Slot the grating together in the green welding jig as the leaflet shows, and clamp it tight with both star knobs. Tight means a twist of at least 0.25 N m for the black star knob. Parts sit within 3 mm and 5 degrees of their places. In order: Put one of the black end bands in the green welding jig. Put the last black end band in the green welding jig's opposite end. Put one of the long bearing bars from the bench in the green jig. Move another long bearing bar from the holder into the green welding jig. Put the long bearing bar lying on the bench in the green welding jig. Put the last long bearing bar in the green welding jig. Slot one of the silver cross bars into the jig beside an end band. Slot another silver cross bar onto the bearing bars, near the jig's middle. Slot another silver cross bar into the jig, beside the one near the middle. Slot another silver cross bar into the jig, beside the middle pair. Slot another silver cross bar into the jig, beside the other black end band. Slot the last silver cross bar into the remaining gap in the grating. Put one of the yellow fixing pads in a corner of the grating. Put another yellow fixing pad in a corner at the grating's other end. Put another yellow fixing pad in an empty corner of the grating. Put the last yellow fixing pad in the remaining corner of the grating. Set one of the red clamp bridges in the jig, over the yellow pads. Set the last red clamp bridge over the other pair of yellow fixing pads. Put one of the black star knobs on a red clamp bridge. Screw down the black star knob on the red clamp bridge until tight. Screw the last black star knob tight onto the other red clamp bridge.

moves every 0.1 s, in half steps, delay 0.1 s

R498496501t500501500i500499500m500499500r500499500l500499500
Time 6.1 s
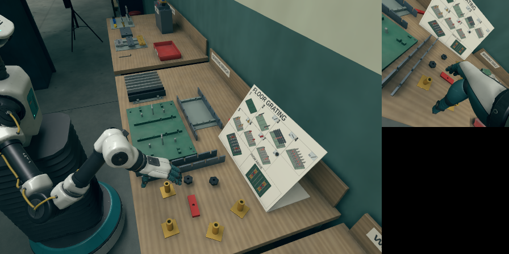C541 R469669373500600500596500528096t515488623i521606624m504606625r487607622l472604602e382667351

Rt500512501i500488501m500488500r500488500l500491505
Rt500511501i500487501l500492504
R497496502t500514501i500487501m500488500r500489500
Rt500513500i500488500m500488500r500488500l501490504
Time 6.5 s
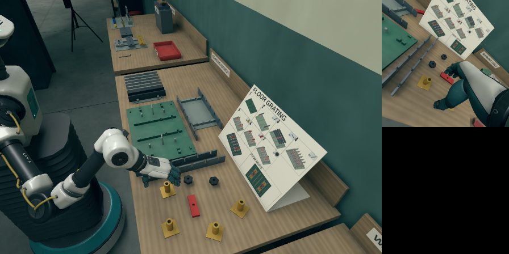C541 R469669372500600500596500528081t515499624i521593625m504596625r487596622l472596607e382667351

Rt500513500i500489500m500488500r500488500l500487502
Rt500512500i500490500m500488500r500488500l500487501
Rt500511500i500489500m500488500r500488500l500490500
Rt500510500i500488500m500488500r500488500l500490499
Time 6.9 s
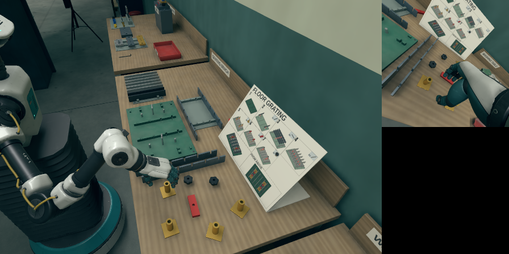C541 R469669373500600500596500528052t515514624i521580626m504581625r488582622l473580609e382667351

Rt500509500i500487500m500488500r500488500l500489500
Rt500509500i500487500m500488500r500488500l500489500
Rt500510500i500494500m500489500r500489500l500495500
Rt500510500i500494500m500494500r500494500l500495500
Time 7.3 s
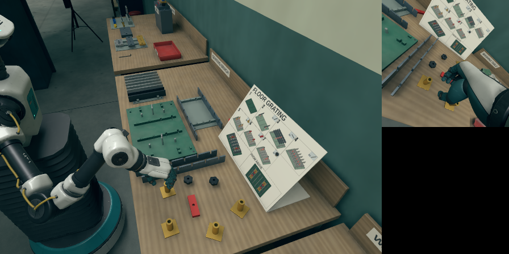C541 R469669373500600500596500528025t515525625i521564626m504566626r487566622l472568609e382667351

Rt500504500m500496500r500496500l500496500
Rt500501500i500498500m500499500
Rt500504499i500496499m500498499
Rt500502500i500499500m500499500
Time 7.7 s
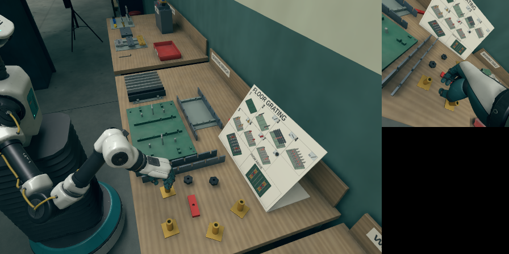C541 R469669373500600500596500528015t515531625i521561626m504561626r487561622l472563609e382667351

hold
Ri500501500
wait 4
R497494502
R495492503
hold
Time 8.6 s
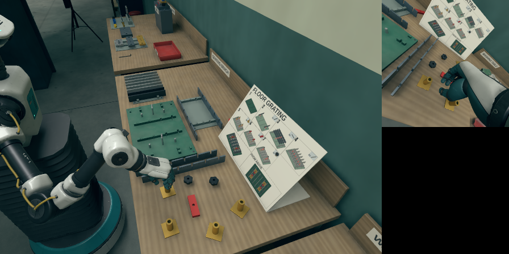C541 R468669373500600500596500528012t515533625i521560625m504560626r488561622l472563609e382667351

hold
hold
B500500503
B499499512
B499498525
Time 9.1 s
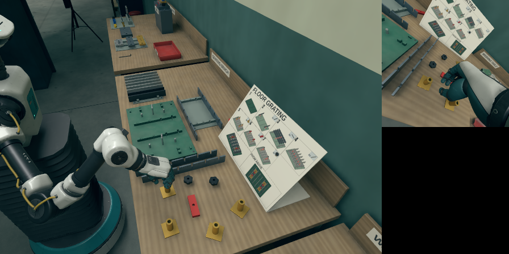C541 R468668373500600500596500528012t515533625i521560625m504560626r488561622l472563609e383667351

B499498539
B498497551
B497497562
B497496568
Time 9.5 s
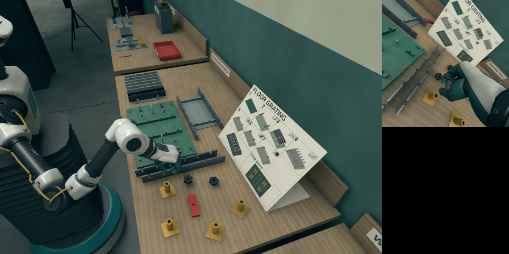C541 R475668391500600500592500539012t515533625i521560625m504560626r488561622l472563609e392667359

B497496571
B497496572
B497496570
B498496565
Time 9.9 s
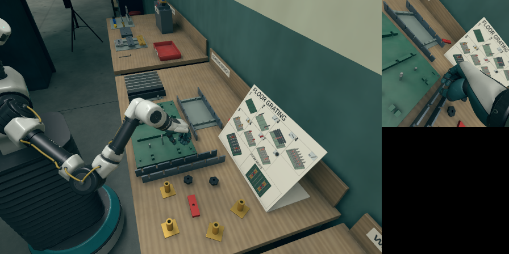C541 R481668426500600500582500558012t515533625i521560625m504560626r488561622l472563609e407667377

B498497557
B498497545
B498498534
B499499520
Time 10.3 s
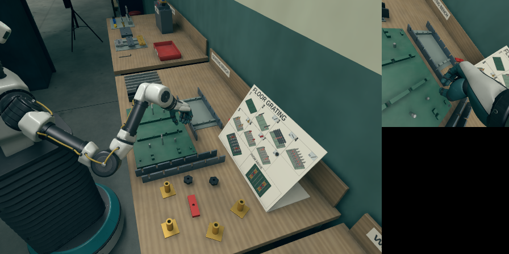C541 R481668455500600500570500571012t515533625i521560625m504560626r488561622l472563609e417667394

hold
hold
hold
hold
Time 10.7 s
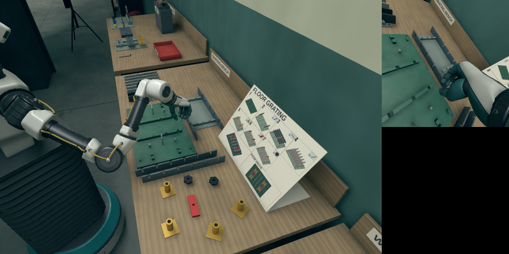C541 R481668461500600500568500574012t515533625i521560625m504560626r488561622l472563609e418667398

hold
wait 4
R497474502
R494452509500496500500
R483442531500488500500
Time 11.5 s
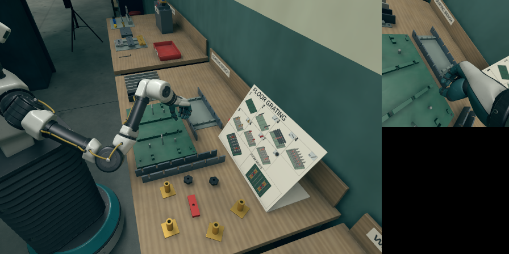C541 R481667461500600500568500574012t515533625i521560625m504560626r488561622l472563609e419667398

R472446558502478499500
R465466580501470497500
R460492590501466497500
R457506593502464499500
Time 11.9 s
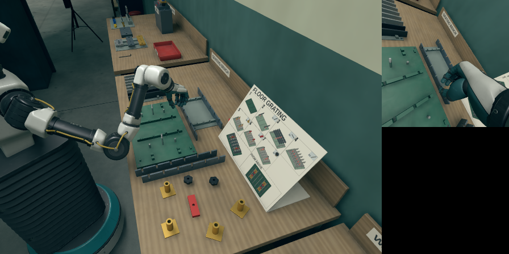C541 R476657472501600501556499583012t515533625i521560625m504560626r488561622l472563609e421666416

R457506593503462498500
R456504596503462498500
R456506596503464498500
R455508594503464501500
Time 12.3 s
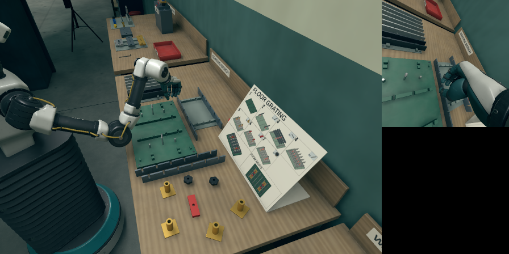C541 R467659492501600503531497595012t515533625i521560625m504560626r488561622l472563609e417669437

R455508594503462501500
R451508592504464499500
R446514591503468498500
R441518587502470499500
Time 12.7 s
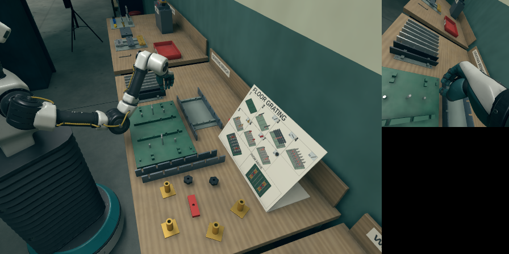C541 R458661513500600505504495600012t515533625i521560625m504560626r488561622l472563609e410667454

R436520583503472501500
R432524578503474501500
R428528576503476501500
R426528573503478501500
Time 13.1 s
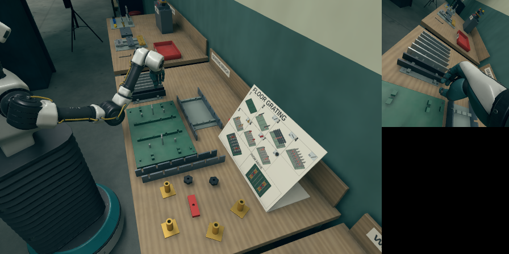C541 R445667531499600506483494598012t515533625i521560625m504560626r488561622l472563609e401666467

R428530569502480499500
R440534558502482499500
R453538545502486499500
R473536524
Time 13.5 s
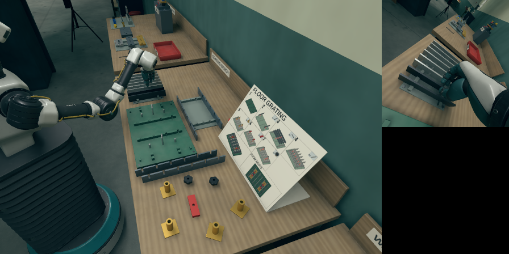C541 R431674546498600507468493594012t515533625i521560625m504560626r488561622l472563609e390666475

R487528509
R496514501
R497504499
hold
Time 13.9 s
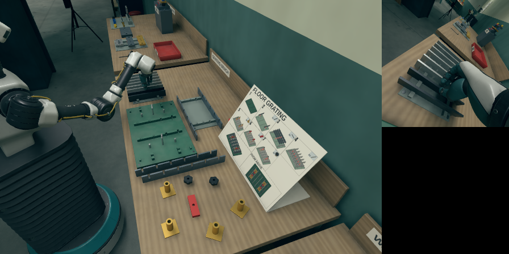C541 R427681549498600507465492593012t515533625i521560625m504560626r488561622l472563609e387669476

R497496499500498500500
hold
R499496498500500500500
hold
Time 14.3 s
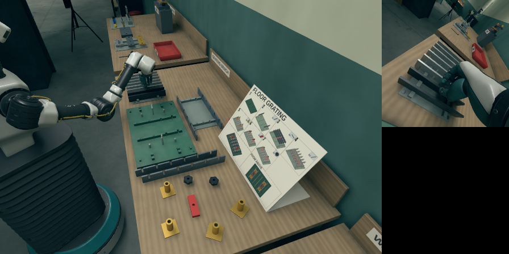C541 R427681549498600507464492593012t515533625i521560625m504560626r488561622l472563609e387668476

hold
hold
R498516501
R497534502
R497536499
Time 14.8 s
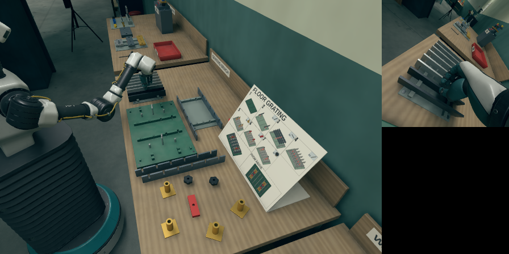C541 R427682549498600507465492593012t515533625i521560625m504560626r488561622l472563609e387669476

R497526499
R497514499
Rm500501500
hold
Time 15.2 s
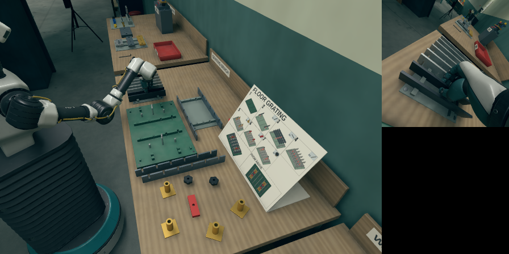C541 R427689549497600507465492593012t515533625i521560625m504559626r488561622l472563609e386672475

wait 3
R496496501m500502500
hold
R496498501
hold
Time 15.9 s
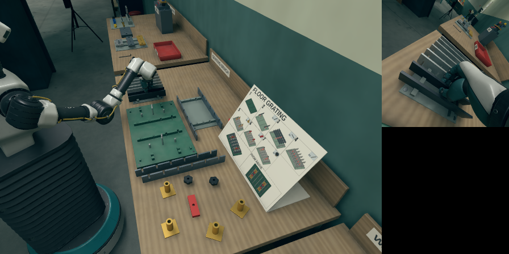C541 R427689549498600507465492593012t515533625i521560625m504560625r488561622l472563609e386672475

hold
Rt500506500i500495500m500497501r500494500l500495500
Rm500496501
Rt500506500i500494500m500496500r500494500l500494500
Rt500504500i500497500m500494500r500495499l500494500
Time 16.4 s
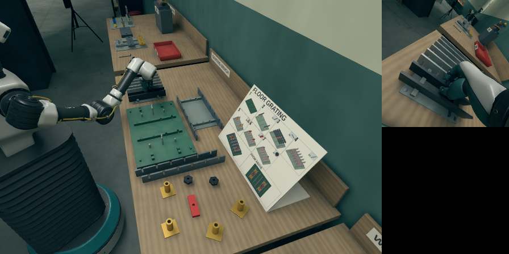C541 R427689549498600507465492593005t515537625i521556626m504557626r487555622l472559609e385672475

R499496498500492500500t500501500i500499500m500495500l500495500
R499496498502478499500t500504499i500497499m500499500r500499499l500495500
R499496498502478499500t501517494i499491497m500498498r500498499
R497498499500488500500t503529487i499484493m500495496r501497499
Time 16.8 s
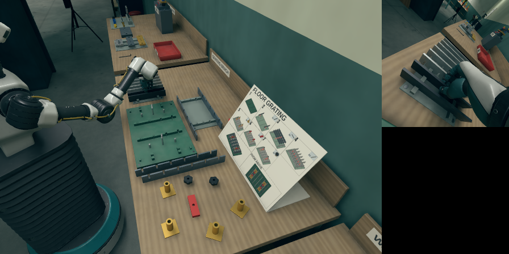C541 R427689549497600508456492589003t515537625i521556626m504554626r487552621l472552610e387670475

Rt504536482i498479490m501492495r501497499
Rt503534483i498478490r501497499
Rl501499500
R496488501m500492496
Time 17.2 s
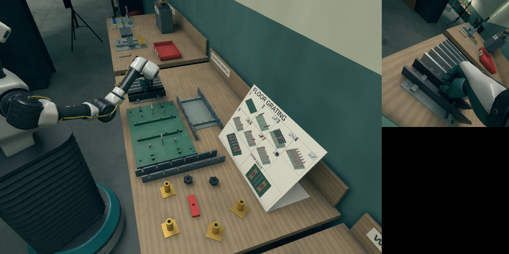C541 R427689549497600508453492588000t516540625i522556626m505554625r488552621l472551609e388669475

R497476499
R498460501501500497500
R497452499
R496450501
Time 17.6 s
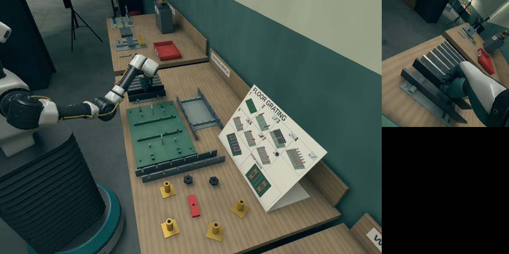C541 R427685549497600507453492588000t516540625i522556626m504554625r488552621l473550609e389668476

R497456499
R497470499
R497484499
Rt502532483r500496498
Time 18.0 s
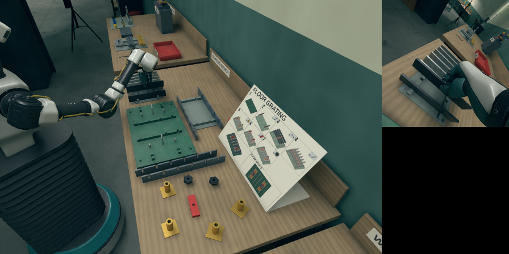C541 R427678549498600507453492588000t516540625i522556626m504554625r488552621l473550609e390664477

hold
hold
R497488499
R496476498e503478498
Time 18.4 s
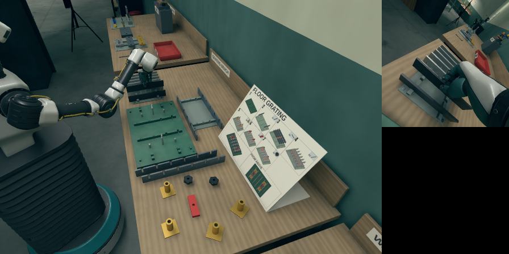C541 R427678549498600507453492588000t516541624i522556626m504554625r487551621l473550609e390664477

R496462498e501458494
R496448498502500499500e500442493
R496444498e501436494
R497442499e502434496
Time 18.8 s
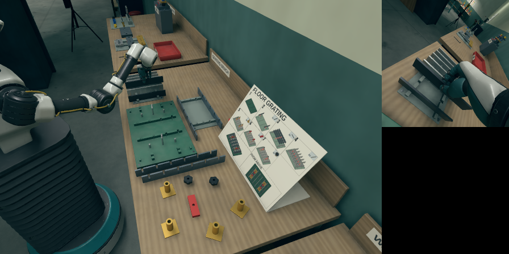C541 R427669549498600508453492588000t516541624i522556626m504554625r487551621l473550609e389657476

R497450499e499438496
R497452499e499440496
R497454499t501532484i498477489e499442496
R497454499e499442496
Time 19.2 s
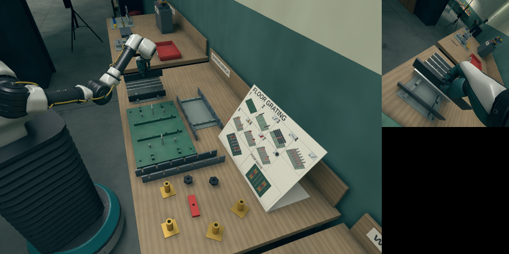C541 R427659549498600508453492588000t516541624i522556626m504554625r487551621l473550609e389644475

R497458499e499444496
R497456499e499444496
R497456499e499444496
R497454499e499442496
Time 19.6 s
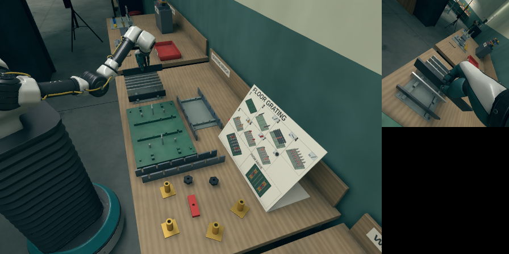C541 R427651549498600508453492588000t515541624i519556626m504554625r487551621l473550609e389632474

R496458498e499444496
R496466498e499446496
R497478499e501462497
R497490499500500500500
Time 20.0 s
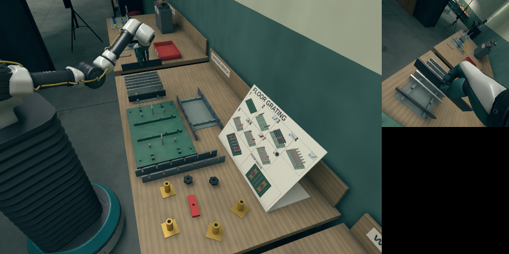C541 R427643549498600508453492588000t515541624i519556626m504554625r487551621l473550609e388621473

hold
hold
hold
Rt501531484i500476489
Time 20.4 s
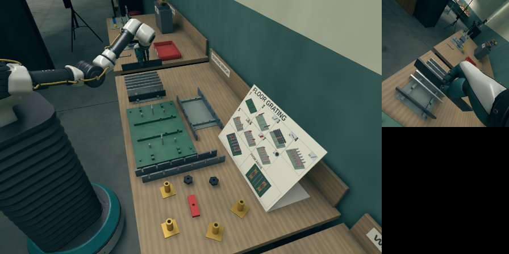C541 R427644549497600508453492588000t515541624i519556626m504554625r487551621l473550609e388620473

R495498493
R501514480
R508532463
R516552445499500498500t500532484i498478490
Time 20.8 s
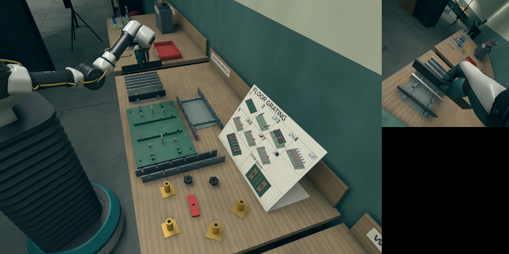C541 R428647547498600508453492588000t515540624i522556626m504554625r487552621l473550609e388622472

R518564434501500497500
R519568429501500497500
R519570426
R519570426501500497500
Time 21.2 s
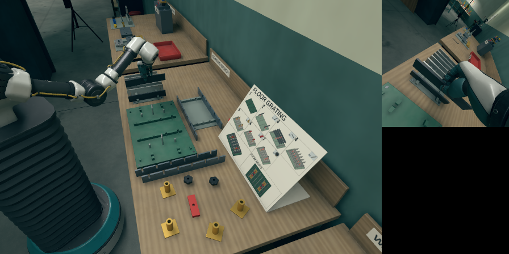C541 R433661532499600508453492588000t515540624i520556626m504554625r487552621l473550609e389636462

R517568430
R516560438
R512546450
R508532465499500498500
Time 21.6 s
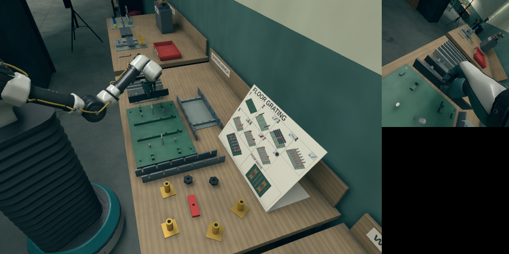C541 R437677518500600508453493588000t515540624i520556626m504554625r487552621l473550609e390647449

R505518479
R500504490
hold
hold
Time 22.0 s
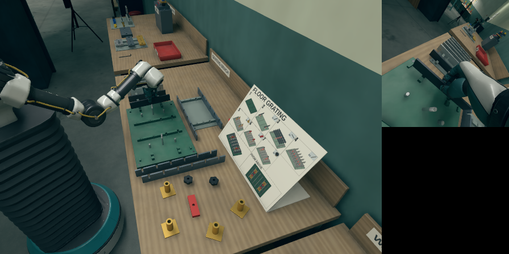C541 R438681514501600508453493588000t515540624i520556626m504554625r487552621l473550609e390650445

Rt500531484i499477489r501496498
hold
Rl500506500
hold
Rl500506500
Rl500504500
hold
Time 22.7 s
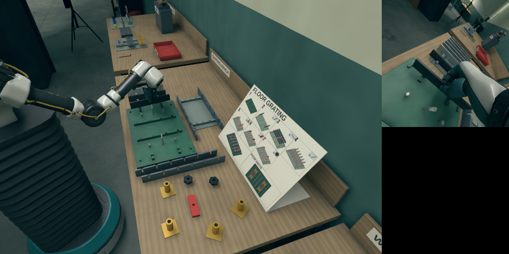C541 R439681514501600508453493588000t515540624i521556626m504554625r488551621l473556609e390650445

hold
hold
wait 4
R497498499
R498502501498502501500
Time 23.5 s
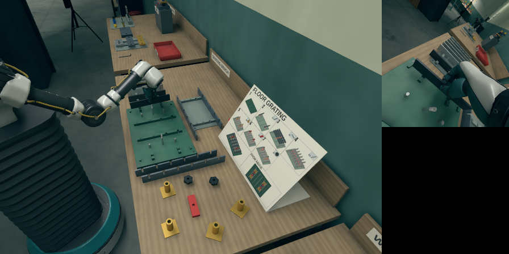C541 R439681514501600508453493588000t515540624i521556626m504554625r488551621l473558609e390650445

R497506499
R497504499499500498500
R497504499
R497502499
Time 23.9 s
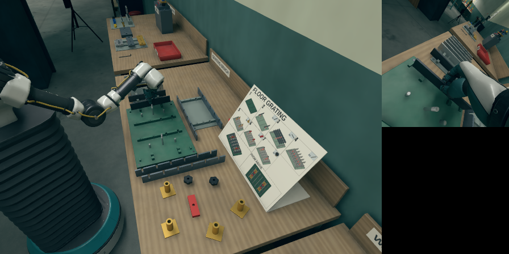C541 R439683514500600507453494588000t515540624i521556626m504554625r488551621l473558609e390650445

R494502499
R493502497500500500500
R493500500499500503500
R494500499
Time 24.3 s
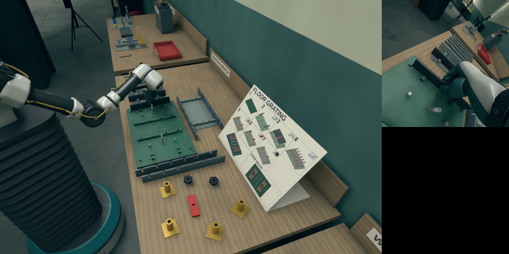C541 R438685514500600507454494588000t515540624i521556626m504554625r488551621l473558609e389650445

R497500499498500504500
R497502499498500504500
R497504499
R497502499
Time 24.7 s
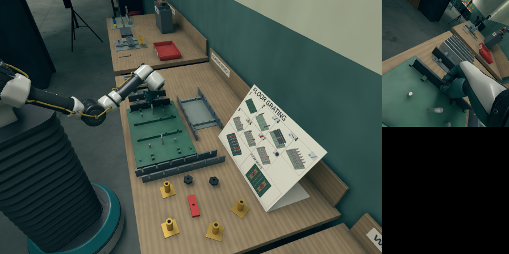C541 R438687514497600505454494588000t515540624i521556626m504554625r488551621l473558609e390649445

R497498499
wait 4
R497500499t499520492i499486495m500495498r500498499
Rt500503499i500498499m500499500r500499500
Rt500498500i500502500m500502500r500502500l500502500
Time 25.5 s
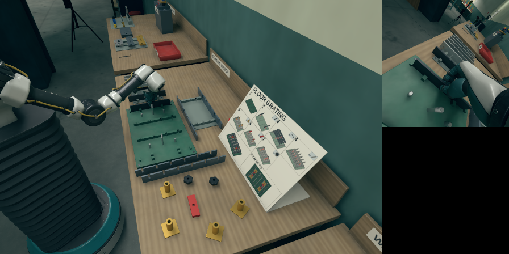C541 R438687514497600506454494588000t515540624i520556626m504554625r488552621l473558609e390649445

Rt500497500i500504500m500504500r500504500l500504500
Rt500494500i500506500m500507500r500508500l500506500
Rt500494499i500504499m500505500l500502500
Rt500497499i501501499m500502500
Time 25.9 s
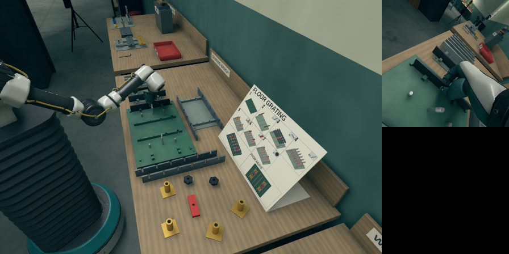C541 R438688514497600505454494588008t515536625i520560626m504558625r487556621l473562609e390649445

Ri501498500
Rt500501500
Ri500499500
hold
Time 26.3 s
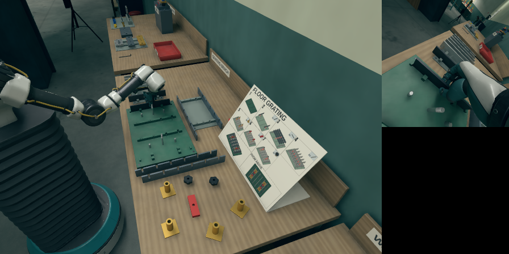C541 R438688514497600505454494588012t515533624i521560626m504560625r487560621l473562609e390649445

hold
R497478499r500501500l500501500
R496458501
R496440505
R493434515500502500500
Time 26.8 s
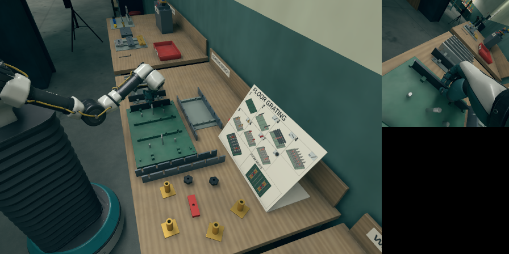C541 R438684514497600506454494588012t515534624i521560625m504560625r487561621l473563609e390649445

R485444542501506502500
R476468567501508502500
R471496581500510500500
R472514583502512499500
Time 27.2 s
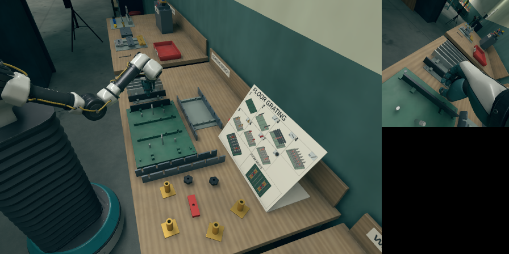C541 R435673522497600506457493590012t515534624i521560625m504560625r487561621l473563609e389645452

R474520571502510499500
R478518556502508499500
R486518536
R492516517
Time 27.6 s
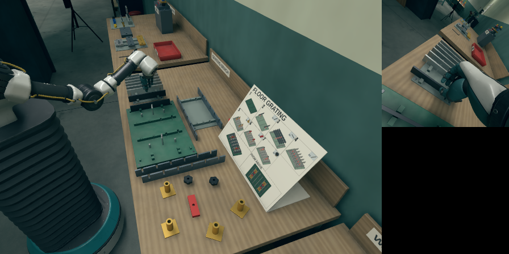C541 R430678538497600507464493593012t515534624i521560625m504560625r487561621l473563609e384641462

R496510505501502497500
R496502501
hold
hold
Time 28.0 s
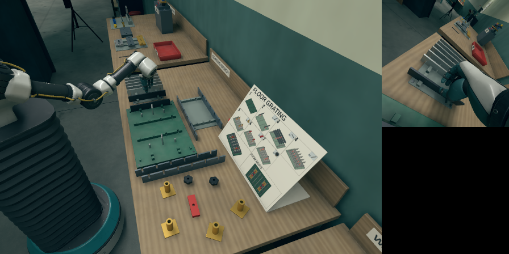C541 R430680540498600507465493593012t515534624i521560625m504560625r487561621l473563609e383640463

hold
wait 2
R498516501501500502500
R500536500
R500538500
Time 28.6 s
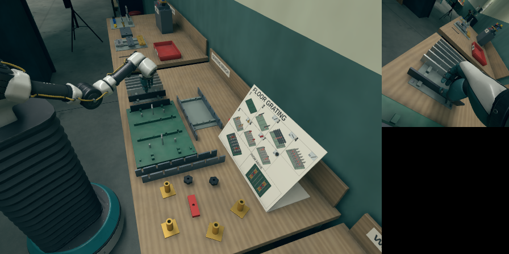C541 R430682541498600507465492593012t515534624i521560625m504560625r487561621l473563609e383640463

R500528500
R497514499
hold
hold
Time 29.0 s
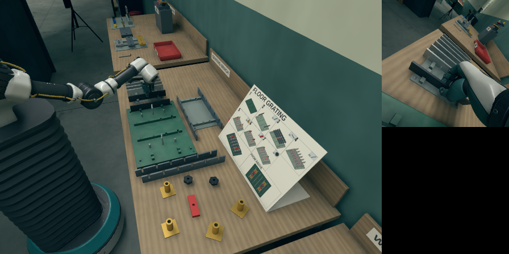C541 R430689541497600507465492593012t515534624i521560625m504560625r487561621l473563609e384640463

hold
Rt500504500i500495500m500495500r500496500l500495500
hold
Rt500504500i500494500m500495500r500496500l500494500
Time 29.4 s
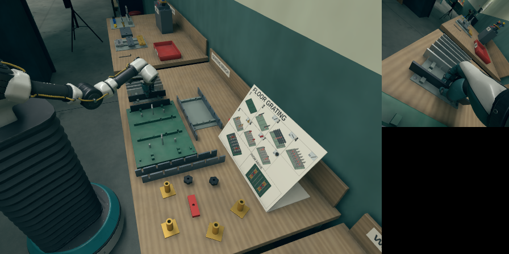C541 R430689541497600508465492593008t515535624i521558626m504558625r487559621l472561610e384640463

Rt500504501i500499500m500495500r500496500l500494500
Rt500499500i500498499m500497500r500495500l500494500
Rt501512496i499492497m500497498r500493500l500495500
Rt503524489i499486494m501494496
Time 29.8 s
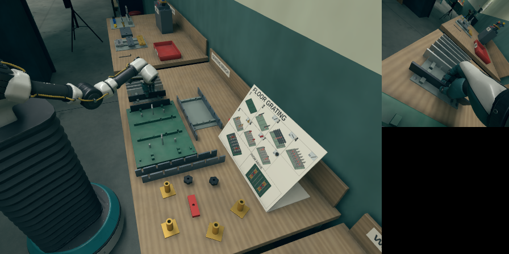C541 R430689541497600508465492593004t515536625i521556626m504555626r487554622l472553610e384640463

Rt504533483i499482492m501492495r501496498
R499496498502492499500t504531484r501494497
R497496499502478499500t503531484m500491496l501497499
R496496498502476499500i491482492m500493497r501496498
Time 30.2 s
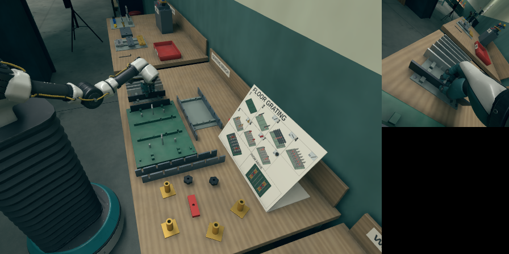C541 R430689541497600508461491592000t519538624i529554625m505553624r487551621l472551610e384639463

R496496498500486500500r501498499
Rt499532484i491480491
hold
hold
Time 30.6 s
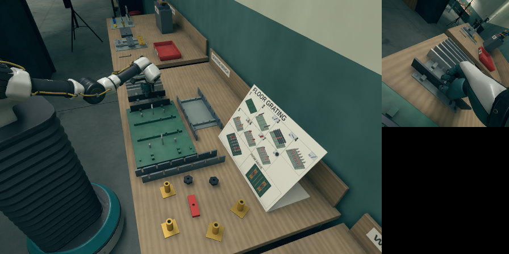C541 R430689541497600508453491588000t518539624i523555626m504552625r488550621l473549609e387635464

hold
hold
R501496497
hold
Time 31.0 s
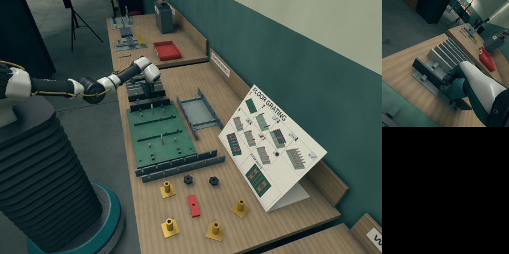C541 R430689541497600508453491588000t517540624i520555626m504553625r488551621l473549609e387635465

R499496498
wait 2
R499482498t500530485i500479490
R499466498
R497452499
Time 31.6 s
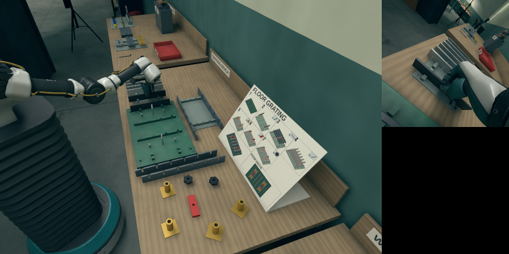C541 R430688540496600508453491588000t517540624i520555626m504553625r488551621l473549609e387635464

R497444495
R499426484
R505410468
R515418444
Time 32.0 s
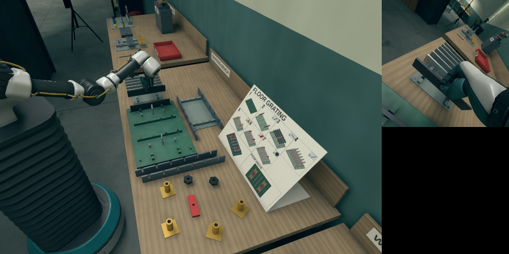C541 R431677539497600508453491588000t516540624i520555626m504553625r488551621l473549609e387636463

R522440419499500498500
R528462403
R529478397
R531488396
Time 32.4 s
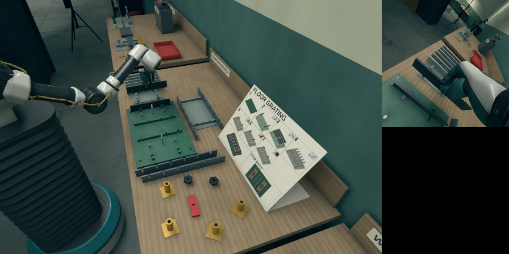C541 R436664523498600508453492588000t516540624i520555626m504553625r488551621l473549609e391642454

R530492395500500500500t499530485
R528492396
R530490395
R531490396500500500500
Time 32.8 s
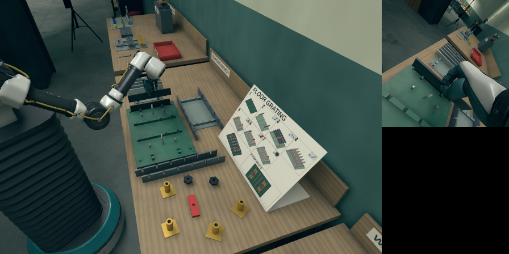C541 R443664501499600508453492588000t516540624i520555626m504553625r488551621l473549609e398647434

R531490396
R529490397
R528490396499500498500
R529490397
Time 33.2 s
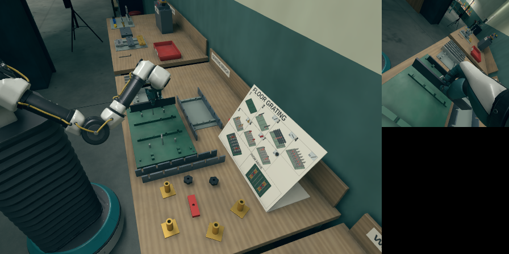C541 R450662479499600508453492588000t516540624i520555626m504553625r488551621l473549609e406645411

R529490397
R531490396
R531492396
R528494396501500497500
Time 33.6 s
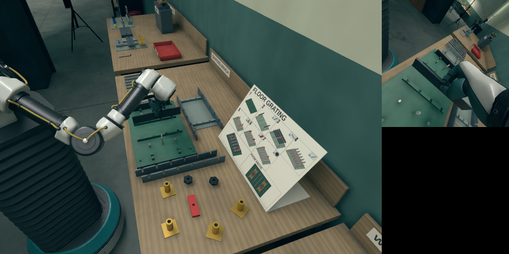C541 R457662456500600508453493588000t516540624i520555626m504553625r488551621l473549609e409635388

R527502399
R526524407t498529485
R522548422
R513562445
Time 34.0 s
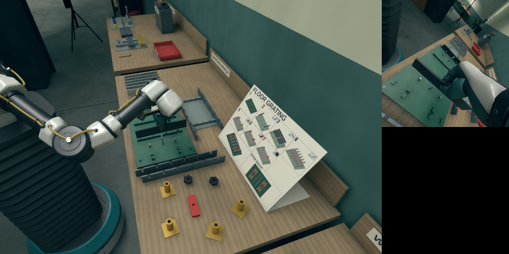C541 R464664435501600509453493588000t516540624i520555626m504553625r488551621l473549609e409623372

R507564468
R501550487
R496532498
R496512501
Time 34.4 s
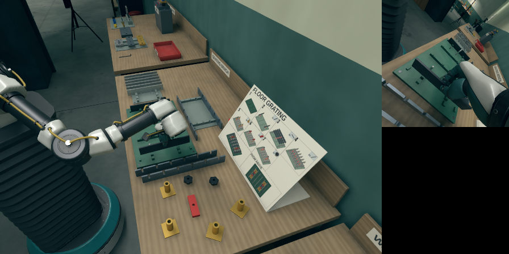C541 R466678427500600509453493588000t516539624i520555626m504553625r488551621l473549609e407626372

hold
R497494499
hold
Rl499505500
hold
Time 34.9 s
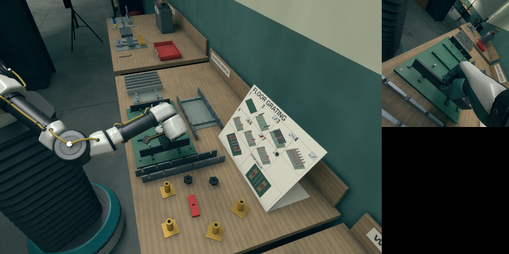C541 R466681427500600508453493588000t516540624i520555626m504553625r488551621l473549609e407628373

Rl499506500
Rl500504501
hold
hold
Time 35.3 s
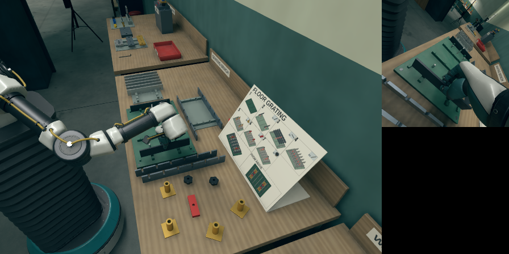C541 R466681427501600508453493588000t516540624i520555626m504553625r488551621l472555609e407628373

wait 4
R496496501
R497498502501502497500
R498502504
R497504502501502497500
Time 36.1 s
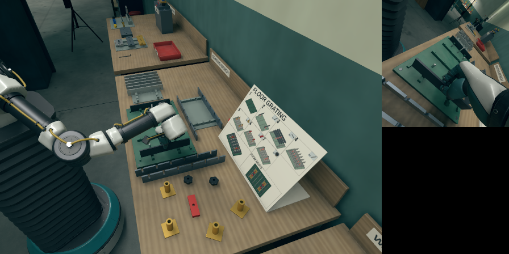C541 R466681427502600508453493588000t516540624i520555626m504553625r488551621l473556610e407628373

R496504501
R497504499
R497504499
R496504501
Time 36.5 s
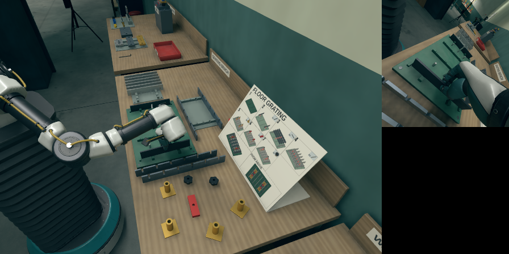C541 R466684427502600509454493589000t516540624i520555626m504553625r488551621l473556610e406629373

R493500500500500500500
R492500498
R493500497499500503500
R497502499499500506500
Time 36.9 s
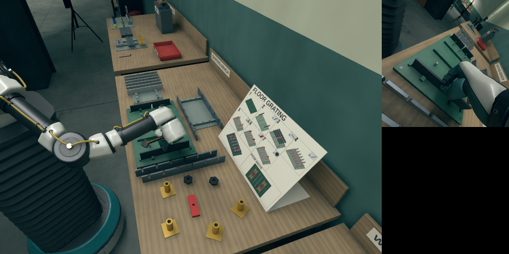C541 R466685427502600509454493588000t515540624i520555626m504553625r488551621l473556610e406630373

R498502501
R497504502498500501500
R496500501
hold
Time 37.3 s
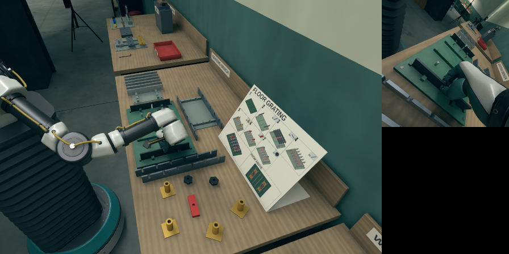C541 R466687427499600508454493589000t515539624i520555626m504553625r488551621l473556610e406632376

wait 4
R497500499t499515494i500489496m500496498r500499499
Rt501500500i500499500m500499500r500499500
Rt500498500i500502500m500502500r500502500l500502500
Rt500496500i500504500m500505500r500504500l500505500
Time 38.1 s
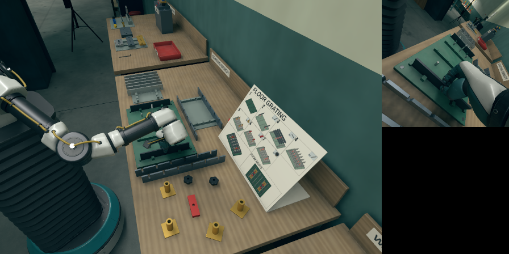C541 R466687427499600508454493589001t515538624i520555626m504553625r488551621l473556610e406632376

Ri500504500r500505500l500505500
hold
Ri500502500m500502500r500505500l500502500
Rm500502500r500504500
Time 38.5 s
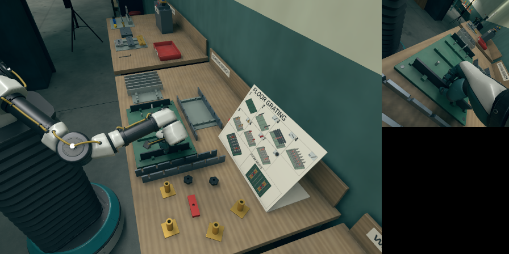C541 R466688427499600508454493589009t515535624i520560626m504558625r488556621l473561610e406632376

Ri501500499
hold
hold
hold
R496476501t500499500r500501500
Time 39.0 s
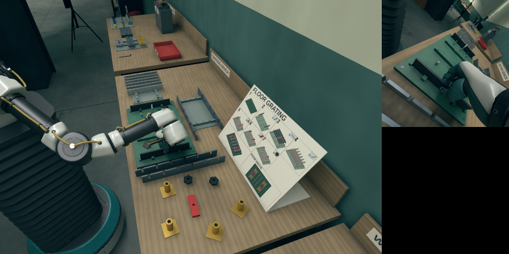C541 R466688427499600508454493589011t515534624i521560625m504560625r488560621l473562610e406632376

R497456499
R504438492497502499500
R515434483492504498500
R534452462485510496500
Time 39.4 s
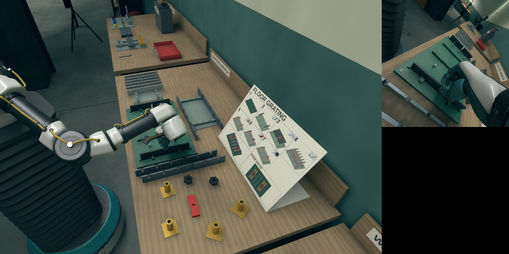C541 R466680426500600507455494589011t515534624i521560625m504560625r488561621l473562610e407628373

R549478444478514493500
R546502447478512496500
R535518459481508496500
R519526478489504498500
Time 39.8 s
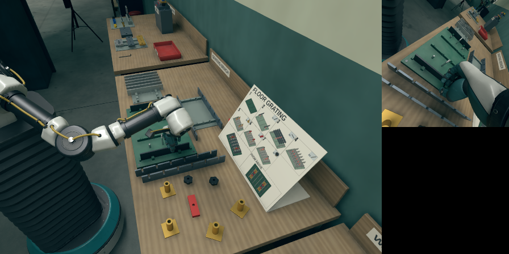C541 R476675416503600494462507592012t515533624i521560625m504560625r488561621l473562610e410625376

R504524492496502498500
R497514499
hold
hold
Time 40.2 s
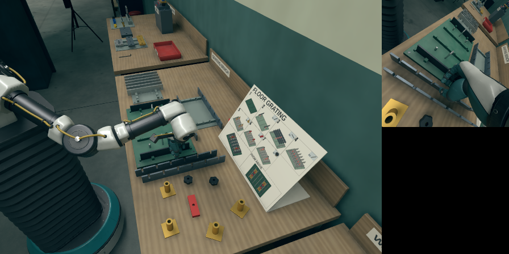C541 R479680413504599489464512593012t515533624i521560625m504560625r488561621l473562610e411628381

hold
hold
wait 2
R497510502
R497526502498500501500
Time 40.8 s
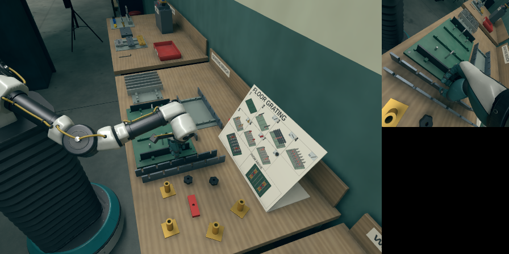C541 R479680413504599489464512593012t515533624i521560625m504560625r488561621l473562610e411628381

R496536505
R497538502
R497532502
R497520499
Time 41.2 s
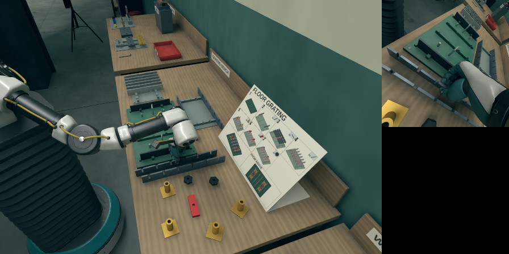C541 R479689413503599488464512593012t515533624i521560625m504560625r488561621l473562610e411631385

hold
R496498501
hold
hold
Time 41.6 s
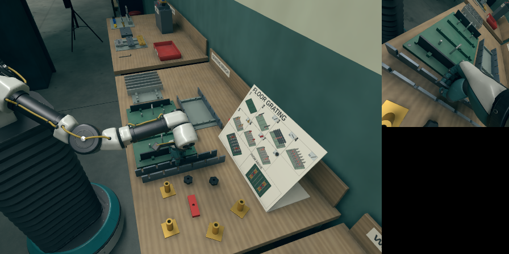C541 R479691413503599488464512592012t515533624i521560625m504560625r488561621l473562610e411632387

hold
hold
R494496499
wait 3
Rt500503500i500496500m500495500r500496500l500494500
hold
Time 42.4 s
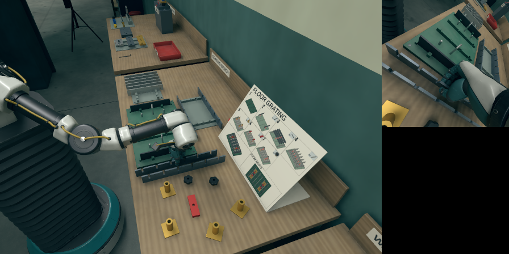C541 R479691413503599488464512592012t515533624i521560625m504560625r488561621l473562610e411632387

Rt500503500i500496500m500495500r500496500l500494500
Rt500503500i500495500m500495500r500496500l500495499
Rt499503500i500497500m501500500r500496500
Rt500504499i500497499m500499499r500494500l500497500
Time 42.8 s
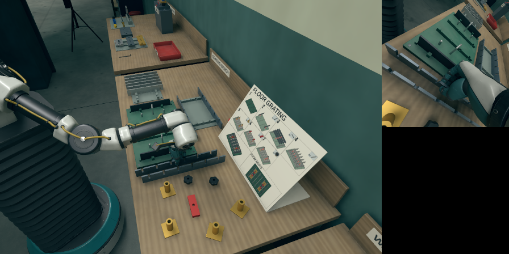C541 R479691413503599488464512592005t516536624i521556626m504555626r488556621l473555609e411632387

Rt502517493i499492496m500496497l500498500
Rt503527487i499485493m500491496r501497499
R496496501500492500500t504530485i499483492m501491496r501495498
R497496499498480501500m501491496r501494497l500499500
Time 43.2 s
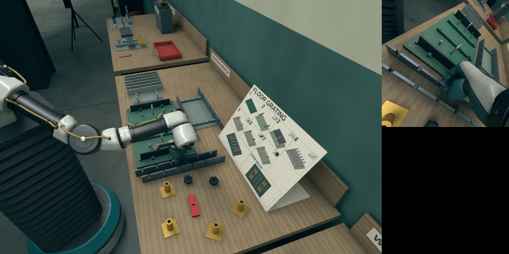C541 R479691413503599488464512592001t516538623i521555625m504554625r487553622l473552609e411632387

R496494501499478503500t503529486m501491496
Ri496482492r500497498
R494496499500496500500r500498499
hold
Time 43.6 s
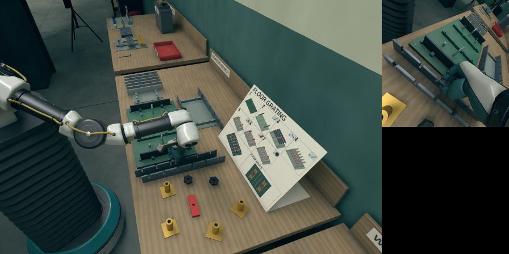C541 R479691414503599489453511588000t519538624i526555625m505552624r488549620l473551609e413631393

Rt498530485i491482491m500495497r501500500
R493496500
hold
hold
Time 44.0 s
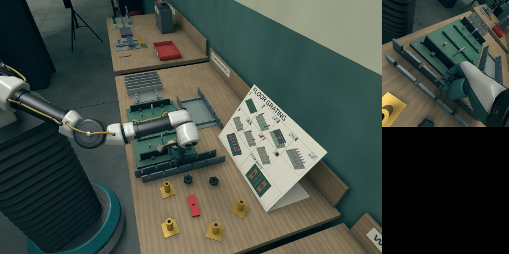C541 R479691413504599489453512587000t518540623i522555625m505553625r488551621l473551609e413631393

R497482502t500528486m500492496
R497466502
R498452501500502500500
R499440503500506500500
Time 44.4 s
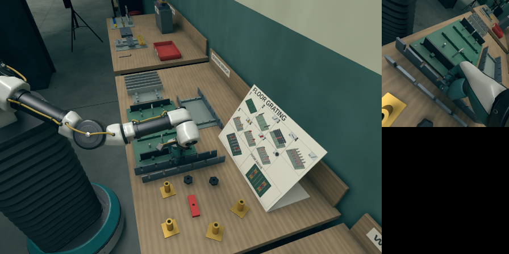C541 R479689414503599489452511587000t517540623i520556625m504553625r488551621l473551609e413631392

R510436510502516499500
R524438517503528498500t499527487r500498499
R532440522504534499500
R533442526504536499500
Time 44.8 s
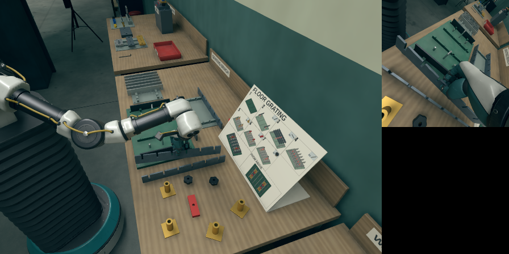C541 R482678416502599489463511592000t517540623i520556625m504553625r488551621l473551609e414627390

R528446530506538498500
R522450531506536498500
R515454533505536497500
R510458539505538497500
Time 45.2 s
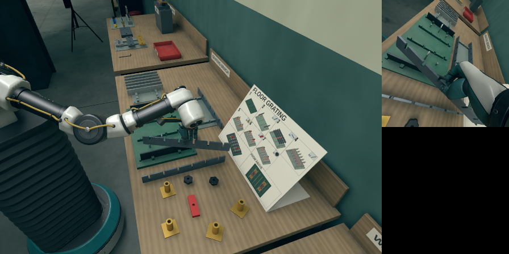C541 R489668422500600493489507599000t517540623i519556625m504553625r488551621l473551609e416624391

R501466543503538498500
R495470549505536497500
R488478557505536497500
R480482560505536497500
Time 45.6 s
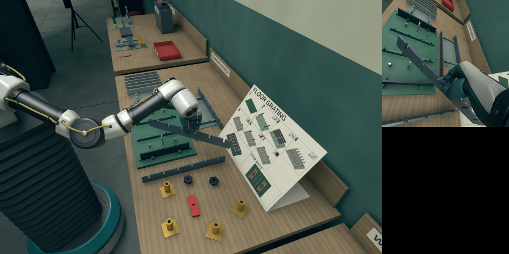C541 R491661431500600496517504598000t517540623i519556625m504553625r488551621l473551609e414626387

R474488564504536495500t498527486i500480491
R470490566504538495500
R470492569505538497500
R470494569502536496500
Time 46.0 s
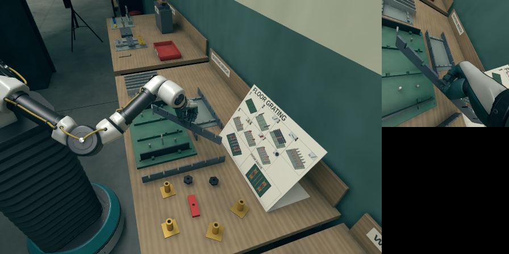C541 R487660445502600498543501590000t517540623i521556625m504553625r488551621l473551609e410633385

R470494569502536496500
R470492569504538495500
R470492569501538494500
R469494568501536494500
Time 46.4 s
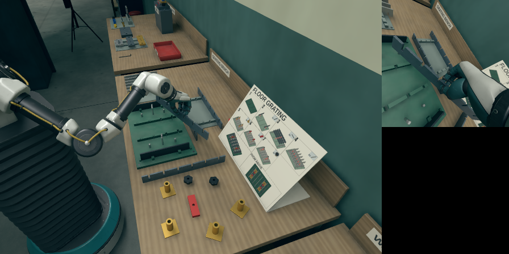C541 R481660460504600500566497575000t517540623i522555625m504554625r488552621l473551609e405644397

R470498569501536494500
R472508565501534494500
R476530550499526496500
R483548531499518498500
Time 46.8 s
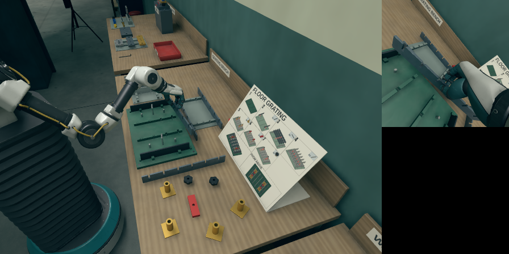C541 R475662474508600500584493555000t517540623i522555626m504554625r488552621l473551609e396654419

R492546513499510498500
R497530502
R497512499t497527487
R496498501
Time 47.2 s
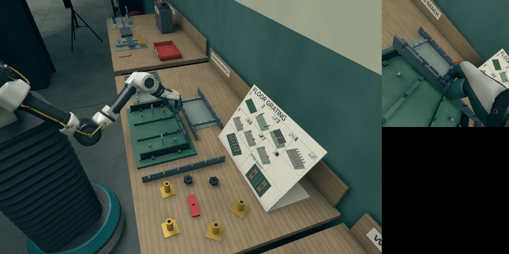C541 R474672479509600499588493547000t517540623i522555625m504554625r488552621l473551609e389658425

hold
hold
Rt497527486l500506500
Ri498481491
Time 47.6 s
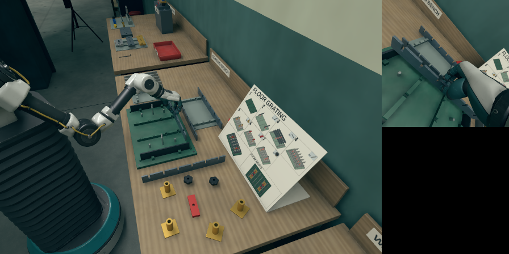C541 R473673479509600499588493547000t517539623i522555625m504553625r488552621l473551609e388658425

Rl500506500
hold
hold
hold
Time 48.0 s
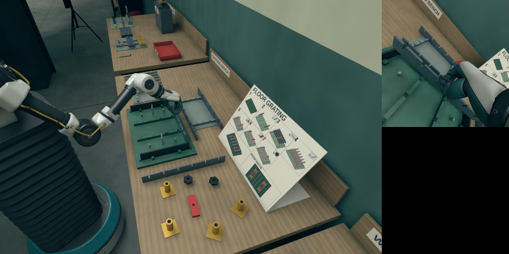C541 R474673479509600499588493547000t516540623i520555625m504553625r488552621l473558609e388658425

hold
hold
hold
R498494501496502498500
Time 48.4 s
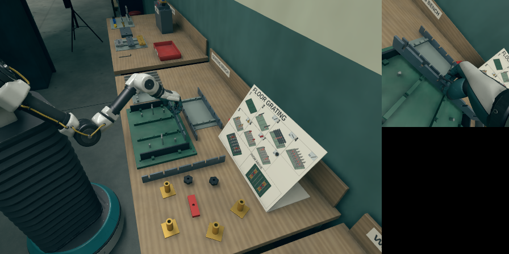C541 R474673479509600499588493547000t516540623i520555625m504554625r488552621l473558609e389658425

R498496501491504497500
R498496504488504496500
R496496505489504498500
R497498502492502498500
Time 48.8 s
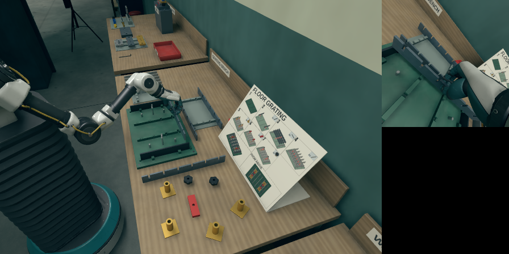C541 R474673479510599494589494546000t516540623i520555625m504554625r488552621l473558609e388658428

R496502501
R496504498
R496504498
R498500501
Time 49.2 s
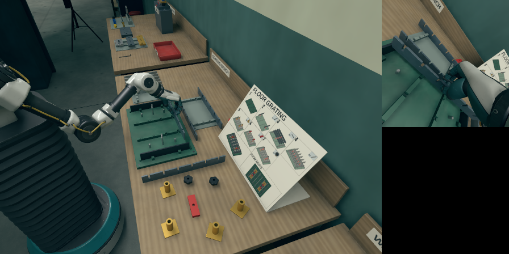C541 R474675479511599490589495545000t516540623i520555625m504554625r488552621l473558609e387658430

R496500505
R495500506
R495500503503500501500
R496500501506500501500
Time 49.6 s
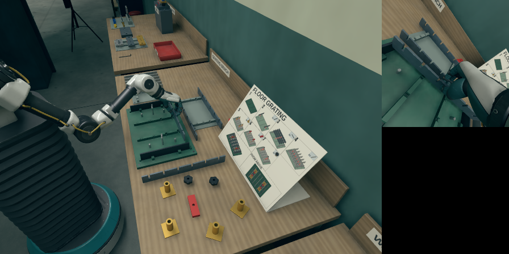C541 R474677480511599490589495545000t516540623i520555625m504554625r488552621l473558609e386659430

R497500499506500501500
R499502498
R498502497
R496504498
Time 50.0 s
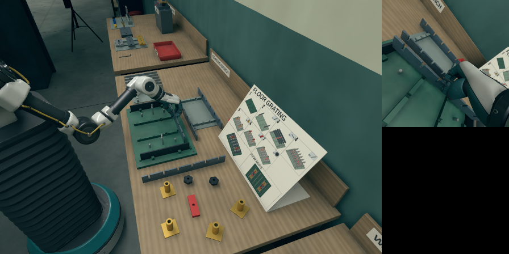C541 R474679480510599493589494545000t516540623i520555625m504554625r488552621l473558609e386659429

R497502499502500499500
R497502499
R497502499
R497504499
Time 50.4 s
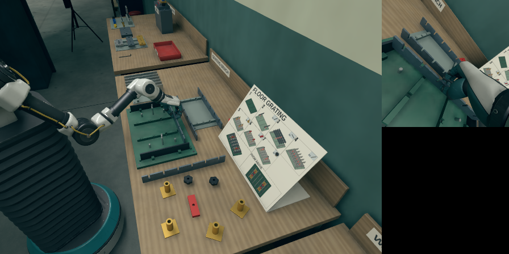C541 R474681480510599494589494545000t516540623i520555625m504554625r488552621l473558609e385660427

R497504499
R497504499
R496502501
R496502501
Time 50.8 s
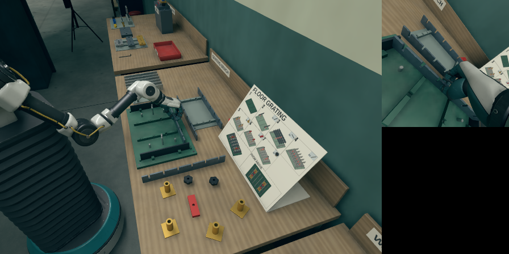C541 R474684480510599494589494545000t516540623i520555625m504554625r488552621l473558609e385660427

R497504499
R497504499
R497502499
R497498499
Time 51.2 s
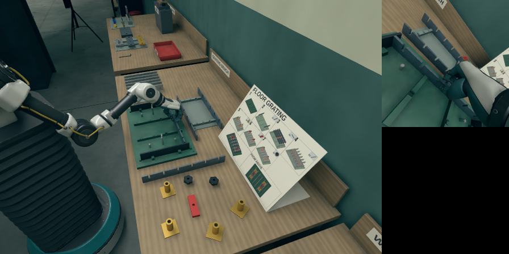C541 R474687479510599494589494545000t516540623i520555625m504554625r488552621l473558609e384661427

hold
hold
hold
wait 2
R497498499t498514494i500490496m500496498r500499499
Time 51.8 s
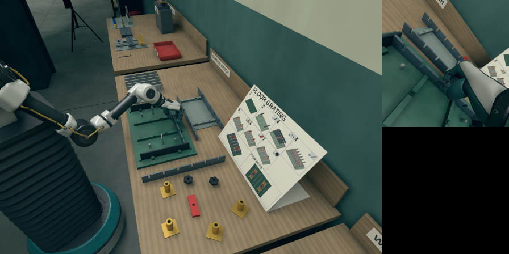C541 R474687480510599494589494545000t516540623i520555625m504554625r488552621l473558609e384661427

Rt499500500i500499500m500499500r500499500
Rt500498500i500502500m500502500r500502500l500502500
Rt500496500i499504500m500504500r500504500l500505500
Ri500504500m500504500r500504500l500504500
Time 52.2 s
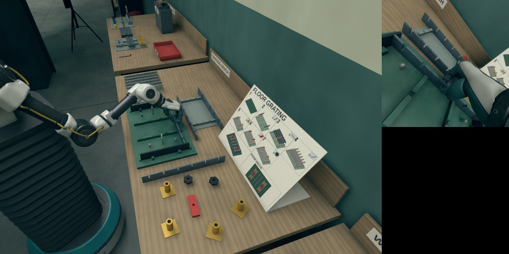C541 R474687479510599494589494545003t516538624i521557626m504554626r488552621l473559609e384661427

Ri500503500m500503500r500503500
Rt499499500m500503500r500505500
Rt499499501
hold
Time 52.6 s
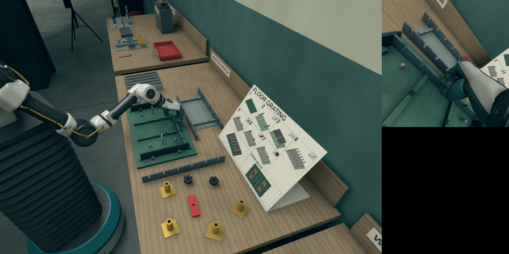C541 R474687479510599494589494545010t516535623i520560626m504559625r488557621l473563609e384661427

Rt499499501
hold
hold
R498474501t500497500i501503500m500503500r500504500l500503500
R498450501
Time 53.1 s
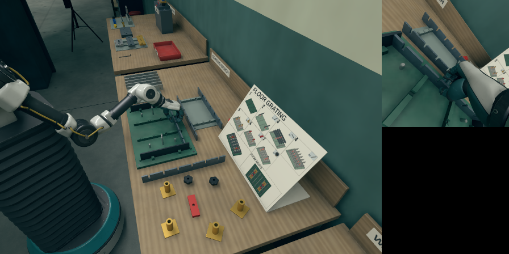C541 R474687479510599494589494545012t515533625i520561626m504560625r488560621l473563609e384661427

R503428508m500503500
R511424516503500501500
R536444541507498503500
R554478560509496503500
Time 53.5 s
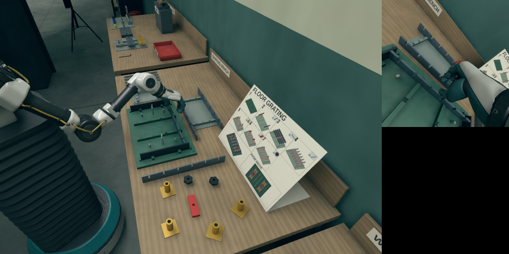C541 R476673482510599496589493545018t515531625i521563626m504563625r488564621l473565609e388657430

R553508563511496502500
R541528549510496500500
R522534529
R508528512
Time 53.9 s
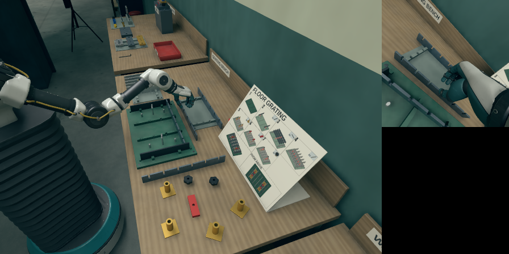C541 R487676494507600502588493547018t515531625i521564626m504564625r488564621l473566609e395648440

R499516503
hold
hold
hold
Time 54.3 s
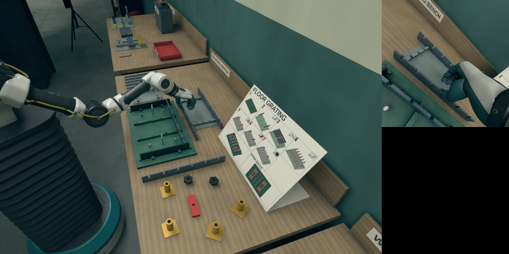C541 R488680495508600503588492547018t515531625i521563626m504564625r488564621l473566609e395647441

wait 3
R496512501
R497528502501500502500
R498540501
R499540498
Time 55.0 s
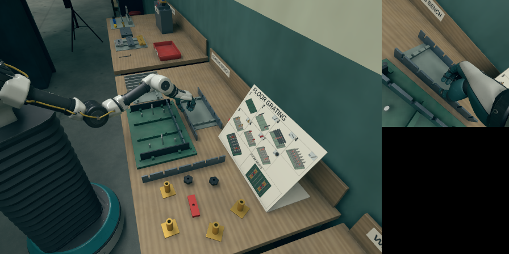C541 R487683495507600503588492547018t515531625i521563626m504564625r488564621l473566609e395648441

R496534498
R497522499
R497508499
hold
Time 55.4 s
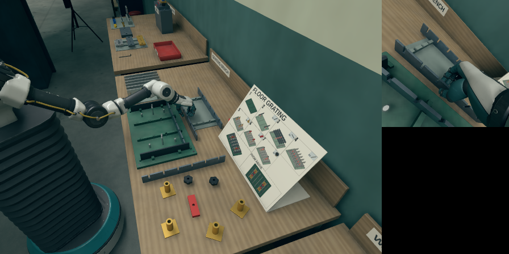C541 R488691495507600503588492547018t515531625i521563626m504564625r488564621l473566609e394648441

R497496499
hold
Rt500506500i500494500m500495500r500496500l499495500
hold
Rt500506500i500494500m500495500l500495500
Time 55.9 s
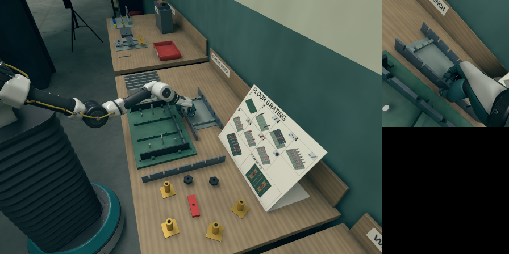C541 R488692495507600503588492547016t515532625i521563626m504563625r488563621l473565609e394648441

Rt500505500i500494500m500495500r500496500l500495500
Rt500505500i500494500m500495500r500496500l500495500
Rt500500499i499498500m500495500l500495500
Rt500502499i499497499r500495500l500494500
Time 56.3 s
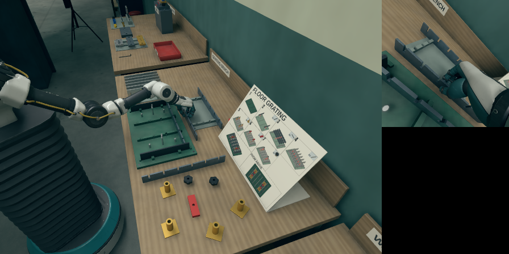C541 R488692495507600503588492547004t515537625i522557627m504556626r488558621l472558609e394648441

Rt501516495i499489496m500498498r500491500l500494500
Rt503528489i499483494m500495497
Rt504536482i498478490m501492495
Rt504534483r501495498
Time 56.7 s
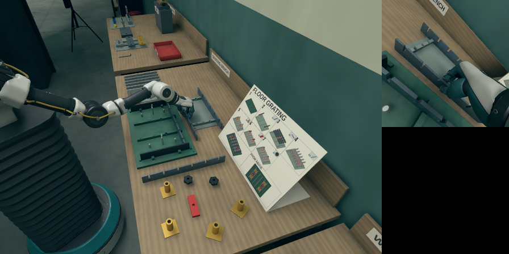C541 R488692495507600503588492547001t515539625i521556627m504554625r488551622l472551609e394648441

Rr501494497
Ri496478490
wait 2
R496482501
R496468501
R498450501
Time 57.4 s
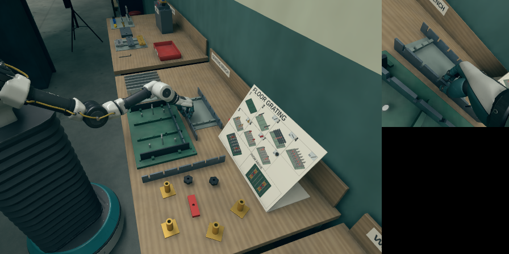C541 R487691495507600503588493547000t517539625i524555627m505553625r488550622l472550609e394648441

R495440496
R481424486499500498500
R463418474
R441430460497500499500
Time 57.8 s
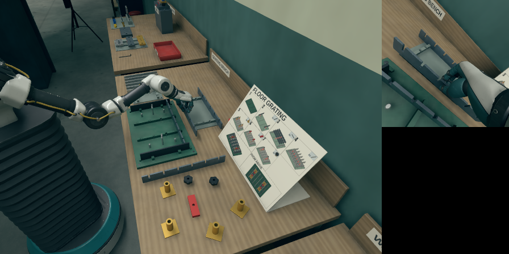C541 R486681494507600503588492547000t517539625i524555627m505553625r488550622l472550609e394649439

R424450446496500498500t501534483m500493497
R415464440496500498500
R416472439496500501500
R425488447496500501500
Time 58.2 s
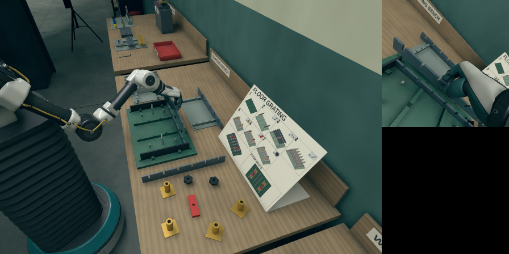C541 R472670484509600501588491547000t517539625i524555627m505553625r488550622l472550609e387658429

R441502460
R464516476
R485518489
R495512496i496478489r501494497
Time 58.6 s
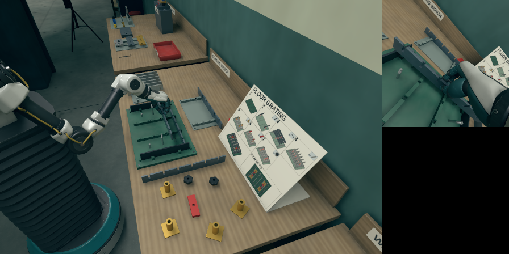C541 R460671475509600500588492547000t517539625i524555627m505553625r488550622l472550609e380664419

hold
hold
hold
Rt501533483l499506500
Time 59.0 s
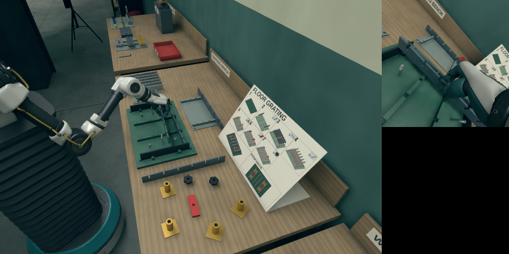C541 R459674474509600500588493547000t516540625i520556626m504553625r488549621l472550609e379665418

Ri500476489
hold
Rl501503500
R496492501499500498500
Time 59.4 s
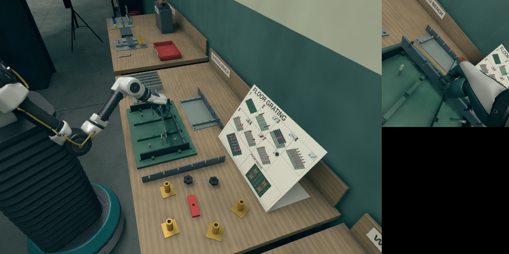C541 R459674474509600500588493547000t516540625i520556626m504553625r488548621l471556609e379665418

hold
hold
hold
hold
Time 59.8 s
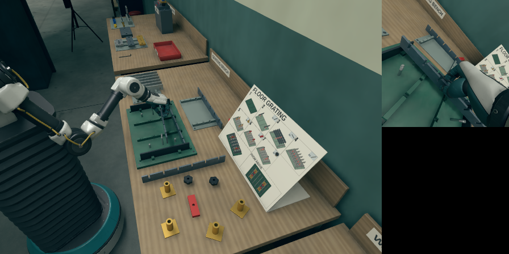C541 R459674474509600499588492547000t516540625i520556626m504553625r488549621l473557609e379665418

R498494501497494502500
R498496501494488502500
R500496500496488501500
R498496501496490501500
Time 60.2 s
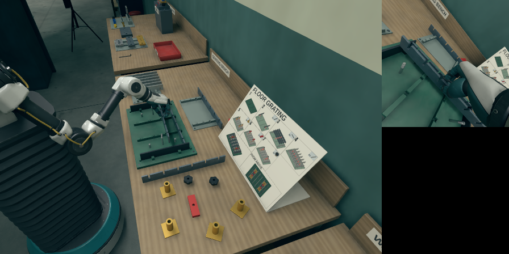C541 R459674474508600497585495552000t516540625i520556626m504553625r488549621l473557609e380664418

R496494501498494501500
R496494501
hold
hold
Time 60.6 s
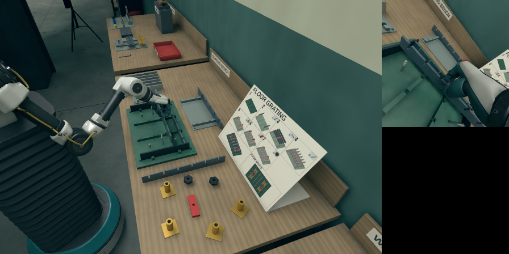C541 R459675474507600496583496555000t516540625i520556626m504553625r488549621l473557609e381664417

hold
hold
R498496501497500499500
R497500502
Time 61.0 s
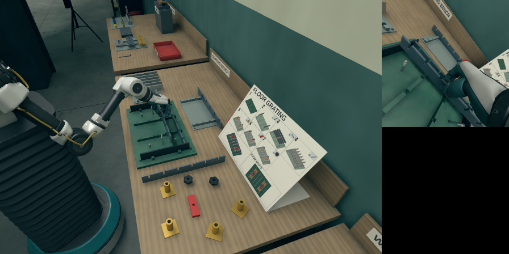C541 R460675474507600496583496555000t516540625i520556626m504553625r488549621l473557609e381664417

R497502502
R497504499
R497504499
R496502501
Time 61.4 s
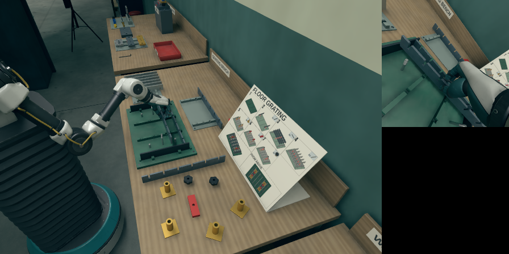C541 R460677475507600495583497555000t516540625i520556626m504553625r488549621l473557609e380664418

R495498506
R495498506
R497500502503502501500
R497502499506502501500
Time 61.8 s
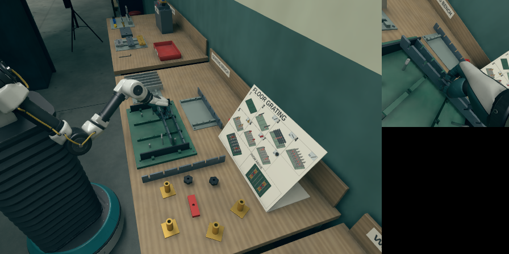C541 R459679475507600495584496555000t516540625i520556626m504553625r488549621l473557609e379665419

R499502498506500501500
R499502498
R496502498
R494504499
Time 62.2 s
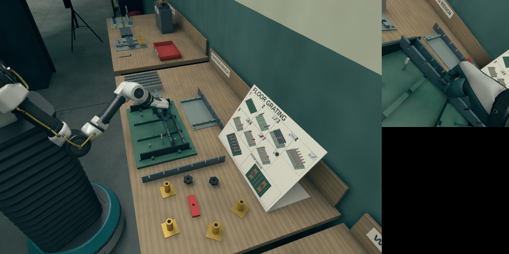C541 R460681475506600498584495554000t516540625i520556626m504553625r488549621l473557609e379665416

R497502499
R497502499
R497502499
R497504499
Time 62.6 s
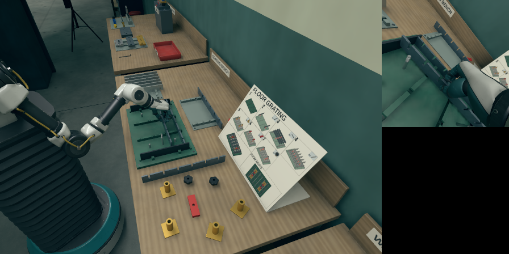C541 R459683475506600498584496554000t516540625i520556626m504553625r488549621l473557609e378666416

R497502499
R497502499
R497502499
R497504499
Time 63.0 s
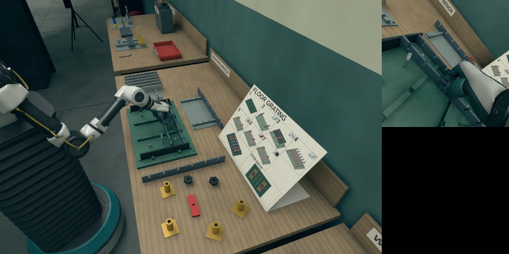C541 R459686475506600498584496555000t516540625i520556626m504553625r488549621l473557609e378666415

R497504499
R497504499
R497502499
R496498501
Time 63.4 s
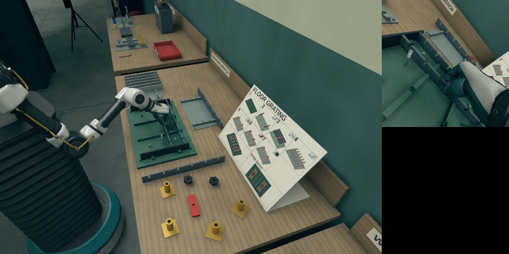C541 R459688475506600498584496554000t516540625i520556626m504553625r488549621l473557609e377666415

R496498501
hold
hold
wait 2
R498500501t500518493i500488495m500497498r500498499
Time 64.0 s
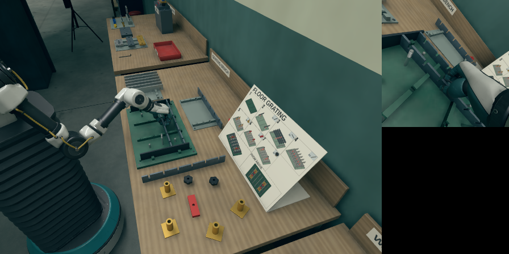C541 R459688475507600499584495554000t516540625i520556626m504553625r488549621l473557609e377666415

Rt500499500i500499500m500499500r500499500
Rt500498500i500502500m500502500r500502500l500502500
Rt500496500i499504500m500504500r500504500l500505500
Rt499494499i500508500m500508500r500511500l500507500
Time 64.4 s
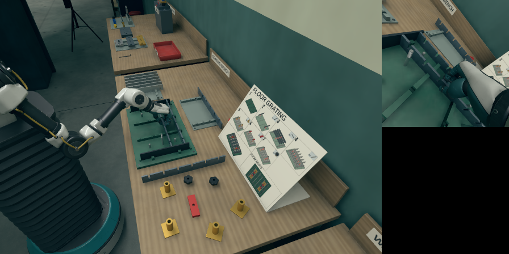C541 R459688475507600499584495554003t516538625i521558627m504554625r488549621l473558609e377666415

Ri500504499m500506500r500510500l500504500
Rt499497500i501501499l500501500
Rt499500500i501498499
hold
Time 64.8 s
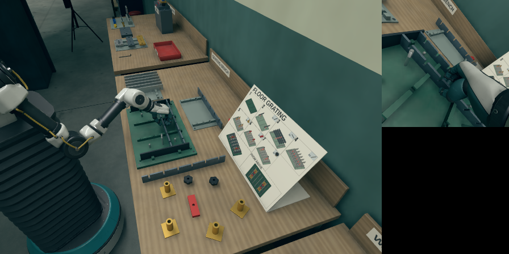C541 R459689475506600498584496555014t515532624i520562626m504561625r488560621l473563609e377666415

Rt500501500i500498500
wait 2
R497476499t500497500i500503500m500503500r500504500l500503500
R497454499
R499432498502502499500
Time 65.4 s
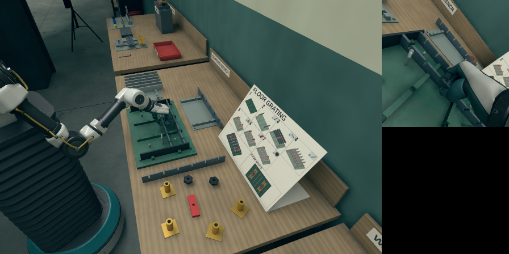C541 R459687475506600498584496554013t515533624i521561626m504561625r488561621l473563609e377666415

R502424492501506502500
R509430477501516502500
R516450460500528500500
R519474450502534499500
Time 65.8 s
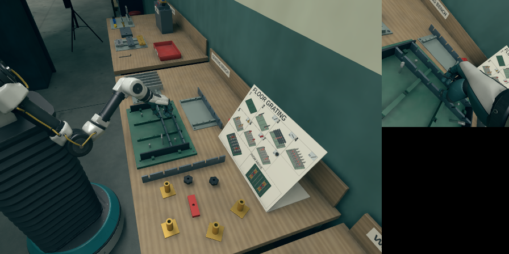C541 R460673473506600499587495549018t515530624i521563626m504564625r488564621l473566609e383663415

R520494448502536499500
R519504446500538500500
R520506448499536498500
R521506446499536498500
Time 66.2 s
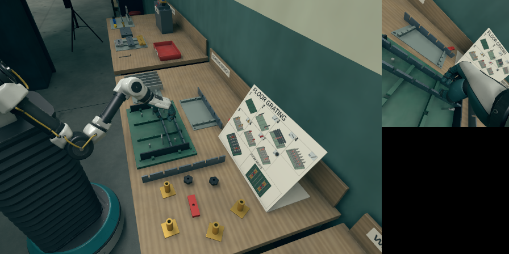C541 R465671461506600498597495525019t515530624i521563626m504564625r488564621l473566609e385662410

R521504446502536499500
R520502448502536499500
R520506448499538498500
R520506448499538498500
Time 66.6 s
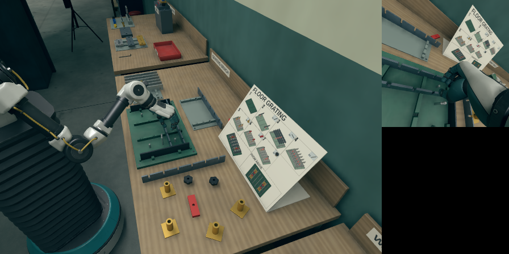C541 R470673450506600498600494498019t515530624i521563626m504564625r488564621l473566609e388660404

R520504448499536498500
R520504448499536498500
R521504446502536499500
R523504448502536499500
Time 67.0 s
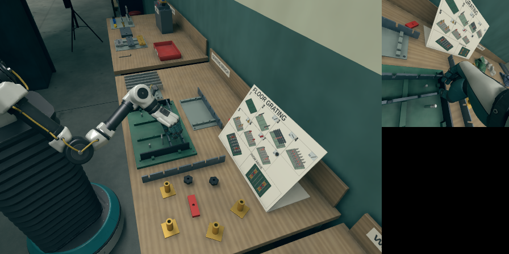C541 R475675438506600496595493470019t515530624i521563626m504564625r488564621l473566609e390658400

R520504448499536498500
R521504449499536498500
R521504449499536498500
R521502449499536498500
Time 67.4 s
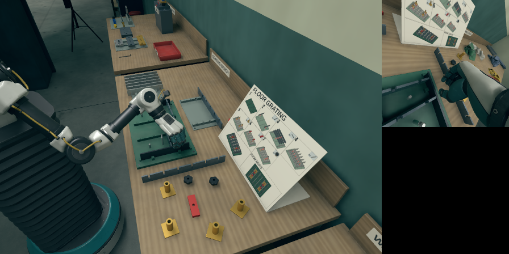C541 R480677427505600495584493446019t515530624i521563626m504564625r488564621l473566609e394655398

R520504448499536498500
R521504446499536498500
R520504448499536498500
R517502454499532498500
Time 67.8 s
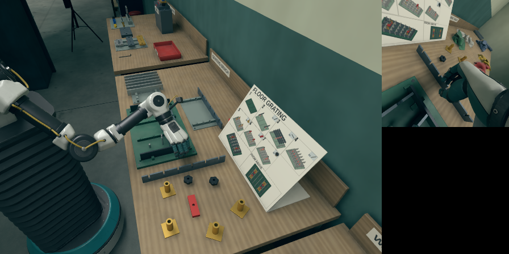C541 R485678415504600493566492425019t515530624i521563626m504564625r488564621l473566609e398652398

R514500461501528497500
R510500472500520500500
R505500482500512500500
R500498493499506498500
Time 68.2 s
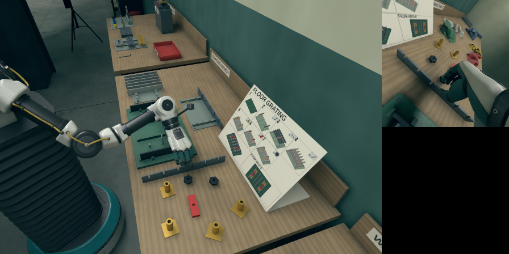C541 R489680407503600493549492413019t515530624i521563626m504564625r488564621l473566609e402648400

hold
R497496499500500500500
hold
hold
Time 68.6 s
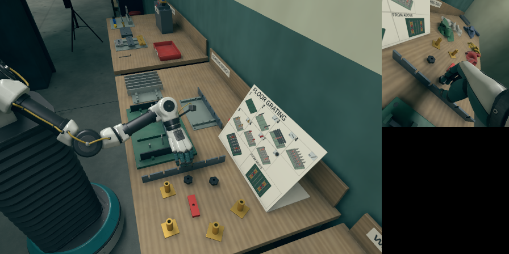C541 R490680406504600492547492412019t515530624i521563626m504564625r488564621l473566609e402648400

hold
hold
R499512503
R501528504
R501538504
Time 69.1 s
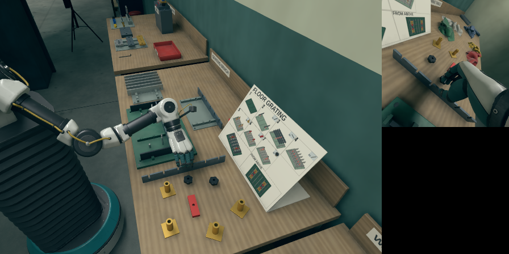C541 R490682406503600493547492412019t515530624i521563626m504564625r488564621l473566609e402648400

R498540501500500500500
R497536499
R497524499
R497508499500500500500
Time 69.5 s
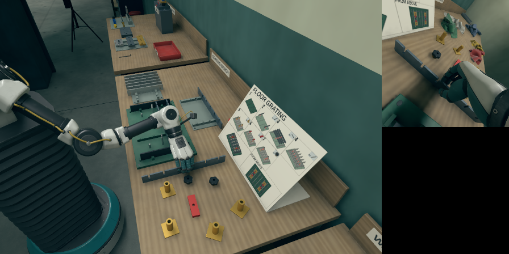C541 R490691406503600493547492412019t515530624i521563626m504564625r488564621l473566609e400650403

hold
hold
Rt500506500i500494500m500496500r500496500l500495500
hold
Ri500494500m500496500r500496500l500495500
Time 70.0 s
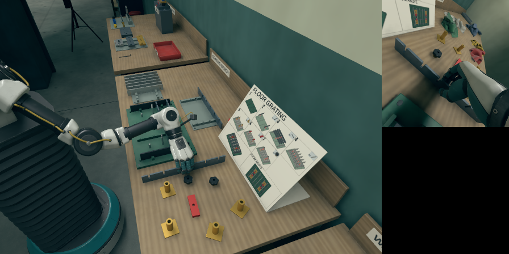C541 R490692406503600493547492412014t515533624i521561626m504562625r488562621l473563609e400650404

Rt500505500i500494500m500496500r500496500l500495500
Rt500504500i500494500m500496500r500496500l500495500
Rt500505500i500499499m500495500r500496500l500495500
Rt500499500m500495500r500496500l500495500
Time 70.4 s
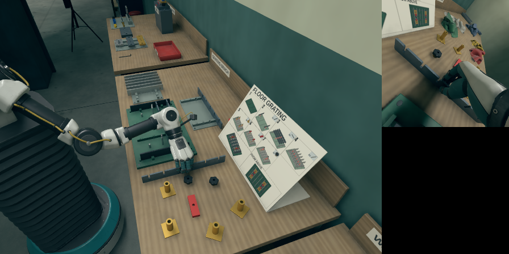C541 R490691406503600492547492412005t515537625i521556627m504557625r488557621l473557609e400650404

Rt500499499m500495500r500496500
Rt500504499i500497499m500501500r500494500l500497500
Rt501518494i499491497m500499498
R498496501t503529488i499485495m500496497
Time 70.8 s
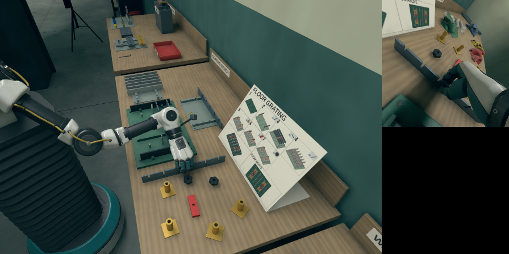C541 R490692406503600492547492412004t515537625i521557625m504554625r488552621l472552609e400650404

Rt504535483i498481492m500491496r501496498
Rr501495497
Rt504532484i500480492m501491496r501494497
Ri504481492r501495498
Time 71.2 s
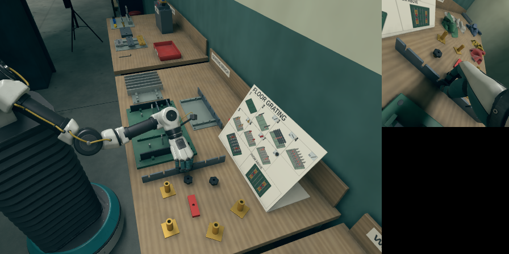C541 R490692406503600493547492412000t515540624i516556625m503554625r488551621l472552609e400650404

hold
R497496499
R497494499
R497482499
R498466501
R498450501
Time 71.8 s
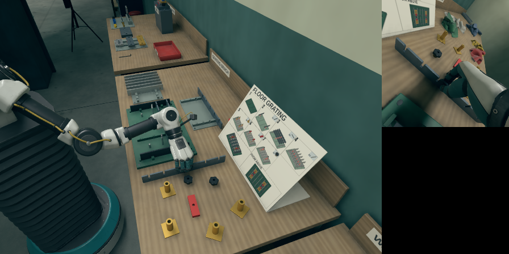C541 R490691406502600493547492412000t516540624i518556626m504554625r488551622l472552609e400650403

R495440503499498498500t501532484i502480491
R486422515500490500500
R476416529500480500500
R467436540500470500500i503478490r500499499
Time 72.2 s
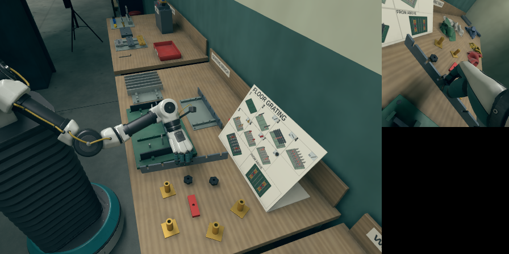C541 R489680408503600493550492414000t516541624i516556626m504553625r488548620l472552609e401649401

R461464549498464501500
R460480554499462503500
R460482554499462503500t496531484i497481492m500493496r500499500
R459482553500462500500t496532483i496484493r500496498
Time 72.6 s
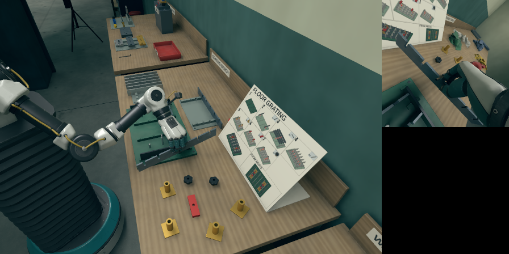C541 R482672417505600493569492428000t519540625i524555626m505553625r488551621l472552609e398651397

R460482552500464500500
R460482554500464500500i500481491r501495498
R460482554498462501500
R459482553499462503500
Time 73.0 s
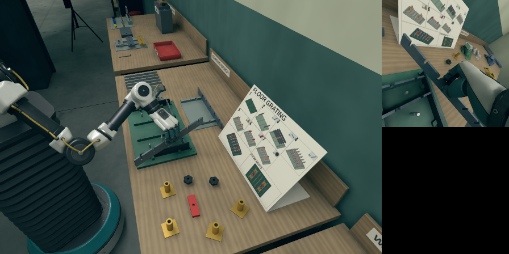C541 R474669429506600494586491450000t517541624i521557626m504553625r487550621l472552609e393656397

R460482552500462500500
R460482552500462500500
R459482553500464500500
R460482554500464500500t496531484i498481492m501492495
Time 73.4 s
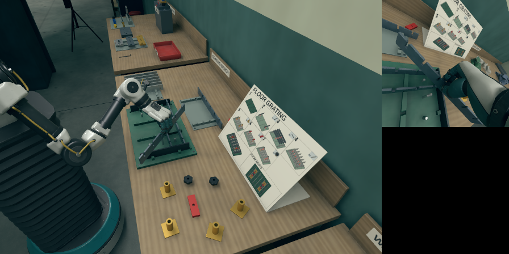C541 R466667440507600495597492477000t517541624i522556626m504553625r488551622l472552609e387660399

R460482554500462500500
R460482554500462500500
R459482553500462500500i496482492r501495498
R459482553500462500500
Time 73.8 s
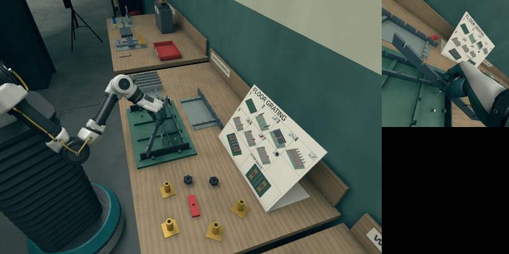C541 R458665452508600496600492504000t517540624i524556626m504554625r487551622l472552609e382664405

R460482552498462501500
R460486554498462501500t497531484i500480491r501494497
R460496552500464500500
R468522542500472500500i502478490r500497499
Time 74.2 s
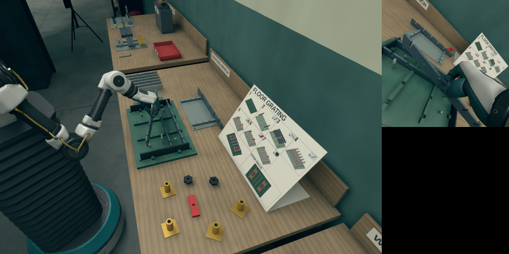C541 R450663463509600497594493532000t516541624i518557626m504553624r488549621l472552609e377666413

R478546528500480500500
R487546513
R493530505
R497512499500500500500
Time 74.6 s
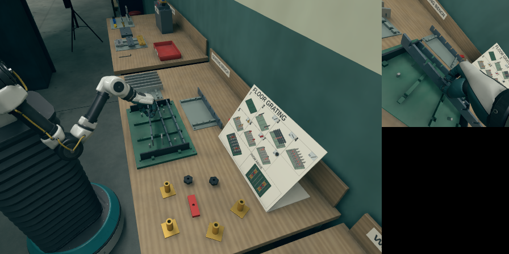C541 R445671470509600499588493547000t515540624i518556626m504553624r487549622l472552609e370669415

hold
hold
hold
Rt497531484m500493497r501497498l500506500
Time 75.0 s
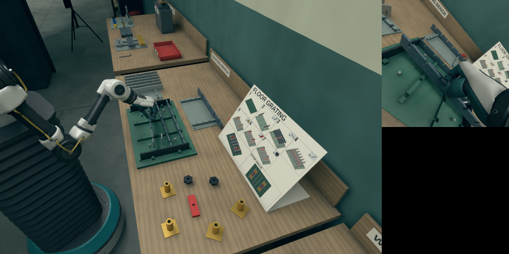C541 R445674470509600499588493547000t515540624i518556626m504553624r487549622l472552609e369670414

hold
hold
hold
Rm501492496
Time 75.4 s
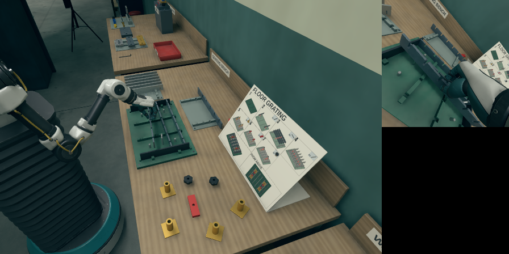C541 R445674470509600499588493547000t515540624i518556626m504554625r488550621l473557609e369670414

hold
hold
hold
hold
R496494501497496499500
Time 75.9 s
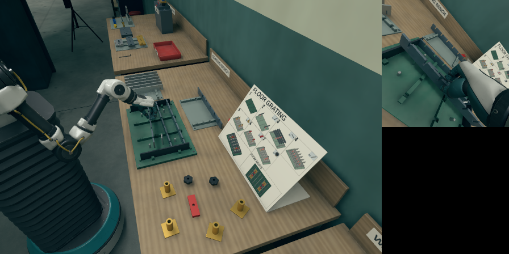C541 R445674470509600499588493547000t515540624i518556626m505554625r488550621l472558609e369670414

R497496502493494497500
R497496502492492498500
R495496503490492500500
R495496503490492500500
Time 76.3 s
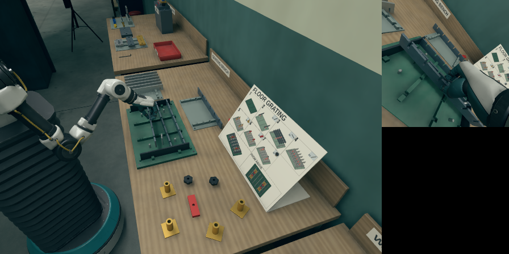C541 R445674470510599495586494551000t515540624i518556626m505554625r488550621l472558609e368670415

R497494502494494499500
hold
R497492499499500498500
hold
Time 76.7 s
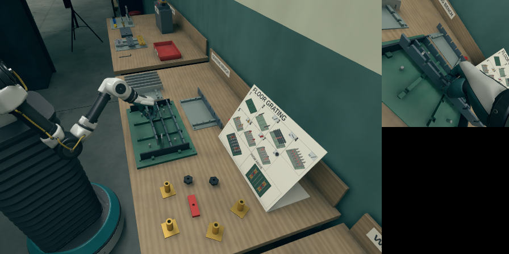C541 R445675470510599491584496554000t515540624i518556626m505554625r488550621l472558609e369669417

hold
hold
R497494499
R497500499
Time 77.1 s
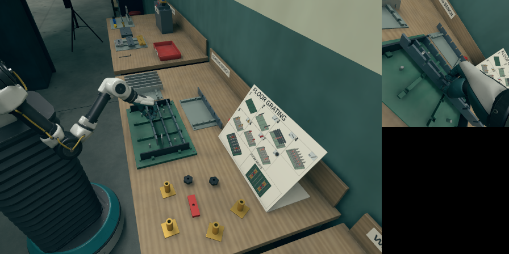C541 R445675470510599491584496554000t515540624i518556626m505554625r488550621l472558609e368670418

R496504498
R496504498
R497502499
R498502504
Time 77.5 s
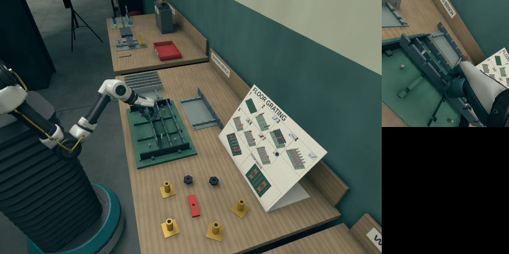C541 R445677470510599491584496554000t515540624i518556626m505554625r488550621l472558609e367670417

R496502505
R495500506501500502500
R495500503503500501500
R497500499506500501500
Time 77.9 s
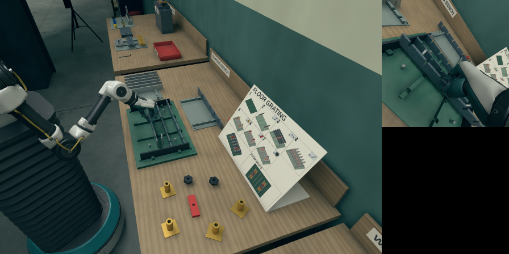C541 R445679471510599491584497554000t515540624i518556626m505554625r488550621l472558609e367670417

R496502498
R497502499503500501500
R497504499
R499504498
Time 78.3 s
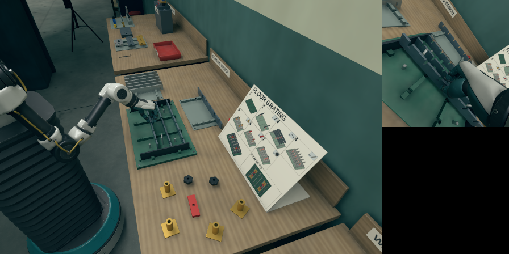C541 R445681471509599494584496554000t515540624i518556626m505554625r488550621l472558609e366670415

R497504499
R497504499
R497504499
R497504499
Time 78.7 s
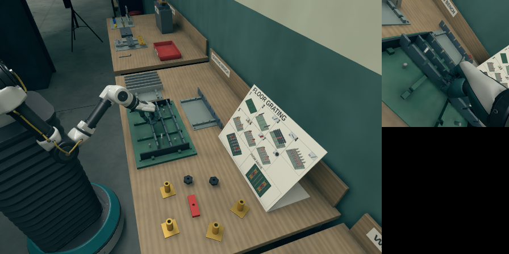C541 R445683470509599495584496554000t515540624i518556626m505554625r488550621l472558609e366671413

R497504499
R497504499
R497504499
R496504501
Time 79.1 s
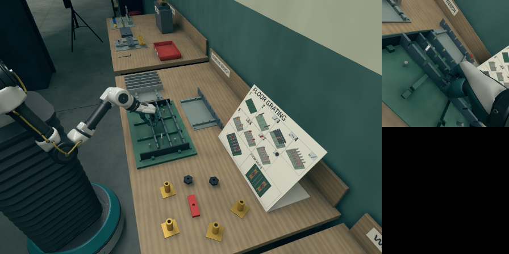C541 R445686470509599494584496554000t515540624i518556626m505554625r488550621l472558609e365671413

R496502501
R497502499
R497502499
hold
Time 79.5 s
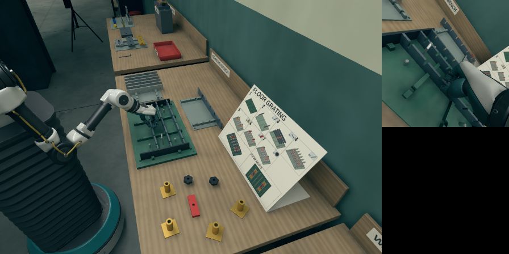C541 R445688470509599495584496554000t515540624i518556626m505554625r488550621l472558609e364671412

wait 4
R497500499t498516493i501489496m500496498r500498499
Rt500499500i500499500m500499500r500499500
Rt500498500i500502500m500502500r500502500l500502500
Rt500496500i499504500m500504500r500504500l500505500
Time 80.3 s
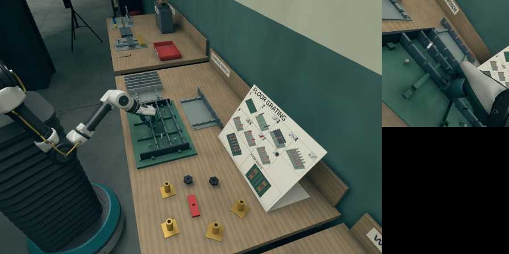C541 R445688470509599495584495554001t515539624i518557626m505554625r487550621l472558609e364671412

Rt499495500i500505499m500506500r499510500
Rt500495500i501504499m500506500r500509500
Rt500497500i501501500m500503501
Ri502499500
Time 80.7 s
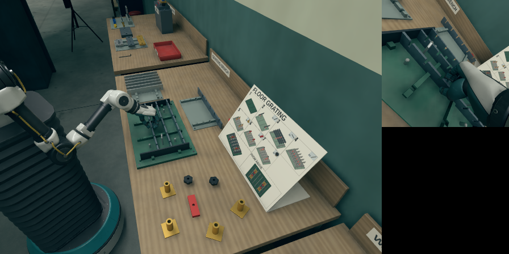C541 R445689470509599494584496554012t515534625i518562625m504560625r487558621l472563609e364671412

Ri502498500
hold
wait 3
R499498503
hold
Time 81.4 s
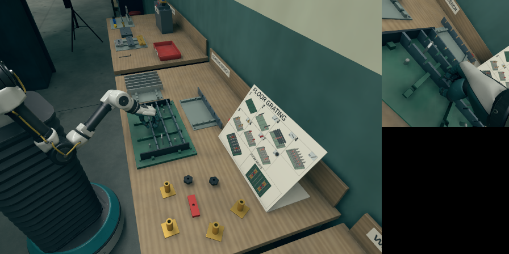C541 R445688470509599494584496554013t515533624i521561625m504561626r487560621l472563609e364671412

hold
hold
R497474499t500497500i500503500m500503500r500503500l500503500
R498452501
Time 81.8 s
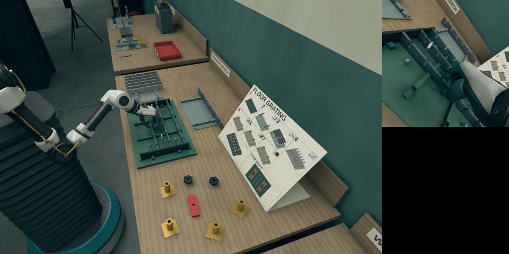C541 R445688470509599494584496554013t515533624i521561625m504561626r487561621l472563609e364671412

R502432503r500503500
R508420509
R528422527503502501500
R549438544
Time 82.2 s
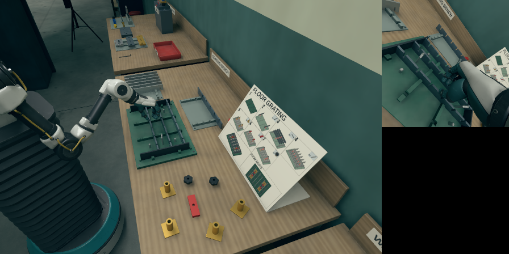C541 R447674472509599495584495554018t515530624i521563625m504564626r487564621l472566609e369669416

R569474557503504501500
R576508564504504499500
R577526566504504499500
R575532563504502499500
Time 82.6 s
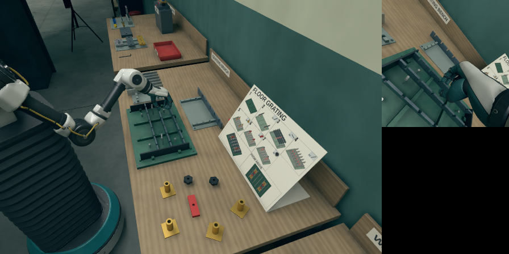C541 R462671484508600497586495551019t515530624i521563625m504564626r487564621l472566609e380662429

R567530556504502499500
R556526546503502498500
R541518535503502498500
R524512525503502498500
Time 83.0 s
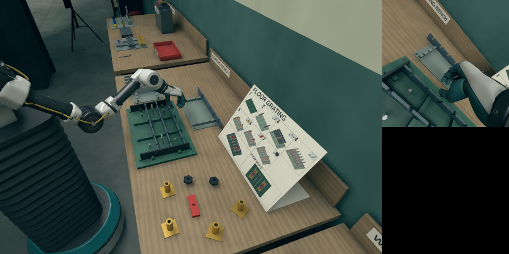C541 R476677496507600499586494550019t515530624i521563625m504564626r487564621l472566609e388654440

R511504512
hold
hold
hold
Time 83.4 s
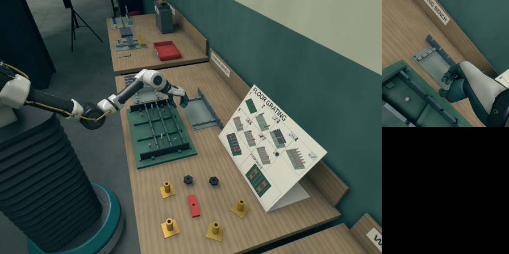C541 R478678498508600500587493549019t515530624i521563625m504564626r487564621l472566609e390651442

hold
B506497501
B515491501
B525485500
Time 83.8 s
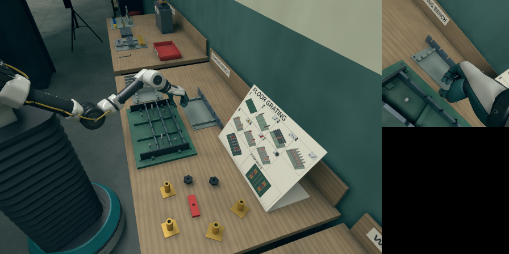C541 R479678499508600500587493549019t515530624i521563625m504564626r487564621l472566609e390651443

B533481500
B537479500
B537478500
B535479501
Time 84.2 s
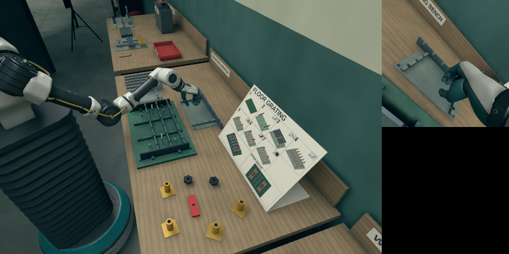C541 R497679504508600500587493549019t515530624i521563625m504564626r487564621l472566609e405651447

B530483501
R492492498 B522488500
B511493500
hold
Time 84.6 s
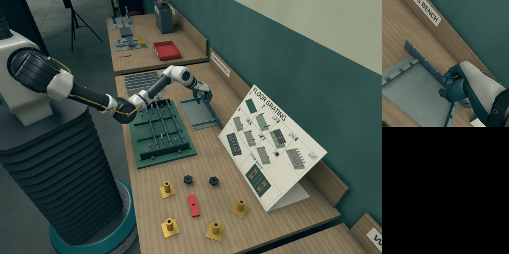C541 R510679508508600500587493550019t515530624i521563625m504564626r487564621l472566609e419652452

hold
hold
hold
hold
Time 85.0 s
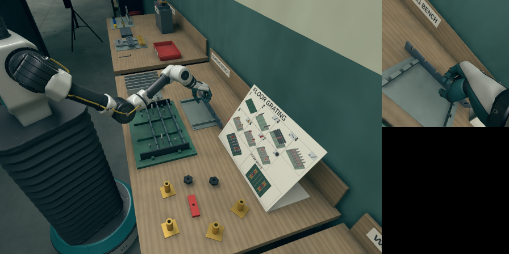C541 R508678508508600500586493550019t515530624i521563625m504564626r487564621l472566609e420652452

hold
hold
hold
hold
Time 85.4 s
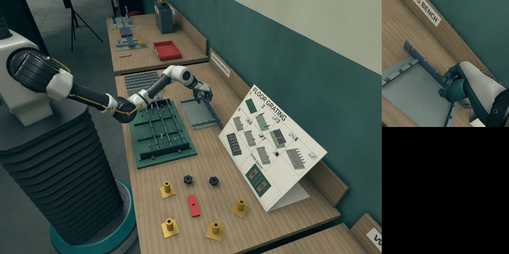C541 R509679508508600500587493550019t515530624i521563625m504564626r487564621l472566609e420651452

hold
R511498509
R524500517503502501500
R531502525
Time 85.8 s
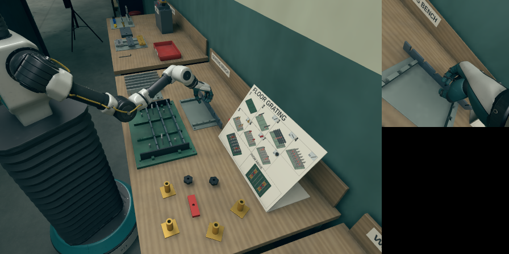C541 R511679509508600500587493550019t515530624i521563625m504564626r487564621l472566609e421650453

R534502525503504501500
R528498522
R516498513503502498500
R506498505
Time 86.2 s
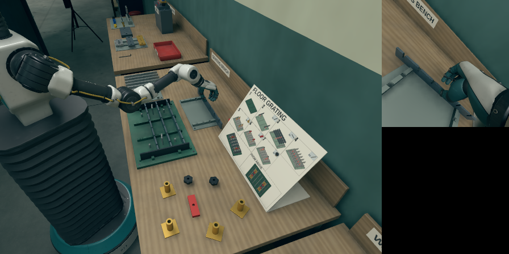C541 R518680514507600502588493548019t515530624i521563625m504564626r487564621l472566609e426642458

hold
hold
hold
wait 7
R497510499
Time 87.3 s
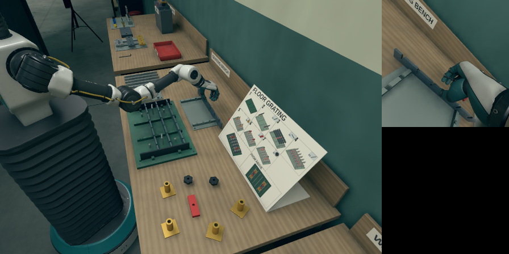C541 R519680515508600503588492547019t515530624i521563625m504564626r487564621l472566609e426642459

R497524499
R497534499
R497534499
R497528499500500500500
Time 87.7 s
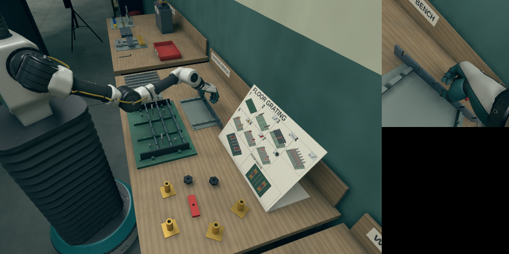C541 R519685515508600503588492547019t515530624i521563625m504564626r487564621l472566609e426642459

R497518499
R497506499
hold
hold
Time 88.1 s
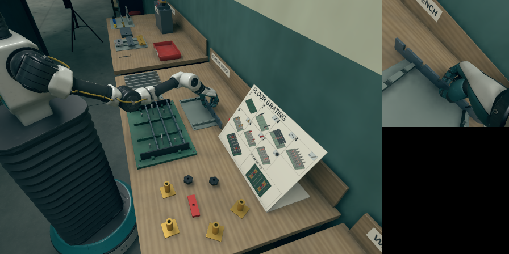C541 R519690515507600503588492547019t515530624i521563625m504564626r487564621l472566609e426642459

hold
Rt500506500i500495500m500495500r500496500l500495500
hold
Ri500495500m500494500r500495500l500494500
Rt500505500i500495500m500494500r500495500l500494500
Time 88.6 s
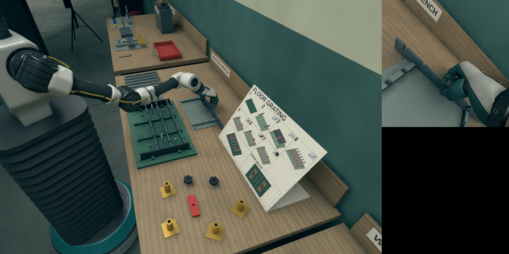C541 R519690515507600503588492547010t515535624i521559625m504559626r487561621l472561609e426642459

Rt500504500i500495500m500494500r500495500l500494500
Rt500505500i500495500m500494500r500495500l500494500
Rt500506498i500496499m500499499r500493500l500495500
Rt502519492i499490495m500496497r500495500
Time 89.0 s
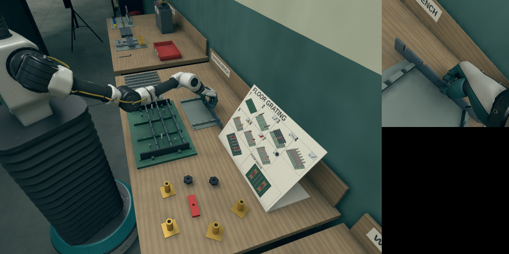C541 R519690515508600503588492547003t515537625i521556626m504554626r487555622l472554610e426642459

Rt504530485i499484492m500493495
Rt504532483i499482491m500492495
Ri499481492m500491496r501495498
Rt503530485r501494497
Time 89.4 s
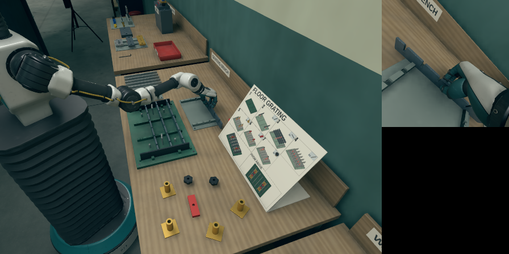C541 R519690515507600503588492547000t516540624i521556625m504554625r487552622l472552609e426642459

hold
R497494499i503481492
hold
R497486499500502500500
R497472499
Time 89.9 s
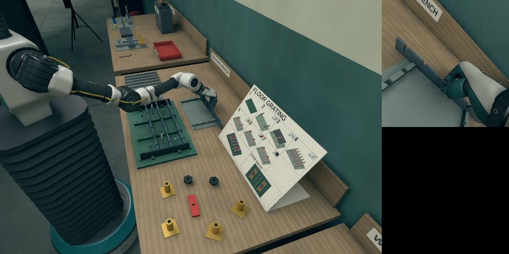C541 R519690515507600503588492547000t515540624i516555625m503553625r487551622l472552609e426642459

R497454499
R493442497
R477440487
R454442471t502530485i503480491r501497499
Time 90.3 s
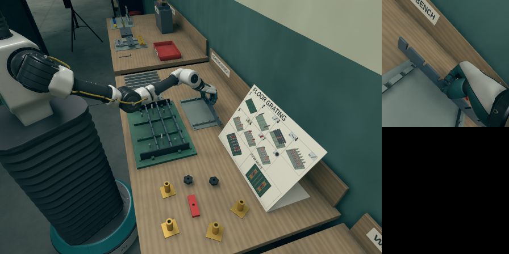C541 R519684514507600503588492547000t515540624i516556625m503553625r487549621l472552609e426643458

R433450456i503479490r500500501
R418460445497500499500t499529485m501494496r500499500
R411470442t495529485i497480491m501495497
R417476446i495483492m501493496r501494497
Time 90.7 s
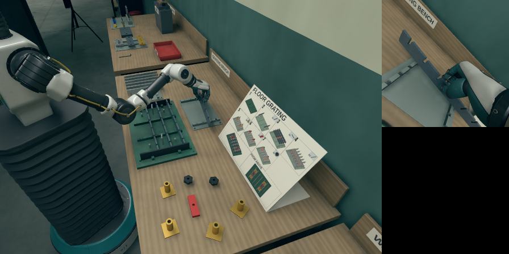C541 R506675506508600503588492546000t520540624i525555626m503552625r487550622l472552609e419654450

R431480456498498501500t496531484i494486494r502492496
R450484466
R468488478498500501500i498484493r502492496
R484490491i498482492m501494497r501495498
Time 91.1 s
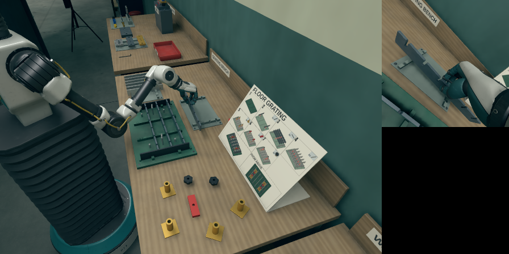C541 R492672496508600502588492547000t516539624i522556626m503552625r488548621l472552609e410662440

hold
hold
hold
Ri493486493m501495497r501492495 B498501500
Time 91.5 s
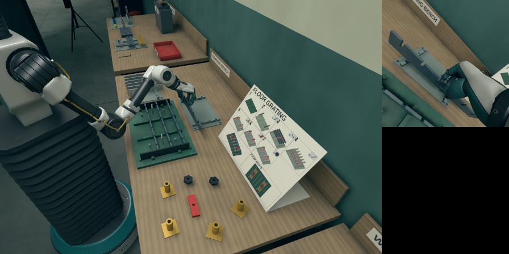C541 R490671495508600501588493547000t517538624i527553625m504552625r488550622l472552609e409663440

B490506500
B478513499
B466520499
Ri500481492m500495498r501496498 B459525499
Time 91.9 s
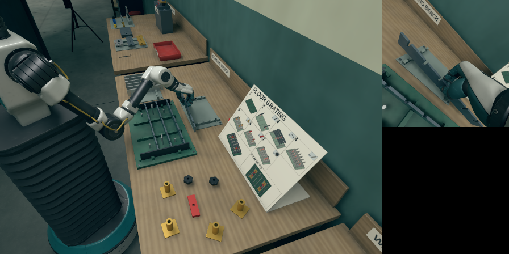C541 R486672493507600501588493547000t515539624i519556625m505552624r488548620l472552609e404663438

B457527499
R498496501i502479491 B460524499
B468519499
B481511499
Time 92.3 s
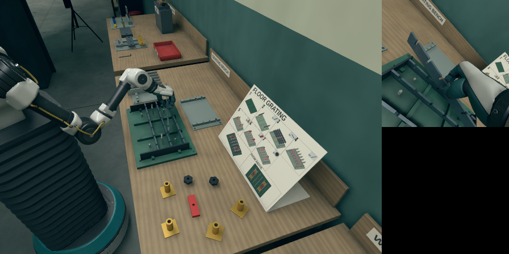C541 R463671486508600501588492547000t515540624i516556625m504552625r488546620l472552609e383663432

hold
Rt498530485
hold
hold
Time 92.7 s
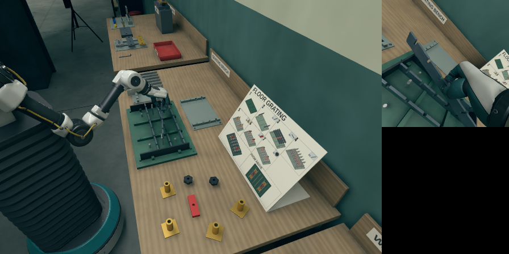C541 R459672484508600501588493547000t515540624i516556625m504552625r488547620l472552609e379663430

hold
hold
hold
hold
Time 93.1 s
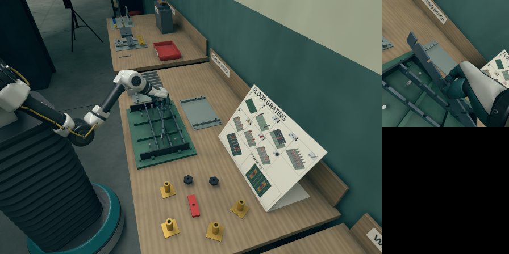C541 R459671484508600501588492547000t515540624i516556625m504552625r488547620l472552609e378663430

Ri503479490
hold
hold
R492478498t495530484i498483492m500496498
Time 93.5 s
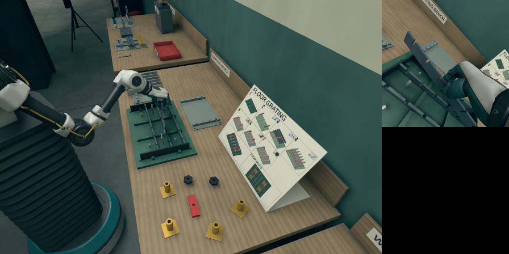C541 R459672485508600501588493547000t517539624i522556626m504552625r488548620l472552609e379663430

R488462494i497486494r501493496
R470458482t497532484i497488495
R446468464
R427484453497500499500i497485493
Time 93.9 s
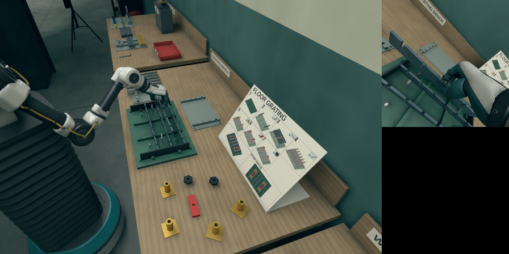C541 R457667483508600502588492547000t515538624i523554625m504553625r488550621l472552609e379663429

R419494449
R418502447497500499500
R422504450t498530485i500483492
R434514458497498499500
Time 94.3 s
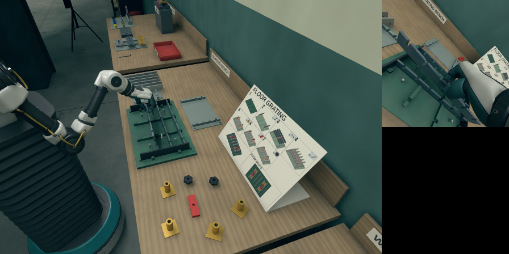C541 R441666472509600501588492547000t515539624i519556625m504553625r488549620l472552609e368669421

R450524469
R470528482
R485522493
R494512499
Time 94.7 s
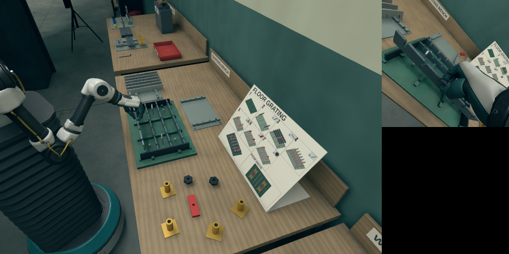C541 R430671465509600500588492547000t515539624i522555625m504553625r488550621l472552609e356673414

hold
hold
hold
Rt497530485i497484493r502492496l500506500
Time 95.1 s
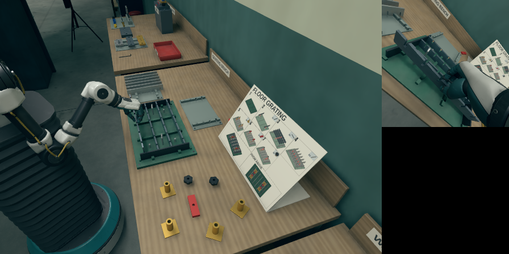C541 R430674465509600500588492547000t515539624i522555625m504553625r488550621l472552609e354673412

hold
hold
Rr500493496
Ri502482492r500495497
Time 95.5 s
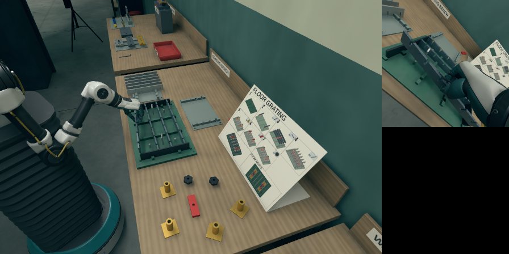C541 R430674465509600500588492547000t514539624i518556625m504553625r489548620l472557609e354673412

Rr500497498
hold
hold
hold
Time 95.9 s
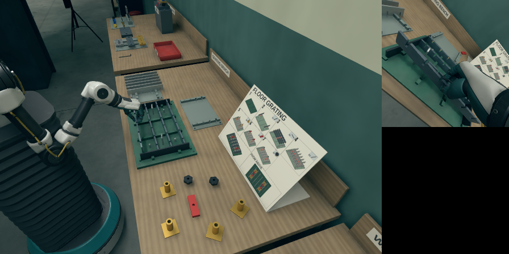C541 R430674465509600499588492547000t515539624i522555625m504553625r488550621l472558609e354673412

R499494503494496499500r501492496
R499496506490490500500
R498498508488484501500
R500500507486480500500
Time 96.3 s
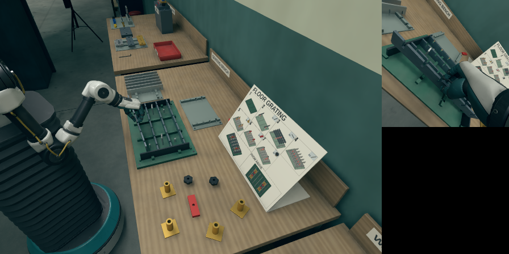C541 R430674465509600496586494551000t514539624i523555625m504553625r487551621l472558609e355673414

R501498504487484499500
R498496504492490498500
hold
hold
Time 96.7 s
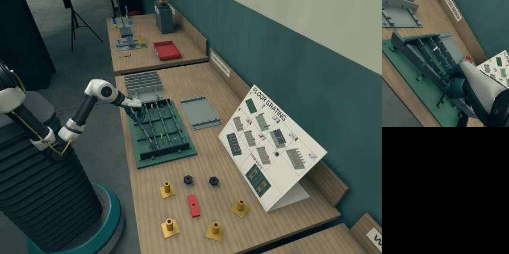C541 R431675466510599489580499560000t514539624i523555625m504553625r487551621l472558609e356673416

R498492501500500500500
hold
hold
hold
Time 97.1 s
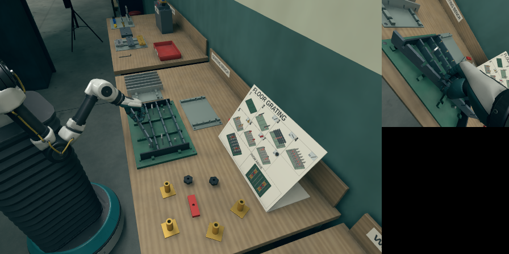C541 R431675466510599489579499561000t514539624i523555625m504553625r487551621l472558609e357673416

R497494499497506499500
R497494499496514498500
R498492501495522496500
R498492501493524497500
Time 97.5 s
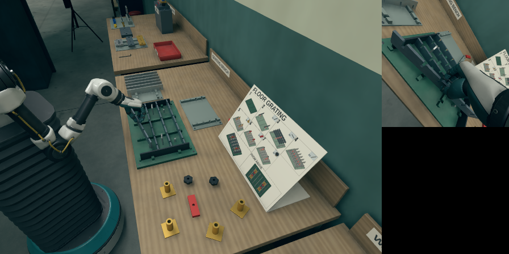C541 R431675466510599487582500557000t514539624i523555625m504553625r487551621l472558609e355673419

R498494501493520497500
R500494500496514498500
hold
R497492499
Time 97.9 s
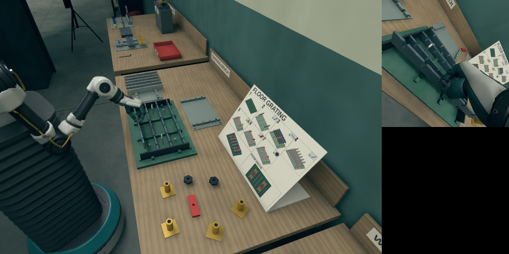C541 R431675466509598482590500544000t514539624i523555625m504553625r487551621l472558609e352672426

hold
hold
hold
R496494501497500499500
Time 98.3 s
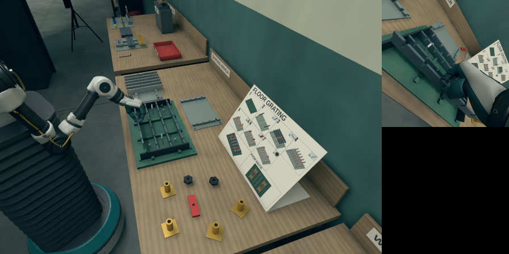C541 R431675466509598482590500544000t514539624i523555625m504553625r487551621l472558609e352672426

R495494503494502499500
R495496503494502499500
R495498503
R497498502499500498500
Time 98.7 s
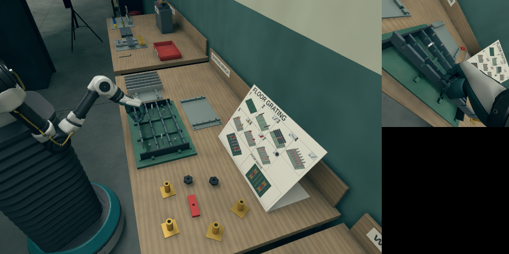C541 R431675466509597479590501543000t514539624i523555625m504553625r487551621l472558609e351672428

hold
R497492499
hold
hold
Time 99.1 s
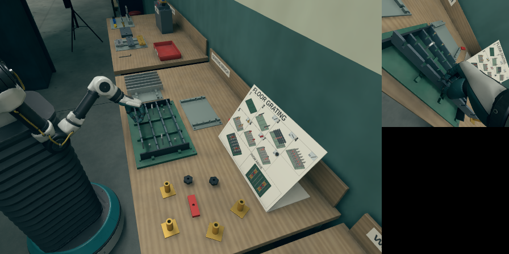C541 R431676466509597479590501543000t514539624i523555625m504553625r487551621l472558609e350672429

hold
R497494499
R499494498503500501500
R499496498506500501500
R497500499
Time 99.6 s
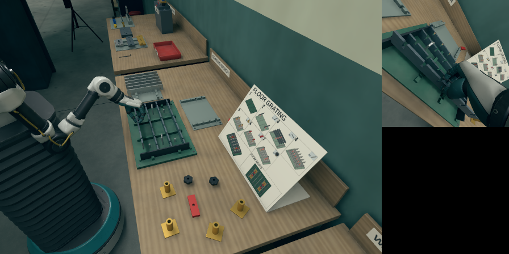C541 R431676466509598480590500543000t514539624i523555625m504553625r487551621l472558609e351672428

R497504502
R496502505
R495500506
R496500505502500499500
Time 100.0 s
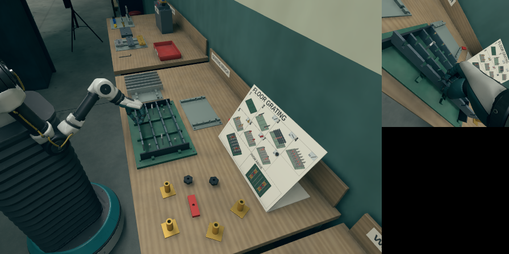C541 R431678466509598481590500543000t514539624i523555625m504553625r487551621l472558609e350672426

R497502502503500501500
R497504499503500501500
R497504499
R497504499
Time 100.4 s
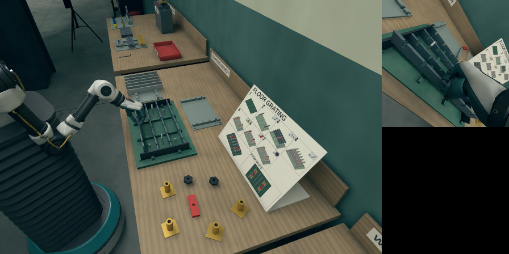C541 R431680467508598483590500543000t514539624i523555625m504553625r487551621l472558609e350672425

R497504499
R497504499
R497504499
R497504499
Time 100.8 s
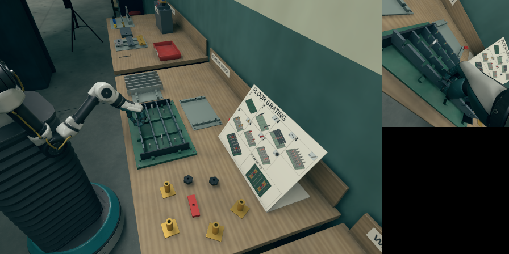C541 R431683466508598483590500543000t514539624i523555625m504553625r487551621l472558609e349673424

R497504499
R497502499
R497502499
R498504501
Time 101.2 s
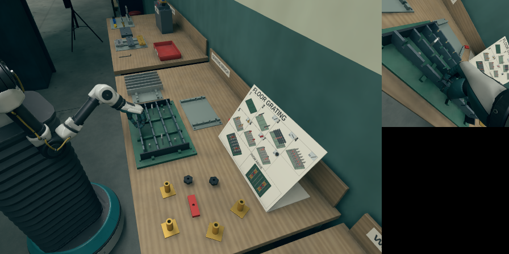C541 R431685466508598483590500543000t514539624i523555625m504553625r487551621l472558609e348673423

R498504501
R497504499
R497504499
R498504501
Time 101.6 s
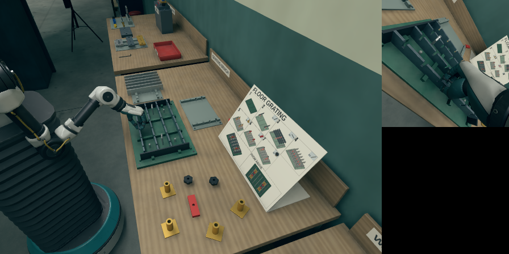C541 R431687466508598483590500543000t514539624i523555625m504553625r487551621l472558609e347673422

R498500501
hold
hold
R497496499500500500500
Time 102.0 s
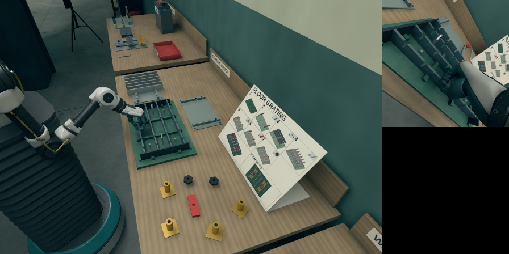C541 R431688466508598483590500543000t514539624i523555625m504553625r487551621l472558609e347673421

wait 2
R497498499t498516494i499491497m500497499r501496498
Rt501500500i500499500m500499500r500499500
Rt500498500i500502500m500502500r500502500l500502500
Rt500496500i500504500m500505500r500504500l500505500
R498500501t499497500i500505500m500505500r500504500l500506500
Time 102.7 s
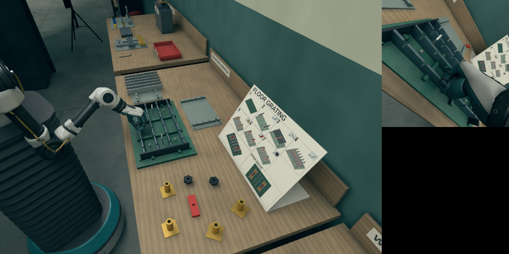C541 R431688466508598483590500543004t515536625i523556626m504554626r487551621l472558609e347673421

Rt499497500m500504500r500504500l500504500
Rt500498500i499501500m500503500r500506500
Rt500499500
Rl500499500
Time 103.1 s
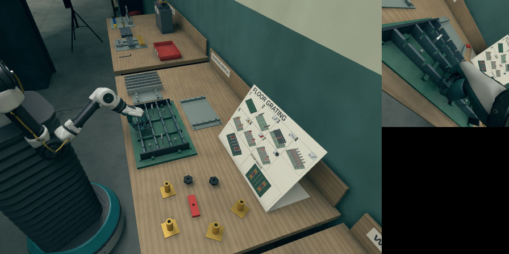C541 R431689466508598483590500543012t514533625i523560626m504559625r487557621l472564610e347673421

Ri499500500r501502501
hold
Rt501501500
hold
R498486501
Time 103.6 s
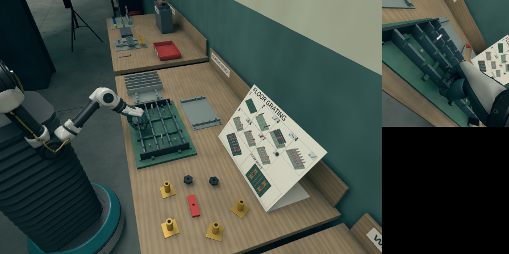C541 R431689466508598483590500543012t515533625i521560625m504560625r488561622l472563609e347673421

R498466501
R498444501
R498428504
R498414508500498500500
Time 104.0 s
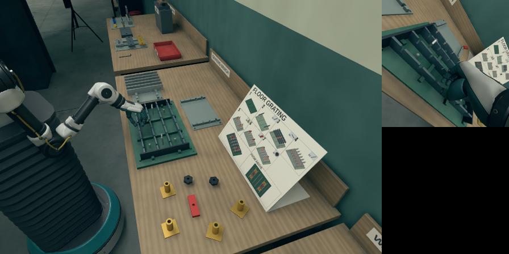C541 R431680466508598483590500543012t515534625i521560625m504560625r488561622l472563609e349673423

R500402514500492500500
R503400529500486500500
R506406544500478500500
R508424558502470499500
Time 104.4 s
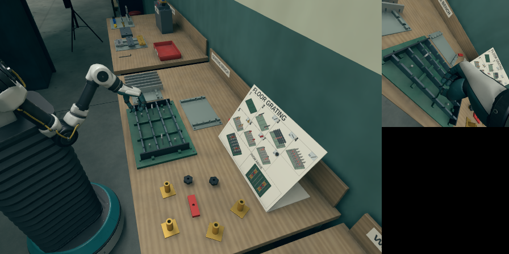C541 R432661471510598484587499550012t515534625i521560625m504560625r488561622l472563609e357669435

R510448564502466499500
R510466568503464501500
R509478569503464501500
R509484569502464499500
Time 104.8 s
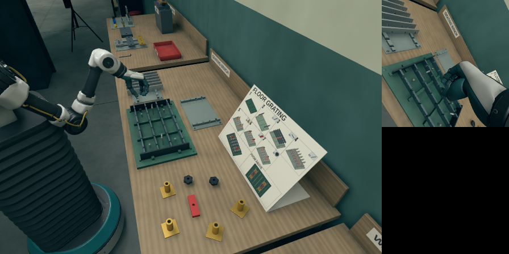C541 R435651485513598488571498570012t515534625i521560625m504560625r488561622l472563609e366662447

R510486568502464499500
R510484568504464499500
R510484568504464499500
R510484568503464501500
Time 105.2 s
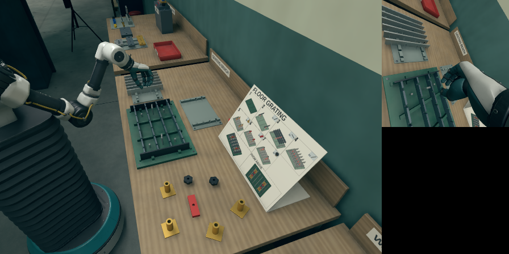C541 R437648500516598494550497586012t515534625i521560625m504560625r488561622l472563609e371657452

R510484568503464501500
R510484564504466499500
R509486555504470499500
R505490543502478499500
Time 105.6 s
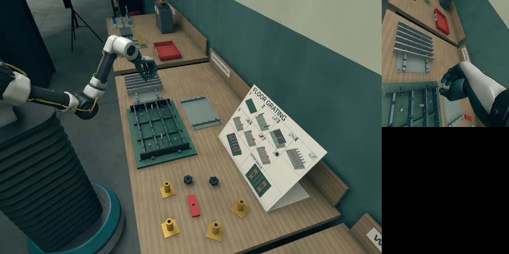C541 R440646514517599499526496596012t515534625i521560625m504560625r488561622l472563609e378650457

R503492529502484499500
R500494517502490499500
hold
R497496502
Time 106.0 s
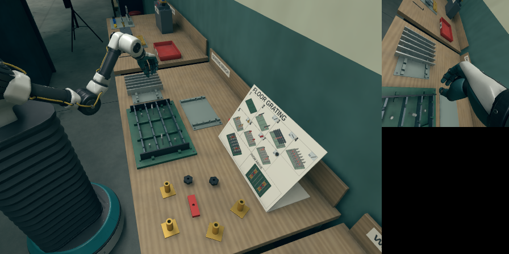C541 R441645520517599502516496599012t515534625i521560625m504560625r488561622l472563609e381646460

hold
hold
B501503500
B503512500
B506523501
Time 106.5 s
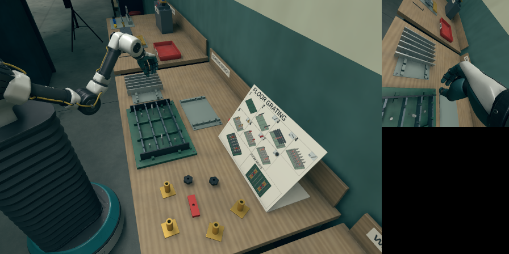C541 R441645521517599502516495599012t515534625i521560625m504560625r488561622l472563609e380646460

B509535501
B511546501
B513553501
R497496499500500500500 B515558501
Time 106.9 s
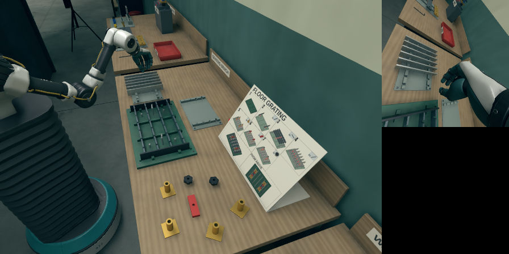C541 R431645536517599502515495599012t515534625i521560625m504560625r488561622l472563609e371645474

B516561501
B515559502
B514556502
B513551501
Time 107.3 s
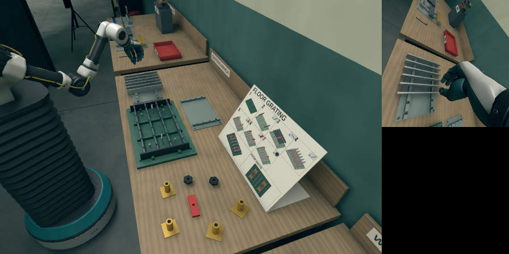C541 R416645560517599502515495599012t515534625i521560625m504560625r488561622l472563609e357645496

B511543501
B508533501
B505522501
B502509500
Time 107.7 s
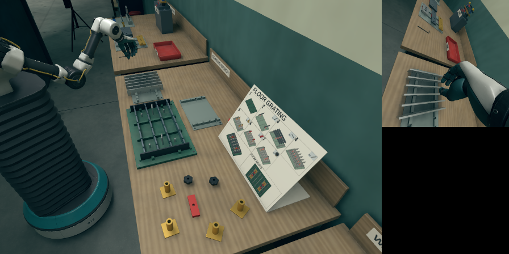C541 R405645575517598502515496599012t515534625i521560625m504560625r488561622l472563609e347646512

hold
hold
hold
hold
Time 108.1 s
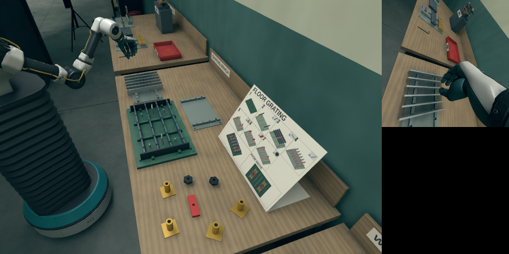C541 R405645575517599502515495599012t515534625i521560625m504560625r488561622l472563609e345646514

hold
hold
hold
hold
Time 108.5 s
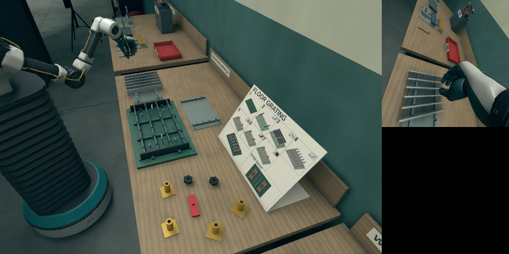C541 R405645576517599502515495599012t515534625i521560625m504560625r488561622l472563609e345646514

hold
hold
R496500501
R496514501e503518501
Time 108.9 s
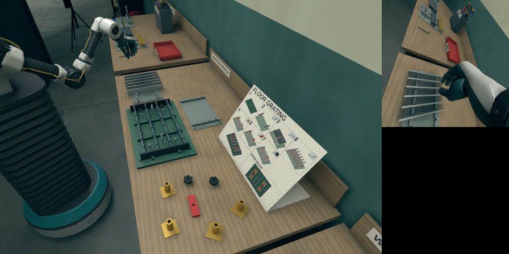C541 R405645575517599502515495599012t515534625i521560625m504560625r488561622l472563609e345646514

R497532499e504538502
R497550499e504552502
R498550501500500500500e503552501
R498544501e504548502
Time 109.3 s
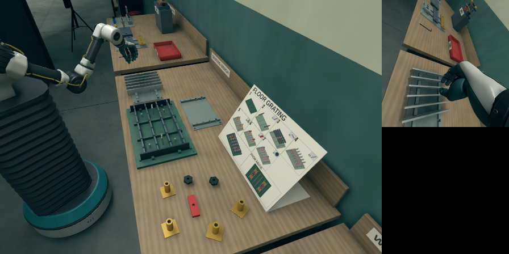C541 R405654576517599502515496599012t515534625i521560625m504560625r488561622l472563609e345653514

R497538499e505546504
R497528499e506544505
R497516499e508536509
R497500499
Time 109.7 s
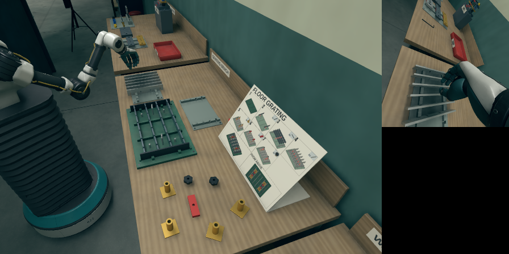C541 R405662576517599502515495599012t515534625i521560625m504560625r488561622l472563609e346663515

hold
hold
R494500499
hold
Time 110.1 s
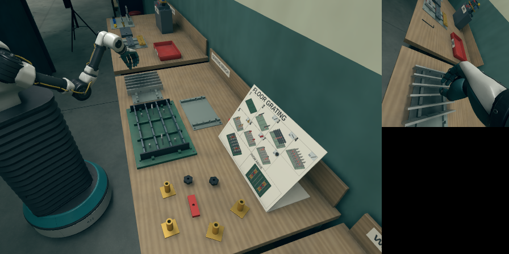C541 R405662575517599502515495599012t515534625i521560625m504560625r488561622l472563609e346665516

hold
hold
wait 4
R500506510500494500500
R502516520502486499500
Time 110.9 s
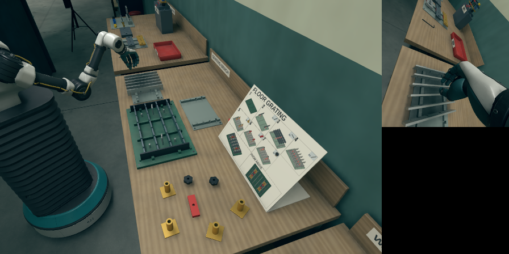C541 R405662576517599502515495599012t515534625i521560625m504560625r488561622l472563609e346665516

R505526533502478499500
R508532543500474500500
R510536549501470502500
R509538552503468501500
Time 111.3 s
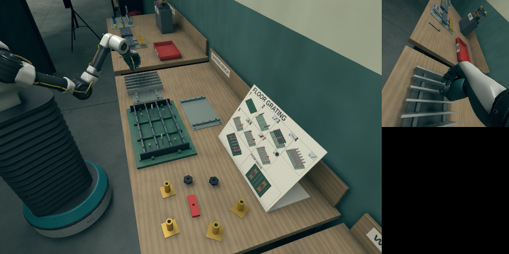C541 R406668582516599505500495600012t515534625i521560625m504560625r488561622l472563609e348663516

R508540550503468501500
R507538549502468499500
R508532543502472499500
R505524535503478501500
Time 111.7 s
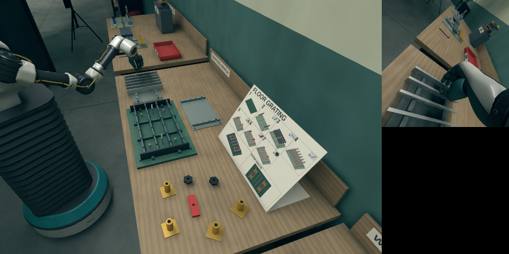C541 R409677594514599509477495597012t515534625i521560625m504560625r488561622l472563609e353656519

R503516525503484501500
R501510516502490499500
hold
R497498502502498499500
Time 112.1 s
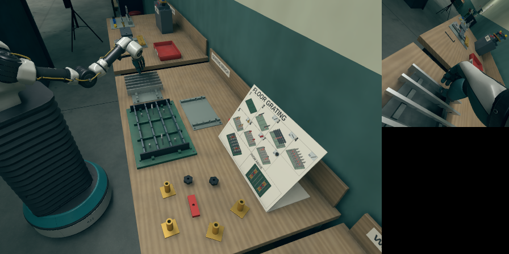C541 R410682600512599511464494593012t515534625i521560625m504560625r488561622l472563609e356649522

hold
hold
hold
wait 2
R496514501
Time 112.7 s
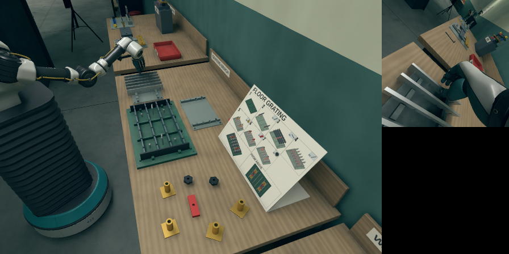C541 R410682600512599512464493593012t515534625i521560625m504560625r488561622l472563609e356649522

R496532501
R496538501
R496528501
R496514501
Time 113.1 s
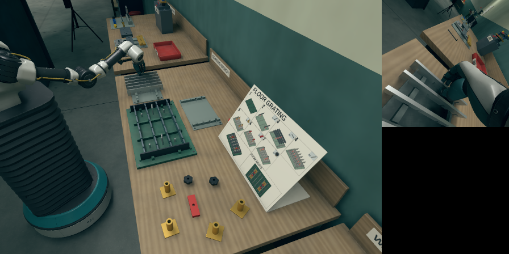C541 R410688600512599512464493593012t515534625i521560625m504560625r488561622l472563609e356650522

R497502499500500500500
R497496499
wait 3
Rt500506500i500495500m500495500r500494500l500494500
hold
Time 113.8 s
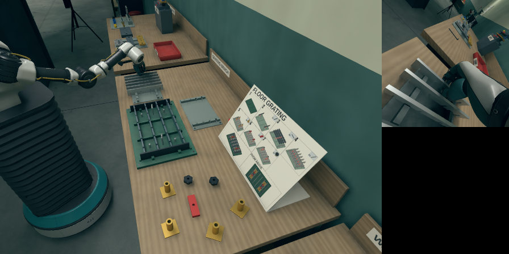C541 R410690600512599512464493593012t515534625i521560625m504560625r488561622l472563609e356650522

Rt500506500i500494500m500494500r500494500l500494500
Rt500502500i500499500m500494500r500494500l500495500
Rt500507498i499496499m501498499r500494500l500495500
Rt502521492i499490496m501496497r500497499
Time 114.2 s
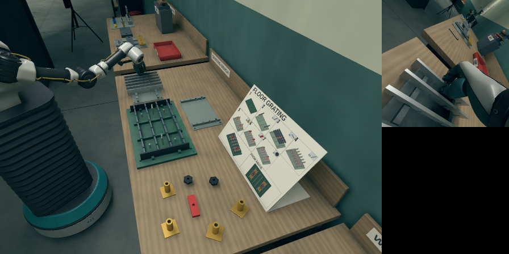C541 R410690600512599512464493593003t515537625i521556626m503555626r488554622l472556610e356650522

Rt504533484i499484493m501494495r500495498
Rt504535482i499483492m500492496r501493497
R497496499500494500500i499482492m500491496r501493497l500499500
R497496499497480499500
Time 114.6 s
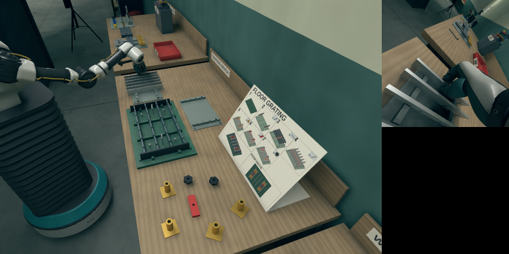C541 R410690600512599512463493593000t515540624i522555626m504555625r487553623l472552610e356650522

R497496499496476498500
Ri490481491m501494497
hold
Rt499534482i492479489r501497499
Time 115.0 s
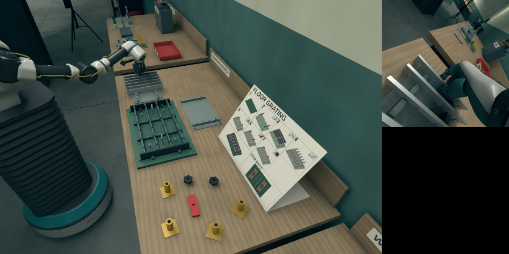C541 R410690601511599512453495588000t519540625i527556626m504553624r487550621l472551610e359644524

Rt500533483i500480491m501493496r501496498
R497488499
R494476499
R497458499t499532483
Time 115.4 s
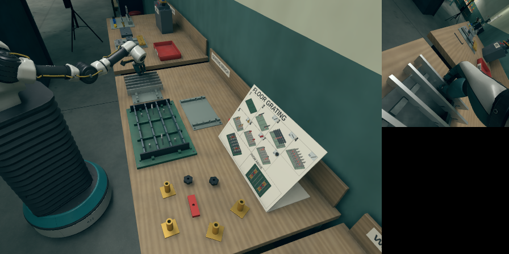C541 R410690600511599511452495588000t518541624i520556626m504554625r488551622l472551610e359645524

R496446498
R501436484
R508430463t497531484i501478490r500498499
R519438436
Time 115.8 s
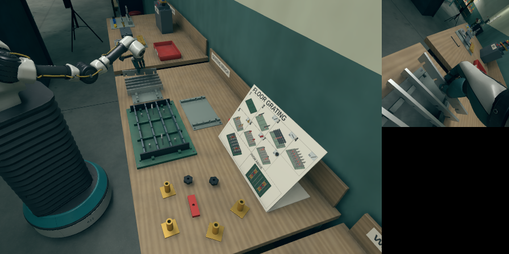C541 R410680599511599512452495588000t519542624i519557626m505554625r488549621l472551610e359645523

R525464413
R529486397t497530484i502477489
R530496395
R530498395
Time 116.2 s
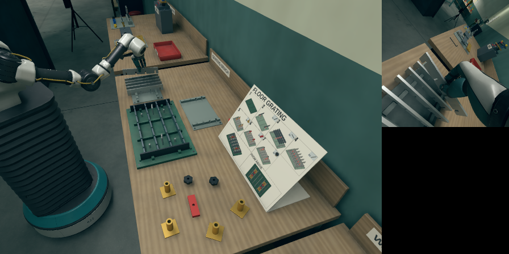C541 R416672582512599512452495588000t518542624i518557626m505554625r488549621l472551610e364652513

R530498395
R531496396t496531483i498479490
R531498396
R531498396
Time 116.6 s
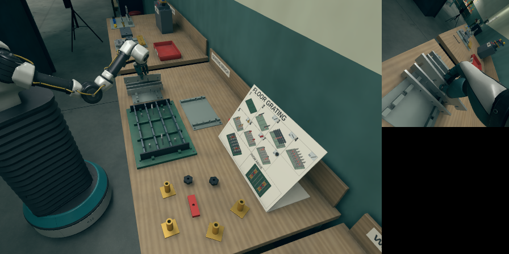C541 R423673560512599512452495588000t518541624i522556626m505554625r487551621l472551610e371657495

R531496396t495531484r501496498
R531496396
R529496397
R529496397
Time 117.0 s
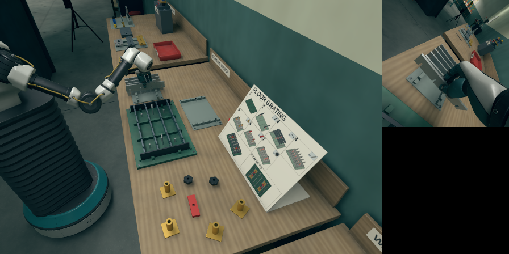C541 R430673538512599512452495588000t518541624i522556626m505554625r487551622l472551610e377657473

R529496397
R528496403
R524496415t494532483m500493497
R516500435
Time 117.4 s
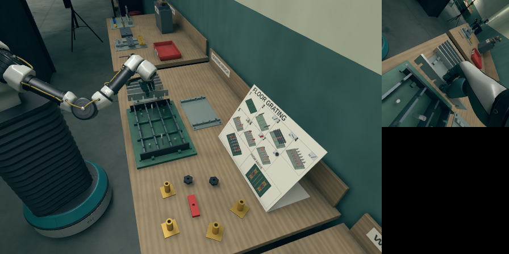C541 R437674516512599512452495588000t518541624i522556626m505554625r487551622l472551610e380651453

R509506460
R502506482
R498502494
hold
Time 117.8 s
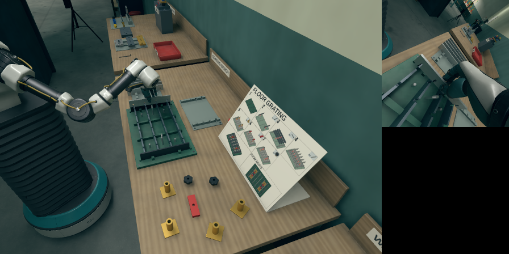C541 R440676506511599512452495588000t517541624i522556626m504554625r487551622l472551610e380647446

hold
Rt493531483r501495498
Rl500506500
hold
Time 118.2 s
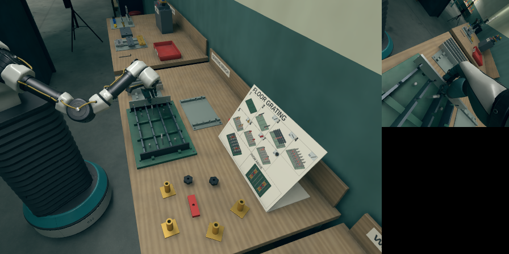C541 R440676506511599512452495588000t517541624i522556626m504554625r487552622l472551610e380647446

Rl500506500
Rr501494497
hold
Rt494532483
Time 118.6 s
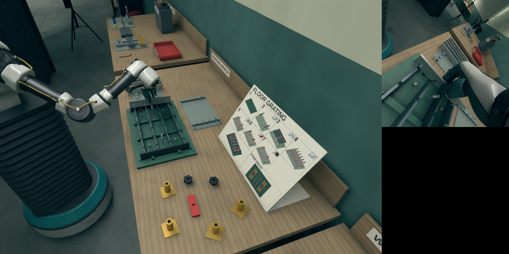C541 R440676506511599512452495588000t517541624i522556626m504554625r487552622l472558610e380648446

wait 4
R496494498501500497500
R496494498504502492500
R496496498506504491500
R494498499503504493500
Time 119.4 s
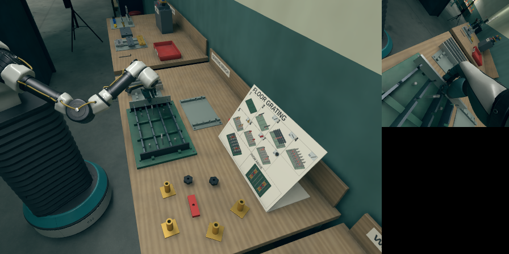C541 R440676506514598513453495588000t517541624i522556626m504554625r487552622l472558610e379647444

R496500501
R497502502
R496504501
R497506499
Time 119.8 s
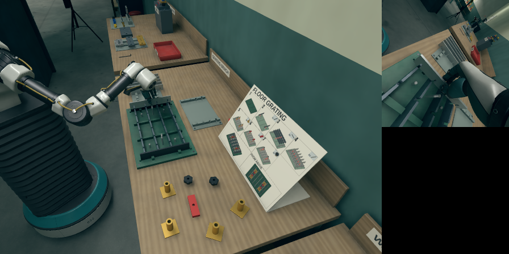C541 R440678506517598514454495589000t517541624i522556626m504554625r487552622l472558610e378647442

R496504498
R497504499
R497504499499500498500
R496504501
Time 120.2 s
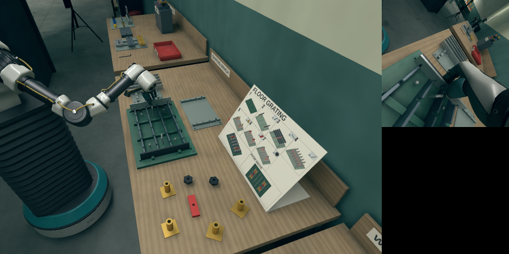C541 R440680506517598514454495589000t517541624i522556626m504554625r487552622l472558610e378648442

R496504501
R497504499
R497504499
R497504499
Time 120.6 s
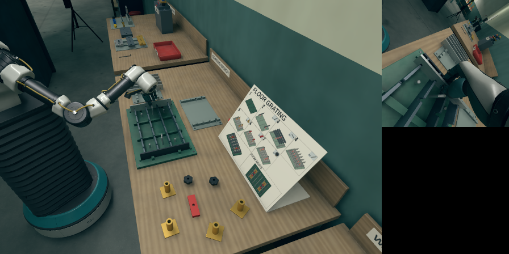C541 R440682506517598513454496589000t517541624i522556626m504554625r487552622l472558610e378649442

R496504501499500498500
R496504501
R497506499499500498500
R497506499499500498500
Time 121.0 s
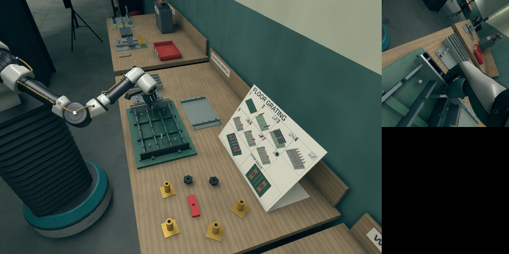C541 R440684506517598513454497589000t517541624i522556626m504554625r487552622l472558610e377650442

R496504498
R496504498497500499500
R497506499
R497506499499500498500
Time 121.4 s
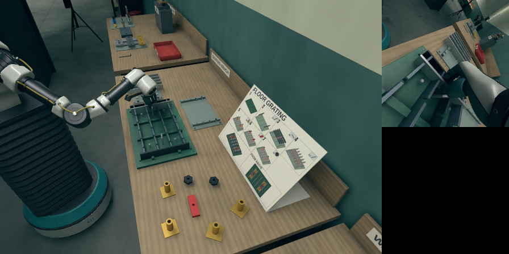C541 R440687506518598512454498589000t517541624i522556626m504554625r487552622l472558610e377651443

R497504499
hold
hold
R497498499
hold
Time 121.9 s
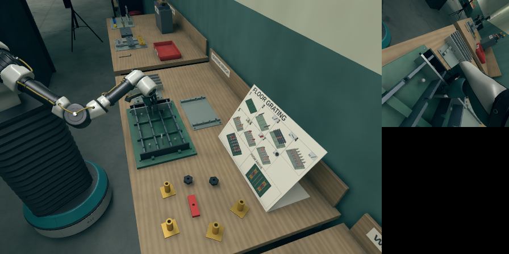C541 R440688506519598511454498589000t517541624i522556626m504554625r487552622l472558610e376652443

hold
R497500499t496517493i499489496m500496498r501497499
Rt500499500i500499500m500499500r500499500
Rt500498500i500502500m500502500r500502500l500502500
Rt500496500i500504500m500505500r500504500l500505500
Rt499496500i500504500m500506500r500504500l500505500
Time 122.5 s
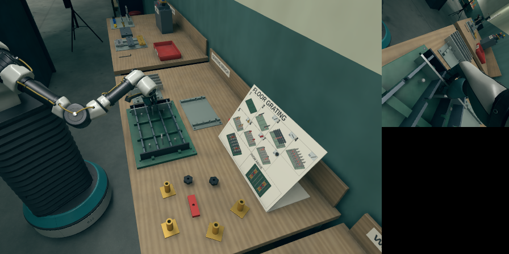C541 R440688506519598512454498589003t517538625i522558626m504554625r487553622l472559610e376652443

Rt499496500i500503500r500504500
Ri500503500m500505501
Rt498494501m500506501
Rt497493501
Rt496493501i501502500m500507501
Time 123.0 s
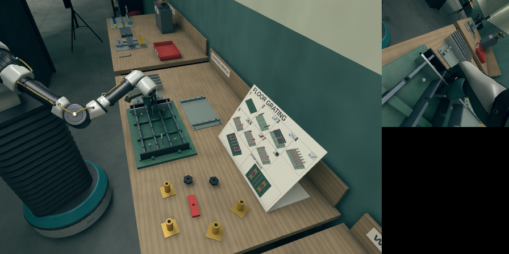C541 R440688506519598511455499589005t519539624i522561626m504556624r487557622l472563610e376652443

Rt495492501m501508502
Rt495491501
Rt494491501m501509502
Rt493490502m500510502
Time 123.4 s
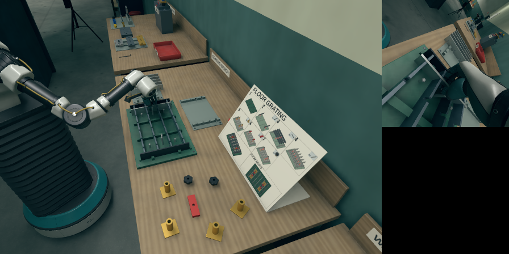C541 R440688506519597511455498589005t520539623i522561625m505556624r487557622l472563610e376652442

Rt493489502i500502500
R497488502t491487502m500512503r500504500
R497470502t490486502i499502500m500513503
R497444507m500513503r500503500
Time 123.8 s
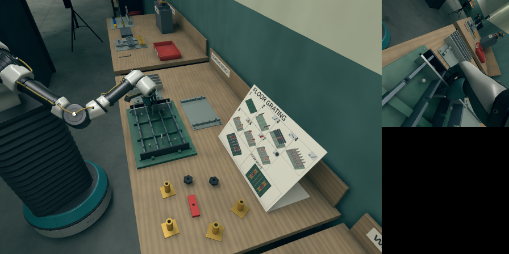C541 R440687506519598511455498589009t518536624i522562625m505558624r487559622l472563610e376652442

R498424511t490489501i499500500m499510502
R494424531t490491500i499498500m499497500
R480444562499500503500t500502500i500497500m500492499l500499500
R469468589501502504500t505508499
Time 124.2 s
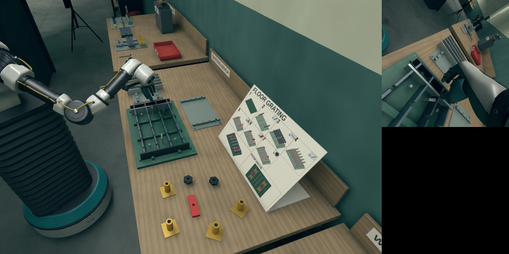C541 R439673511519598511454499589026t508524625i521562625m504567627r487561622l472563610e379648444

R466490599501504504500t506508499m500495499
R463504601t504505499
R464508600501504502500
R466508599501504502500t501501500
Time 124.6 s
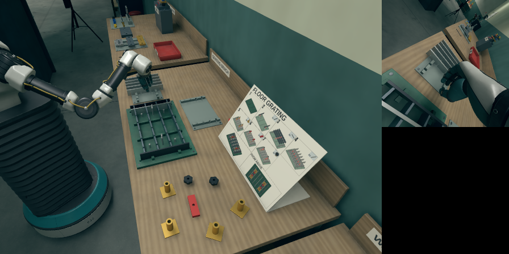C541 R432673532516598511456497590013t514532624i521560625m504560626r487561622l472563610e378656463

R466508599501504502500
R465508601
R466508599501504502500
R466508599501504502500
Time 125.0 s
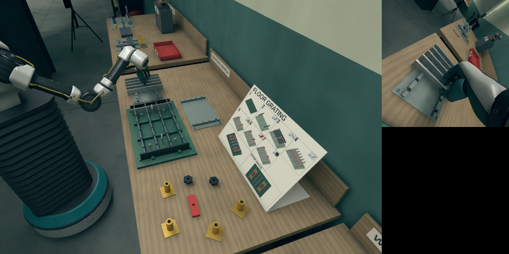C541 R425675553515598511459496591013t515533624i521560625m504560625r487561622l472562610e372661485

R466508599501504502500
R466508599501504502500
R466508599
R469508592501502502500
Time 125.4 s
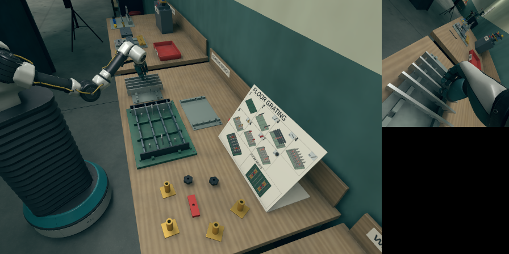C541 R418678575513599511462495592012t515533624i521560625m504560625r487561622l472562610e365659504

R471506581
R478508559503502501500
R486512536
R491510516502502499500
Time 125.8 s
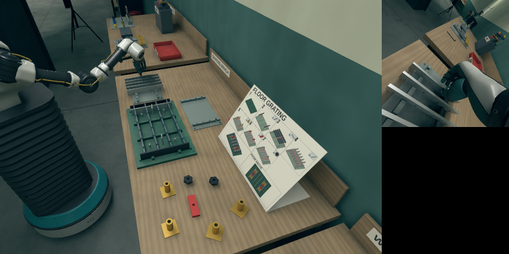C541 R413680590512599512463493593012t515533624i521560625m504560625r487561622l472562610e359654516

R496502505
R496498501
hold
hold
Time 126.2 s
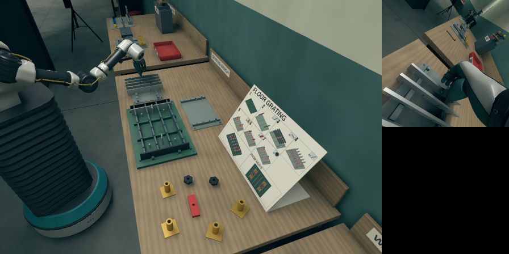C541 R413682592512599512464493593012t515533624i521560625m504560625r487561622l472562610e358654517

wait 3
R497516499
R497534499498500501500
R494538499
R496528501
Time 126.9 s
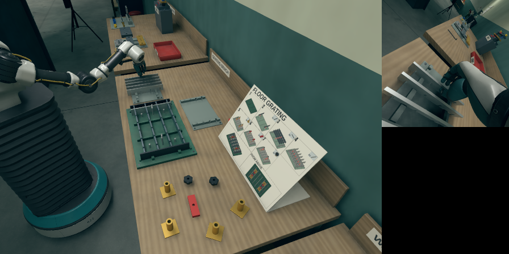C541 R413686592512599512464493593012t515533624i521560625m504560625r487561622l472562610e358654517

R497514499
hold
hold
Rt500505500i500495500m500495500r500494500l500494500
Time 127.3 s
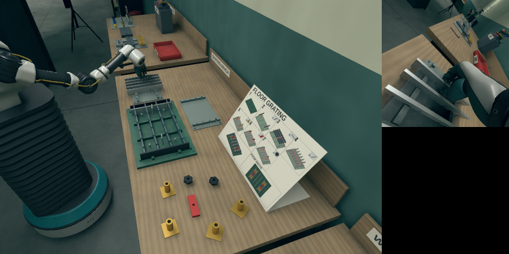C541 R413690592511599511464494593012t515533624i521560625m504560625r487561622l472562610e357655516

hold
Ri500495500m500494500r500494500l501493500
Rt500504500m500494500r500494500l501495499
Rt501506498i499496499m500498499r500495500l500496500
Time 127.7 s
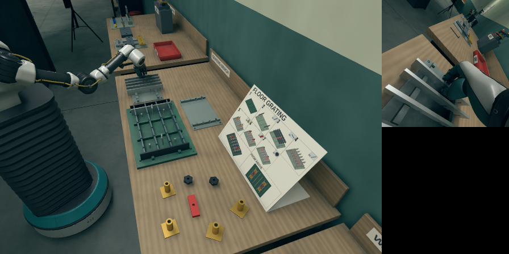C541 R413690592511599511464493593004t515537624i521556626m504556626r487555622l472557610e357655516

Rt502518493i499491496m501496497
Rt504530485i499485493m501493495r501494497
Rt504532484i499484492m501492495r501493497
R496496498500498500500i498483492m500491495l500499499
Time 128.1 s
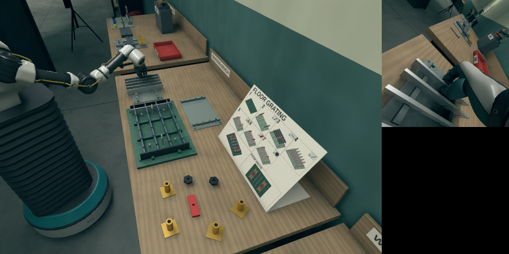C541 R413690592512599511464494593001t515539624i521555625m504554625r487553623l472553610e358655516

R494496499499486498500m500491496
R496496501498476497500r502493497l500499500
R497494499499482498500m501492496
hold
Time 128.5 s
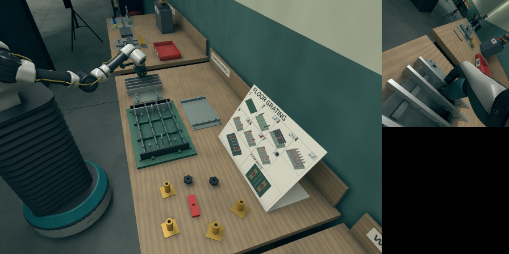C541 R413690592512599512455495589000t515540624i516555625m503553625r487551622l472552609e359652517

Ri503482492r501496498
hold
R497492499
R497482499499500498500
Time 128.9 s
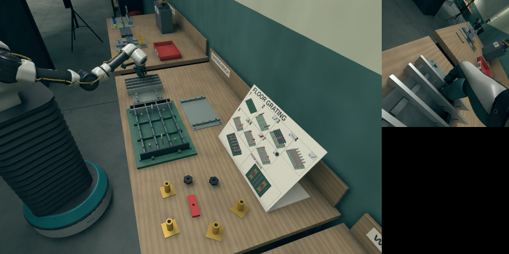C541 R413690592511599512452495588000t516540624i518555625m504553625r488551622l472551609e360651518

R497466499t502530485
R497450499
R498440494
R504430471
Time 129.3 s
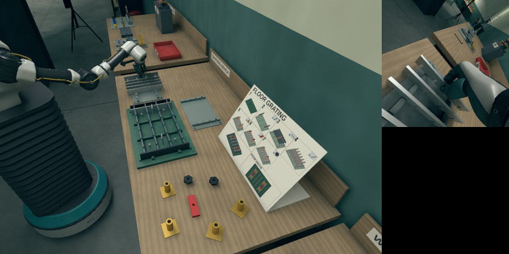C541 R413685592512599511452496588000t516540624i518556625m504553625r488550621l472551609e360650518

R513426445t500529485i501480491r500498499
R524446418
R530470402i500481492
R531484394i497484493r500496498
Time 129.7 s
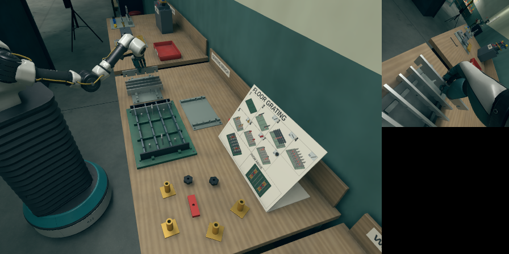C541 R416672581512599512452496588000t517540624i523555625m504553625r488551622l472551609e364652512

R531486394
R530486392
R530486392
R530488392
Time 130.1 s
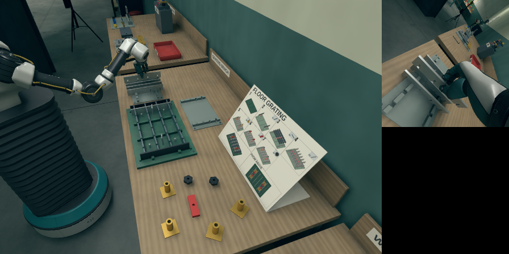C541 R423670559512599512452496588000t517539624i524555625m504553625r487551622l472551609e372656494

R531488394t498530485r501495498
R531486394
R531484394
R530486395
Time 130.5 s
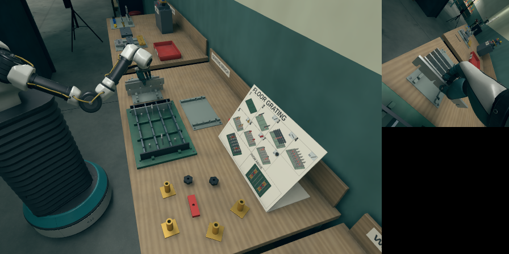C541 R430668536512599512452496588000t517539624i524555625m504553625r487551622l472551609e379655472

R530486395
R531486394t497530485m501493497r501494497
R531486394
R530486395
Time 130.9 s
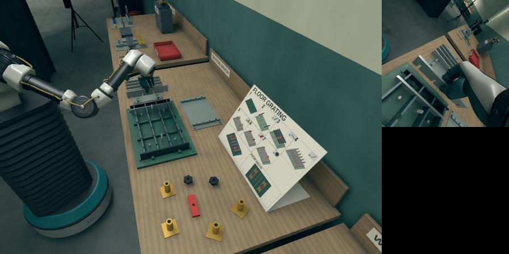C541 R438666513512599511452496588000t517539624i524555625m504553625r487551622l472551609e382647451

R530488395
R530492395
R527502399
R519524422
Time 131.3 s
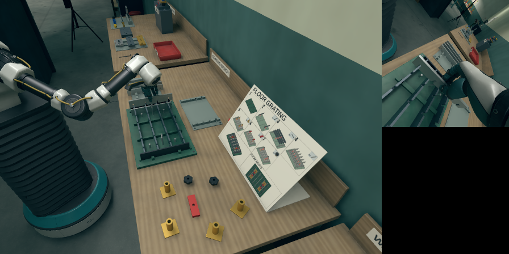C541 R445665490512599512452495588000t517539624i524555625m505553625r487551622l472551609e382637438

R511544449t496530484i496483492r502494497
R505546475
R499532491
R496514498
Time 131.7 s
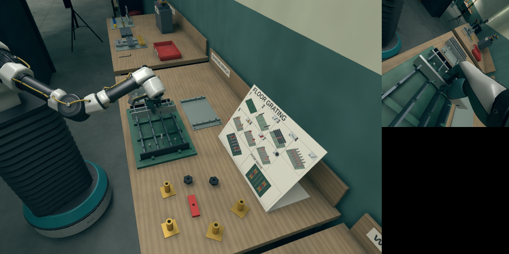C541 R449674477511599512452495588000t517540624i522555625m505553625r487551622l472551609e381636436

Rt496529485i499481491r501496498
hold
hold
Ri503479490
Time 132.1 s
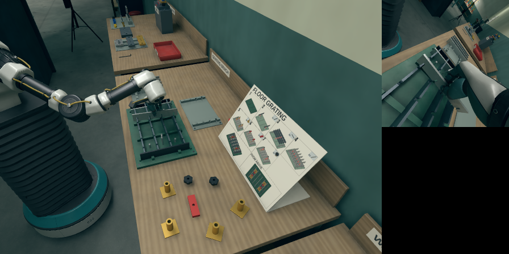C541 R449676477511599511452495588000t514540623i516556625m505553625r488550621l472551609e381637436

hold
R493492500
Ri498483492
Ri496486494
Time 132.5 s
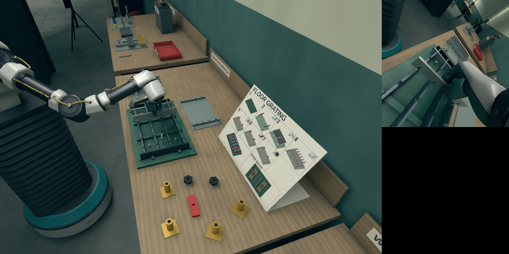C541 R449676477511599511452495588000t514539624i524554625m505554625r488553622l472551609e381637436

hold
hold
Rt501530485l500506500
Ri500484493
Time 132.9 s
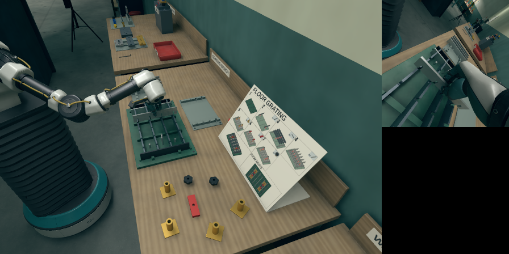C541 R449676477511599511452496588000t512539623i520556625m505554625r488552622l472551609e381637435

Rl500506500
hold
Rt501529486
Rm500492496
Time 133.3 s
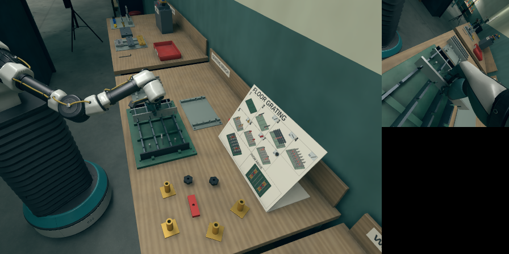C541 R449676477511599511452496588000t512539623i519556625m505554626r488552622l472558609e381637435

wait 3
R493494500504502499500
R490496500507504500500
R491498497507504500500
R492500498504502499500
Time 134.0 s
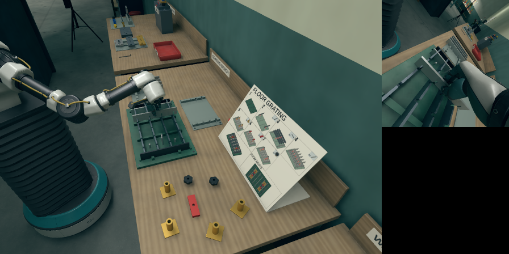C541 R449676477512598514453493588000t512539623i519556625m504554625r488552622l472558609e380636433

R494502499
R496506501502500499500
R496506501
R496504501
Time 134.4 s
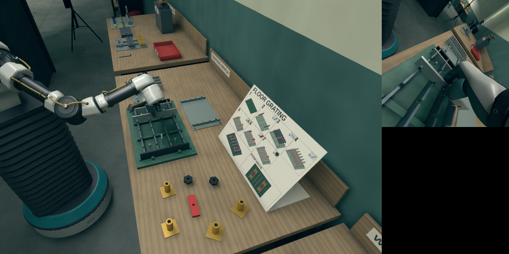C541 R448678477512598516454491588000t512539623i519556625m504554625r488552622l472558609e380636432

R494504499
R494504499
R494506499
R496506501
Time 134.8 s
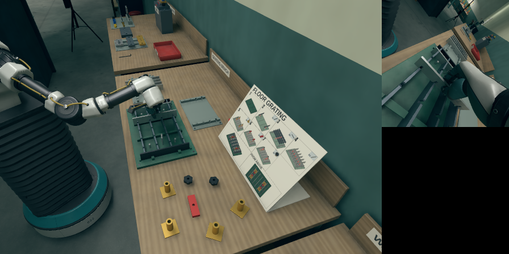C541 R448681477512598516454491588000t512539623i519556625m504554625r488552622l472558609e379637432

R497506499
R496504498
R494504499
R496504501
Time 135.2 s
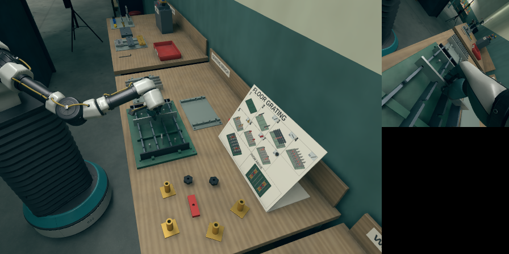C541 R448683477512598516454491588000t512539623i519556625m504554625r488552622l472558609e379638433

R496504501
R496504501
R494506499
R496506501
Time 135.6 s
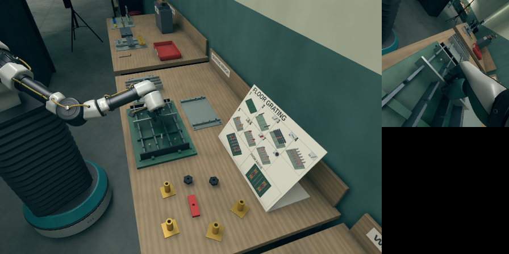C541 R448686477512598516454491588000t512539623i519556625m504554625r488552622l472558609e379639433

R496504501
R496502501
R494502499
hold
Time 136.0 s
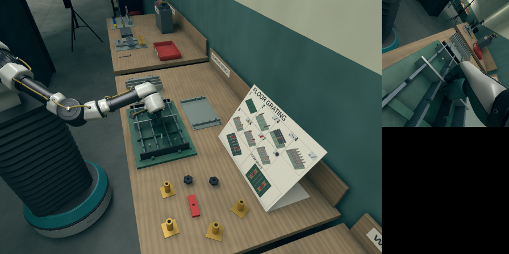C541 R448688477512598516454491588000t512539623i519556625m504554625r488552622l472558609e379640434

hold
hold
Rl501499499
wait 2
R496500501t500515494i500492497m500496498r500497499
Rt501500500i500499500m500499500r500499500l499501501
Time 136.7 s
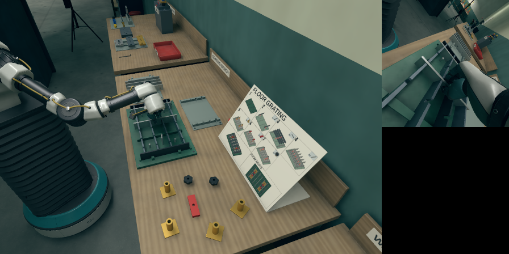C541 R448688477512598516454491588000t512539623i519556625m504554625r488552622l473557608e379640434

Rt500498500i500502500m500502500r500502500l499503501
Rt500496500i500504500m500504500r500504500l500505500
Ri500504500m500504500r500504500l500503500
Rr500503500l500503500
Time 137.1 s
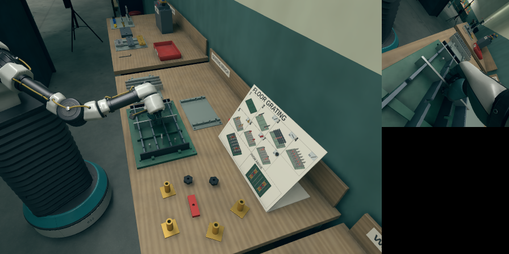C541 R448688477512598516454491588007t512536624i519558625m504557626r488554622l473560609e379640434

Ri500503500l500502501
Rl500503501
R496498501
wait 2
R496478501i500502500m500501500r500501500l499503500
R494454502
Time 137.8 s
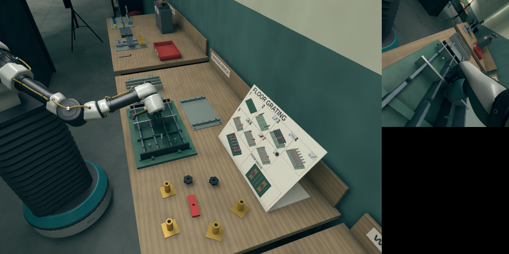C541 R448688477512598516454491588010t512534624i519561625m504558626r488556622l473563610e379640434

R493430505i500501500l500500499
R491418511t501499500i501498500m500501499r500504500
R485416535t502499500
R478426559500502500500t502499501i501498500m500501500l500499500
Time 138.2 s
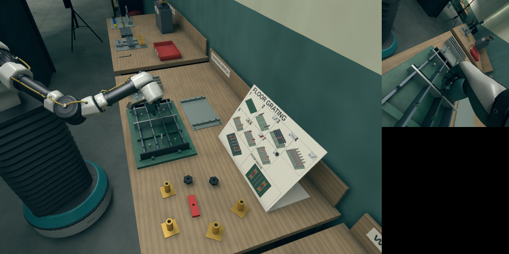C541 R447674479512598516454491588012t512534624i520562625m504559625r488559622l472563609e380635431

R472454583i501499500
R468484598498504501500t501500500
R467502603t501500500
R465510601500502500500
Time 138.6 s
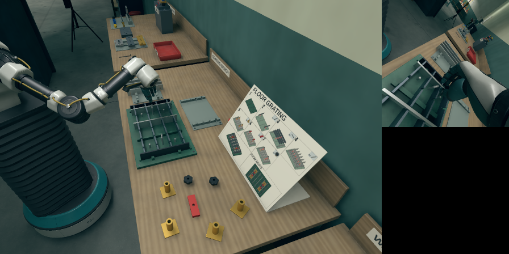C541 R442667498512598514456492589012t514533624i521560625m504560626r488561622l472563609e380638435

R465512601500502500500
R467512600500504500500
R465510601
R465512601500502500500
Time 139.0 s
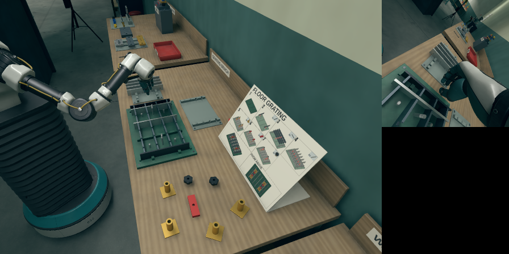C541 R435670520512598514458492590012t515533624i521560625m504560626r488561622l472563609e380649450

R465512601500504500500
R465512601
R467510600499502498500
R467512600499502498500
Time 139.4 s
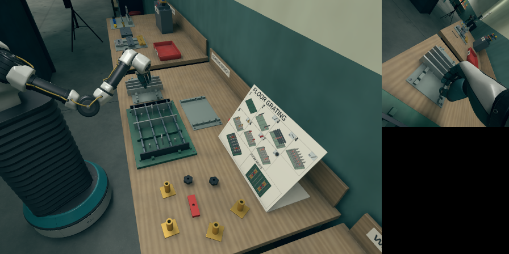C541 R428673541512598514460492591012t515533624i521560625m504560626r488561622l472563609e376658471

R465512601500504500500
R465512601500504500500
R467512600
R466512599499502498500
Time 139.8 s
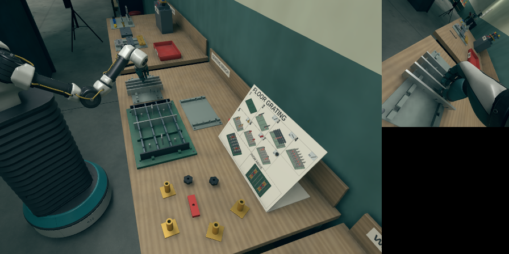C541 R422677563512599513462493592012t515533624i521560625m504560626r488561622l472563609e369661493

R470508586
R473508574500502500500
R482510549
R488514525
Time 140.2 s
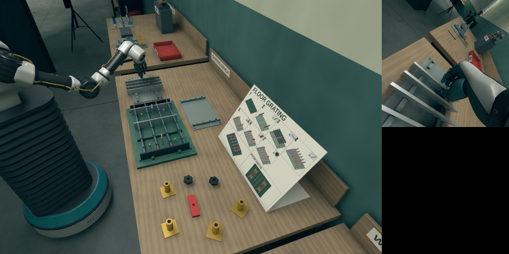C541 R416680581511599512463493593012t515533624i521560625m504560626r488561622l472563609e362658509

R494508509
hold
hold
hold
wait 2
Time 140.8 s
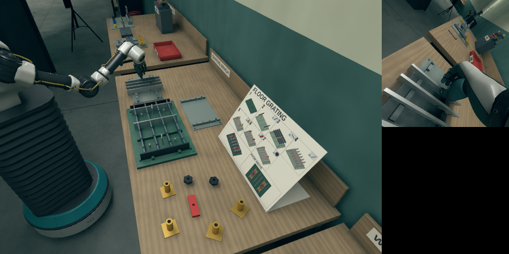C541 R415682583512599512463493593012t515533624i521560625m504560626r488561622l472563609e360657511

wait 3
R500498500
R502498499
R499496498
hold
hold
R494516499499502498500
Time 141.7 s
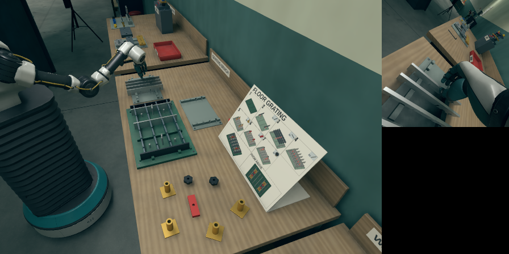C541 R416682583512599512463493593012t515533624i521560625m504560626r488561622l472563609e361657511

R494534499
R494538499
R497528499
R497514499
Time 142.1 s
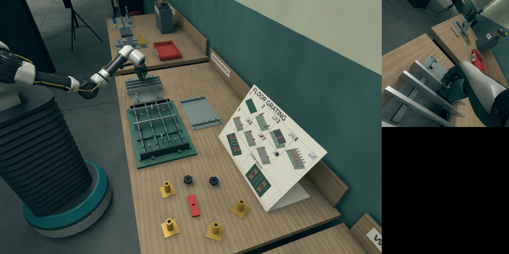C541 R415688583512599511464494593012t515533624i521560625m504560626r488561622l472563609e359659510

hold
hold
hold
Rt500505500i500496500m500494500r500494500l500496500
hold
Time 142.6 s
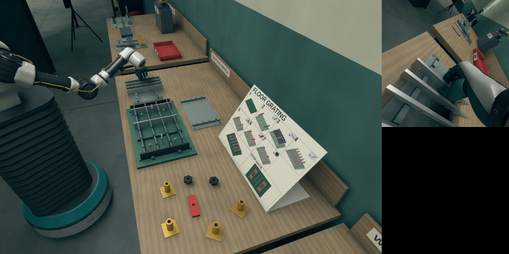C541 R415690583512599511464494593012t515534624i521560625m504560626r488561622l472562609e359660510

Rt500505500i500495500m500494500r500494500l500496500
Rt500505500i500495500m500499499r500494499l501496500
Rt501505498i500497499m500497498l500494500
Rt502518493i499491496m500494497r500497499
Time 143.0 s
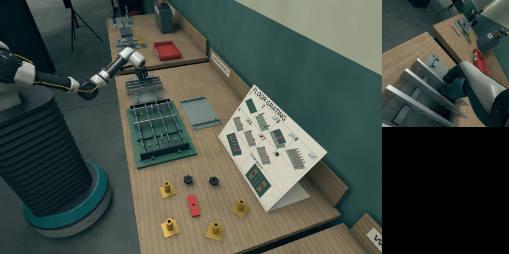C541 R415690583512599511464494593003t515538625i521556626m504556626r487554622l472557609e359660510

Rt504529486i499486493m501491496r501495498
Rt504532484i499484493m501491496
R497496499500494500500i499484493m501490496r501495498l501499500
R497496499499480498500
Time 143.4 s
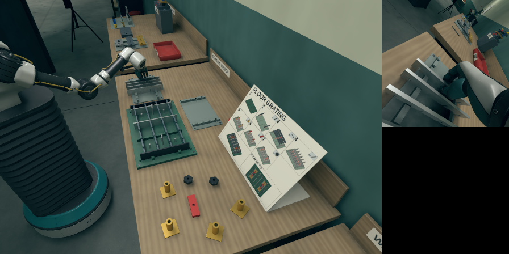C541 R415690583512599512463494593000t515540624i521555625m505554625r488553622l472553609e359660510

R497494499498478497500
R497494499499488498500i501483492
hold
hold
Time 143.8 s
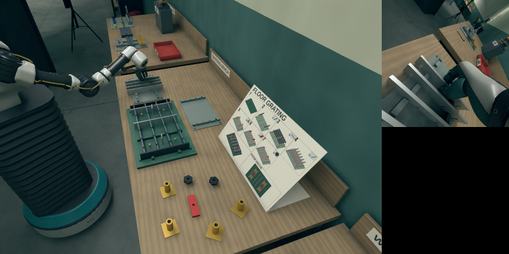C541 R415690583512599512453495588000t516540624i521556625m505554625r488551621l473552609e361657511

hold
R497482499
R497468499
R499454498
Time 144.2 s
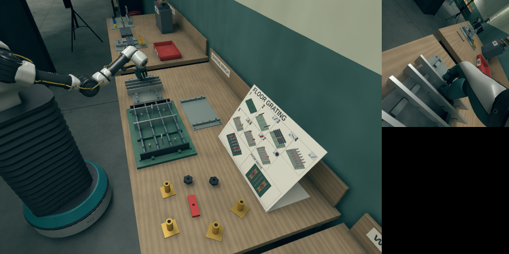C541 R415689583512599512453495588000t517540624i523556625m505553625r488551621l473552609e361656511

R498450494
R502438479t500530484i497482492
R509432457
R520452430
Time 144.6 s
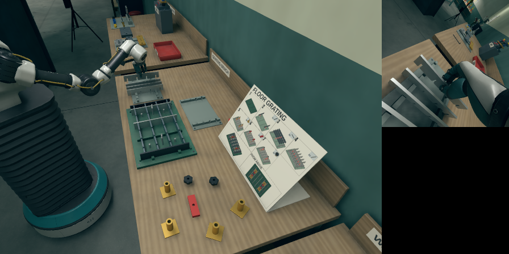C541 R416678580512599512453495588000t517540624i523556625m505553626r488552621l473552609e363655511

R526482411
R530502402
R526506404
R523506416
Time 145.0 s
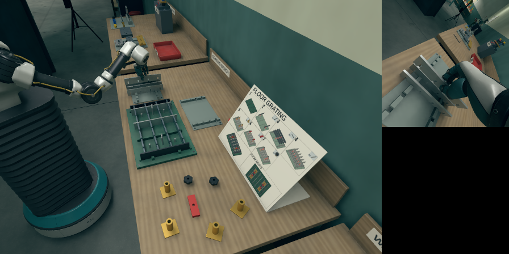C541 R422675561512599512453495588000t517540624i524556625m505554626r488552622l473552609e369658498

R518502431
R512500450
R508500465
R503496483
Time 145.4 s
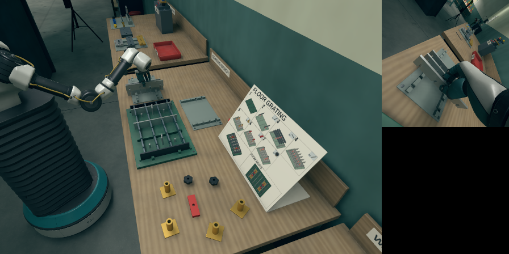C541 R427677548512599512453495588000t517540624i524556625m505554626r488552622l473552609e373660483

hold
Rt499530485i496481491m500491495
R496494501499498498500
hold
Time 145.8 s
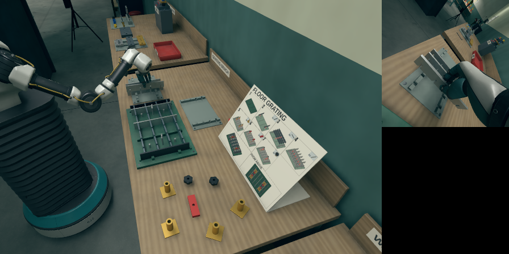C541 R427677546512599512453495588000t516540624i519556625m505553626r488551621l473552609e374659481

R497494499500500500500
hold
B497495500
B492486499
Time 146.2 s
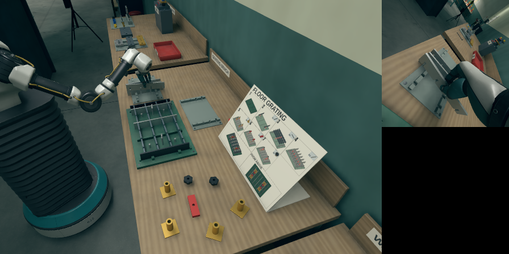C541 R427677546512599512452495588000t516540624i516556625m504553625r488550621l473552609e374659482

B487477499
Rt499529485r499500500 B484471498
B482468498
B482469498
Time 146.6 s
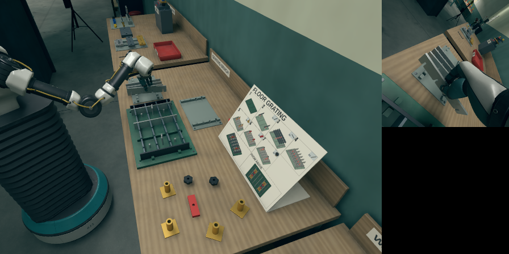C541 R431677534512599512453495588000t515540623i516556625m504553625r488550621l473552609e377659471

B484473499
B488480499
B494488499
Rt499529485i503479490r501499500
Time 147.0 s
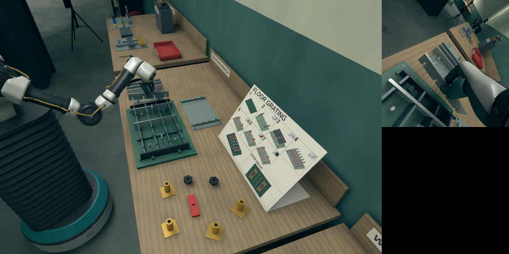C541 R435677521512599512453495588000t515540623i516556625m504553625r487550621l473552609e381659458

hold
hold
Rt498529485i499482492r501497499
hold
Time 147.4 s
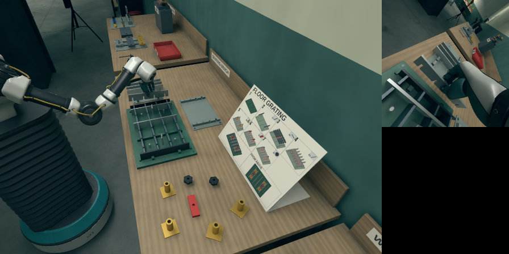C541 R435677522512599511453496588000t515540624i521555625m505554626r488552622l473552609e381659458

hold
Ri501480491
hold
R496494501
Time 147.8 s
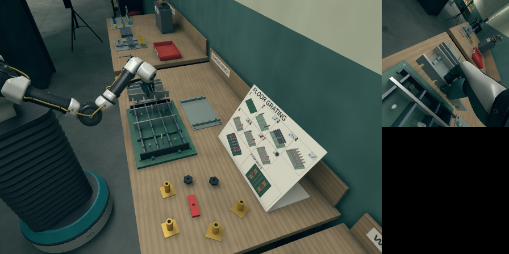C541 R436677521512599512453495588000t515540624i523556625m505554626r488552622l473552609e382659457

Ri495486493r500494497
R496490498i494490495
R498472497
R500452490t501531485i497485493
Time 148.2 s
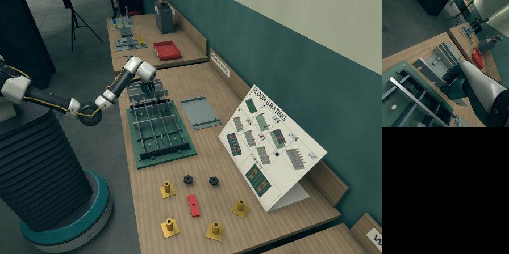C541 R435677521512599512453495588000t513539624i522555625m504554625r487552622l473552609e382659457

R508440465t501530485i498482492
R516444438
R523464416
R525488405t501530485i495485493
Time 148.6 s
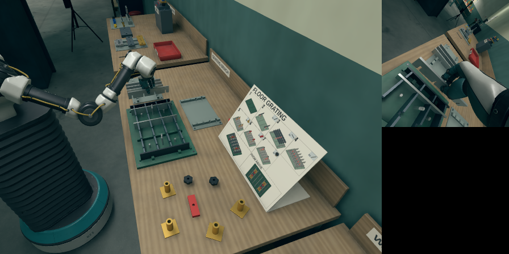C541 R438666512512599512453495588000t514539624i526554625m505554625r487553622l473552609e386655451

R528502400
R528502400500498500500
R527502399
R527502401t502530485i496484492r502494497
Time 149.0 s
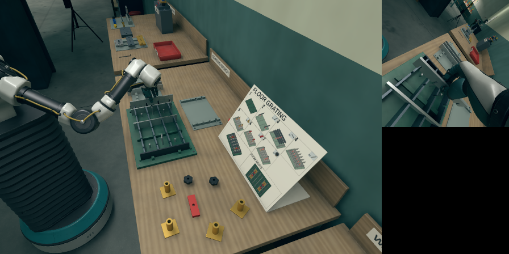C541 R445667491512599512452495588000t514539624i523555625m505554625r487553622l473552609e389649432

R527502401
R526504404
R523512416i502482492r500498499
R516522435
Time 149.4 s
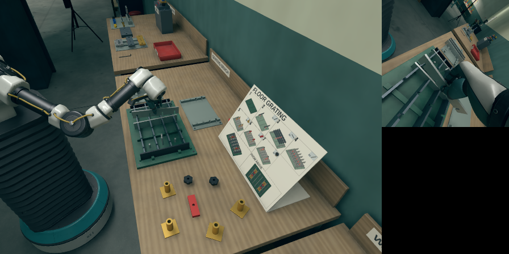C541 R452670470512599512452495588000t514540624i516556624m504553625r488549620l473552609e389641417

R507526464
R501522487
R496510498
R496500501t502530485i503481492
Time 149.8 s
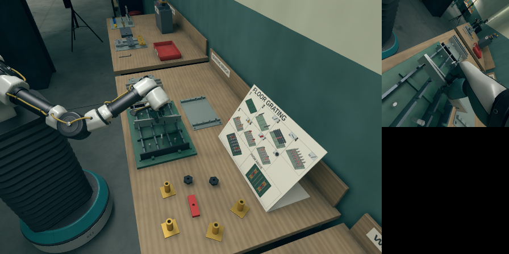C541 R454676463512599512452495588000t514540624i516555624m504553625r488550621l473552609e388640414

hold
hold
Ri497484493
Ri496486494r501495498
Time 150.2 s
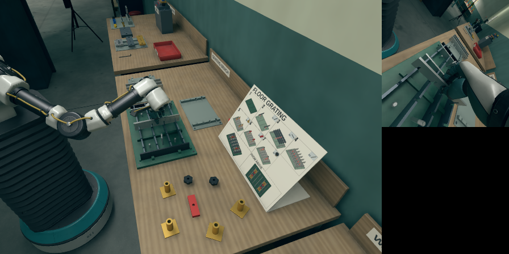C541 R454676463512599512452495588000t515539624i524554625m505553625r487553622l473552609e388640414

Ri496486493l500506500
Rr501496498
Ri499484493
Rr500498499
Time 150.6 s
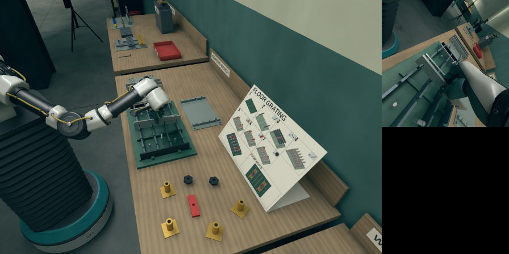C541 R454676463512599512452495588000t515540624i520556625m505553625r488551621l473557609e388640414

hold
Ri497484493r500497499
hold
hold
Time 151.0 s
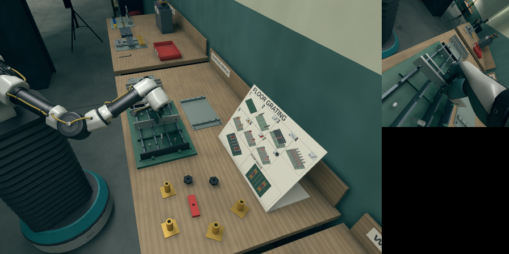C541 R454676463512599512452495588000t515540624i523555625m505554625r487553622l473558609e388640414

hold
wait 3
R494492499
hold
hold
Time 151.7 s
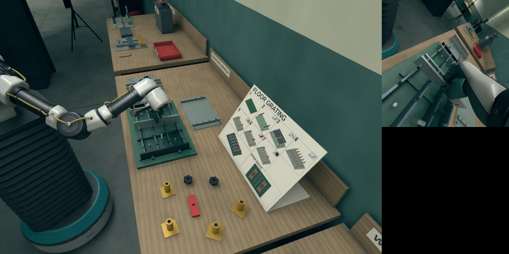C541 R454676463512599512452495588000t515540624i522555625m505554625r487552622l473558609e388640414

hold
R494494499502502496500
R492496498504504492500
R491496497506506488500
R492496498506506491500
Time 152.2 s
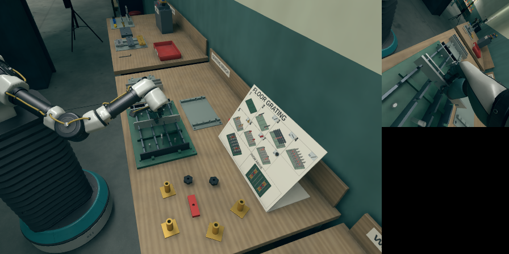C541 R454676463514598513453495588000t515540624i522555625m505554625r487552622l473558609e387639410

R493498500505504494500
R494502502502502496500
R496504501
R497504499
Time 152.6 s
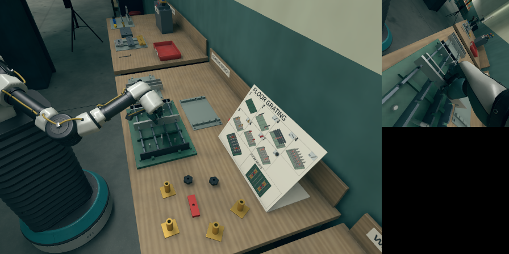C541 R453677463520597515456495590000t515540624i522555625m505554625r487552622l473558609e385636403

R496506498
R496504498
R494504499
R496504501
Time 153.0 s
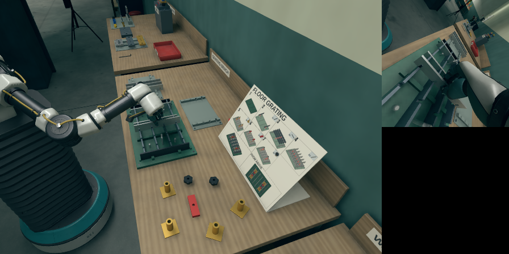C541 R453680463520597515456495590000t515540624i522555625m505554625r487552622l473558609e384637403

R496504501
R497504499
R496506498
R494506499
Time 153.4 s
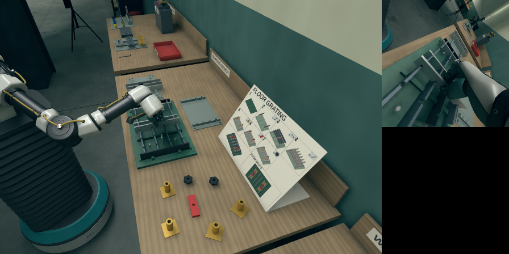C541 R453682463520597515456495590000t515540624i522555625m505554625r487552622l473558609e384638404

R496504501
R497504499
R496504498
R494504499
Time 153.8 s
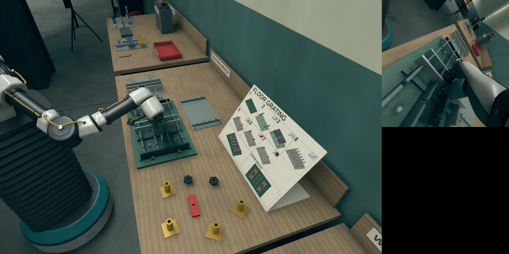C541 R453684463520597515456495590000t515540624i522555625m505554625r487552622l473558609e384640404

R494504499
R494506499
R497506499
R497504499
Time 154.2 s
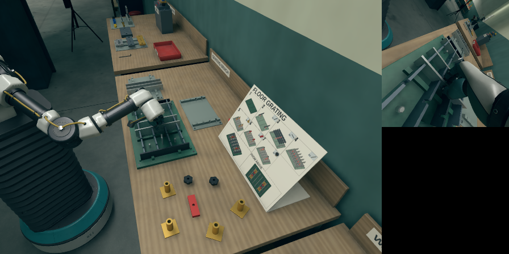C541 R453687463520597515456495590000t515540624i522555625m505554625r487552622l473558609e384641405

R494502499
hold
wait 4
R496500498t500516494i499492497m500495498r500498499
Rt500499500i500499500m500499500r500499500
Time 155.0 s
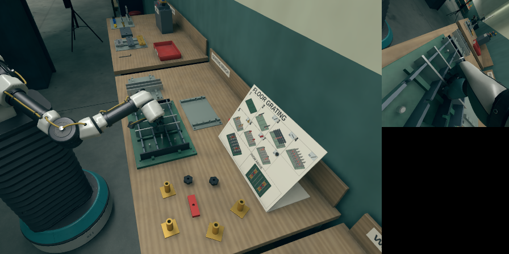C541 R453688463520597515456495590000t515540624i522555625m505554625r487552622l473558609e384641405

Rt500498500i500502500m500502500r500502500l500502500
Rt500496500i500504500m500504500r500504500l500505500
Ri500504500m500504500r500504500l500503500
Rm500503500r500503500
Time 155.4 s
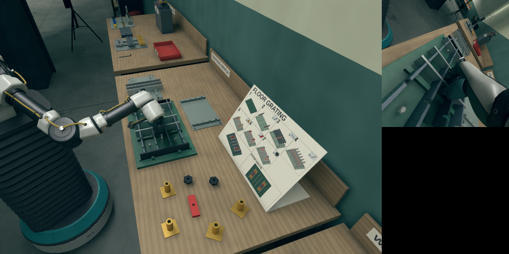C541 R453688463520597515456495590005t515537624i521557625m504556626r487554622l473560609e384642405

Ri501503500
R494498502
Ri501503500
hold
Ri501504501
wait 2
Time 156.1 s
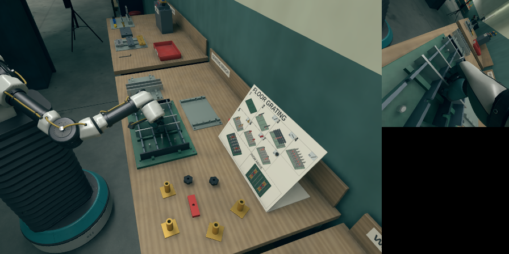C541 R453688463520597515456495590009t515535624i522559625m504559626r487557622l473561609e384642405

R493476500t500499500i501504501r500501500
R492452503i501505501
R491428508
R490420521500500500500i499498500m500501500r500503500l500501500
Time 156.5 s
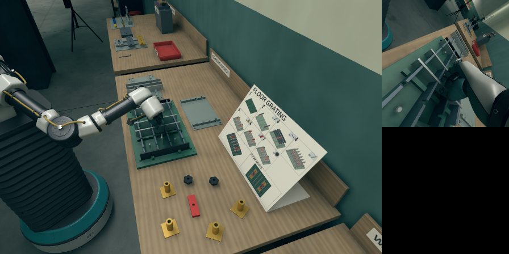C541 R453682463520597515456495590012t515534624i522564626m504559626r487558622l473561609e384639404

R480434552i499496499
R472456583499502503500
R467480600i499498500
R466496606499502503500t500499500
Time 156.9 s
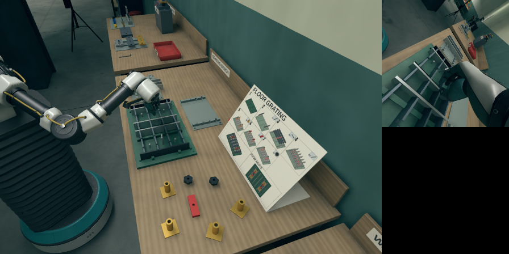C541 R449670476519597515457495590011t515534624i522560625m504560626r487561622l473562609e386639408

R466502606
R464502607499502503500
R463502605
R463502605500502500500
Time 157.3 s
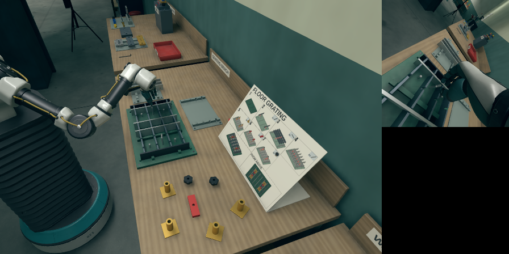C541 R442671499517598514458494591012t515533624i521560626m504560626r487561622l473562609e386653427

R466500606500504500500
R465500604499504503500
R465502604
R465502604
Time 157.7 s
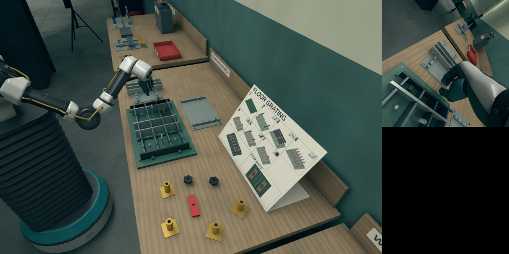C541 R434673522515598513460494592012t515533624i521560626m504560626r487561622l473562609e382660451

R465502604498502501500
R465502604
R463502605501502502500
R465502604501502502500
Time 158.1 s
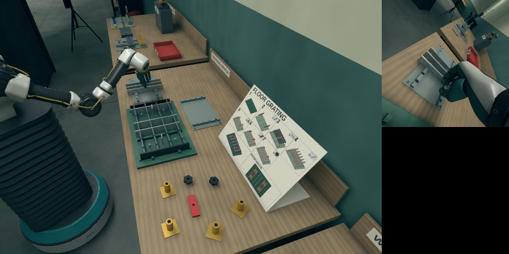C541 R427674545514598512461494592012t515533624i521560626m504560626r487561622l473562609e374660475

R465502604
R465502601500502500500
R469510589500502500500
R477520569500502500500
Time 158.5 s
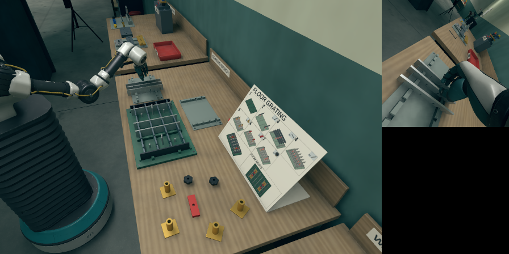C541 R420675567513599512462494592012t515533624i521560626m504560626r487561622l473562609e367653492

R486528539
R493528515
R498516501
hold
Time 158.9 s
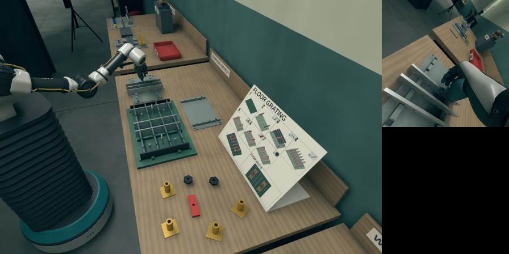C541 R418681574512599511463494593012t515533624i521560626m504560626r487561622l473562609e364649498

hold
hold
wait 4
R496516501501502502500
R496534501
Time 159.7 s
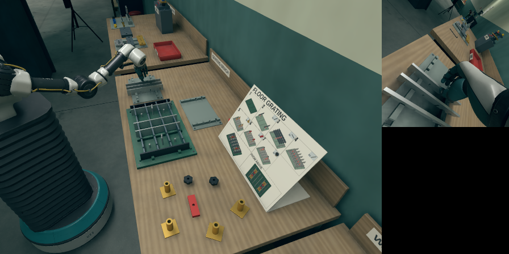C541 R418682574513598512463494593012t515533624i521560626m504560626r487561622l473562609e364650498

R496538501
R497526499
R497512499
R497502499
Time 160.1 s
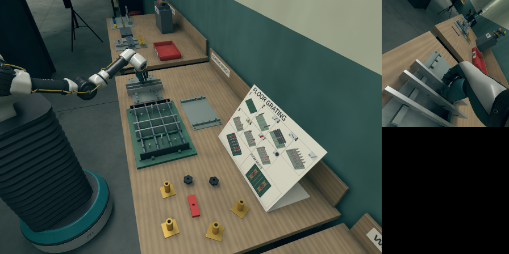C541 R418689575512599512464493593012t515533624i521560626m504560626r487561622l473562609e364652497

hold
hold
Rt500504501i500494500m500494500r500494500l500496500
hold
Rt500504500i500494499m500494499r500494500l500496500
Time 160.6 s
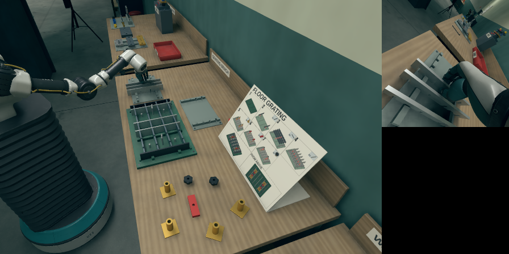C541 R418690575512599512464493593010t515534624i521559626m504559626r487560622l472562609e364652497

Rt500506499i500498499m500494499r500494499l500496500
R496496498499492498500t501508497i500495498m500498498r500493500l500492500
R496496498496480498500t502520492i499489496m500495497
R499496498496478498500t504531485i499483493m500492495r501495498
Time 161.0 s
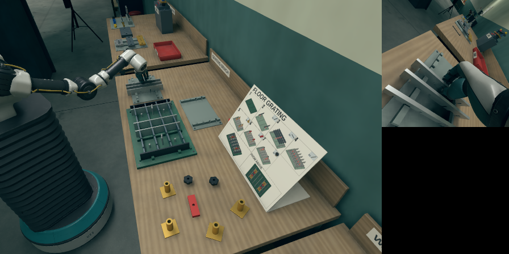C541 R418690575512599512462493592003t515537625i521555625m504554626r487552622l472555609e364651497

Rt504533484i499481492m500491496r501495497
R496494498500496500500i498480491
R496494498m501492496r501495498
hold
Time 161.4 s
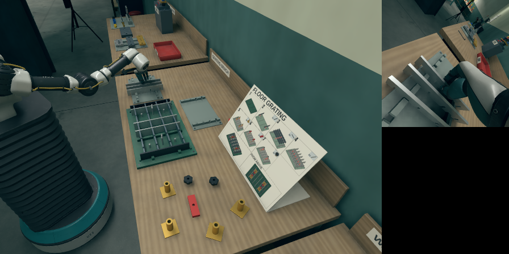C541 R418690575511599512452495588000t515539624i518555626m503553625r487550622l472550609e366646498

R497488499t501531484
R496474498
R498458497
R497446495
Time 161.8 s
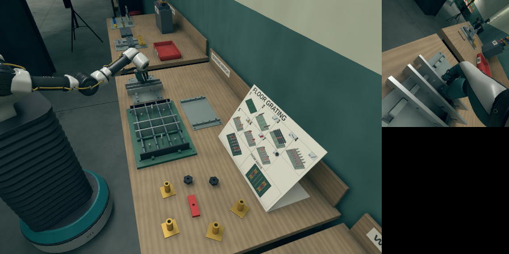C541 R418688575511599512452495588000t519539624i525555626m504552625r487549622l472550609e366646498

R500434483
R509424460t498532484i494480490m501494497
R520436433
R525458410
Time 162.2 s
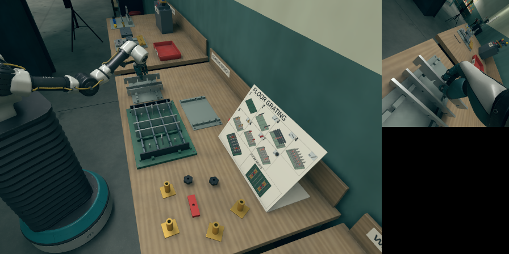C541 R419676570512599512452495588000t518539624i524555626m504552625r487550622l472550609e368647497

R529478397
R531486394
R530488395
R528488393
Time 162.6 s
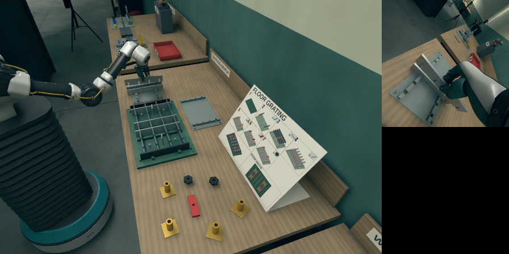C541 R426670550512599512452495588000t517539624i521555626m505552625r487549622l472550609e374654483

R530488392t498530484r501495498
R531488394
R533486392
R531486394r501497498
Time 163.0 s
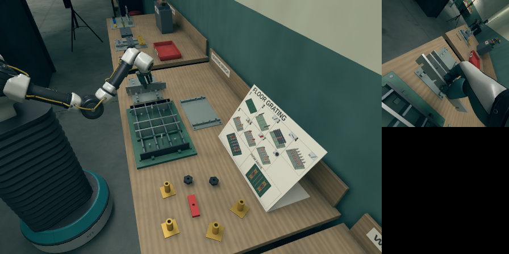C541 R433669527512599512452495588000t517539624i521555626m505552625r487548622l472550609e382657463

R530488395
R531488394
R531486394t498530485r502495498
R530486395499500498500
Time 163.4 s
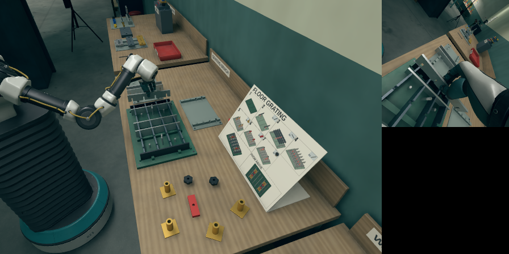C541 R440667504511599512452495588000t517539624i521555626m505552625r487549622l472550609e388653441

R530486395
R530486395
R530486395
R530486395
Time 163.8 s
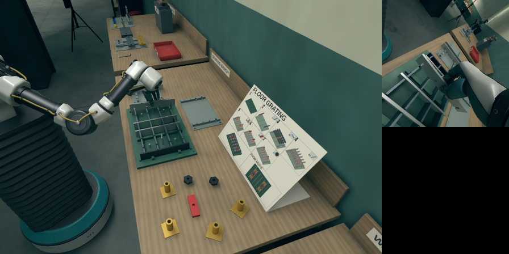C541 R448666481512599512452496588000t517539624i521555626m505552625r488548622l472550609e389644422

R530490395
R530496395
R523514409t497530485i499479490
R515536434
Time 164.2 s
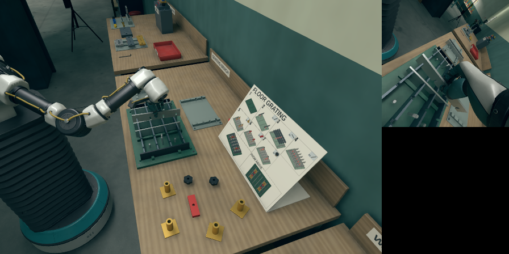C541 R455665459512599512452495588000t517539624i521555626m505552625r488548622l472550609e390635412

R507548461
R501540484
R496522498
R494504499
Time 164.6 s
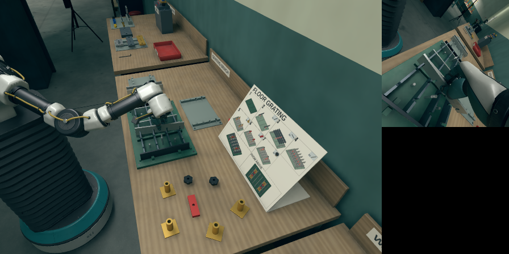C541 R458674449512599512452495588000t516539624i519555626m505552625r488548622l472550609e389635412

R494494499
Rt497530485i501478490m499495498
hold
Rl499506500
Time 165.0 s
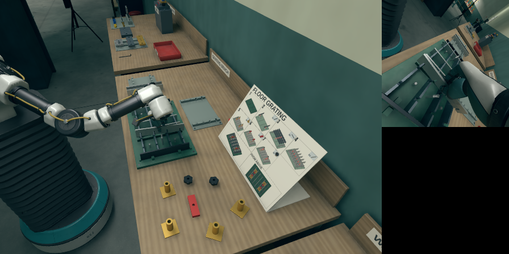C541 R458676449512599511452496588000t515539624i519555626m505552625r488548622l472550609e389636412

Rt498530485i500478489r500495497
Rl500505500
hold
hold
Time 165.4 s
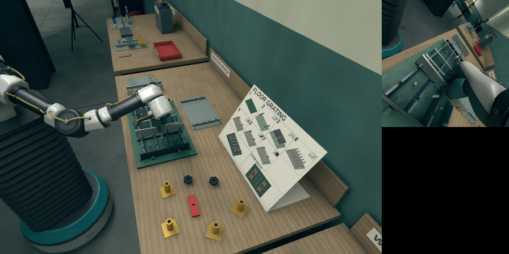C541 R458676449512599511452496588000t515539624i521555626m503553625r487549622l472556609e389636412

Rr502493496
hold
hold
hold
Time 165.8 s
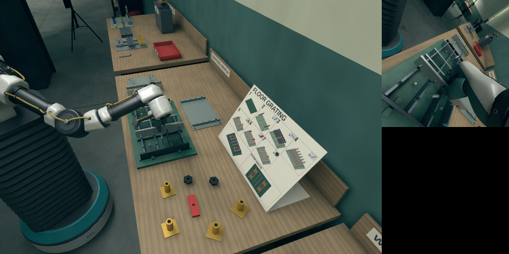C541 R458676449512599511452496588000t515539624i522554625m503553625r487549622l472556609e389636412

hold
R494494499501500497500
R491498501502502492500
R489500502502502492500
R491502501
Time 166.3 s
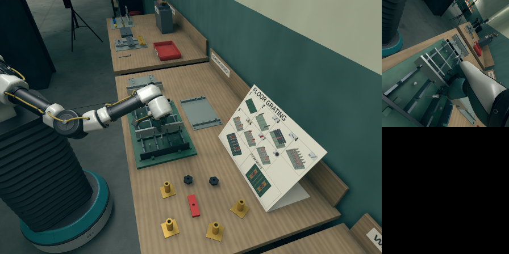C541 R458676449514598512453496588000t515539624i522554625m503553625r487550622l472556609e388635409

R494504502
R496506501501500497500
R494506499
R494504499
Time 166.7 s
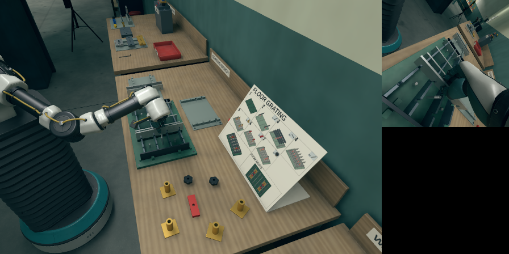C541 R458678449516598512453497588000t515539624i522554625m503553625r487550622l472556609e387635406

R494504499
R496504501
R496506501
R496506501497500499500
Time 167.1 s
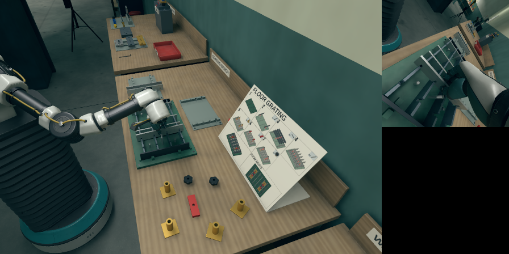C541 R458681449517598512453497588000t515539624i522554625m503553625r487550622l472556609e386636406

R494504499
R494504499
R494504499498500497500
R496504501
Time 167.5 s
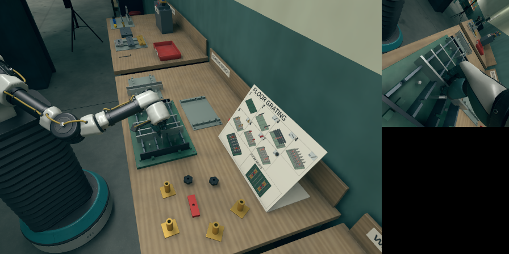C541 R458683449517598511453498588000t515539624i522554625m503553625r487550622l472556609e386637407

R496504501496502498500
R496504501495500496500
R496504501495500496500
R496506501496500498500
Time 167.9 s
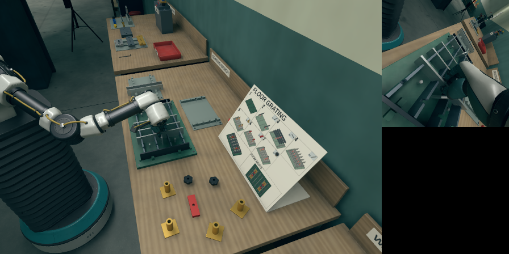C541 R458686449519598508453502588000t515539624i522554626m503553625r487549622l472556609e386638407

R494506499
R494506499499500498500
hold
R494500499499500498500
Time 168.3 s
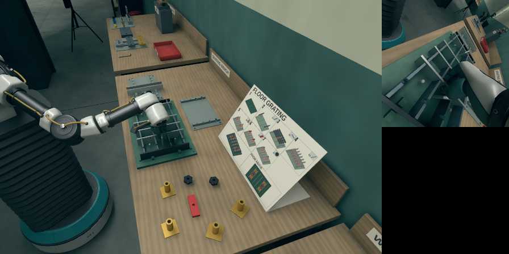C541 R458688449520598506453504588000t515539624i522554625m503553625r487549622l472556609e385639407

hold
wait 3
R497500499t498516494i499489496m500497499r501497498
Rt501500500i500499500m500499500r500499500
Rt500498500i500502500m500502500r500502500l500502500
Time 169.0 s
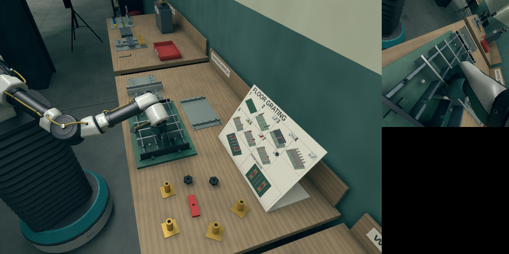C541 R458688449520598506454504588001t516538624i522555626m503553625r487550622l472556609e385640407

Rt499496500i500504500m500504500r500504500l500505500
R496500498t499496500i500506500m500508500r499509500l500505500
Rt499496500i500506500m500506500r500508500
Rt498496500r500507500l500504501
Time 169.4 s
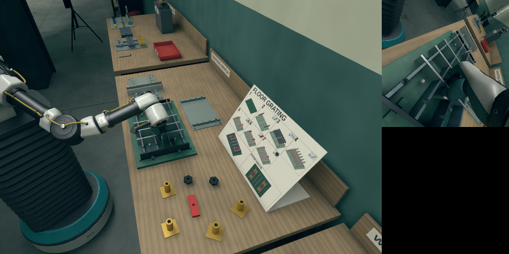C541 R458688449520598506454504588007t516536624i521557625m503558625r487556622l472560609e385640407

Rt498495500i500505500r501503500
Rt497495500m501500500
Rt496494501l501503501
R496500498498498501500t496493501i500504501
Rt495493501
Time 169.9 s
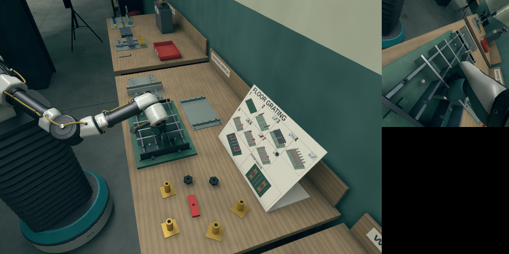C541 R458688449521598506454505589010t517536624i521560625m504560625r488560622l472562609e385640407

Rt495493501l501503500
R496490498
R496470498t494493501
R496442501t494493501i501502501l501500500
R493420505t494493501i501500501l500499500
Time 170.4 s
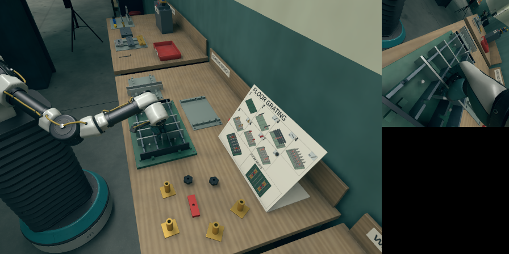C541 R458686449520598506454505588013t516534624i521563625m504560625r488560622l473565609e385639406

R490412521500500500500t495494501i500498500l500498500
R482416549501500502500t501501500i500497499
R473438574502502503500t503505499
R467468590t504505500
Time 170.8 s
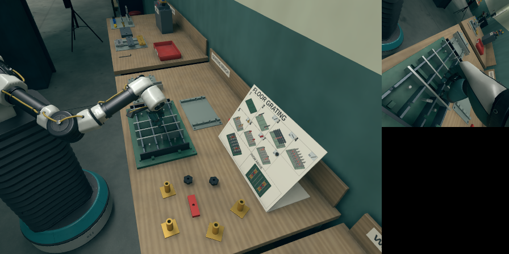C541 R456670454520598506454504588018t511528625i521561626m504560625r488560622l473563609e387634405

R466492599502502503500t502503500
R465504601502504503500
R467510603
R465512601503502501500
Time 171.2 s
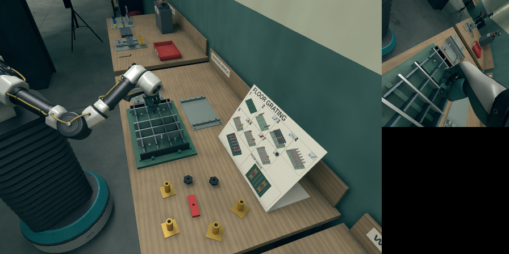C541 R449667475518598506455502589012t514533625i521560625m504560625r488560622l473563609e388642415

R465510601503502501500
R465510601504504502500
R465510601
R466510599501502502500
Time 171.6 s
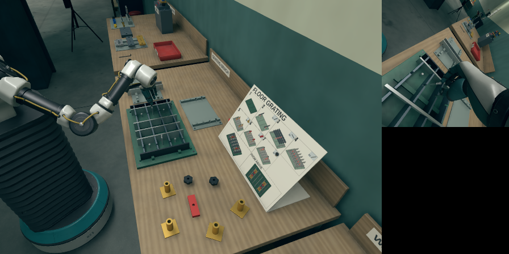C541 R443670497517598508457500590012t514533625i521560625m504560625r488560622l473563609e387653433

R465510601501502502500
R466510599501504502500
R467510600503504501500
R467510600503502501500
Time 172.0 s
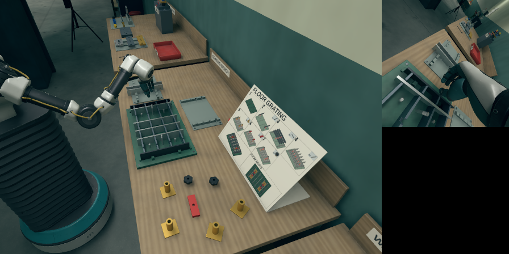C541 R436673519515599508459498591012t514533625i521560625m504560625r488560622l473563609e382660455

R464510600503502501500
R464510600503502501500
R467510600503504501500
R467510600503504501500
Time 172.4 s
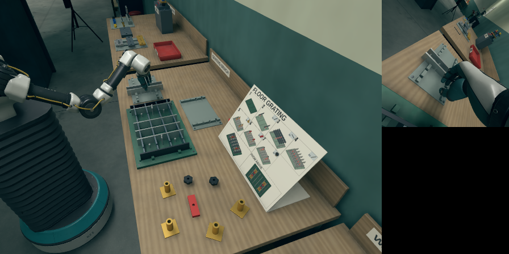C541 R429676541514599510461496592012t514533625i521560625m504560625r488560622l473563609e374660474

R468510595503502501500
R472508583503502501500
R478508559
R483512536
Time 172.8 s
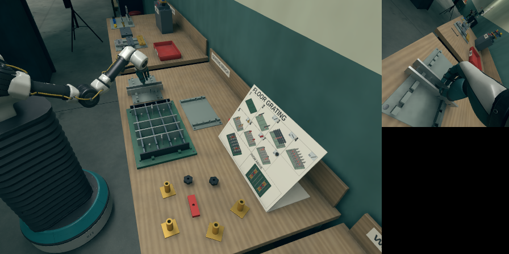C541 R423679561513599511463494593012t514533625i521560625m504560625r488560622l473563609e368656489

R491512516
R496504505
hold
hold
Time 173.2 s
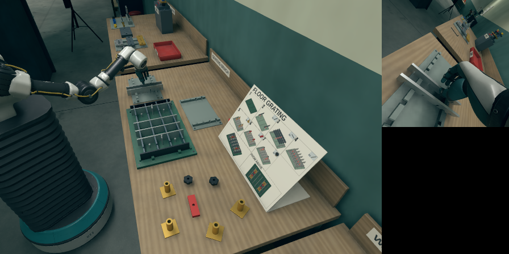C541 R421682566513599511463494593012t514533625i521560625m504560625r488560622l473563609e366654492

hold
hold
R497498499
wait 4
R497514499501502502500
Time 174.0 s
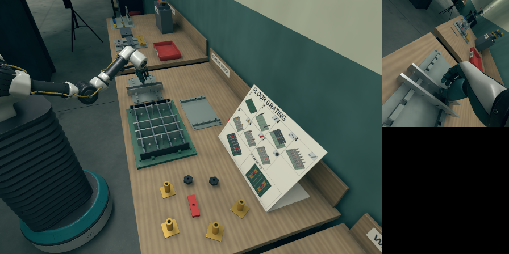C541 R421682566513598512463494593012t514533625i521560625m504560625r488560622l473563609e366655492

R494532499502502503500
R494538499
R497528499
R497514499500500500500
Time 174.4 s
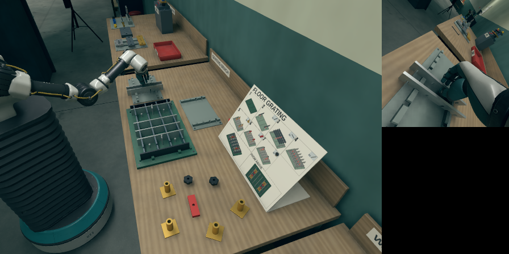C541 R421687566511599512464493593012t514533625i521560625m504560625r488560622l473563609e365656491

hold
Rt501500500
hold
Rt500506500i500496500m500495500r500495500l500495500
hold
Rt500506500i500496500m500495500r500495500l500494500
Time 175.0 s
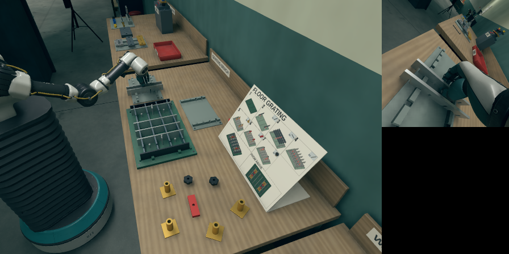C541 R421690566511599512464492593010t515534625i521560625m504559625r488559622l473562609e365657491

Rt500506500i500496500m500495500r500495500l500494500
Rt501508497i500497499m500498499
Rt502520491i499491496m500495497r500497499
Rt504532483i499486493m500493495r501495498
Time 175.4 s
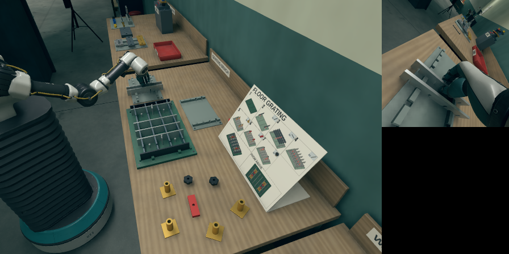C541 R421690566511599512464492593003t515538626i521556626m504555626r487554622l472554610e365657491

Rt505533483i499485493m500492495r501494497
R497496499500498500500i499484493m501491495
R497496499499486498500t504531484m501491496
R497496499498476497500
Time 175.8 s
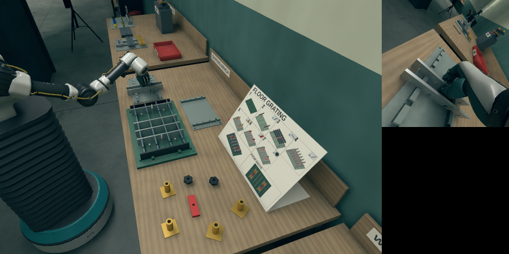C541 R421690566511599512463493593000t515540624i522555625m504555625r487554622l472553609e365657491

R497496499498482497500r501495498
R497496499499492498500
hold
hold
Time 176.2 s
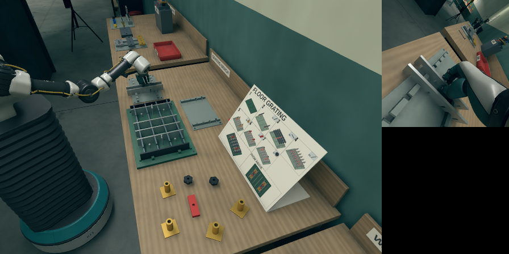C541 R421690566511599512452494588000t517540624i523556625m504554625r488552621l472553609e367653492

Rt502531484i497482492r500498499
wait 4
R497482499
R497466499
R499448498t500531484i496481491r500497499
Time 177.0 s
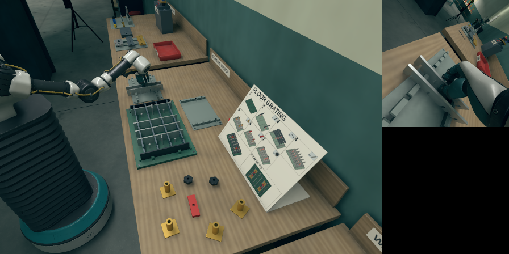C541 R421689566511599512452495588000t517540624i524556625m504554625r488552621l472553609e368653492

R498438494500502500500
R505422479500512500500
R513412462500522500500m500493496r501493497
R519430443500530500500
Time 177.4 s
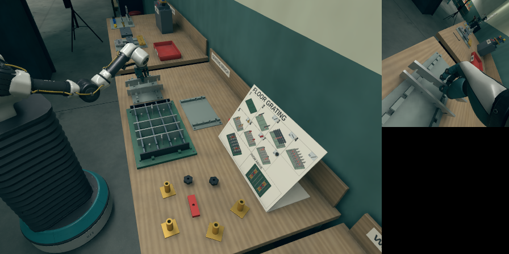C541 R422675563512599511458495591000t517538625i529553624m504554625r487554622l472553609e369651492

R521456432500534500500
R525468427500538500500
R526468429500540500500
R526468429500540500500i491483491r502492496
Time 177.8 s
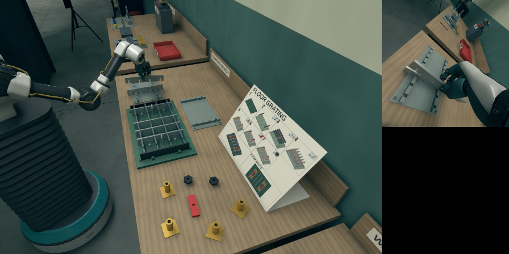C541 R428666548515599508483494598000t517538625i528553624m504554625r487554622l472553609e371658483

R526468429499538498500
R526468429499538498500
R526470429500538500500t502533483i495482492r500496498
R525470427500540500500
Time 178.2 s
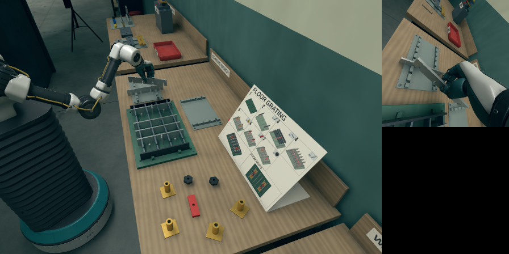C541 R434660533517599504512494599000t516539624i523555625m504553624r488551621l472553609e374662472

R525468427500540500500
R526466429500540500500i492482490
R526468429499538498500
R526468429499538498500r501493497
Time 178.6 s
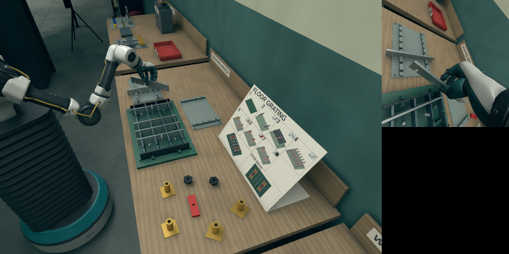C541 R441655517517599499541494591000t515538624i525553624m504554624r487553621l472553609e378662461

R526468429500538500500t503534483i497484492
R526468429500540500500
R526468429499540498500i496482491r501495498
R526468429499538498500t502534483i492481490m501494498
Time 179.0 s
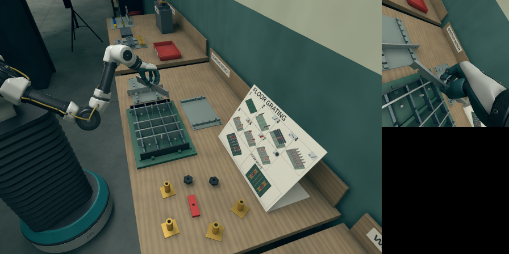C541 R447649501516599495565493575000t516538625i528552624m504553624r487553622l472553609e382660450

R526468429500538500500
R526468429498540501500i497483492
R525468427498540501500
R526466429499538498500i499485493
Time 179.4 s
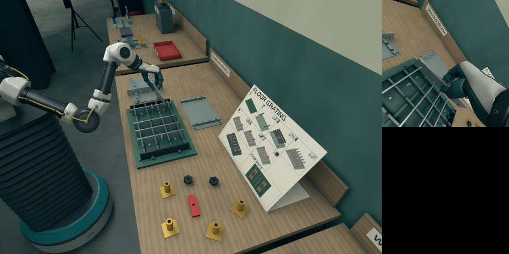C541 R453644486513599490584494553000t515539624i519555624m505553625r488551621l472553609e386655441

R528466427499538498500t504533483i502486494
R526468429499538498500
R525468427500540500500t503532483i502484493
R526468429500540500500i499481491r501498499
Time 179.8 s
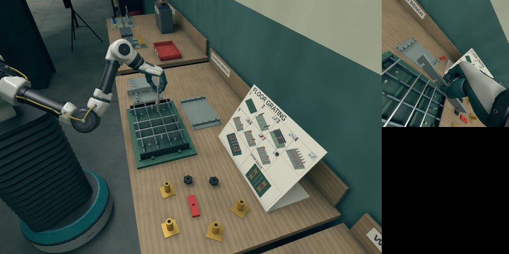C541 R460638470510599487596494527000t516540624i521557625m505554625r488550620l472553609e389649433

R528466427499540498500
R526468429499538498500
R524468430500538500500t501531484i503484494m500493496r500499499
R522470434498534501500
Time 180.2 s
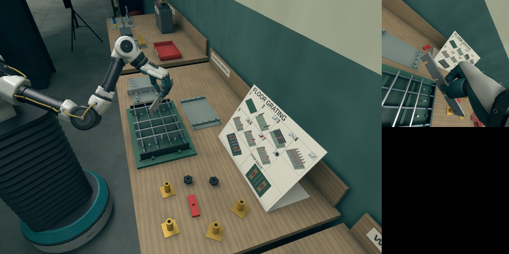C541 R466632454506599485600494498000t516541624i516557625m504554625r489549620l472553609e392644431

R519472443497530499500t500530484i503483493
R513478459499522498500i503481492
R506484477499514498500
R501490487t499529485i501479491m501492496r500499500
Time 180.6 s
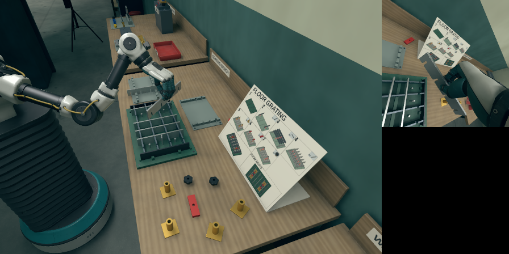C541 R471628443503599484597494478000t517542624i520558626m504554625r488551620l472553609e394639432

Ri498479490
hold
Ri497479490r501495498
R497494502500502500500
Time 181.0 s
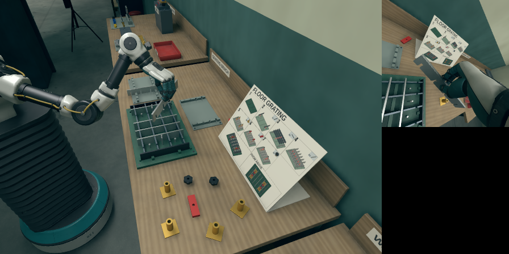C541 R471628442502599484597494477000t517541624i523556625m505555625r488553622l472553609e394638433

hold
R496488501
R494472499e499480498
R494454499e496460498
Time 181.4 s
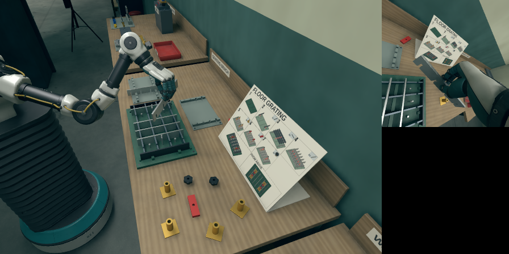C541 R471627442502599484597494476000t517540624i523556625m505555625r488553622l472553609e394638434

R494440499501500497500t497531484m500492496e495446503
R494442499e497448509
R497450499e498452511
R499456503e497456507
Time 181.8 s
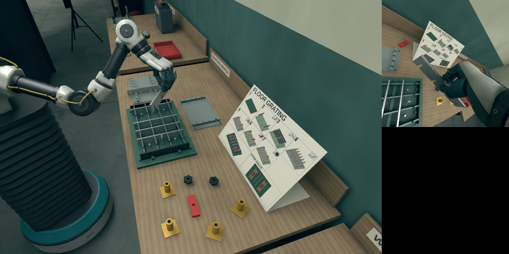C541 R470616442503599484597493476000t517540624i523556625m505555625r488553622l472553609e394628435

R498462504e496458501
R496472501498500501500e494466495
R496488501
hold
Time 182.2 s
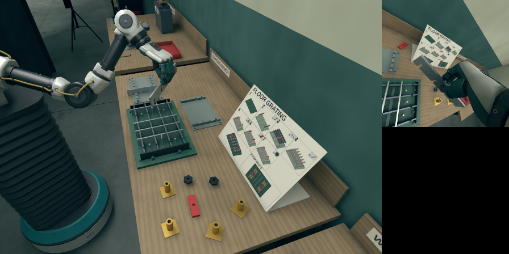C541 R471610442502599483597494476000t517540624i523556625m505555625r488553622l472553609e393620436

hold
R497490499
hold
R494496499502502499500
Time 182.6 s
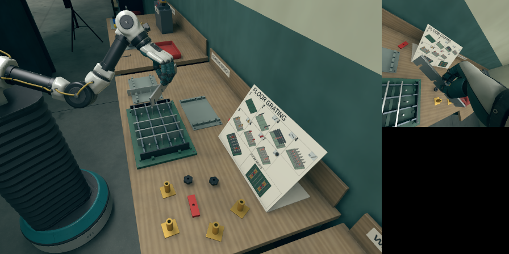C541 R471611442502599483597494476000t517540624i523556625m505555625r488553622l472553609e392620436

R493514497502508499500
R494538495500516500500
R493562493500524500500
R492578491500530500500
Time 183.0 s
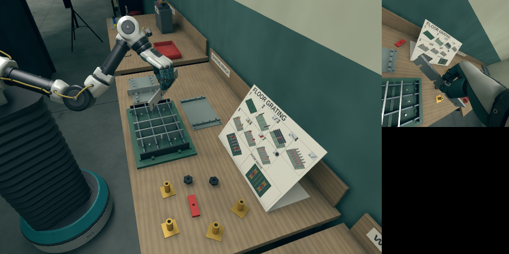C541 R471617441501599484595494468000t517540624i523556625m505555625r488553622l472553609e391622434

R490584490500534500500
R490588490500536500500
R490588490500534500500t496531484
R490588490500534500500
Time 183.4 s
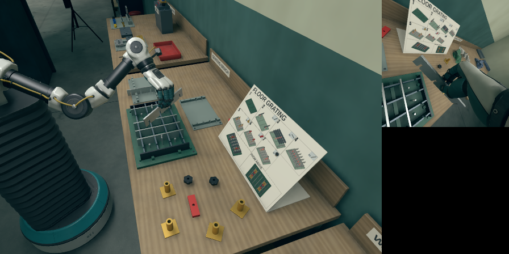C541 R469637439497599484584494445000t517540624i523556625m505555625r488553622l472553609e387631432

R492586491500534500500
R492586491500534500500
R490588490500534500500
R490582490499532498500
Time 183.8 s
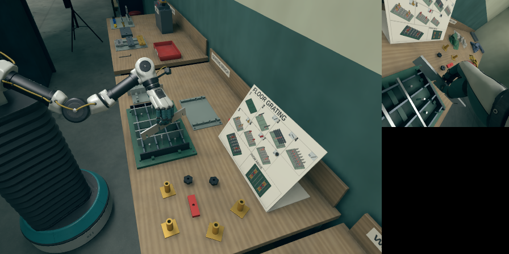C541 R468658437493599486567495426000t516540624i523555625m505555625r488553622l472553609e383637435

R492570491499528498500
R491554494500524500500
R493534497500516500500
R496518498500510500500
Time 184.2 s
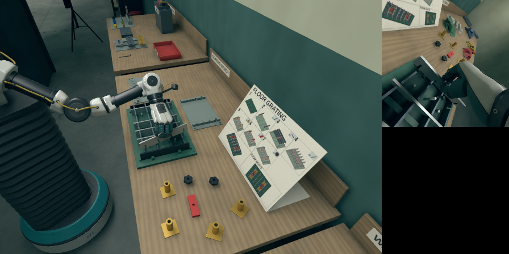C541 R467673436490599488551494414000t516540624i523555625m505555625r488553622l472553609e381640440

R496504498
hold
hold
hold
Rt496531484l500505500
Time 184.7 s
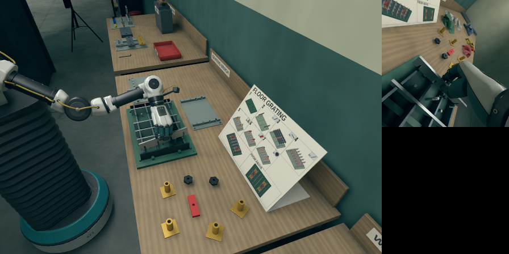C541 R467675435490599488549494413000t516540624i523555625m505554625r488553622l472553609e381640441

hold
hold
hold
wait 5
R496494501498504501500
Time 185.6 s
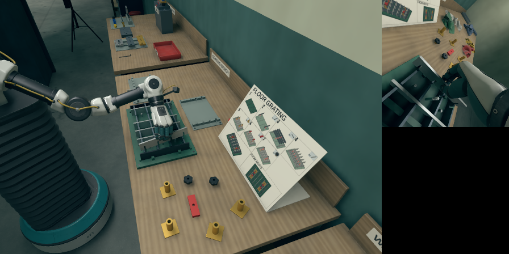C541 R467675435490599488549494413000t516540624i523555625m505554625r488553622l472558610e381640441

R495494503498508504500
R493494505497510507500
R493494505497510509500
R494494502496508508500
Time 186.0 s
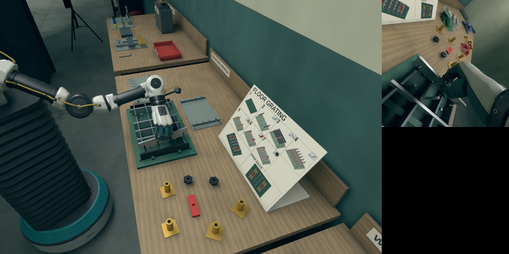C541 R466676436486598487545495411000t516540624i523555625m505554625r488553622l472558610e383638445

R494494502498506504500
R494492502499504503500
hold
hold
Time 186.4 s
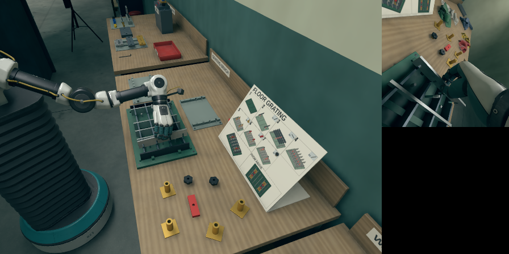C541 R466676436481597486541495409000t516540624i523555625m505554625r488553622l472558610e385635449

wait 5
R494492499
hold
hold
hold
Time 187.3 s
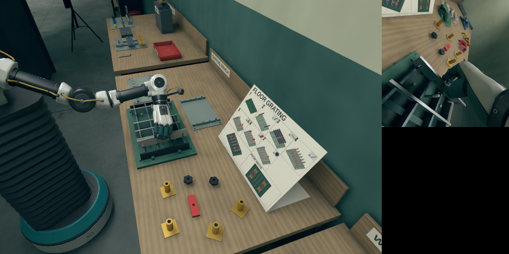C541 R465676436481597486540495409000t516540624i523555625m505554625r488553622l472558610e385635449

R497494499498500501500
R498494497499502506500
R496496498500502507500
R497498499501502504500
R496504501
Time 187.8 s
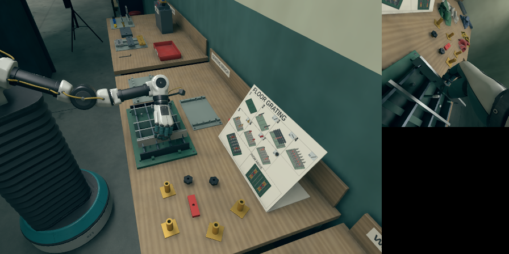C541 R466676436477596486540496408000t516540624i523555625m505554625r488553622l472558610e386632451

R494504499
R494504499
R497504499
R496504501
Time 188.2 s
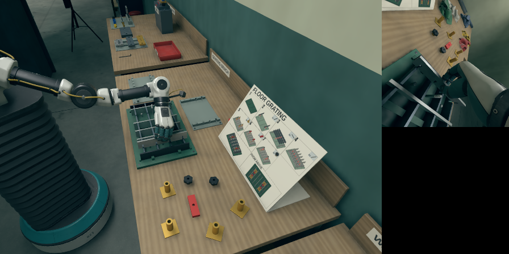C541 R466678436477596487539497408000t516540624i523555625m505554625r488553622l472558610e386631452

R496504501
R494504499
R494504499
R496504501
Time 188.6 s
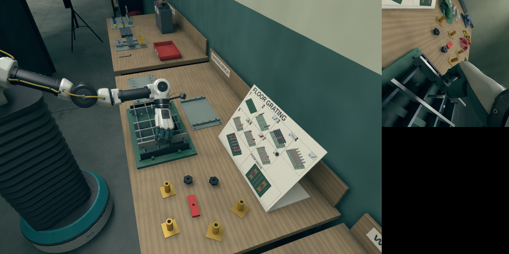C541 R466680436477596487539497408000t516540624i523555625m505554625r488553622l472558610e386631453

R496504501
R496504501
R494504499
R494504499502500499500
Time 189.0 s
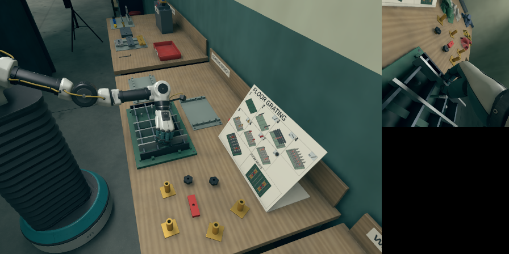C541 R466683436477596487539497408000t516540624i523555625m505554625r488553622l472558610e386631453

R494504499
R494504499
R496504501501500502500
R496504501
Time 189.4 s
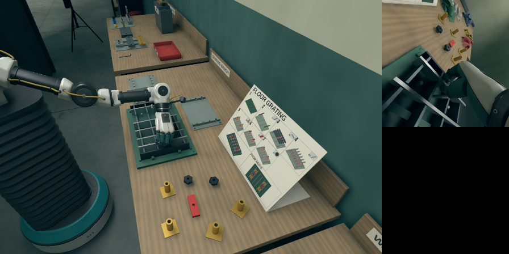C541 R466686436477596487539497408000t516540624i523555625m505554625r488553622l472558610e386631454

R496502501
R494500499
R494498499
hold
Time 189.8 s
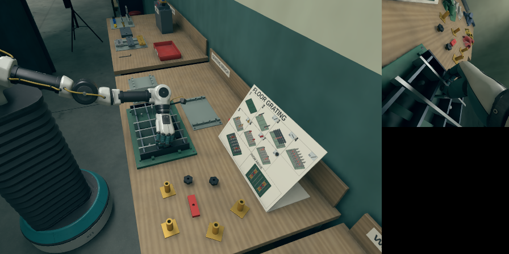C541 R466687436476596488539498408000t516540624i523555625m505554625r488553622l472558610e387629455

hold
hold
hold
R496496501t497516493i498490496m500496498r500497499
Rt501500500i500499500m500499500r500499500
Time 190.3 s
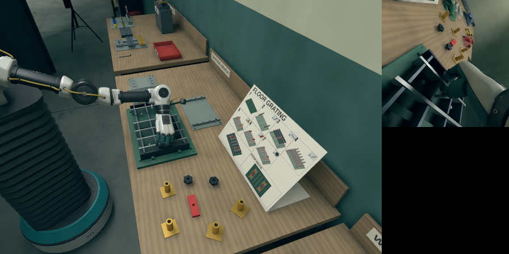C541 R466688436476596488539498408000t516540624i523555625m505554625r488553622l472558610e387629455

Rt500498500i500502500m500502500r500502500l500502500
Rt500496500i501504500m500505500r500504500l500505500
Ri501504500r500504500
hold
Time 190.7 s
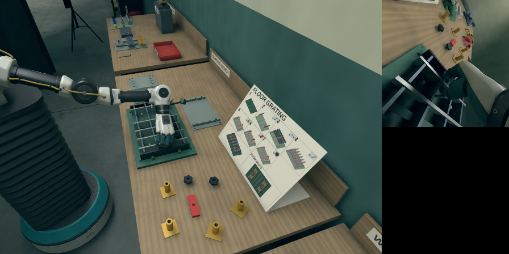C541 R466688436476596488539498408006t517536625i523558625m505556625r488556622l472561610e387629455

R496496498i501503500
Rt499497500m500504501
hold
Rm501505501
Rt498496501i501503501
Rt498495501m501506501
Ri501503501
R496486498t497494501i501504500m500508502r500501500l500501500
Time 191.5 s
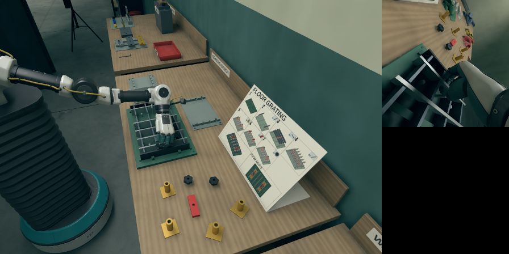C541 R466687436476596488539498408006t517537624i523559625m505557624r488558622l472563610e387628456

R496468498t497493501
R496446498t496493501m500507502
R493428500i500499500m500501501
R483418514500498500500t497497501i499496500m500497500
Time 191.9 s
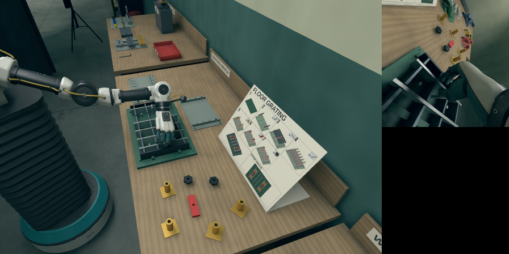C541 R466682436476596488539498408016t517533624i524563625m506564626r488559622l472564610e387630453

R472422534501496497500t500501500i498496500m499496499r500502500l500499500
R463450555501496497500t501503499i498498500m499497499
R455494572501496497500t501503499
R455522575499496498500i499501501
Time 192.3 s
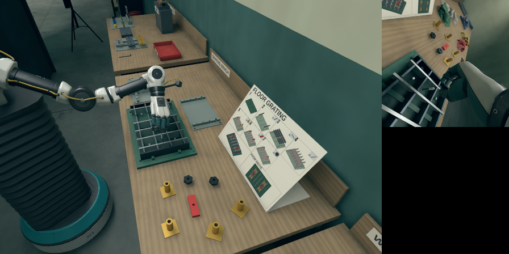C541 R461667443478597487541497409014t514531625i523559625m505561625r488560622l472563610e384635451

R459528567499496498500t500501500r499500499
R469526550502496499500
R480524528i499500500
R491516511
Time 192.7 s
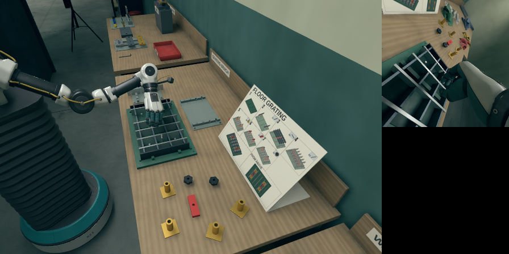C541 R453673457480597486544497410013t515533624i522560626m505561625r487560621l472563610e378642456

R495506503500500500500
hold
hold
R496490501
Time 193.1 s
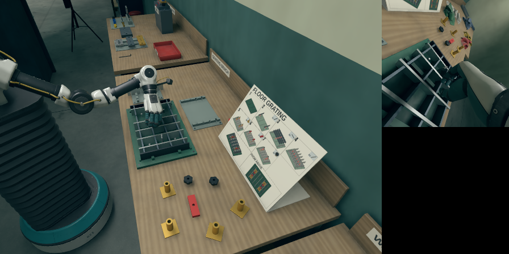C541 R453676458480597487544497410012t515533624i521560626m505561625r487560621l472563610e377643457

R497478499e502480499
R497460499e500460500
R497444499e500446500
R496444501e501446502
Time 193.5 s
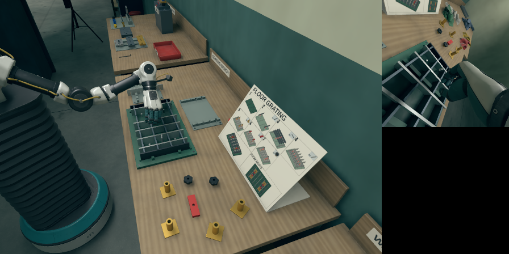C541 R453670458480597487544497410012t515533624i521560626m505561625r487560621l472563610e377640457

R497452499e501450502
R497460499e500454500
R497462499e500456500
R497470499e498458501
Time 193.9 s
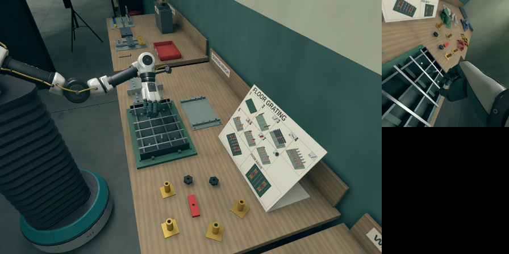C541 R453660458480597487544497410012t515533624i521560626m505561625r487560621l472563610e377629458

Re498474501
hold
hold
hold
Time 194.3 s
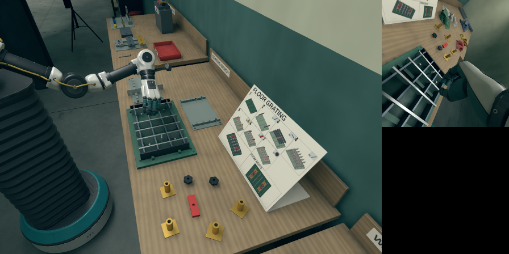C541 R453658458480597487544497410012t515533624i521560626m505561625r487560621l472563610e376623458

hold
B500501500
B504505497
B510512493
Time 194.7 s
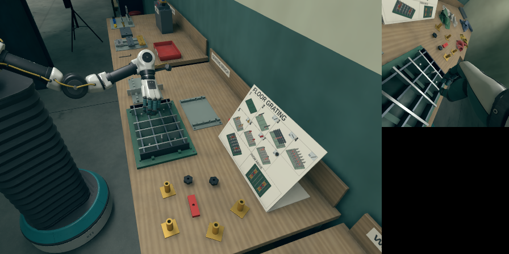C541 R453658458480597487544497410012t515533624i521560626m505561625r487560621l472563610e376624458

B516520490
B522528486
B529536482
B533541479
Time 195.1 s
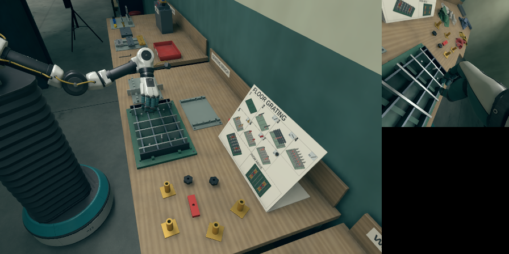C541 R450658464480597488541497409012t515533624i521560626m505561625r487560621l472563610e374624465

B537545477
B539548475
B541551474
B542551474
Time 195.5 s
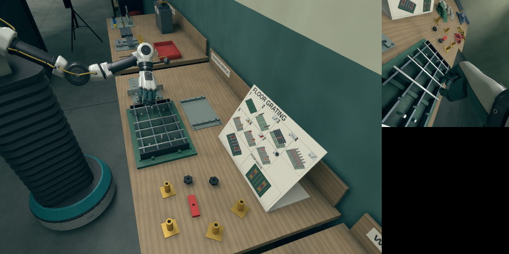C541 R446658478479597489534497406012t515533624i521560626m505561625r487560621l472563610e371624484

B542550474
B540548474
B536545477
B533541479
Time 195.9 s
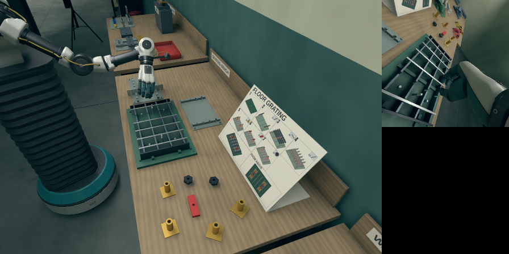C541 R443658494478597490527497404012t515533624i521560626m505561625r487560621l472563610e368624505

B529535482
B523529485
B517521489
B510513493
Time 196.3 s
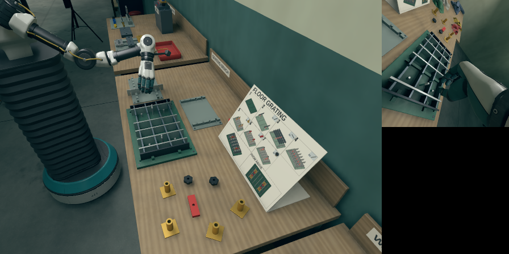C541 R442658503478597492521497402012t515533624i521560626m505561625r487560621l472563610e367624519

B504505497
hold
hold
hold
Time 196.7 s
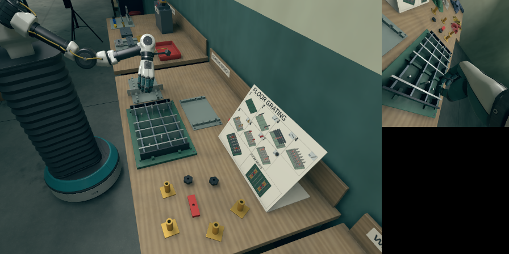C541 R441658504478597492521497402012t515533624i521560626m505561625r487560621l472563610e367624522

hold
hold
hold
hold
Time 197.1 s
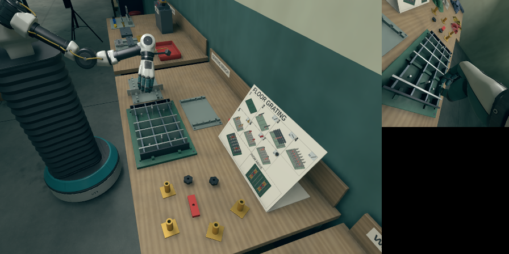C541 R441658505477597492521497402012t515533624i521560626m505561625r487560621l472563610e367624523

hold
hold
hold
hold
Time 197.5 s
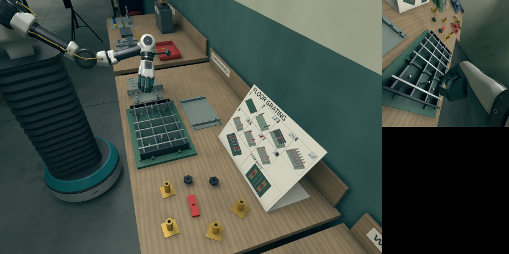C541 R441658504477597492521497402012t515533624i521560626m505561625r487560621l472563610e367624523

hold
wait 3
R492504520499498498500
R485512542501496497500
R479520568499494496500
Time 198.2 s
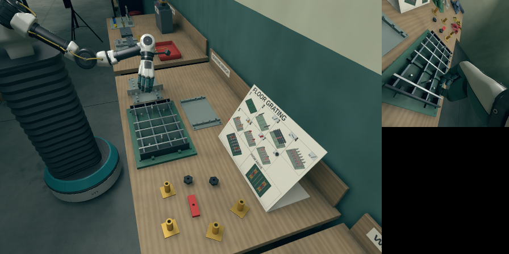C541 R441659507478597492522496402012t515533624i521560626m505561625r487560621l472563610e367624524

R475526583499492496500
R473532594499492496500
R473534594498492494500
R473532594498492494500
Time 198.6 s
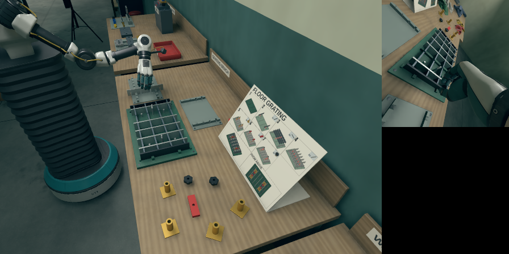C541 R436666525482598490527495404012t515533624i521560626m505561625r487560621l472563610e361630533

R473532594499492496500
R471532595501490494500
R473532594501490494500
R476528582499492496500
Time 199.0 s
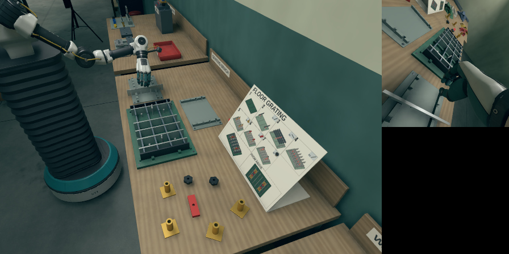C541 R431674545487598488533493406012t515533624i521560626m505561625r487560621l472563610e354633545

R480524570499494496500
R485522545501496497500
R490520524
R496510508
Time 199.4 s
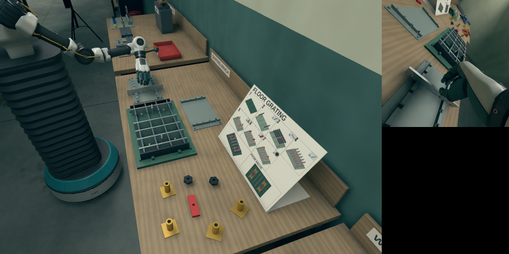C541 R427680558489599487537492407012t515533624i521560626m505561625r487560621l472563610e350632554

R497500502502500499500
hold
hold
hold
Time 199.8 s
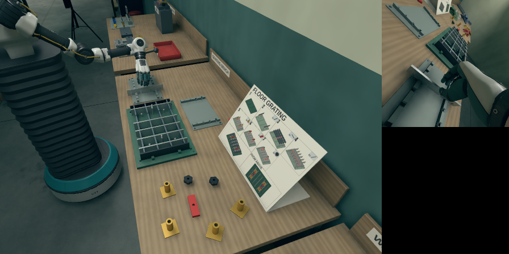C541 R427681559490599488537493407012t515533624i521560626m505561625r487560621l472563610e349632555

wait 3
R498496501
R500498500
hold
R498496501
hold
hold
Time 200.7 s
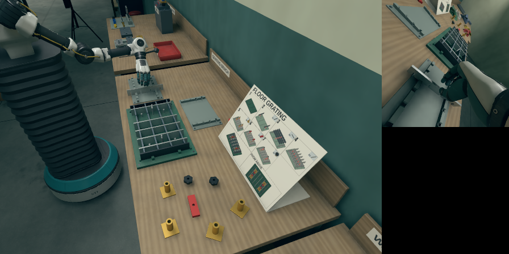C541 R428681559490599488537493407012t515533624i521560626m505561625r487560621l472563610e350631555

R496518501
R497538502498500501500
R497540502
R498530501
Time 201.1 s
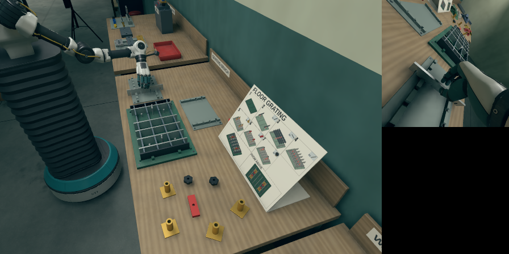C541 R427687559489599487537492407012t515533624i521560626m505561625r487560621l472563610e350631555

R498514501
hold
hold
hold
Rt500505500i500494500m499495500r500496500l500494500
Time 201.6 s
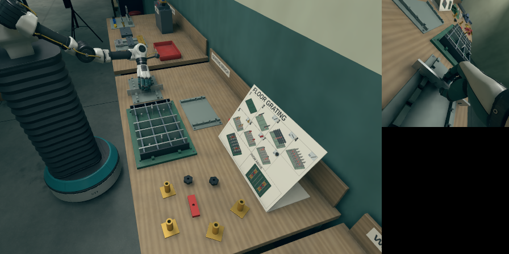C541 R428690559489599487537492407012t515533624i521560626m505561625r487560621l472563610e351630556

hold
Ri500493500m500495500r500496500l500494500
Rt500504500i500498499m500495500r500495500l501494500
Rt500499500m500494500
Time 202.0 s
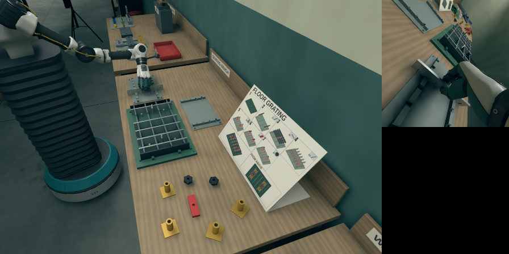C541 R428690559489599487537492407004t515537625i521556626m504556626r487556621l472557610e351630556

R496498501t501512496i500491497m500497498r500493500l500495499
Rt503524489i499485494m501495496
Rt504534483i499481492m501494495r501496498
R497498499500498500500r502494497
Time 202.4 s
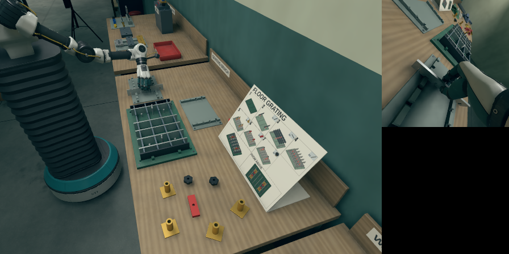C541 R427690559489599487537492407001t515538624i521554625m504554625r486552622l472551609e351630556

R497496499501488502500m500493496r502493497
R497496499502476503500i503481492r501494497
R497496499501482502500
hold
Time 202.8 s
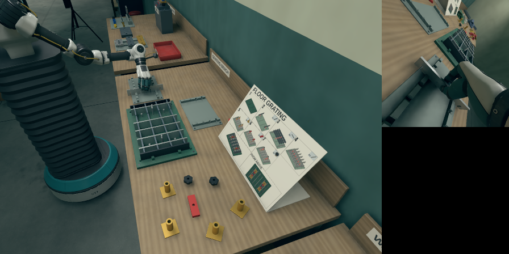C541 R427690559489599487547494412000t516540624i519555626m504553624r487551621l472551609e348633554

R498496501t501530485r501497499
hold
R498494501
R498484501
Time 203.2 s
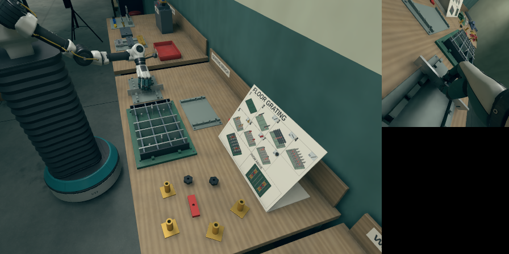C541 R427690559489599487548494412000t518539624i523555626m504553624r488550621l472551609e348633554

R498470501t498530485m501494498r500496498
R499456498
R499448488
R510452459
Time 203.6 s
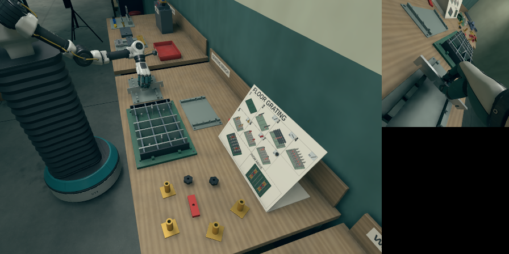C541 R427684558489599487548494412000t518539624i523555626m504553625r487551621l472551609e347634553

R522460429500498500500
R527466409
R528468403
R526468404t497530485r501495498
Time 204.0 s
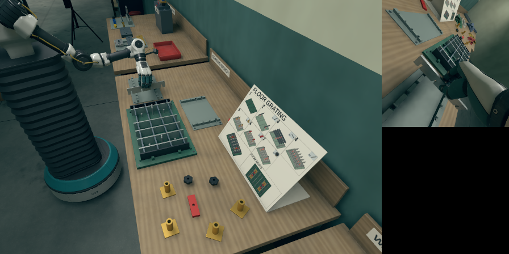C541 R433677543489599487548494413000t518539624i523555626m504553625r487550621l472551609e349637544

R527466406
R527464406501500497500
R529466405t496530485
R528466403
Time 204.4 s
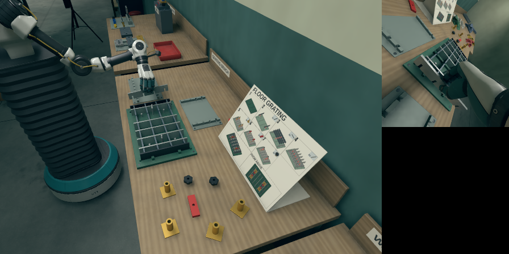C541 R439671522490599488548494413000t518539624i523555626m504553625r487550622l472551609e354637530

R528466403
R526472404t495530485r501494497
R525484410
R520510430
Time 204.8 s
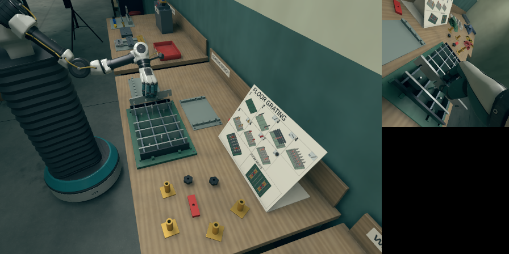C541 R446666501490599488548494413000t518539624i523555626m504553625r487550622l472551609e359633516

R513536455
R504540478
R498528494
R497510502
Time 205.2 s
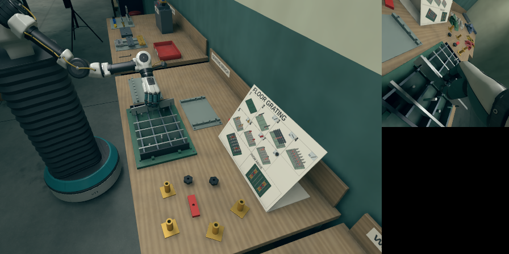C541 R449674492490599488548494413000t518539624i523555626m504553625r487550621l472551609e360631511

hold
Rt494530484i497479490r502493497
hold
hold
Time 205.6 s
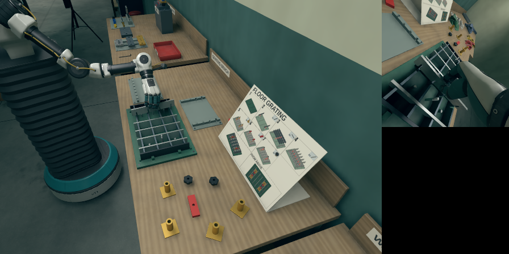C541 R449675492490599488548494413000t517539624i520555626m504553625r487549621l472551609e360631511

hold
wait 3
Rt495529485m500495497r501495498l500506500
hold
hold
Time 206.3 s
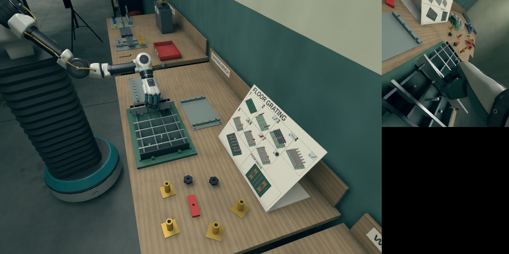C541 R449675492490599488548494413000t516539624i519555626m504553625r488548621l472552609e360631511

Rr501495497
hold
hold
hold
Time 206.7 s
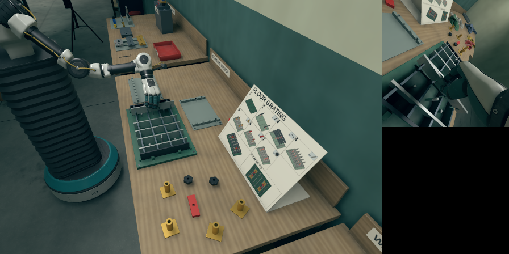C541 R449675492490599488548494413000t516539624i519555626m504553624r488548621l472557609e360631511

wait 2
R495494503498496501500
R493496505498492504500
R493498507496490505500
R495498506496492505500
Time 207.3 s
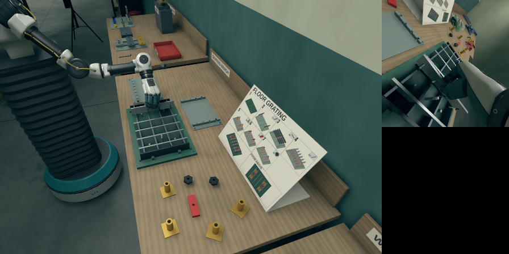C541 R448676493489598486551494414000t516539624i519555626m504553624r488549621l472557609e360632511

R495500503498494504500
R497502502
R497504502
R497504499
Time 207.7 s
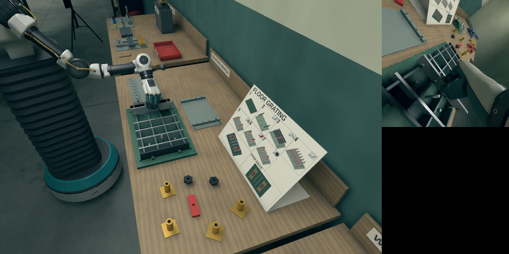C541 R448677493487598484555494417000t516539624i519555626m504553624r488549621l472557609e359632512

R497504499
R497504499501500502500
R497504502
R497504502
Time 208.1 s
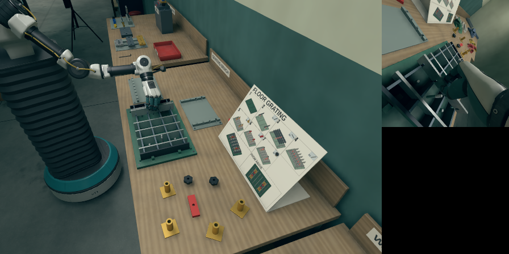C541 R448679493487598485555494417000t516539624i519555626m504553624r488549621l472557609e359632513

R497504502
R497504499502500499500
R497504499
R497504499503500501500
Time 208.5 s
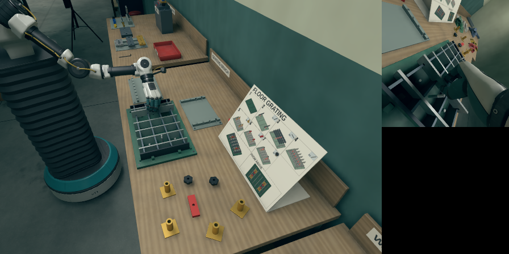C541 R448682494486598485555495417000t516539624i519555626m504553624r488549621l472557609e359632513

R498504501504500502500
R497504499504500502500
R496504501504500502500
R497504502505500504500
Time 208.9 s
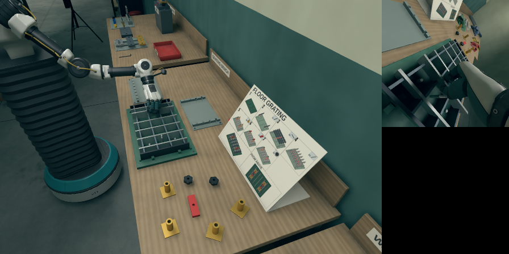C541 R448684493485598488555498416000t516540624i519555626m504553624r488548621l472557609e360631513

R497506502
R497506502502500503500
R496508501
R496508501503500501500
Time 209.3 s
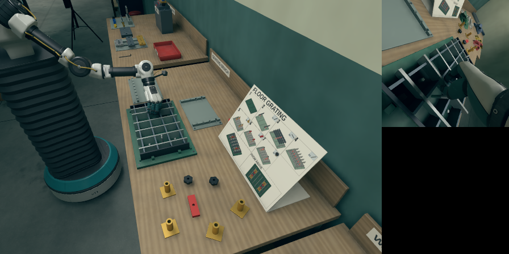C541 R448686493483598491555502416000t516540624i518555626m504553624r488548621l472557609e362630514

R496506501
hold
hold
hold
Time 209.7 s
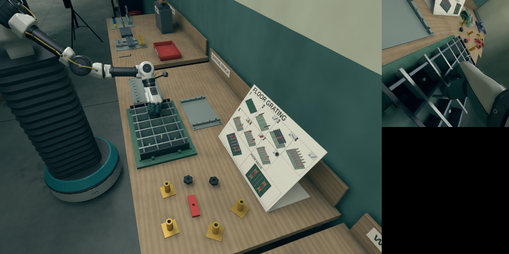C541 R448687493482598492554503416000t516539624i518555626m504553624r488548621l472557609e362629515

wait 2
R494502502t497515494i501489496m500497499r500498499
Rt499500500i500499500m500499500r500499500
Rt500498500i500502500m500502500r500502500l500502500
Rt499496500i499504500m500504500r500504500l500505500
Ri499505500m500505500r500504500
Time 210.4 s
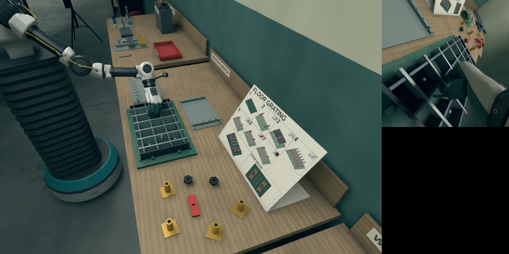C541 R448688493482598492554503416003t517538624i518557626m504554625r488550621l472558609e362629515

Rt498496500r500504500
Rt497495500i500504500m500502500
hold
Rt496494500
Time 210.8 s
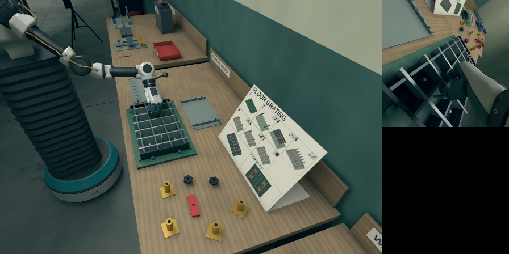C541 R449688493482598492554503416006t518538623i517559626m504558625r488554621l472561609e362629515

Rt496493500i500504500
Rt495492501
Rt494491501
Rt494491501i500505502
Rt493490501
Ri501504502
R492486503t492489501i501504501
R492466503
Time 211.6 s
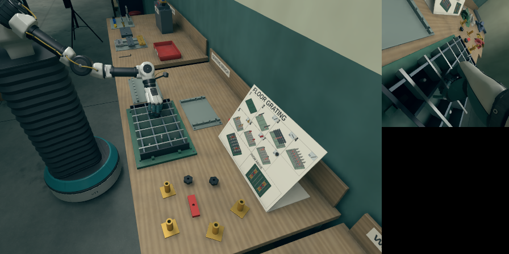C541 R449688493482598492554503416008t518536623i517561626m503558625r488554621l472561609e362629515

R491444501t491489501
R490428500t490491501i501500500
R489430498i500497499
R493448500t496497501
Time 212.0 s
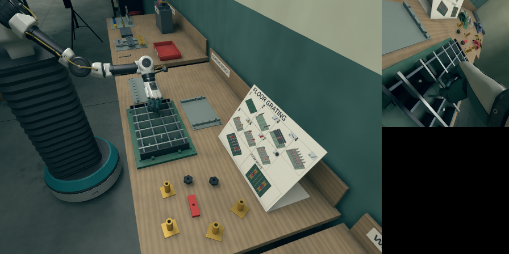C541 R448678493482598492554503416017t513530623i518564627m503558625r488554621l472562609e362630512

R498470501t504505500i501498499m500501500r500505500
R501484502t506508500r500506500l500501500
Ri502499500
R497496499
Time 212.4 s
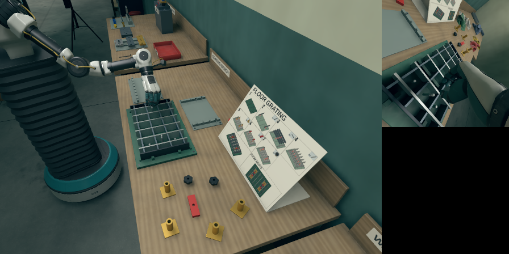C541 R448671493482598492555503416015t512530624i519561626m503559625r488558621l472562609e362629510

Ri501499500l501500500
hold
hold
Rt500495501i501506501m500503501r500499500
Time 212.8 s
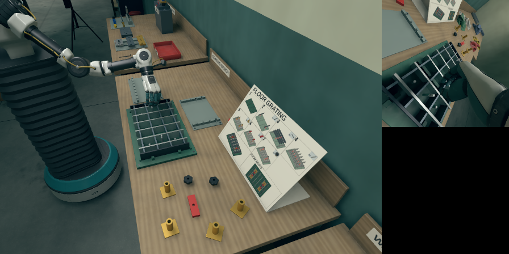C541 R448671493482598492555503416011t515534624i521560626m503559625r488560621l473562609e362629510

Rt500482503i502521503m501515503r501490493l501495498
Rt500467502i502535501m501529503r502481475l505483487
Rt501463499i502535498m502540500r502482458l507477470
Rt501471496i501524496m502529499r501491458l505483457
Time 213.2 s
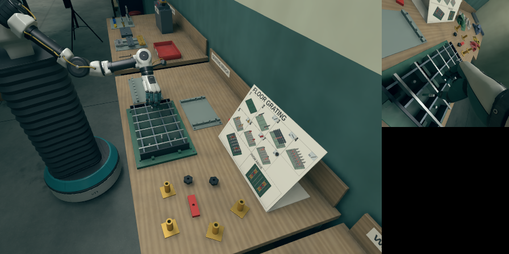C541 R448671493482598492555503416045t514517627i522581629m504574628r489549612l474555605e362629510

Ri501513497m502519497l501494466
Rr500501487l500500484
Rr500500495l500501496
R499496503t500509501i500495501m500495500r500500497l500501498
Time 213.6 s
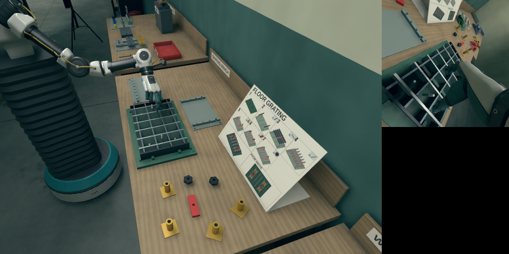C541 R448671493482598492555503416096t515489623i524605624m506605626r490540569l479538562e362629510

R508492519502496499500t500511501i500488501m500488500
R519488538502492496500t500514501i500489500m500488500
R527486554503490493500t500512500m500489500
R532484561503490493500t500512500i500493499m500488500
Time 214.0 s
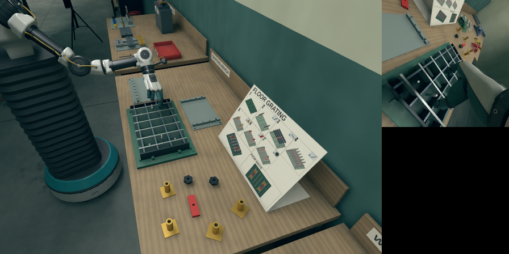C541 R450670497484598492557503418080t515499624i523593626m506595625r490540566l479539560e363628513

R527486550503492493500t500513500i500489500m500488500
R517490535501494494500t500513500i500488500m500488500
R506494515t500511500i500488500m500488500
R499494506t500509500i500488500m500489500
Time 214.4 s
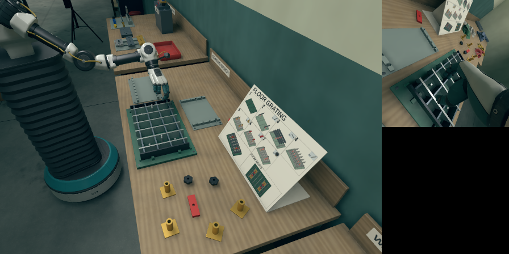C541 R456669508488599493562502421052t515515625i523582625m506581625r490540566l479539560e366626521

Rt500502499i500498499m500498499r500500499l500500499
Rt501513497i500493499m500493498r500500498l500500498
Rt500501500i500498500m500498500r500501500l501500500
Rt501512497i499491499m500492498r500501499l501500499
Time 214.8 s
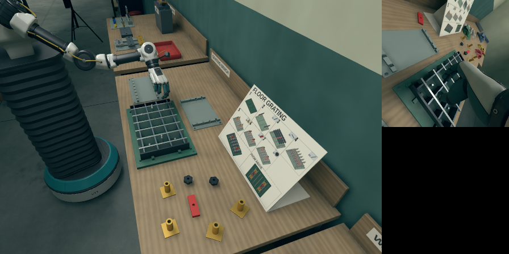C541 R457668508489599493562502422034t516524624i523573625m506573625r490540566l478539559e366625521

Rt499498501i500500501m500500501r500500501l500500501 B499499500
Rt499496501i500500501 B498497501
R496496498 B496494502
B493491503
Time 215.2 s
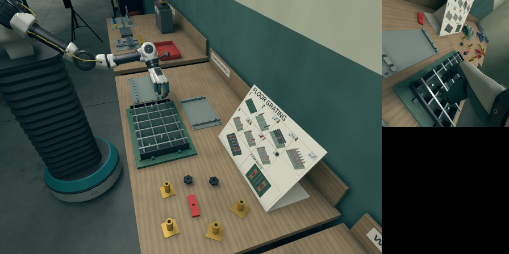C541 R457668508489599493562502422026t515528624i523569626m506569625r490540566l478539560e366626521

B491489503
B490487503
B488485504
B486482506
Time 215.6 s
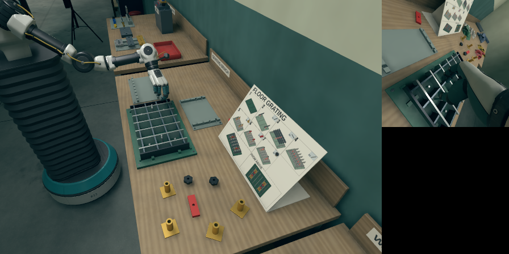C541 R457668503489599493563502422031t515524624i523569626m506569625r490540566l478539560e366626515

B484480506
B482478506
B481476507
B480473508
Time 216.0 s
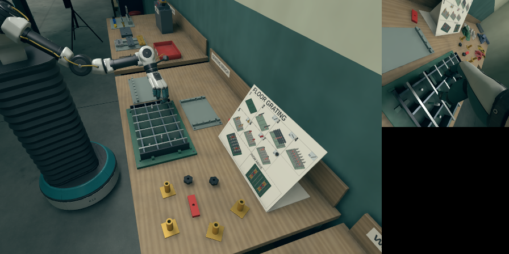C541 R457668496489599493564502423031t515524624i523569626m506569625r490540566l478539560e365626506

B478472508
B477470509
B476469509
B475467509
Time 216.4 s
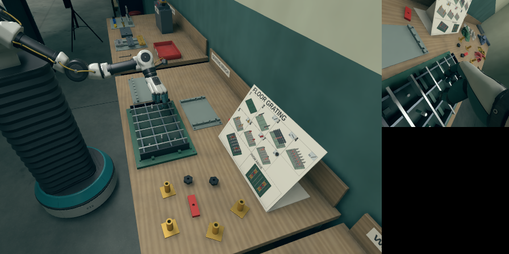C541 R457668485489599492566502425031t515524624i523569626m506569625r490540566l478539560e366626493

B474467510
B473466510
B473465510
B472463511
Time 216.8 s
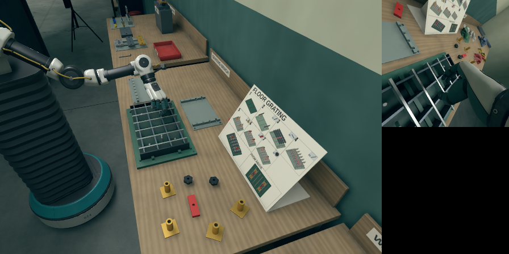C541 R458668472489599492568502427031t515524624i523569626m506569625r490540566l478539560e366626477

B471463511
B471463510
B471462511
B471462511
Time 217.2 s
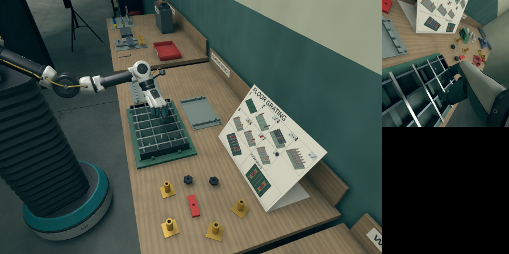C541 R459668457489599492571502429031t515524624i523569626m506569625r490540566l478539560e367625459

B471462511
B472463511
B472463511
B472464510
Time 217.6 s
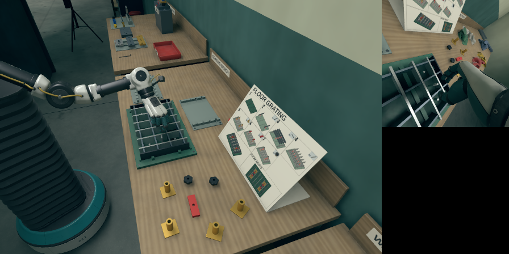C541 R461668442490599491573502432031t515524624i523569626m506569625r490540566l478539560e369625442

B473465510
B474466510
B474467509
B475469509
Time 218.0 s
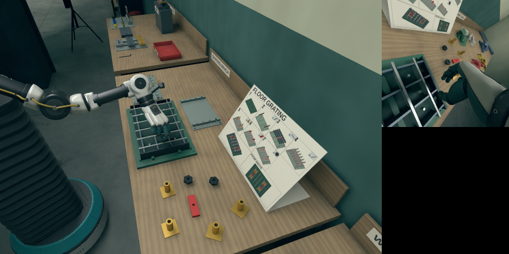C541 R463668429490599491575502434031t515524624i523569626m506569625r490540566l478539560e371626425

B477470509
B478472508
B479473508
B481475508
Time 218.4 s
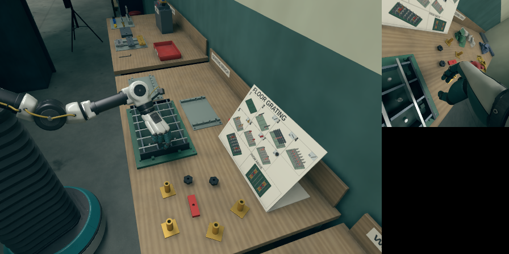C541 R465668417490599491577502436031t515524624i523569626m506569625r490540566l478539560e373626411

B482477507
B484479506
B486481505
B487483505
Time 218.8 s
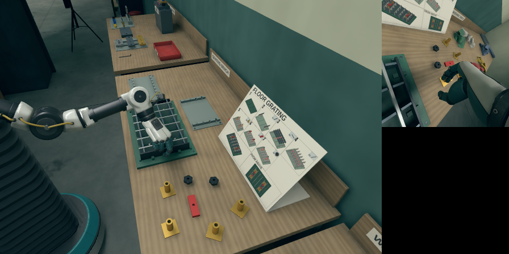C541 R467668408490599491578502438031t515524624i523569626m506569625r490540566l478539560e375626400

B489486504
B491489503
B492491503
B494493502
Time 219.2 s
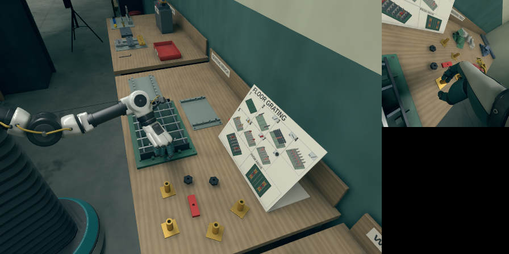C541 R468668402491599490579502439031t515524624i523569626m506569625r490540566l478539560e376626393

B497496501
hold
hold
hold
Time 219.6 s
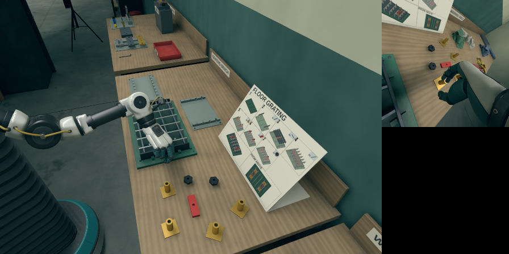C541 R468668400491599490579502439031t515524624i523569626m506569625r490540566l478539560e377626391

hold
hold
hold
hold
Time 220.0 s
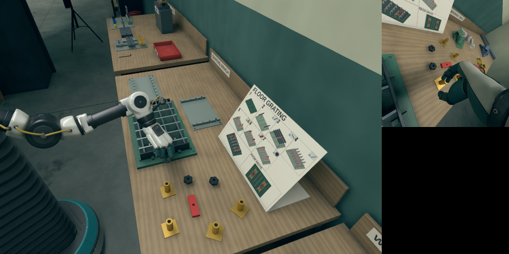C541 R468668401491599490579502439031t515524624i523569626m506569625r490540566l478539560e377626391

hold
hold
R500502486502494496500
R503512466505488494500
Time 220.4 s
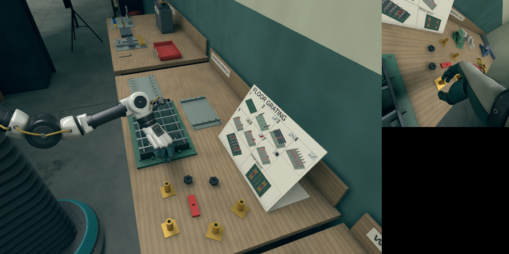C541 R468668401491599491580502440031t515524624i523569626m506569625r490540566l478539560e377626391

R506522442507482493500
R511526432510478490500
R510524433510478490500
R507520444510482490500
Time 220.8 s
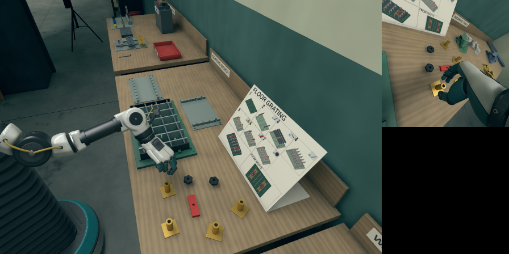C541 R471674388498600496587500451031t515524624i523569626m506569625r490540566l478539560e374631376

R505520465507488493500
R500518483503494498500
R499510496
hold
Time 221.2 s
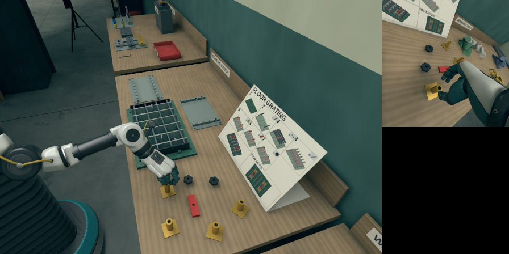C541 R472679382501600500591499458031t515524624i523569626m506569625r490540566l478539560e372632364

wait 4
R496496501
hold
hold
hold
R494512502
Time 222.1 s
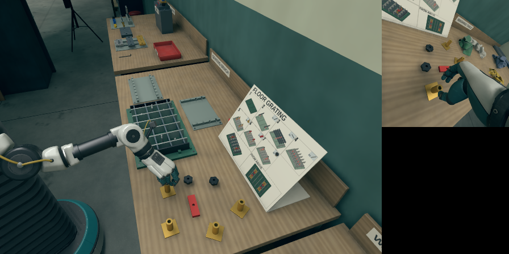C541 R472679382501600500591499458031t515524624i523569626m506569625r490540566l478539560e372632364

R491528504501500502500
R491534504
R496524501
R497512499
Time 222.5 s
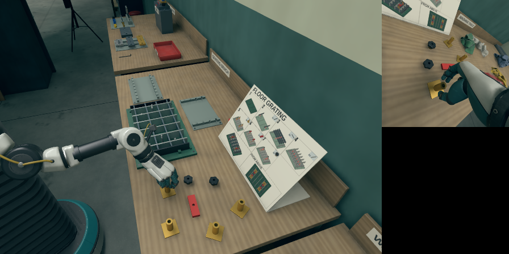C541 R471684382500600500591500458031t515524624i523569626m506569625r490540566l478539560e371633366

hold
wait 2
Rt500505500i500493499m500495500
hold
Rt500505500m500495500
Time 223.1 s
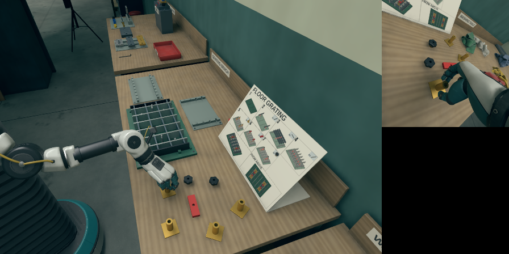C541 R471686382500600500591500458029t515524624i523568626m506569625r490540566l478539560e371633367

Rt500504500i500496500m500495500
Rt500504500i500496500m500500499
Rt500504500i500496500m500501500
Rt500501500i501500500m500499500
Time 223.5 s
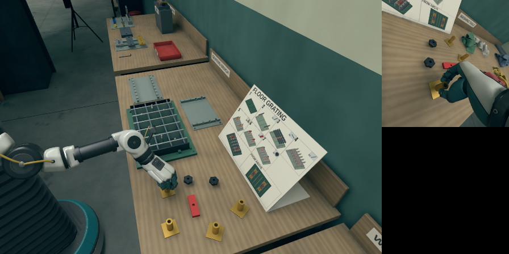C541 R471687382500600500591500458017t515530624i523561625m506564625r490540566l478539560e371633367

Rt500504498i500498499m500496499r500500499l501500499
Rt501508497i499496498m500494498r500500497l501500497
Ri499496499
Ri499497499m500496499r500500497
Rr500500497l501500498
Rt501506499l501500498
Rr500500497l501500498
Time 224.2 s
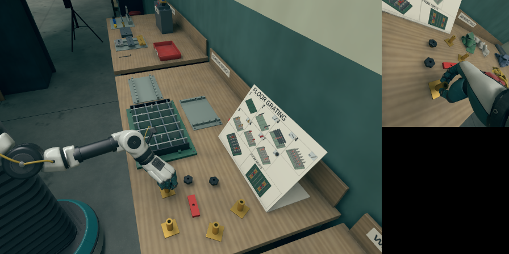C541 R471687382500600500591500458015t515532624i523560625m507563625r490540562l479539557e371633367

Rr500500497l500500498
hold
Rr500501498l500501498
hold
hold
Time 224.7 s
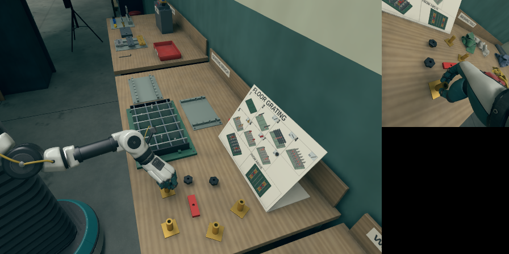C541 R471687382500600500591500458015t515531624i523560625m507563625r490540558l479540553e371633367

R497482499r500501499l500501499
R497466502
R494444509t500507498r499501499l500501499
R489430520498500501500
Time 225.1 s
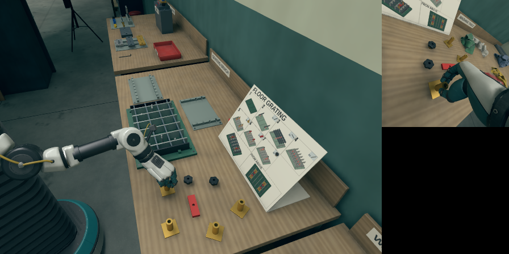C541 R471683383500600500591500458015t515531624i523560625m507563625r490541557l478541552e371633366

R479430544497502502500t500508498r500501499
R471442571494502502500t500509497i500496499m499495498r500502499l500500499
R464460588492502503500t501510497
R463474594491502504500
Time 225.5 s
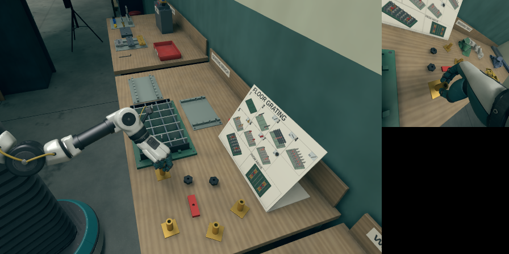C541 R467670394499600497590499457015t515532624i524560625m506563625r490543556l478542551e372633369

R462482597491502504500i499495499m500494498
R464482595491502504500
R461482595491502504500
R461482595491502504500
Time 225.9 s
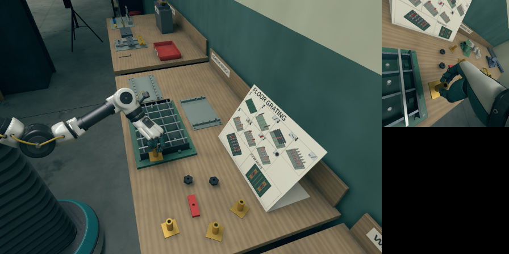C541 R459667414496599490590499456014t515532624i524560625m506563626r490543556l478542551e369634389

R461482595492502503500
R461484592492502503500
R467496579492502503500
R475510559495500503500
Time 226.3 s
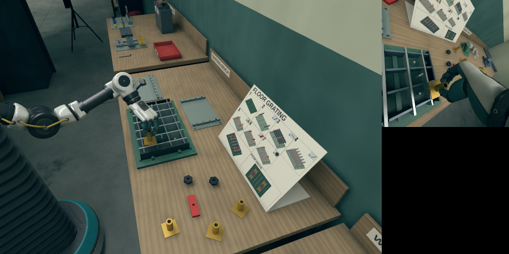C541 R451665434493598484589499454014t516532624i524560625m506562626r490543556l478542551e365630408

R485518532498500501500
R492520513
R496512501500500500500
hold
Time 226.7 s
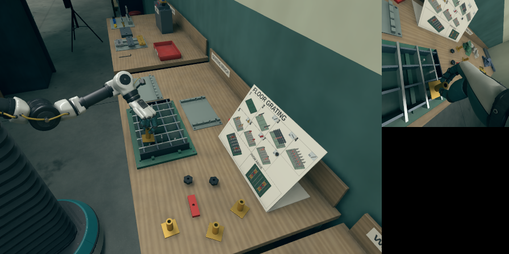C541 R449669440492598482589499454014t516532624i524560625m506562626r490543556l478542551e363627414

hold
Rt499510497i499495498
Rl501500502
hold
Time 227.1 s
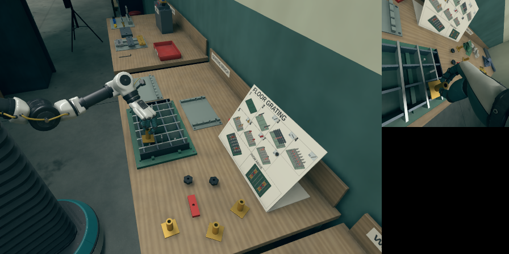C541 R449669440492598482589499454014t515532624i524560625m506563626r490543556l478542551e363627414

hold
Rt501510498i499496499l501499501
Rm500493497
Rt501510497l501499501
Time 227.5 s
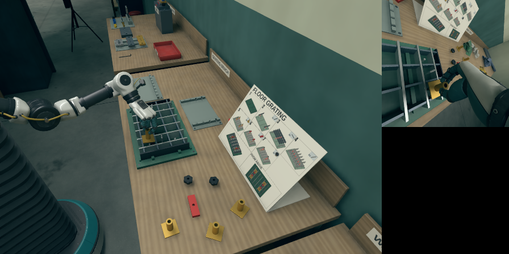C541 R449669440492598482589499454014t515532624i524560625m506563626r490543556l479541553e363627414

hold
hold
hold
hold
hold
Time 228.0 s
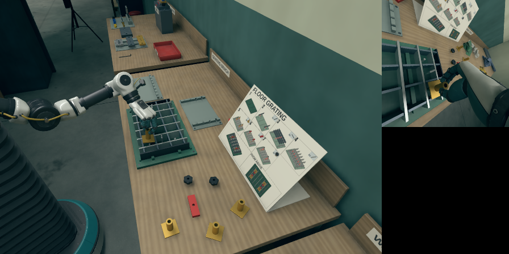C541 R449669440492598482589499454014t515532624i524560625m506562626r490543556l479540553e363627414

hold
R499494498
hold
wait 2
R496496501497498499500
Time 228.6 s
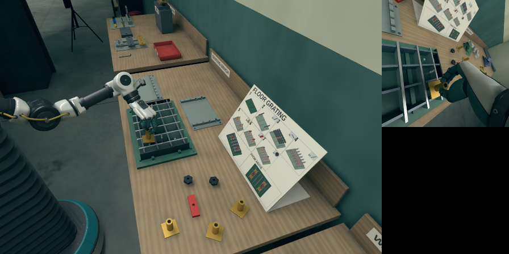C541 R449669440492598482589499454014t515532624i524560625m506562626r490543556l479540553e363627414

R494496502493494497500
R495498503493492497500
R497500502
R497502499497498499500
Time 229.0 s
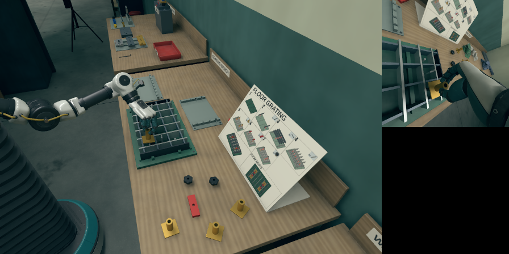C541 R449670440494597478591496458014t515532624i524560625m506562626r490543556l479540553e362628415

R497506499
R497506502
R498502504
R499500506
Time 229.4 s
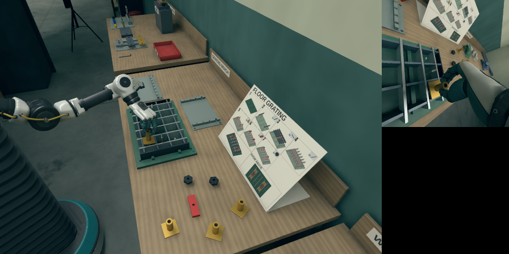C541 R449672440494597477591496458014t515532624i524560625m506562626r490543556l479540553e362628415

R501498504502500499500
R498498501505500497500
R497498495513500494500
R493502490514500493500
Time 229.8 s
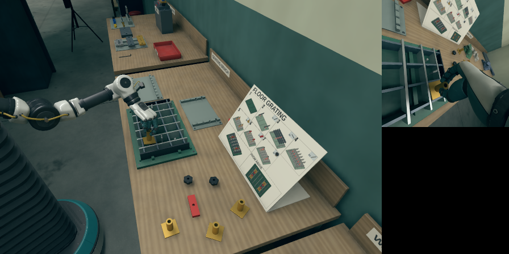C541 R449673441496598480591496458014t515532624i524560625m506562625r490543556l479540553e362628415

R493500490514500493500
R492502491514500493500
R492502491512500492500
R493504493508500494500
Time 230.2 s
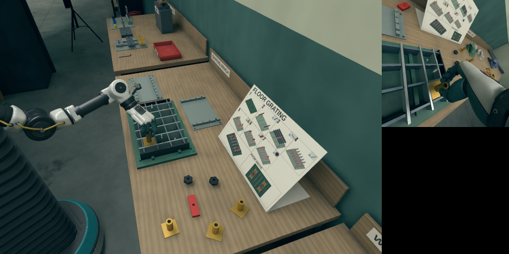C541 R448674439501600491591495458014t515532624i524560625m506562625r490543556l479540553e359634409

R497502495507500495500
R498504497
R496506498
R497506499
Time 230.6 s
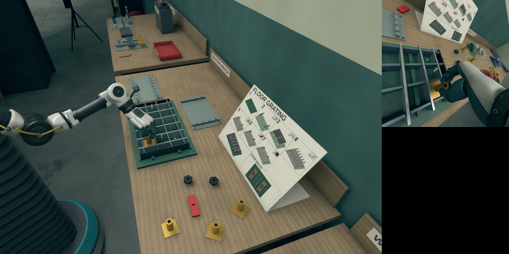C541 R448676438504600495590495458014t515532624i524560625m506562625r490543556l479540553e357637406

R497506499
R497506499
R497506499
R497506499
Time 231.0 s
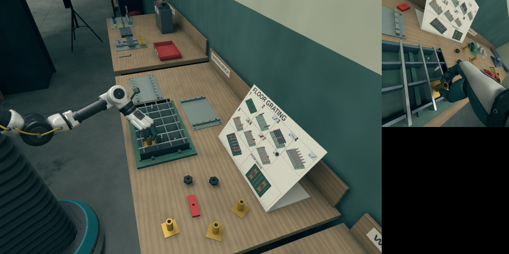C541 R448679438503600495590495458014t515532624i524560625m506562625r490543556l479540553e357637406

R497506499
R497506499
R497506499
R497506499
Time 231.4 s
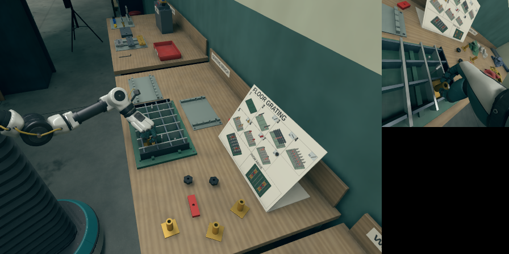C541 R448681438503600495590495458014t515532624i524560625m506562625r490543556l479540553e357637406

R497506499
R497502499
R497498499
hold
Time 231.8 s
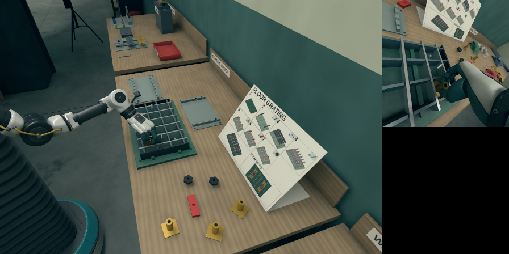C541 R448683438503600495590495458014t515532624i524560625m506562625r490543556l479540553e357637406

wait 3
Rt500505499i500498500m500497499l500499501
Rt500501500i500499500m500499500l500500501
Rt500498500i500502500m500502500l500501500
R497498499t500496500i500504500m500504500l500501500
hold
hold
Ri500503500r500500503l501499502
Rl501498503
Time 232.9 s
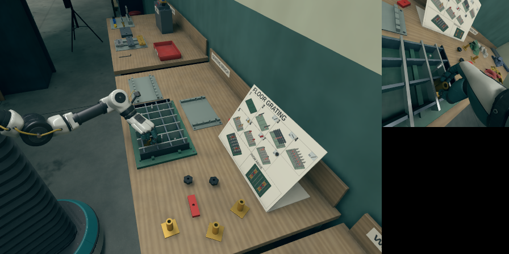C541 R448683438503600495590495458023t515528624i524564626m506566626r490543556l478541553e357637406

Rr500500503
Rl500500501
Ri500502500r500499501
Rr500499501
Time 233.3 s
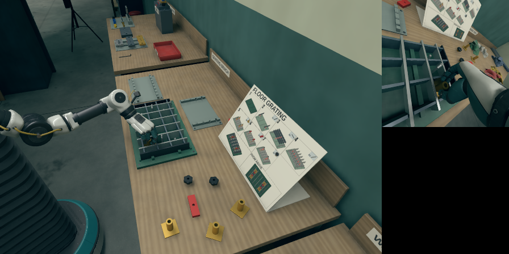C541 R448683438504600495590495458024t515527624i524565625m506567626r490543560l478539556e357637406

hold
R497484499t500497500i500506500m500503499r500500502l501500501
R497464499i500506500r500500502l501500502
R503446486t500497500i500504500m500503500
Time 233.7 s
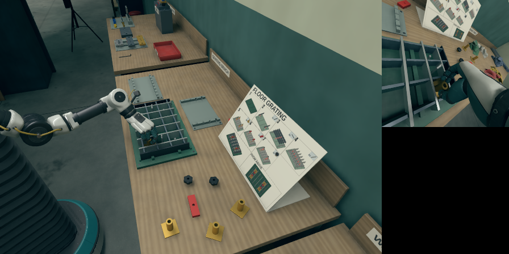C541 R448681438504600495590495458028t515526624i524569625m506568625r490542561l479540557e357637406

R510438462i500500501r500500502l500500502
R517450433501500502500i500499500
R525474410503498501500r500500502
R531492396i500499500r500499501
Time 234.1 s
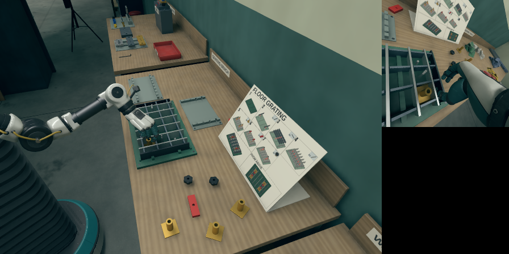C541 R451671428503600495590495458031t515524624i524570626m506570625r490542564l478539559e359638400

R531500394501500502500r500499501
R531498396501500502500r500499501
R529496397
R530496395502500499500r500499501
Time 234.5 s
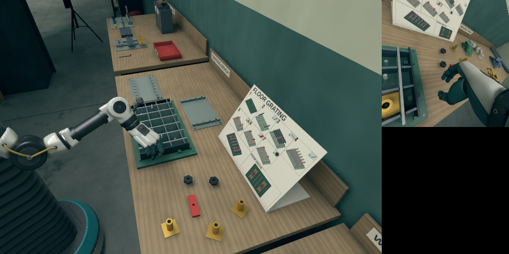C541 R458672405502600497591496458031t515524624i524570626m506570625r490541565l478539559e364639380

R530498395
R531498394503498501500
R530496395
R530496395
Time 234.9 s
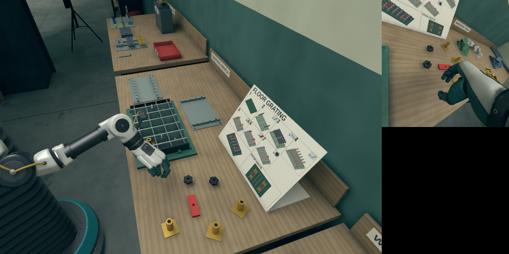C541 R466672382502600498591497459031t515524624i524570626m506570625r490540566l478540559e369634359

R531498396500500500500
R531498396
R530498395502500499500
R528502403
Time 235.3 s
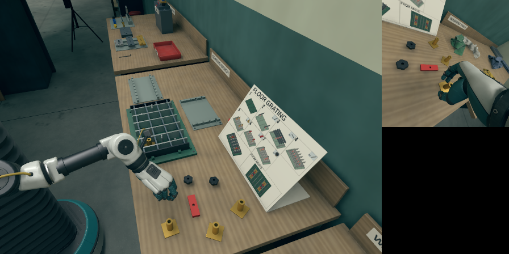C541 R473672360502600499591498459031t515524624i524570626m506570625r490540566l478540559e372625344

R524512418500500500500
R516522443500500500500
R506526474
R498522494
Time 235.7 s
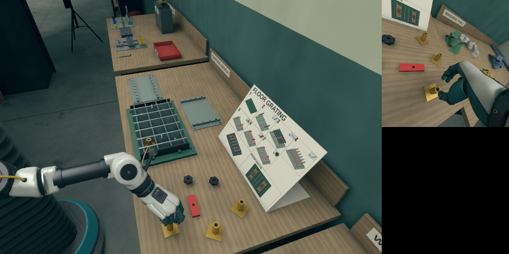C541 R478676344501600500591499460031t515524624i524570626m506570625r490540566l478540559e374619339

hold
hold
R498496501500500500500
hold
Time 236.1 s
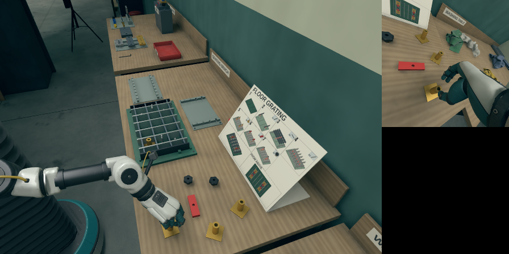C541 R478679344502600500591498460031t515524624i524570626m506570625r490540566l478540559e374621341

hold
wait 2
R496494501
R496498501
R491512504498502501500
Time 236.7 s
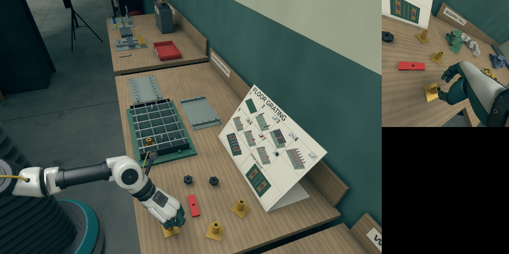C541 R478679344501600500591499460031t515524624i524570626m506570625r490540566l478540559e374621341

R485526510499504503500
R488530511
R493524505
R497514502
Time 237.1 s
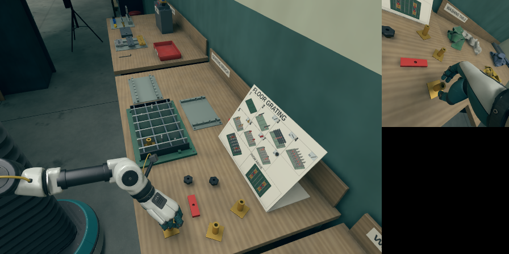C541 R476684345500600500591500458031t515524624i524570626m506570625r490540566l478540559e373623344

hold
hold
hold
Rt500504500i500494500m500495500
hold
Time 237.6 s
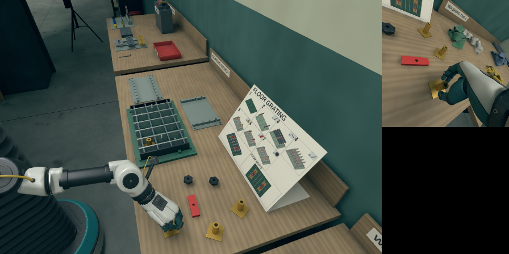C541 R476686345500600500591500458031t515524624i524570626m506570625r490540566l478540559e373624346

Ri500493500m500494500
Rt500504500i500493499m500494499
Ri500493499m500494499
R496496501t500504500i500494500m500500499
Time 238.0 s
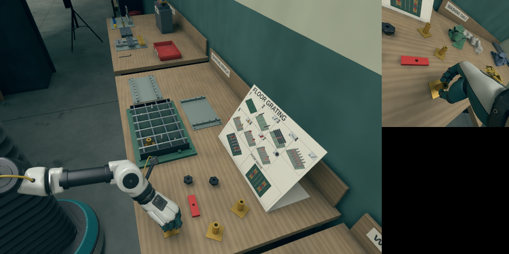C541 R476686345500600500591500458018t515529624i524561625m506563625r490540566l478540559e373624346

Rt500500499i499500500m500499500
Rt500505499i499499499m500498499
Rt501508498i499497498m500496499r500500497l500500498
Rl501500497
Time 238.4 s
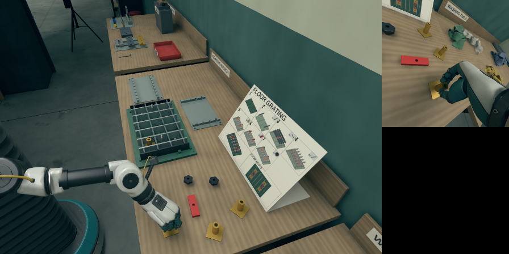C541 R476686345500600500591500458016t515530624i523559625m506562625r490540566l478540559e373624346

Rm500496499r500500497
Rt500507498r500500497l501501498
Rr500500497l500500498
Rl500500498
Rr500500497l500500498
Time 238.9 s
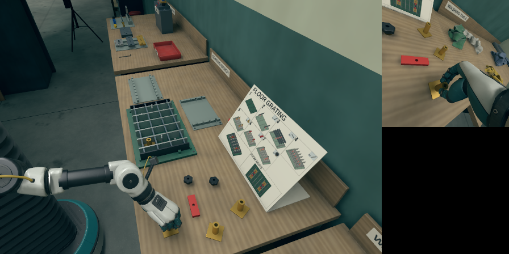C541 R476686345500600500591500458015t515531624i524559625m506562625r490540561l479540555e373624346

R498486501
R497472502i499496499r500501498l500501498
R495450503t500508498m500495498r500501498l500501498
R493428507500498500500t501509498
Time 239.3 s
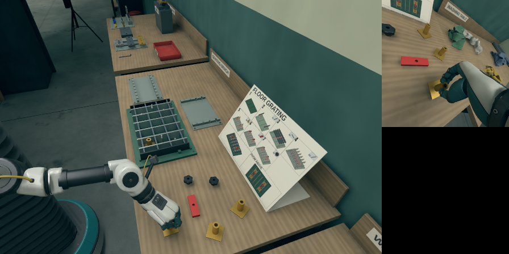C541 R476684346500600500591500458015t515531624i524559625m507562625r490540558l479540553e373623344

R488414525500492500500t501510497i499495498m499494497r499501499l500501499
R479416551498486501500r499501499l500501499
R472436575497478502500
R468464595497472502500
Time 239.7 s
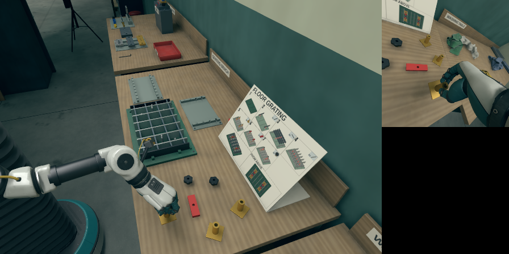C541 R474669351501600499593499463014t515531624i523558625m506561625r490542557l478542551e373616334

R467484603497470502500r500502499
R466492606497470502500
R466494606496470501500
R464494607496470501500
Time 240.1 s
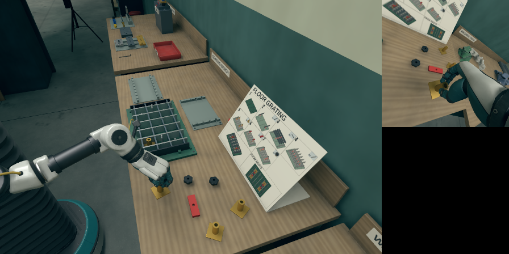C541 R467665372500600496599499483014t515531624i523558625m506561625r490543556l478542551e372621338

R466494606496470501500
R466494606496468501500
R465496604497470499500
R467496603497470499500
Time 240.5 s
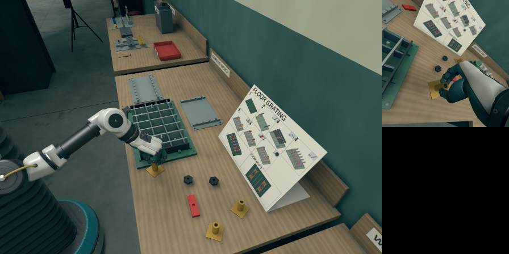C541 R460664394501600492600500506014t515531624i523558625m506561625r490543556l478542551e369632352

R465496604497470499500
R465494604496470498500
R464494603496470498500
R464494603496470498500
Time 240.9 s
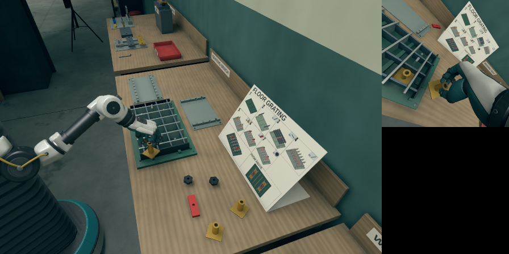C541 R453664417504599490596499528014t515531624i523558625m506561625r490543556l478542551e365639370

R464494603496470498500
R464494603497470499500t500510498
R464494603497470499500
R465494601498470497500
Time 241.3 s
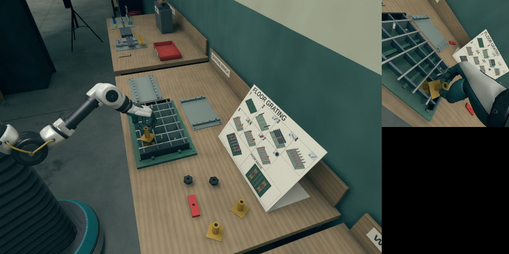C541 R446664439507599488587500549014t515531624i523558625m506561625r490543556l478542551e360641389

R465494604498470497500
R464494603498470497500
R462494604498468497500
R464494603498470497500
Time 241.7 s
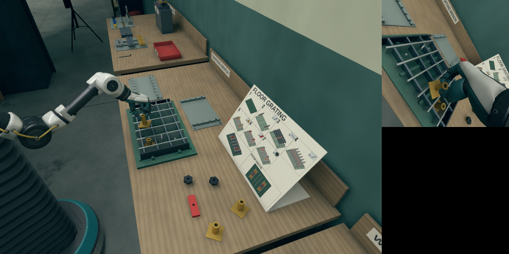C541 R439664461511599488574500567014t515531624i523558625m506561625r490543556l478542551e355639406

R464494600498470497500
R464494603499470496500
R466500591499472496500
R470510576499478496500t499510497i500497499
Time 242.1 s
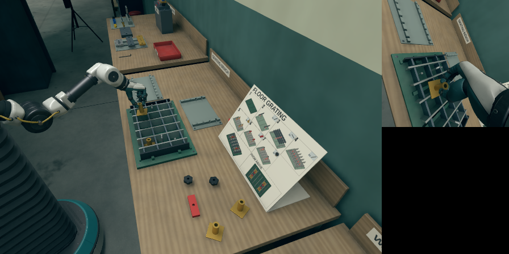C541 R432664483516598489557500582014t515531624i523558625m506561625r490543556l478542551e351632420

R480520552499484498500
R490524524
R496518505
R497508499
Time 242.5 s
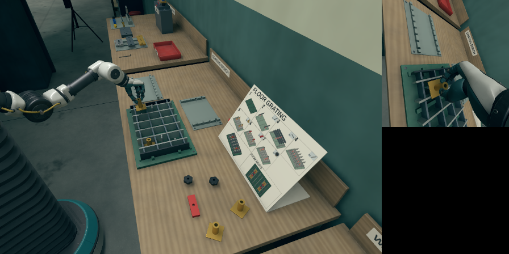C541 R429668495519598490546500589014t514531624i524558625m506562625r490543556l478542551e350627426

R497498499502500499500
hold
hold
Rt501510497i499496499l501500502
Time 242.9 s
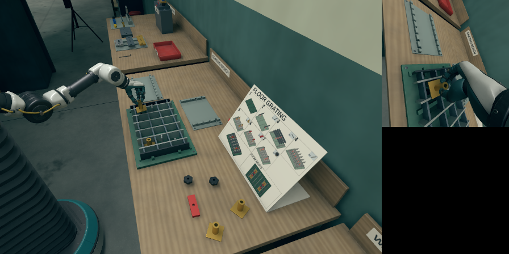C541 R429670495519598491546499589014t514531624i524558625m506562625r490543556l478542551e350628426

hold
hold
Rt500509497l501499501
hold
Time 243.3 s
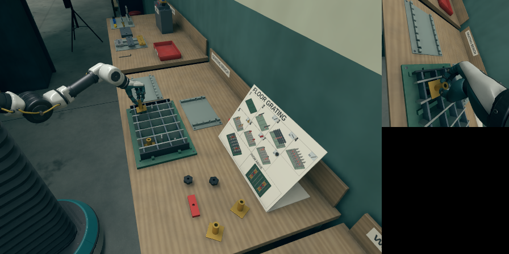C541 R429670495519598491546499589014t515531624i524558625m506562625r490544556l478542552e350628426

hold
hold
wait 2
R494496502499500498500
R493496505495500493500
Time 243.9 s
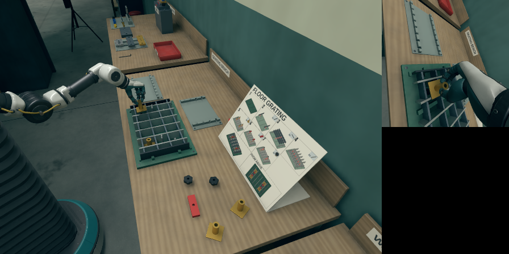C541 R429670495519598491546499589014t514531624i524558625m506562625r490544556l479541553e350628426

R492498506495500493500
R492502503497500495500
R496504501
R497506499
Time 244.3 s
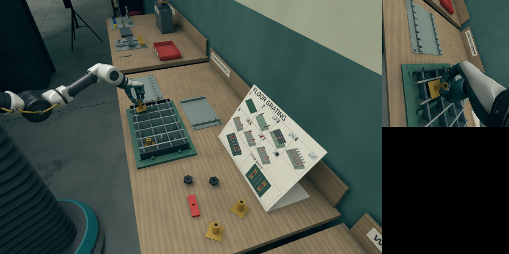C541 R428671496523597488546500589014t514531624i524558625m506562625r490544556l479541553e349628427

R497504499
R494504502
R491500504
R491496504502500503500
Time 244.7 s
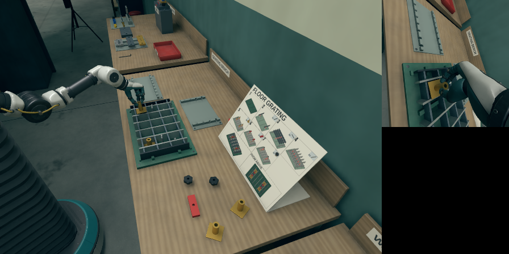C541 R428673496523597488546500589014t514531624i524558625m506562625r490544556l479541553e348628427

R497496499505500507500
R504498495508500512500
R507502495507500514500
R507502495507500514500
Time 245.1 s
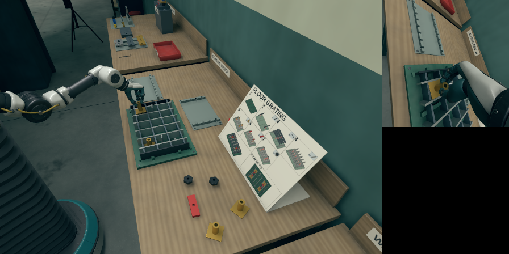C541 R427673496518598491546500589014t514531624i524558625m506562625r490544556l479541553e350628426

R507502495506500513500
R504502495505500511500
R504500495506500508500
R501504497503500505500
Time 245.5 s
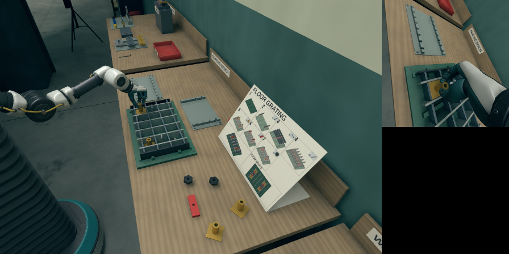C541 R429675496508600495546500589014t514531624i524558625m506562625r490544556l479541553e354626425

R499504498
R499506498
R499506498
R497506499
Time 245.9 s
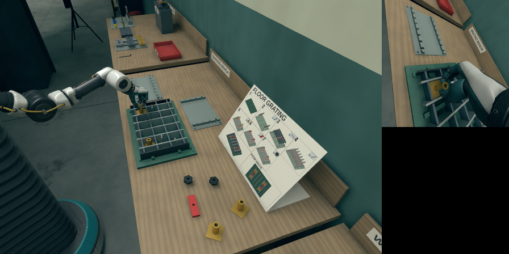C541 R429677495506600497546500589014t514531624i524558625m506562625r490544556l479541553e355625424

R497504499
R497506499
R497506499
R497506499
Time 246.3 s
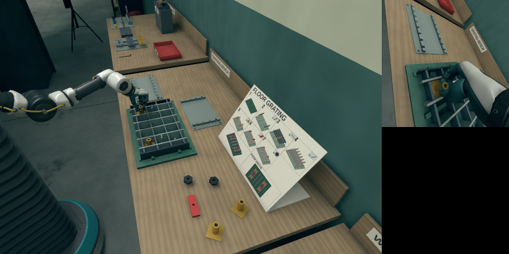C541 R429679495506600497546500589014t514531624i524558625m506562625r490544556l479541553e356625424

R497506499
R497506499
R497506499
R497504499
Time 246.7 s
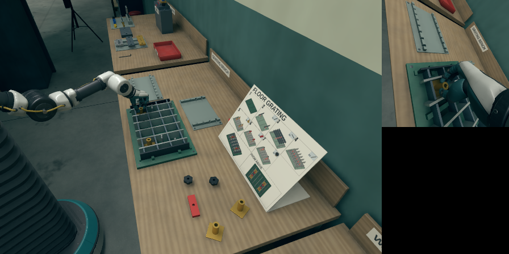C541 R429682495506600497546500589014t514531624i524558625m506562625r490544556l479541553e356625424

R497502499
R499500498500500500500
hold
hold
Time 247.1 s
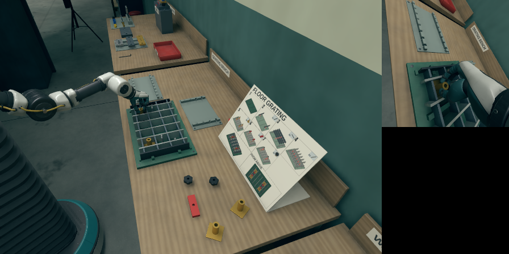C541 R429683495506600497546500589014t514531624i524558625m506561625r490544556l479541553e356625425

hold
R497496499
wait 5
Rt500508498i499497499m500496498l500499501
Rt500503499i500499499m500498499
Rt500499500i500501500m500501500l500501500
Rt500497500i500503500m500503500l500501500
Rt500497500i500503500m500503500
hold
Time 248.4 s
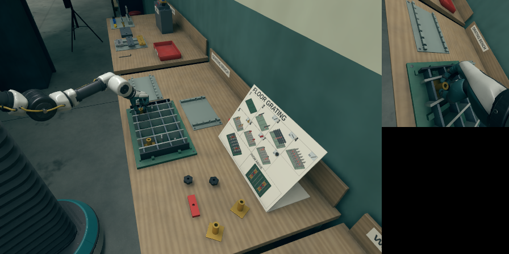C541 R429683495506600497546500589017t514529624i524559625m506563625r490544556l478541553e356625425

Rt500501500l501500500
Rt500501500i500504500m500501500r500498503l501499502
Rr500499504l501499503
Ri500504501r500499505l500500503
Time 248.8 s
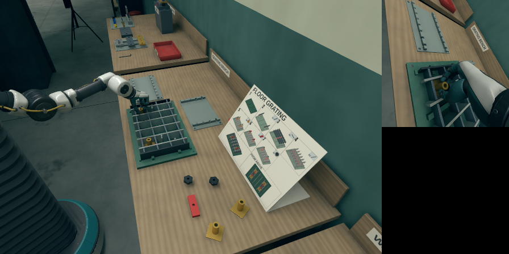C541 R429683495506600497546500589021t514528624i524563625m506565625r490542557l478541554e356625425

Rt501499501m501501501r500499502l500500503
Rr500500502
Ri500502500r500500502
Rr500500502
R497498502r500500502l501499501
Ri500502501
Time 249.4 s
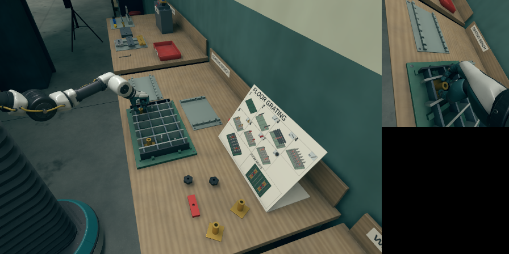C541 R429683495506600497546500589024t515527625i524565625m507566626r490542562l478540558e356625425

Ri500503501r500499501
Rr500499501
Ri500504501
R497490499t500497500i500508501m500503500r500499501
R497470499i501509501r500500502l500500501
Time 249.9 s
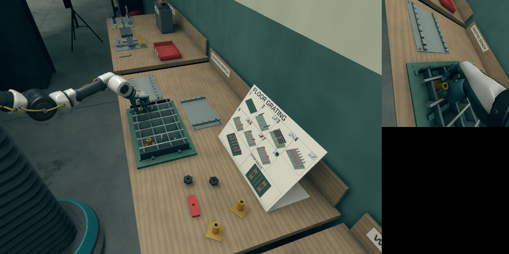C541 R429683496506600497546500589024t515527625i523565625m507566626r490541564l479539559e356625425

R499450491i501508501r500500502
R503440469500498500500i500501500r500500501
R507450439500496500500i500497499
R511474414501494502500
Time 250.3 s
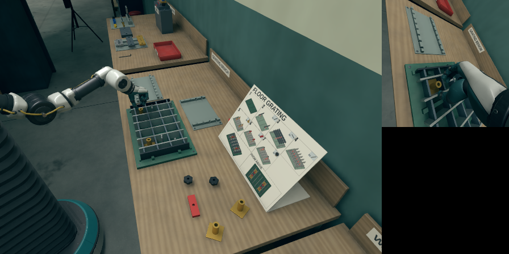C541 R430673491506600497545500589032t515524625i524573626m507569626r490541566l479539560e355627422

R514498400499494503500
R515506398499494503500
R513506396500494500500
R513504396500494500500
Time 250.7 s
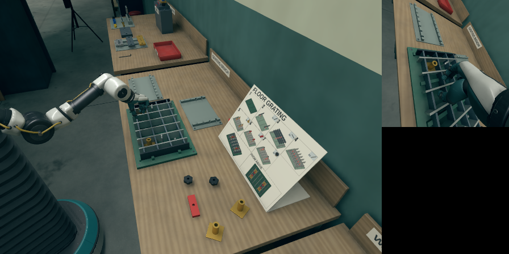C541 R433673470505600498541500591031t515524625i524570625m507569626r490540566l479539560e358636407

R515504398501494502500
R515506398499494503500
R515506398499494503500
R515504398501494502500
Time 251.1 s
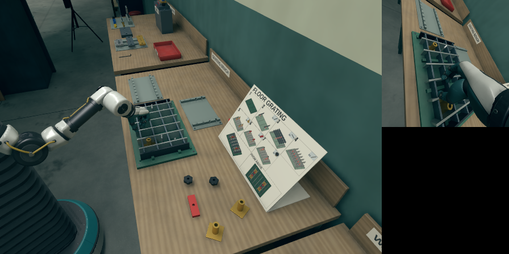C541 R437675448505600498537500593031t515524625i524570625m507569626r490540566l479539560e362640386

R515504398500494500500
R515504398500494500500
R515504398501494502500
R515504398501494502500
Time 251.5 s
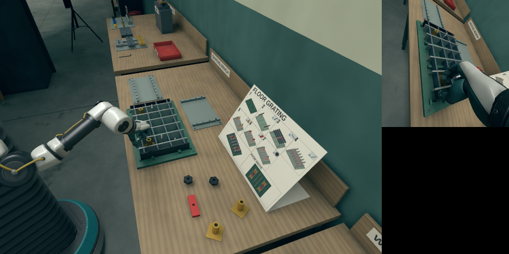C541 R441676426504600499533500594031t515524625i524570625m507569626r490540566l479539560e366637362

R512504404501494502500
R510504416498496501500
R509506436498496501500
R506510462
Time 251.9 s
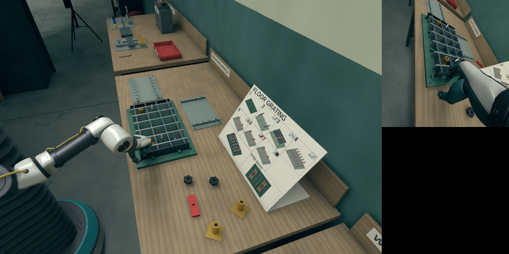C541 R444678406504600499529500596031t515524625i524570625m507569626r490540566l479539560e369626342

R502512482
hold
hold
hold
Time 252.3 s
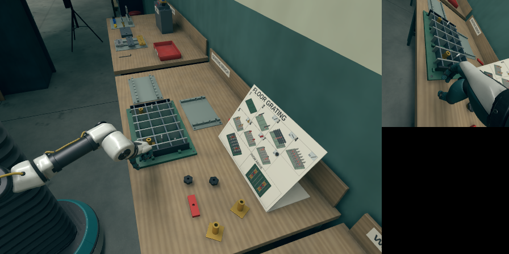C541 R444680403503600499528500596031t515524625i524570625m507569626r490540566l479539560e370624339

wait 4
B500498500
B502492500
R500498500 B505483500
B509474500
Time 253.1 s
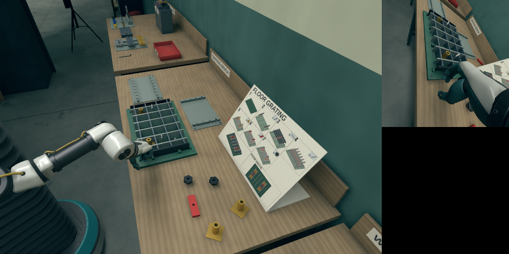C541 R445680402503600499528500596031t515524625i524570625m507569626r490540566l479539560e371624338

B511466500
B513458500
B515452500
B516449500
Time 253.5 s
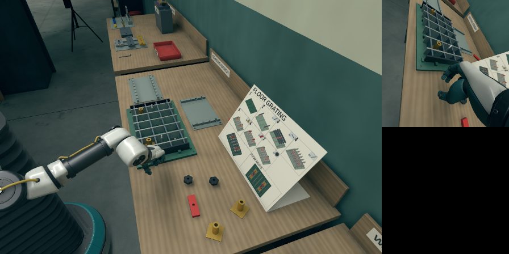C541 R459680395503600499528500596031t515524625i524570625m507569626r490540566l479539560e385624332

B516446500
B517445500
B517446500
B516449500
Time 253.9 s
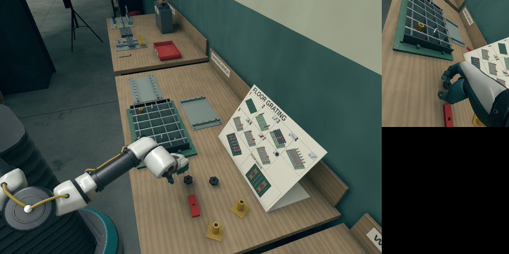C541 R482680385503600499529500596031t515524625i524570625m507569626r490540566l479539560e407624321

B514453501
B513458501
B511466500
B508474500
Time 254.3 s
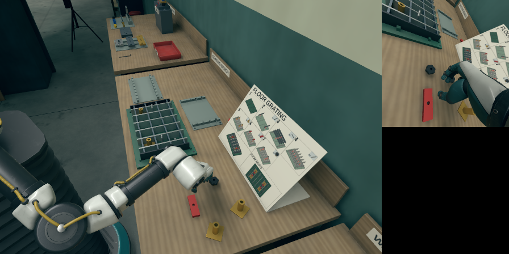C541 R502681376503600499528500596031t515524625i524570625m507569626r490540566l479539560e426624312

B505483500
B502492500
hold
hold
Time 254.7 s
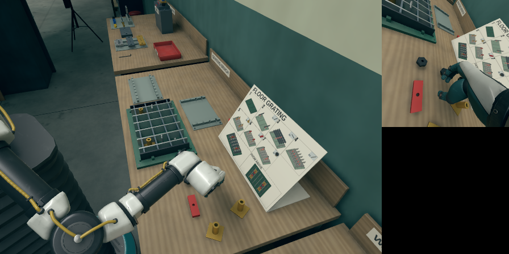C541 R509681372503600499528500596031t515524625i524570625m507569626r490540566l479539560e434624308

hold
hold
hold
hold
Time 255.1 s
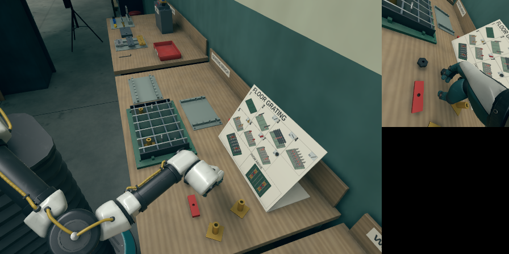C541 R508680372503600499528500596031t515524625i524570625m507569626r490540566l479539560e434624308

hold
hold
hold
hold
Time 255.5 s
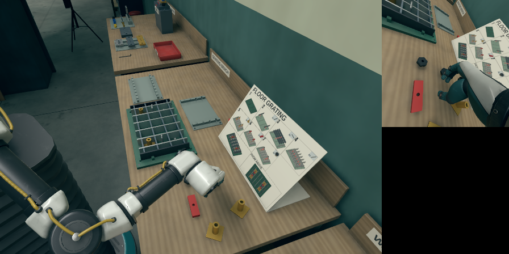C541 R509680372503600499528500596031t515524625i524570625m507569626r490540566l479539560e434624308

R503496483500496500500
R507494461501492502500
R511492439501488502500
R514492422499484503500
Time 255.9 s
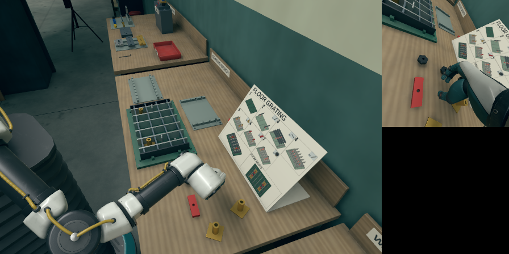C541 R510680368503600499526500597031t515524625i524570625m507569626r490540566l479539560e435621306

R518492413499482503500
R516490414501482502500
R514490425501484502500
R511494439499486503500
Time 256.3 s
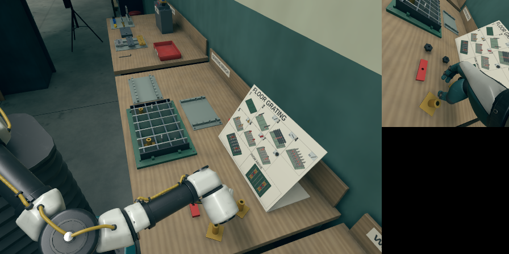C541 R514679350501600500513500599031t515524625i524570625m507569626r490540566l479539560e439611301

R506502459499490503500
R500508478
R497506492
hold
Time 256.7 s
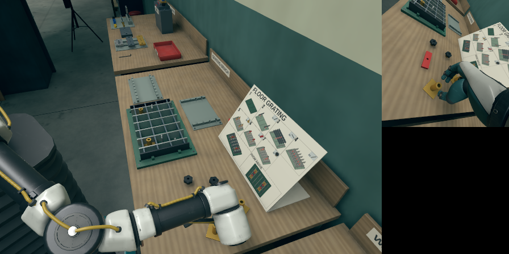C541 R516680340500600501506499600031t515524625i524570625m507569626r490540566l479539560e441610303

hold
hold
R498496501
hold
R497496502
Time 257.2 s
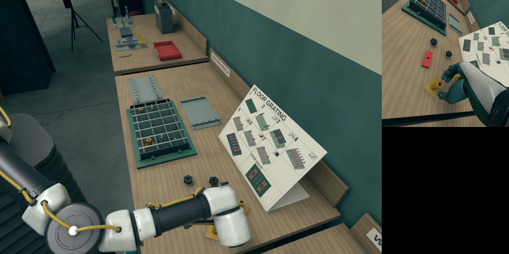C541 R516680340500600500506500600031t515524625i524570625m507569626r490540566l479539560e441611304

hold
hold
hold
hold
R491508504500498500500
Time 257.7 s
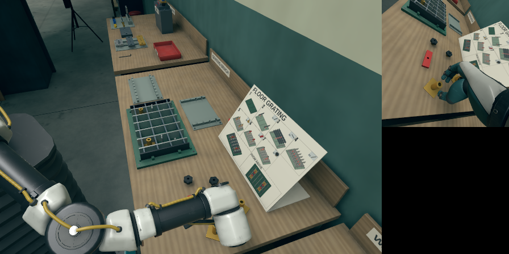C541 R516680340500600500506500600031t515524625i524570625m507569626r490540566l479539560e441611304

R485522506499496498500
R487526506
R494520502
R497510502
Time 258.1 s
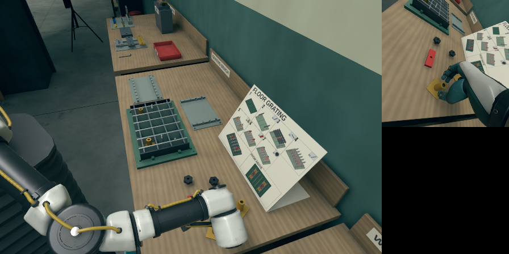C541 R514685341500600500504500600031t515524625i524570625m507569626r490540566l479539560e441613305

hold
hold
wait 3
R494496499
hold
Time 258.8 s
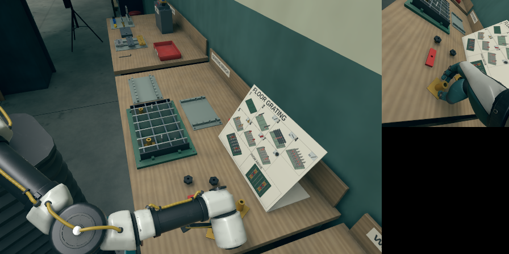C541 R514686341500600500504500600031t515524625i524570625m507569626r490540566l479539560e441614306

hold
R498494501
hold
Rt500507499i500496500m500494499
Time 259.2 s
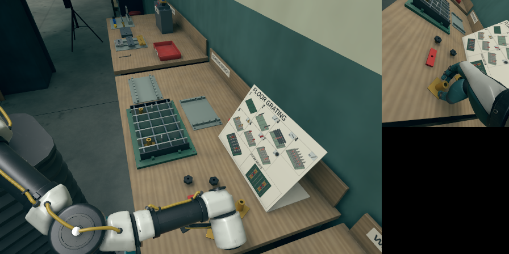C541 R514686341500600500504500600031t515524625i524570625m507569626r490540566l479539560e440614306

hold
Rt500506500i500496501m500494500
Rt500504500i500496500m499500500
Rt500503500i500495500
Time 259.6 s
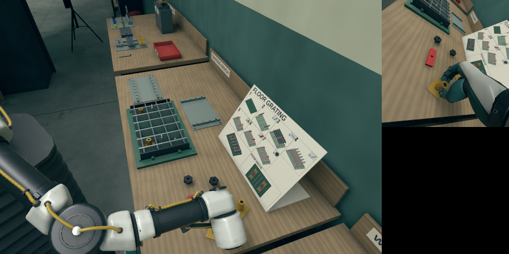C541 R514686341500600500504500600020t515530624i524566625m507564625r490540566l479539560e440614306

Rt500504500i500494500m500502500
Rt500499500i500495500
Rt500501500i500499500m500499500
Rt501506498i499498499m500497499r500500499l500500499
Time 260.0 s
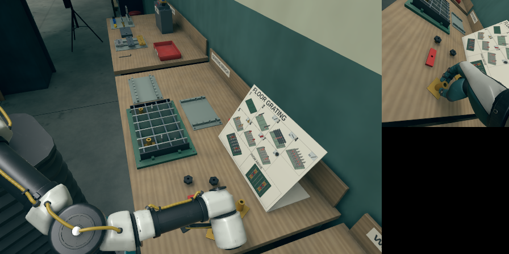C541 R514686341500600500504500600018t515531625i524561626m506566625r490540566l479539560e440614306

Rt501511497i499496498m500495498r500500497l501500497
hold
Rt501508498m500497499r500500497
Rr500500497l500500498
Rl500500498
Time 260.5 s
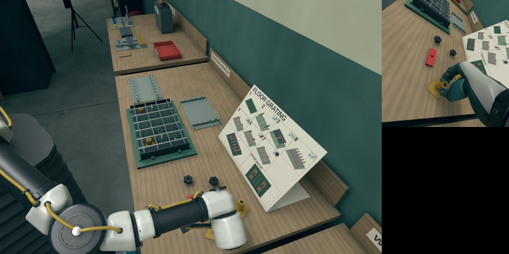C541 R514686341500600500504500600015t515533624i524561625m506564625r490540563l479539557e440614306

Rr500500497l500500498
R497494502r500500497l501501498
R495480503
R493464507500498500500r500501498l500501498
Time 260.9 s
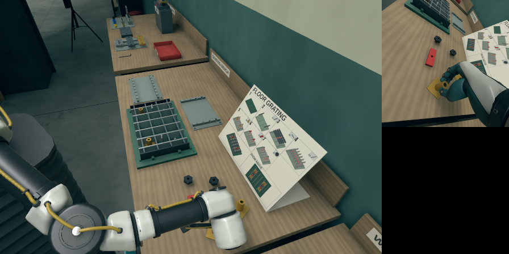C541 R514686341500600500504500600015t515533624i524561625m506564625r490540559l479540554e440614306

R487460531502494499500
R476462560502490496500
R464470585502486496500t501509498i499495499m500496499r499501499l500501499
R459474599502484496500t501510497
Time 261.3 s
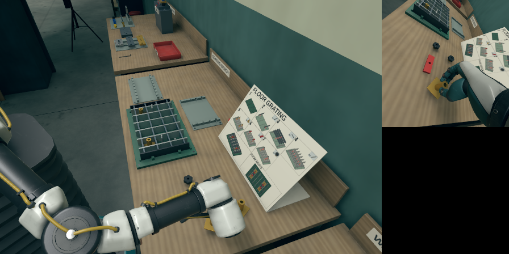C541 R512680347501600501500499600015t515533624i524561625m506564625r490541558l479541552e440611302

R458478604505484497500t501511497i499494498m500495498l500501499
R461480602504482495500r500501499
R461480602504482495500t501510497
R459480603505482497500r500501499
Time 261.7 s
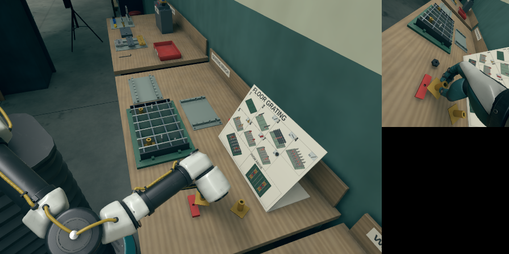C541 R504676369504600503487498599014t515534624i524561625m507564625r490542557l478542551e438618306

R459480603505482497500
R459480603504484495500
R459478603504484495500
R459480603505482497500
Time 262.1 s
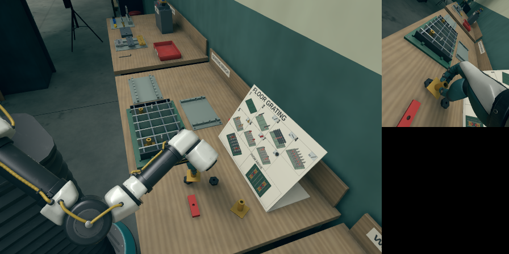C541 R495672391507600507475495597014t515534624i524561625m507564625r490543556l478542551e436629320

R459480603505482497500
R460480600505484497500
R461478602505484497500
R460480600505482497500
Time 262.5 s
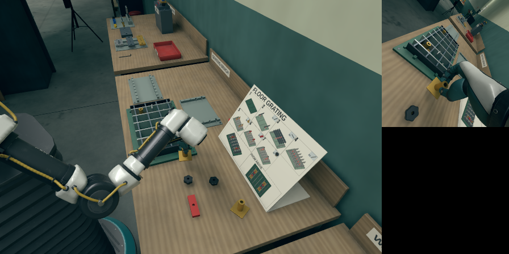C541 R487669413508599511462493592014t515534624i524561625m507564625r490543556l478542551e432637341

R459478603505482497500
R459480599505484497500
R464490585505486497500
R470504569503488498500
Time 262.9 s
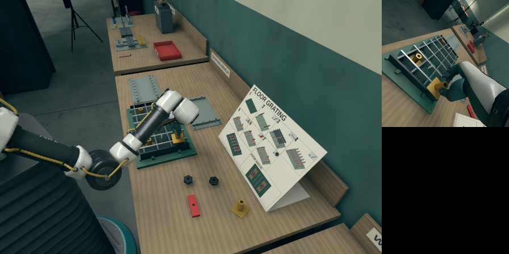C541 R479666436509598516451491586014t515534624i524561625m507564625r490543556l478542551e427637363

R482516541
R491522516502498499500
R497514502
hold
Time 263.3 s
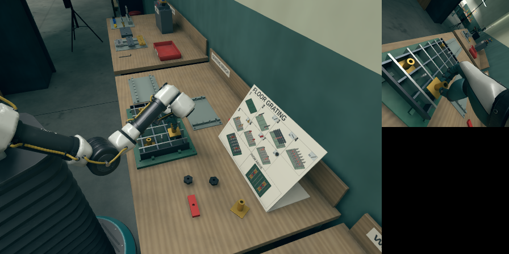C541 R475669446509598517446490583014t515534624i524561625m507564625r490543556l478542551e424636372

hold
Rl501499502
hold
R497496499
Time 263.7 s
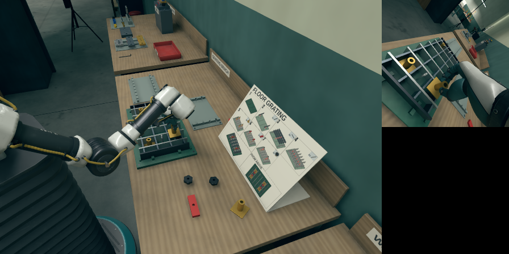C541 R475670446509598518446490583014t515534624i524561625m507564625r490543556l478541552e424636372

Rl501499501
hold
Rl501499501
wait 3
R497496499501498497500
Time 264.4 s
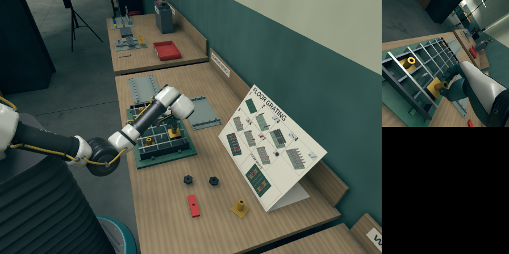C541 R475670446509598518446490583014t515534624i524561625m507564625r490543556l479540553e424636372

R498496497503498493500
R498498497503498493500
R499500496501498494500
R499504498
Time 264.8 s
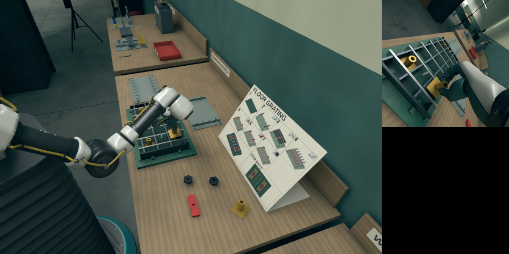C541 R476670445512597519444491582014t515534624i524561625m507564625r490543556l479540553e423637371

R497506499
R494504499
R493502493
hold
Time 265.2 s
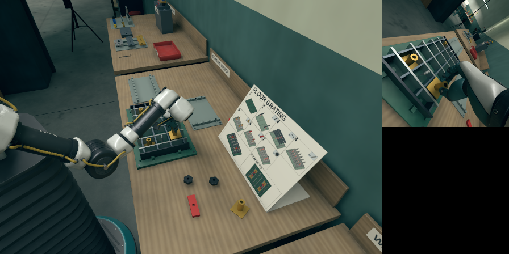C541 R476672445513597519444491582014t515534624i524561625m507564625r490543556l479540553e423638371

R496498498496500501500
R499498503491500504500
R500498507486500507500
R501500509486500507500
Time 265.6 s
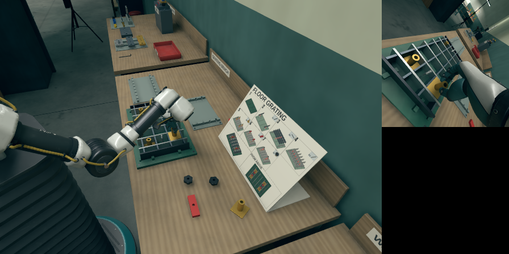C541 R475673444510598515444494583014t515534624i524561625m507564625r490543556l479540553e423637372

R501502509487500506500
R502502506489500505500
R500502507489500505500
R499502506492500503500
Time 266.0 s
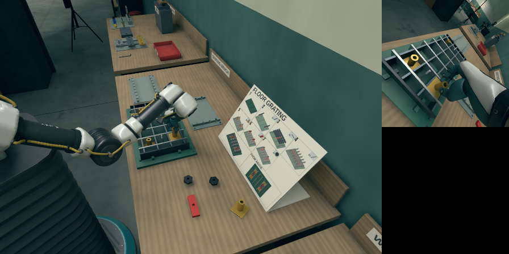C541 R476675446505600505444499583014t515534624i524561625m507564625r490543556l479540553e426632378

R499502506496500501500
R498504501
R497506499
R497508499500500500500
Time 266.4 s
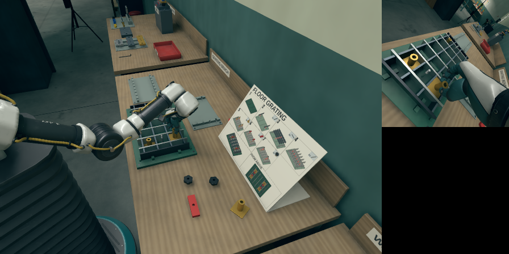C541 R476677447504600502444501583014t515534624i524561625m507564625r490543556l479540553e426630381

R497506499
R497504499
R497506499
R497506499
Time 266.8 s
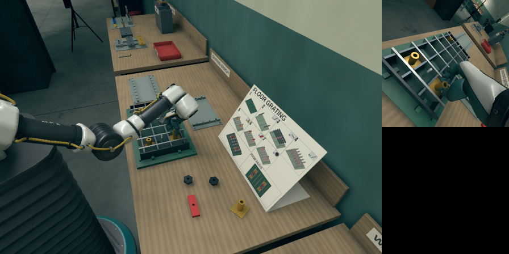C541 R476679446504600502444501583014t515534624i524561625m507564625r490543556l479540553e426630381

R497506499
R497506499
R497506499
R497504499
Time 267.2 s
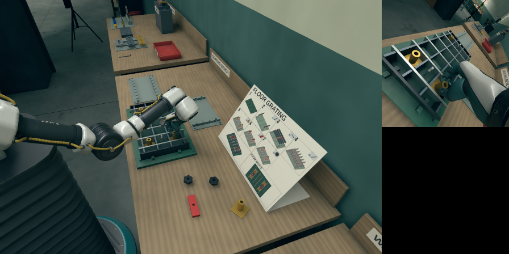C541 R476681446504600502444501583014t515534624i524561625m507564625r490543556l479540553e426630382

R497506499
R497504499
hold
hold
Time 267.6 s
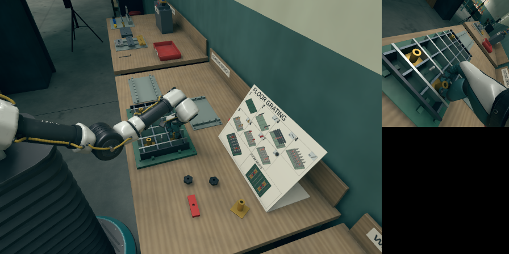C541 R476683446504600502444501583014t515534624i524561625m507564625r490543556l479540553e426629382

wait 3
Rt500505498i499497499m500498499l500500501
Rt501500500i500499500m500499500l500500501
Rt500498500i500502500m500502500l501500500
Rt500496500i500504500m500504500l501500500
R497498499
hold
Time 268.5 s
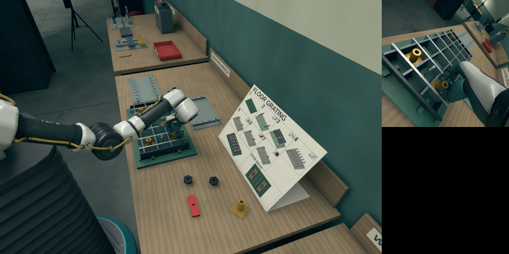C541 R476683446504600502444501583020t515530624i524564625m507566625r490543556l479540554e427629382

Rt500497500i500501500m500498500r500499502l500500501
Rm500498500
hold
Rt500497501r500500501
hold
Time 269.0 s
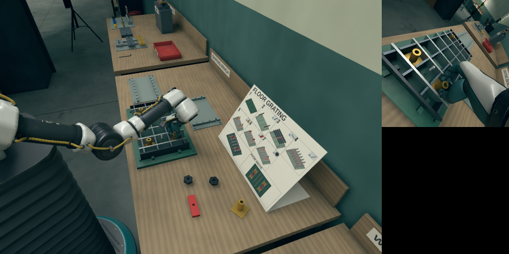C541 R476683447504600502444501583022t515529624i524566625m507566625r490542558l478540555e426629382

hold
R497476499t500493500i500504500m500504500r500500502l500500502
R499454498500502500500t500492500l501499503
R506430491500506500500t500496500r500497504
R514420478500512500500t501500500r500498504l501499502
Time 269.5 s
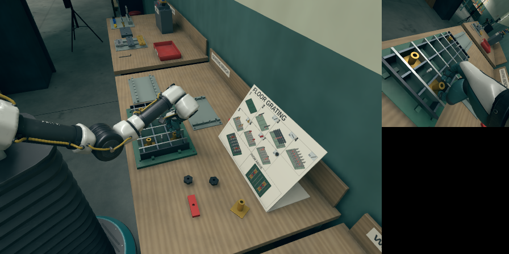C541 R477677446504600502445501584032t515522624i524569625m507569625r490542560l478539557e426630381

R529440458500522500500t500502500l500500502
R540474438499532503500r500500502
R548498428499536503500r500500502
R551504429500538500500r500500502
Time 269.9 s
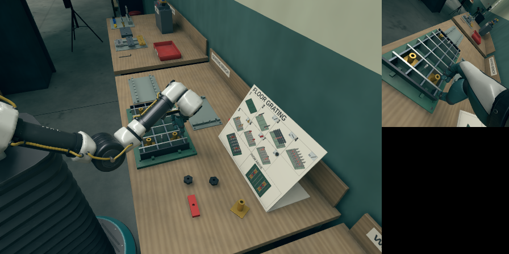C541 R484667436504600501462500592031t515524624i524570625m507570625r490540564l478539559e430632373

R547506431500538500500
R547506431498536501500
R549508430501536502500
R549508430500538500500
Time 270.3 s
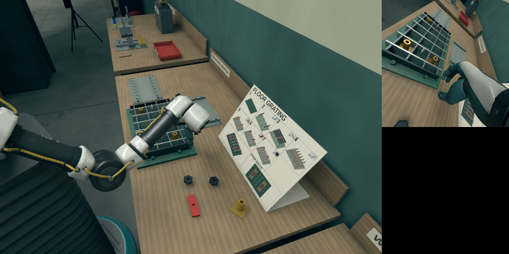C541 R495670421503600500488501599031t515524624i524570625m507570625r490540565l478539559e433634358

R549506430500538500500
R549506430500536500500
R549506430500536500500
R549508430500538500500
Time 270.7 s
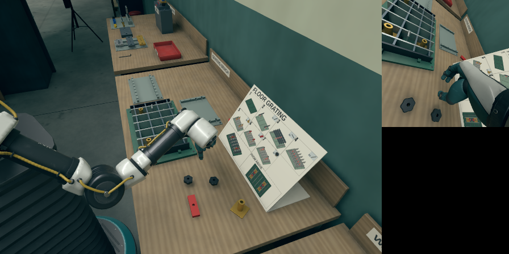C541 R507672405502600499516501599031t515524624i524570625m507570625r490540565l478539559e436634344

R547508431500538500500
R548506428500538500500
R548506428500536500500
R549506430500536500500
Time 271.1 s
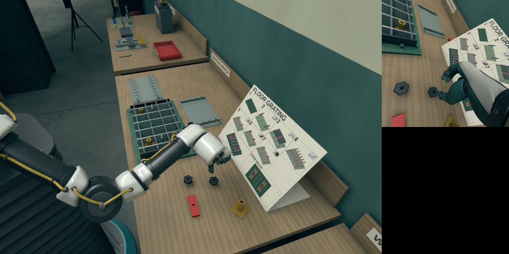C541 R518674390501600499543500590031t515524624i524570625m507570625r490540565l478539559e437631333

R547508431500538500500
R549506430500538500500
R549506430500538500500
R547506431500536500500
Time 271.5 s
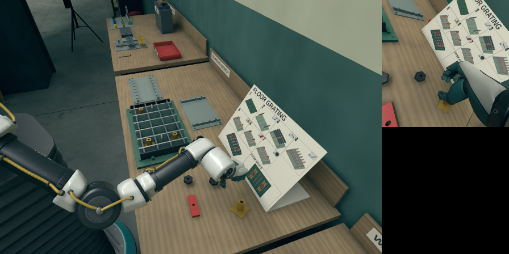C541 R529676375500600500566501575031t515524624i524570625m507570625r490540565l478539559e439628327

R542504437499532498500
R535504449499526498500
R522510465499518498500
R511512480499512498500
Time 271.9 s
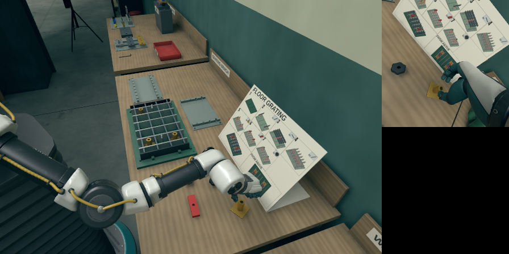C541 R538678363499600500581501558031t515524624i524570625m507570625r490540565l478539559e442625326

R501508494
R497500499
hold
hold
hold
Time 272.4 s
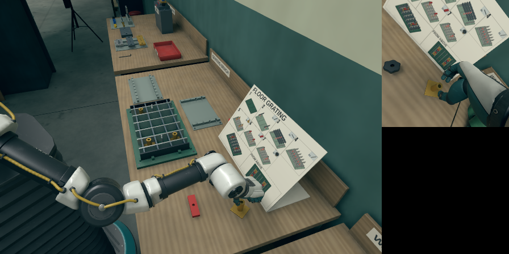C541 R539680361500600499583500556031t515524624i524570625m507570625r490540565l478539559e442625328

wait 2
R493510505503502501500
R490522507
R491526504
R494520502
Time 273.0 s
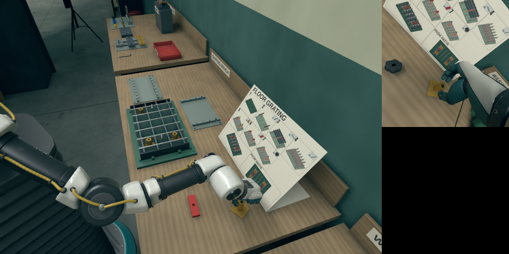C541 R538684362499600501584500555031t515524624i524570625m507570625r490540565l478539559e441626328

R496510501
hold
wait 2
Rt500505500i499495500m500496501
hold
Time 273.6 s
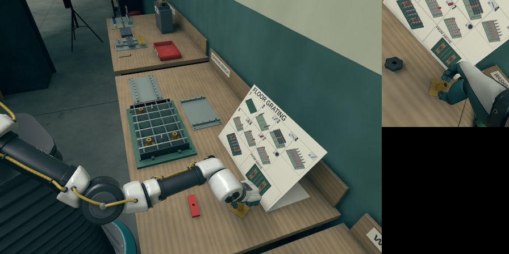C541 R538687362500600501584500555031t515524624i524570625m507570625r490540565l478539559e441626330

Rt500505500i500495500m500496500
Rt500505500i500495500m500494500
Rt500504500i500495500m500494500
Rt500504500i500495500m500499500
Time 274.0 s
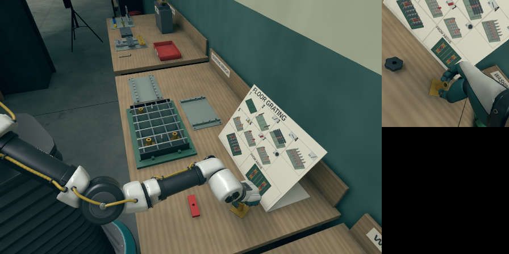C541 R538687362500600501584500555020t515530624i524564625m507565626r490540565l478539559e441626330

Rt500499500i500495500m500501499
Rt500502500i500499500m500497499
Rt500506498i499498499m499494498
Rt501510497i499497498m499493498r500500497l501500497
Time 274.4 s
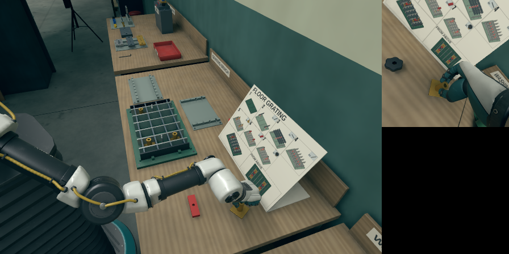C541 R538686362500600501584500555016t515530625i524560626m507563626r490540565l478539559e441626330

Rm500495498
Ri500496499m500495499r500500497
Rt501509498r500500497l501500498
Ri499496499m500494498l501501498
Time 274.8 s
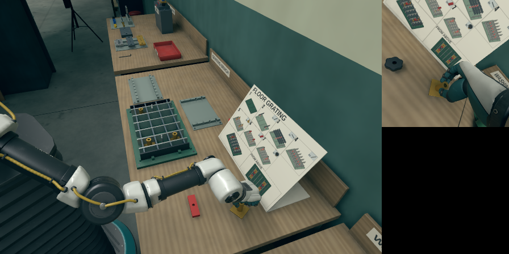C541 R538687362500600501584500555014t515532624i524560625m506562626r490540562l479539556e441627330

Rr500500497l500501498
R498488501t500510498r500500497l500500498
R498474501t500510497l500500498
R490460514501498497500t501511497i499496499r500501498l500501498
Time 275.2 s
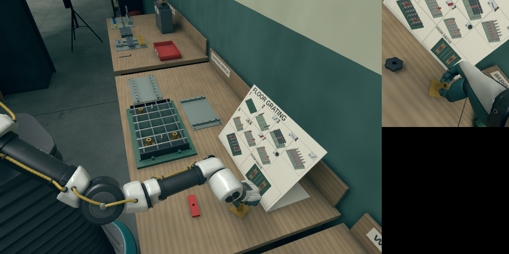C541 R538686362499600501584500555015t515531625i524560625m507562626r490539559l479540554e441626330

R479456536501496497500t501512496i499495498m499493497
R469456560499492496500l500501499
R460462579499488496500r499501499l500501499
R457470583501488497500
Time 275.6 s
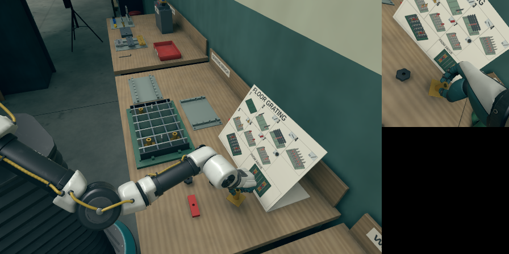C541 R534678371502600500581498558014t515532624i523560625m506562626r490540557l479541552e439628327

R462476575501490497500r500501499l500501499
R470478559501492497500
R478482542501494497500t500512497r500502499
R486488522
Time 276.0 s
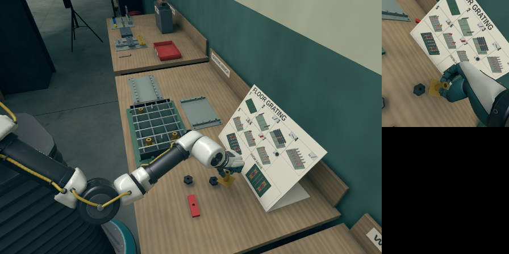C541 R527674386504600501577496564014t515532624i523560625m506562626r490541556l478542551e436633333

hold
hold
hold
hold
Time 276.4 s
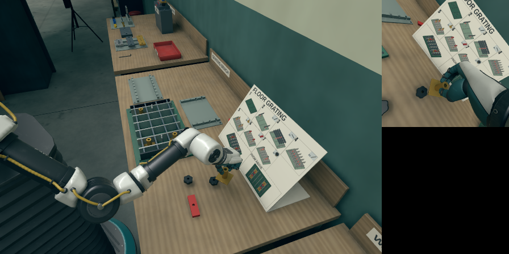C541 R526673388504600501576496564014t515532625i523559625m506562626r490543556l478542551e435633334

B500500501
B500500508
B500499520
B500499534
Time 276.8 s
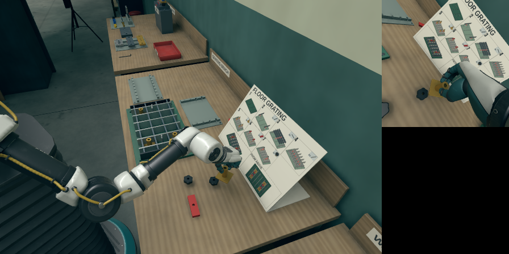C541 R526673391505600501575496566014t515532625i523559625m506562626r490543556l478542551e435633335

B500499546
B500498557
B500498565
B500498570
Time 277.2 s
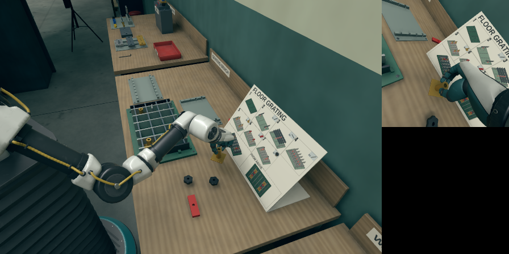C541 R521673417504600502565496576014t515532625i523559625m506562626r490543556l478542551e440633347

B500498573
B499498571
R497494499 B499498566
B500498559
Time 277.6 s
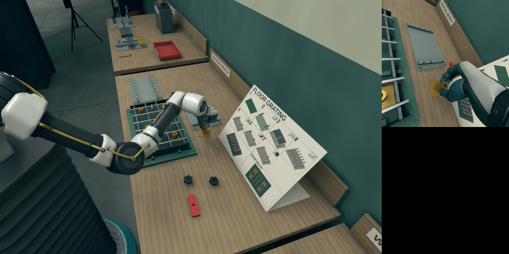C541 R508673454504600502547496588014t515532625i523559625m506562626r490543556l478542551e444633368

B500499550
B500499538
B500499523
B500500509
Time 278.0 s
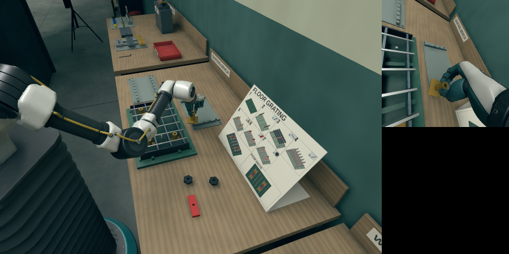C541 R496673476504600503534496594014t515532625i523559625m506562626r490543556l478542551e444633383

hold
hold
hold
hold
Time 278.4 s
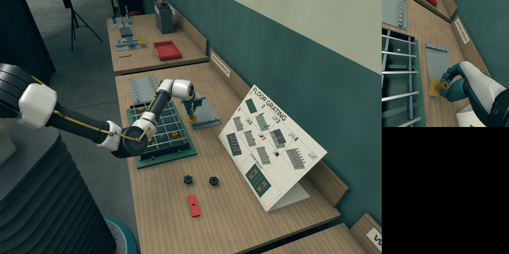C541 R495673476504600503533496594014t515532625i523559625m506562626r490543556l478542551e444633384

hold
hold
hold
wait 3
R486480505502498499500
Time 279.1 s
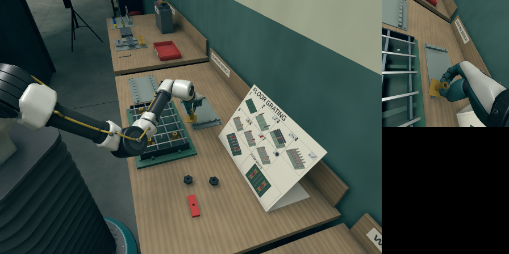C541 R495673477503600503533496594014t515532625i523559625m506562626r490543556l478542551e444633384

R473466514501492497500
R447468532504484495500
R425476549505478494500
R412482558507476493500
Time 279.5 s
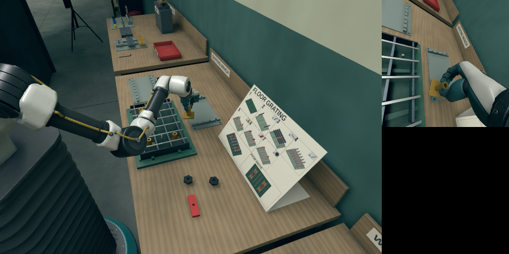C541 R489669480505600505527494596014t515532625i523559625m506562626r490543556l478542551e442634386

R408482561507474493500
R409482558508474494500m500492497
R410484557509474496500
R422494549508478497500
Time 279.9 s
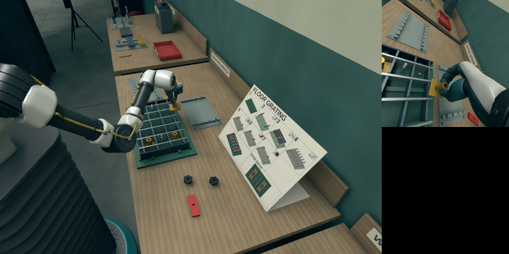C541 R471666493509599511509488599014t515532625i523559625m506562626r490543556l478542551e431639394

R438508538505484497500
R463518521505490497500
R484522509
R494514499
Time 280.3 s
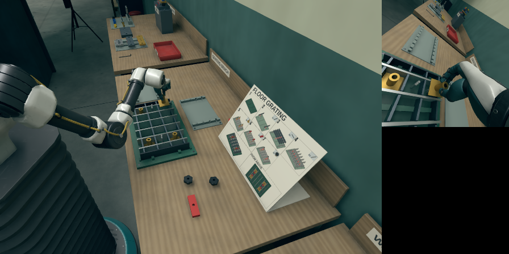C541 R458668502510598517496484599014t515532625i523559625m506562626r490543556l478542551e422641400

hold
hold
hold
Rt500512496i499496499m500494497l501499502
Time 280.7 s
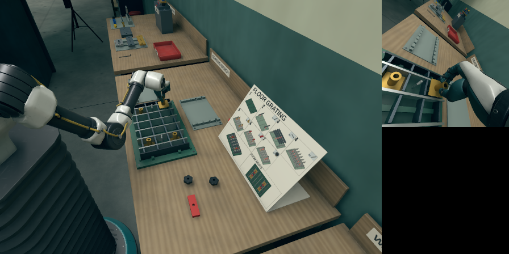C541 R457670502509598517495483598014t515532625i523559625m506562626r490543556l478542551e422641400

hold
hold
Rt500511497m500493497
Rl501499501
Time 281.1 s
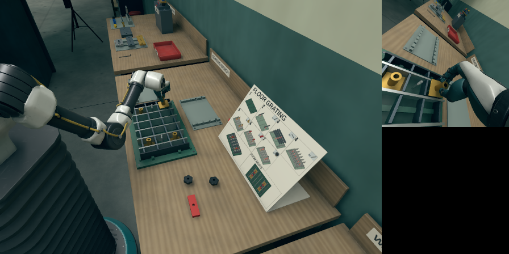C541 R457670502509598517495483598014t514532624i523560625m506562626r490543556l479541552e422641400

Rm500494498
hold
hold
hold
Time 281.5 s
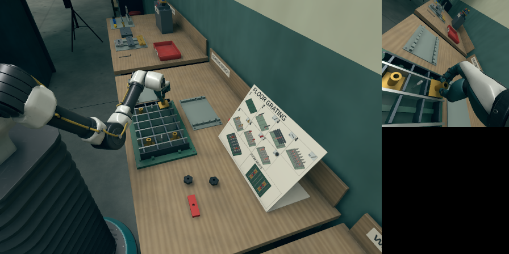C541 R457670502509598517495483598014t514532624i523560625m506563626r490543556l479540553e422641400

R497496499502498499500
R496496501504498495500
R496500501504500495500
R494502499503500498500
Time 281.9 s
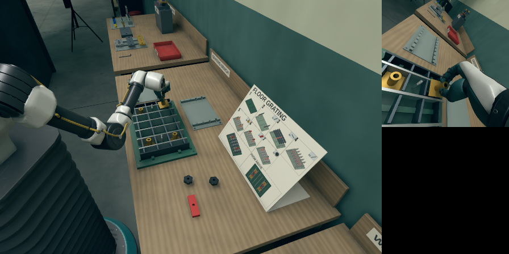C541 R457670503511598518494482598014t514532624i523560625m506563626r490543556l479540553e421641399

R496506498
R498506497
R497504495
R494500492
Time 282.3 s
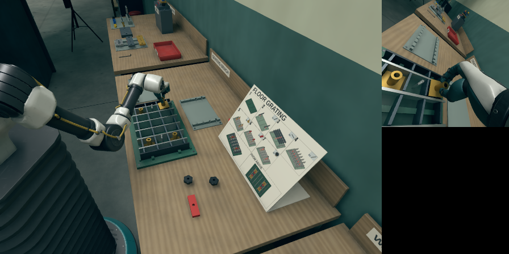C541 R457672503511597520494481598014t514532624i523560625m506563626r490543556l479540553e420642399

R495496493497500502500
R497498499491500504500
R502500506487500506500
R503502508486500507500
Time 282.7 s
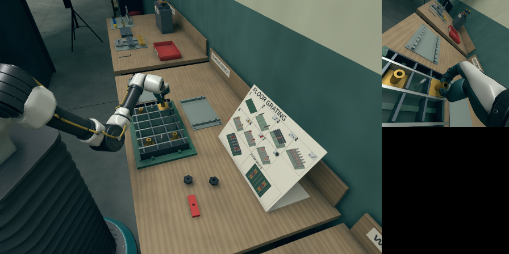C541 R457673502510598517494484599014t514532624i523560625m506563626r490543556l479540553e421642399

R503500508486500507500
R502500506487500506500
R501502504489500505500
R499502503492500503500
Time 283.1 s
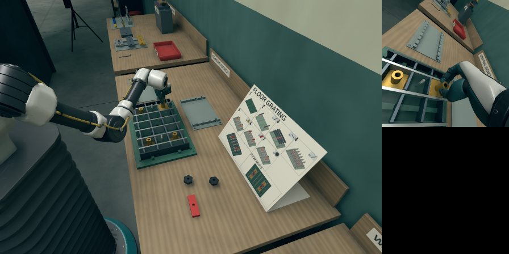C541 R458675504504600506495494600014t514532624i523560625m506563626r490543556l479540553e422637406

R499502503497500502500
R497504499498500501500
R497506499
R497506499
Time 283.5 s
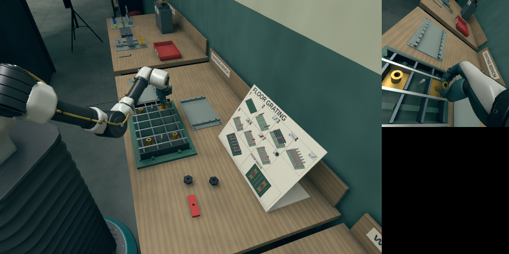C541 R458677504502600502495498600014t514532624i523560625m506563626r490543556l479540553e422635409

R497506499
R496506498
R498508497
R499508498
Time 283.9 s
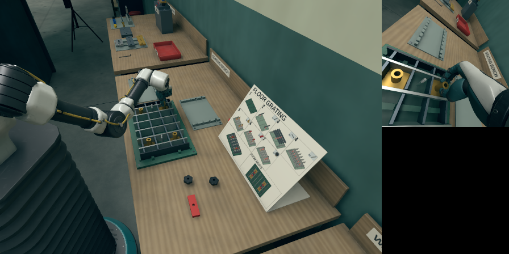C541 R458679504502600502495498600014t514532624i523560625m506563626r490543556l479540553e422635409

R499506498
R496504498
R496506498
R497506499
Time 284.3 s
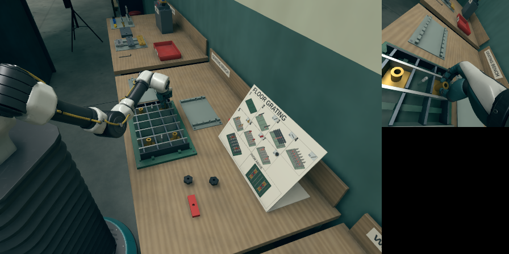C541 R458682504502600502495498600014t514532624i523560625m506563626r490543556l479540553e421635409

R499502498
R499500498
hold
hold
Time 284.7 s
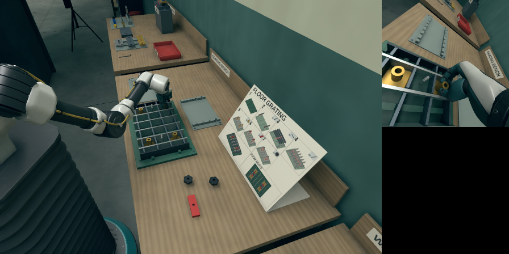C541 R458683504502600503495498600014t514532624i523560625m506562626r490543556l479540553e421635409

R499496498
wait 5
Rt500508498i499497499m500496498l500499501
Rt500503500i500499500m500498500l500500501
Rt500499500i500501500m500501500l500501500
Rt500497500i500503500m500503500l500501500
R497498499t500496500i500505500m500505500
Rm500504500
Rt500498500m500502500r500499501
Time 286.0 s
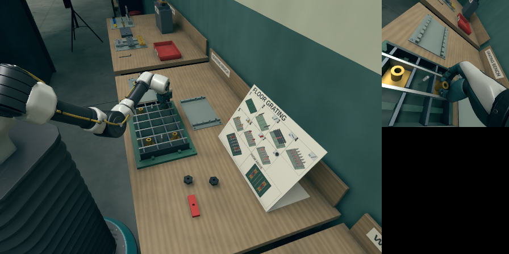C541 R458683504502600502495498600020t514529625i523563625m506565626r490543556l478541553e421635409

Rr500498503l500500502
Ri500501500r500498503
hold
Rr500500502l501500501
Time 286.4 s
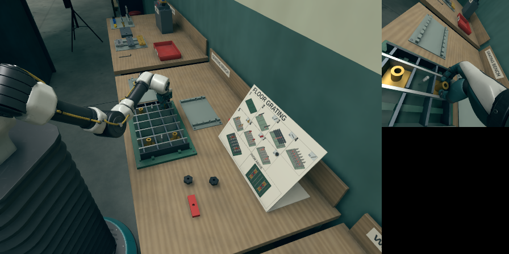C541 R458683504502600502495498600024t514527625i523565625m506568626r490541558l478541555e421635409

Ri500501500
Rl501499501
R499494498t500495500i500507500m500504500r500500502
R499478498t501492500i500512500m500507500l500500501
R499458496i501513500r500500503l500500502
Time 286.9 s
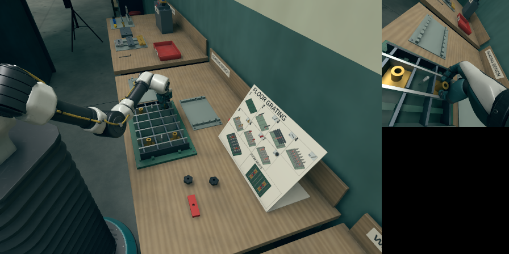C541 R458683504502600502495498600028t514526625i523568625m506570626r490541561l478540556e421635409

R507442485500506500500t501495500i501506500m500503499
R518438470500514500500i500499500r500500502
R537458448500522500500r500500502l501500501
R549486430498530501500
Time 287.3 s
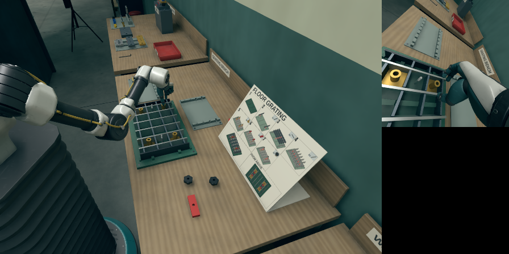C541 R461672500502600503502497600041t515519625i524576625m506574625r490541564l478540558e424636406

R556500423498534501500i500499500l500499501
R554500427500534500500r500499501l500499501
R545500435500530500500
R537500445498524501500
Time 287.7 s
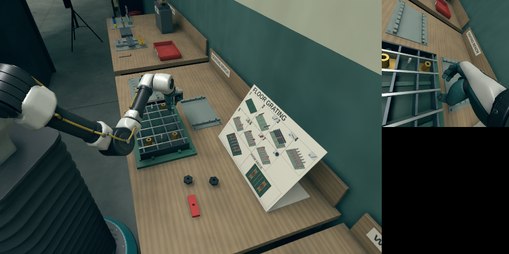C541 R473672484502600502526498596040t515519625i524575625m506574625r490540565l478539560e431640391

R526500460498516501500
R516498474500512500500
R506496488
hold
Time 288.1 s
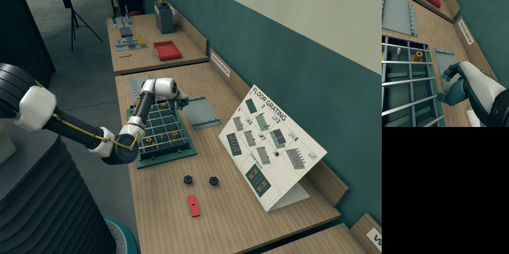C541 R478672477502600501538498593040t515519625i524575625m506574625r490540566l479539560e436640383

R497498499
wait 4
R499498498
hold
hold
hold
B500501497
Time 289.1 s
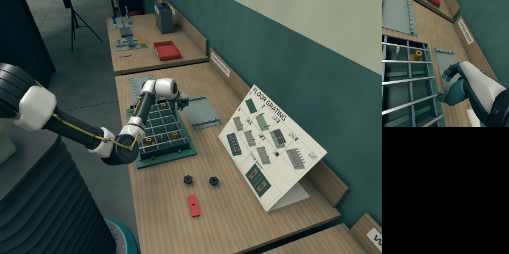C541 R479673477502600501538498593040t515519625i524575625m506574625r490540566l479539560e436640382

B499504487
B499508472
B499512458
B498515447
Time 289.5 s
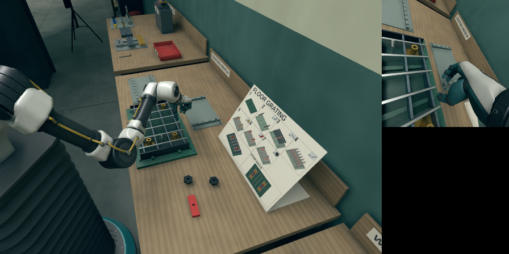C541 R483673469502600501543499590040t515519625i524575625m506574625r490540566l479539560e434640378

B497518439
B498520432
B498521428
B498521428
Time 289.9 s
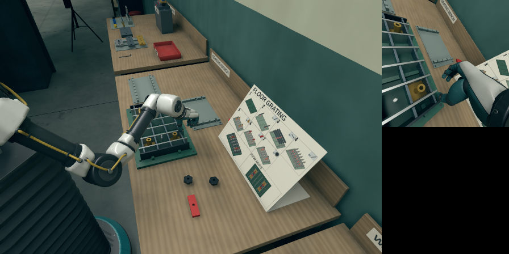C541 R490672442502600501560498580040t515519625i524575625m506574625r490540566l479539560e427640363

B498520432
B498517439
B498515447
B498512459
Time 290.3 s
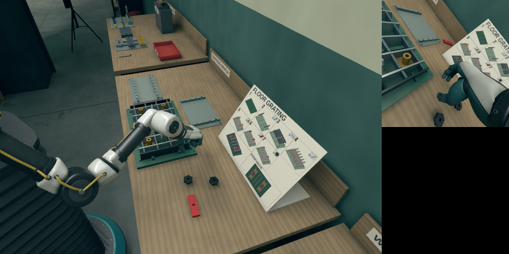C541 R493672413502600500574498567040t515519625i524575625m506574625r490540566l479539560e415640348

B499507474
B500503488
hold
hold
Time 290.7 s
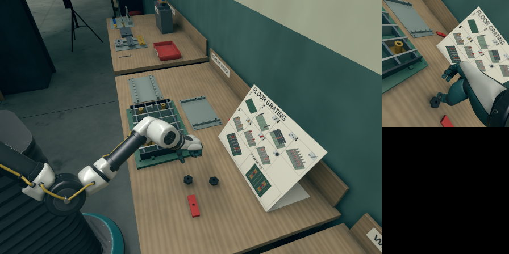C541 R493672403502600500579498561040t515519625i524575625m506574625r490540566l479539560e409640342

hold
hold
hold
hold
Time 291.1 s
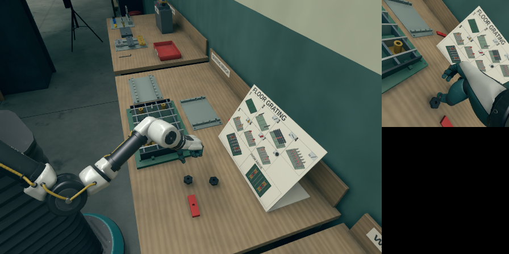C541 R493673403502600500579498562040t515519625i524575625m506574625r490540566l479539560e409640342

hold
hold
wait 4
R499500481500506500500
R502506457500514500500
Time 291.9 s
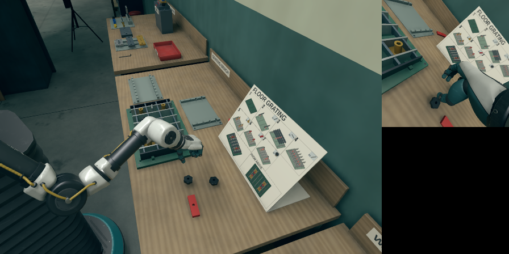C541 R493673403502600500579498562040t515519625i524575625m506574625r490540566l479539560e409640342

R506514428500524500500
R508518409501530502500
R507520401501534502500
R508518402500534500500
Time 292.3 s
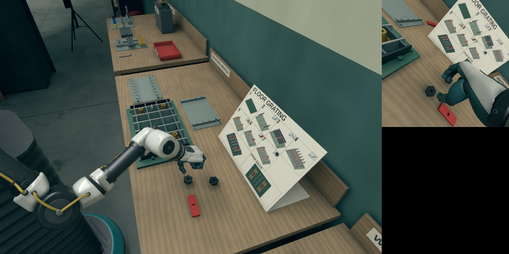C541 R495676389501600500588499548040t515519625i524575625m506574625r490540566l479539560e408638330

R508516412500530500500
R506514428500526500500
R504510446500518500500
R503506466498512501500
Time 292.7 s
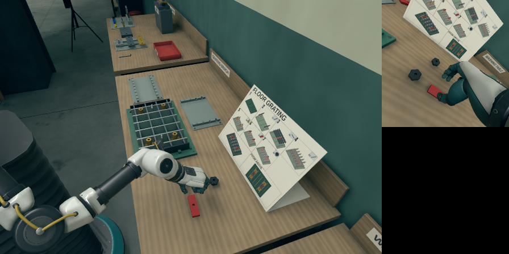C541 R497680370501600500596499527040t515519625i524575625m506574625r490540566l479539560e408632314

R500502483
hold
hold
hold
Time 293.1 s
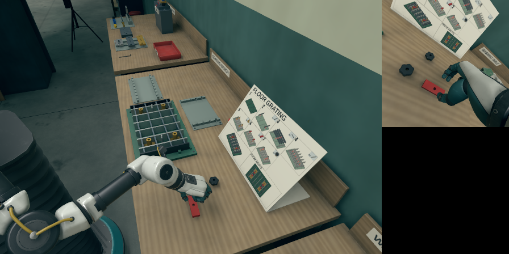C541 R497682365500600500598500522040t515519625i524575625m506574625r490540566l479539560e408630311

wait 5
R499496503
hold
hold
hold
R497514502
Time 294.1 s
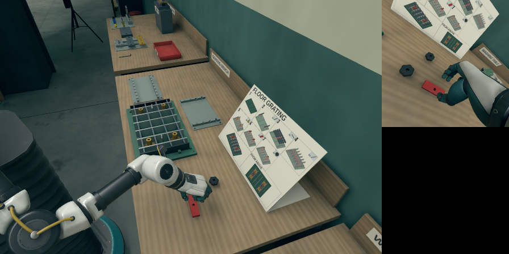C541 R497681365500600500598500522040t515519625i524575625m506574625r490540566l479539560e408630312

R495534503
R495548503
R496552505502502499500
R498542504
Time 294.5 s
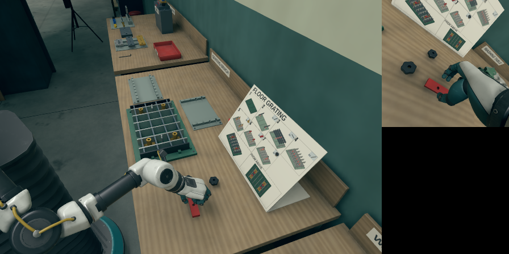C541 R497688365500600500598500522040t515519625i524575625m506574625r490540566l479539560e405634315

R497528502500500500500
R496512501
hold
hold
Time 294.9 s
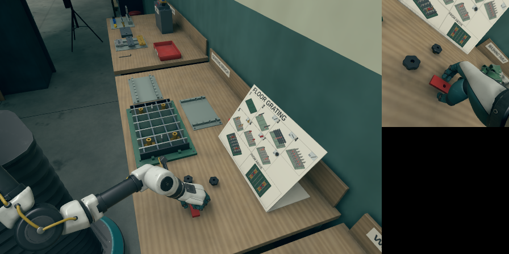C541 R497695366500600500598500521040t515519625i524575625m506574625r490540566l479539560e403637319

hold
Rt500507500i500494500m500495500
Rt500513500i500488500m500488500
Ri500488500
Rt500503499i500499500m500499500
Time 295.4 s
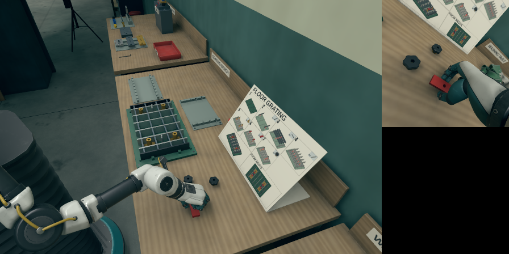C541 R497695366500600500598500521030t515524625i524569625m506569625r490540566l479539560e403637319

Rt500507498i499499499m500499499r500500499l500501499
R498498501t501512496i499497498m500497497r500500497l501500497
Rt501514496i499494498m500494497
Rt501514496i499493498m500493497r500500497l501501497
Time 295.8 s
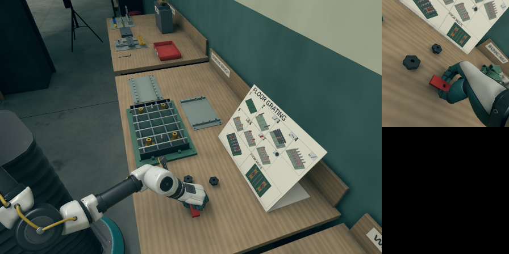C541 R497695366500600500598500521025t515528624i523567625m506567625r490540565l479539559e403637319

Rm500493498r500500497l501500497
Rl501500498
Rr500500497l500500498
hold
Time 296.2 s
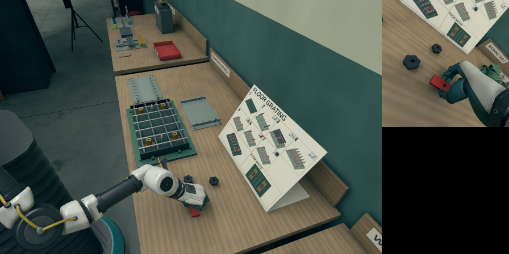C541 R497695366500600500598500521024t515528624i523567625m506567625r490540560l479539555e403637319

Rr500501497l500500498
R498488501
R498472501l500501498
R494462512500492500500
R486460529500482500500r499501499
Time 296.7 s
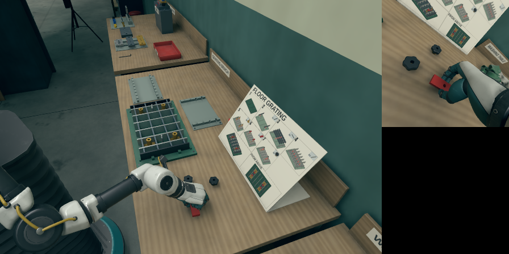C541 R497693366500600500598500522024t515528624i523567625m506567625r491541558l479540552e404637318

R478464546500472500500
R474472557500466500500r499501499l500501499
R471478564500462500500
R471478564500462500500
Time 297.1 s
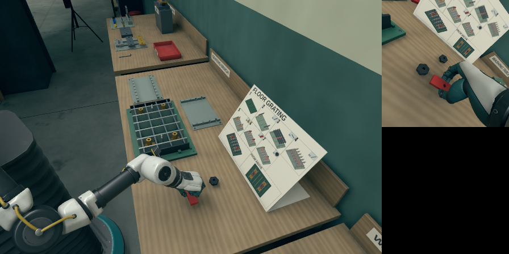C541 R493687374500600500592500539024t515528624i523567625m506567625r490541557l478541552e405636317

R471478564500462500500r500502499
R470478562500462500500
R471478564500460500500
R471478564500460500500
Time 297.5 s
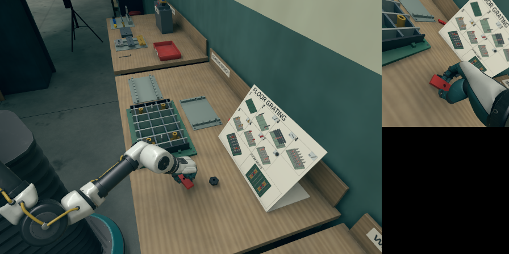C541 R487683388500600500577500564024t515528624i523567625m506567625r490543556l478542551e405638323

R471476561500462500500
R470476562501462502500
R470478562501462502500
R470480562500462500500
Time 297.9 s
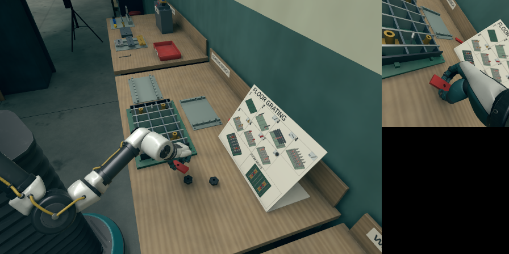C541 R481679401500600500555500583024t515528624i523567625m506567625r490543556l478542551e406640331

R470478562500462500500
R471478564500462500500
R471478561500462500500
R470476562500462500500
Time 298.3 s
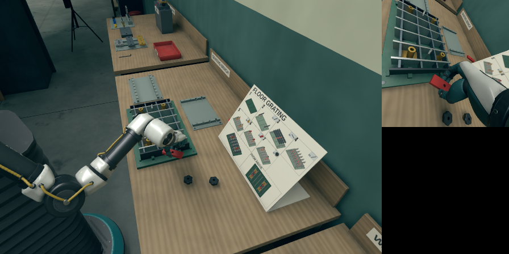C541 R475676415500600500529500596023t515528624i523567625m506567625r490543556l478542551e407641344

R471476561500462500500
R470478562500462500500
R470478562500462500500
R470478559500462500500
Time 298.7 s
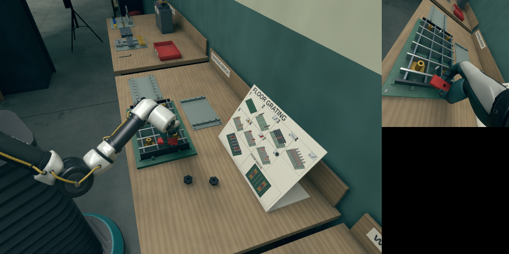C541 R469672428501600500501500600023t515528624i523567625m506567625r490543556l478542551e408640359

R471482556500464500500
R475494551500470500500
R482508537500478500500
R490520517502488499500
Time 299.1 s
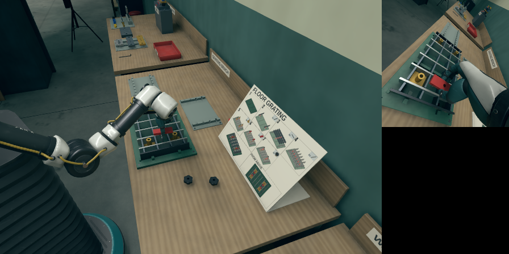C541 R463670440501600499475501597023t515528624i523567625m506567625r490543556l478542551e409636373

R495518503
R496508498
R497498499500500500500
hold
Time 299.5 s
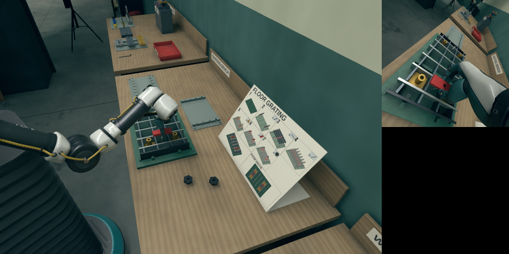C541 R462674442501600500470500595023t516528624i523567625m506567625r490543556l478542551e408636375

hold
Rt500512497i500493499m499492498l501499502
hold
hold
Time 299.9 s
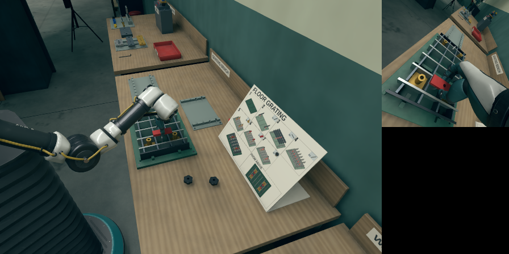C541 R462674443501600500469500595023t515528624i523567625m506567625r490543556l478541551e408636375

Rm500493497l501499502
Rt501513496
hold
hold
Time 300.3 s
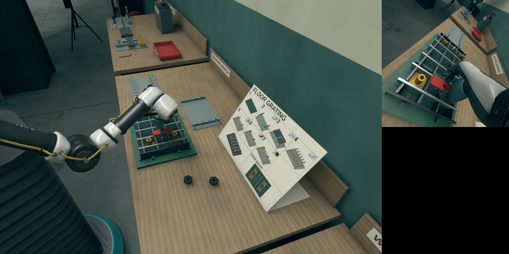C541 R462674443501600500470500595023t515528624i524566625m506566625r490543556l479540553e408636375

hold
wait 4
R494494499
hold
hold
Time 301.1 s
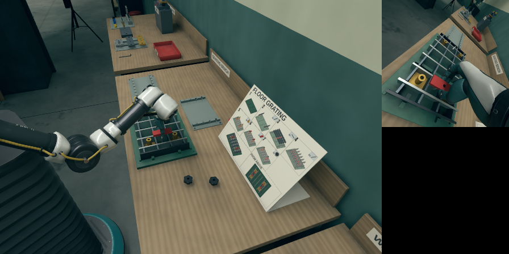C541 R462674442501600500470500595023t515528624i524566625m506566625r490543556l479540554e408636375

hold
R497496499501500502500
R492496498502502503500
R492498498
R493502497
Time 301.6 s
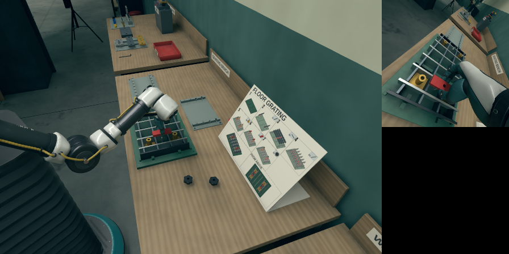C541 R462674442499600501470499595023t515528624i524566625m506566625r490543556l479540554e408636375

R494504499498500501500
R496506501
R498506501
R497508499
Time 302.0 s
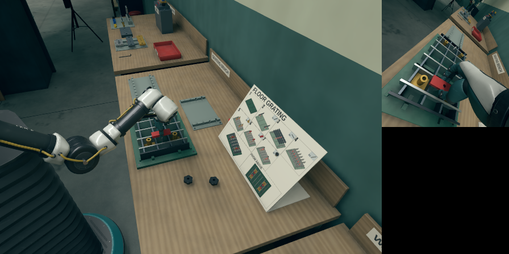C541 R461675442498600500470499595023t515528624i524566625m506566625r490543556l479540554e408636375

R497506499
R497506499
R497506499
R497506499
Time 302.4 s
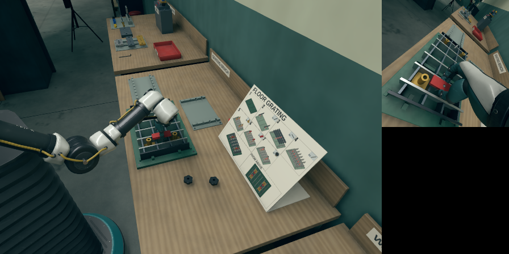C541 R461678442498600500470499595023t515528624i524566625m506566625r490543556l479540554e407637375

R497506499
R497506499
R497506499
R497504499
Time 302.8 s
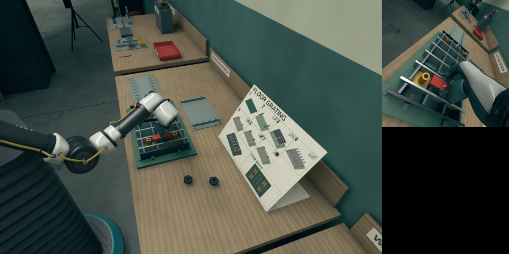C541 R461680442498600500470499596023t515528624i524566625m506566625r490543556l479540554e407637375

R497502499
hold
hold
hold
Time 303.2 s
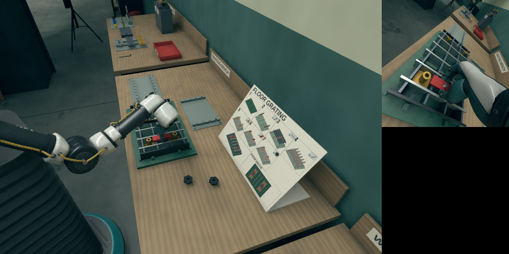C541 R461682442498600500470499595023t515528624i524566625m506566625r490543556l479540554e407637375

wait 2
R497498499t500507499i500497500m500497499l500499501
Rt501500500i500499500m500499500l500500501
Rt500498500i500502500m500502500l500501500
Rt500497500i500504500m500504500l500501500
hold
Rt500498500i500502500m500502500
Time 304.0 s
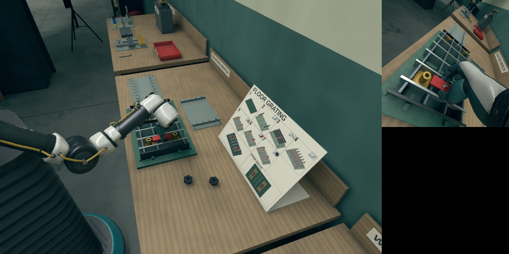C541 R461682442498600500470499595029t515525624i524569626m506569625r490544556l478540554e407637375

Ri500501500r500499502l501500501
hold
hold
Rl500499501
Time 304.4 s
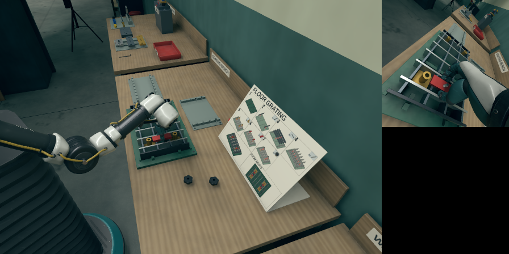C541 R461682442498600500470499595031t515524624i524570626m506570625r490543558l478539555e407637375

hold
Rt500498500
hold
R497484499t500494500i500504500m500504500r500498503l501500501
R497464499t500493500r500498504l501500502
R502444492502502499500t500496500r500499502
R509432477502508496500t500499500r500500502l501500502
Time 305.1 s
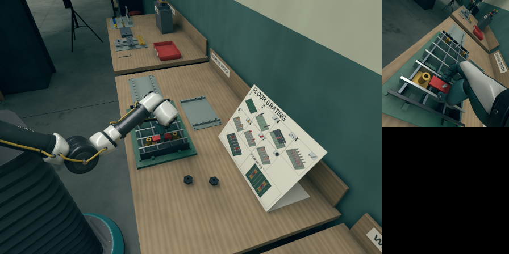C541 R461679442498600500470499595039t515519624i524573626m506573625r490541560l478539556e407637375

R523446453502516492500t500501500r500500502
R538480425502524489500l500500502
R547506407501530487500r500500502
R552514403503532486500r500500502
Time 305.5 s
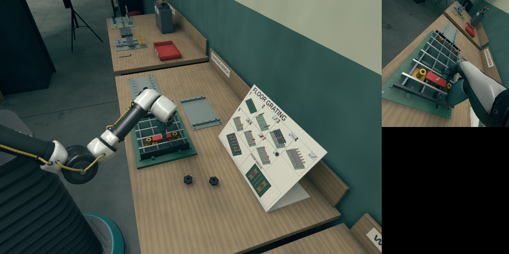C541 R467669432504600502481499598041t515519624i524574626m506574625r490541563l479539559e409639363

R552514403501534484500r500500502
R552514403499534484500r500500502
R550512407499532484500
R550512407499532484500
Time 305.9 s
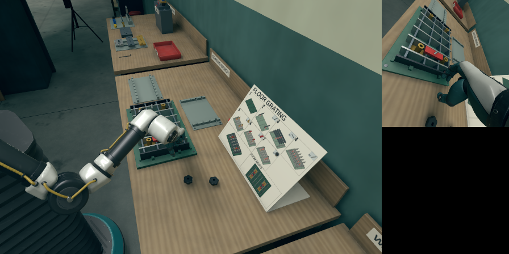C541 R479673411515599500506499600040t515519624i524574626m506574625r490541565l478539559e410639340

R552514406497532485500
R552514403494532485500
R552514406494532485500
R553514408494532485500
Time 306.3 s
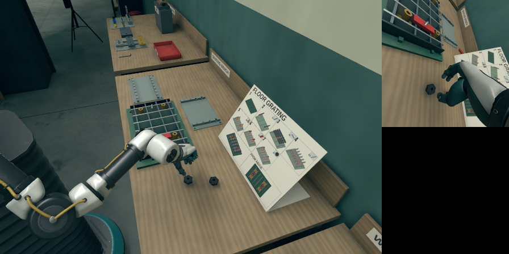C541 R491676391525597493530499596040t515519624i524574626m506574625r490541565l478539559e410634322

R549512413493532486500
R543512422492528488500
R535508437493522490500
R524504457495516493500
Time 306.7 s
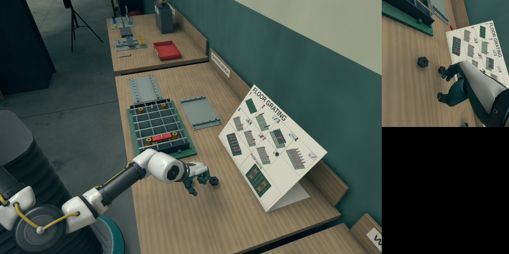C541 R503680371531593482550500586040t515519624i524574626m506574625r490541566l478539559e410630314

R513502477497510495500
hold
R499498498
hold
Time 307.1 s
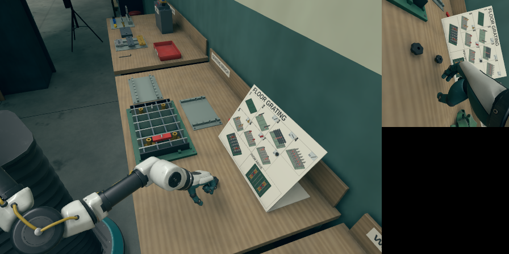C541 R506681365533592478557500582040t515519624i524574626m506574625r490541566l478539559e410629313

hold
B502500503
B508500511
B516499522
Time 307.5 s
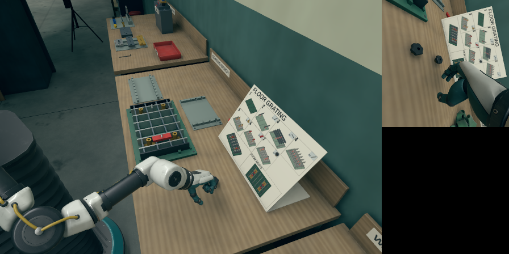C541 R507681366533592478557499582040t515519624i524574626m506574625r490541566l478539559e410629313

B524499533
B532499542
B538499551
B542499558
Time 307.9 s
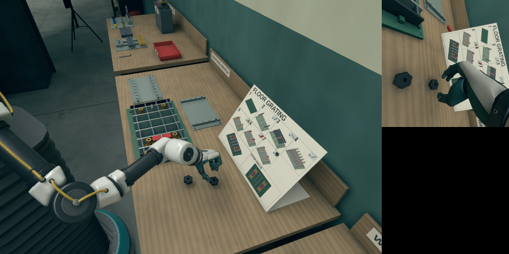C541 R515681395535592482547499588040t515519624i524574626m506574625r490541566l478539559e423629330

R497496502 B545500562
B547500564
B548500565
B545500562
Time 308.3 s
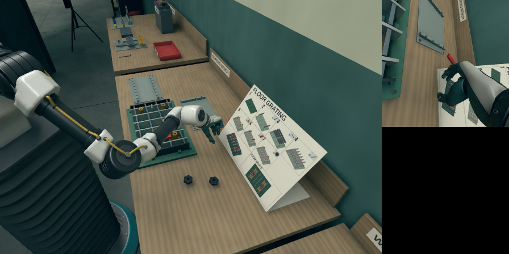C541 R521681446538592489529499596040t515519624i524574626m506574625r490541566l478539559e443629363

B542500558
B537499551
B531499543
B524500534
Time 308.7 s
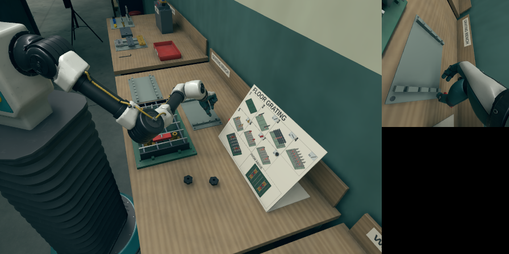C541 R519681493540592495513500599040t515519624i524574626m506574625r490541566l478539559e456629398

B517500523
B508499511
hold
hold
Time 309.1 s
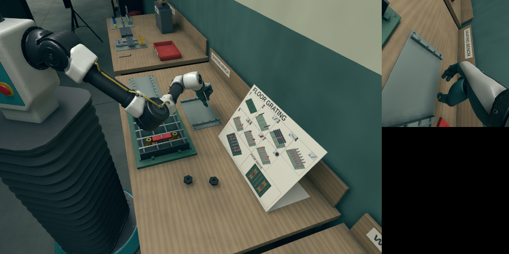C541 R515681508540592497507500600040t515519624i524574626m506574625r490541566l478539559e460629413

hold
hold
hold
hold
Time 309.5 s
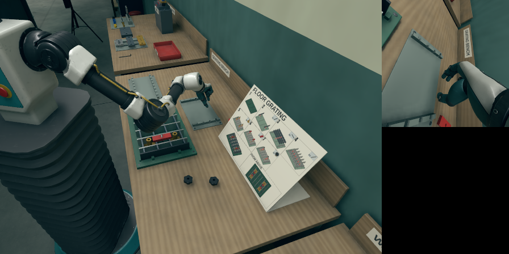C541 R516681507540592498507500600040t515519624i524574626m506574625r490541566l478539559e459629413

hold
hold
R498496497
hold
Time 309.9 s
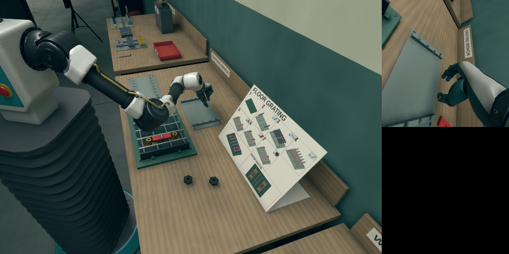C541 R516681507540592498507500600040t515519624i524574626m506574625r490541566l478539559e459629413

hold
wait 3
R498498501
hold
hold
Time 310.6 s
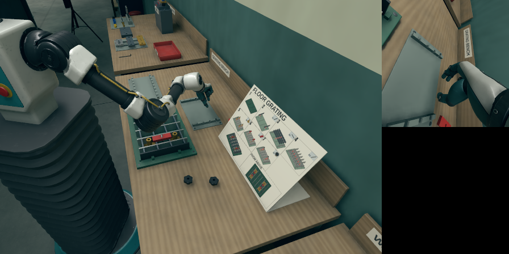C541 R516681507540592498507500600040t515519624i524574626m506574625r490541566l478539559e459629413

hold
R513496491500502500500
R531496481499504498500
R552498469499508496500
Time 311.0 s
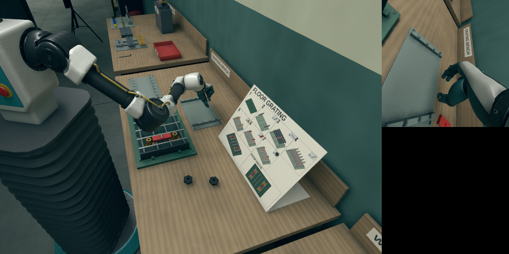C541 R518681506540592497508500600040t515519624i524574626m506574625r490541566l478539559e460629413

R568500461499510496500
R576498455499510496500
R579496453499510496500
R578498454499510496500
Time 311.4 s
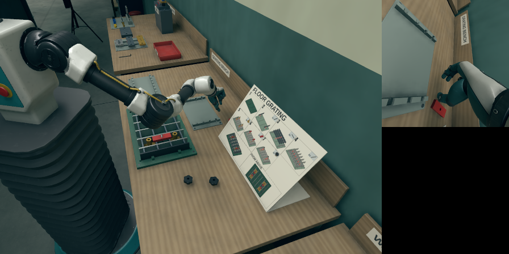C541 R533681497542590494515500599040t515519624i524574626m506574625r490541566l478539559e464624412

R576498455499510496500
R566496462499510496500
R553496468499508496500
R537496477499506496500
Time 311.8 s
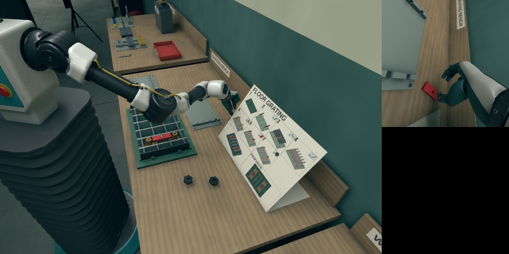C541 R549682488544589490522500598040t515519624i524574626m506574625r490541566l478539559e467620415

R523496484
R509496492499502498500
hold
hold
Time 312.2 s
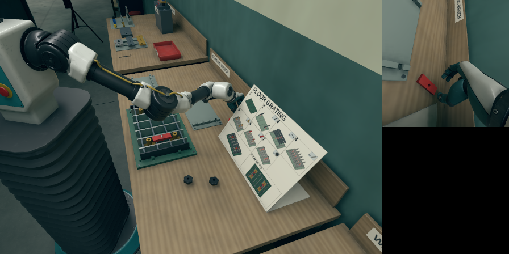C541 R554682485545589489524500597040t515519624i524574626m506574625r490541566l478539559e467619417

hold
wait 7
R494512499
R493530497
R492546496
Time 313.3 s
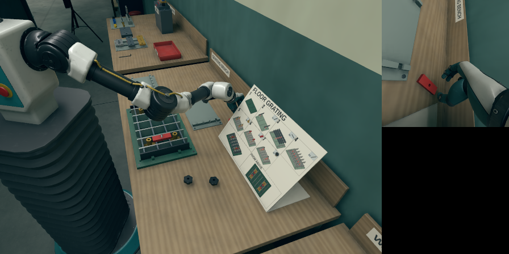C541 R554683485545589489524500597040t515519624i524574626m506574625r490541566l478539559e467620418

R493548497
R493540497
R494524499
R496510498
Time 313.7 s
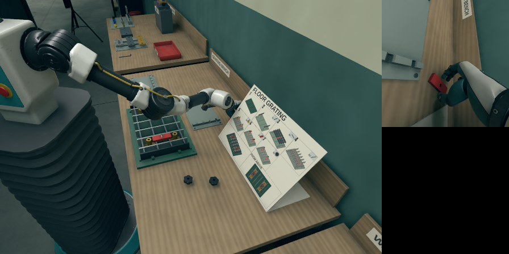C541 R554693485545589489524500597040t515519624i524574626m506574625r490541566l478539559e464624424

Ri500501500
hold
R496502498
Rt500505500i500494500m500494500
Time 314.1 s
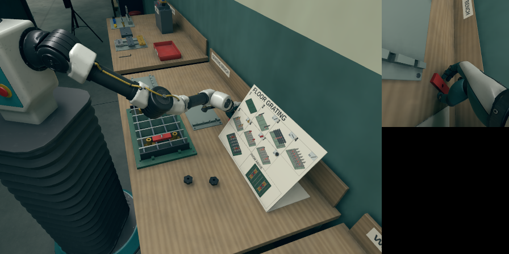C541 R554694485545589489524499597040t515519624i524573625m506574625r490541566l478539559e463624426

Rt500511500i500489500m500488500
R495502496498500501500t500511500i500488500m500488500
Rt500509500i500494500m500495500
Rt500499500
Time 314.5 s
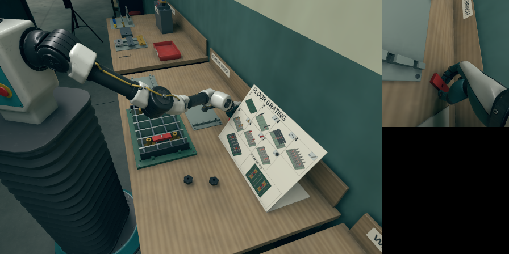C541 R554694485545589490524499597024t515527624i523567626m506564625r490541566l478539559e463624426

Rt500505498i500496498m500498498r500500499l501500499
Rt501510497i499493498m500495498r500500497l501500497
Rt501513496i499491497m500494497
Ri499492498m500494498r500500497
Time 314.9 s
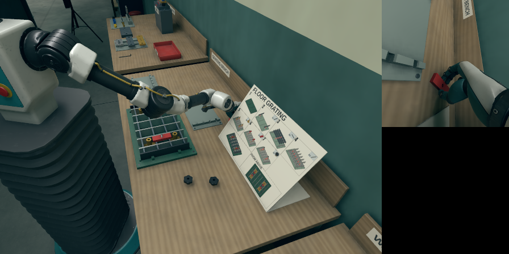C541 R554694485545589490524499597022t515528624i523566625m506564625r490541564l479539558e463624426

Ri499492498r500500497l501501497
Rm500493498
Rr500500497
Rr500501497l500500498
R492502496498502501500
R489500498498508501500
R486500500498516501500t502512497r499501498l500501498
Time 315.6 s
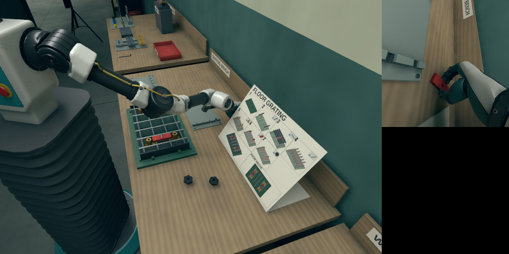C541 R554694485545588489524499597022t515528624i523566625m506564625r490541558l479540553e463624426

R481500504498524501500
R476498507498532501500
R475500510501536502500
R476500511500538500500t503513497m499494498r500501499l500501500
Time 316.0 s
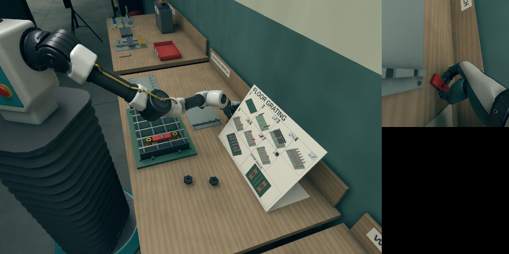C541 R551694486543589482540500592022t514527624i523565625m507563625r490542556l479541551e460628426

R476500511500538500500
R478500510500538500500
R480498509500534500500
R481498508500530500500
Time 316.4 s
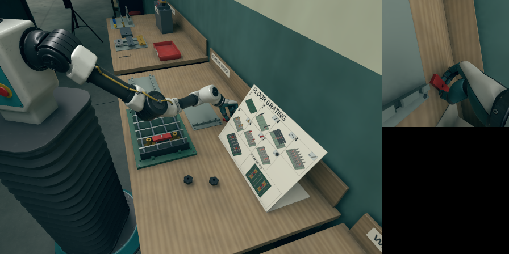C541 R547694488536589471563500578022t514527624i523565625m506563625r490543556l478542551e456631431

R486498505500522500500
R489498502500516500500
R493498500
hold
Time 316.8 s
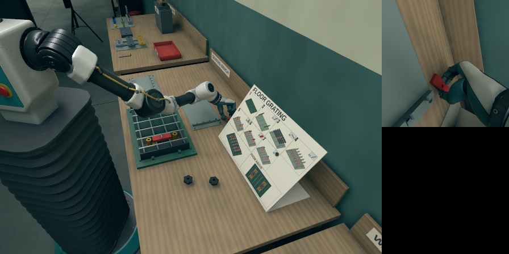C541 R544694489531589466575500566021t514528624i523565625m506563625r490543556l478542551e454632436

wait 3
Rt502507499i500496499m500497499
Rt500499500i500499500m500499500
Rt500498500i500502500m500502500
Rt500496500i500504500m500505500
Rt501492500i500509500m500511500r500499502l500499501
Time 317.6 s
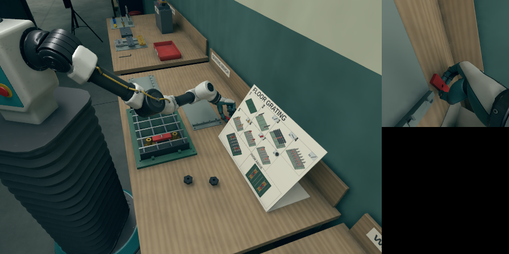C541 R544694489530589465576500565024t514526624i523566625m506564624r490543556l478542551e454632436

Ri500510500m500511500r500497503l500500503
Rt501496500i501510500m500506500r500498506l500499503
Ri501507500r500499504l501498506
Ri501505500m501500501
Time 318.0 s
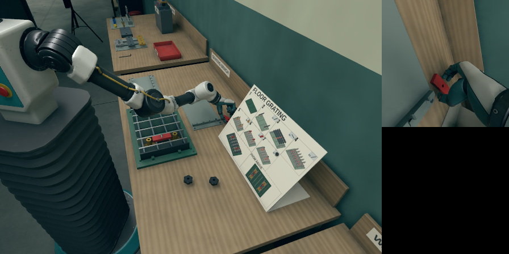C541 R544694489530589465576500565041t515519624i523575625m506575625r490540560l478541554e454632436

Rr500500502l500500503
R499496498504500502500i501502500r500500502l500500502
R499496498508500509500r500500502
R499496496515500514500i501500501r500500502
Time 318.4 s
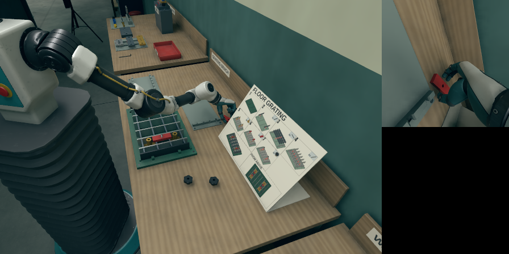C541 R544694489529590467576499565042t515519624i524577625m507575626r490540563l478539559e454632436

R501496494522498519500r500500502l501500501
R501494494528498522500i500499501r500500502
R501494494527498525500i500498500
R501494494526498523500
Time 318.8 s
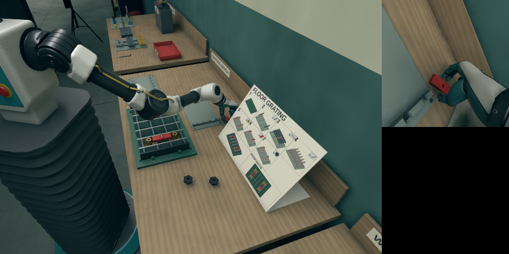C541 R544695488515597483575500566042t515519624i524577626m507575626r490540566l479539560e458630430

R499494496525498522500i500498500
R499496496519498516500
R498502497512500511500i500499500
R496502498
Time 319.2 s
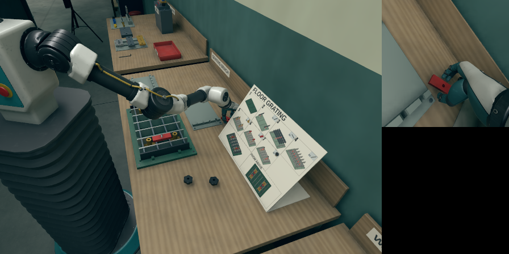C541 R544695488502600499574500567041t515519624i524575626m507575626r490540566l479539560e463625426

R496500498
hold
hold
Rt500505501i500493500m500494500
Rt500511501i500487500m500488500
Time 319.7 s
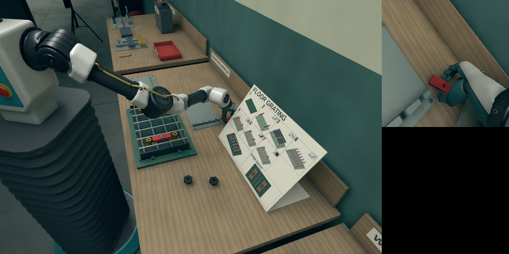C541 R544695488501600501574499567041t515519624i524575626m507575625r490540566l479539560e463625427

Rt500511500i500487500m500487500
Rt500512500i500493500m500494500
R496500501500500500500t500503499
Rt501509497i499496498m499497498r500500499l500500499
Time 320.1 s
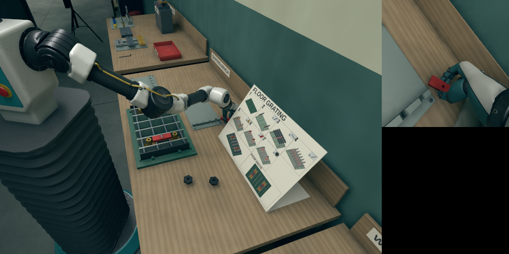C541 R544695488500600500574500567025t515524626i524564626m507564626r490540566l479539560e463625427

Rt501514496i499493497m499494497r500500497l500500497
R496500501500500500500t502518495i498492497m499493497
Rr500500497l501500497
Ri499493498r500500497l501501498
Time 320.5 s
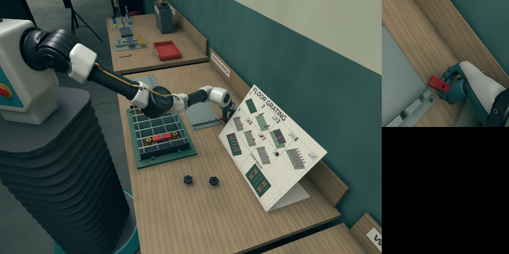C541 R544695488500600500574500567024t515525624i524563625m506564625r490540563l479539557e463625427

R497500499l501501498
Rr500500497l500500498
Rl500500498
R496496501r500501497l500500498
R496484501
R493468505i499492498r500501498l500501498
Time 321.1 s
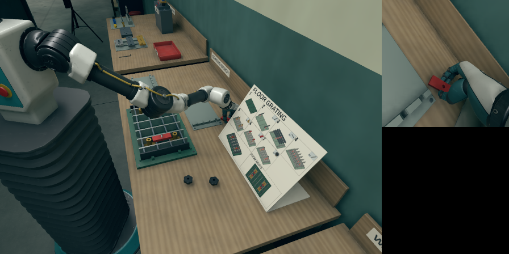C541 R544695488500600500574500567023t515525624i524563625m506564625r490540559l479540554e463625427

R478450520500496500500
R458440538500492500500
R440440554500490500500t501516496r500501499l500501499
R425446561500486500500
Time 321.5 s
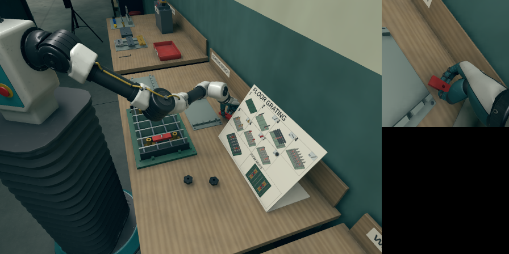C541 R540687493500600500573500569023t515525624i524563626m506564625r490541557l478541552e465623421

R415452556500480500500
R408456546500476500500r499501499
R401464532499472503500
R394468519499466503500
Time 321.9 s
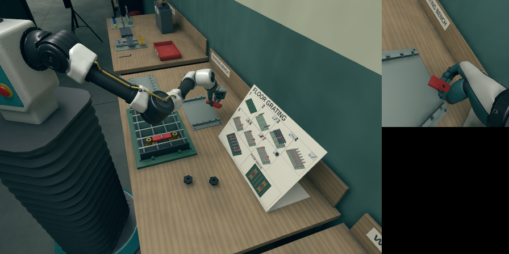C541 R523678504500600500563500578023t514525624i524563626m506564625r490542556l478542551e464624417

R391476504499464503500
R389482494499462503500
R391484490499462503500
R389484491498460501500
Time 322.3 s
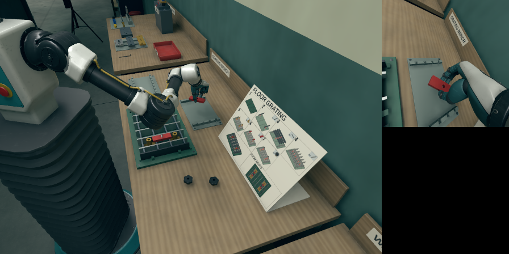C541 R500673506499600499541501591023t514525624i524563626m506564625r490543556l478542551e466620407

R389486491498460501500
R392486492499462503500
R391486493499462503500
R391486493498462501500
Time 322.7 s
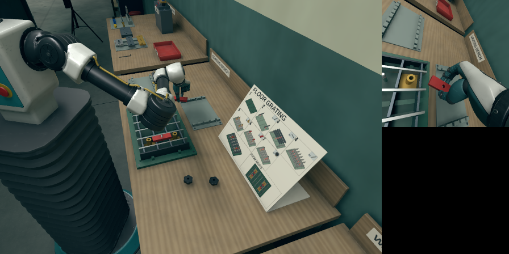C541 R477671504500600498513502599023t514525624i524563626m506564625r490543556l478542551e467616400

R391486493498460501500
R395488492498462501500
R406498494498468501500
R424510496498474501500
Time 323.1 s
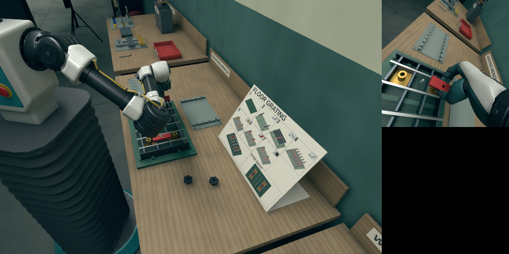C541 R454668502500600497485503599023t514525624i524563626m506564625r490543556l478542551e461623399

R454520497499484503500
R480524499
R496518501500498500500
hold
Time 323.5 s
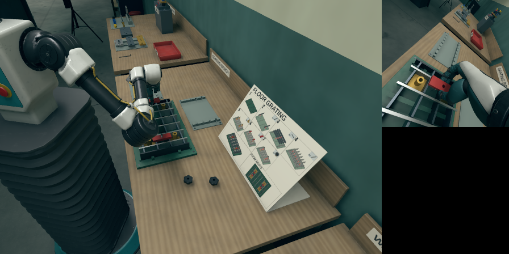C541 R444672501499600497473503596023t514525624i524563626m506564625r490543556l478542551e451635400

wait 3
R497496502
Rt502516496i498491497m500493497l501499502
hold
hold
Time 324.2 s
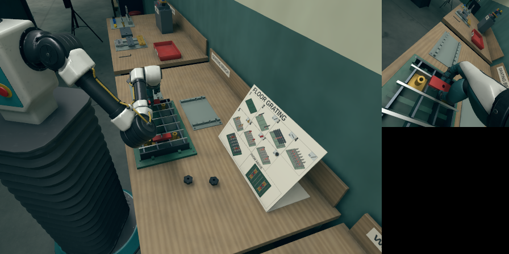C541 R444674501500600497472503596023t514525624i524563626m506564625r490543556l478541552e449636401

hold
Ri499493498l501499501
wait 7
R498498501
hold
hold
hold
hold
R496500498498498501500
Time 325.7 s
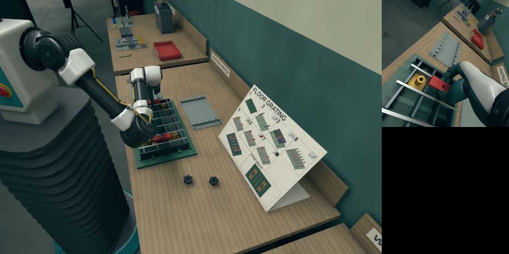C541 R444674501500600497472503596023t515525624i524563626m506564625r490543556l479540553e449636401

R496504498
R497506499
R497506502
R497508502
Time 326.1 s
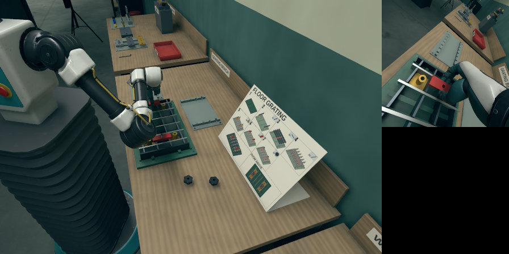C541 R444675500499600497471503596023t515525624i524563626m506564625r490543556l479540553e449636401

R498508501
R498506501
R497506499
R497506499
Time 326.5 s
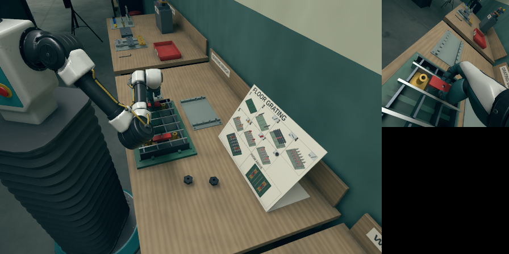C541 R444678500499600497471503596023t515525624i524563626m506564625r490543556l479540553e447638401

R498508501
R498508501
R498508501
R497506502
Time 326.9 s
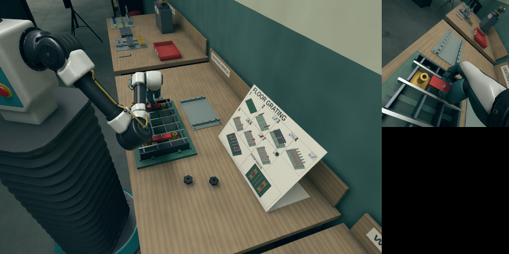C541 R444680500499600497471503596023t515525624i524563626m506564625r490543556l479540553e445639401

R497506502
R498506501
R498504501
R497502499
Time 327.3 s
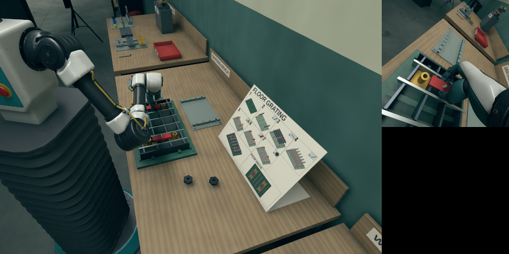C541 R444682501499600497471503596023t515525624i524563626m506564625r490543556l479540553e443640401

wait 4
Rt501508498i499496499m500497499l500499501
Rt501500500i500499500m500499500l500500501
Rt500498500i500502500m500502500l500501500
Rt500496500i500504500m500504500l500501500
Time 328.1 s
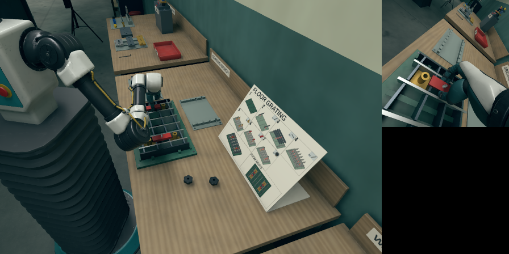C541 R443682501499600497471503596025t515524625i523564626m506564625r490543556l478540554e443640401

Rt500496500i500505500m500505500
Rt500497500
R498498501t500499500i500504500m500503500r500499502
Ri500504500
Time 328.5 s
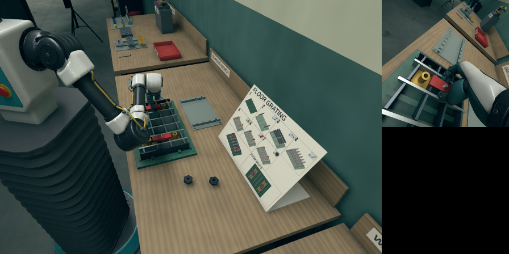C541 R443682500499600497471503596031t514522624i523568626m506568625r489543556l478541553e443640401

Ri500504500m500503500
Ri500504500
Ri500504500
Rt500498500i500504500
Ri501504501
R498488501t501491500i501512501m500509501r500500502l501500502
R497468502t501490500i501513501m500511501
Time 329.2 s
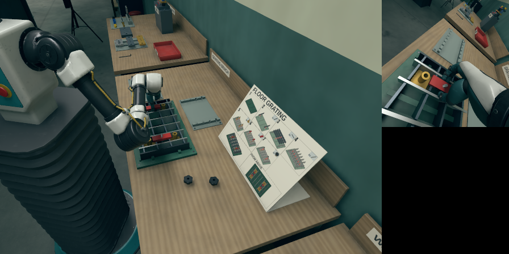C541 R444682500499600497471503596033t515522624i523570625m506570624r490542558l478541554e443640401

R511454502500504500500t500494500m500506500r500499506l501498503
R536454502500510500500t500501500i500499500m500501500l501498503
R564470502500520500500i500496500m500498500r500500503l501499503
R589488502502528499500r500500502
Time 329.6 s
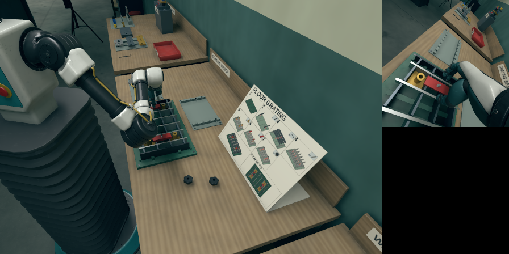C541 R447675500499600497475503597052t515514624i524582626m506579625r490541563l478539557e453633400

R603502502502532499500i500498500r500500502
R607506504502534499500l500500501
R607506504502534499500
R606506502503534498500r500499501
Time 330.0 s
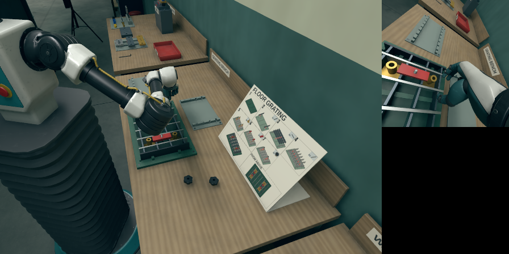C541 R468674501499600498497502600047t515516624i524578626m506578625r490541565l479539559e466617398

R606506502502534496500
R608506501501534497500
R600506501502530499500
R588506500501528497500
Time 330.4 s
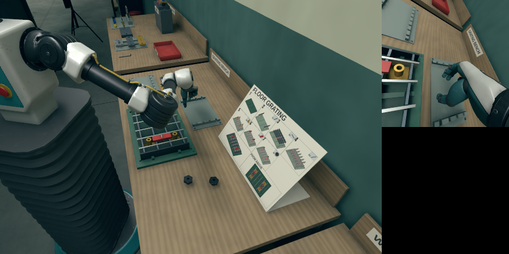C541 R492676501499600499523501597047t515516624i524578626m506578625r490540566l478539559e469613401

R569504501501522497500
R547502502501516497500
R524500500501510497500
R507498500
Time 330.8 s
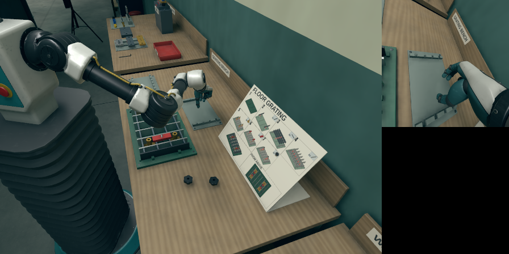C541 R508678501499600500538500592047t515516624i524578626m506578625r490540566l478539559e468616405

hold
hold
hold
B493501496
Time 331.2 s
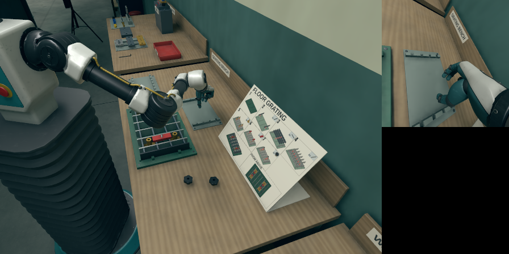C541 R510678501500600500540500592047t515516624i524578626m506578625r490540566l478539559e468617406

B482502489
B469502481
B458503474
B449505469
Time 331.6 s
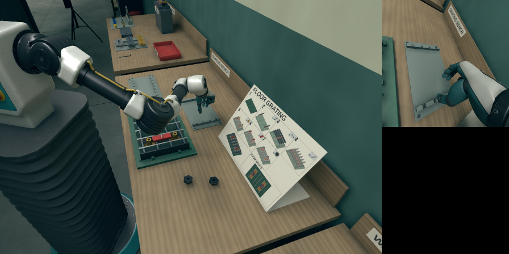C541 R510678487500600500544500590047t515516624i524578626m506578625r490540566l478539559e465616394

B442506464
R496496501500500500500 B438507462
B437507461
R498496504 B440506462
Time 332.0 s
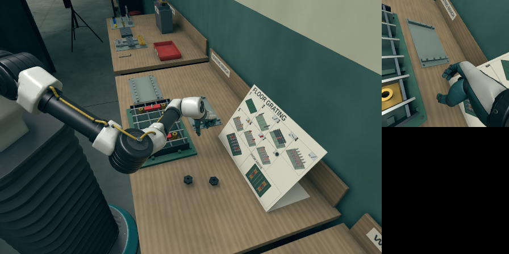C541 R507678443500600500553500585047t515516624i524578626m506578625r490540566l478539559e453617360

B446505465
B452505470
B461504476
B473503483
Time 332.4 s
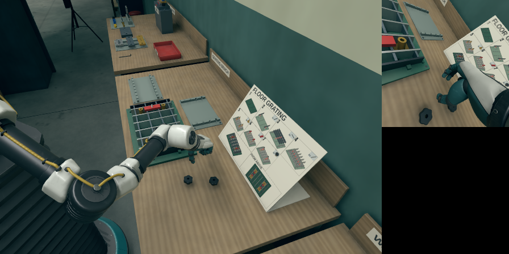C541 R501677405500600500562500579047t515516624i524578626m506578625r490540566l478539559e438618327

B486501491
hold
hold
hold
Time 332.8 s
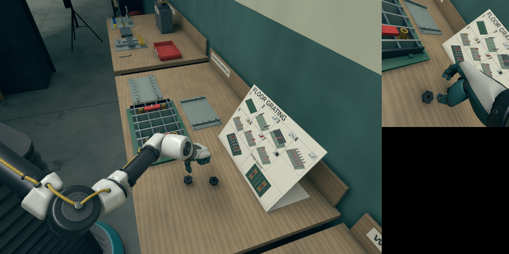C541 R499678397500600500564500577047t515516624i524578626m506578625r490540566l478539559e432619318

hold
hold
hold
hold
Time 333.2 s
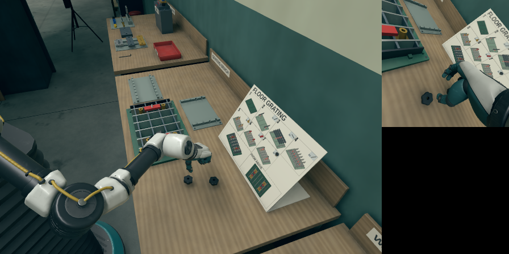C541 R499678397500600500564500577047t515516624i524578626m506578625r490540566l478539559e433617317

hold
hold
hold
hold
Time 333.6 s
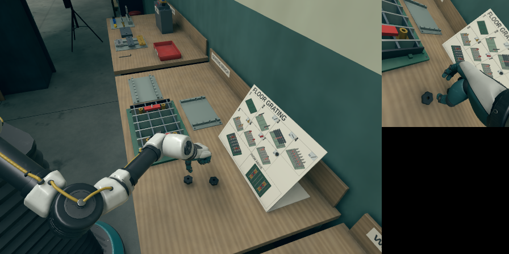C541 R499678397500600500564500577047t515516624i524578626m506578625r490540566l478539559e433617317

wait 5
R497496499
hold
hold
hold
R513500494
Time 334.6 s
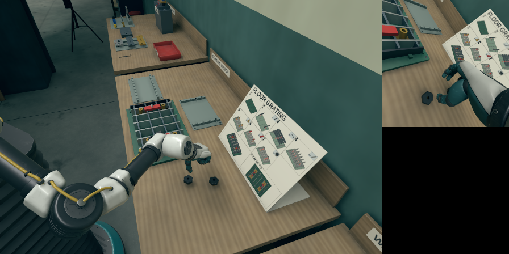C541 R499678397500600500564500577047t515516624i524578626m506578625r490540566l478539559e433617317

R531504488500502500500
R547508484500504500500
R557510480500506500500
R558510479499506498500
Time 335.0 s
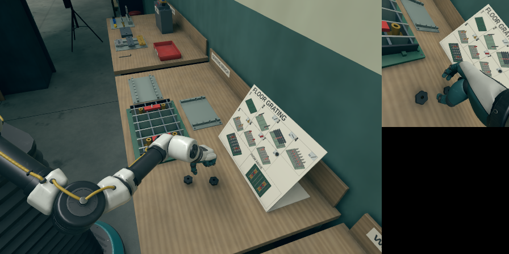C541 R505679395500600500565500576047t515516624i524578626m506578625r490540566l478539559e433618320

R551508482499504498500
R534504489502504499500
R522500492
R508498494
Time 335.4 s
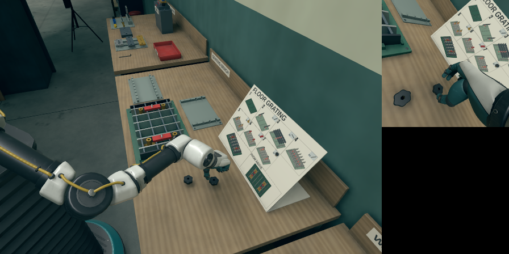C541 R517682391500600500567500574047t515516624i524578626m506578625r490540566l478539559e435620328

hold
R497496499
hold
hold
hold
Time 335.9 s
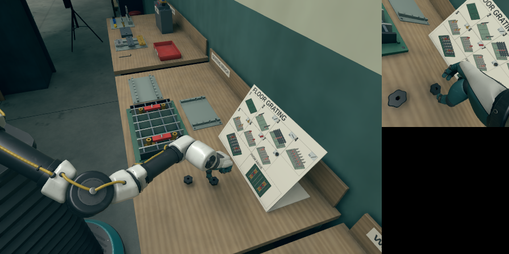C541 R518682390500600501568499574047t515516624i524578626m506578625r490540566l478539559e435620329

hold
R496510501
R493526500498500501500
R492536498
R493538500
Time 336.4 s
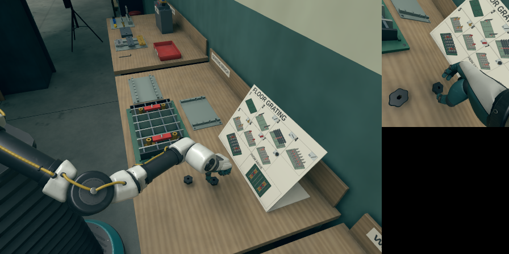C541 R517686390500600500568500574047t515516624i524578626m506578625r490540566l478539559e434622330

R494532499
R496520501
R497508499
hold
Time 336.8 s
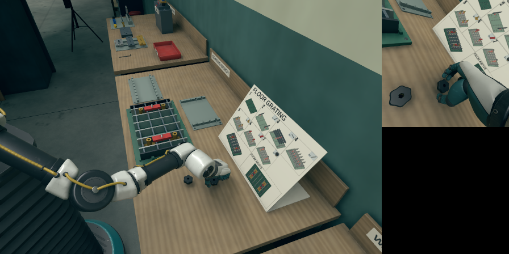C541 R517693390500600500568500574047t515516624i524578626m506578625r490540566l478539559e433625334

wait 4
R497494499
hold
hold
hold
Rt500511500i500487500m500488500
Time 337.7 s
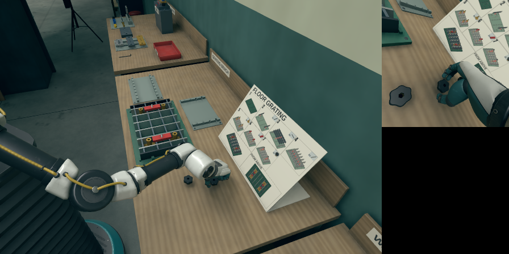C541 R517693390500600500568500574047t515516624i524578626m506578625r490540566l478539559e433625334

hold
Rt500508500i500495499m500492500
Rt500508498i499496498m500498498r500500499
Rt502521494i498491497m500492496r500500497l501501498
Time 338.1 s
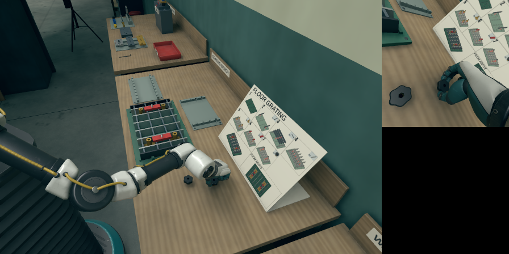C541 R517693390500600500568500574032t515522625i524569626m506569626r490540566l478539559e433625334

Rt503532488i498484495m499486493
Rr500500497l501501497
Rt503531489i498482495m499484494r500500497
Ri497482495l500500498
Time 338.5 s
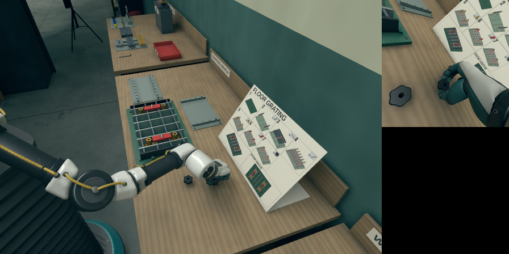C541 R517693390500600500568500574028t516526624i525569625m506569624r490540563l479540557e433625334

Rr500500497l500500498
Rt503530489i497483495m500485495l500500498
R497488499t502528490i498485495m500487495r500501497l500501498
R496474501t502527491i498485496r500501497l500501498
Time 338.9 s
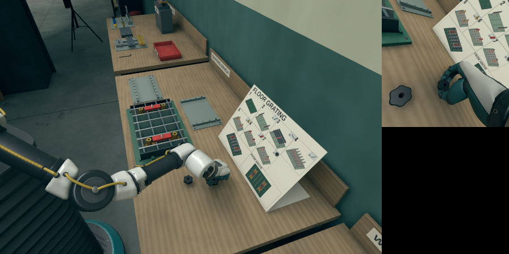C541 R517693390500600500568500574028t515525624i524568625m505569625r490540560l479540554e433625334

R487462509499494498500t502526491i498486496m501488495l500501498
R471458525499486498500r500501498l500501498
R453460545500478500500t502525492m500488496
R439464559501470502500r500501499
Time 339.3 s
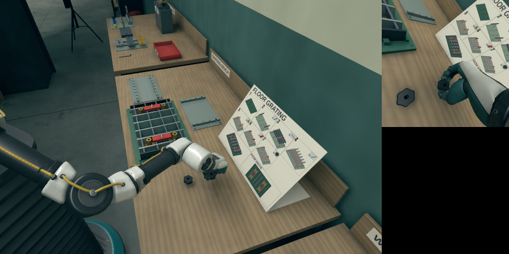C541 R513686394500600499562500578028t515525624i524568625m506569625r490541557l478541552e433623330

R432466566500464500500t502524492r500502499
R428468569500464500500
R428470569501464502500i498487496
R428470569501464502500
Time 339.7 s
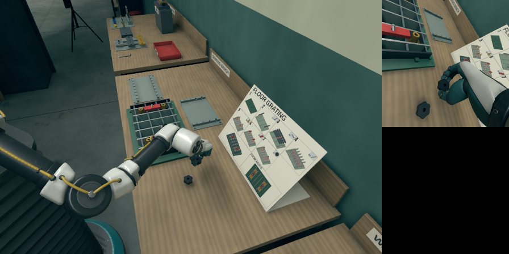C541 R499679408501600499541500591028t515525624i524568625m506569625r490543556l478542551e432624330

R430470568500464500500
R428468569500464500500
R430468568501464502500t502525491i498486496
R430468568501464502500
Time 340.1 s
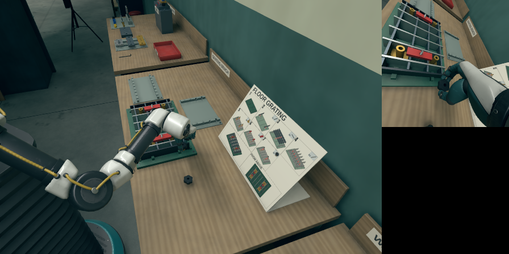C541 R484673422501600500515500599028t515525624i524568625m506569625r490543556l478542551e430629337

R428470569500464500500
R430470568500466500500t503527491m500487495
R435478561500468500500i497485496
R446492552500472500500t503528491m500486495
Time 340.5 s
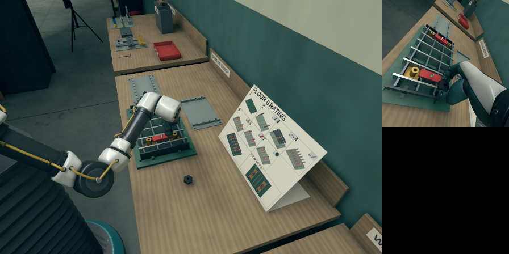C541 R469668437501600500488500599028t515525624i524568625m506569625r490543556l478542551e426634350

R463508535499482503500
R481518515501492502500t503527491
R492518503500498500500
R496508498
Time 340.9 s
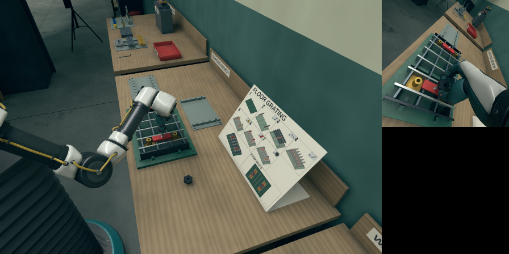C541 R463671443500600500477500597028t515525624i524568625m506569625r490543556l478542551e421637360

Rt503526492i498486496m500487496
hold
hold
Rm500488495l502498503
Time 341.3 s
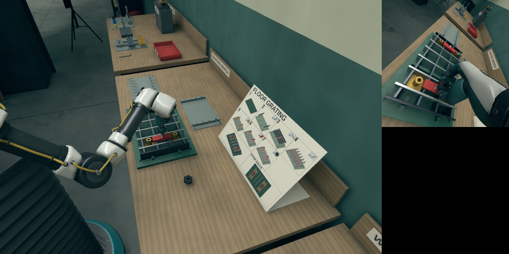C541 R463671443500600500477500597028t515525624i524568625m506569625r490543556l478542551e421637360

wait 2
Rl501498502
Rl501498502
Rl502498502
hold
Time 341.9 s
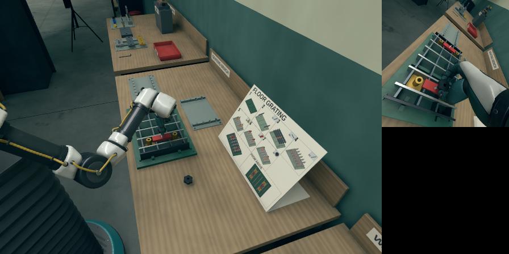C541 R463671443500600500477500597028t515525624i524568625m506569625r490543556l480538555e421637360

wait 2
R496496498
R492496496
R492500496
R493502497
R496504498
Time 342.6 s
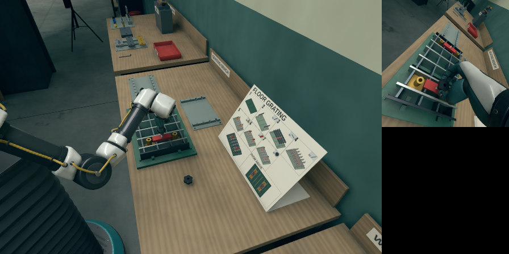C541 R462672443500600500477500597028t515525624i524568625m506569625r490543556l481537556e420638359

R496506498
R497508499
R497506499
R497506499
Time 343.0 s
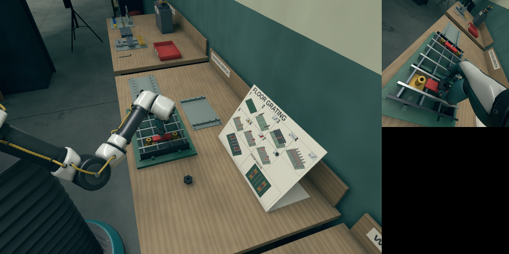C541 R462674442500600500477500597028t515525624i524568625m506569625r490543556l481537556e420638359

R497506499
R497504499
hold
hold
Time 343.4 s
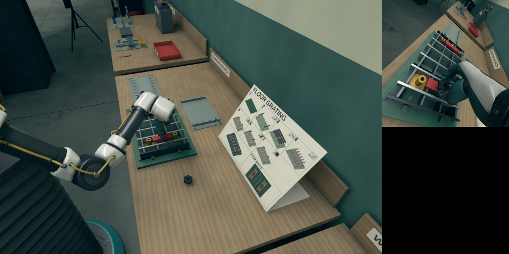C541 R462675442500600500477500597028t515525624i524568625m506568625r490543556l481537556e419638359

hold
R498498501
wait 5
R498498501500506500500t501516496i499495499m500497499r500498504l499501503
R498498501500518500500t500502500i500499500m500499500r500497510
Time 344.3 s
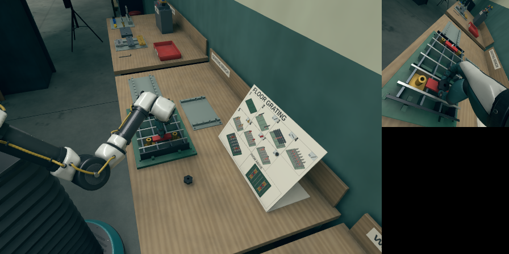C541 R462675442500600500478500597028t515525624i524568625m506568625r490543556l481537556e419638359

R498498501500550500500
R498500501500584500500t500503500m501500500l500501502
R497500499501602497500t501509498i499497499m500498499r500500501l500501500
R497498499501606497500t501514498i499495499m500496499r500500497l500501498
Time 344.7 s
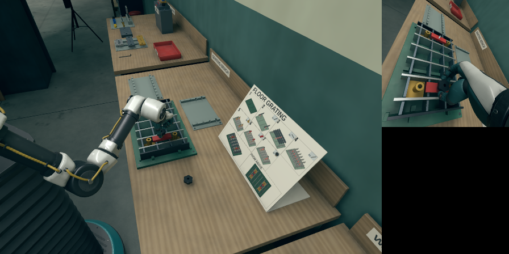C541 R462675443499600500522500598031t515523625i524569626m506570625r490540566l479539559e414643357

R498498501500608500500t502517496i499493498m500493498
R498498501500610500500t502518496i499491498m500492498r500500497l501500497
R498498501499610498500t502516496r500500497l501501498
R498498501499612498500t502515496i498492498m499493498l501501498
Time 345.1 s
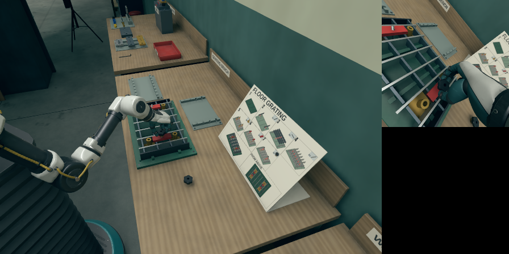C541 R462675442499600501585500553029t514525624i525569625m506570625r490540562l479539556e397649366

R498498501499612498500t503514497i498493499m500494498r500500497l500500498
R498498501497612499500t503513497r500500497l500500498
R499498498497612499500m500495498l500500498
R497498499499612498500t502512497i499494498r499501498l500501498
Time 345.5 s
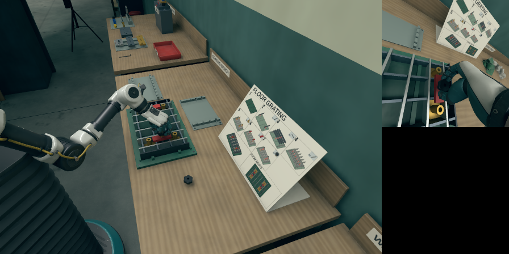C541 R462675443499600501597501474030t515525624i524569626m506569625r491540559l479540554e390645383

R497498499499610498500l500501498
R497498499498606501500m500496499r499501499
R498496497498574501500t502513497i499493498m500494498r500501499l500501499
R496496498498530501500t503517496i499491498m500492498
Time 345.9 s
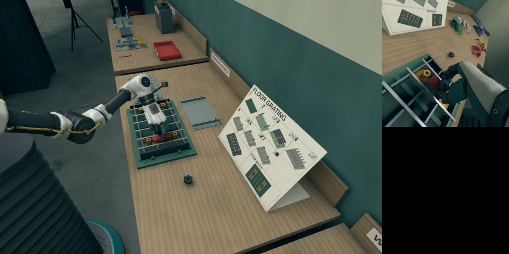C541 R462675443500600500551500414030t515525624i524569625m506570625r490541557l479541552e397631400

Rt503518495i499490498r500501499
R496496498500500500500t503519495r500501499
Rt502516496i498492498m500493498
Rt500507499i499497499m500497499
R499494498t500499500i500501500m500501500r500499500
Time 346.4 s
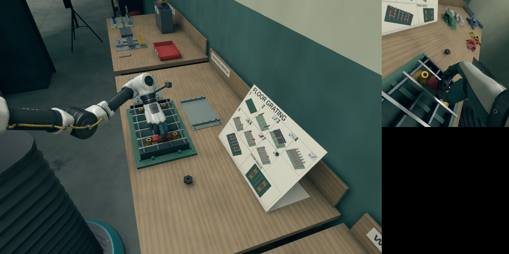C541 R462675443500600500546500411029t516525624i524569625m506569625r490542556l478542551e399628403

Rt500497500i500503500m500503500
Rt500496500i500505500m500505500
Rt500495500i500505500m500505500r500499502l500498502
R497496499i500503500m500503500r500499506l501497503
Rr500499505l500498505
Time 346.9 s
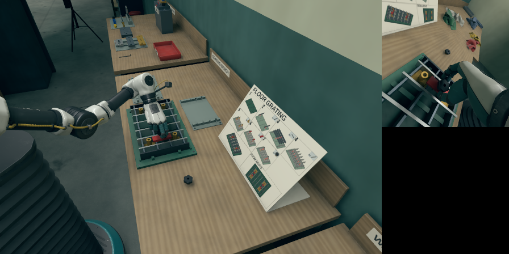C541 R462675442500600500546500411039t515520624i524574625m506574625r490541557l478541552e399628403

R509496496500496500500i499500500
R524496489500488500500r500500502l500500502
R529496482502484499500r500500502l501500502
R525498480502484499500t500502500r500500502
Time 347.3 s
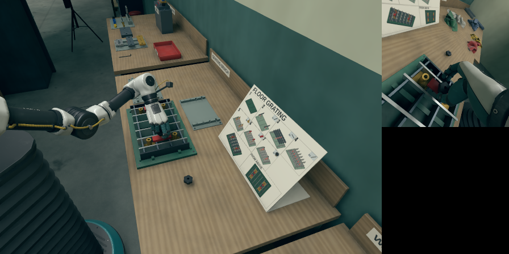C541 R465675442500600500549500413044t515516625i524575625m506575625r490540562l478539556e400628402

R520496476499484498500t500506500r500500502
R516498470499482498500t499510499r500500502l500500502
R506498469499482498500t496514499r500500502
R496498469498484501500t492517498
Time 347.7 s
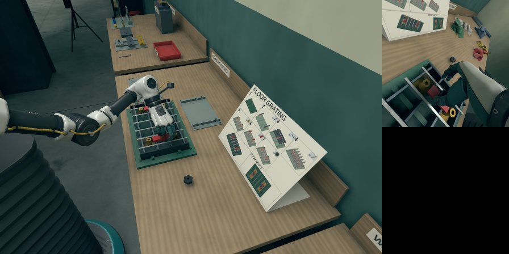C541 R470675439500600501560501420052t522508625i523575625m506575625r490540564l479539558e401632397

R483500475498482501500t488516498
R473500485498480501500t485508499
R466500499500480500500t487499500
R467500513500482500500t491493501
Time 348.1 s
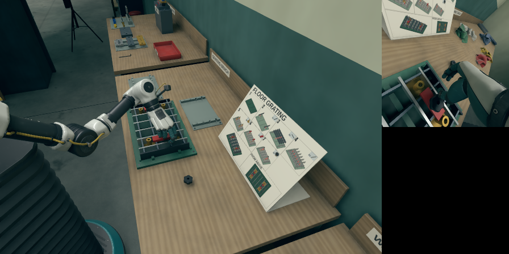C541 R469674434500600501569500427029t518531622i523575625m506575625r490540566l479539559e399638391

R473502524498482501500t495489502
R480502531500482500500t499486502
R488500532500482500500t502485502
R498498533500482500500t505487502
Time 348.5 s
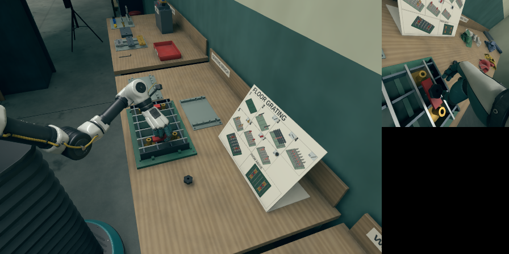C541 R464675437500600500578500437033t505527622i523575625m506575625r490540566l479539559e395640391

R509498528500484500500t508491502
R517496518502484499500t509496501
R523496509502484499500t508500501
R526496499502484499500t506502500
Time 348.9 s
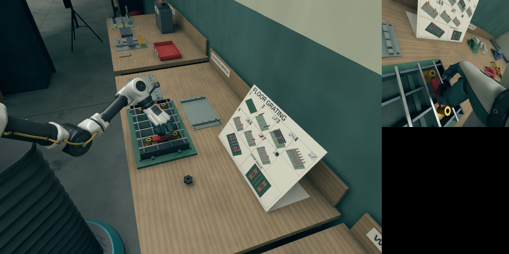C541 R465675443500600500585500447048t512512625i523575625m506575625r490540566l479539559e395638393

R525496490500484500500t504506500
R523496484500484500500t501508500
R517498479500484500500t498512500
R508498473499482498500t495514499
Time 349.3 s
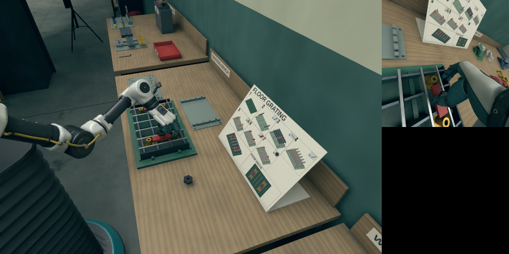C541 R471675442500600501591500458053t523508625i523575625m506575625r490540566l479539559e398639390

R496498473499482498500t491513499
R483498475497482499500t487511499
R471500483498482501500t484503500
R464500493500482500500t486495500
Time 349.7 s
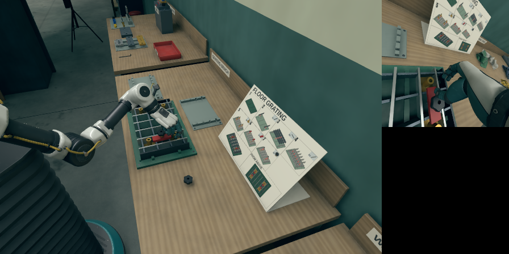C541 R472675439501600500595499469032t525529623i523575625m506575625r490540566l479539559e398642384

R461502507500480500500t488489501
R464502518498482501500t492484502
R471502525499482503500t498481503
R482502530501482502500t502484502
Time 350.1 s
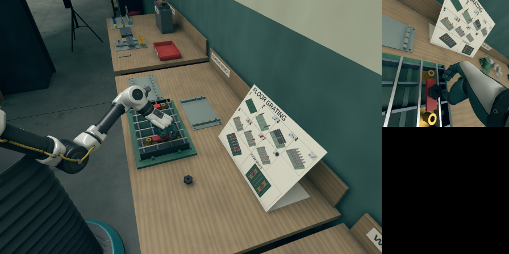C541 R466674438501600500598499482032t505529622i523575625m506575625r490540566l479539559e393645381

R493500529502484499500t506490501
R505498525500484500500t507495501
R515498519500484500500t507501501
R523496513500484500500t506505500
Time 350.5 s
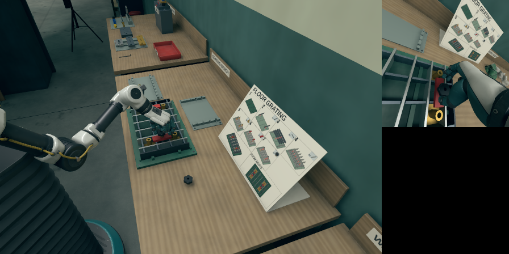C541 R465675444500600500600500494049t510512624i523575625m506575625r490540566l479539559e392645383

R525496505500484500500t504509500
R528494498502482499500t502513500
R526496489502482499500t499516499
R522496480499484498500t495518499
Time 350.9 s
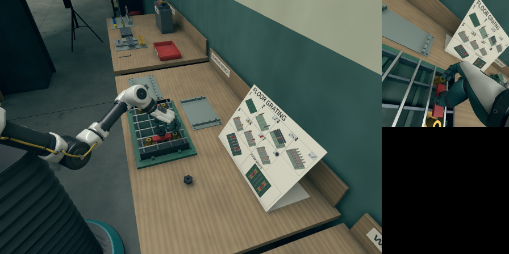C541 R469675447500600500600500507053t521507625i523575625m506575625r490540566l479539559e396644383

R511498473499484498500t493516499
R497498471500482500500t490507499
R480500475500482500500t488500500
R469500483500482500500t488494500
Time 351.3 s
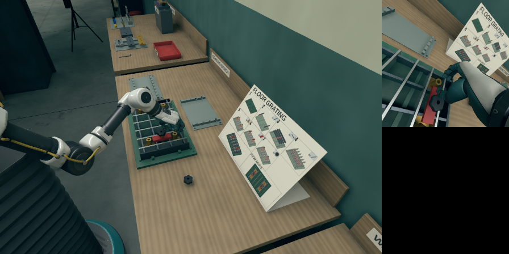C541 R473675443500600501598500519030t522531623i523575625m506575625r490540566l479539559e399645377

R463502492498482501500t490488502
R461502500498482501500t495484502
R464502511500482500500t500482503
R469502519500484500500t503484502
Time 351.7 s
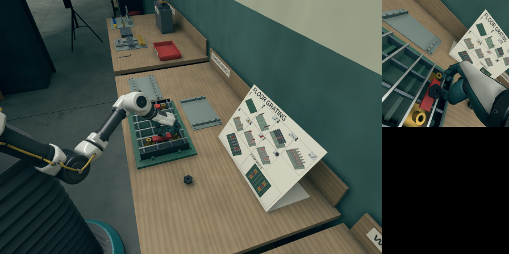C541 R468675441501600500595500531032t506529622i523575625m506575625r490540566l479539559e396648372

R480500524500484500500t507490502
R491498526501484502500t509495501
R504498527501484502500t509499501
R514498524500482500500t507502500
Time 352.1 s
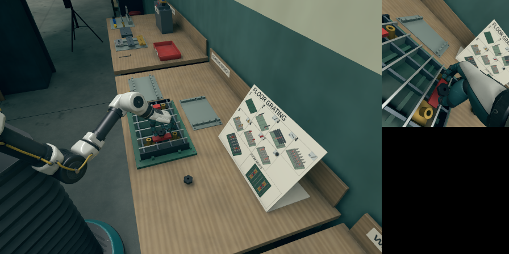C541 R464675445500600500590500543049t510511625i523575625m506575625r490540566l479539559e394648373

R518496519500482500500t505506500
R523496513502484499500t502511500
R525496505502484499500t499514499
R525496495501484497500t496517499
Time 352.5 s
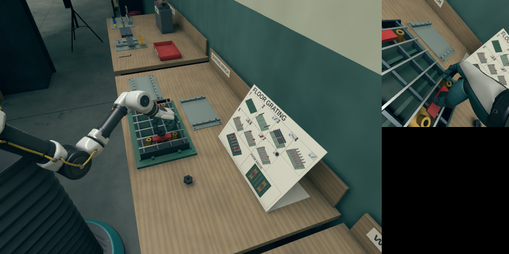C541 R467676450500600500584500554055t522505625i523575625m506575625r490540566l479539559e398646375

R519498485499484498500t494514499
R511498473499482498500t488512499
R497498468499480498500t486504500
R485500467500482500500t487496501
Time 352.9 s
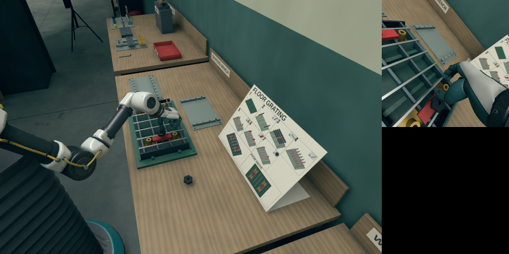C541 R471675449500600501577499563032t525528623i523575625m506575625r490540566l479539559e403645372

R472502473498482501500t488489502
R465502481498482501500t492483503
R461502493498482501500t498480503
R463502503500482500500t502482502
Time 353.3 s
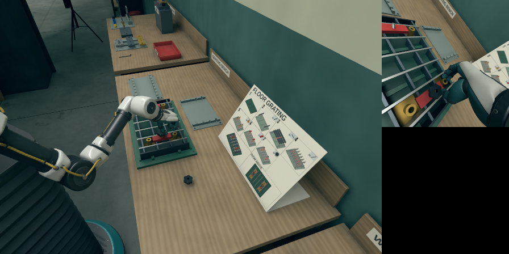C541 R468675444501600500568499573030t506530622i523575625m506575625r490540566l479539559e403647364

R470500513500484500500t506489501
R480498521500484500500t508494501
R491498526501484502500t508498501
R499498527501484502500t506502500
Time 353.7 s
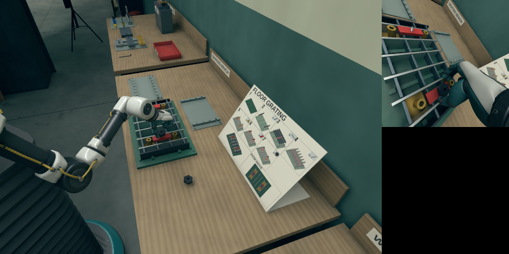C541 R462676446501600500559500581049t510511624i523575625m506575625r490540566l479539559e401648365

R508496526500482500500t505506500
R514496524500482500500t502510500
R520496518502484499500t500515500
R524494510501484497500t495518499
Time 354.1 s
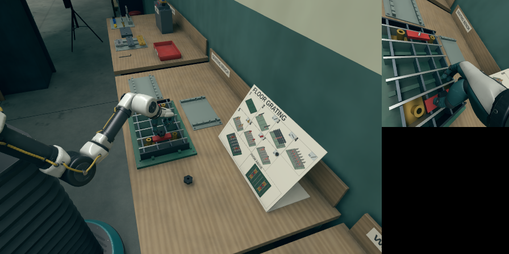C541 R463676451499600500548500588057t522504624i523575625m506575625r490540566l479539559e404645369

R525496497501482497500t491520499
R526498485499482498500t487516499
R517498471499482498500t485506499
R502500464499482498500t487497500
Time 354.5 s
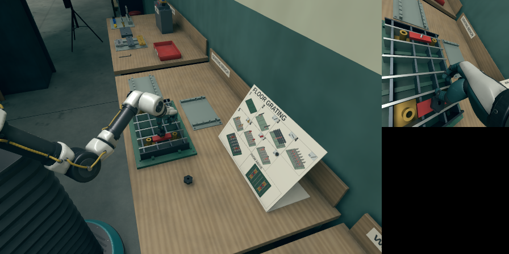C541 R467675453500600501537499593031t524529623i523575625m506575625r490540566l479539559e409643369

R487502463500482500500t490490501
R476502468498482501500t494485503
R470502477498482501500t499482503
R467500487500484500500t503484503
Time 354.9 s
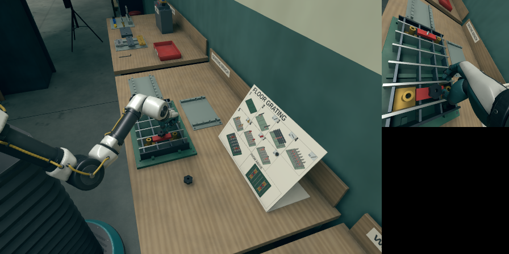C541 R467675446501600500525499597030t506530622i523575625m506575625r490540566l479539559e412643362

R475498493500490500500t506489502
Rt509494501
R497498499t507500500
Rt505504500
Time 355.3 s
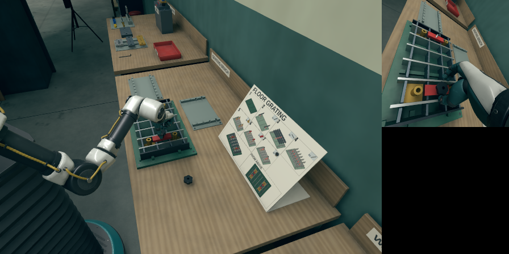C541 R462676444501600500517500599047t510513625i523575625m506575625r490540566l479539559e412644359

Rt502505500
R497496499t501505500
R492496503500496500500t500505500
R484496509500490500500t500505500
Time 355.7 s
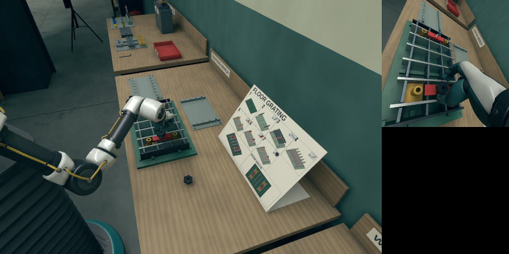C541 R462676444501600500517500598045t515515625i523575625m506575625r490540566l479539559e412644359

R480496516500486500500
R481496525500484500500t502507499
R488496532500482500500
R495496535501482502500t502512499
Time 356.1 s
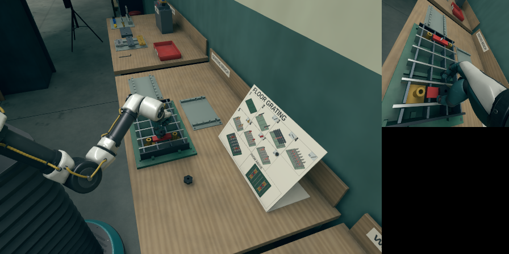C541 R460676446501600500508500600049t514511625i523575625m506575625r490540566l479539559e411644362

R505496533502484499500t499516499
R514496527502484499500t494518498
R521496517502482499500t492516498
R526498502500482500500t490508499
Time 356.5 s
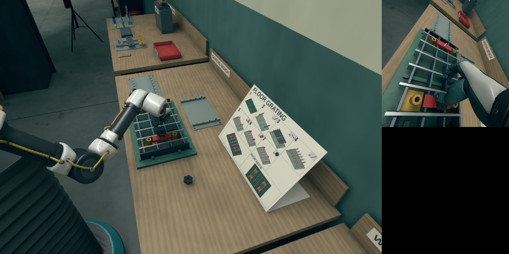C541 R459676453500600500496500600040t525520624i523575625m506575625r490540566l479539559e412641369

R523500487499482498500t489500500
R517498476499482498500t490495501
R507498468500482500500t491490501
R499498464500482500500t496486502
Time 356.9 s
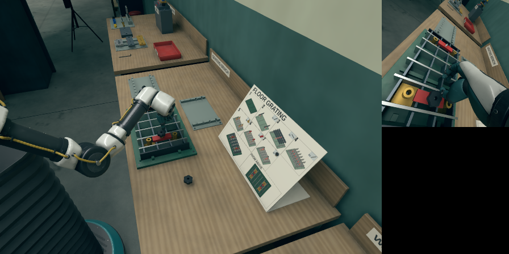C541 R464676452500600500483500599026t513534622i523575625m506575625r490540566l479539559e417638370

R491500462500482500500t500483503
R486500461500484500500t503483503
R483500465498486501500t506488502
R489496481500492500500t507495501
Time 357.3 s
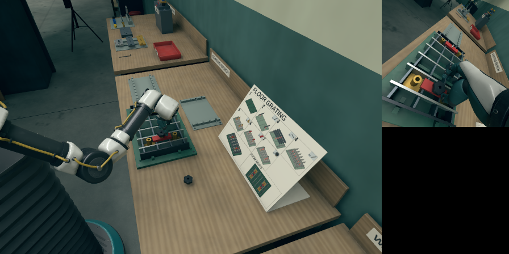C541 R463676445500600500471500596042t507518624i523575625m506575625r490540566l479539559e420637363

Rt506502500
Rt504504500
hold
hold
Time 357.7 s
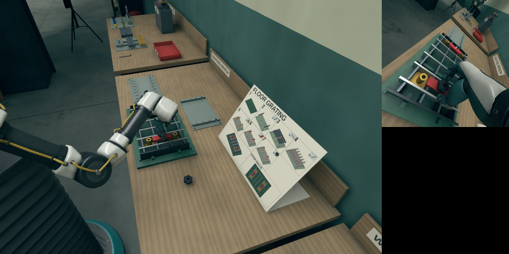C541 R462676442500600500468500595044t515516624i523575625m506575625r490540566l479539559e420637361

R497496499500506500500t500504500i500497500m500497500
R497496499500516500500t500505500i500495500m500495500
R497498499500548500500t500505500
R497498499500580500500t500505500i500495500m500495500
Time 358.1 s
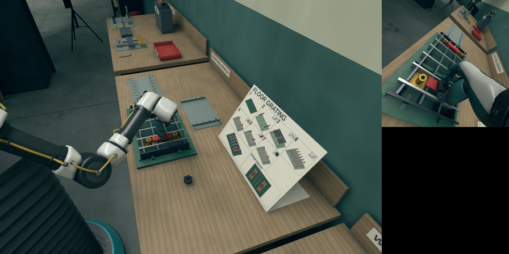C541 R462676443500600500473500596038t515520625i523572625m506573625r490540566l479539559e420638360

R494496499500596500500t500500499i500499500m500499500
R496496501499600498500t501512497i499495498m500495498r500500499l500500499
R498496501499600498500t502523493i499489497m500490496r500500497l501500497
R498496501501600497500t504529491i498486496m500487495
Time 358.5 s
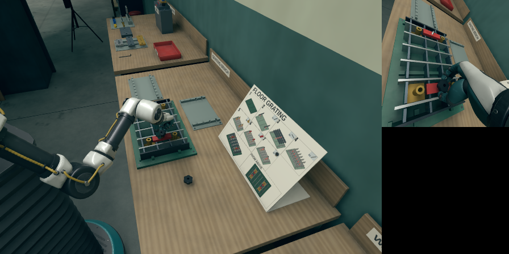C541 R462676442499600500537500593032t514523624i524570625m506570625r490540566l479539559e408646358

R498496501501600497500t505529491m499487495r500500497l501501497
R498496501499602498500i498486496m499486495r500500497l501501497
R498496501499602498500t505527492m499487496
R498496501499600498500t504524493i499487497m500488496r500500497l500500498
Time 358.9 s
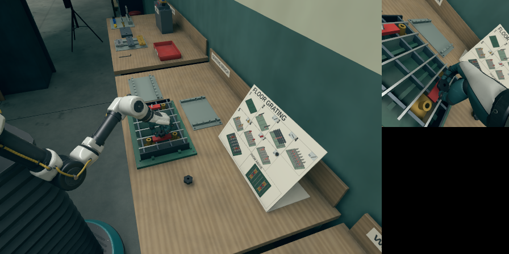C541 R462676442499600501590500544029t514525624i523569625m506568625r490540562l479540555e393649370

R498496501499600498500t504522494i499489498m500490497r500500497l500500498
R498496501497602499500t505520495i499491498m500491497l500500498
R498496501497602499500t506517496i498493498m500492497r500501498l500501498
R497496499499596498500t507515497i498494499m499493498
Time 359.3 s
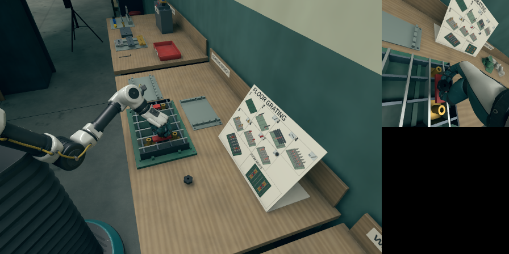C541 R462676443500600501596500472029t511524624i524568625m507569625r491540558l479540553e390644386

R496496498500572500500t509513497i498496499r499501499
R496496498500548500500t510512498r499501499l500501499
R496496498500498500500t510511498
Rt511511498r500502499
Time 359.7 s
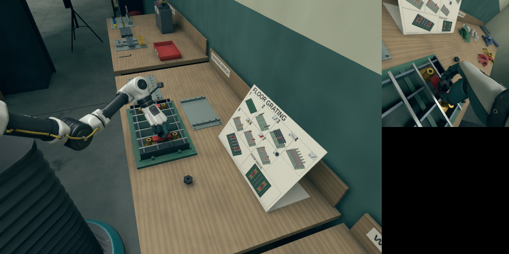C541 R462676443501600500568500427029t510525624i524568625m506570625r490541557l479541551e395635397

hold
Rm500494498
hold
Rt506510498
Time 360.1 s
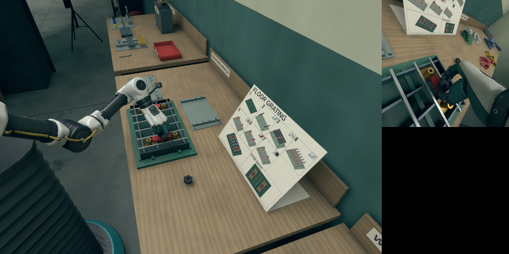C541 R462676443500600500574500433030t514524624i524568625m506569625r490543556l478542551e394636396

R497494499500498500500t503505499i499498499m500497499
R496494498500490500500t500499500i500501500m500501500
R496494498500464500500t500497500i500503500m500502500
R496494498500430500500t500495500i500504500m500504500
R498496497500410500500i500504500m500504500
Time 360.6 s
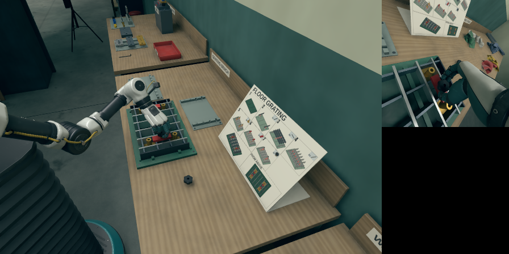C541 R462676443500600500582500443033t514523624i524570625m506571626r490543556l478542551e393639393

R499496498499406498500
R499496498499404498500r500498503l500499501
R499496498500404500500t501500500r500498507l500498505
R497498499503404501500r500500505l500499504
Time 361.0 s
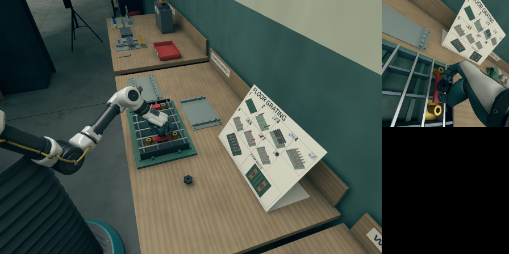C541 R462676442500600499600500508041t514519624i524574625m506575626r490542557l478541551e390647379

R498498501503404501500r500500503l501499506
R497496499500404500500r500500502
R497496499500406500500l501499504
R497496499501432502500r500500502l500500502
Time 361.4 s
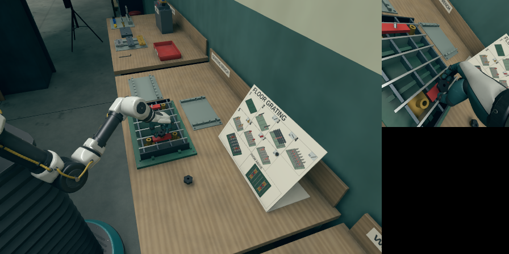C541 R462676442501600499571500571041t515519624i524574625m506575626r490541562l479539557e398649364

R498496501501470502500r500500502
R498496501
hold
Rr500499501
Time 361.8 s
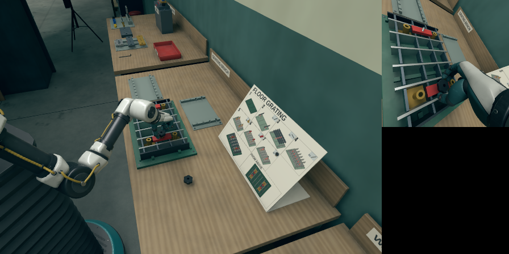C541 R462676443501600500545500589041t515519624i524574625m506575626r490541565l479539559e405647359

hold
hold
R499498498
hold
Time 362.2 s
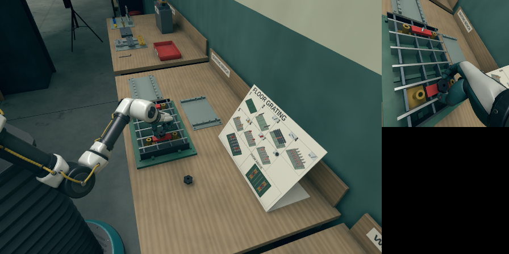C541 R462676442500600500546500589041t515519624i524574625m506575626r490540566l479539559e406647359

hold
R498498501500506500500t500502500i500498500m501497499
R498498501500514500500t500505500i500496500m501495499
R497496499500524500500i500495500m500495500
R497496499500534500500t500504500i500496500m500496500
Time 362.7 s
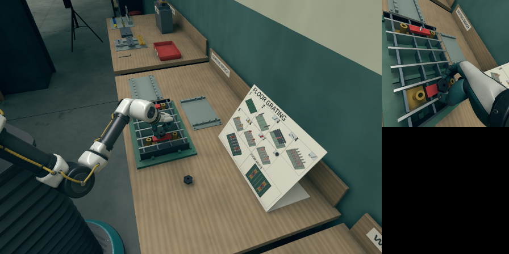C541 R462676442500600500550500587037t515521624i524572625m506572625r490540566l479539559e405647359

R497496499502540499500t500498500i500496500m500496500
R498496501502542499500i499501500m500495500
R497498499499542498500t501506499i499498499m500498499
R497498499497542499500t502520496i498492498m499493497r500501498l500500498
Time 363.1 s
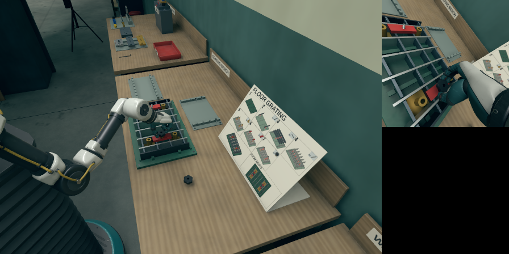C541 R462676443500600501572499570033t514521624i524569625m507568625r490540566l479539559e399649363

R496498501500540500500t504532490i498485496m499487494r500500497
R497496499500540500500t505533489i498484496m499484494l501500497
R497496499499540498500t507533488i498484495m500483493r500500497
R500496500499542498500t509532489r500500497l501501498
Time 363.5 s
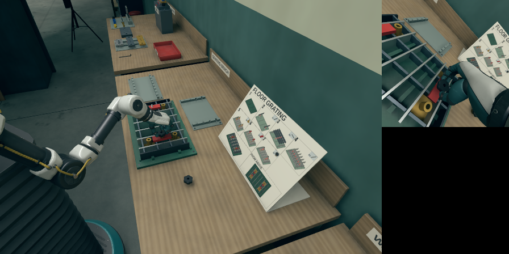C541 R462676442500600501589500545028t511525624i524568625m506568625r490540563l479539557e393649370

R499496498500542500500r500500497l500500498
R499496498500540500500t513532489r500500497l500500498
R498496497499532498500t516533489i497486496l500500498
R498496497499522498500t517533488r500501497l500501498
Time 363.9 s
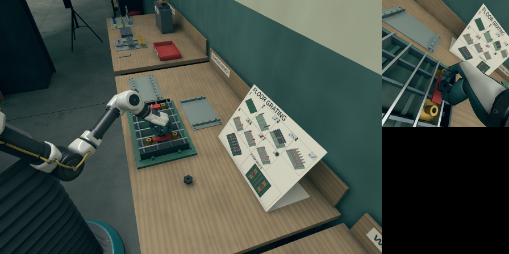C541 R462676443500600501599500517027t506525623i525565624m508568625r490540560l479540555e390648376

R498496497500516500500
R497496499500496500500t519533488m498483493l500501498
Rr499501499
hold
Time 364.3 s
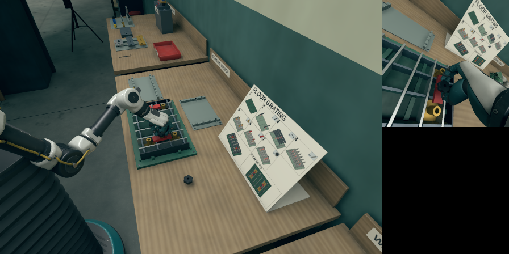C541 R462676443501600500600499509027t507525623i525566625m507568625r491541557l479541552e390648378

Rt518533487i496485495r499501499l500501499
hold
Rt512521494i498491497m499489496
Rt501504500i500498500m500498500l500499500
Rt499498500i501502500m500502500r500500501
Rt499497500i500504500m500504500
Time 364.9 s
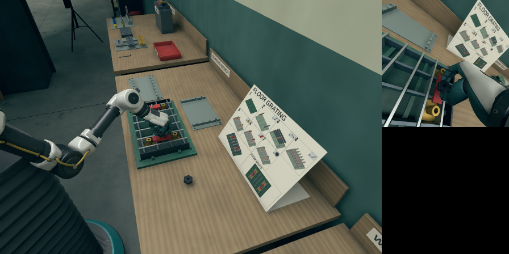C541 R462676443501600501599499512029t510524624i525566625m507568625r490542556l478542551e390648377

Rt501493500i500508500m500508500r500500502l501500501
Rt504493500i499510500m500508500l501500503
Rt505496500i499506500m500503500r500499506l501499503
Rt504500500i499502500l501498505
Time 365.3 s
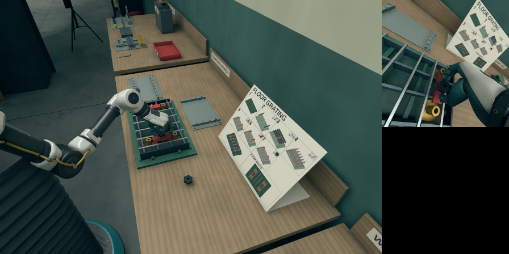C541 R462676443501600500599499511043t510517624i525574625m507576625r490542558l478541552e390648378

Rt503502500r500499503l500499503
Rr500500502l500500503
Rr500500502l500500503
Rl500500502
Rr500500502
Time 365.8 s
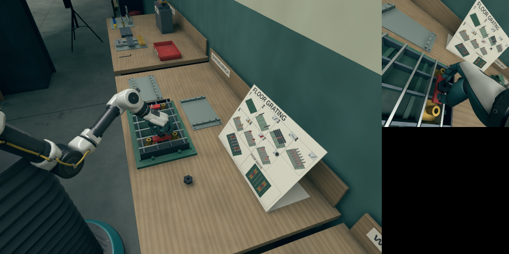C541 R462676443501600500599499511043t515518624i524576625m507576625r490541564l478539558e390648378

Rl501500501
hold
R496496498
hold
R497496499
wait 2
R497476499t500499500i500501500m500502500
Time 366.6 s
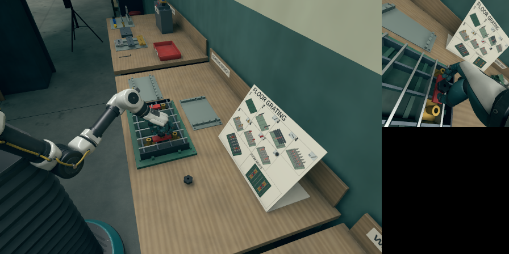C541 R462676443501600500599499511043t515518624i524576625m507576625r490541566l479539560e390648378

R498454497500498500500
R503444491500490500500
R510448479500480500500
R515470468500470500500
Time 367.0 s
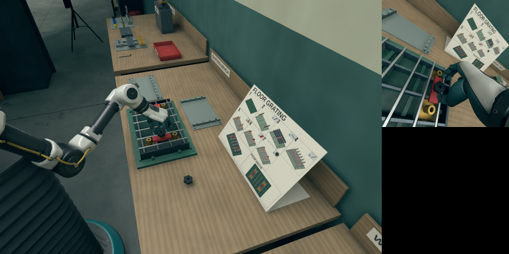C541 R462669442501600500599499514045t515517624i524577625m507578625r490541566l479539560e391647378

R518496463500464500500
R520508462500462500500
R520510462500464500500
R519508460500464500500
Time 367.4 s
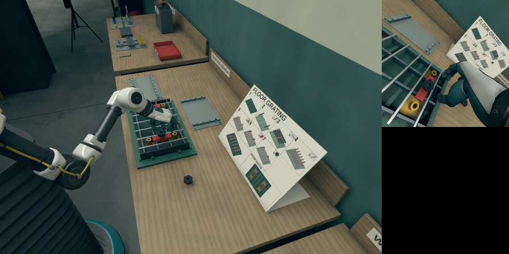C541 R467667435501600500593499538045t515517624i524577625m507578625r490541566l479539560e399648365

R517508461500464500500
R518508463500462500500
R518510463501462502500
R520510462501464502500
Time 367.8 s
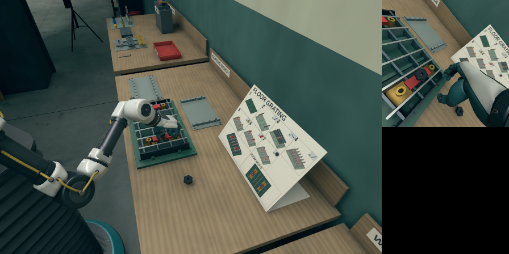C541 R471669427501600500579500562045t515517624i524577625m507578625r490541566l479539560e410646347

R520508462500464500500
R520508462500464500500
R518510463500464500500
R518510463500464500500
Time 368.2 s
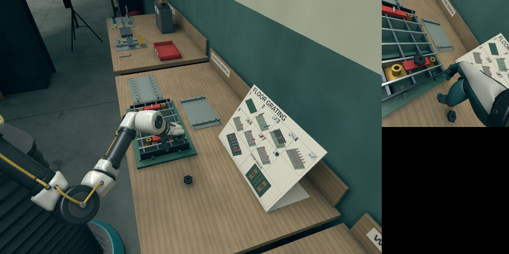C541 R476672418500600500559500581045t515517624i524577625m507578625r490541566l479539560e421635330

R521508464501462502500
R521508464501462502500
R521510464500464500500
R520510462500464500500
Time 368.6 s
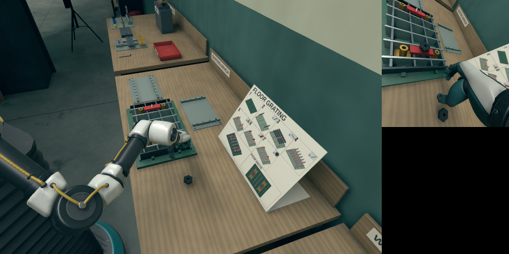C541 R480675410500600500534500594045t515517624i524577625m507578625r490541566l479539560e430622320

R518508463500464500500
R518508463500464500500
R520510462500464500500
R519510465500464500500
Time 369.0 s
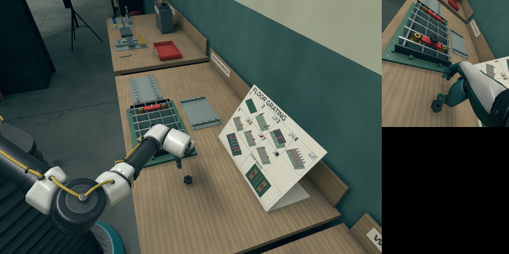C541 R485677402500600500508500600045t515517624i524577625m507578625r490541566l479539560e436613317

R518508466500464500500
R515506468500466500500
R512506472500472500500
R509504482500480500500
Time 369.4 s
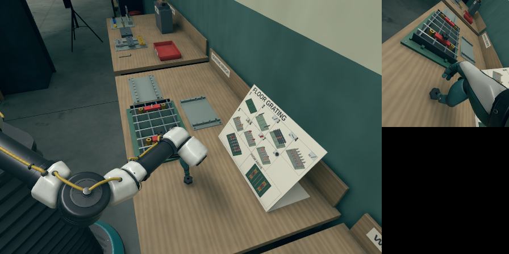C541 R490680394500600500482500598045t515517624i524577625m507578625r490541566l479539560e438612321

R504500488500486500500
R501498494
hold
hold
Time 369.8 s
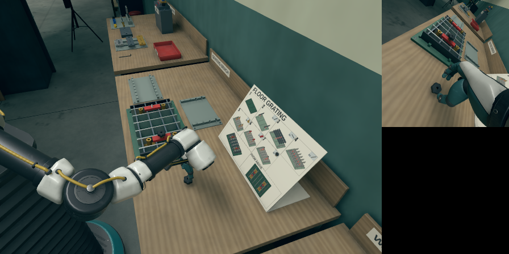C541 R491681391500600501471500596045t515517624i524577625m507578625r490541566l479539560e438613324

R497496499
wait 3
R497512502498498501500
R497528502
R497540502500498500500
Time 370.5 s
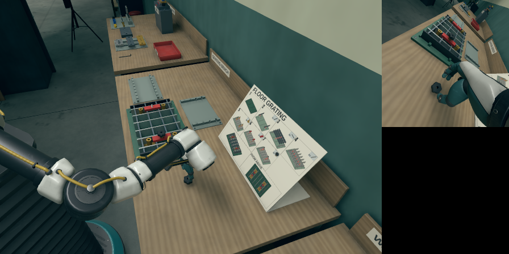C541 R492682391500600500470500596045t515517624i524577625m507578625r490541566l479539560e438614325

R498540501
R497534502
R496522501
R496510501
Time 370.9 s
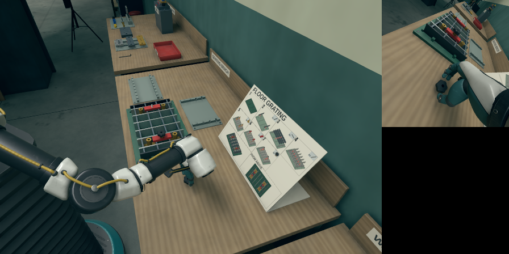C541 R492691392500600500470500595045t515517624i524577625m507578625r490541566l479539560e436620331

hold
hold
hold
Rt500512500i500489500m500488500
hold
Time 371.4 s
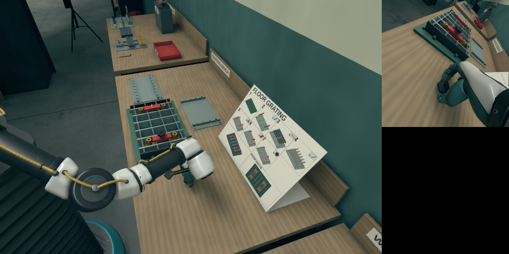C541 R491693392500600500470500595045t515517624i524577625m507578625r490541566l479539560e435621332

Rt500504500i500495500m500495500
Rt501508498i499498499m499497498r500500499l500500499
R497496499t502522494i498493498m499492496r500500497l500500497
Rt504533488i498486496m499485494
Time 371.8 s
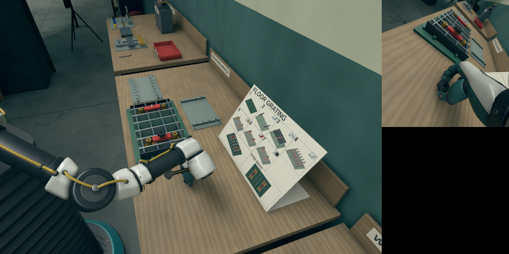C541 R491693392500600500470500595032t515523624i524569625m507571625r490541566l479539559e435621332

Rt503528490i499487496m500487495r500500497l501500497
Rt502521494i499488497m500488496r500500497l501501498
Rl501501498
Rr500500497l500500498
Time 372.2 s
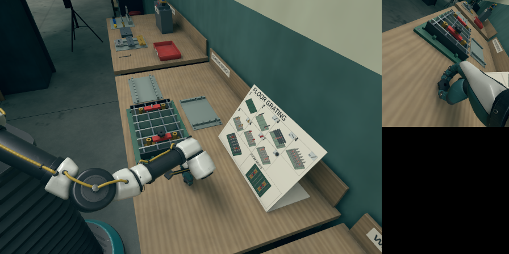C541 R491693392500600500470500595029t515526624i524569625m507571625r490541562l479540556e435621332

Rt501522493l500500498
R497488499
R498476501r500501497l500501498
R494462512500498500500
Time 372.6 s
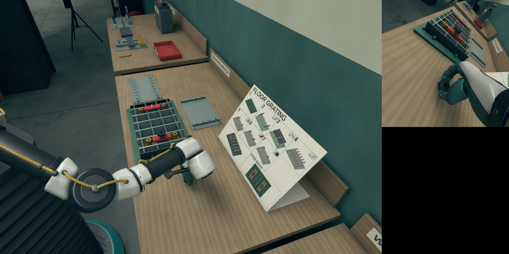C541 R491692392500600500470500595029t515526624i524569625m507570625r490541559l479540553e436621331

R487454531500496500500
R479452554500494500500r500501499l500501499
R472454575500492500500
R468456588500490500500
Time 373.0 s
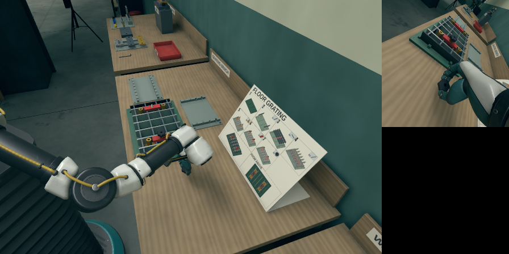C541 R489683400500600500466500594029t515526624i524569625m507570625r490542557l478541551e436619331

R467456590500490500500
R468456588500490500500
R470456586500490500500
R471460581500490500500
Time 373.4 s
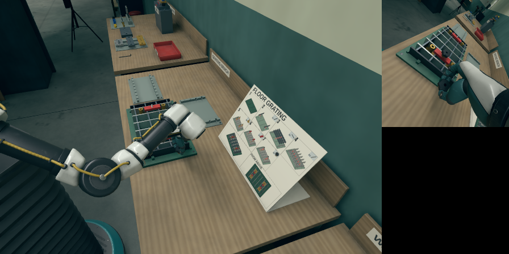C541 R482674419500600500459500591029t515526624i524569625m507570625r490542556l478542551e435625344

R474466569500492500500
R479472554500494500500
R483478536
R489484520502498499500
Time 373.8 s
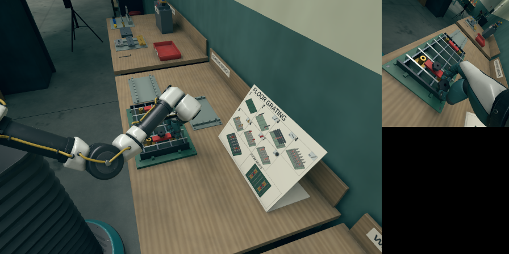C541 R478668433500600500454500589029t515526624i524569625m507570625r490542556l478542551e432626359

hold
hold
R497498499
hold
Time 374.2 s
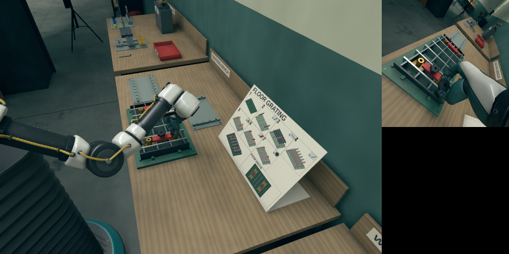C541 R477667434500600500454500589029t515526624i524569625m507570625r490542556l478542551e432626362

R496496501
hold
B501500501
B505504510
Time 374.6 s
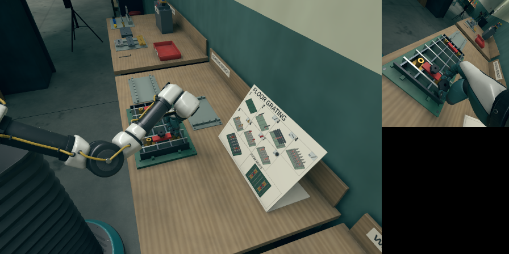C541 R477667435500600500454500589029t515526624i524569625m507570625r490542556l478542551e432626362

B514511527
B522518544
R495498513497500499500 B528522555
B530524560
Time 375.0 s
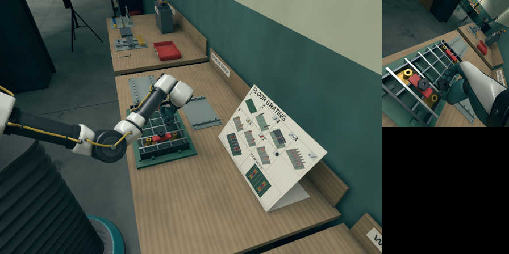C541 R468667456500600501445499584029t515526624i524569625m507570625r490542556l478542551e430627377

B529523557
B524519546
B515512530
R503494486 B506505513
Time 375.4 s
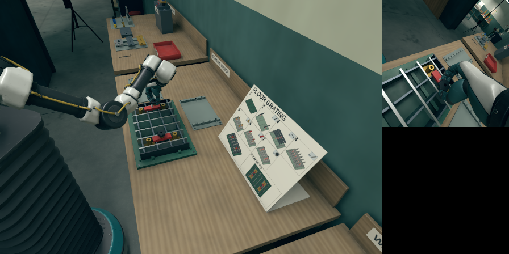C541 R448667494500600499433501574029t515526624i524569625m507570625r490542556l478542551e424627408

Rt501524492r499501499
Rt501522493
hold
hold
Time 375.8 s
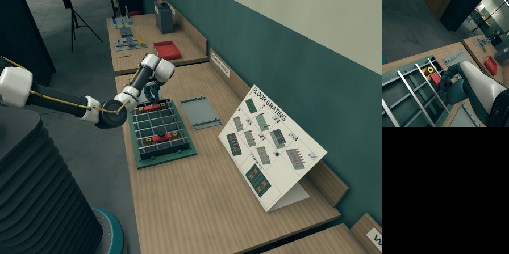C541 R448667493500600500432500574029t514526624i524569625m507570625r490543556l478542551e423626412

hold
hold
hold
hold
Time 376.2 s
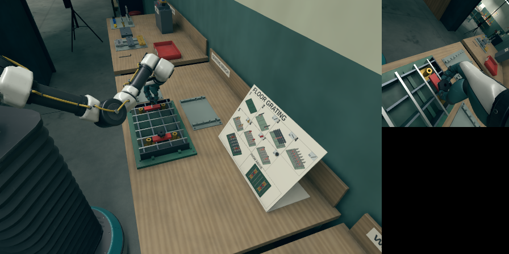C541 R447667495500600500432500573029t514526624i524569625m507570625r489543556l478542551e422626413

hold
R496498501
R489504512500494500500
R481510522500490500500
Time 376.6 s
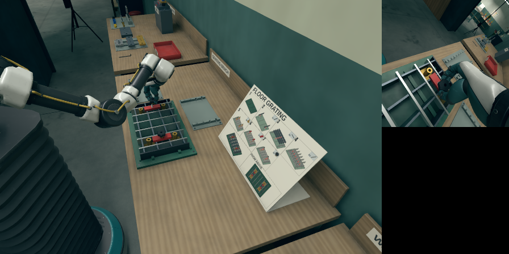C541 R447668495500600500432500573029t514526624i524569625m507570625r489543556l478542551e422626413

R481512525502490499500
R485510520502490499500
R491502508
R496496501
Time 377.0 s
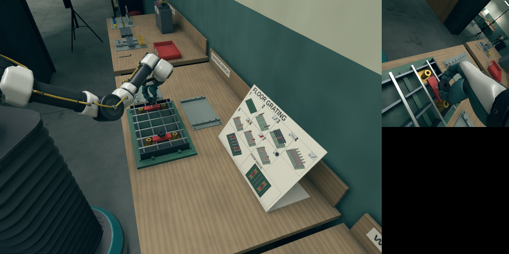C541 R444671500500600500426500568029t514526624i524569625m507570625r489543556l478542551e418626420

R498496497
hold
Rt502522493l501498503
hold
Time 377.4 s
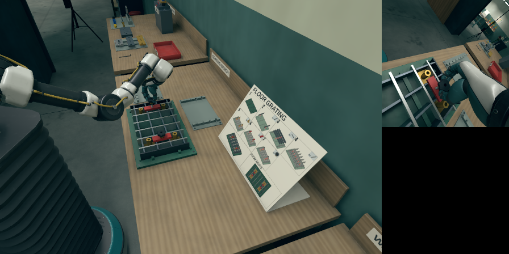C541 R444671500500600501426500568029t514526624i524569625m507570625r489543556l478542551e418626421

hold
Rl502498502
Rl502498502
Rl502498502
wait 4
R498498497
R497500495
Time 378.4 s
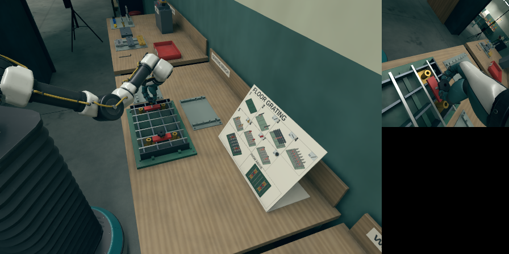C541 R444671500500600500426500568029t514526624i524569625m507570625r489543556l480537555e418626421

R497504495498500501500
R498506497
R497506499
R497506499
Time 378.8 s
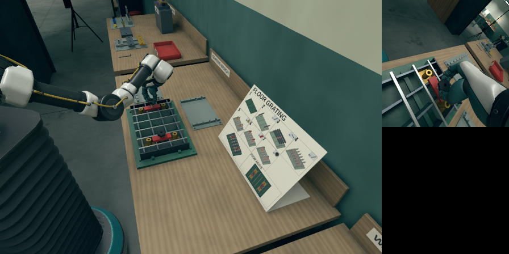C541 R444672499499600500427500568029t514526624i524569625m507570625r489543556l480537555e418626421

R496506498
R496506498
R496506498
R497506499
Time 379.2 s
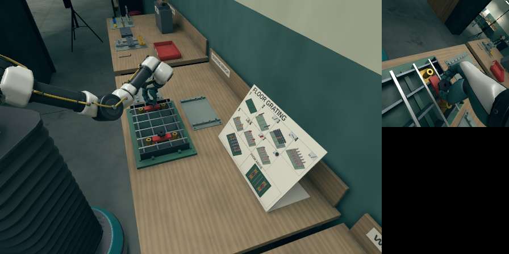C541 R444674499499600500426500568029t514526624i524568625m507570625r489543556l480537555e417626421

R497504499
R497496499
hold
hold
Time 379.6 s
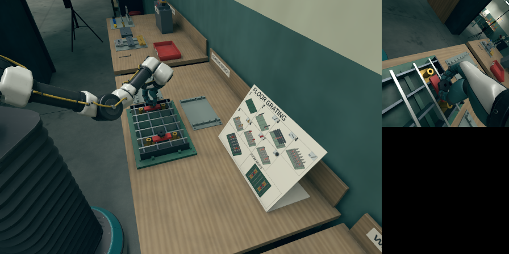C541 R444675499500600500426500568029t514526624i524568625m507570625r489543556l480537555e417626421

hold
hold
hold
R497496499502506499500t501503500i500501501m500500501r501497510l499502504
R497496499502516499500t501506499i499499500m500498500r501497509l499502503
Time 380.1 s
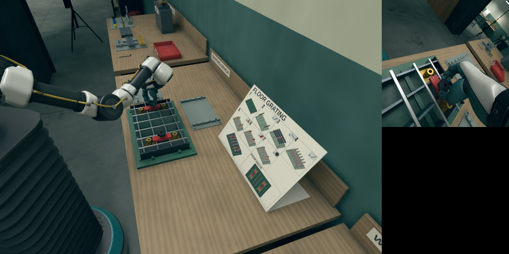C541 R444675499500600500427500568029t514525624i524568625m507570625r489543556l480537556e417626421

R497498499499546498500t502512498i499496499m499495499r500499505l500502500
R499498498499578498500t502517496i499492498m499492497r500501498
R499498498502594499500t502518495r500500497l501501497
R499498498502596499500t502517496r500500497
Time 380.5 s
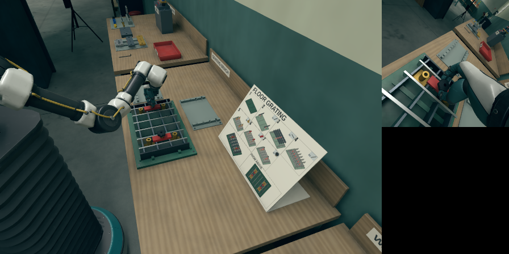C541 R444675499500600499460501592030t514525624i524569625m506571625r490541562l479540557e417632412

R497498499502598499500r500500497l500500498
R498498501500602500500t501516496l500500498
R498498501500604500500r500501497l500500498
R500498500499608498500
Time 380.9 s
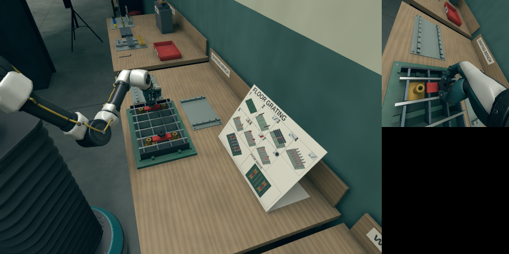C541 R444675499499600500532501595029t514526624i524569625m506571625r490540559l479540554e407642404

R499498498499610498500l500501498
R499498498498610497500r499501498
R499498498498610497500
R499498498499610498500
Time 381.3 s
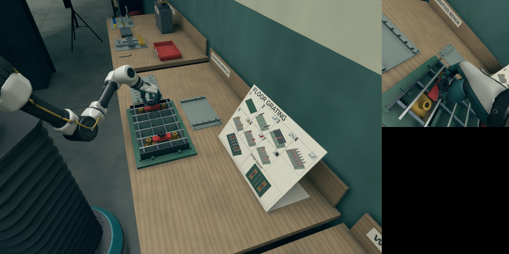C541 R443675500499600500591501542029t514526624i525569625m506571625r490542557l478541552e391645415

R501498497499608498500
R501498497499608498500
R499496496499592498500
R499496496499552498500
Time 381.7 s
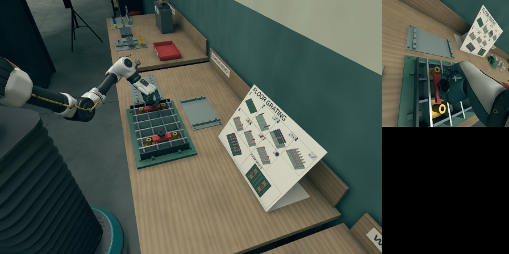C541 R444675500500600501594500465029t514525624i525569625m506570625r490542556l478541552e385636433

hold
R498496494500502500500
hold
hold
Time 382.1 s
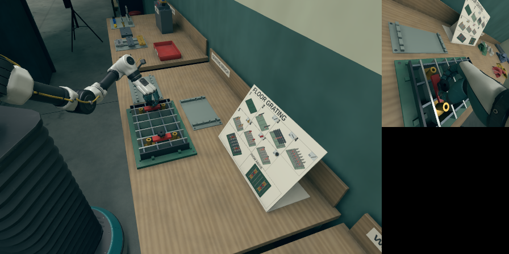C541 R444675500501600500587500451029t515525624i525569625m506570625r490542556l478541552e386631439

Rt500510498i499496499m500497499r500501500
R499494498t500502500i500499500m500499500r500501500
Rt500498500i500502500m500502500r500499500
Rt500497500i500504500m500504500r500499500
Rt500494500i500506500m500506500r500499501l500500501
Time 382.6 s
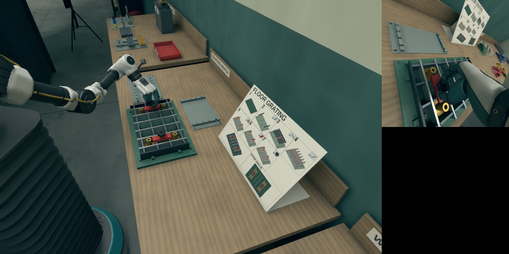C541 R444675500501600500587499451033t515523625i525570625m506571625r490542556l478541552e386631439

Ri499505500m500503500r500500504l500499504
Rr500499503l500499503
R500498500t501499500r500499506l501498503
R513496501500494500500l501499503
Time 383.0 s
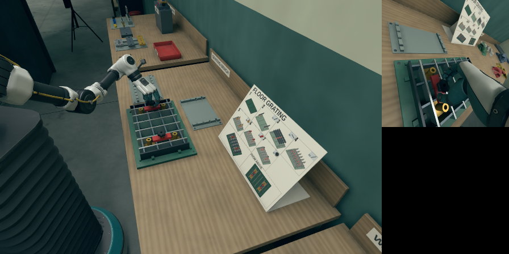C541 R444675500500600500587500452043t514518625i524576625m506575625r490541560l478540555e386631439

R527496503500488500500r500500504l501499503
R531496503501486502500r500500502
R530496498500486500500t501504499r500500502l500500502
R530496491500484500500r500500502
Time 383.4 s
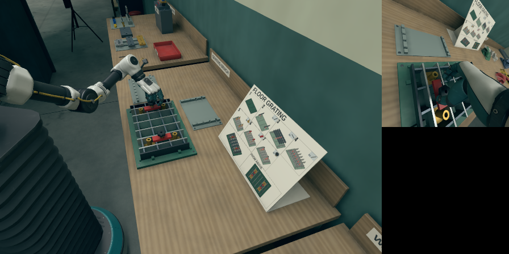C541 R449675501499600500591501459050t515511625i524576625m506575625r490540564l479539558e389630439

R527498484500484500500t499511499
R521498474501486497500t497514499
R510496469499486498500t493517499
R497498468499484498500t489515499
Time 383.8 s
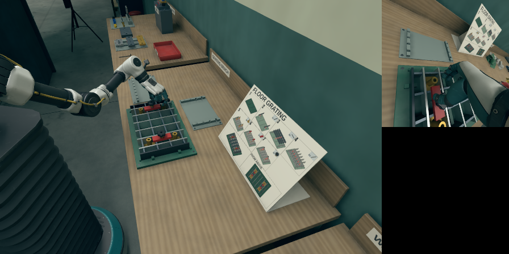C541 R454675499500600501595500469046t527514624i524576625m506575625r490540566l478539559e392632435

R485498471497484499500t486511499
R471500479498482501500t484502500
R464500493500482500500t487494500
R464502508500484500500t490489501
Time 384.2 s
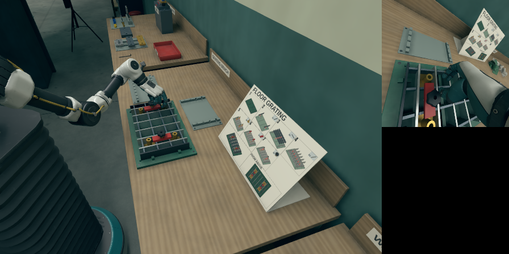C541 R452674494500600500598500479027t515533622i524576625m506575625r490540566l478539559e391638428

R466502518498484501500t494486502
R473502524498484501500t499485502
R482500527500486500500t502487502
R497496527502486499500t505492501
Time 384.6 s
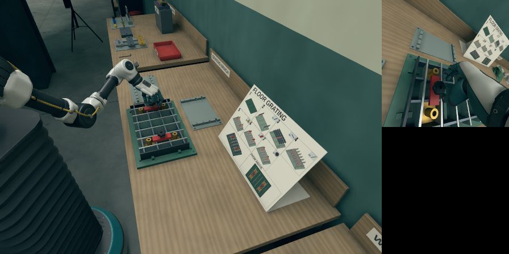C541 R446675498500600499600500491041t505519623i524576625m506575625r490540566l478539559e387639428

R508496522500486500500t508496501
R519496516500486500500t508499501
R525496512502486499500t509502501
R528496505502486499500t507507500
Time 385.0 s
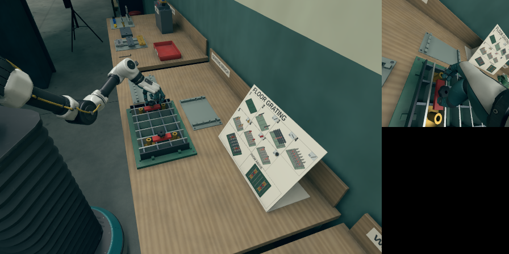C541 R448675503500600499600500501052t512508625i524576625m506575625r490540566l478539559e388638430

R529496497502484499500t504511500
R527496486500484500500t500515499
R520498476500486500500t496517499
R510498472499486498500t491517499
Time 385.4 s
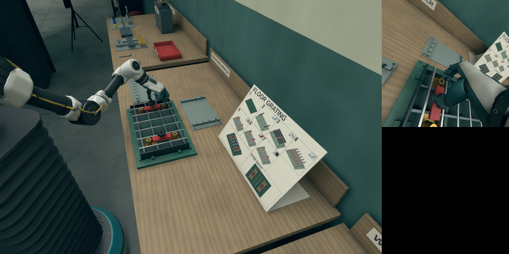C541 R453675504499600501599500512050t528511624i524576625m506575625r490540566l478539559e392637429

R497498468499484498500t487511499
R481500469498484501500t485502500
R468502478498484501500t487494501
R462502490500484500500t489487502
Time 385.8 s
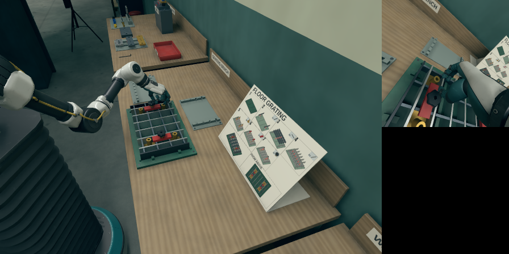C541 R453674498500600500598500522026t517535621i524576625m506575625r490540566l478539559e394641422

R460504501500484500500t494483503
R465504512498484501500t499481503
R472500519500484500500t503485502
R485498525500486500500t507491501
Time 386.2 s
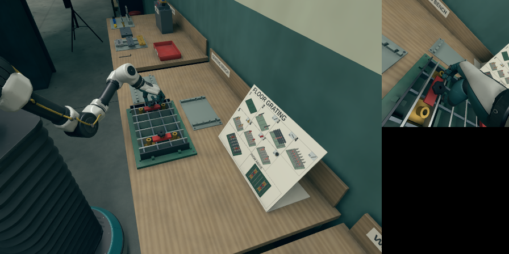C541 R447675499500600500594500534043t506518624i524576625m506575625r490540566l478539559e391644419

R497498524500486500500t507496501
R508498522500486500500t506502500
R515498519500486500500t505506500
R523496516502486499500t503509500
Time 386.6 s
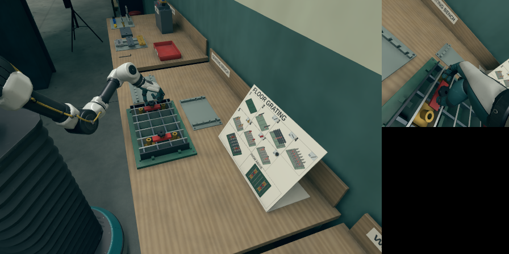C541 R447675504500600499590500543052t514508625i524576625m506575625r490540566l478539559e390642422

R527494511502486499500t502513500
R529494500502486499500t498516499
R526496489499486498500t494518499
R520496476499484498500t492515499
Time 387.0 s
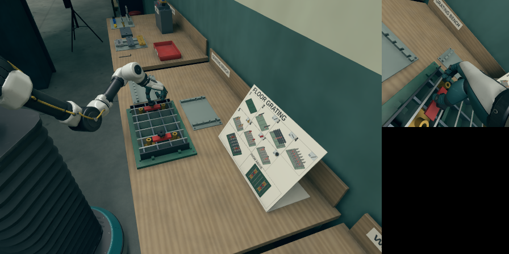C541 R451675507500600501585500552045t526515624i524576625m506575625r490540566l478539559e394640423

R509498467499484498500t490507499
R492500467500484500500t487499500
R478502471498484501500t487492501
R468502478498484501500t489487502
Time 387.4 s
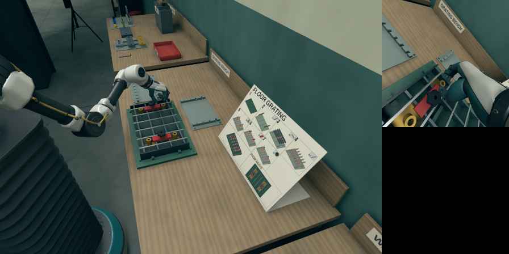C541 R453674502500600501579499561025t516535621i524576625m506575625r490540566l478539559e398642417

R463502484500484500500t495482503
R463502496500484500500t500482502
R467500505500486500500t503486501
R477498516500486500500t506492501
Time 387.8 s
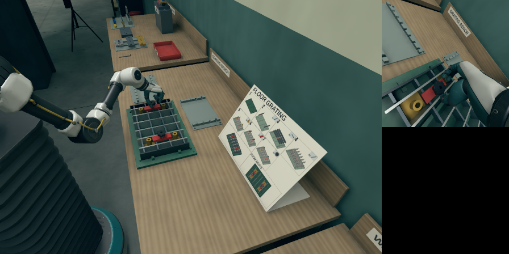C541 R447675500501600500571500570043t506517624i524576625m506575625r490540566l478539559e397645412

R486498522500486500500t507497501
R497498524500486500500t506503501
R504496527500486500500t505507500
R513496525500486500500t504510500
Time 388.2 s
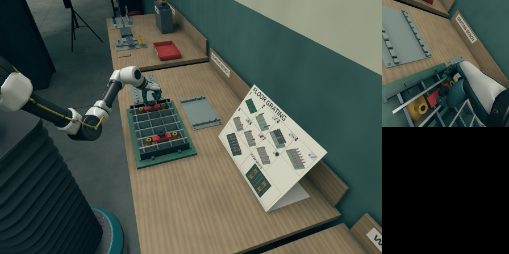C541 R444676505500600500564500577052t513509625i524576625m506575625r490540566l478539559e395644414

R520496522500486500500t502514499
R525496512502486499500t498516499
R528496502502484499500t494518499
R527496486499484498500t492514499
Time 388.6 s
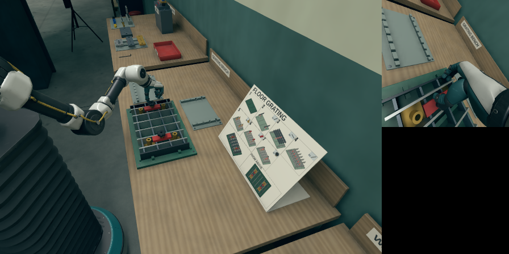C541 R447675510499600500555500583043t526517624i524576625m506575625r490540566l478539559e398641418

R519498475499484498500t487506499
R503500466500484500500t488498500
R492500464500484500500t489492501
R480502468500484500500t493486502
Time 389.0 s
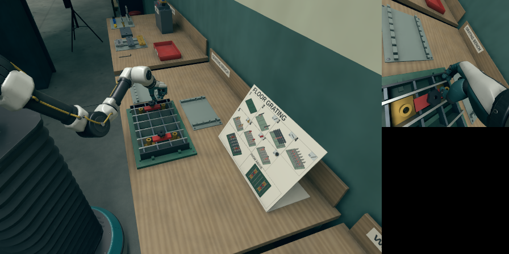C541 R451675506500600500546500589026t514535621i524576625m506575625r490540566l478539559e403640414

R472502473500486500500t497482503
R469502483498486501500t501482503
R467500494498486501500t505486502
R470498506500486500500t507492501
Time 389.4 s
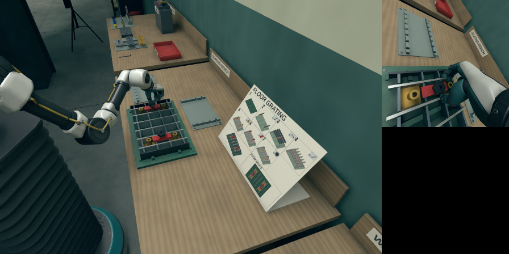C541 R446676501500600500536500593044t507517624i524576625m506575625r490540566l478539559e405642408

R479498515500484500500t507498500
R486496522500484500500t504504500
R494496526500486500500t502507500
R500496529500486500500t502510500
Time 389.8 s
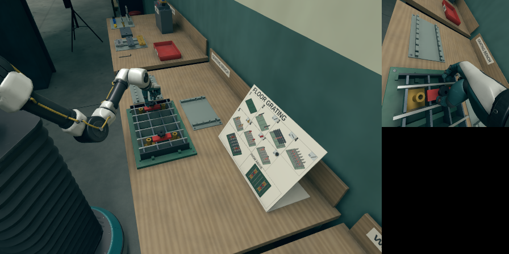C541 R442676505500600500525500597051t514509625i524576625m506575625r490540566l478539559e403642410

R508496529502486499500t501514499
R517496525502486499500t497517499
R523496516502486499500t493519498
R527496501502484499500t491515499
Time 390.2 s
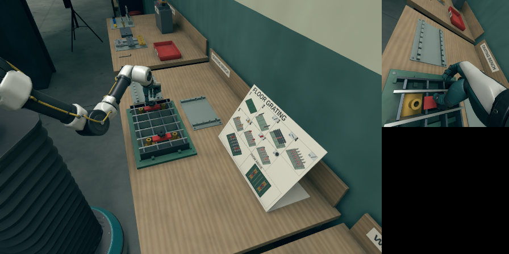C541 R442676510499600500515500599045t526515624i524576625m506575625r490540566l478539559e404639416

R527496486501484497500t486509499
R521498474499484498500t487500500
R508500465500484500500t489493501
R497500463500484500500t493488502
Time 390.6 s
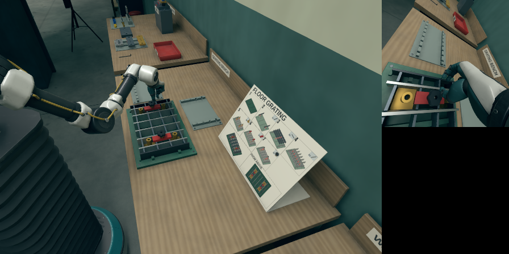C541 R448675508500600500504500600026t513534621i524576625m506575625r490540566l478539559e408637415

R485500464500486500500t498484502
R478500471498486501500t501483502
R474500479498486501500t504486502
R482498491t507491501
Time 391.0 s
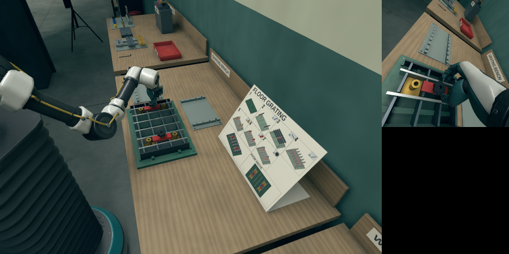C541 R445676502500600500493500600042t506518623i524576625m506575625r490540566l478539559e412638408

R492498496t507497501
R497496499500500500500t505503500
Rt503505500
hold
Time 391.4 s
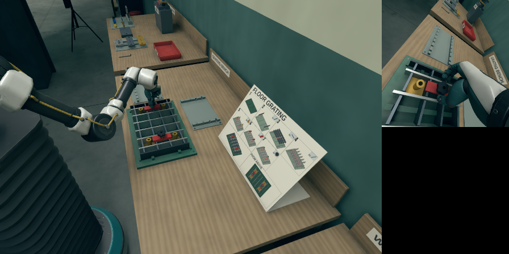C541 R443676501500600500491500600046t514515624i524576625m506575625r490540566l478539559e412638407

Rt501503500
R493496500500496500500t501504500
R482496505500490500500
R475496513500486500500t501504500
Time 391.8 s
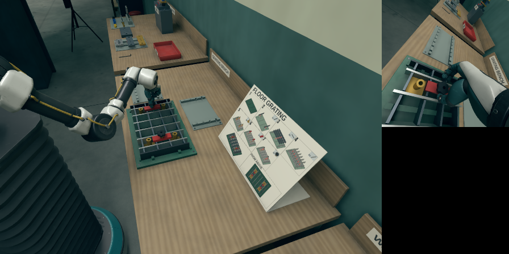C541 R443676501500600500489500599044t514516624i524576625m506575625r490540566l478539559e412638407

R475496520500486500500t502505500
R482498527500486500500t502508500
R489496534502486499500t501511499
R500496532502486499500t498514499
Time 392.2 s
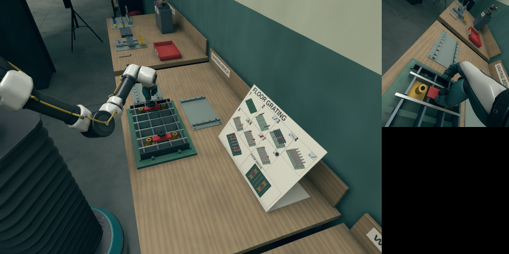C541 R439676505500600499479501598051t520509625i524576625m506575625r490540566l478539559e409638412

R509498528502484499500t493517498
R520498518502484499500t492514498
R526496506502484499500t487508499
R528496491500484500500t488500500
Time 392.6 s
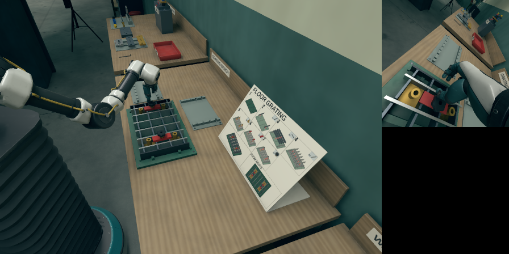C541 R440676510500600500469500595031t522529623i524576625m506575625r490540566l478539559e409634419

R521498478500484500500t489494501
R515498468499484498500t493490501
R506500462499484498500t497486502
R497500461500486500500t501484502
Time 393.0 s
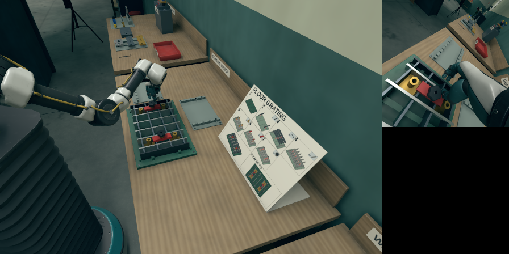C541 R445675507500600500458500591030t507531622i524576625m506575625r490540566l478539559e414631419

R491498458500486500500t504485502
R489498466500488500500t507490502
Rt506498501
Rt505503500
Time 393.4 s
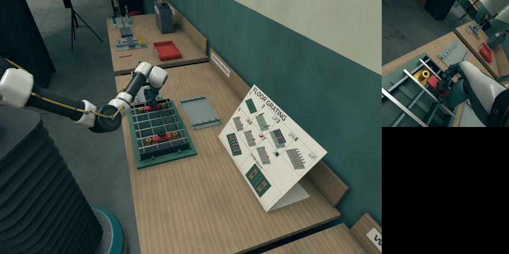C541 R444676500500600501450500586047t511514624i524576625m506575625r490540566l478539559e417632412

hold
Rt501503500
hold
R498496497t500505500i500495500m500496500
R498496497500506500500
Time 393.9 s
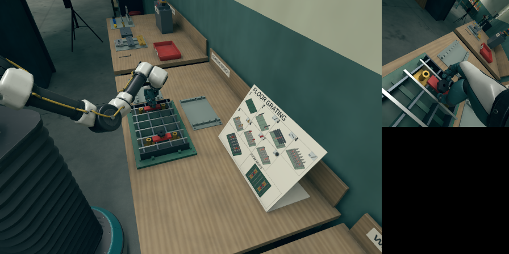C541 R444676500500600500450500586043t515518624i524576625m506575625r490540566l478539559e417632413

R498496497500516500500t500505500i500495500m500496500
R499496498500546500500t500504500i500495500m501496500
R499496498499578498500t500504500
R496498498500594500500t501509498i499495499m500496499r500500499
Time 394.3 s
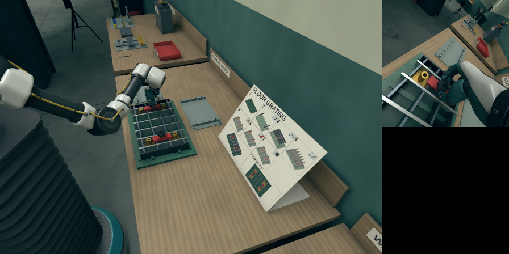C541 R444676500500600500465500594033t514522624i524570625m506570625r490540566l478539559e416634409

R496496498500598500500t503521494i498490497m499491496r500500497l501501498
R497496499500598500500t504526491i498487496m499488495
R497496499501598497500t503522493i498488497m500489496r500500497l501501497
R497496499501600497500t503522494i498487497m500488497r500500497
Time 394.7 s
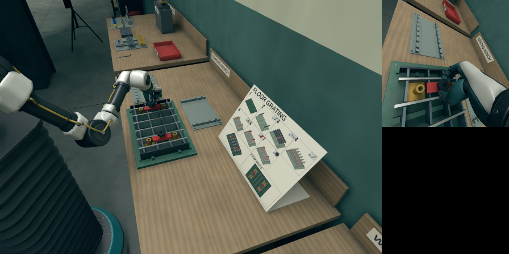C541 R444676499499600500534500594029t514525624i524569625m506569624r490540564l479540558e405643405

R498496501499600498500m500489497l500500498
R498496501497600499500t503520495i498488497r500500497l500500498
R497496499497600499500t503518495i499490497m500492497l500500498
R497496499499600498500t503516496i499492498m500493498r500501497l500501498
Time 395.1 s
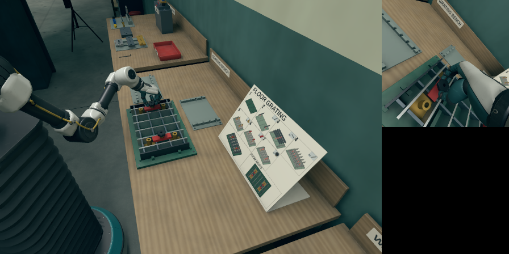C541 R444676500499600501589500546029t514525624i524568625m506568625r490540561l479540555e390645416

R497496499499598498500t503514497i499493498m500494498r500501497l500501498
R497496499497598499500t505512497l500501498
R499496498498598501500t506512498i498495499m499494498r500501498l500501498
R498496497500588500500t508511498
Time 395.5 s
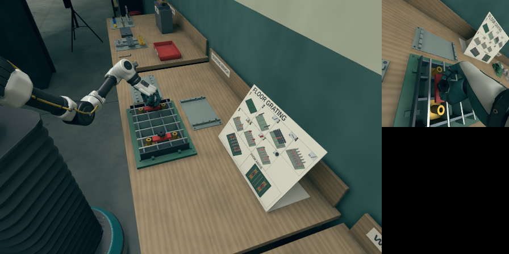C541 R444676500500600500597500476029t511524624i525568625m507569625r490541557l478541552e385637433

R496496498500572500500t510512498r500501499
R498496501500564500500t512512498r499502499
R498496501500544500500i499493499m500496499
R499494503502520499500
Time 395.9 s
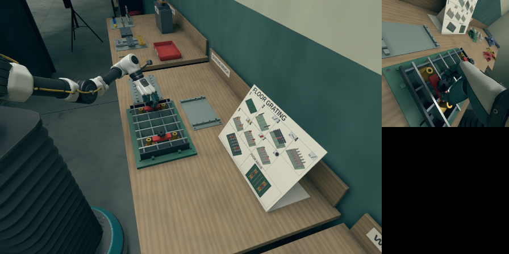C541 R444676499500600500569500427028t508525624i524569625m506567625r490542556l478542551e388621447

hold
Rt508511498i499494498m500496499
R498496497500500500500t508510498m500497499
hold
hold
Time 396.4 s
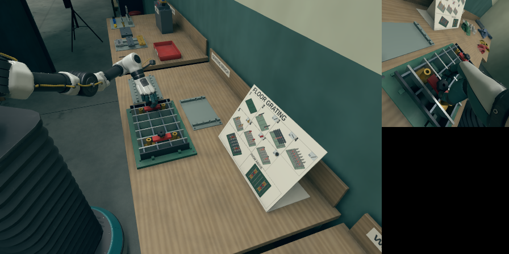C541 R443676499500600499562499422030t513524624i524569625m506568625r490543556l478542551e389618449

hold
hold
R498496497
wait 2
R499496498
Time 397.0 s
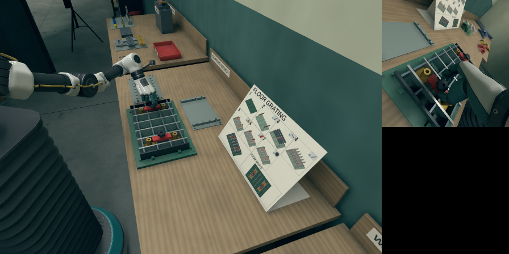C541 R443676499500600499562499422030t514524624i524569625m506568625r490543556l478542551e389618449

R499496498500498500500t504506499i499496499m500498499
R500496500500494500500t501501500i500499500m500499500
R501496502502482499500t500498500i500502500m500502500
R501496502503456501500t500496500i500504500m500504500
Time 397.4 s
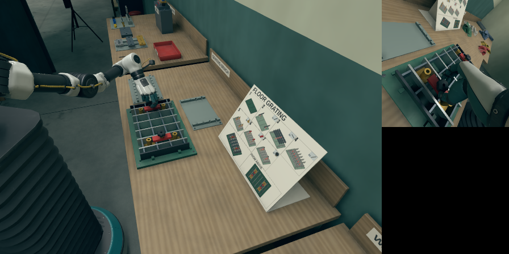C541 R444676499500600499565499424031t513523624i524569625m506568625r490543556l478542551e388619449

R498496501501436502500t501496500i500505500m500505500
R496496498500422500500
R496496498500410500500m500503500r500498502l500499502
R498498497500402500500t501500500r500499504
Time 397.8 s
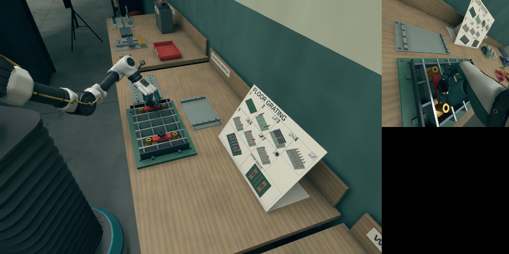C541 R444676500499600500594501465040t514519624i524574625m506573625r490543556l478542551e386632438

R498498497502402499500r500498507l501498506
R498498497502400499500l501499503
R499496498500400500500r500500504
R500496500500400500500r500500502l501499503
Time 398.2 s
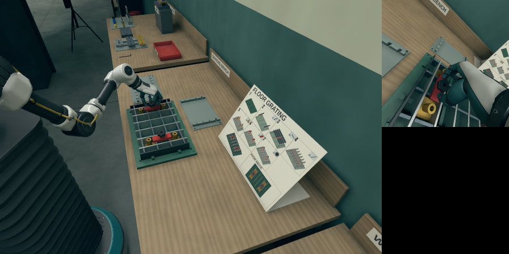C541 R444676499500600500593500537041t515519624i524575625m506574625r490541563l478540556e388644420

R497496499501400502500r500500502
R497496499501402502500r500500502
R499496498501402502500r500500502l500500502
R499498498501402502500r500499501l500500501
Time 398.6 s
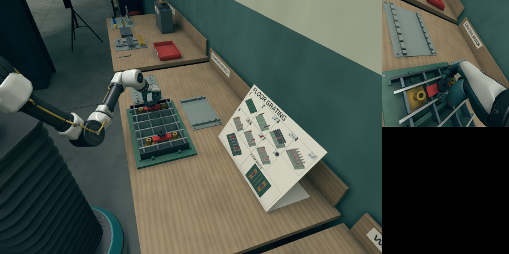C541 R444676500501600499544500590041t515519624i524575625m506574625r490541565l479539559e400645407

R497496499501402502500
R500496500501402502500
R500496500499404503500
R497494499501426504500
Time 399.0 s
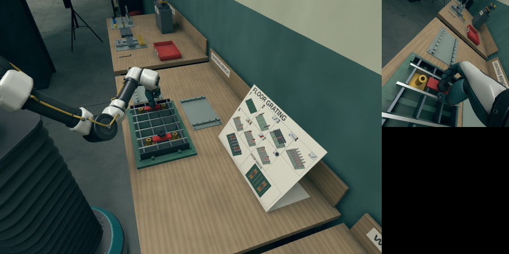C541 R444676499502600500473501596041t515519624i524575625m506574625r490540566l479539560e413637406

R497494499502464503500
hold
R498494497
R498494497498500501500
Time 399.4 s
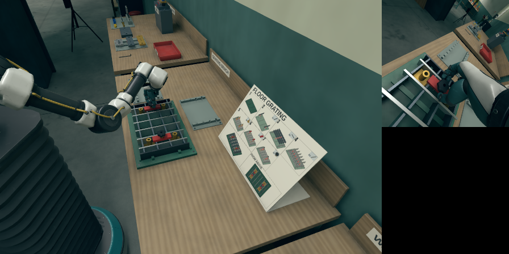C541 R444676500500600501450499586041t515519624i524575625m506574625r490540566l479539560e417632412

hold
hold
R497498499500506500500t500505500i499495500m500496500
R497498499500518500500
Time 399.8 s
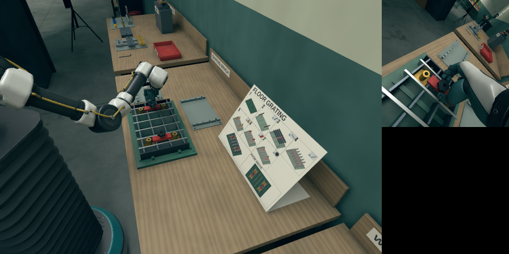C541 R444676500500600500450500587041t515519624i524574625m506574625r490540566l479539560e417632412

R499498498499548498500t500505500i500495500m500496500
R499496498499576498500t500501500i500496500m500496500
R496496498502592499500t501510498i499494499m500496499r500500499l500500499
R496496498502598499500t503522494i498488497m500491497r500500497l501500497
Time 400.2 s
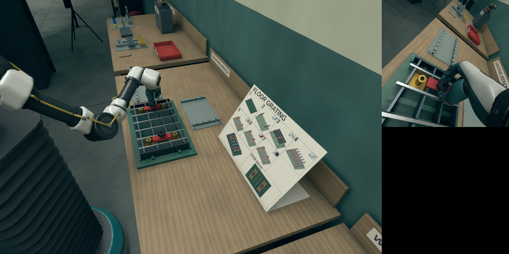C541 R444676500500600499489501599032t514523624i524570626m506570625r490540566l479539560e414637407

R497496499500600500500t504528491i498486496m500488495
R497496499499600498500t505524493i498488496m500489496r500500497l501501497
R500496500499600498500t510522494i497488497m500488496r500500497l501501497
R499496498500470500500t513520495i497489497m499488496
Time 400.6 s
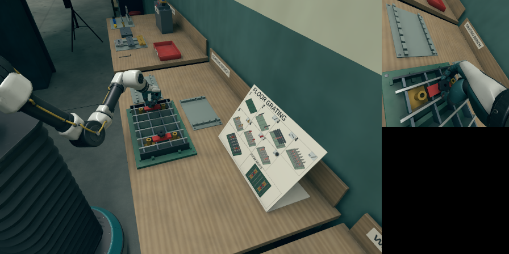C541 R443676500499600500558500581027t506527623i525567625m507570625r490540562l479539556e400645407

Rt516521494r500500497l500500498
R499496496t515522494r500501497l500500498
hold
Rt506522494m500492497r500501498l500501498
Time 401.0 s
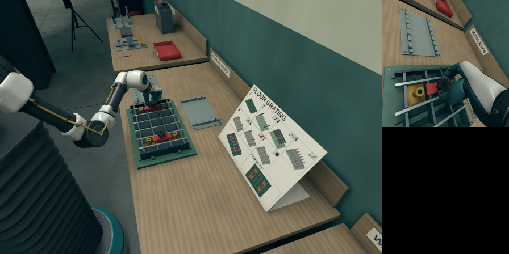C541 R444676499499600500539500592029t515525624i524570625m506567625r490540559l479540553e403644405

R491496501500504500500t506528491i497483495m500489496r500501498
R491496501502508499500t507532488i497481494m500487495
R491496501501516497500m500486494r500501499l500501499
R492496503500528500500t509533487r500501499
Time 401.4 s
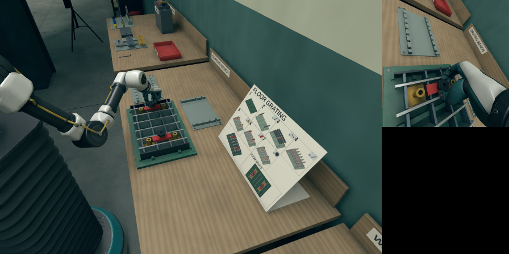C541 R444676499500600500542500591028t513526624i524569625m506568625r490541557l478541552e403644405

R492496503500538500500t510532488i498480494
R492496503500542500500r499501499
R494496502500544500500t514532488m499484494
R493496500500544500500
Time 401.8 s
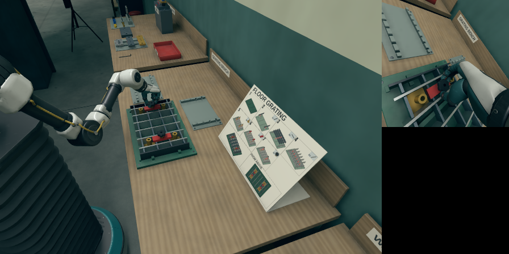C541 R444676500500600500565500576027t507526623i525567625m507569625r490542556l478542551e397646409

R494496499502540499500t519533487i496483494
R494496499500530500500
R498496497500492500500t523533487m498482493
hold
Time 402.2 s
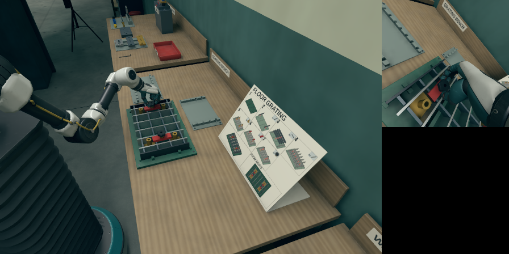C541 R443676500500600500580500561026t505527623i525566625m507569625r489543556l478542551e392646413

Rt524534486
R496496501
Ri495481494m501486494
R497496499500500500500
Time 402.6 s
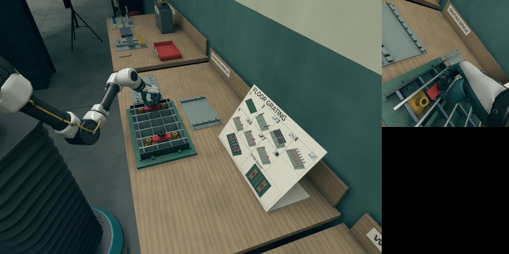C541 R444676499500600500575500567026t511527624i526568625m504567625r489543556l478542551e394646411

hold
Rt519533486i496479493
hold
Rt512525492i497484496m500489496
Rt505509498i499495499m500496499
Rt500499500i500501500m500501500
Rt501497500i500503500m500503500
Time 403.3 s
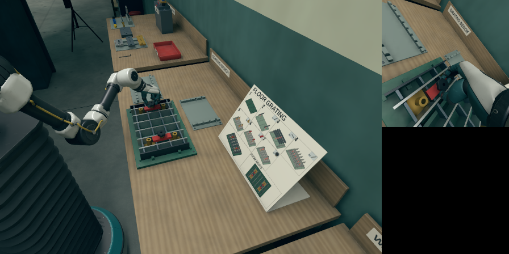C541 R444676499500600500574500568028t511526624i524570626m505568625r489543556l478542551e394646411

Rt502495500i500505500m500505500
Rt504491500i499508500m500509500r500500503l500499504
Ri499505500m501509500r500499504l500499503
Rt502496501i500501500m501503500r500498507l501498506
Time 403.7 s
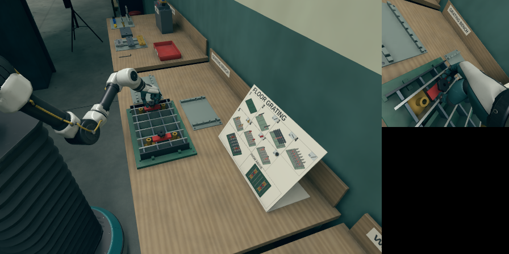C541 R444676499500600500574500567042t513519624i524576626m505575625r490542558l478541553e394646411

Rt501500501r500499504l501499503
Rr500501503l500500503
R497496499i500499500m500499500r500500502l500500502
Rl501499502
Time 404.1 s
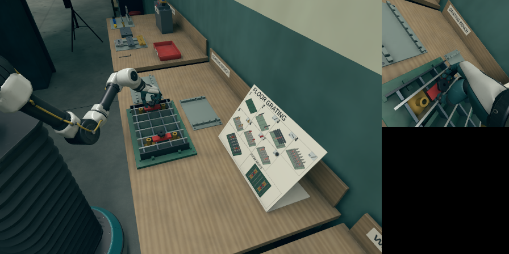C541 R444676499500600500574500567044t514517625i524576626m506577625r490542563l478540557e394646411

Rl501499502
R497494499r500500502
R497476499500502500500
R494454502r500499501
R487432499
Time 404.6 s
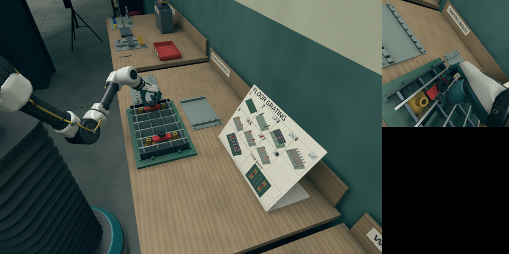C541 R444673500500600500575500566044t514517625i524576626m506576625r490541566l479539560e394646411

R477420494
R458416488
R441422482
R440432480
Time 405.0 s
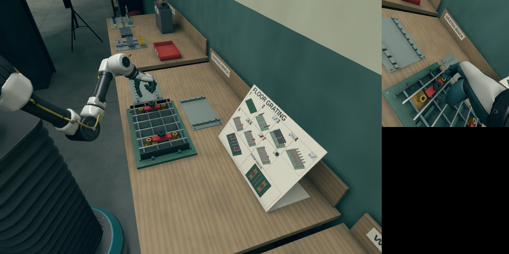C541 R437657498500600500575500566044t514517625i524576626m506576625r490540566l479539560e393645415

R447444483
R460458488
R473472492
R488484496
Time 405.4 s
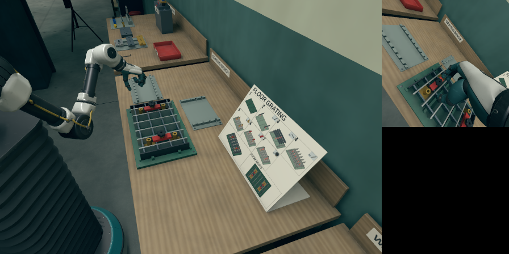C541 R428647495500600500575499566044t514517625i524576626m506576625r490540566l479539560e386645418

hold
R497496499
hold
hold
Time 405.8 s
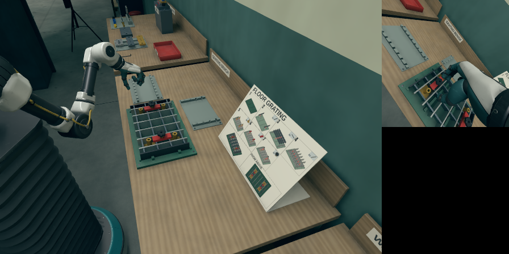C541 R427646495500600500575500566044t514517625i524576626m506576625r490540566l479539560e384645419

hold
hold
hold
hold
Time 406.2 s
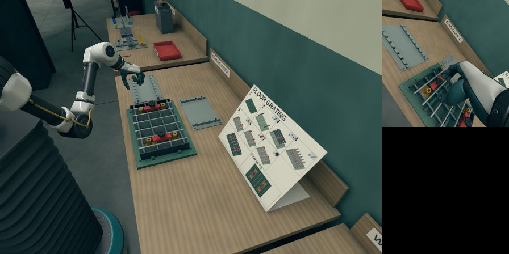C541 R427646495500600500575500566044t514517625i524576626m506576625r490540566l479539560e384645419

hold
hold
hold
hold
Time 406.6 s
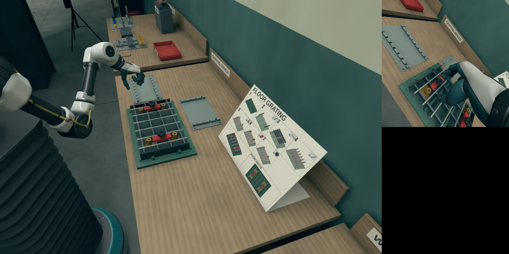C541 R427646495500600500575500566044t514517625i524576626m506576625r490540566l479539560e384645419

done
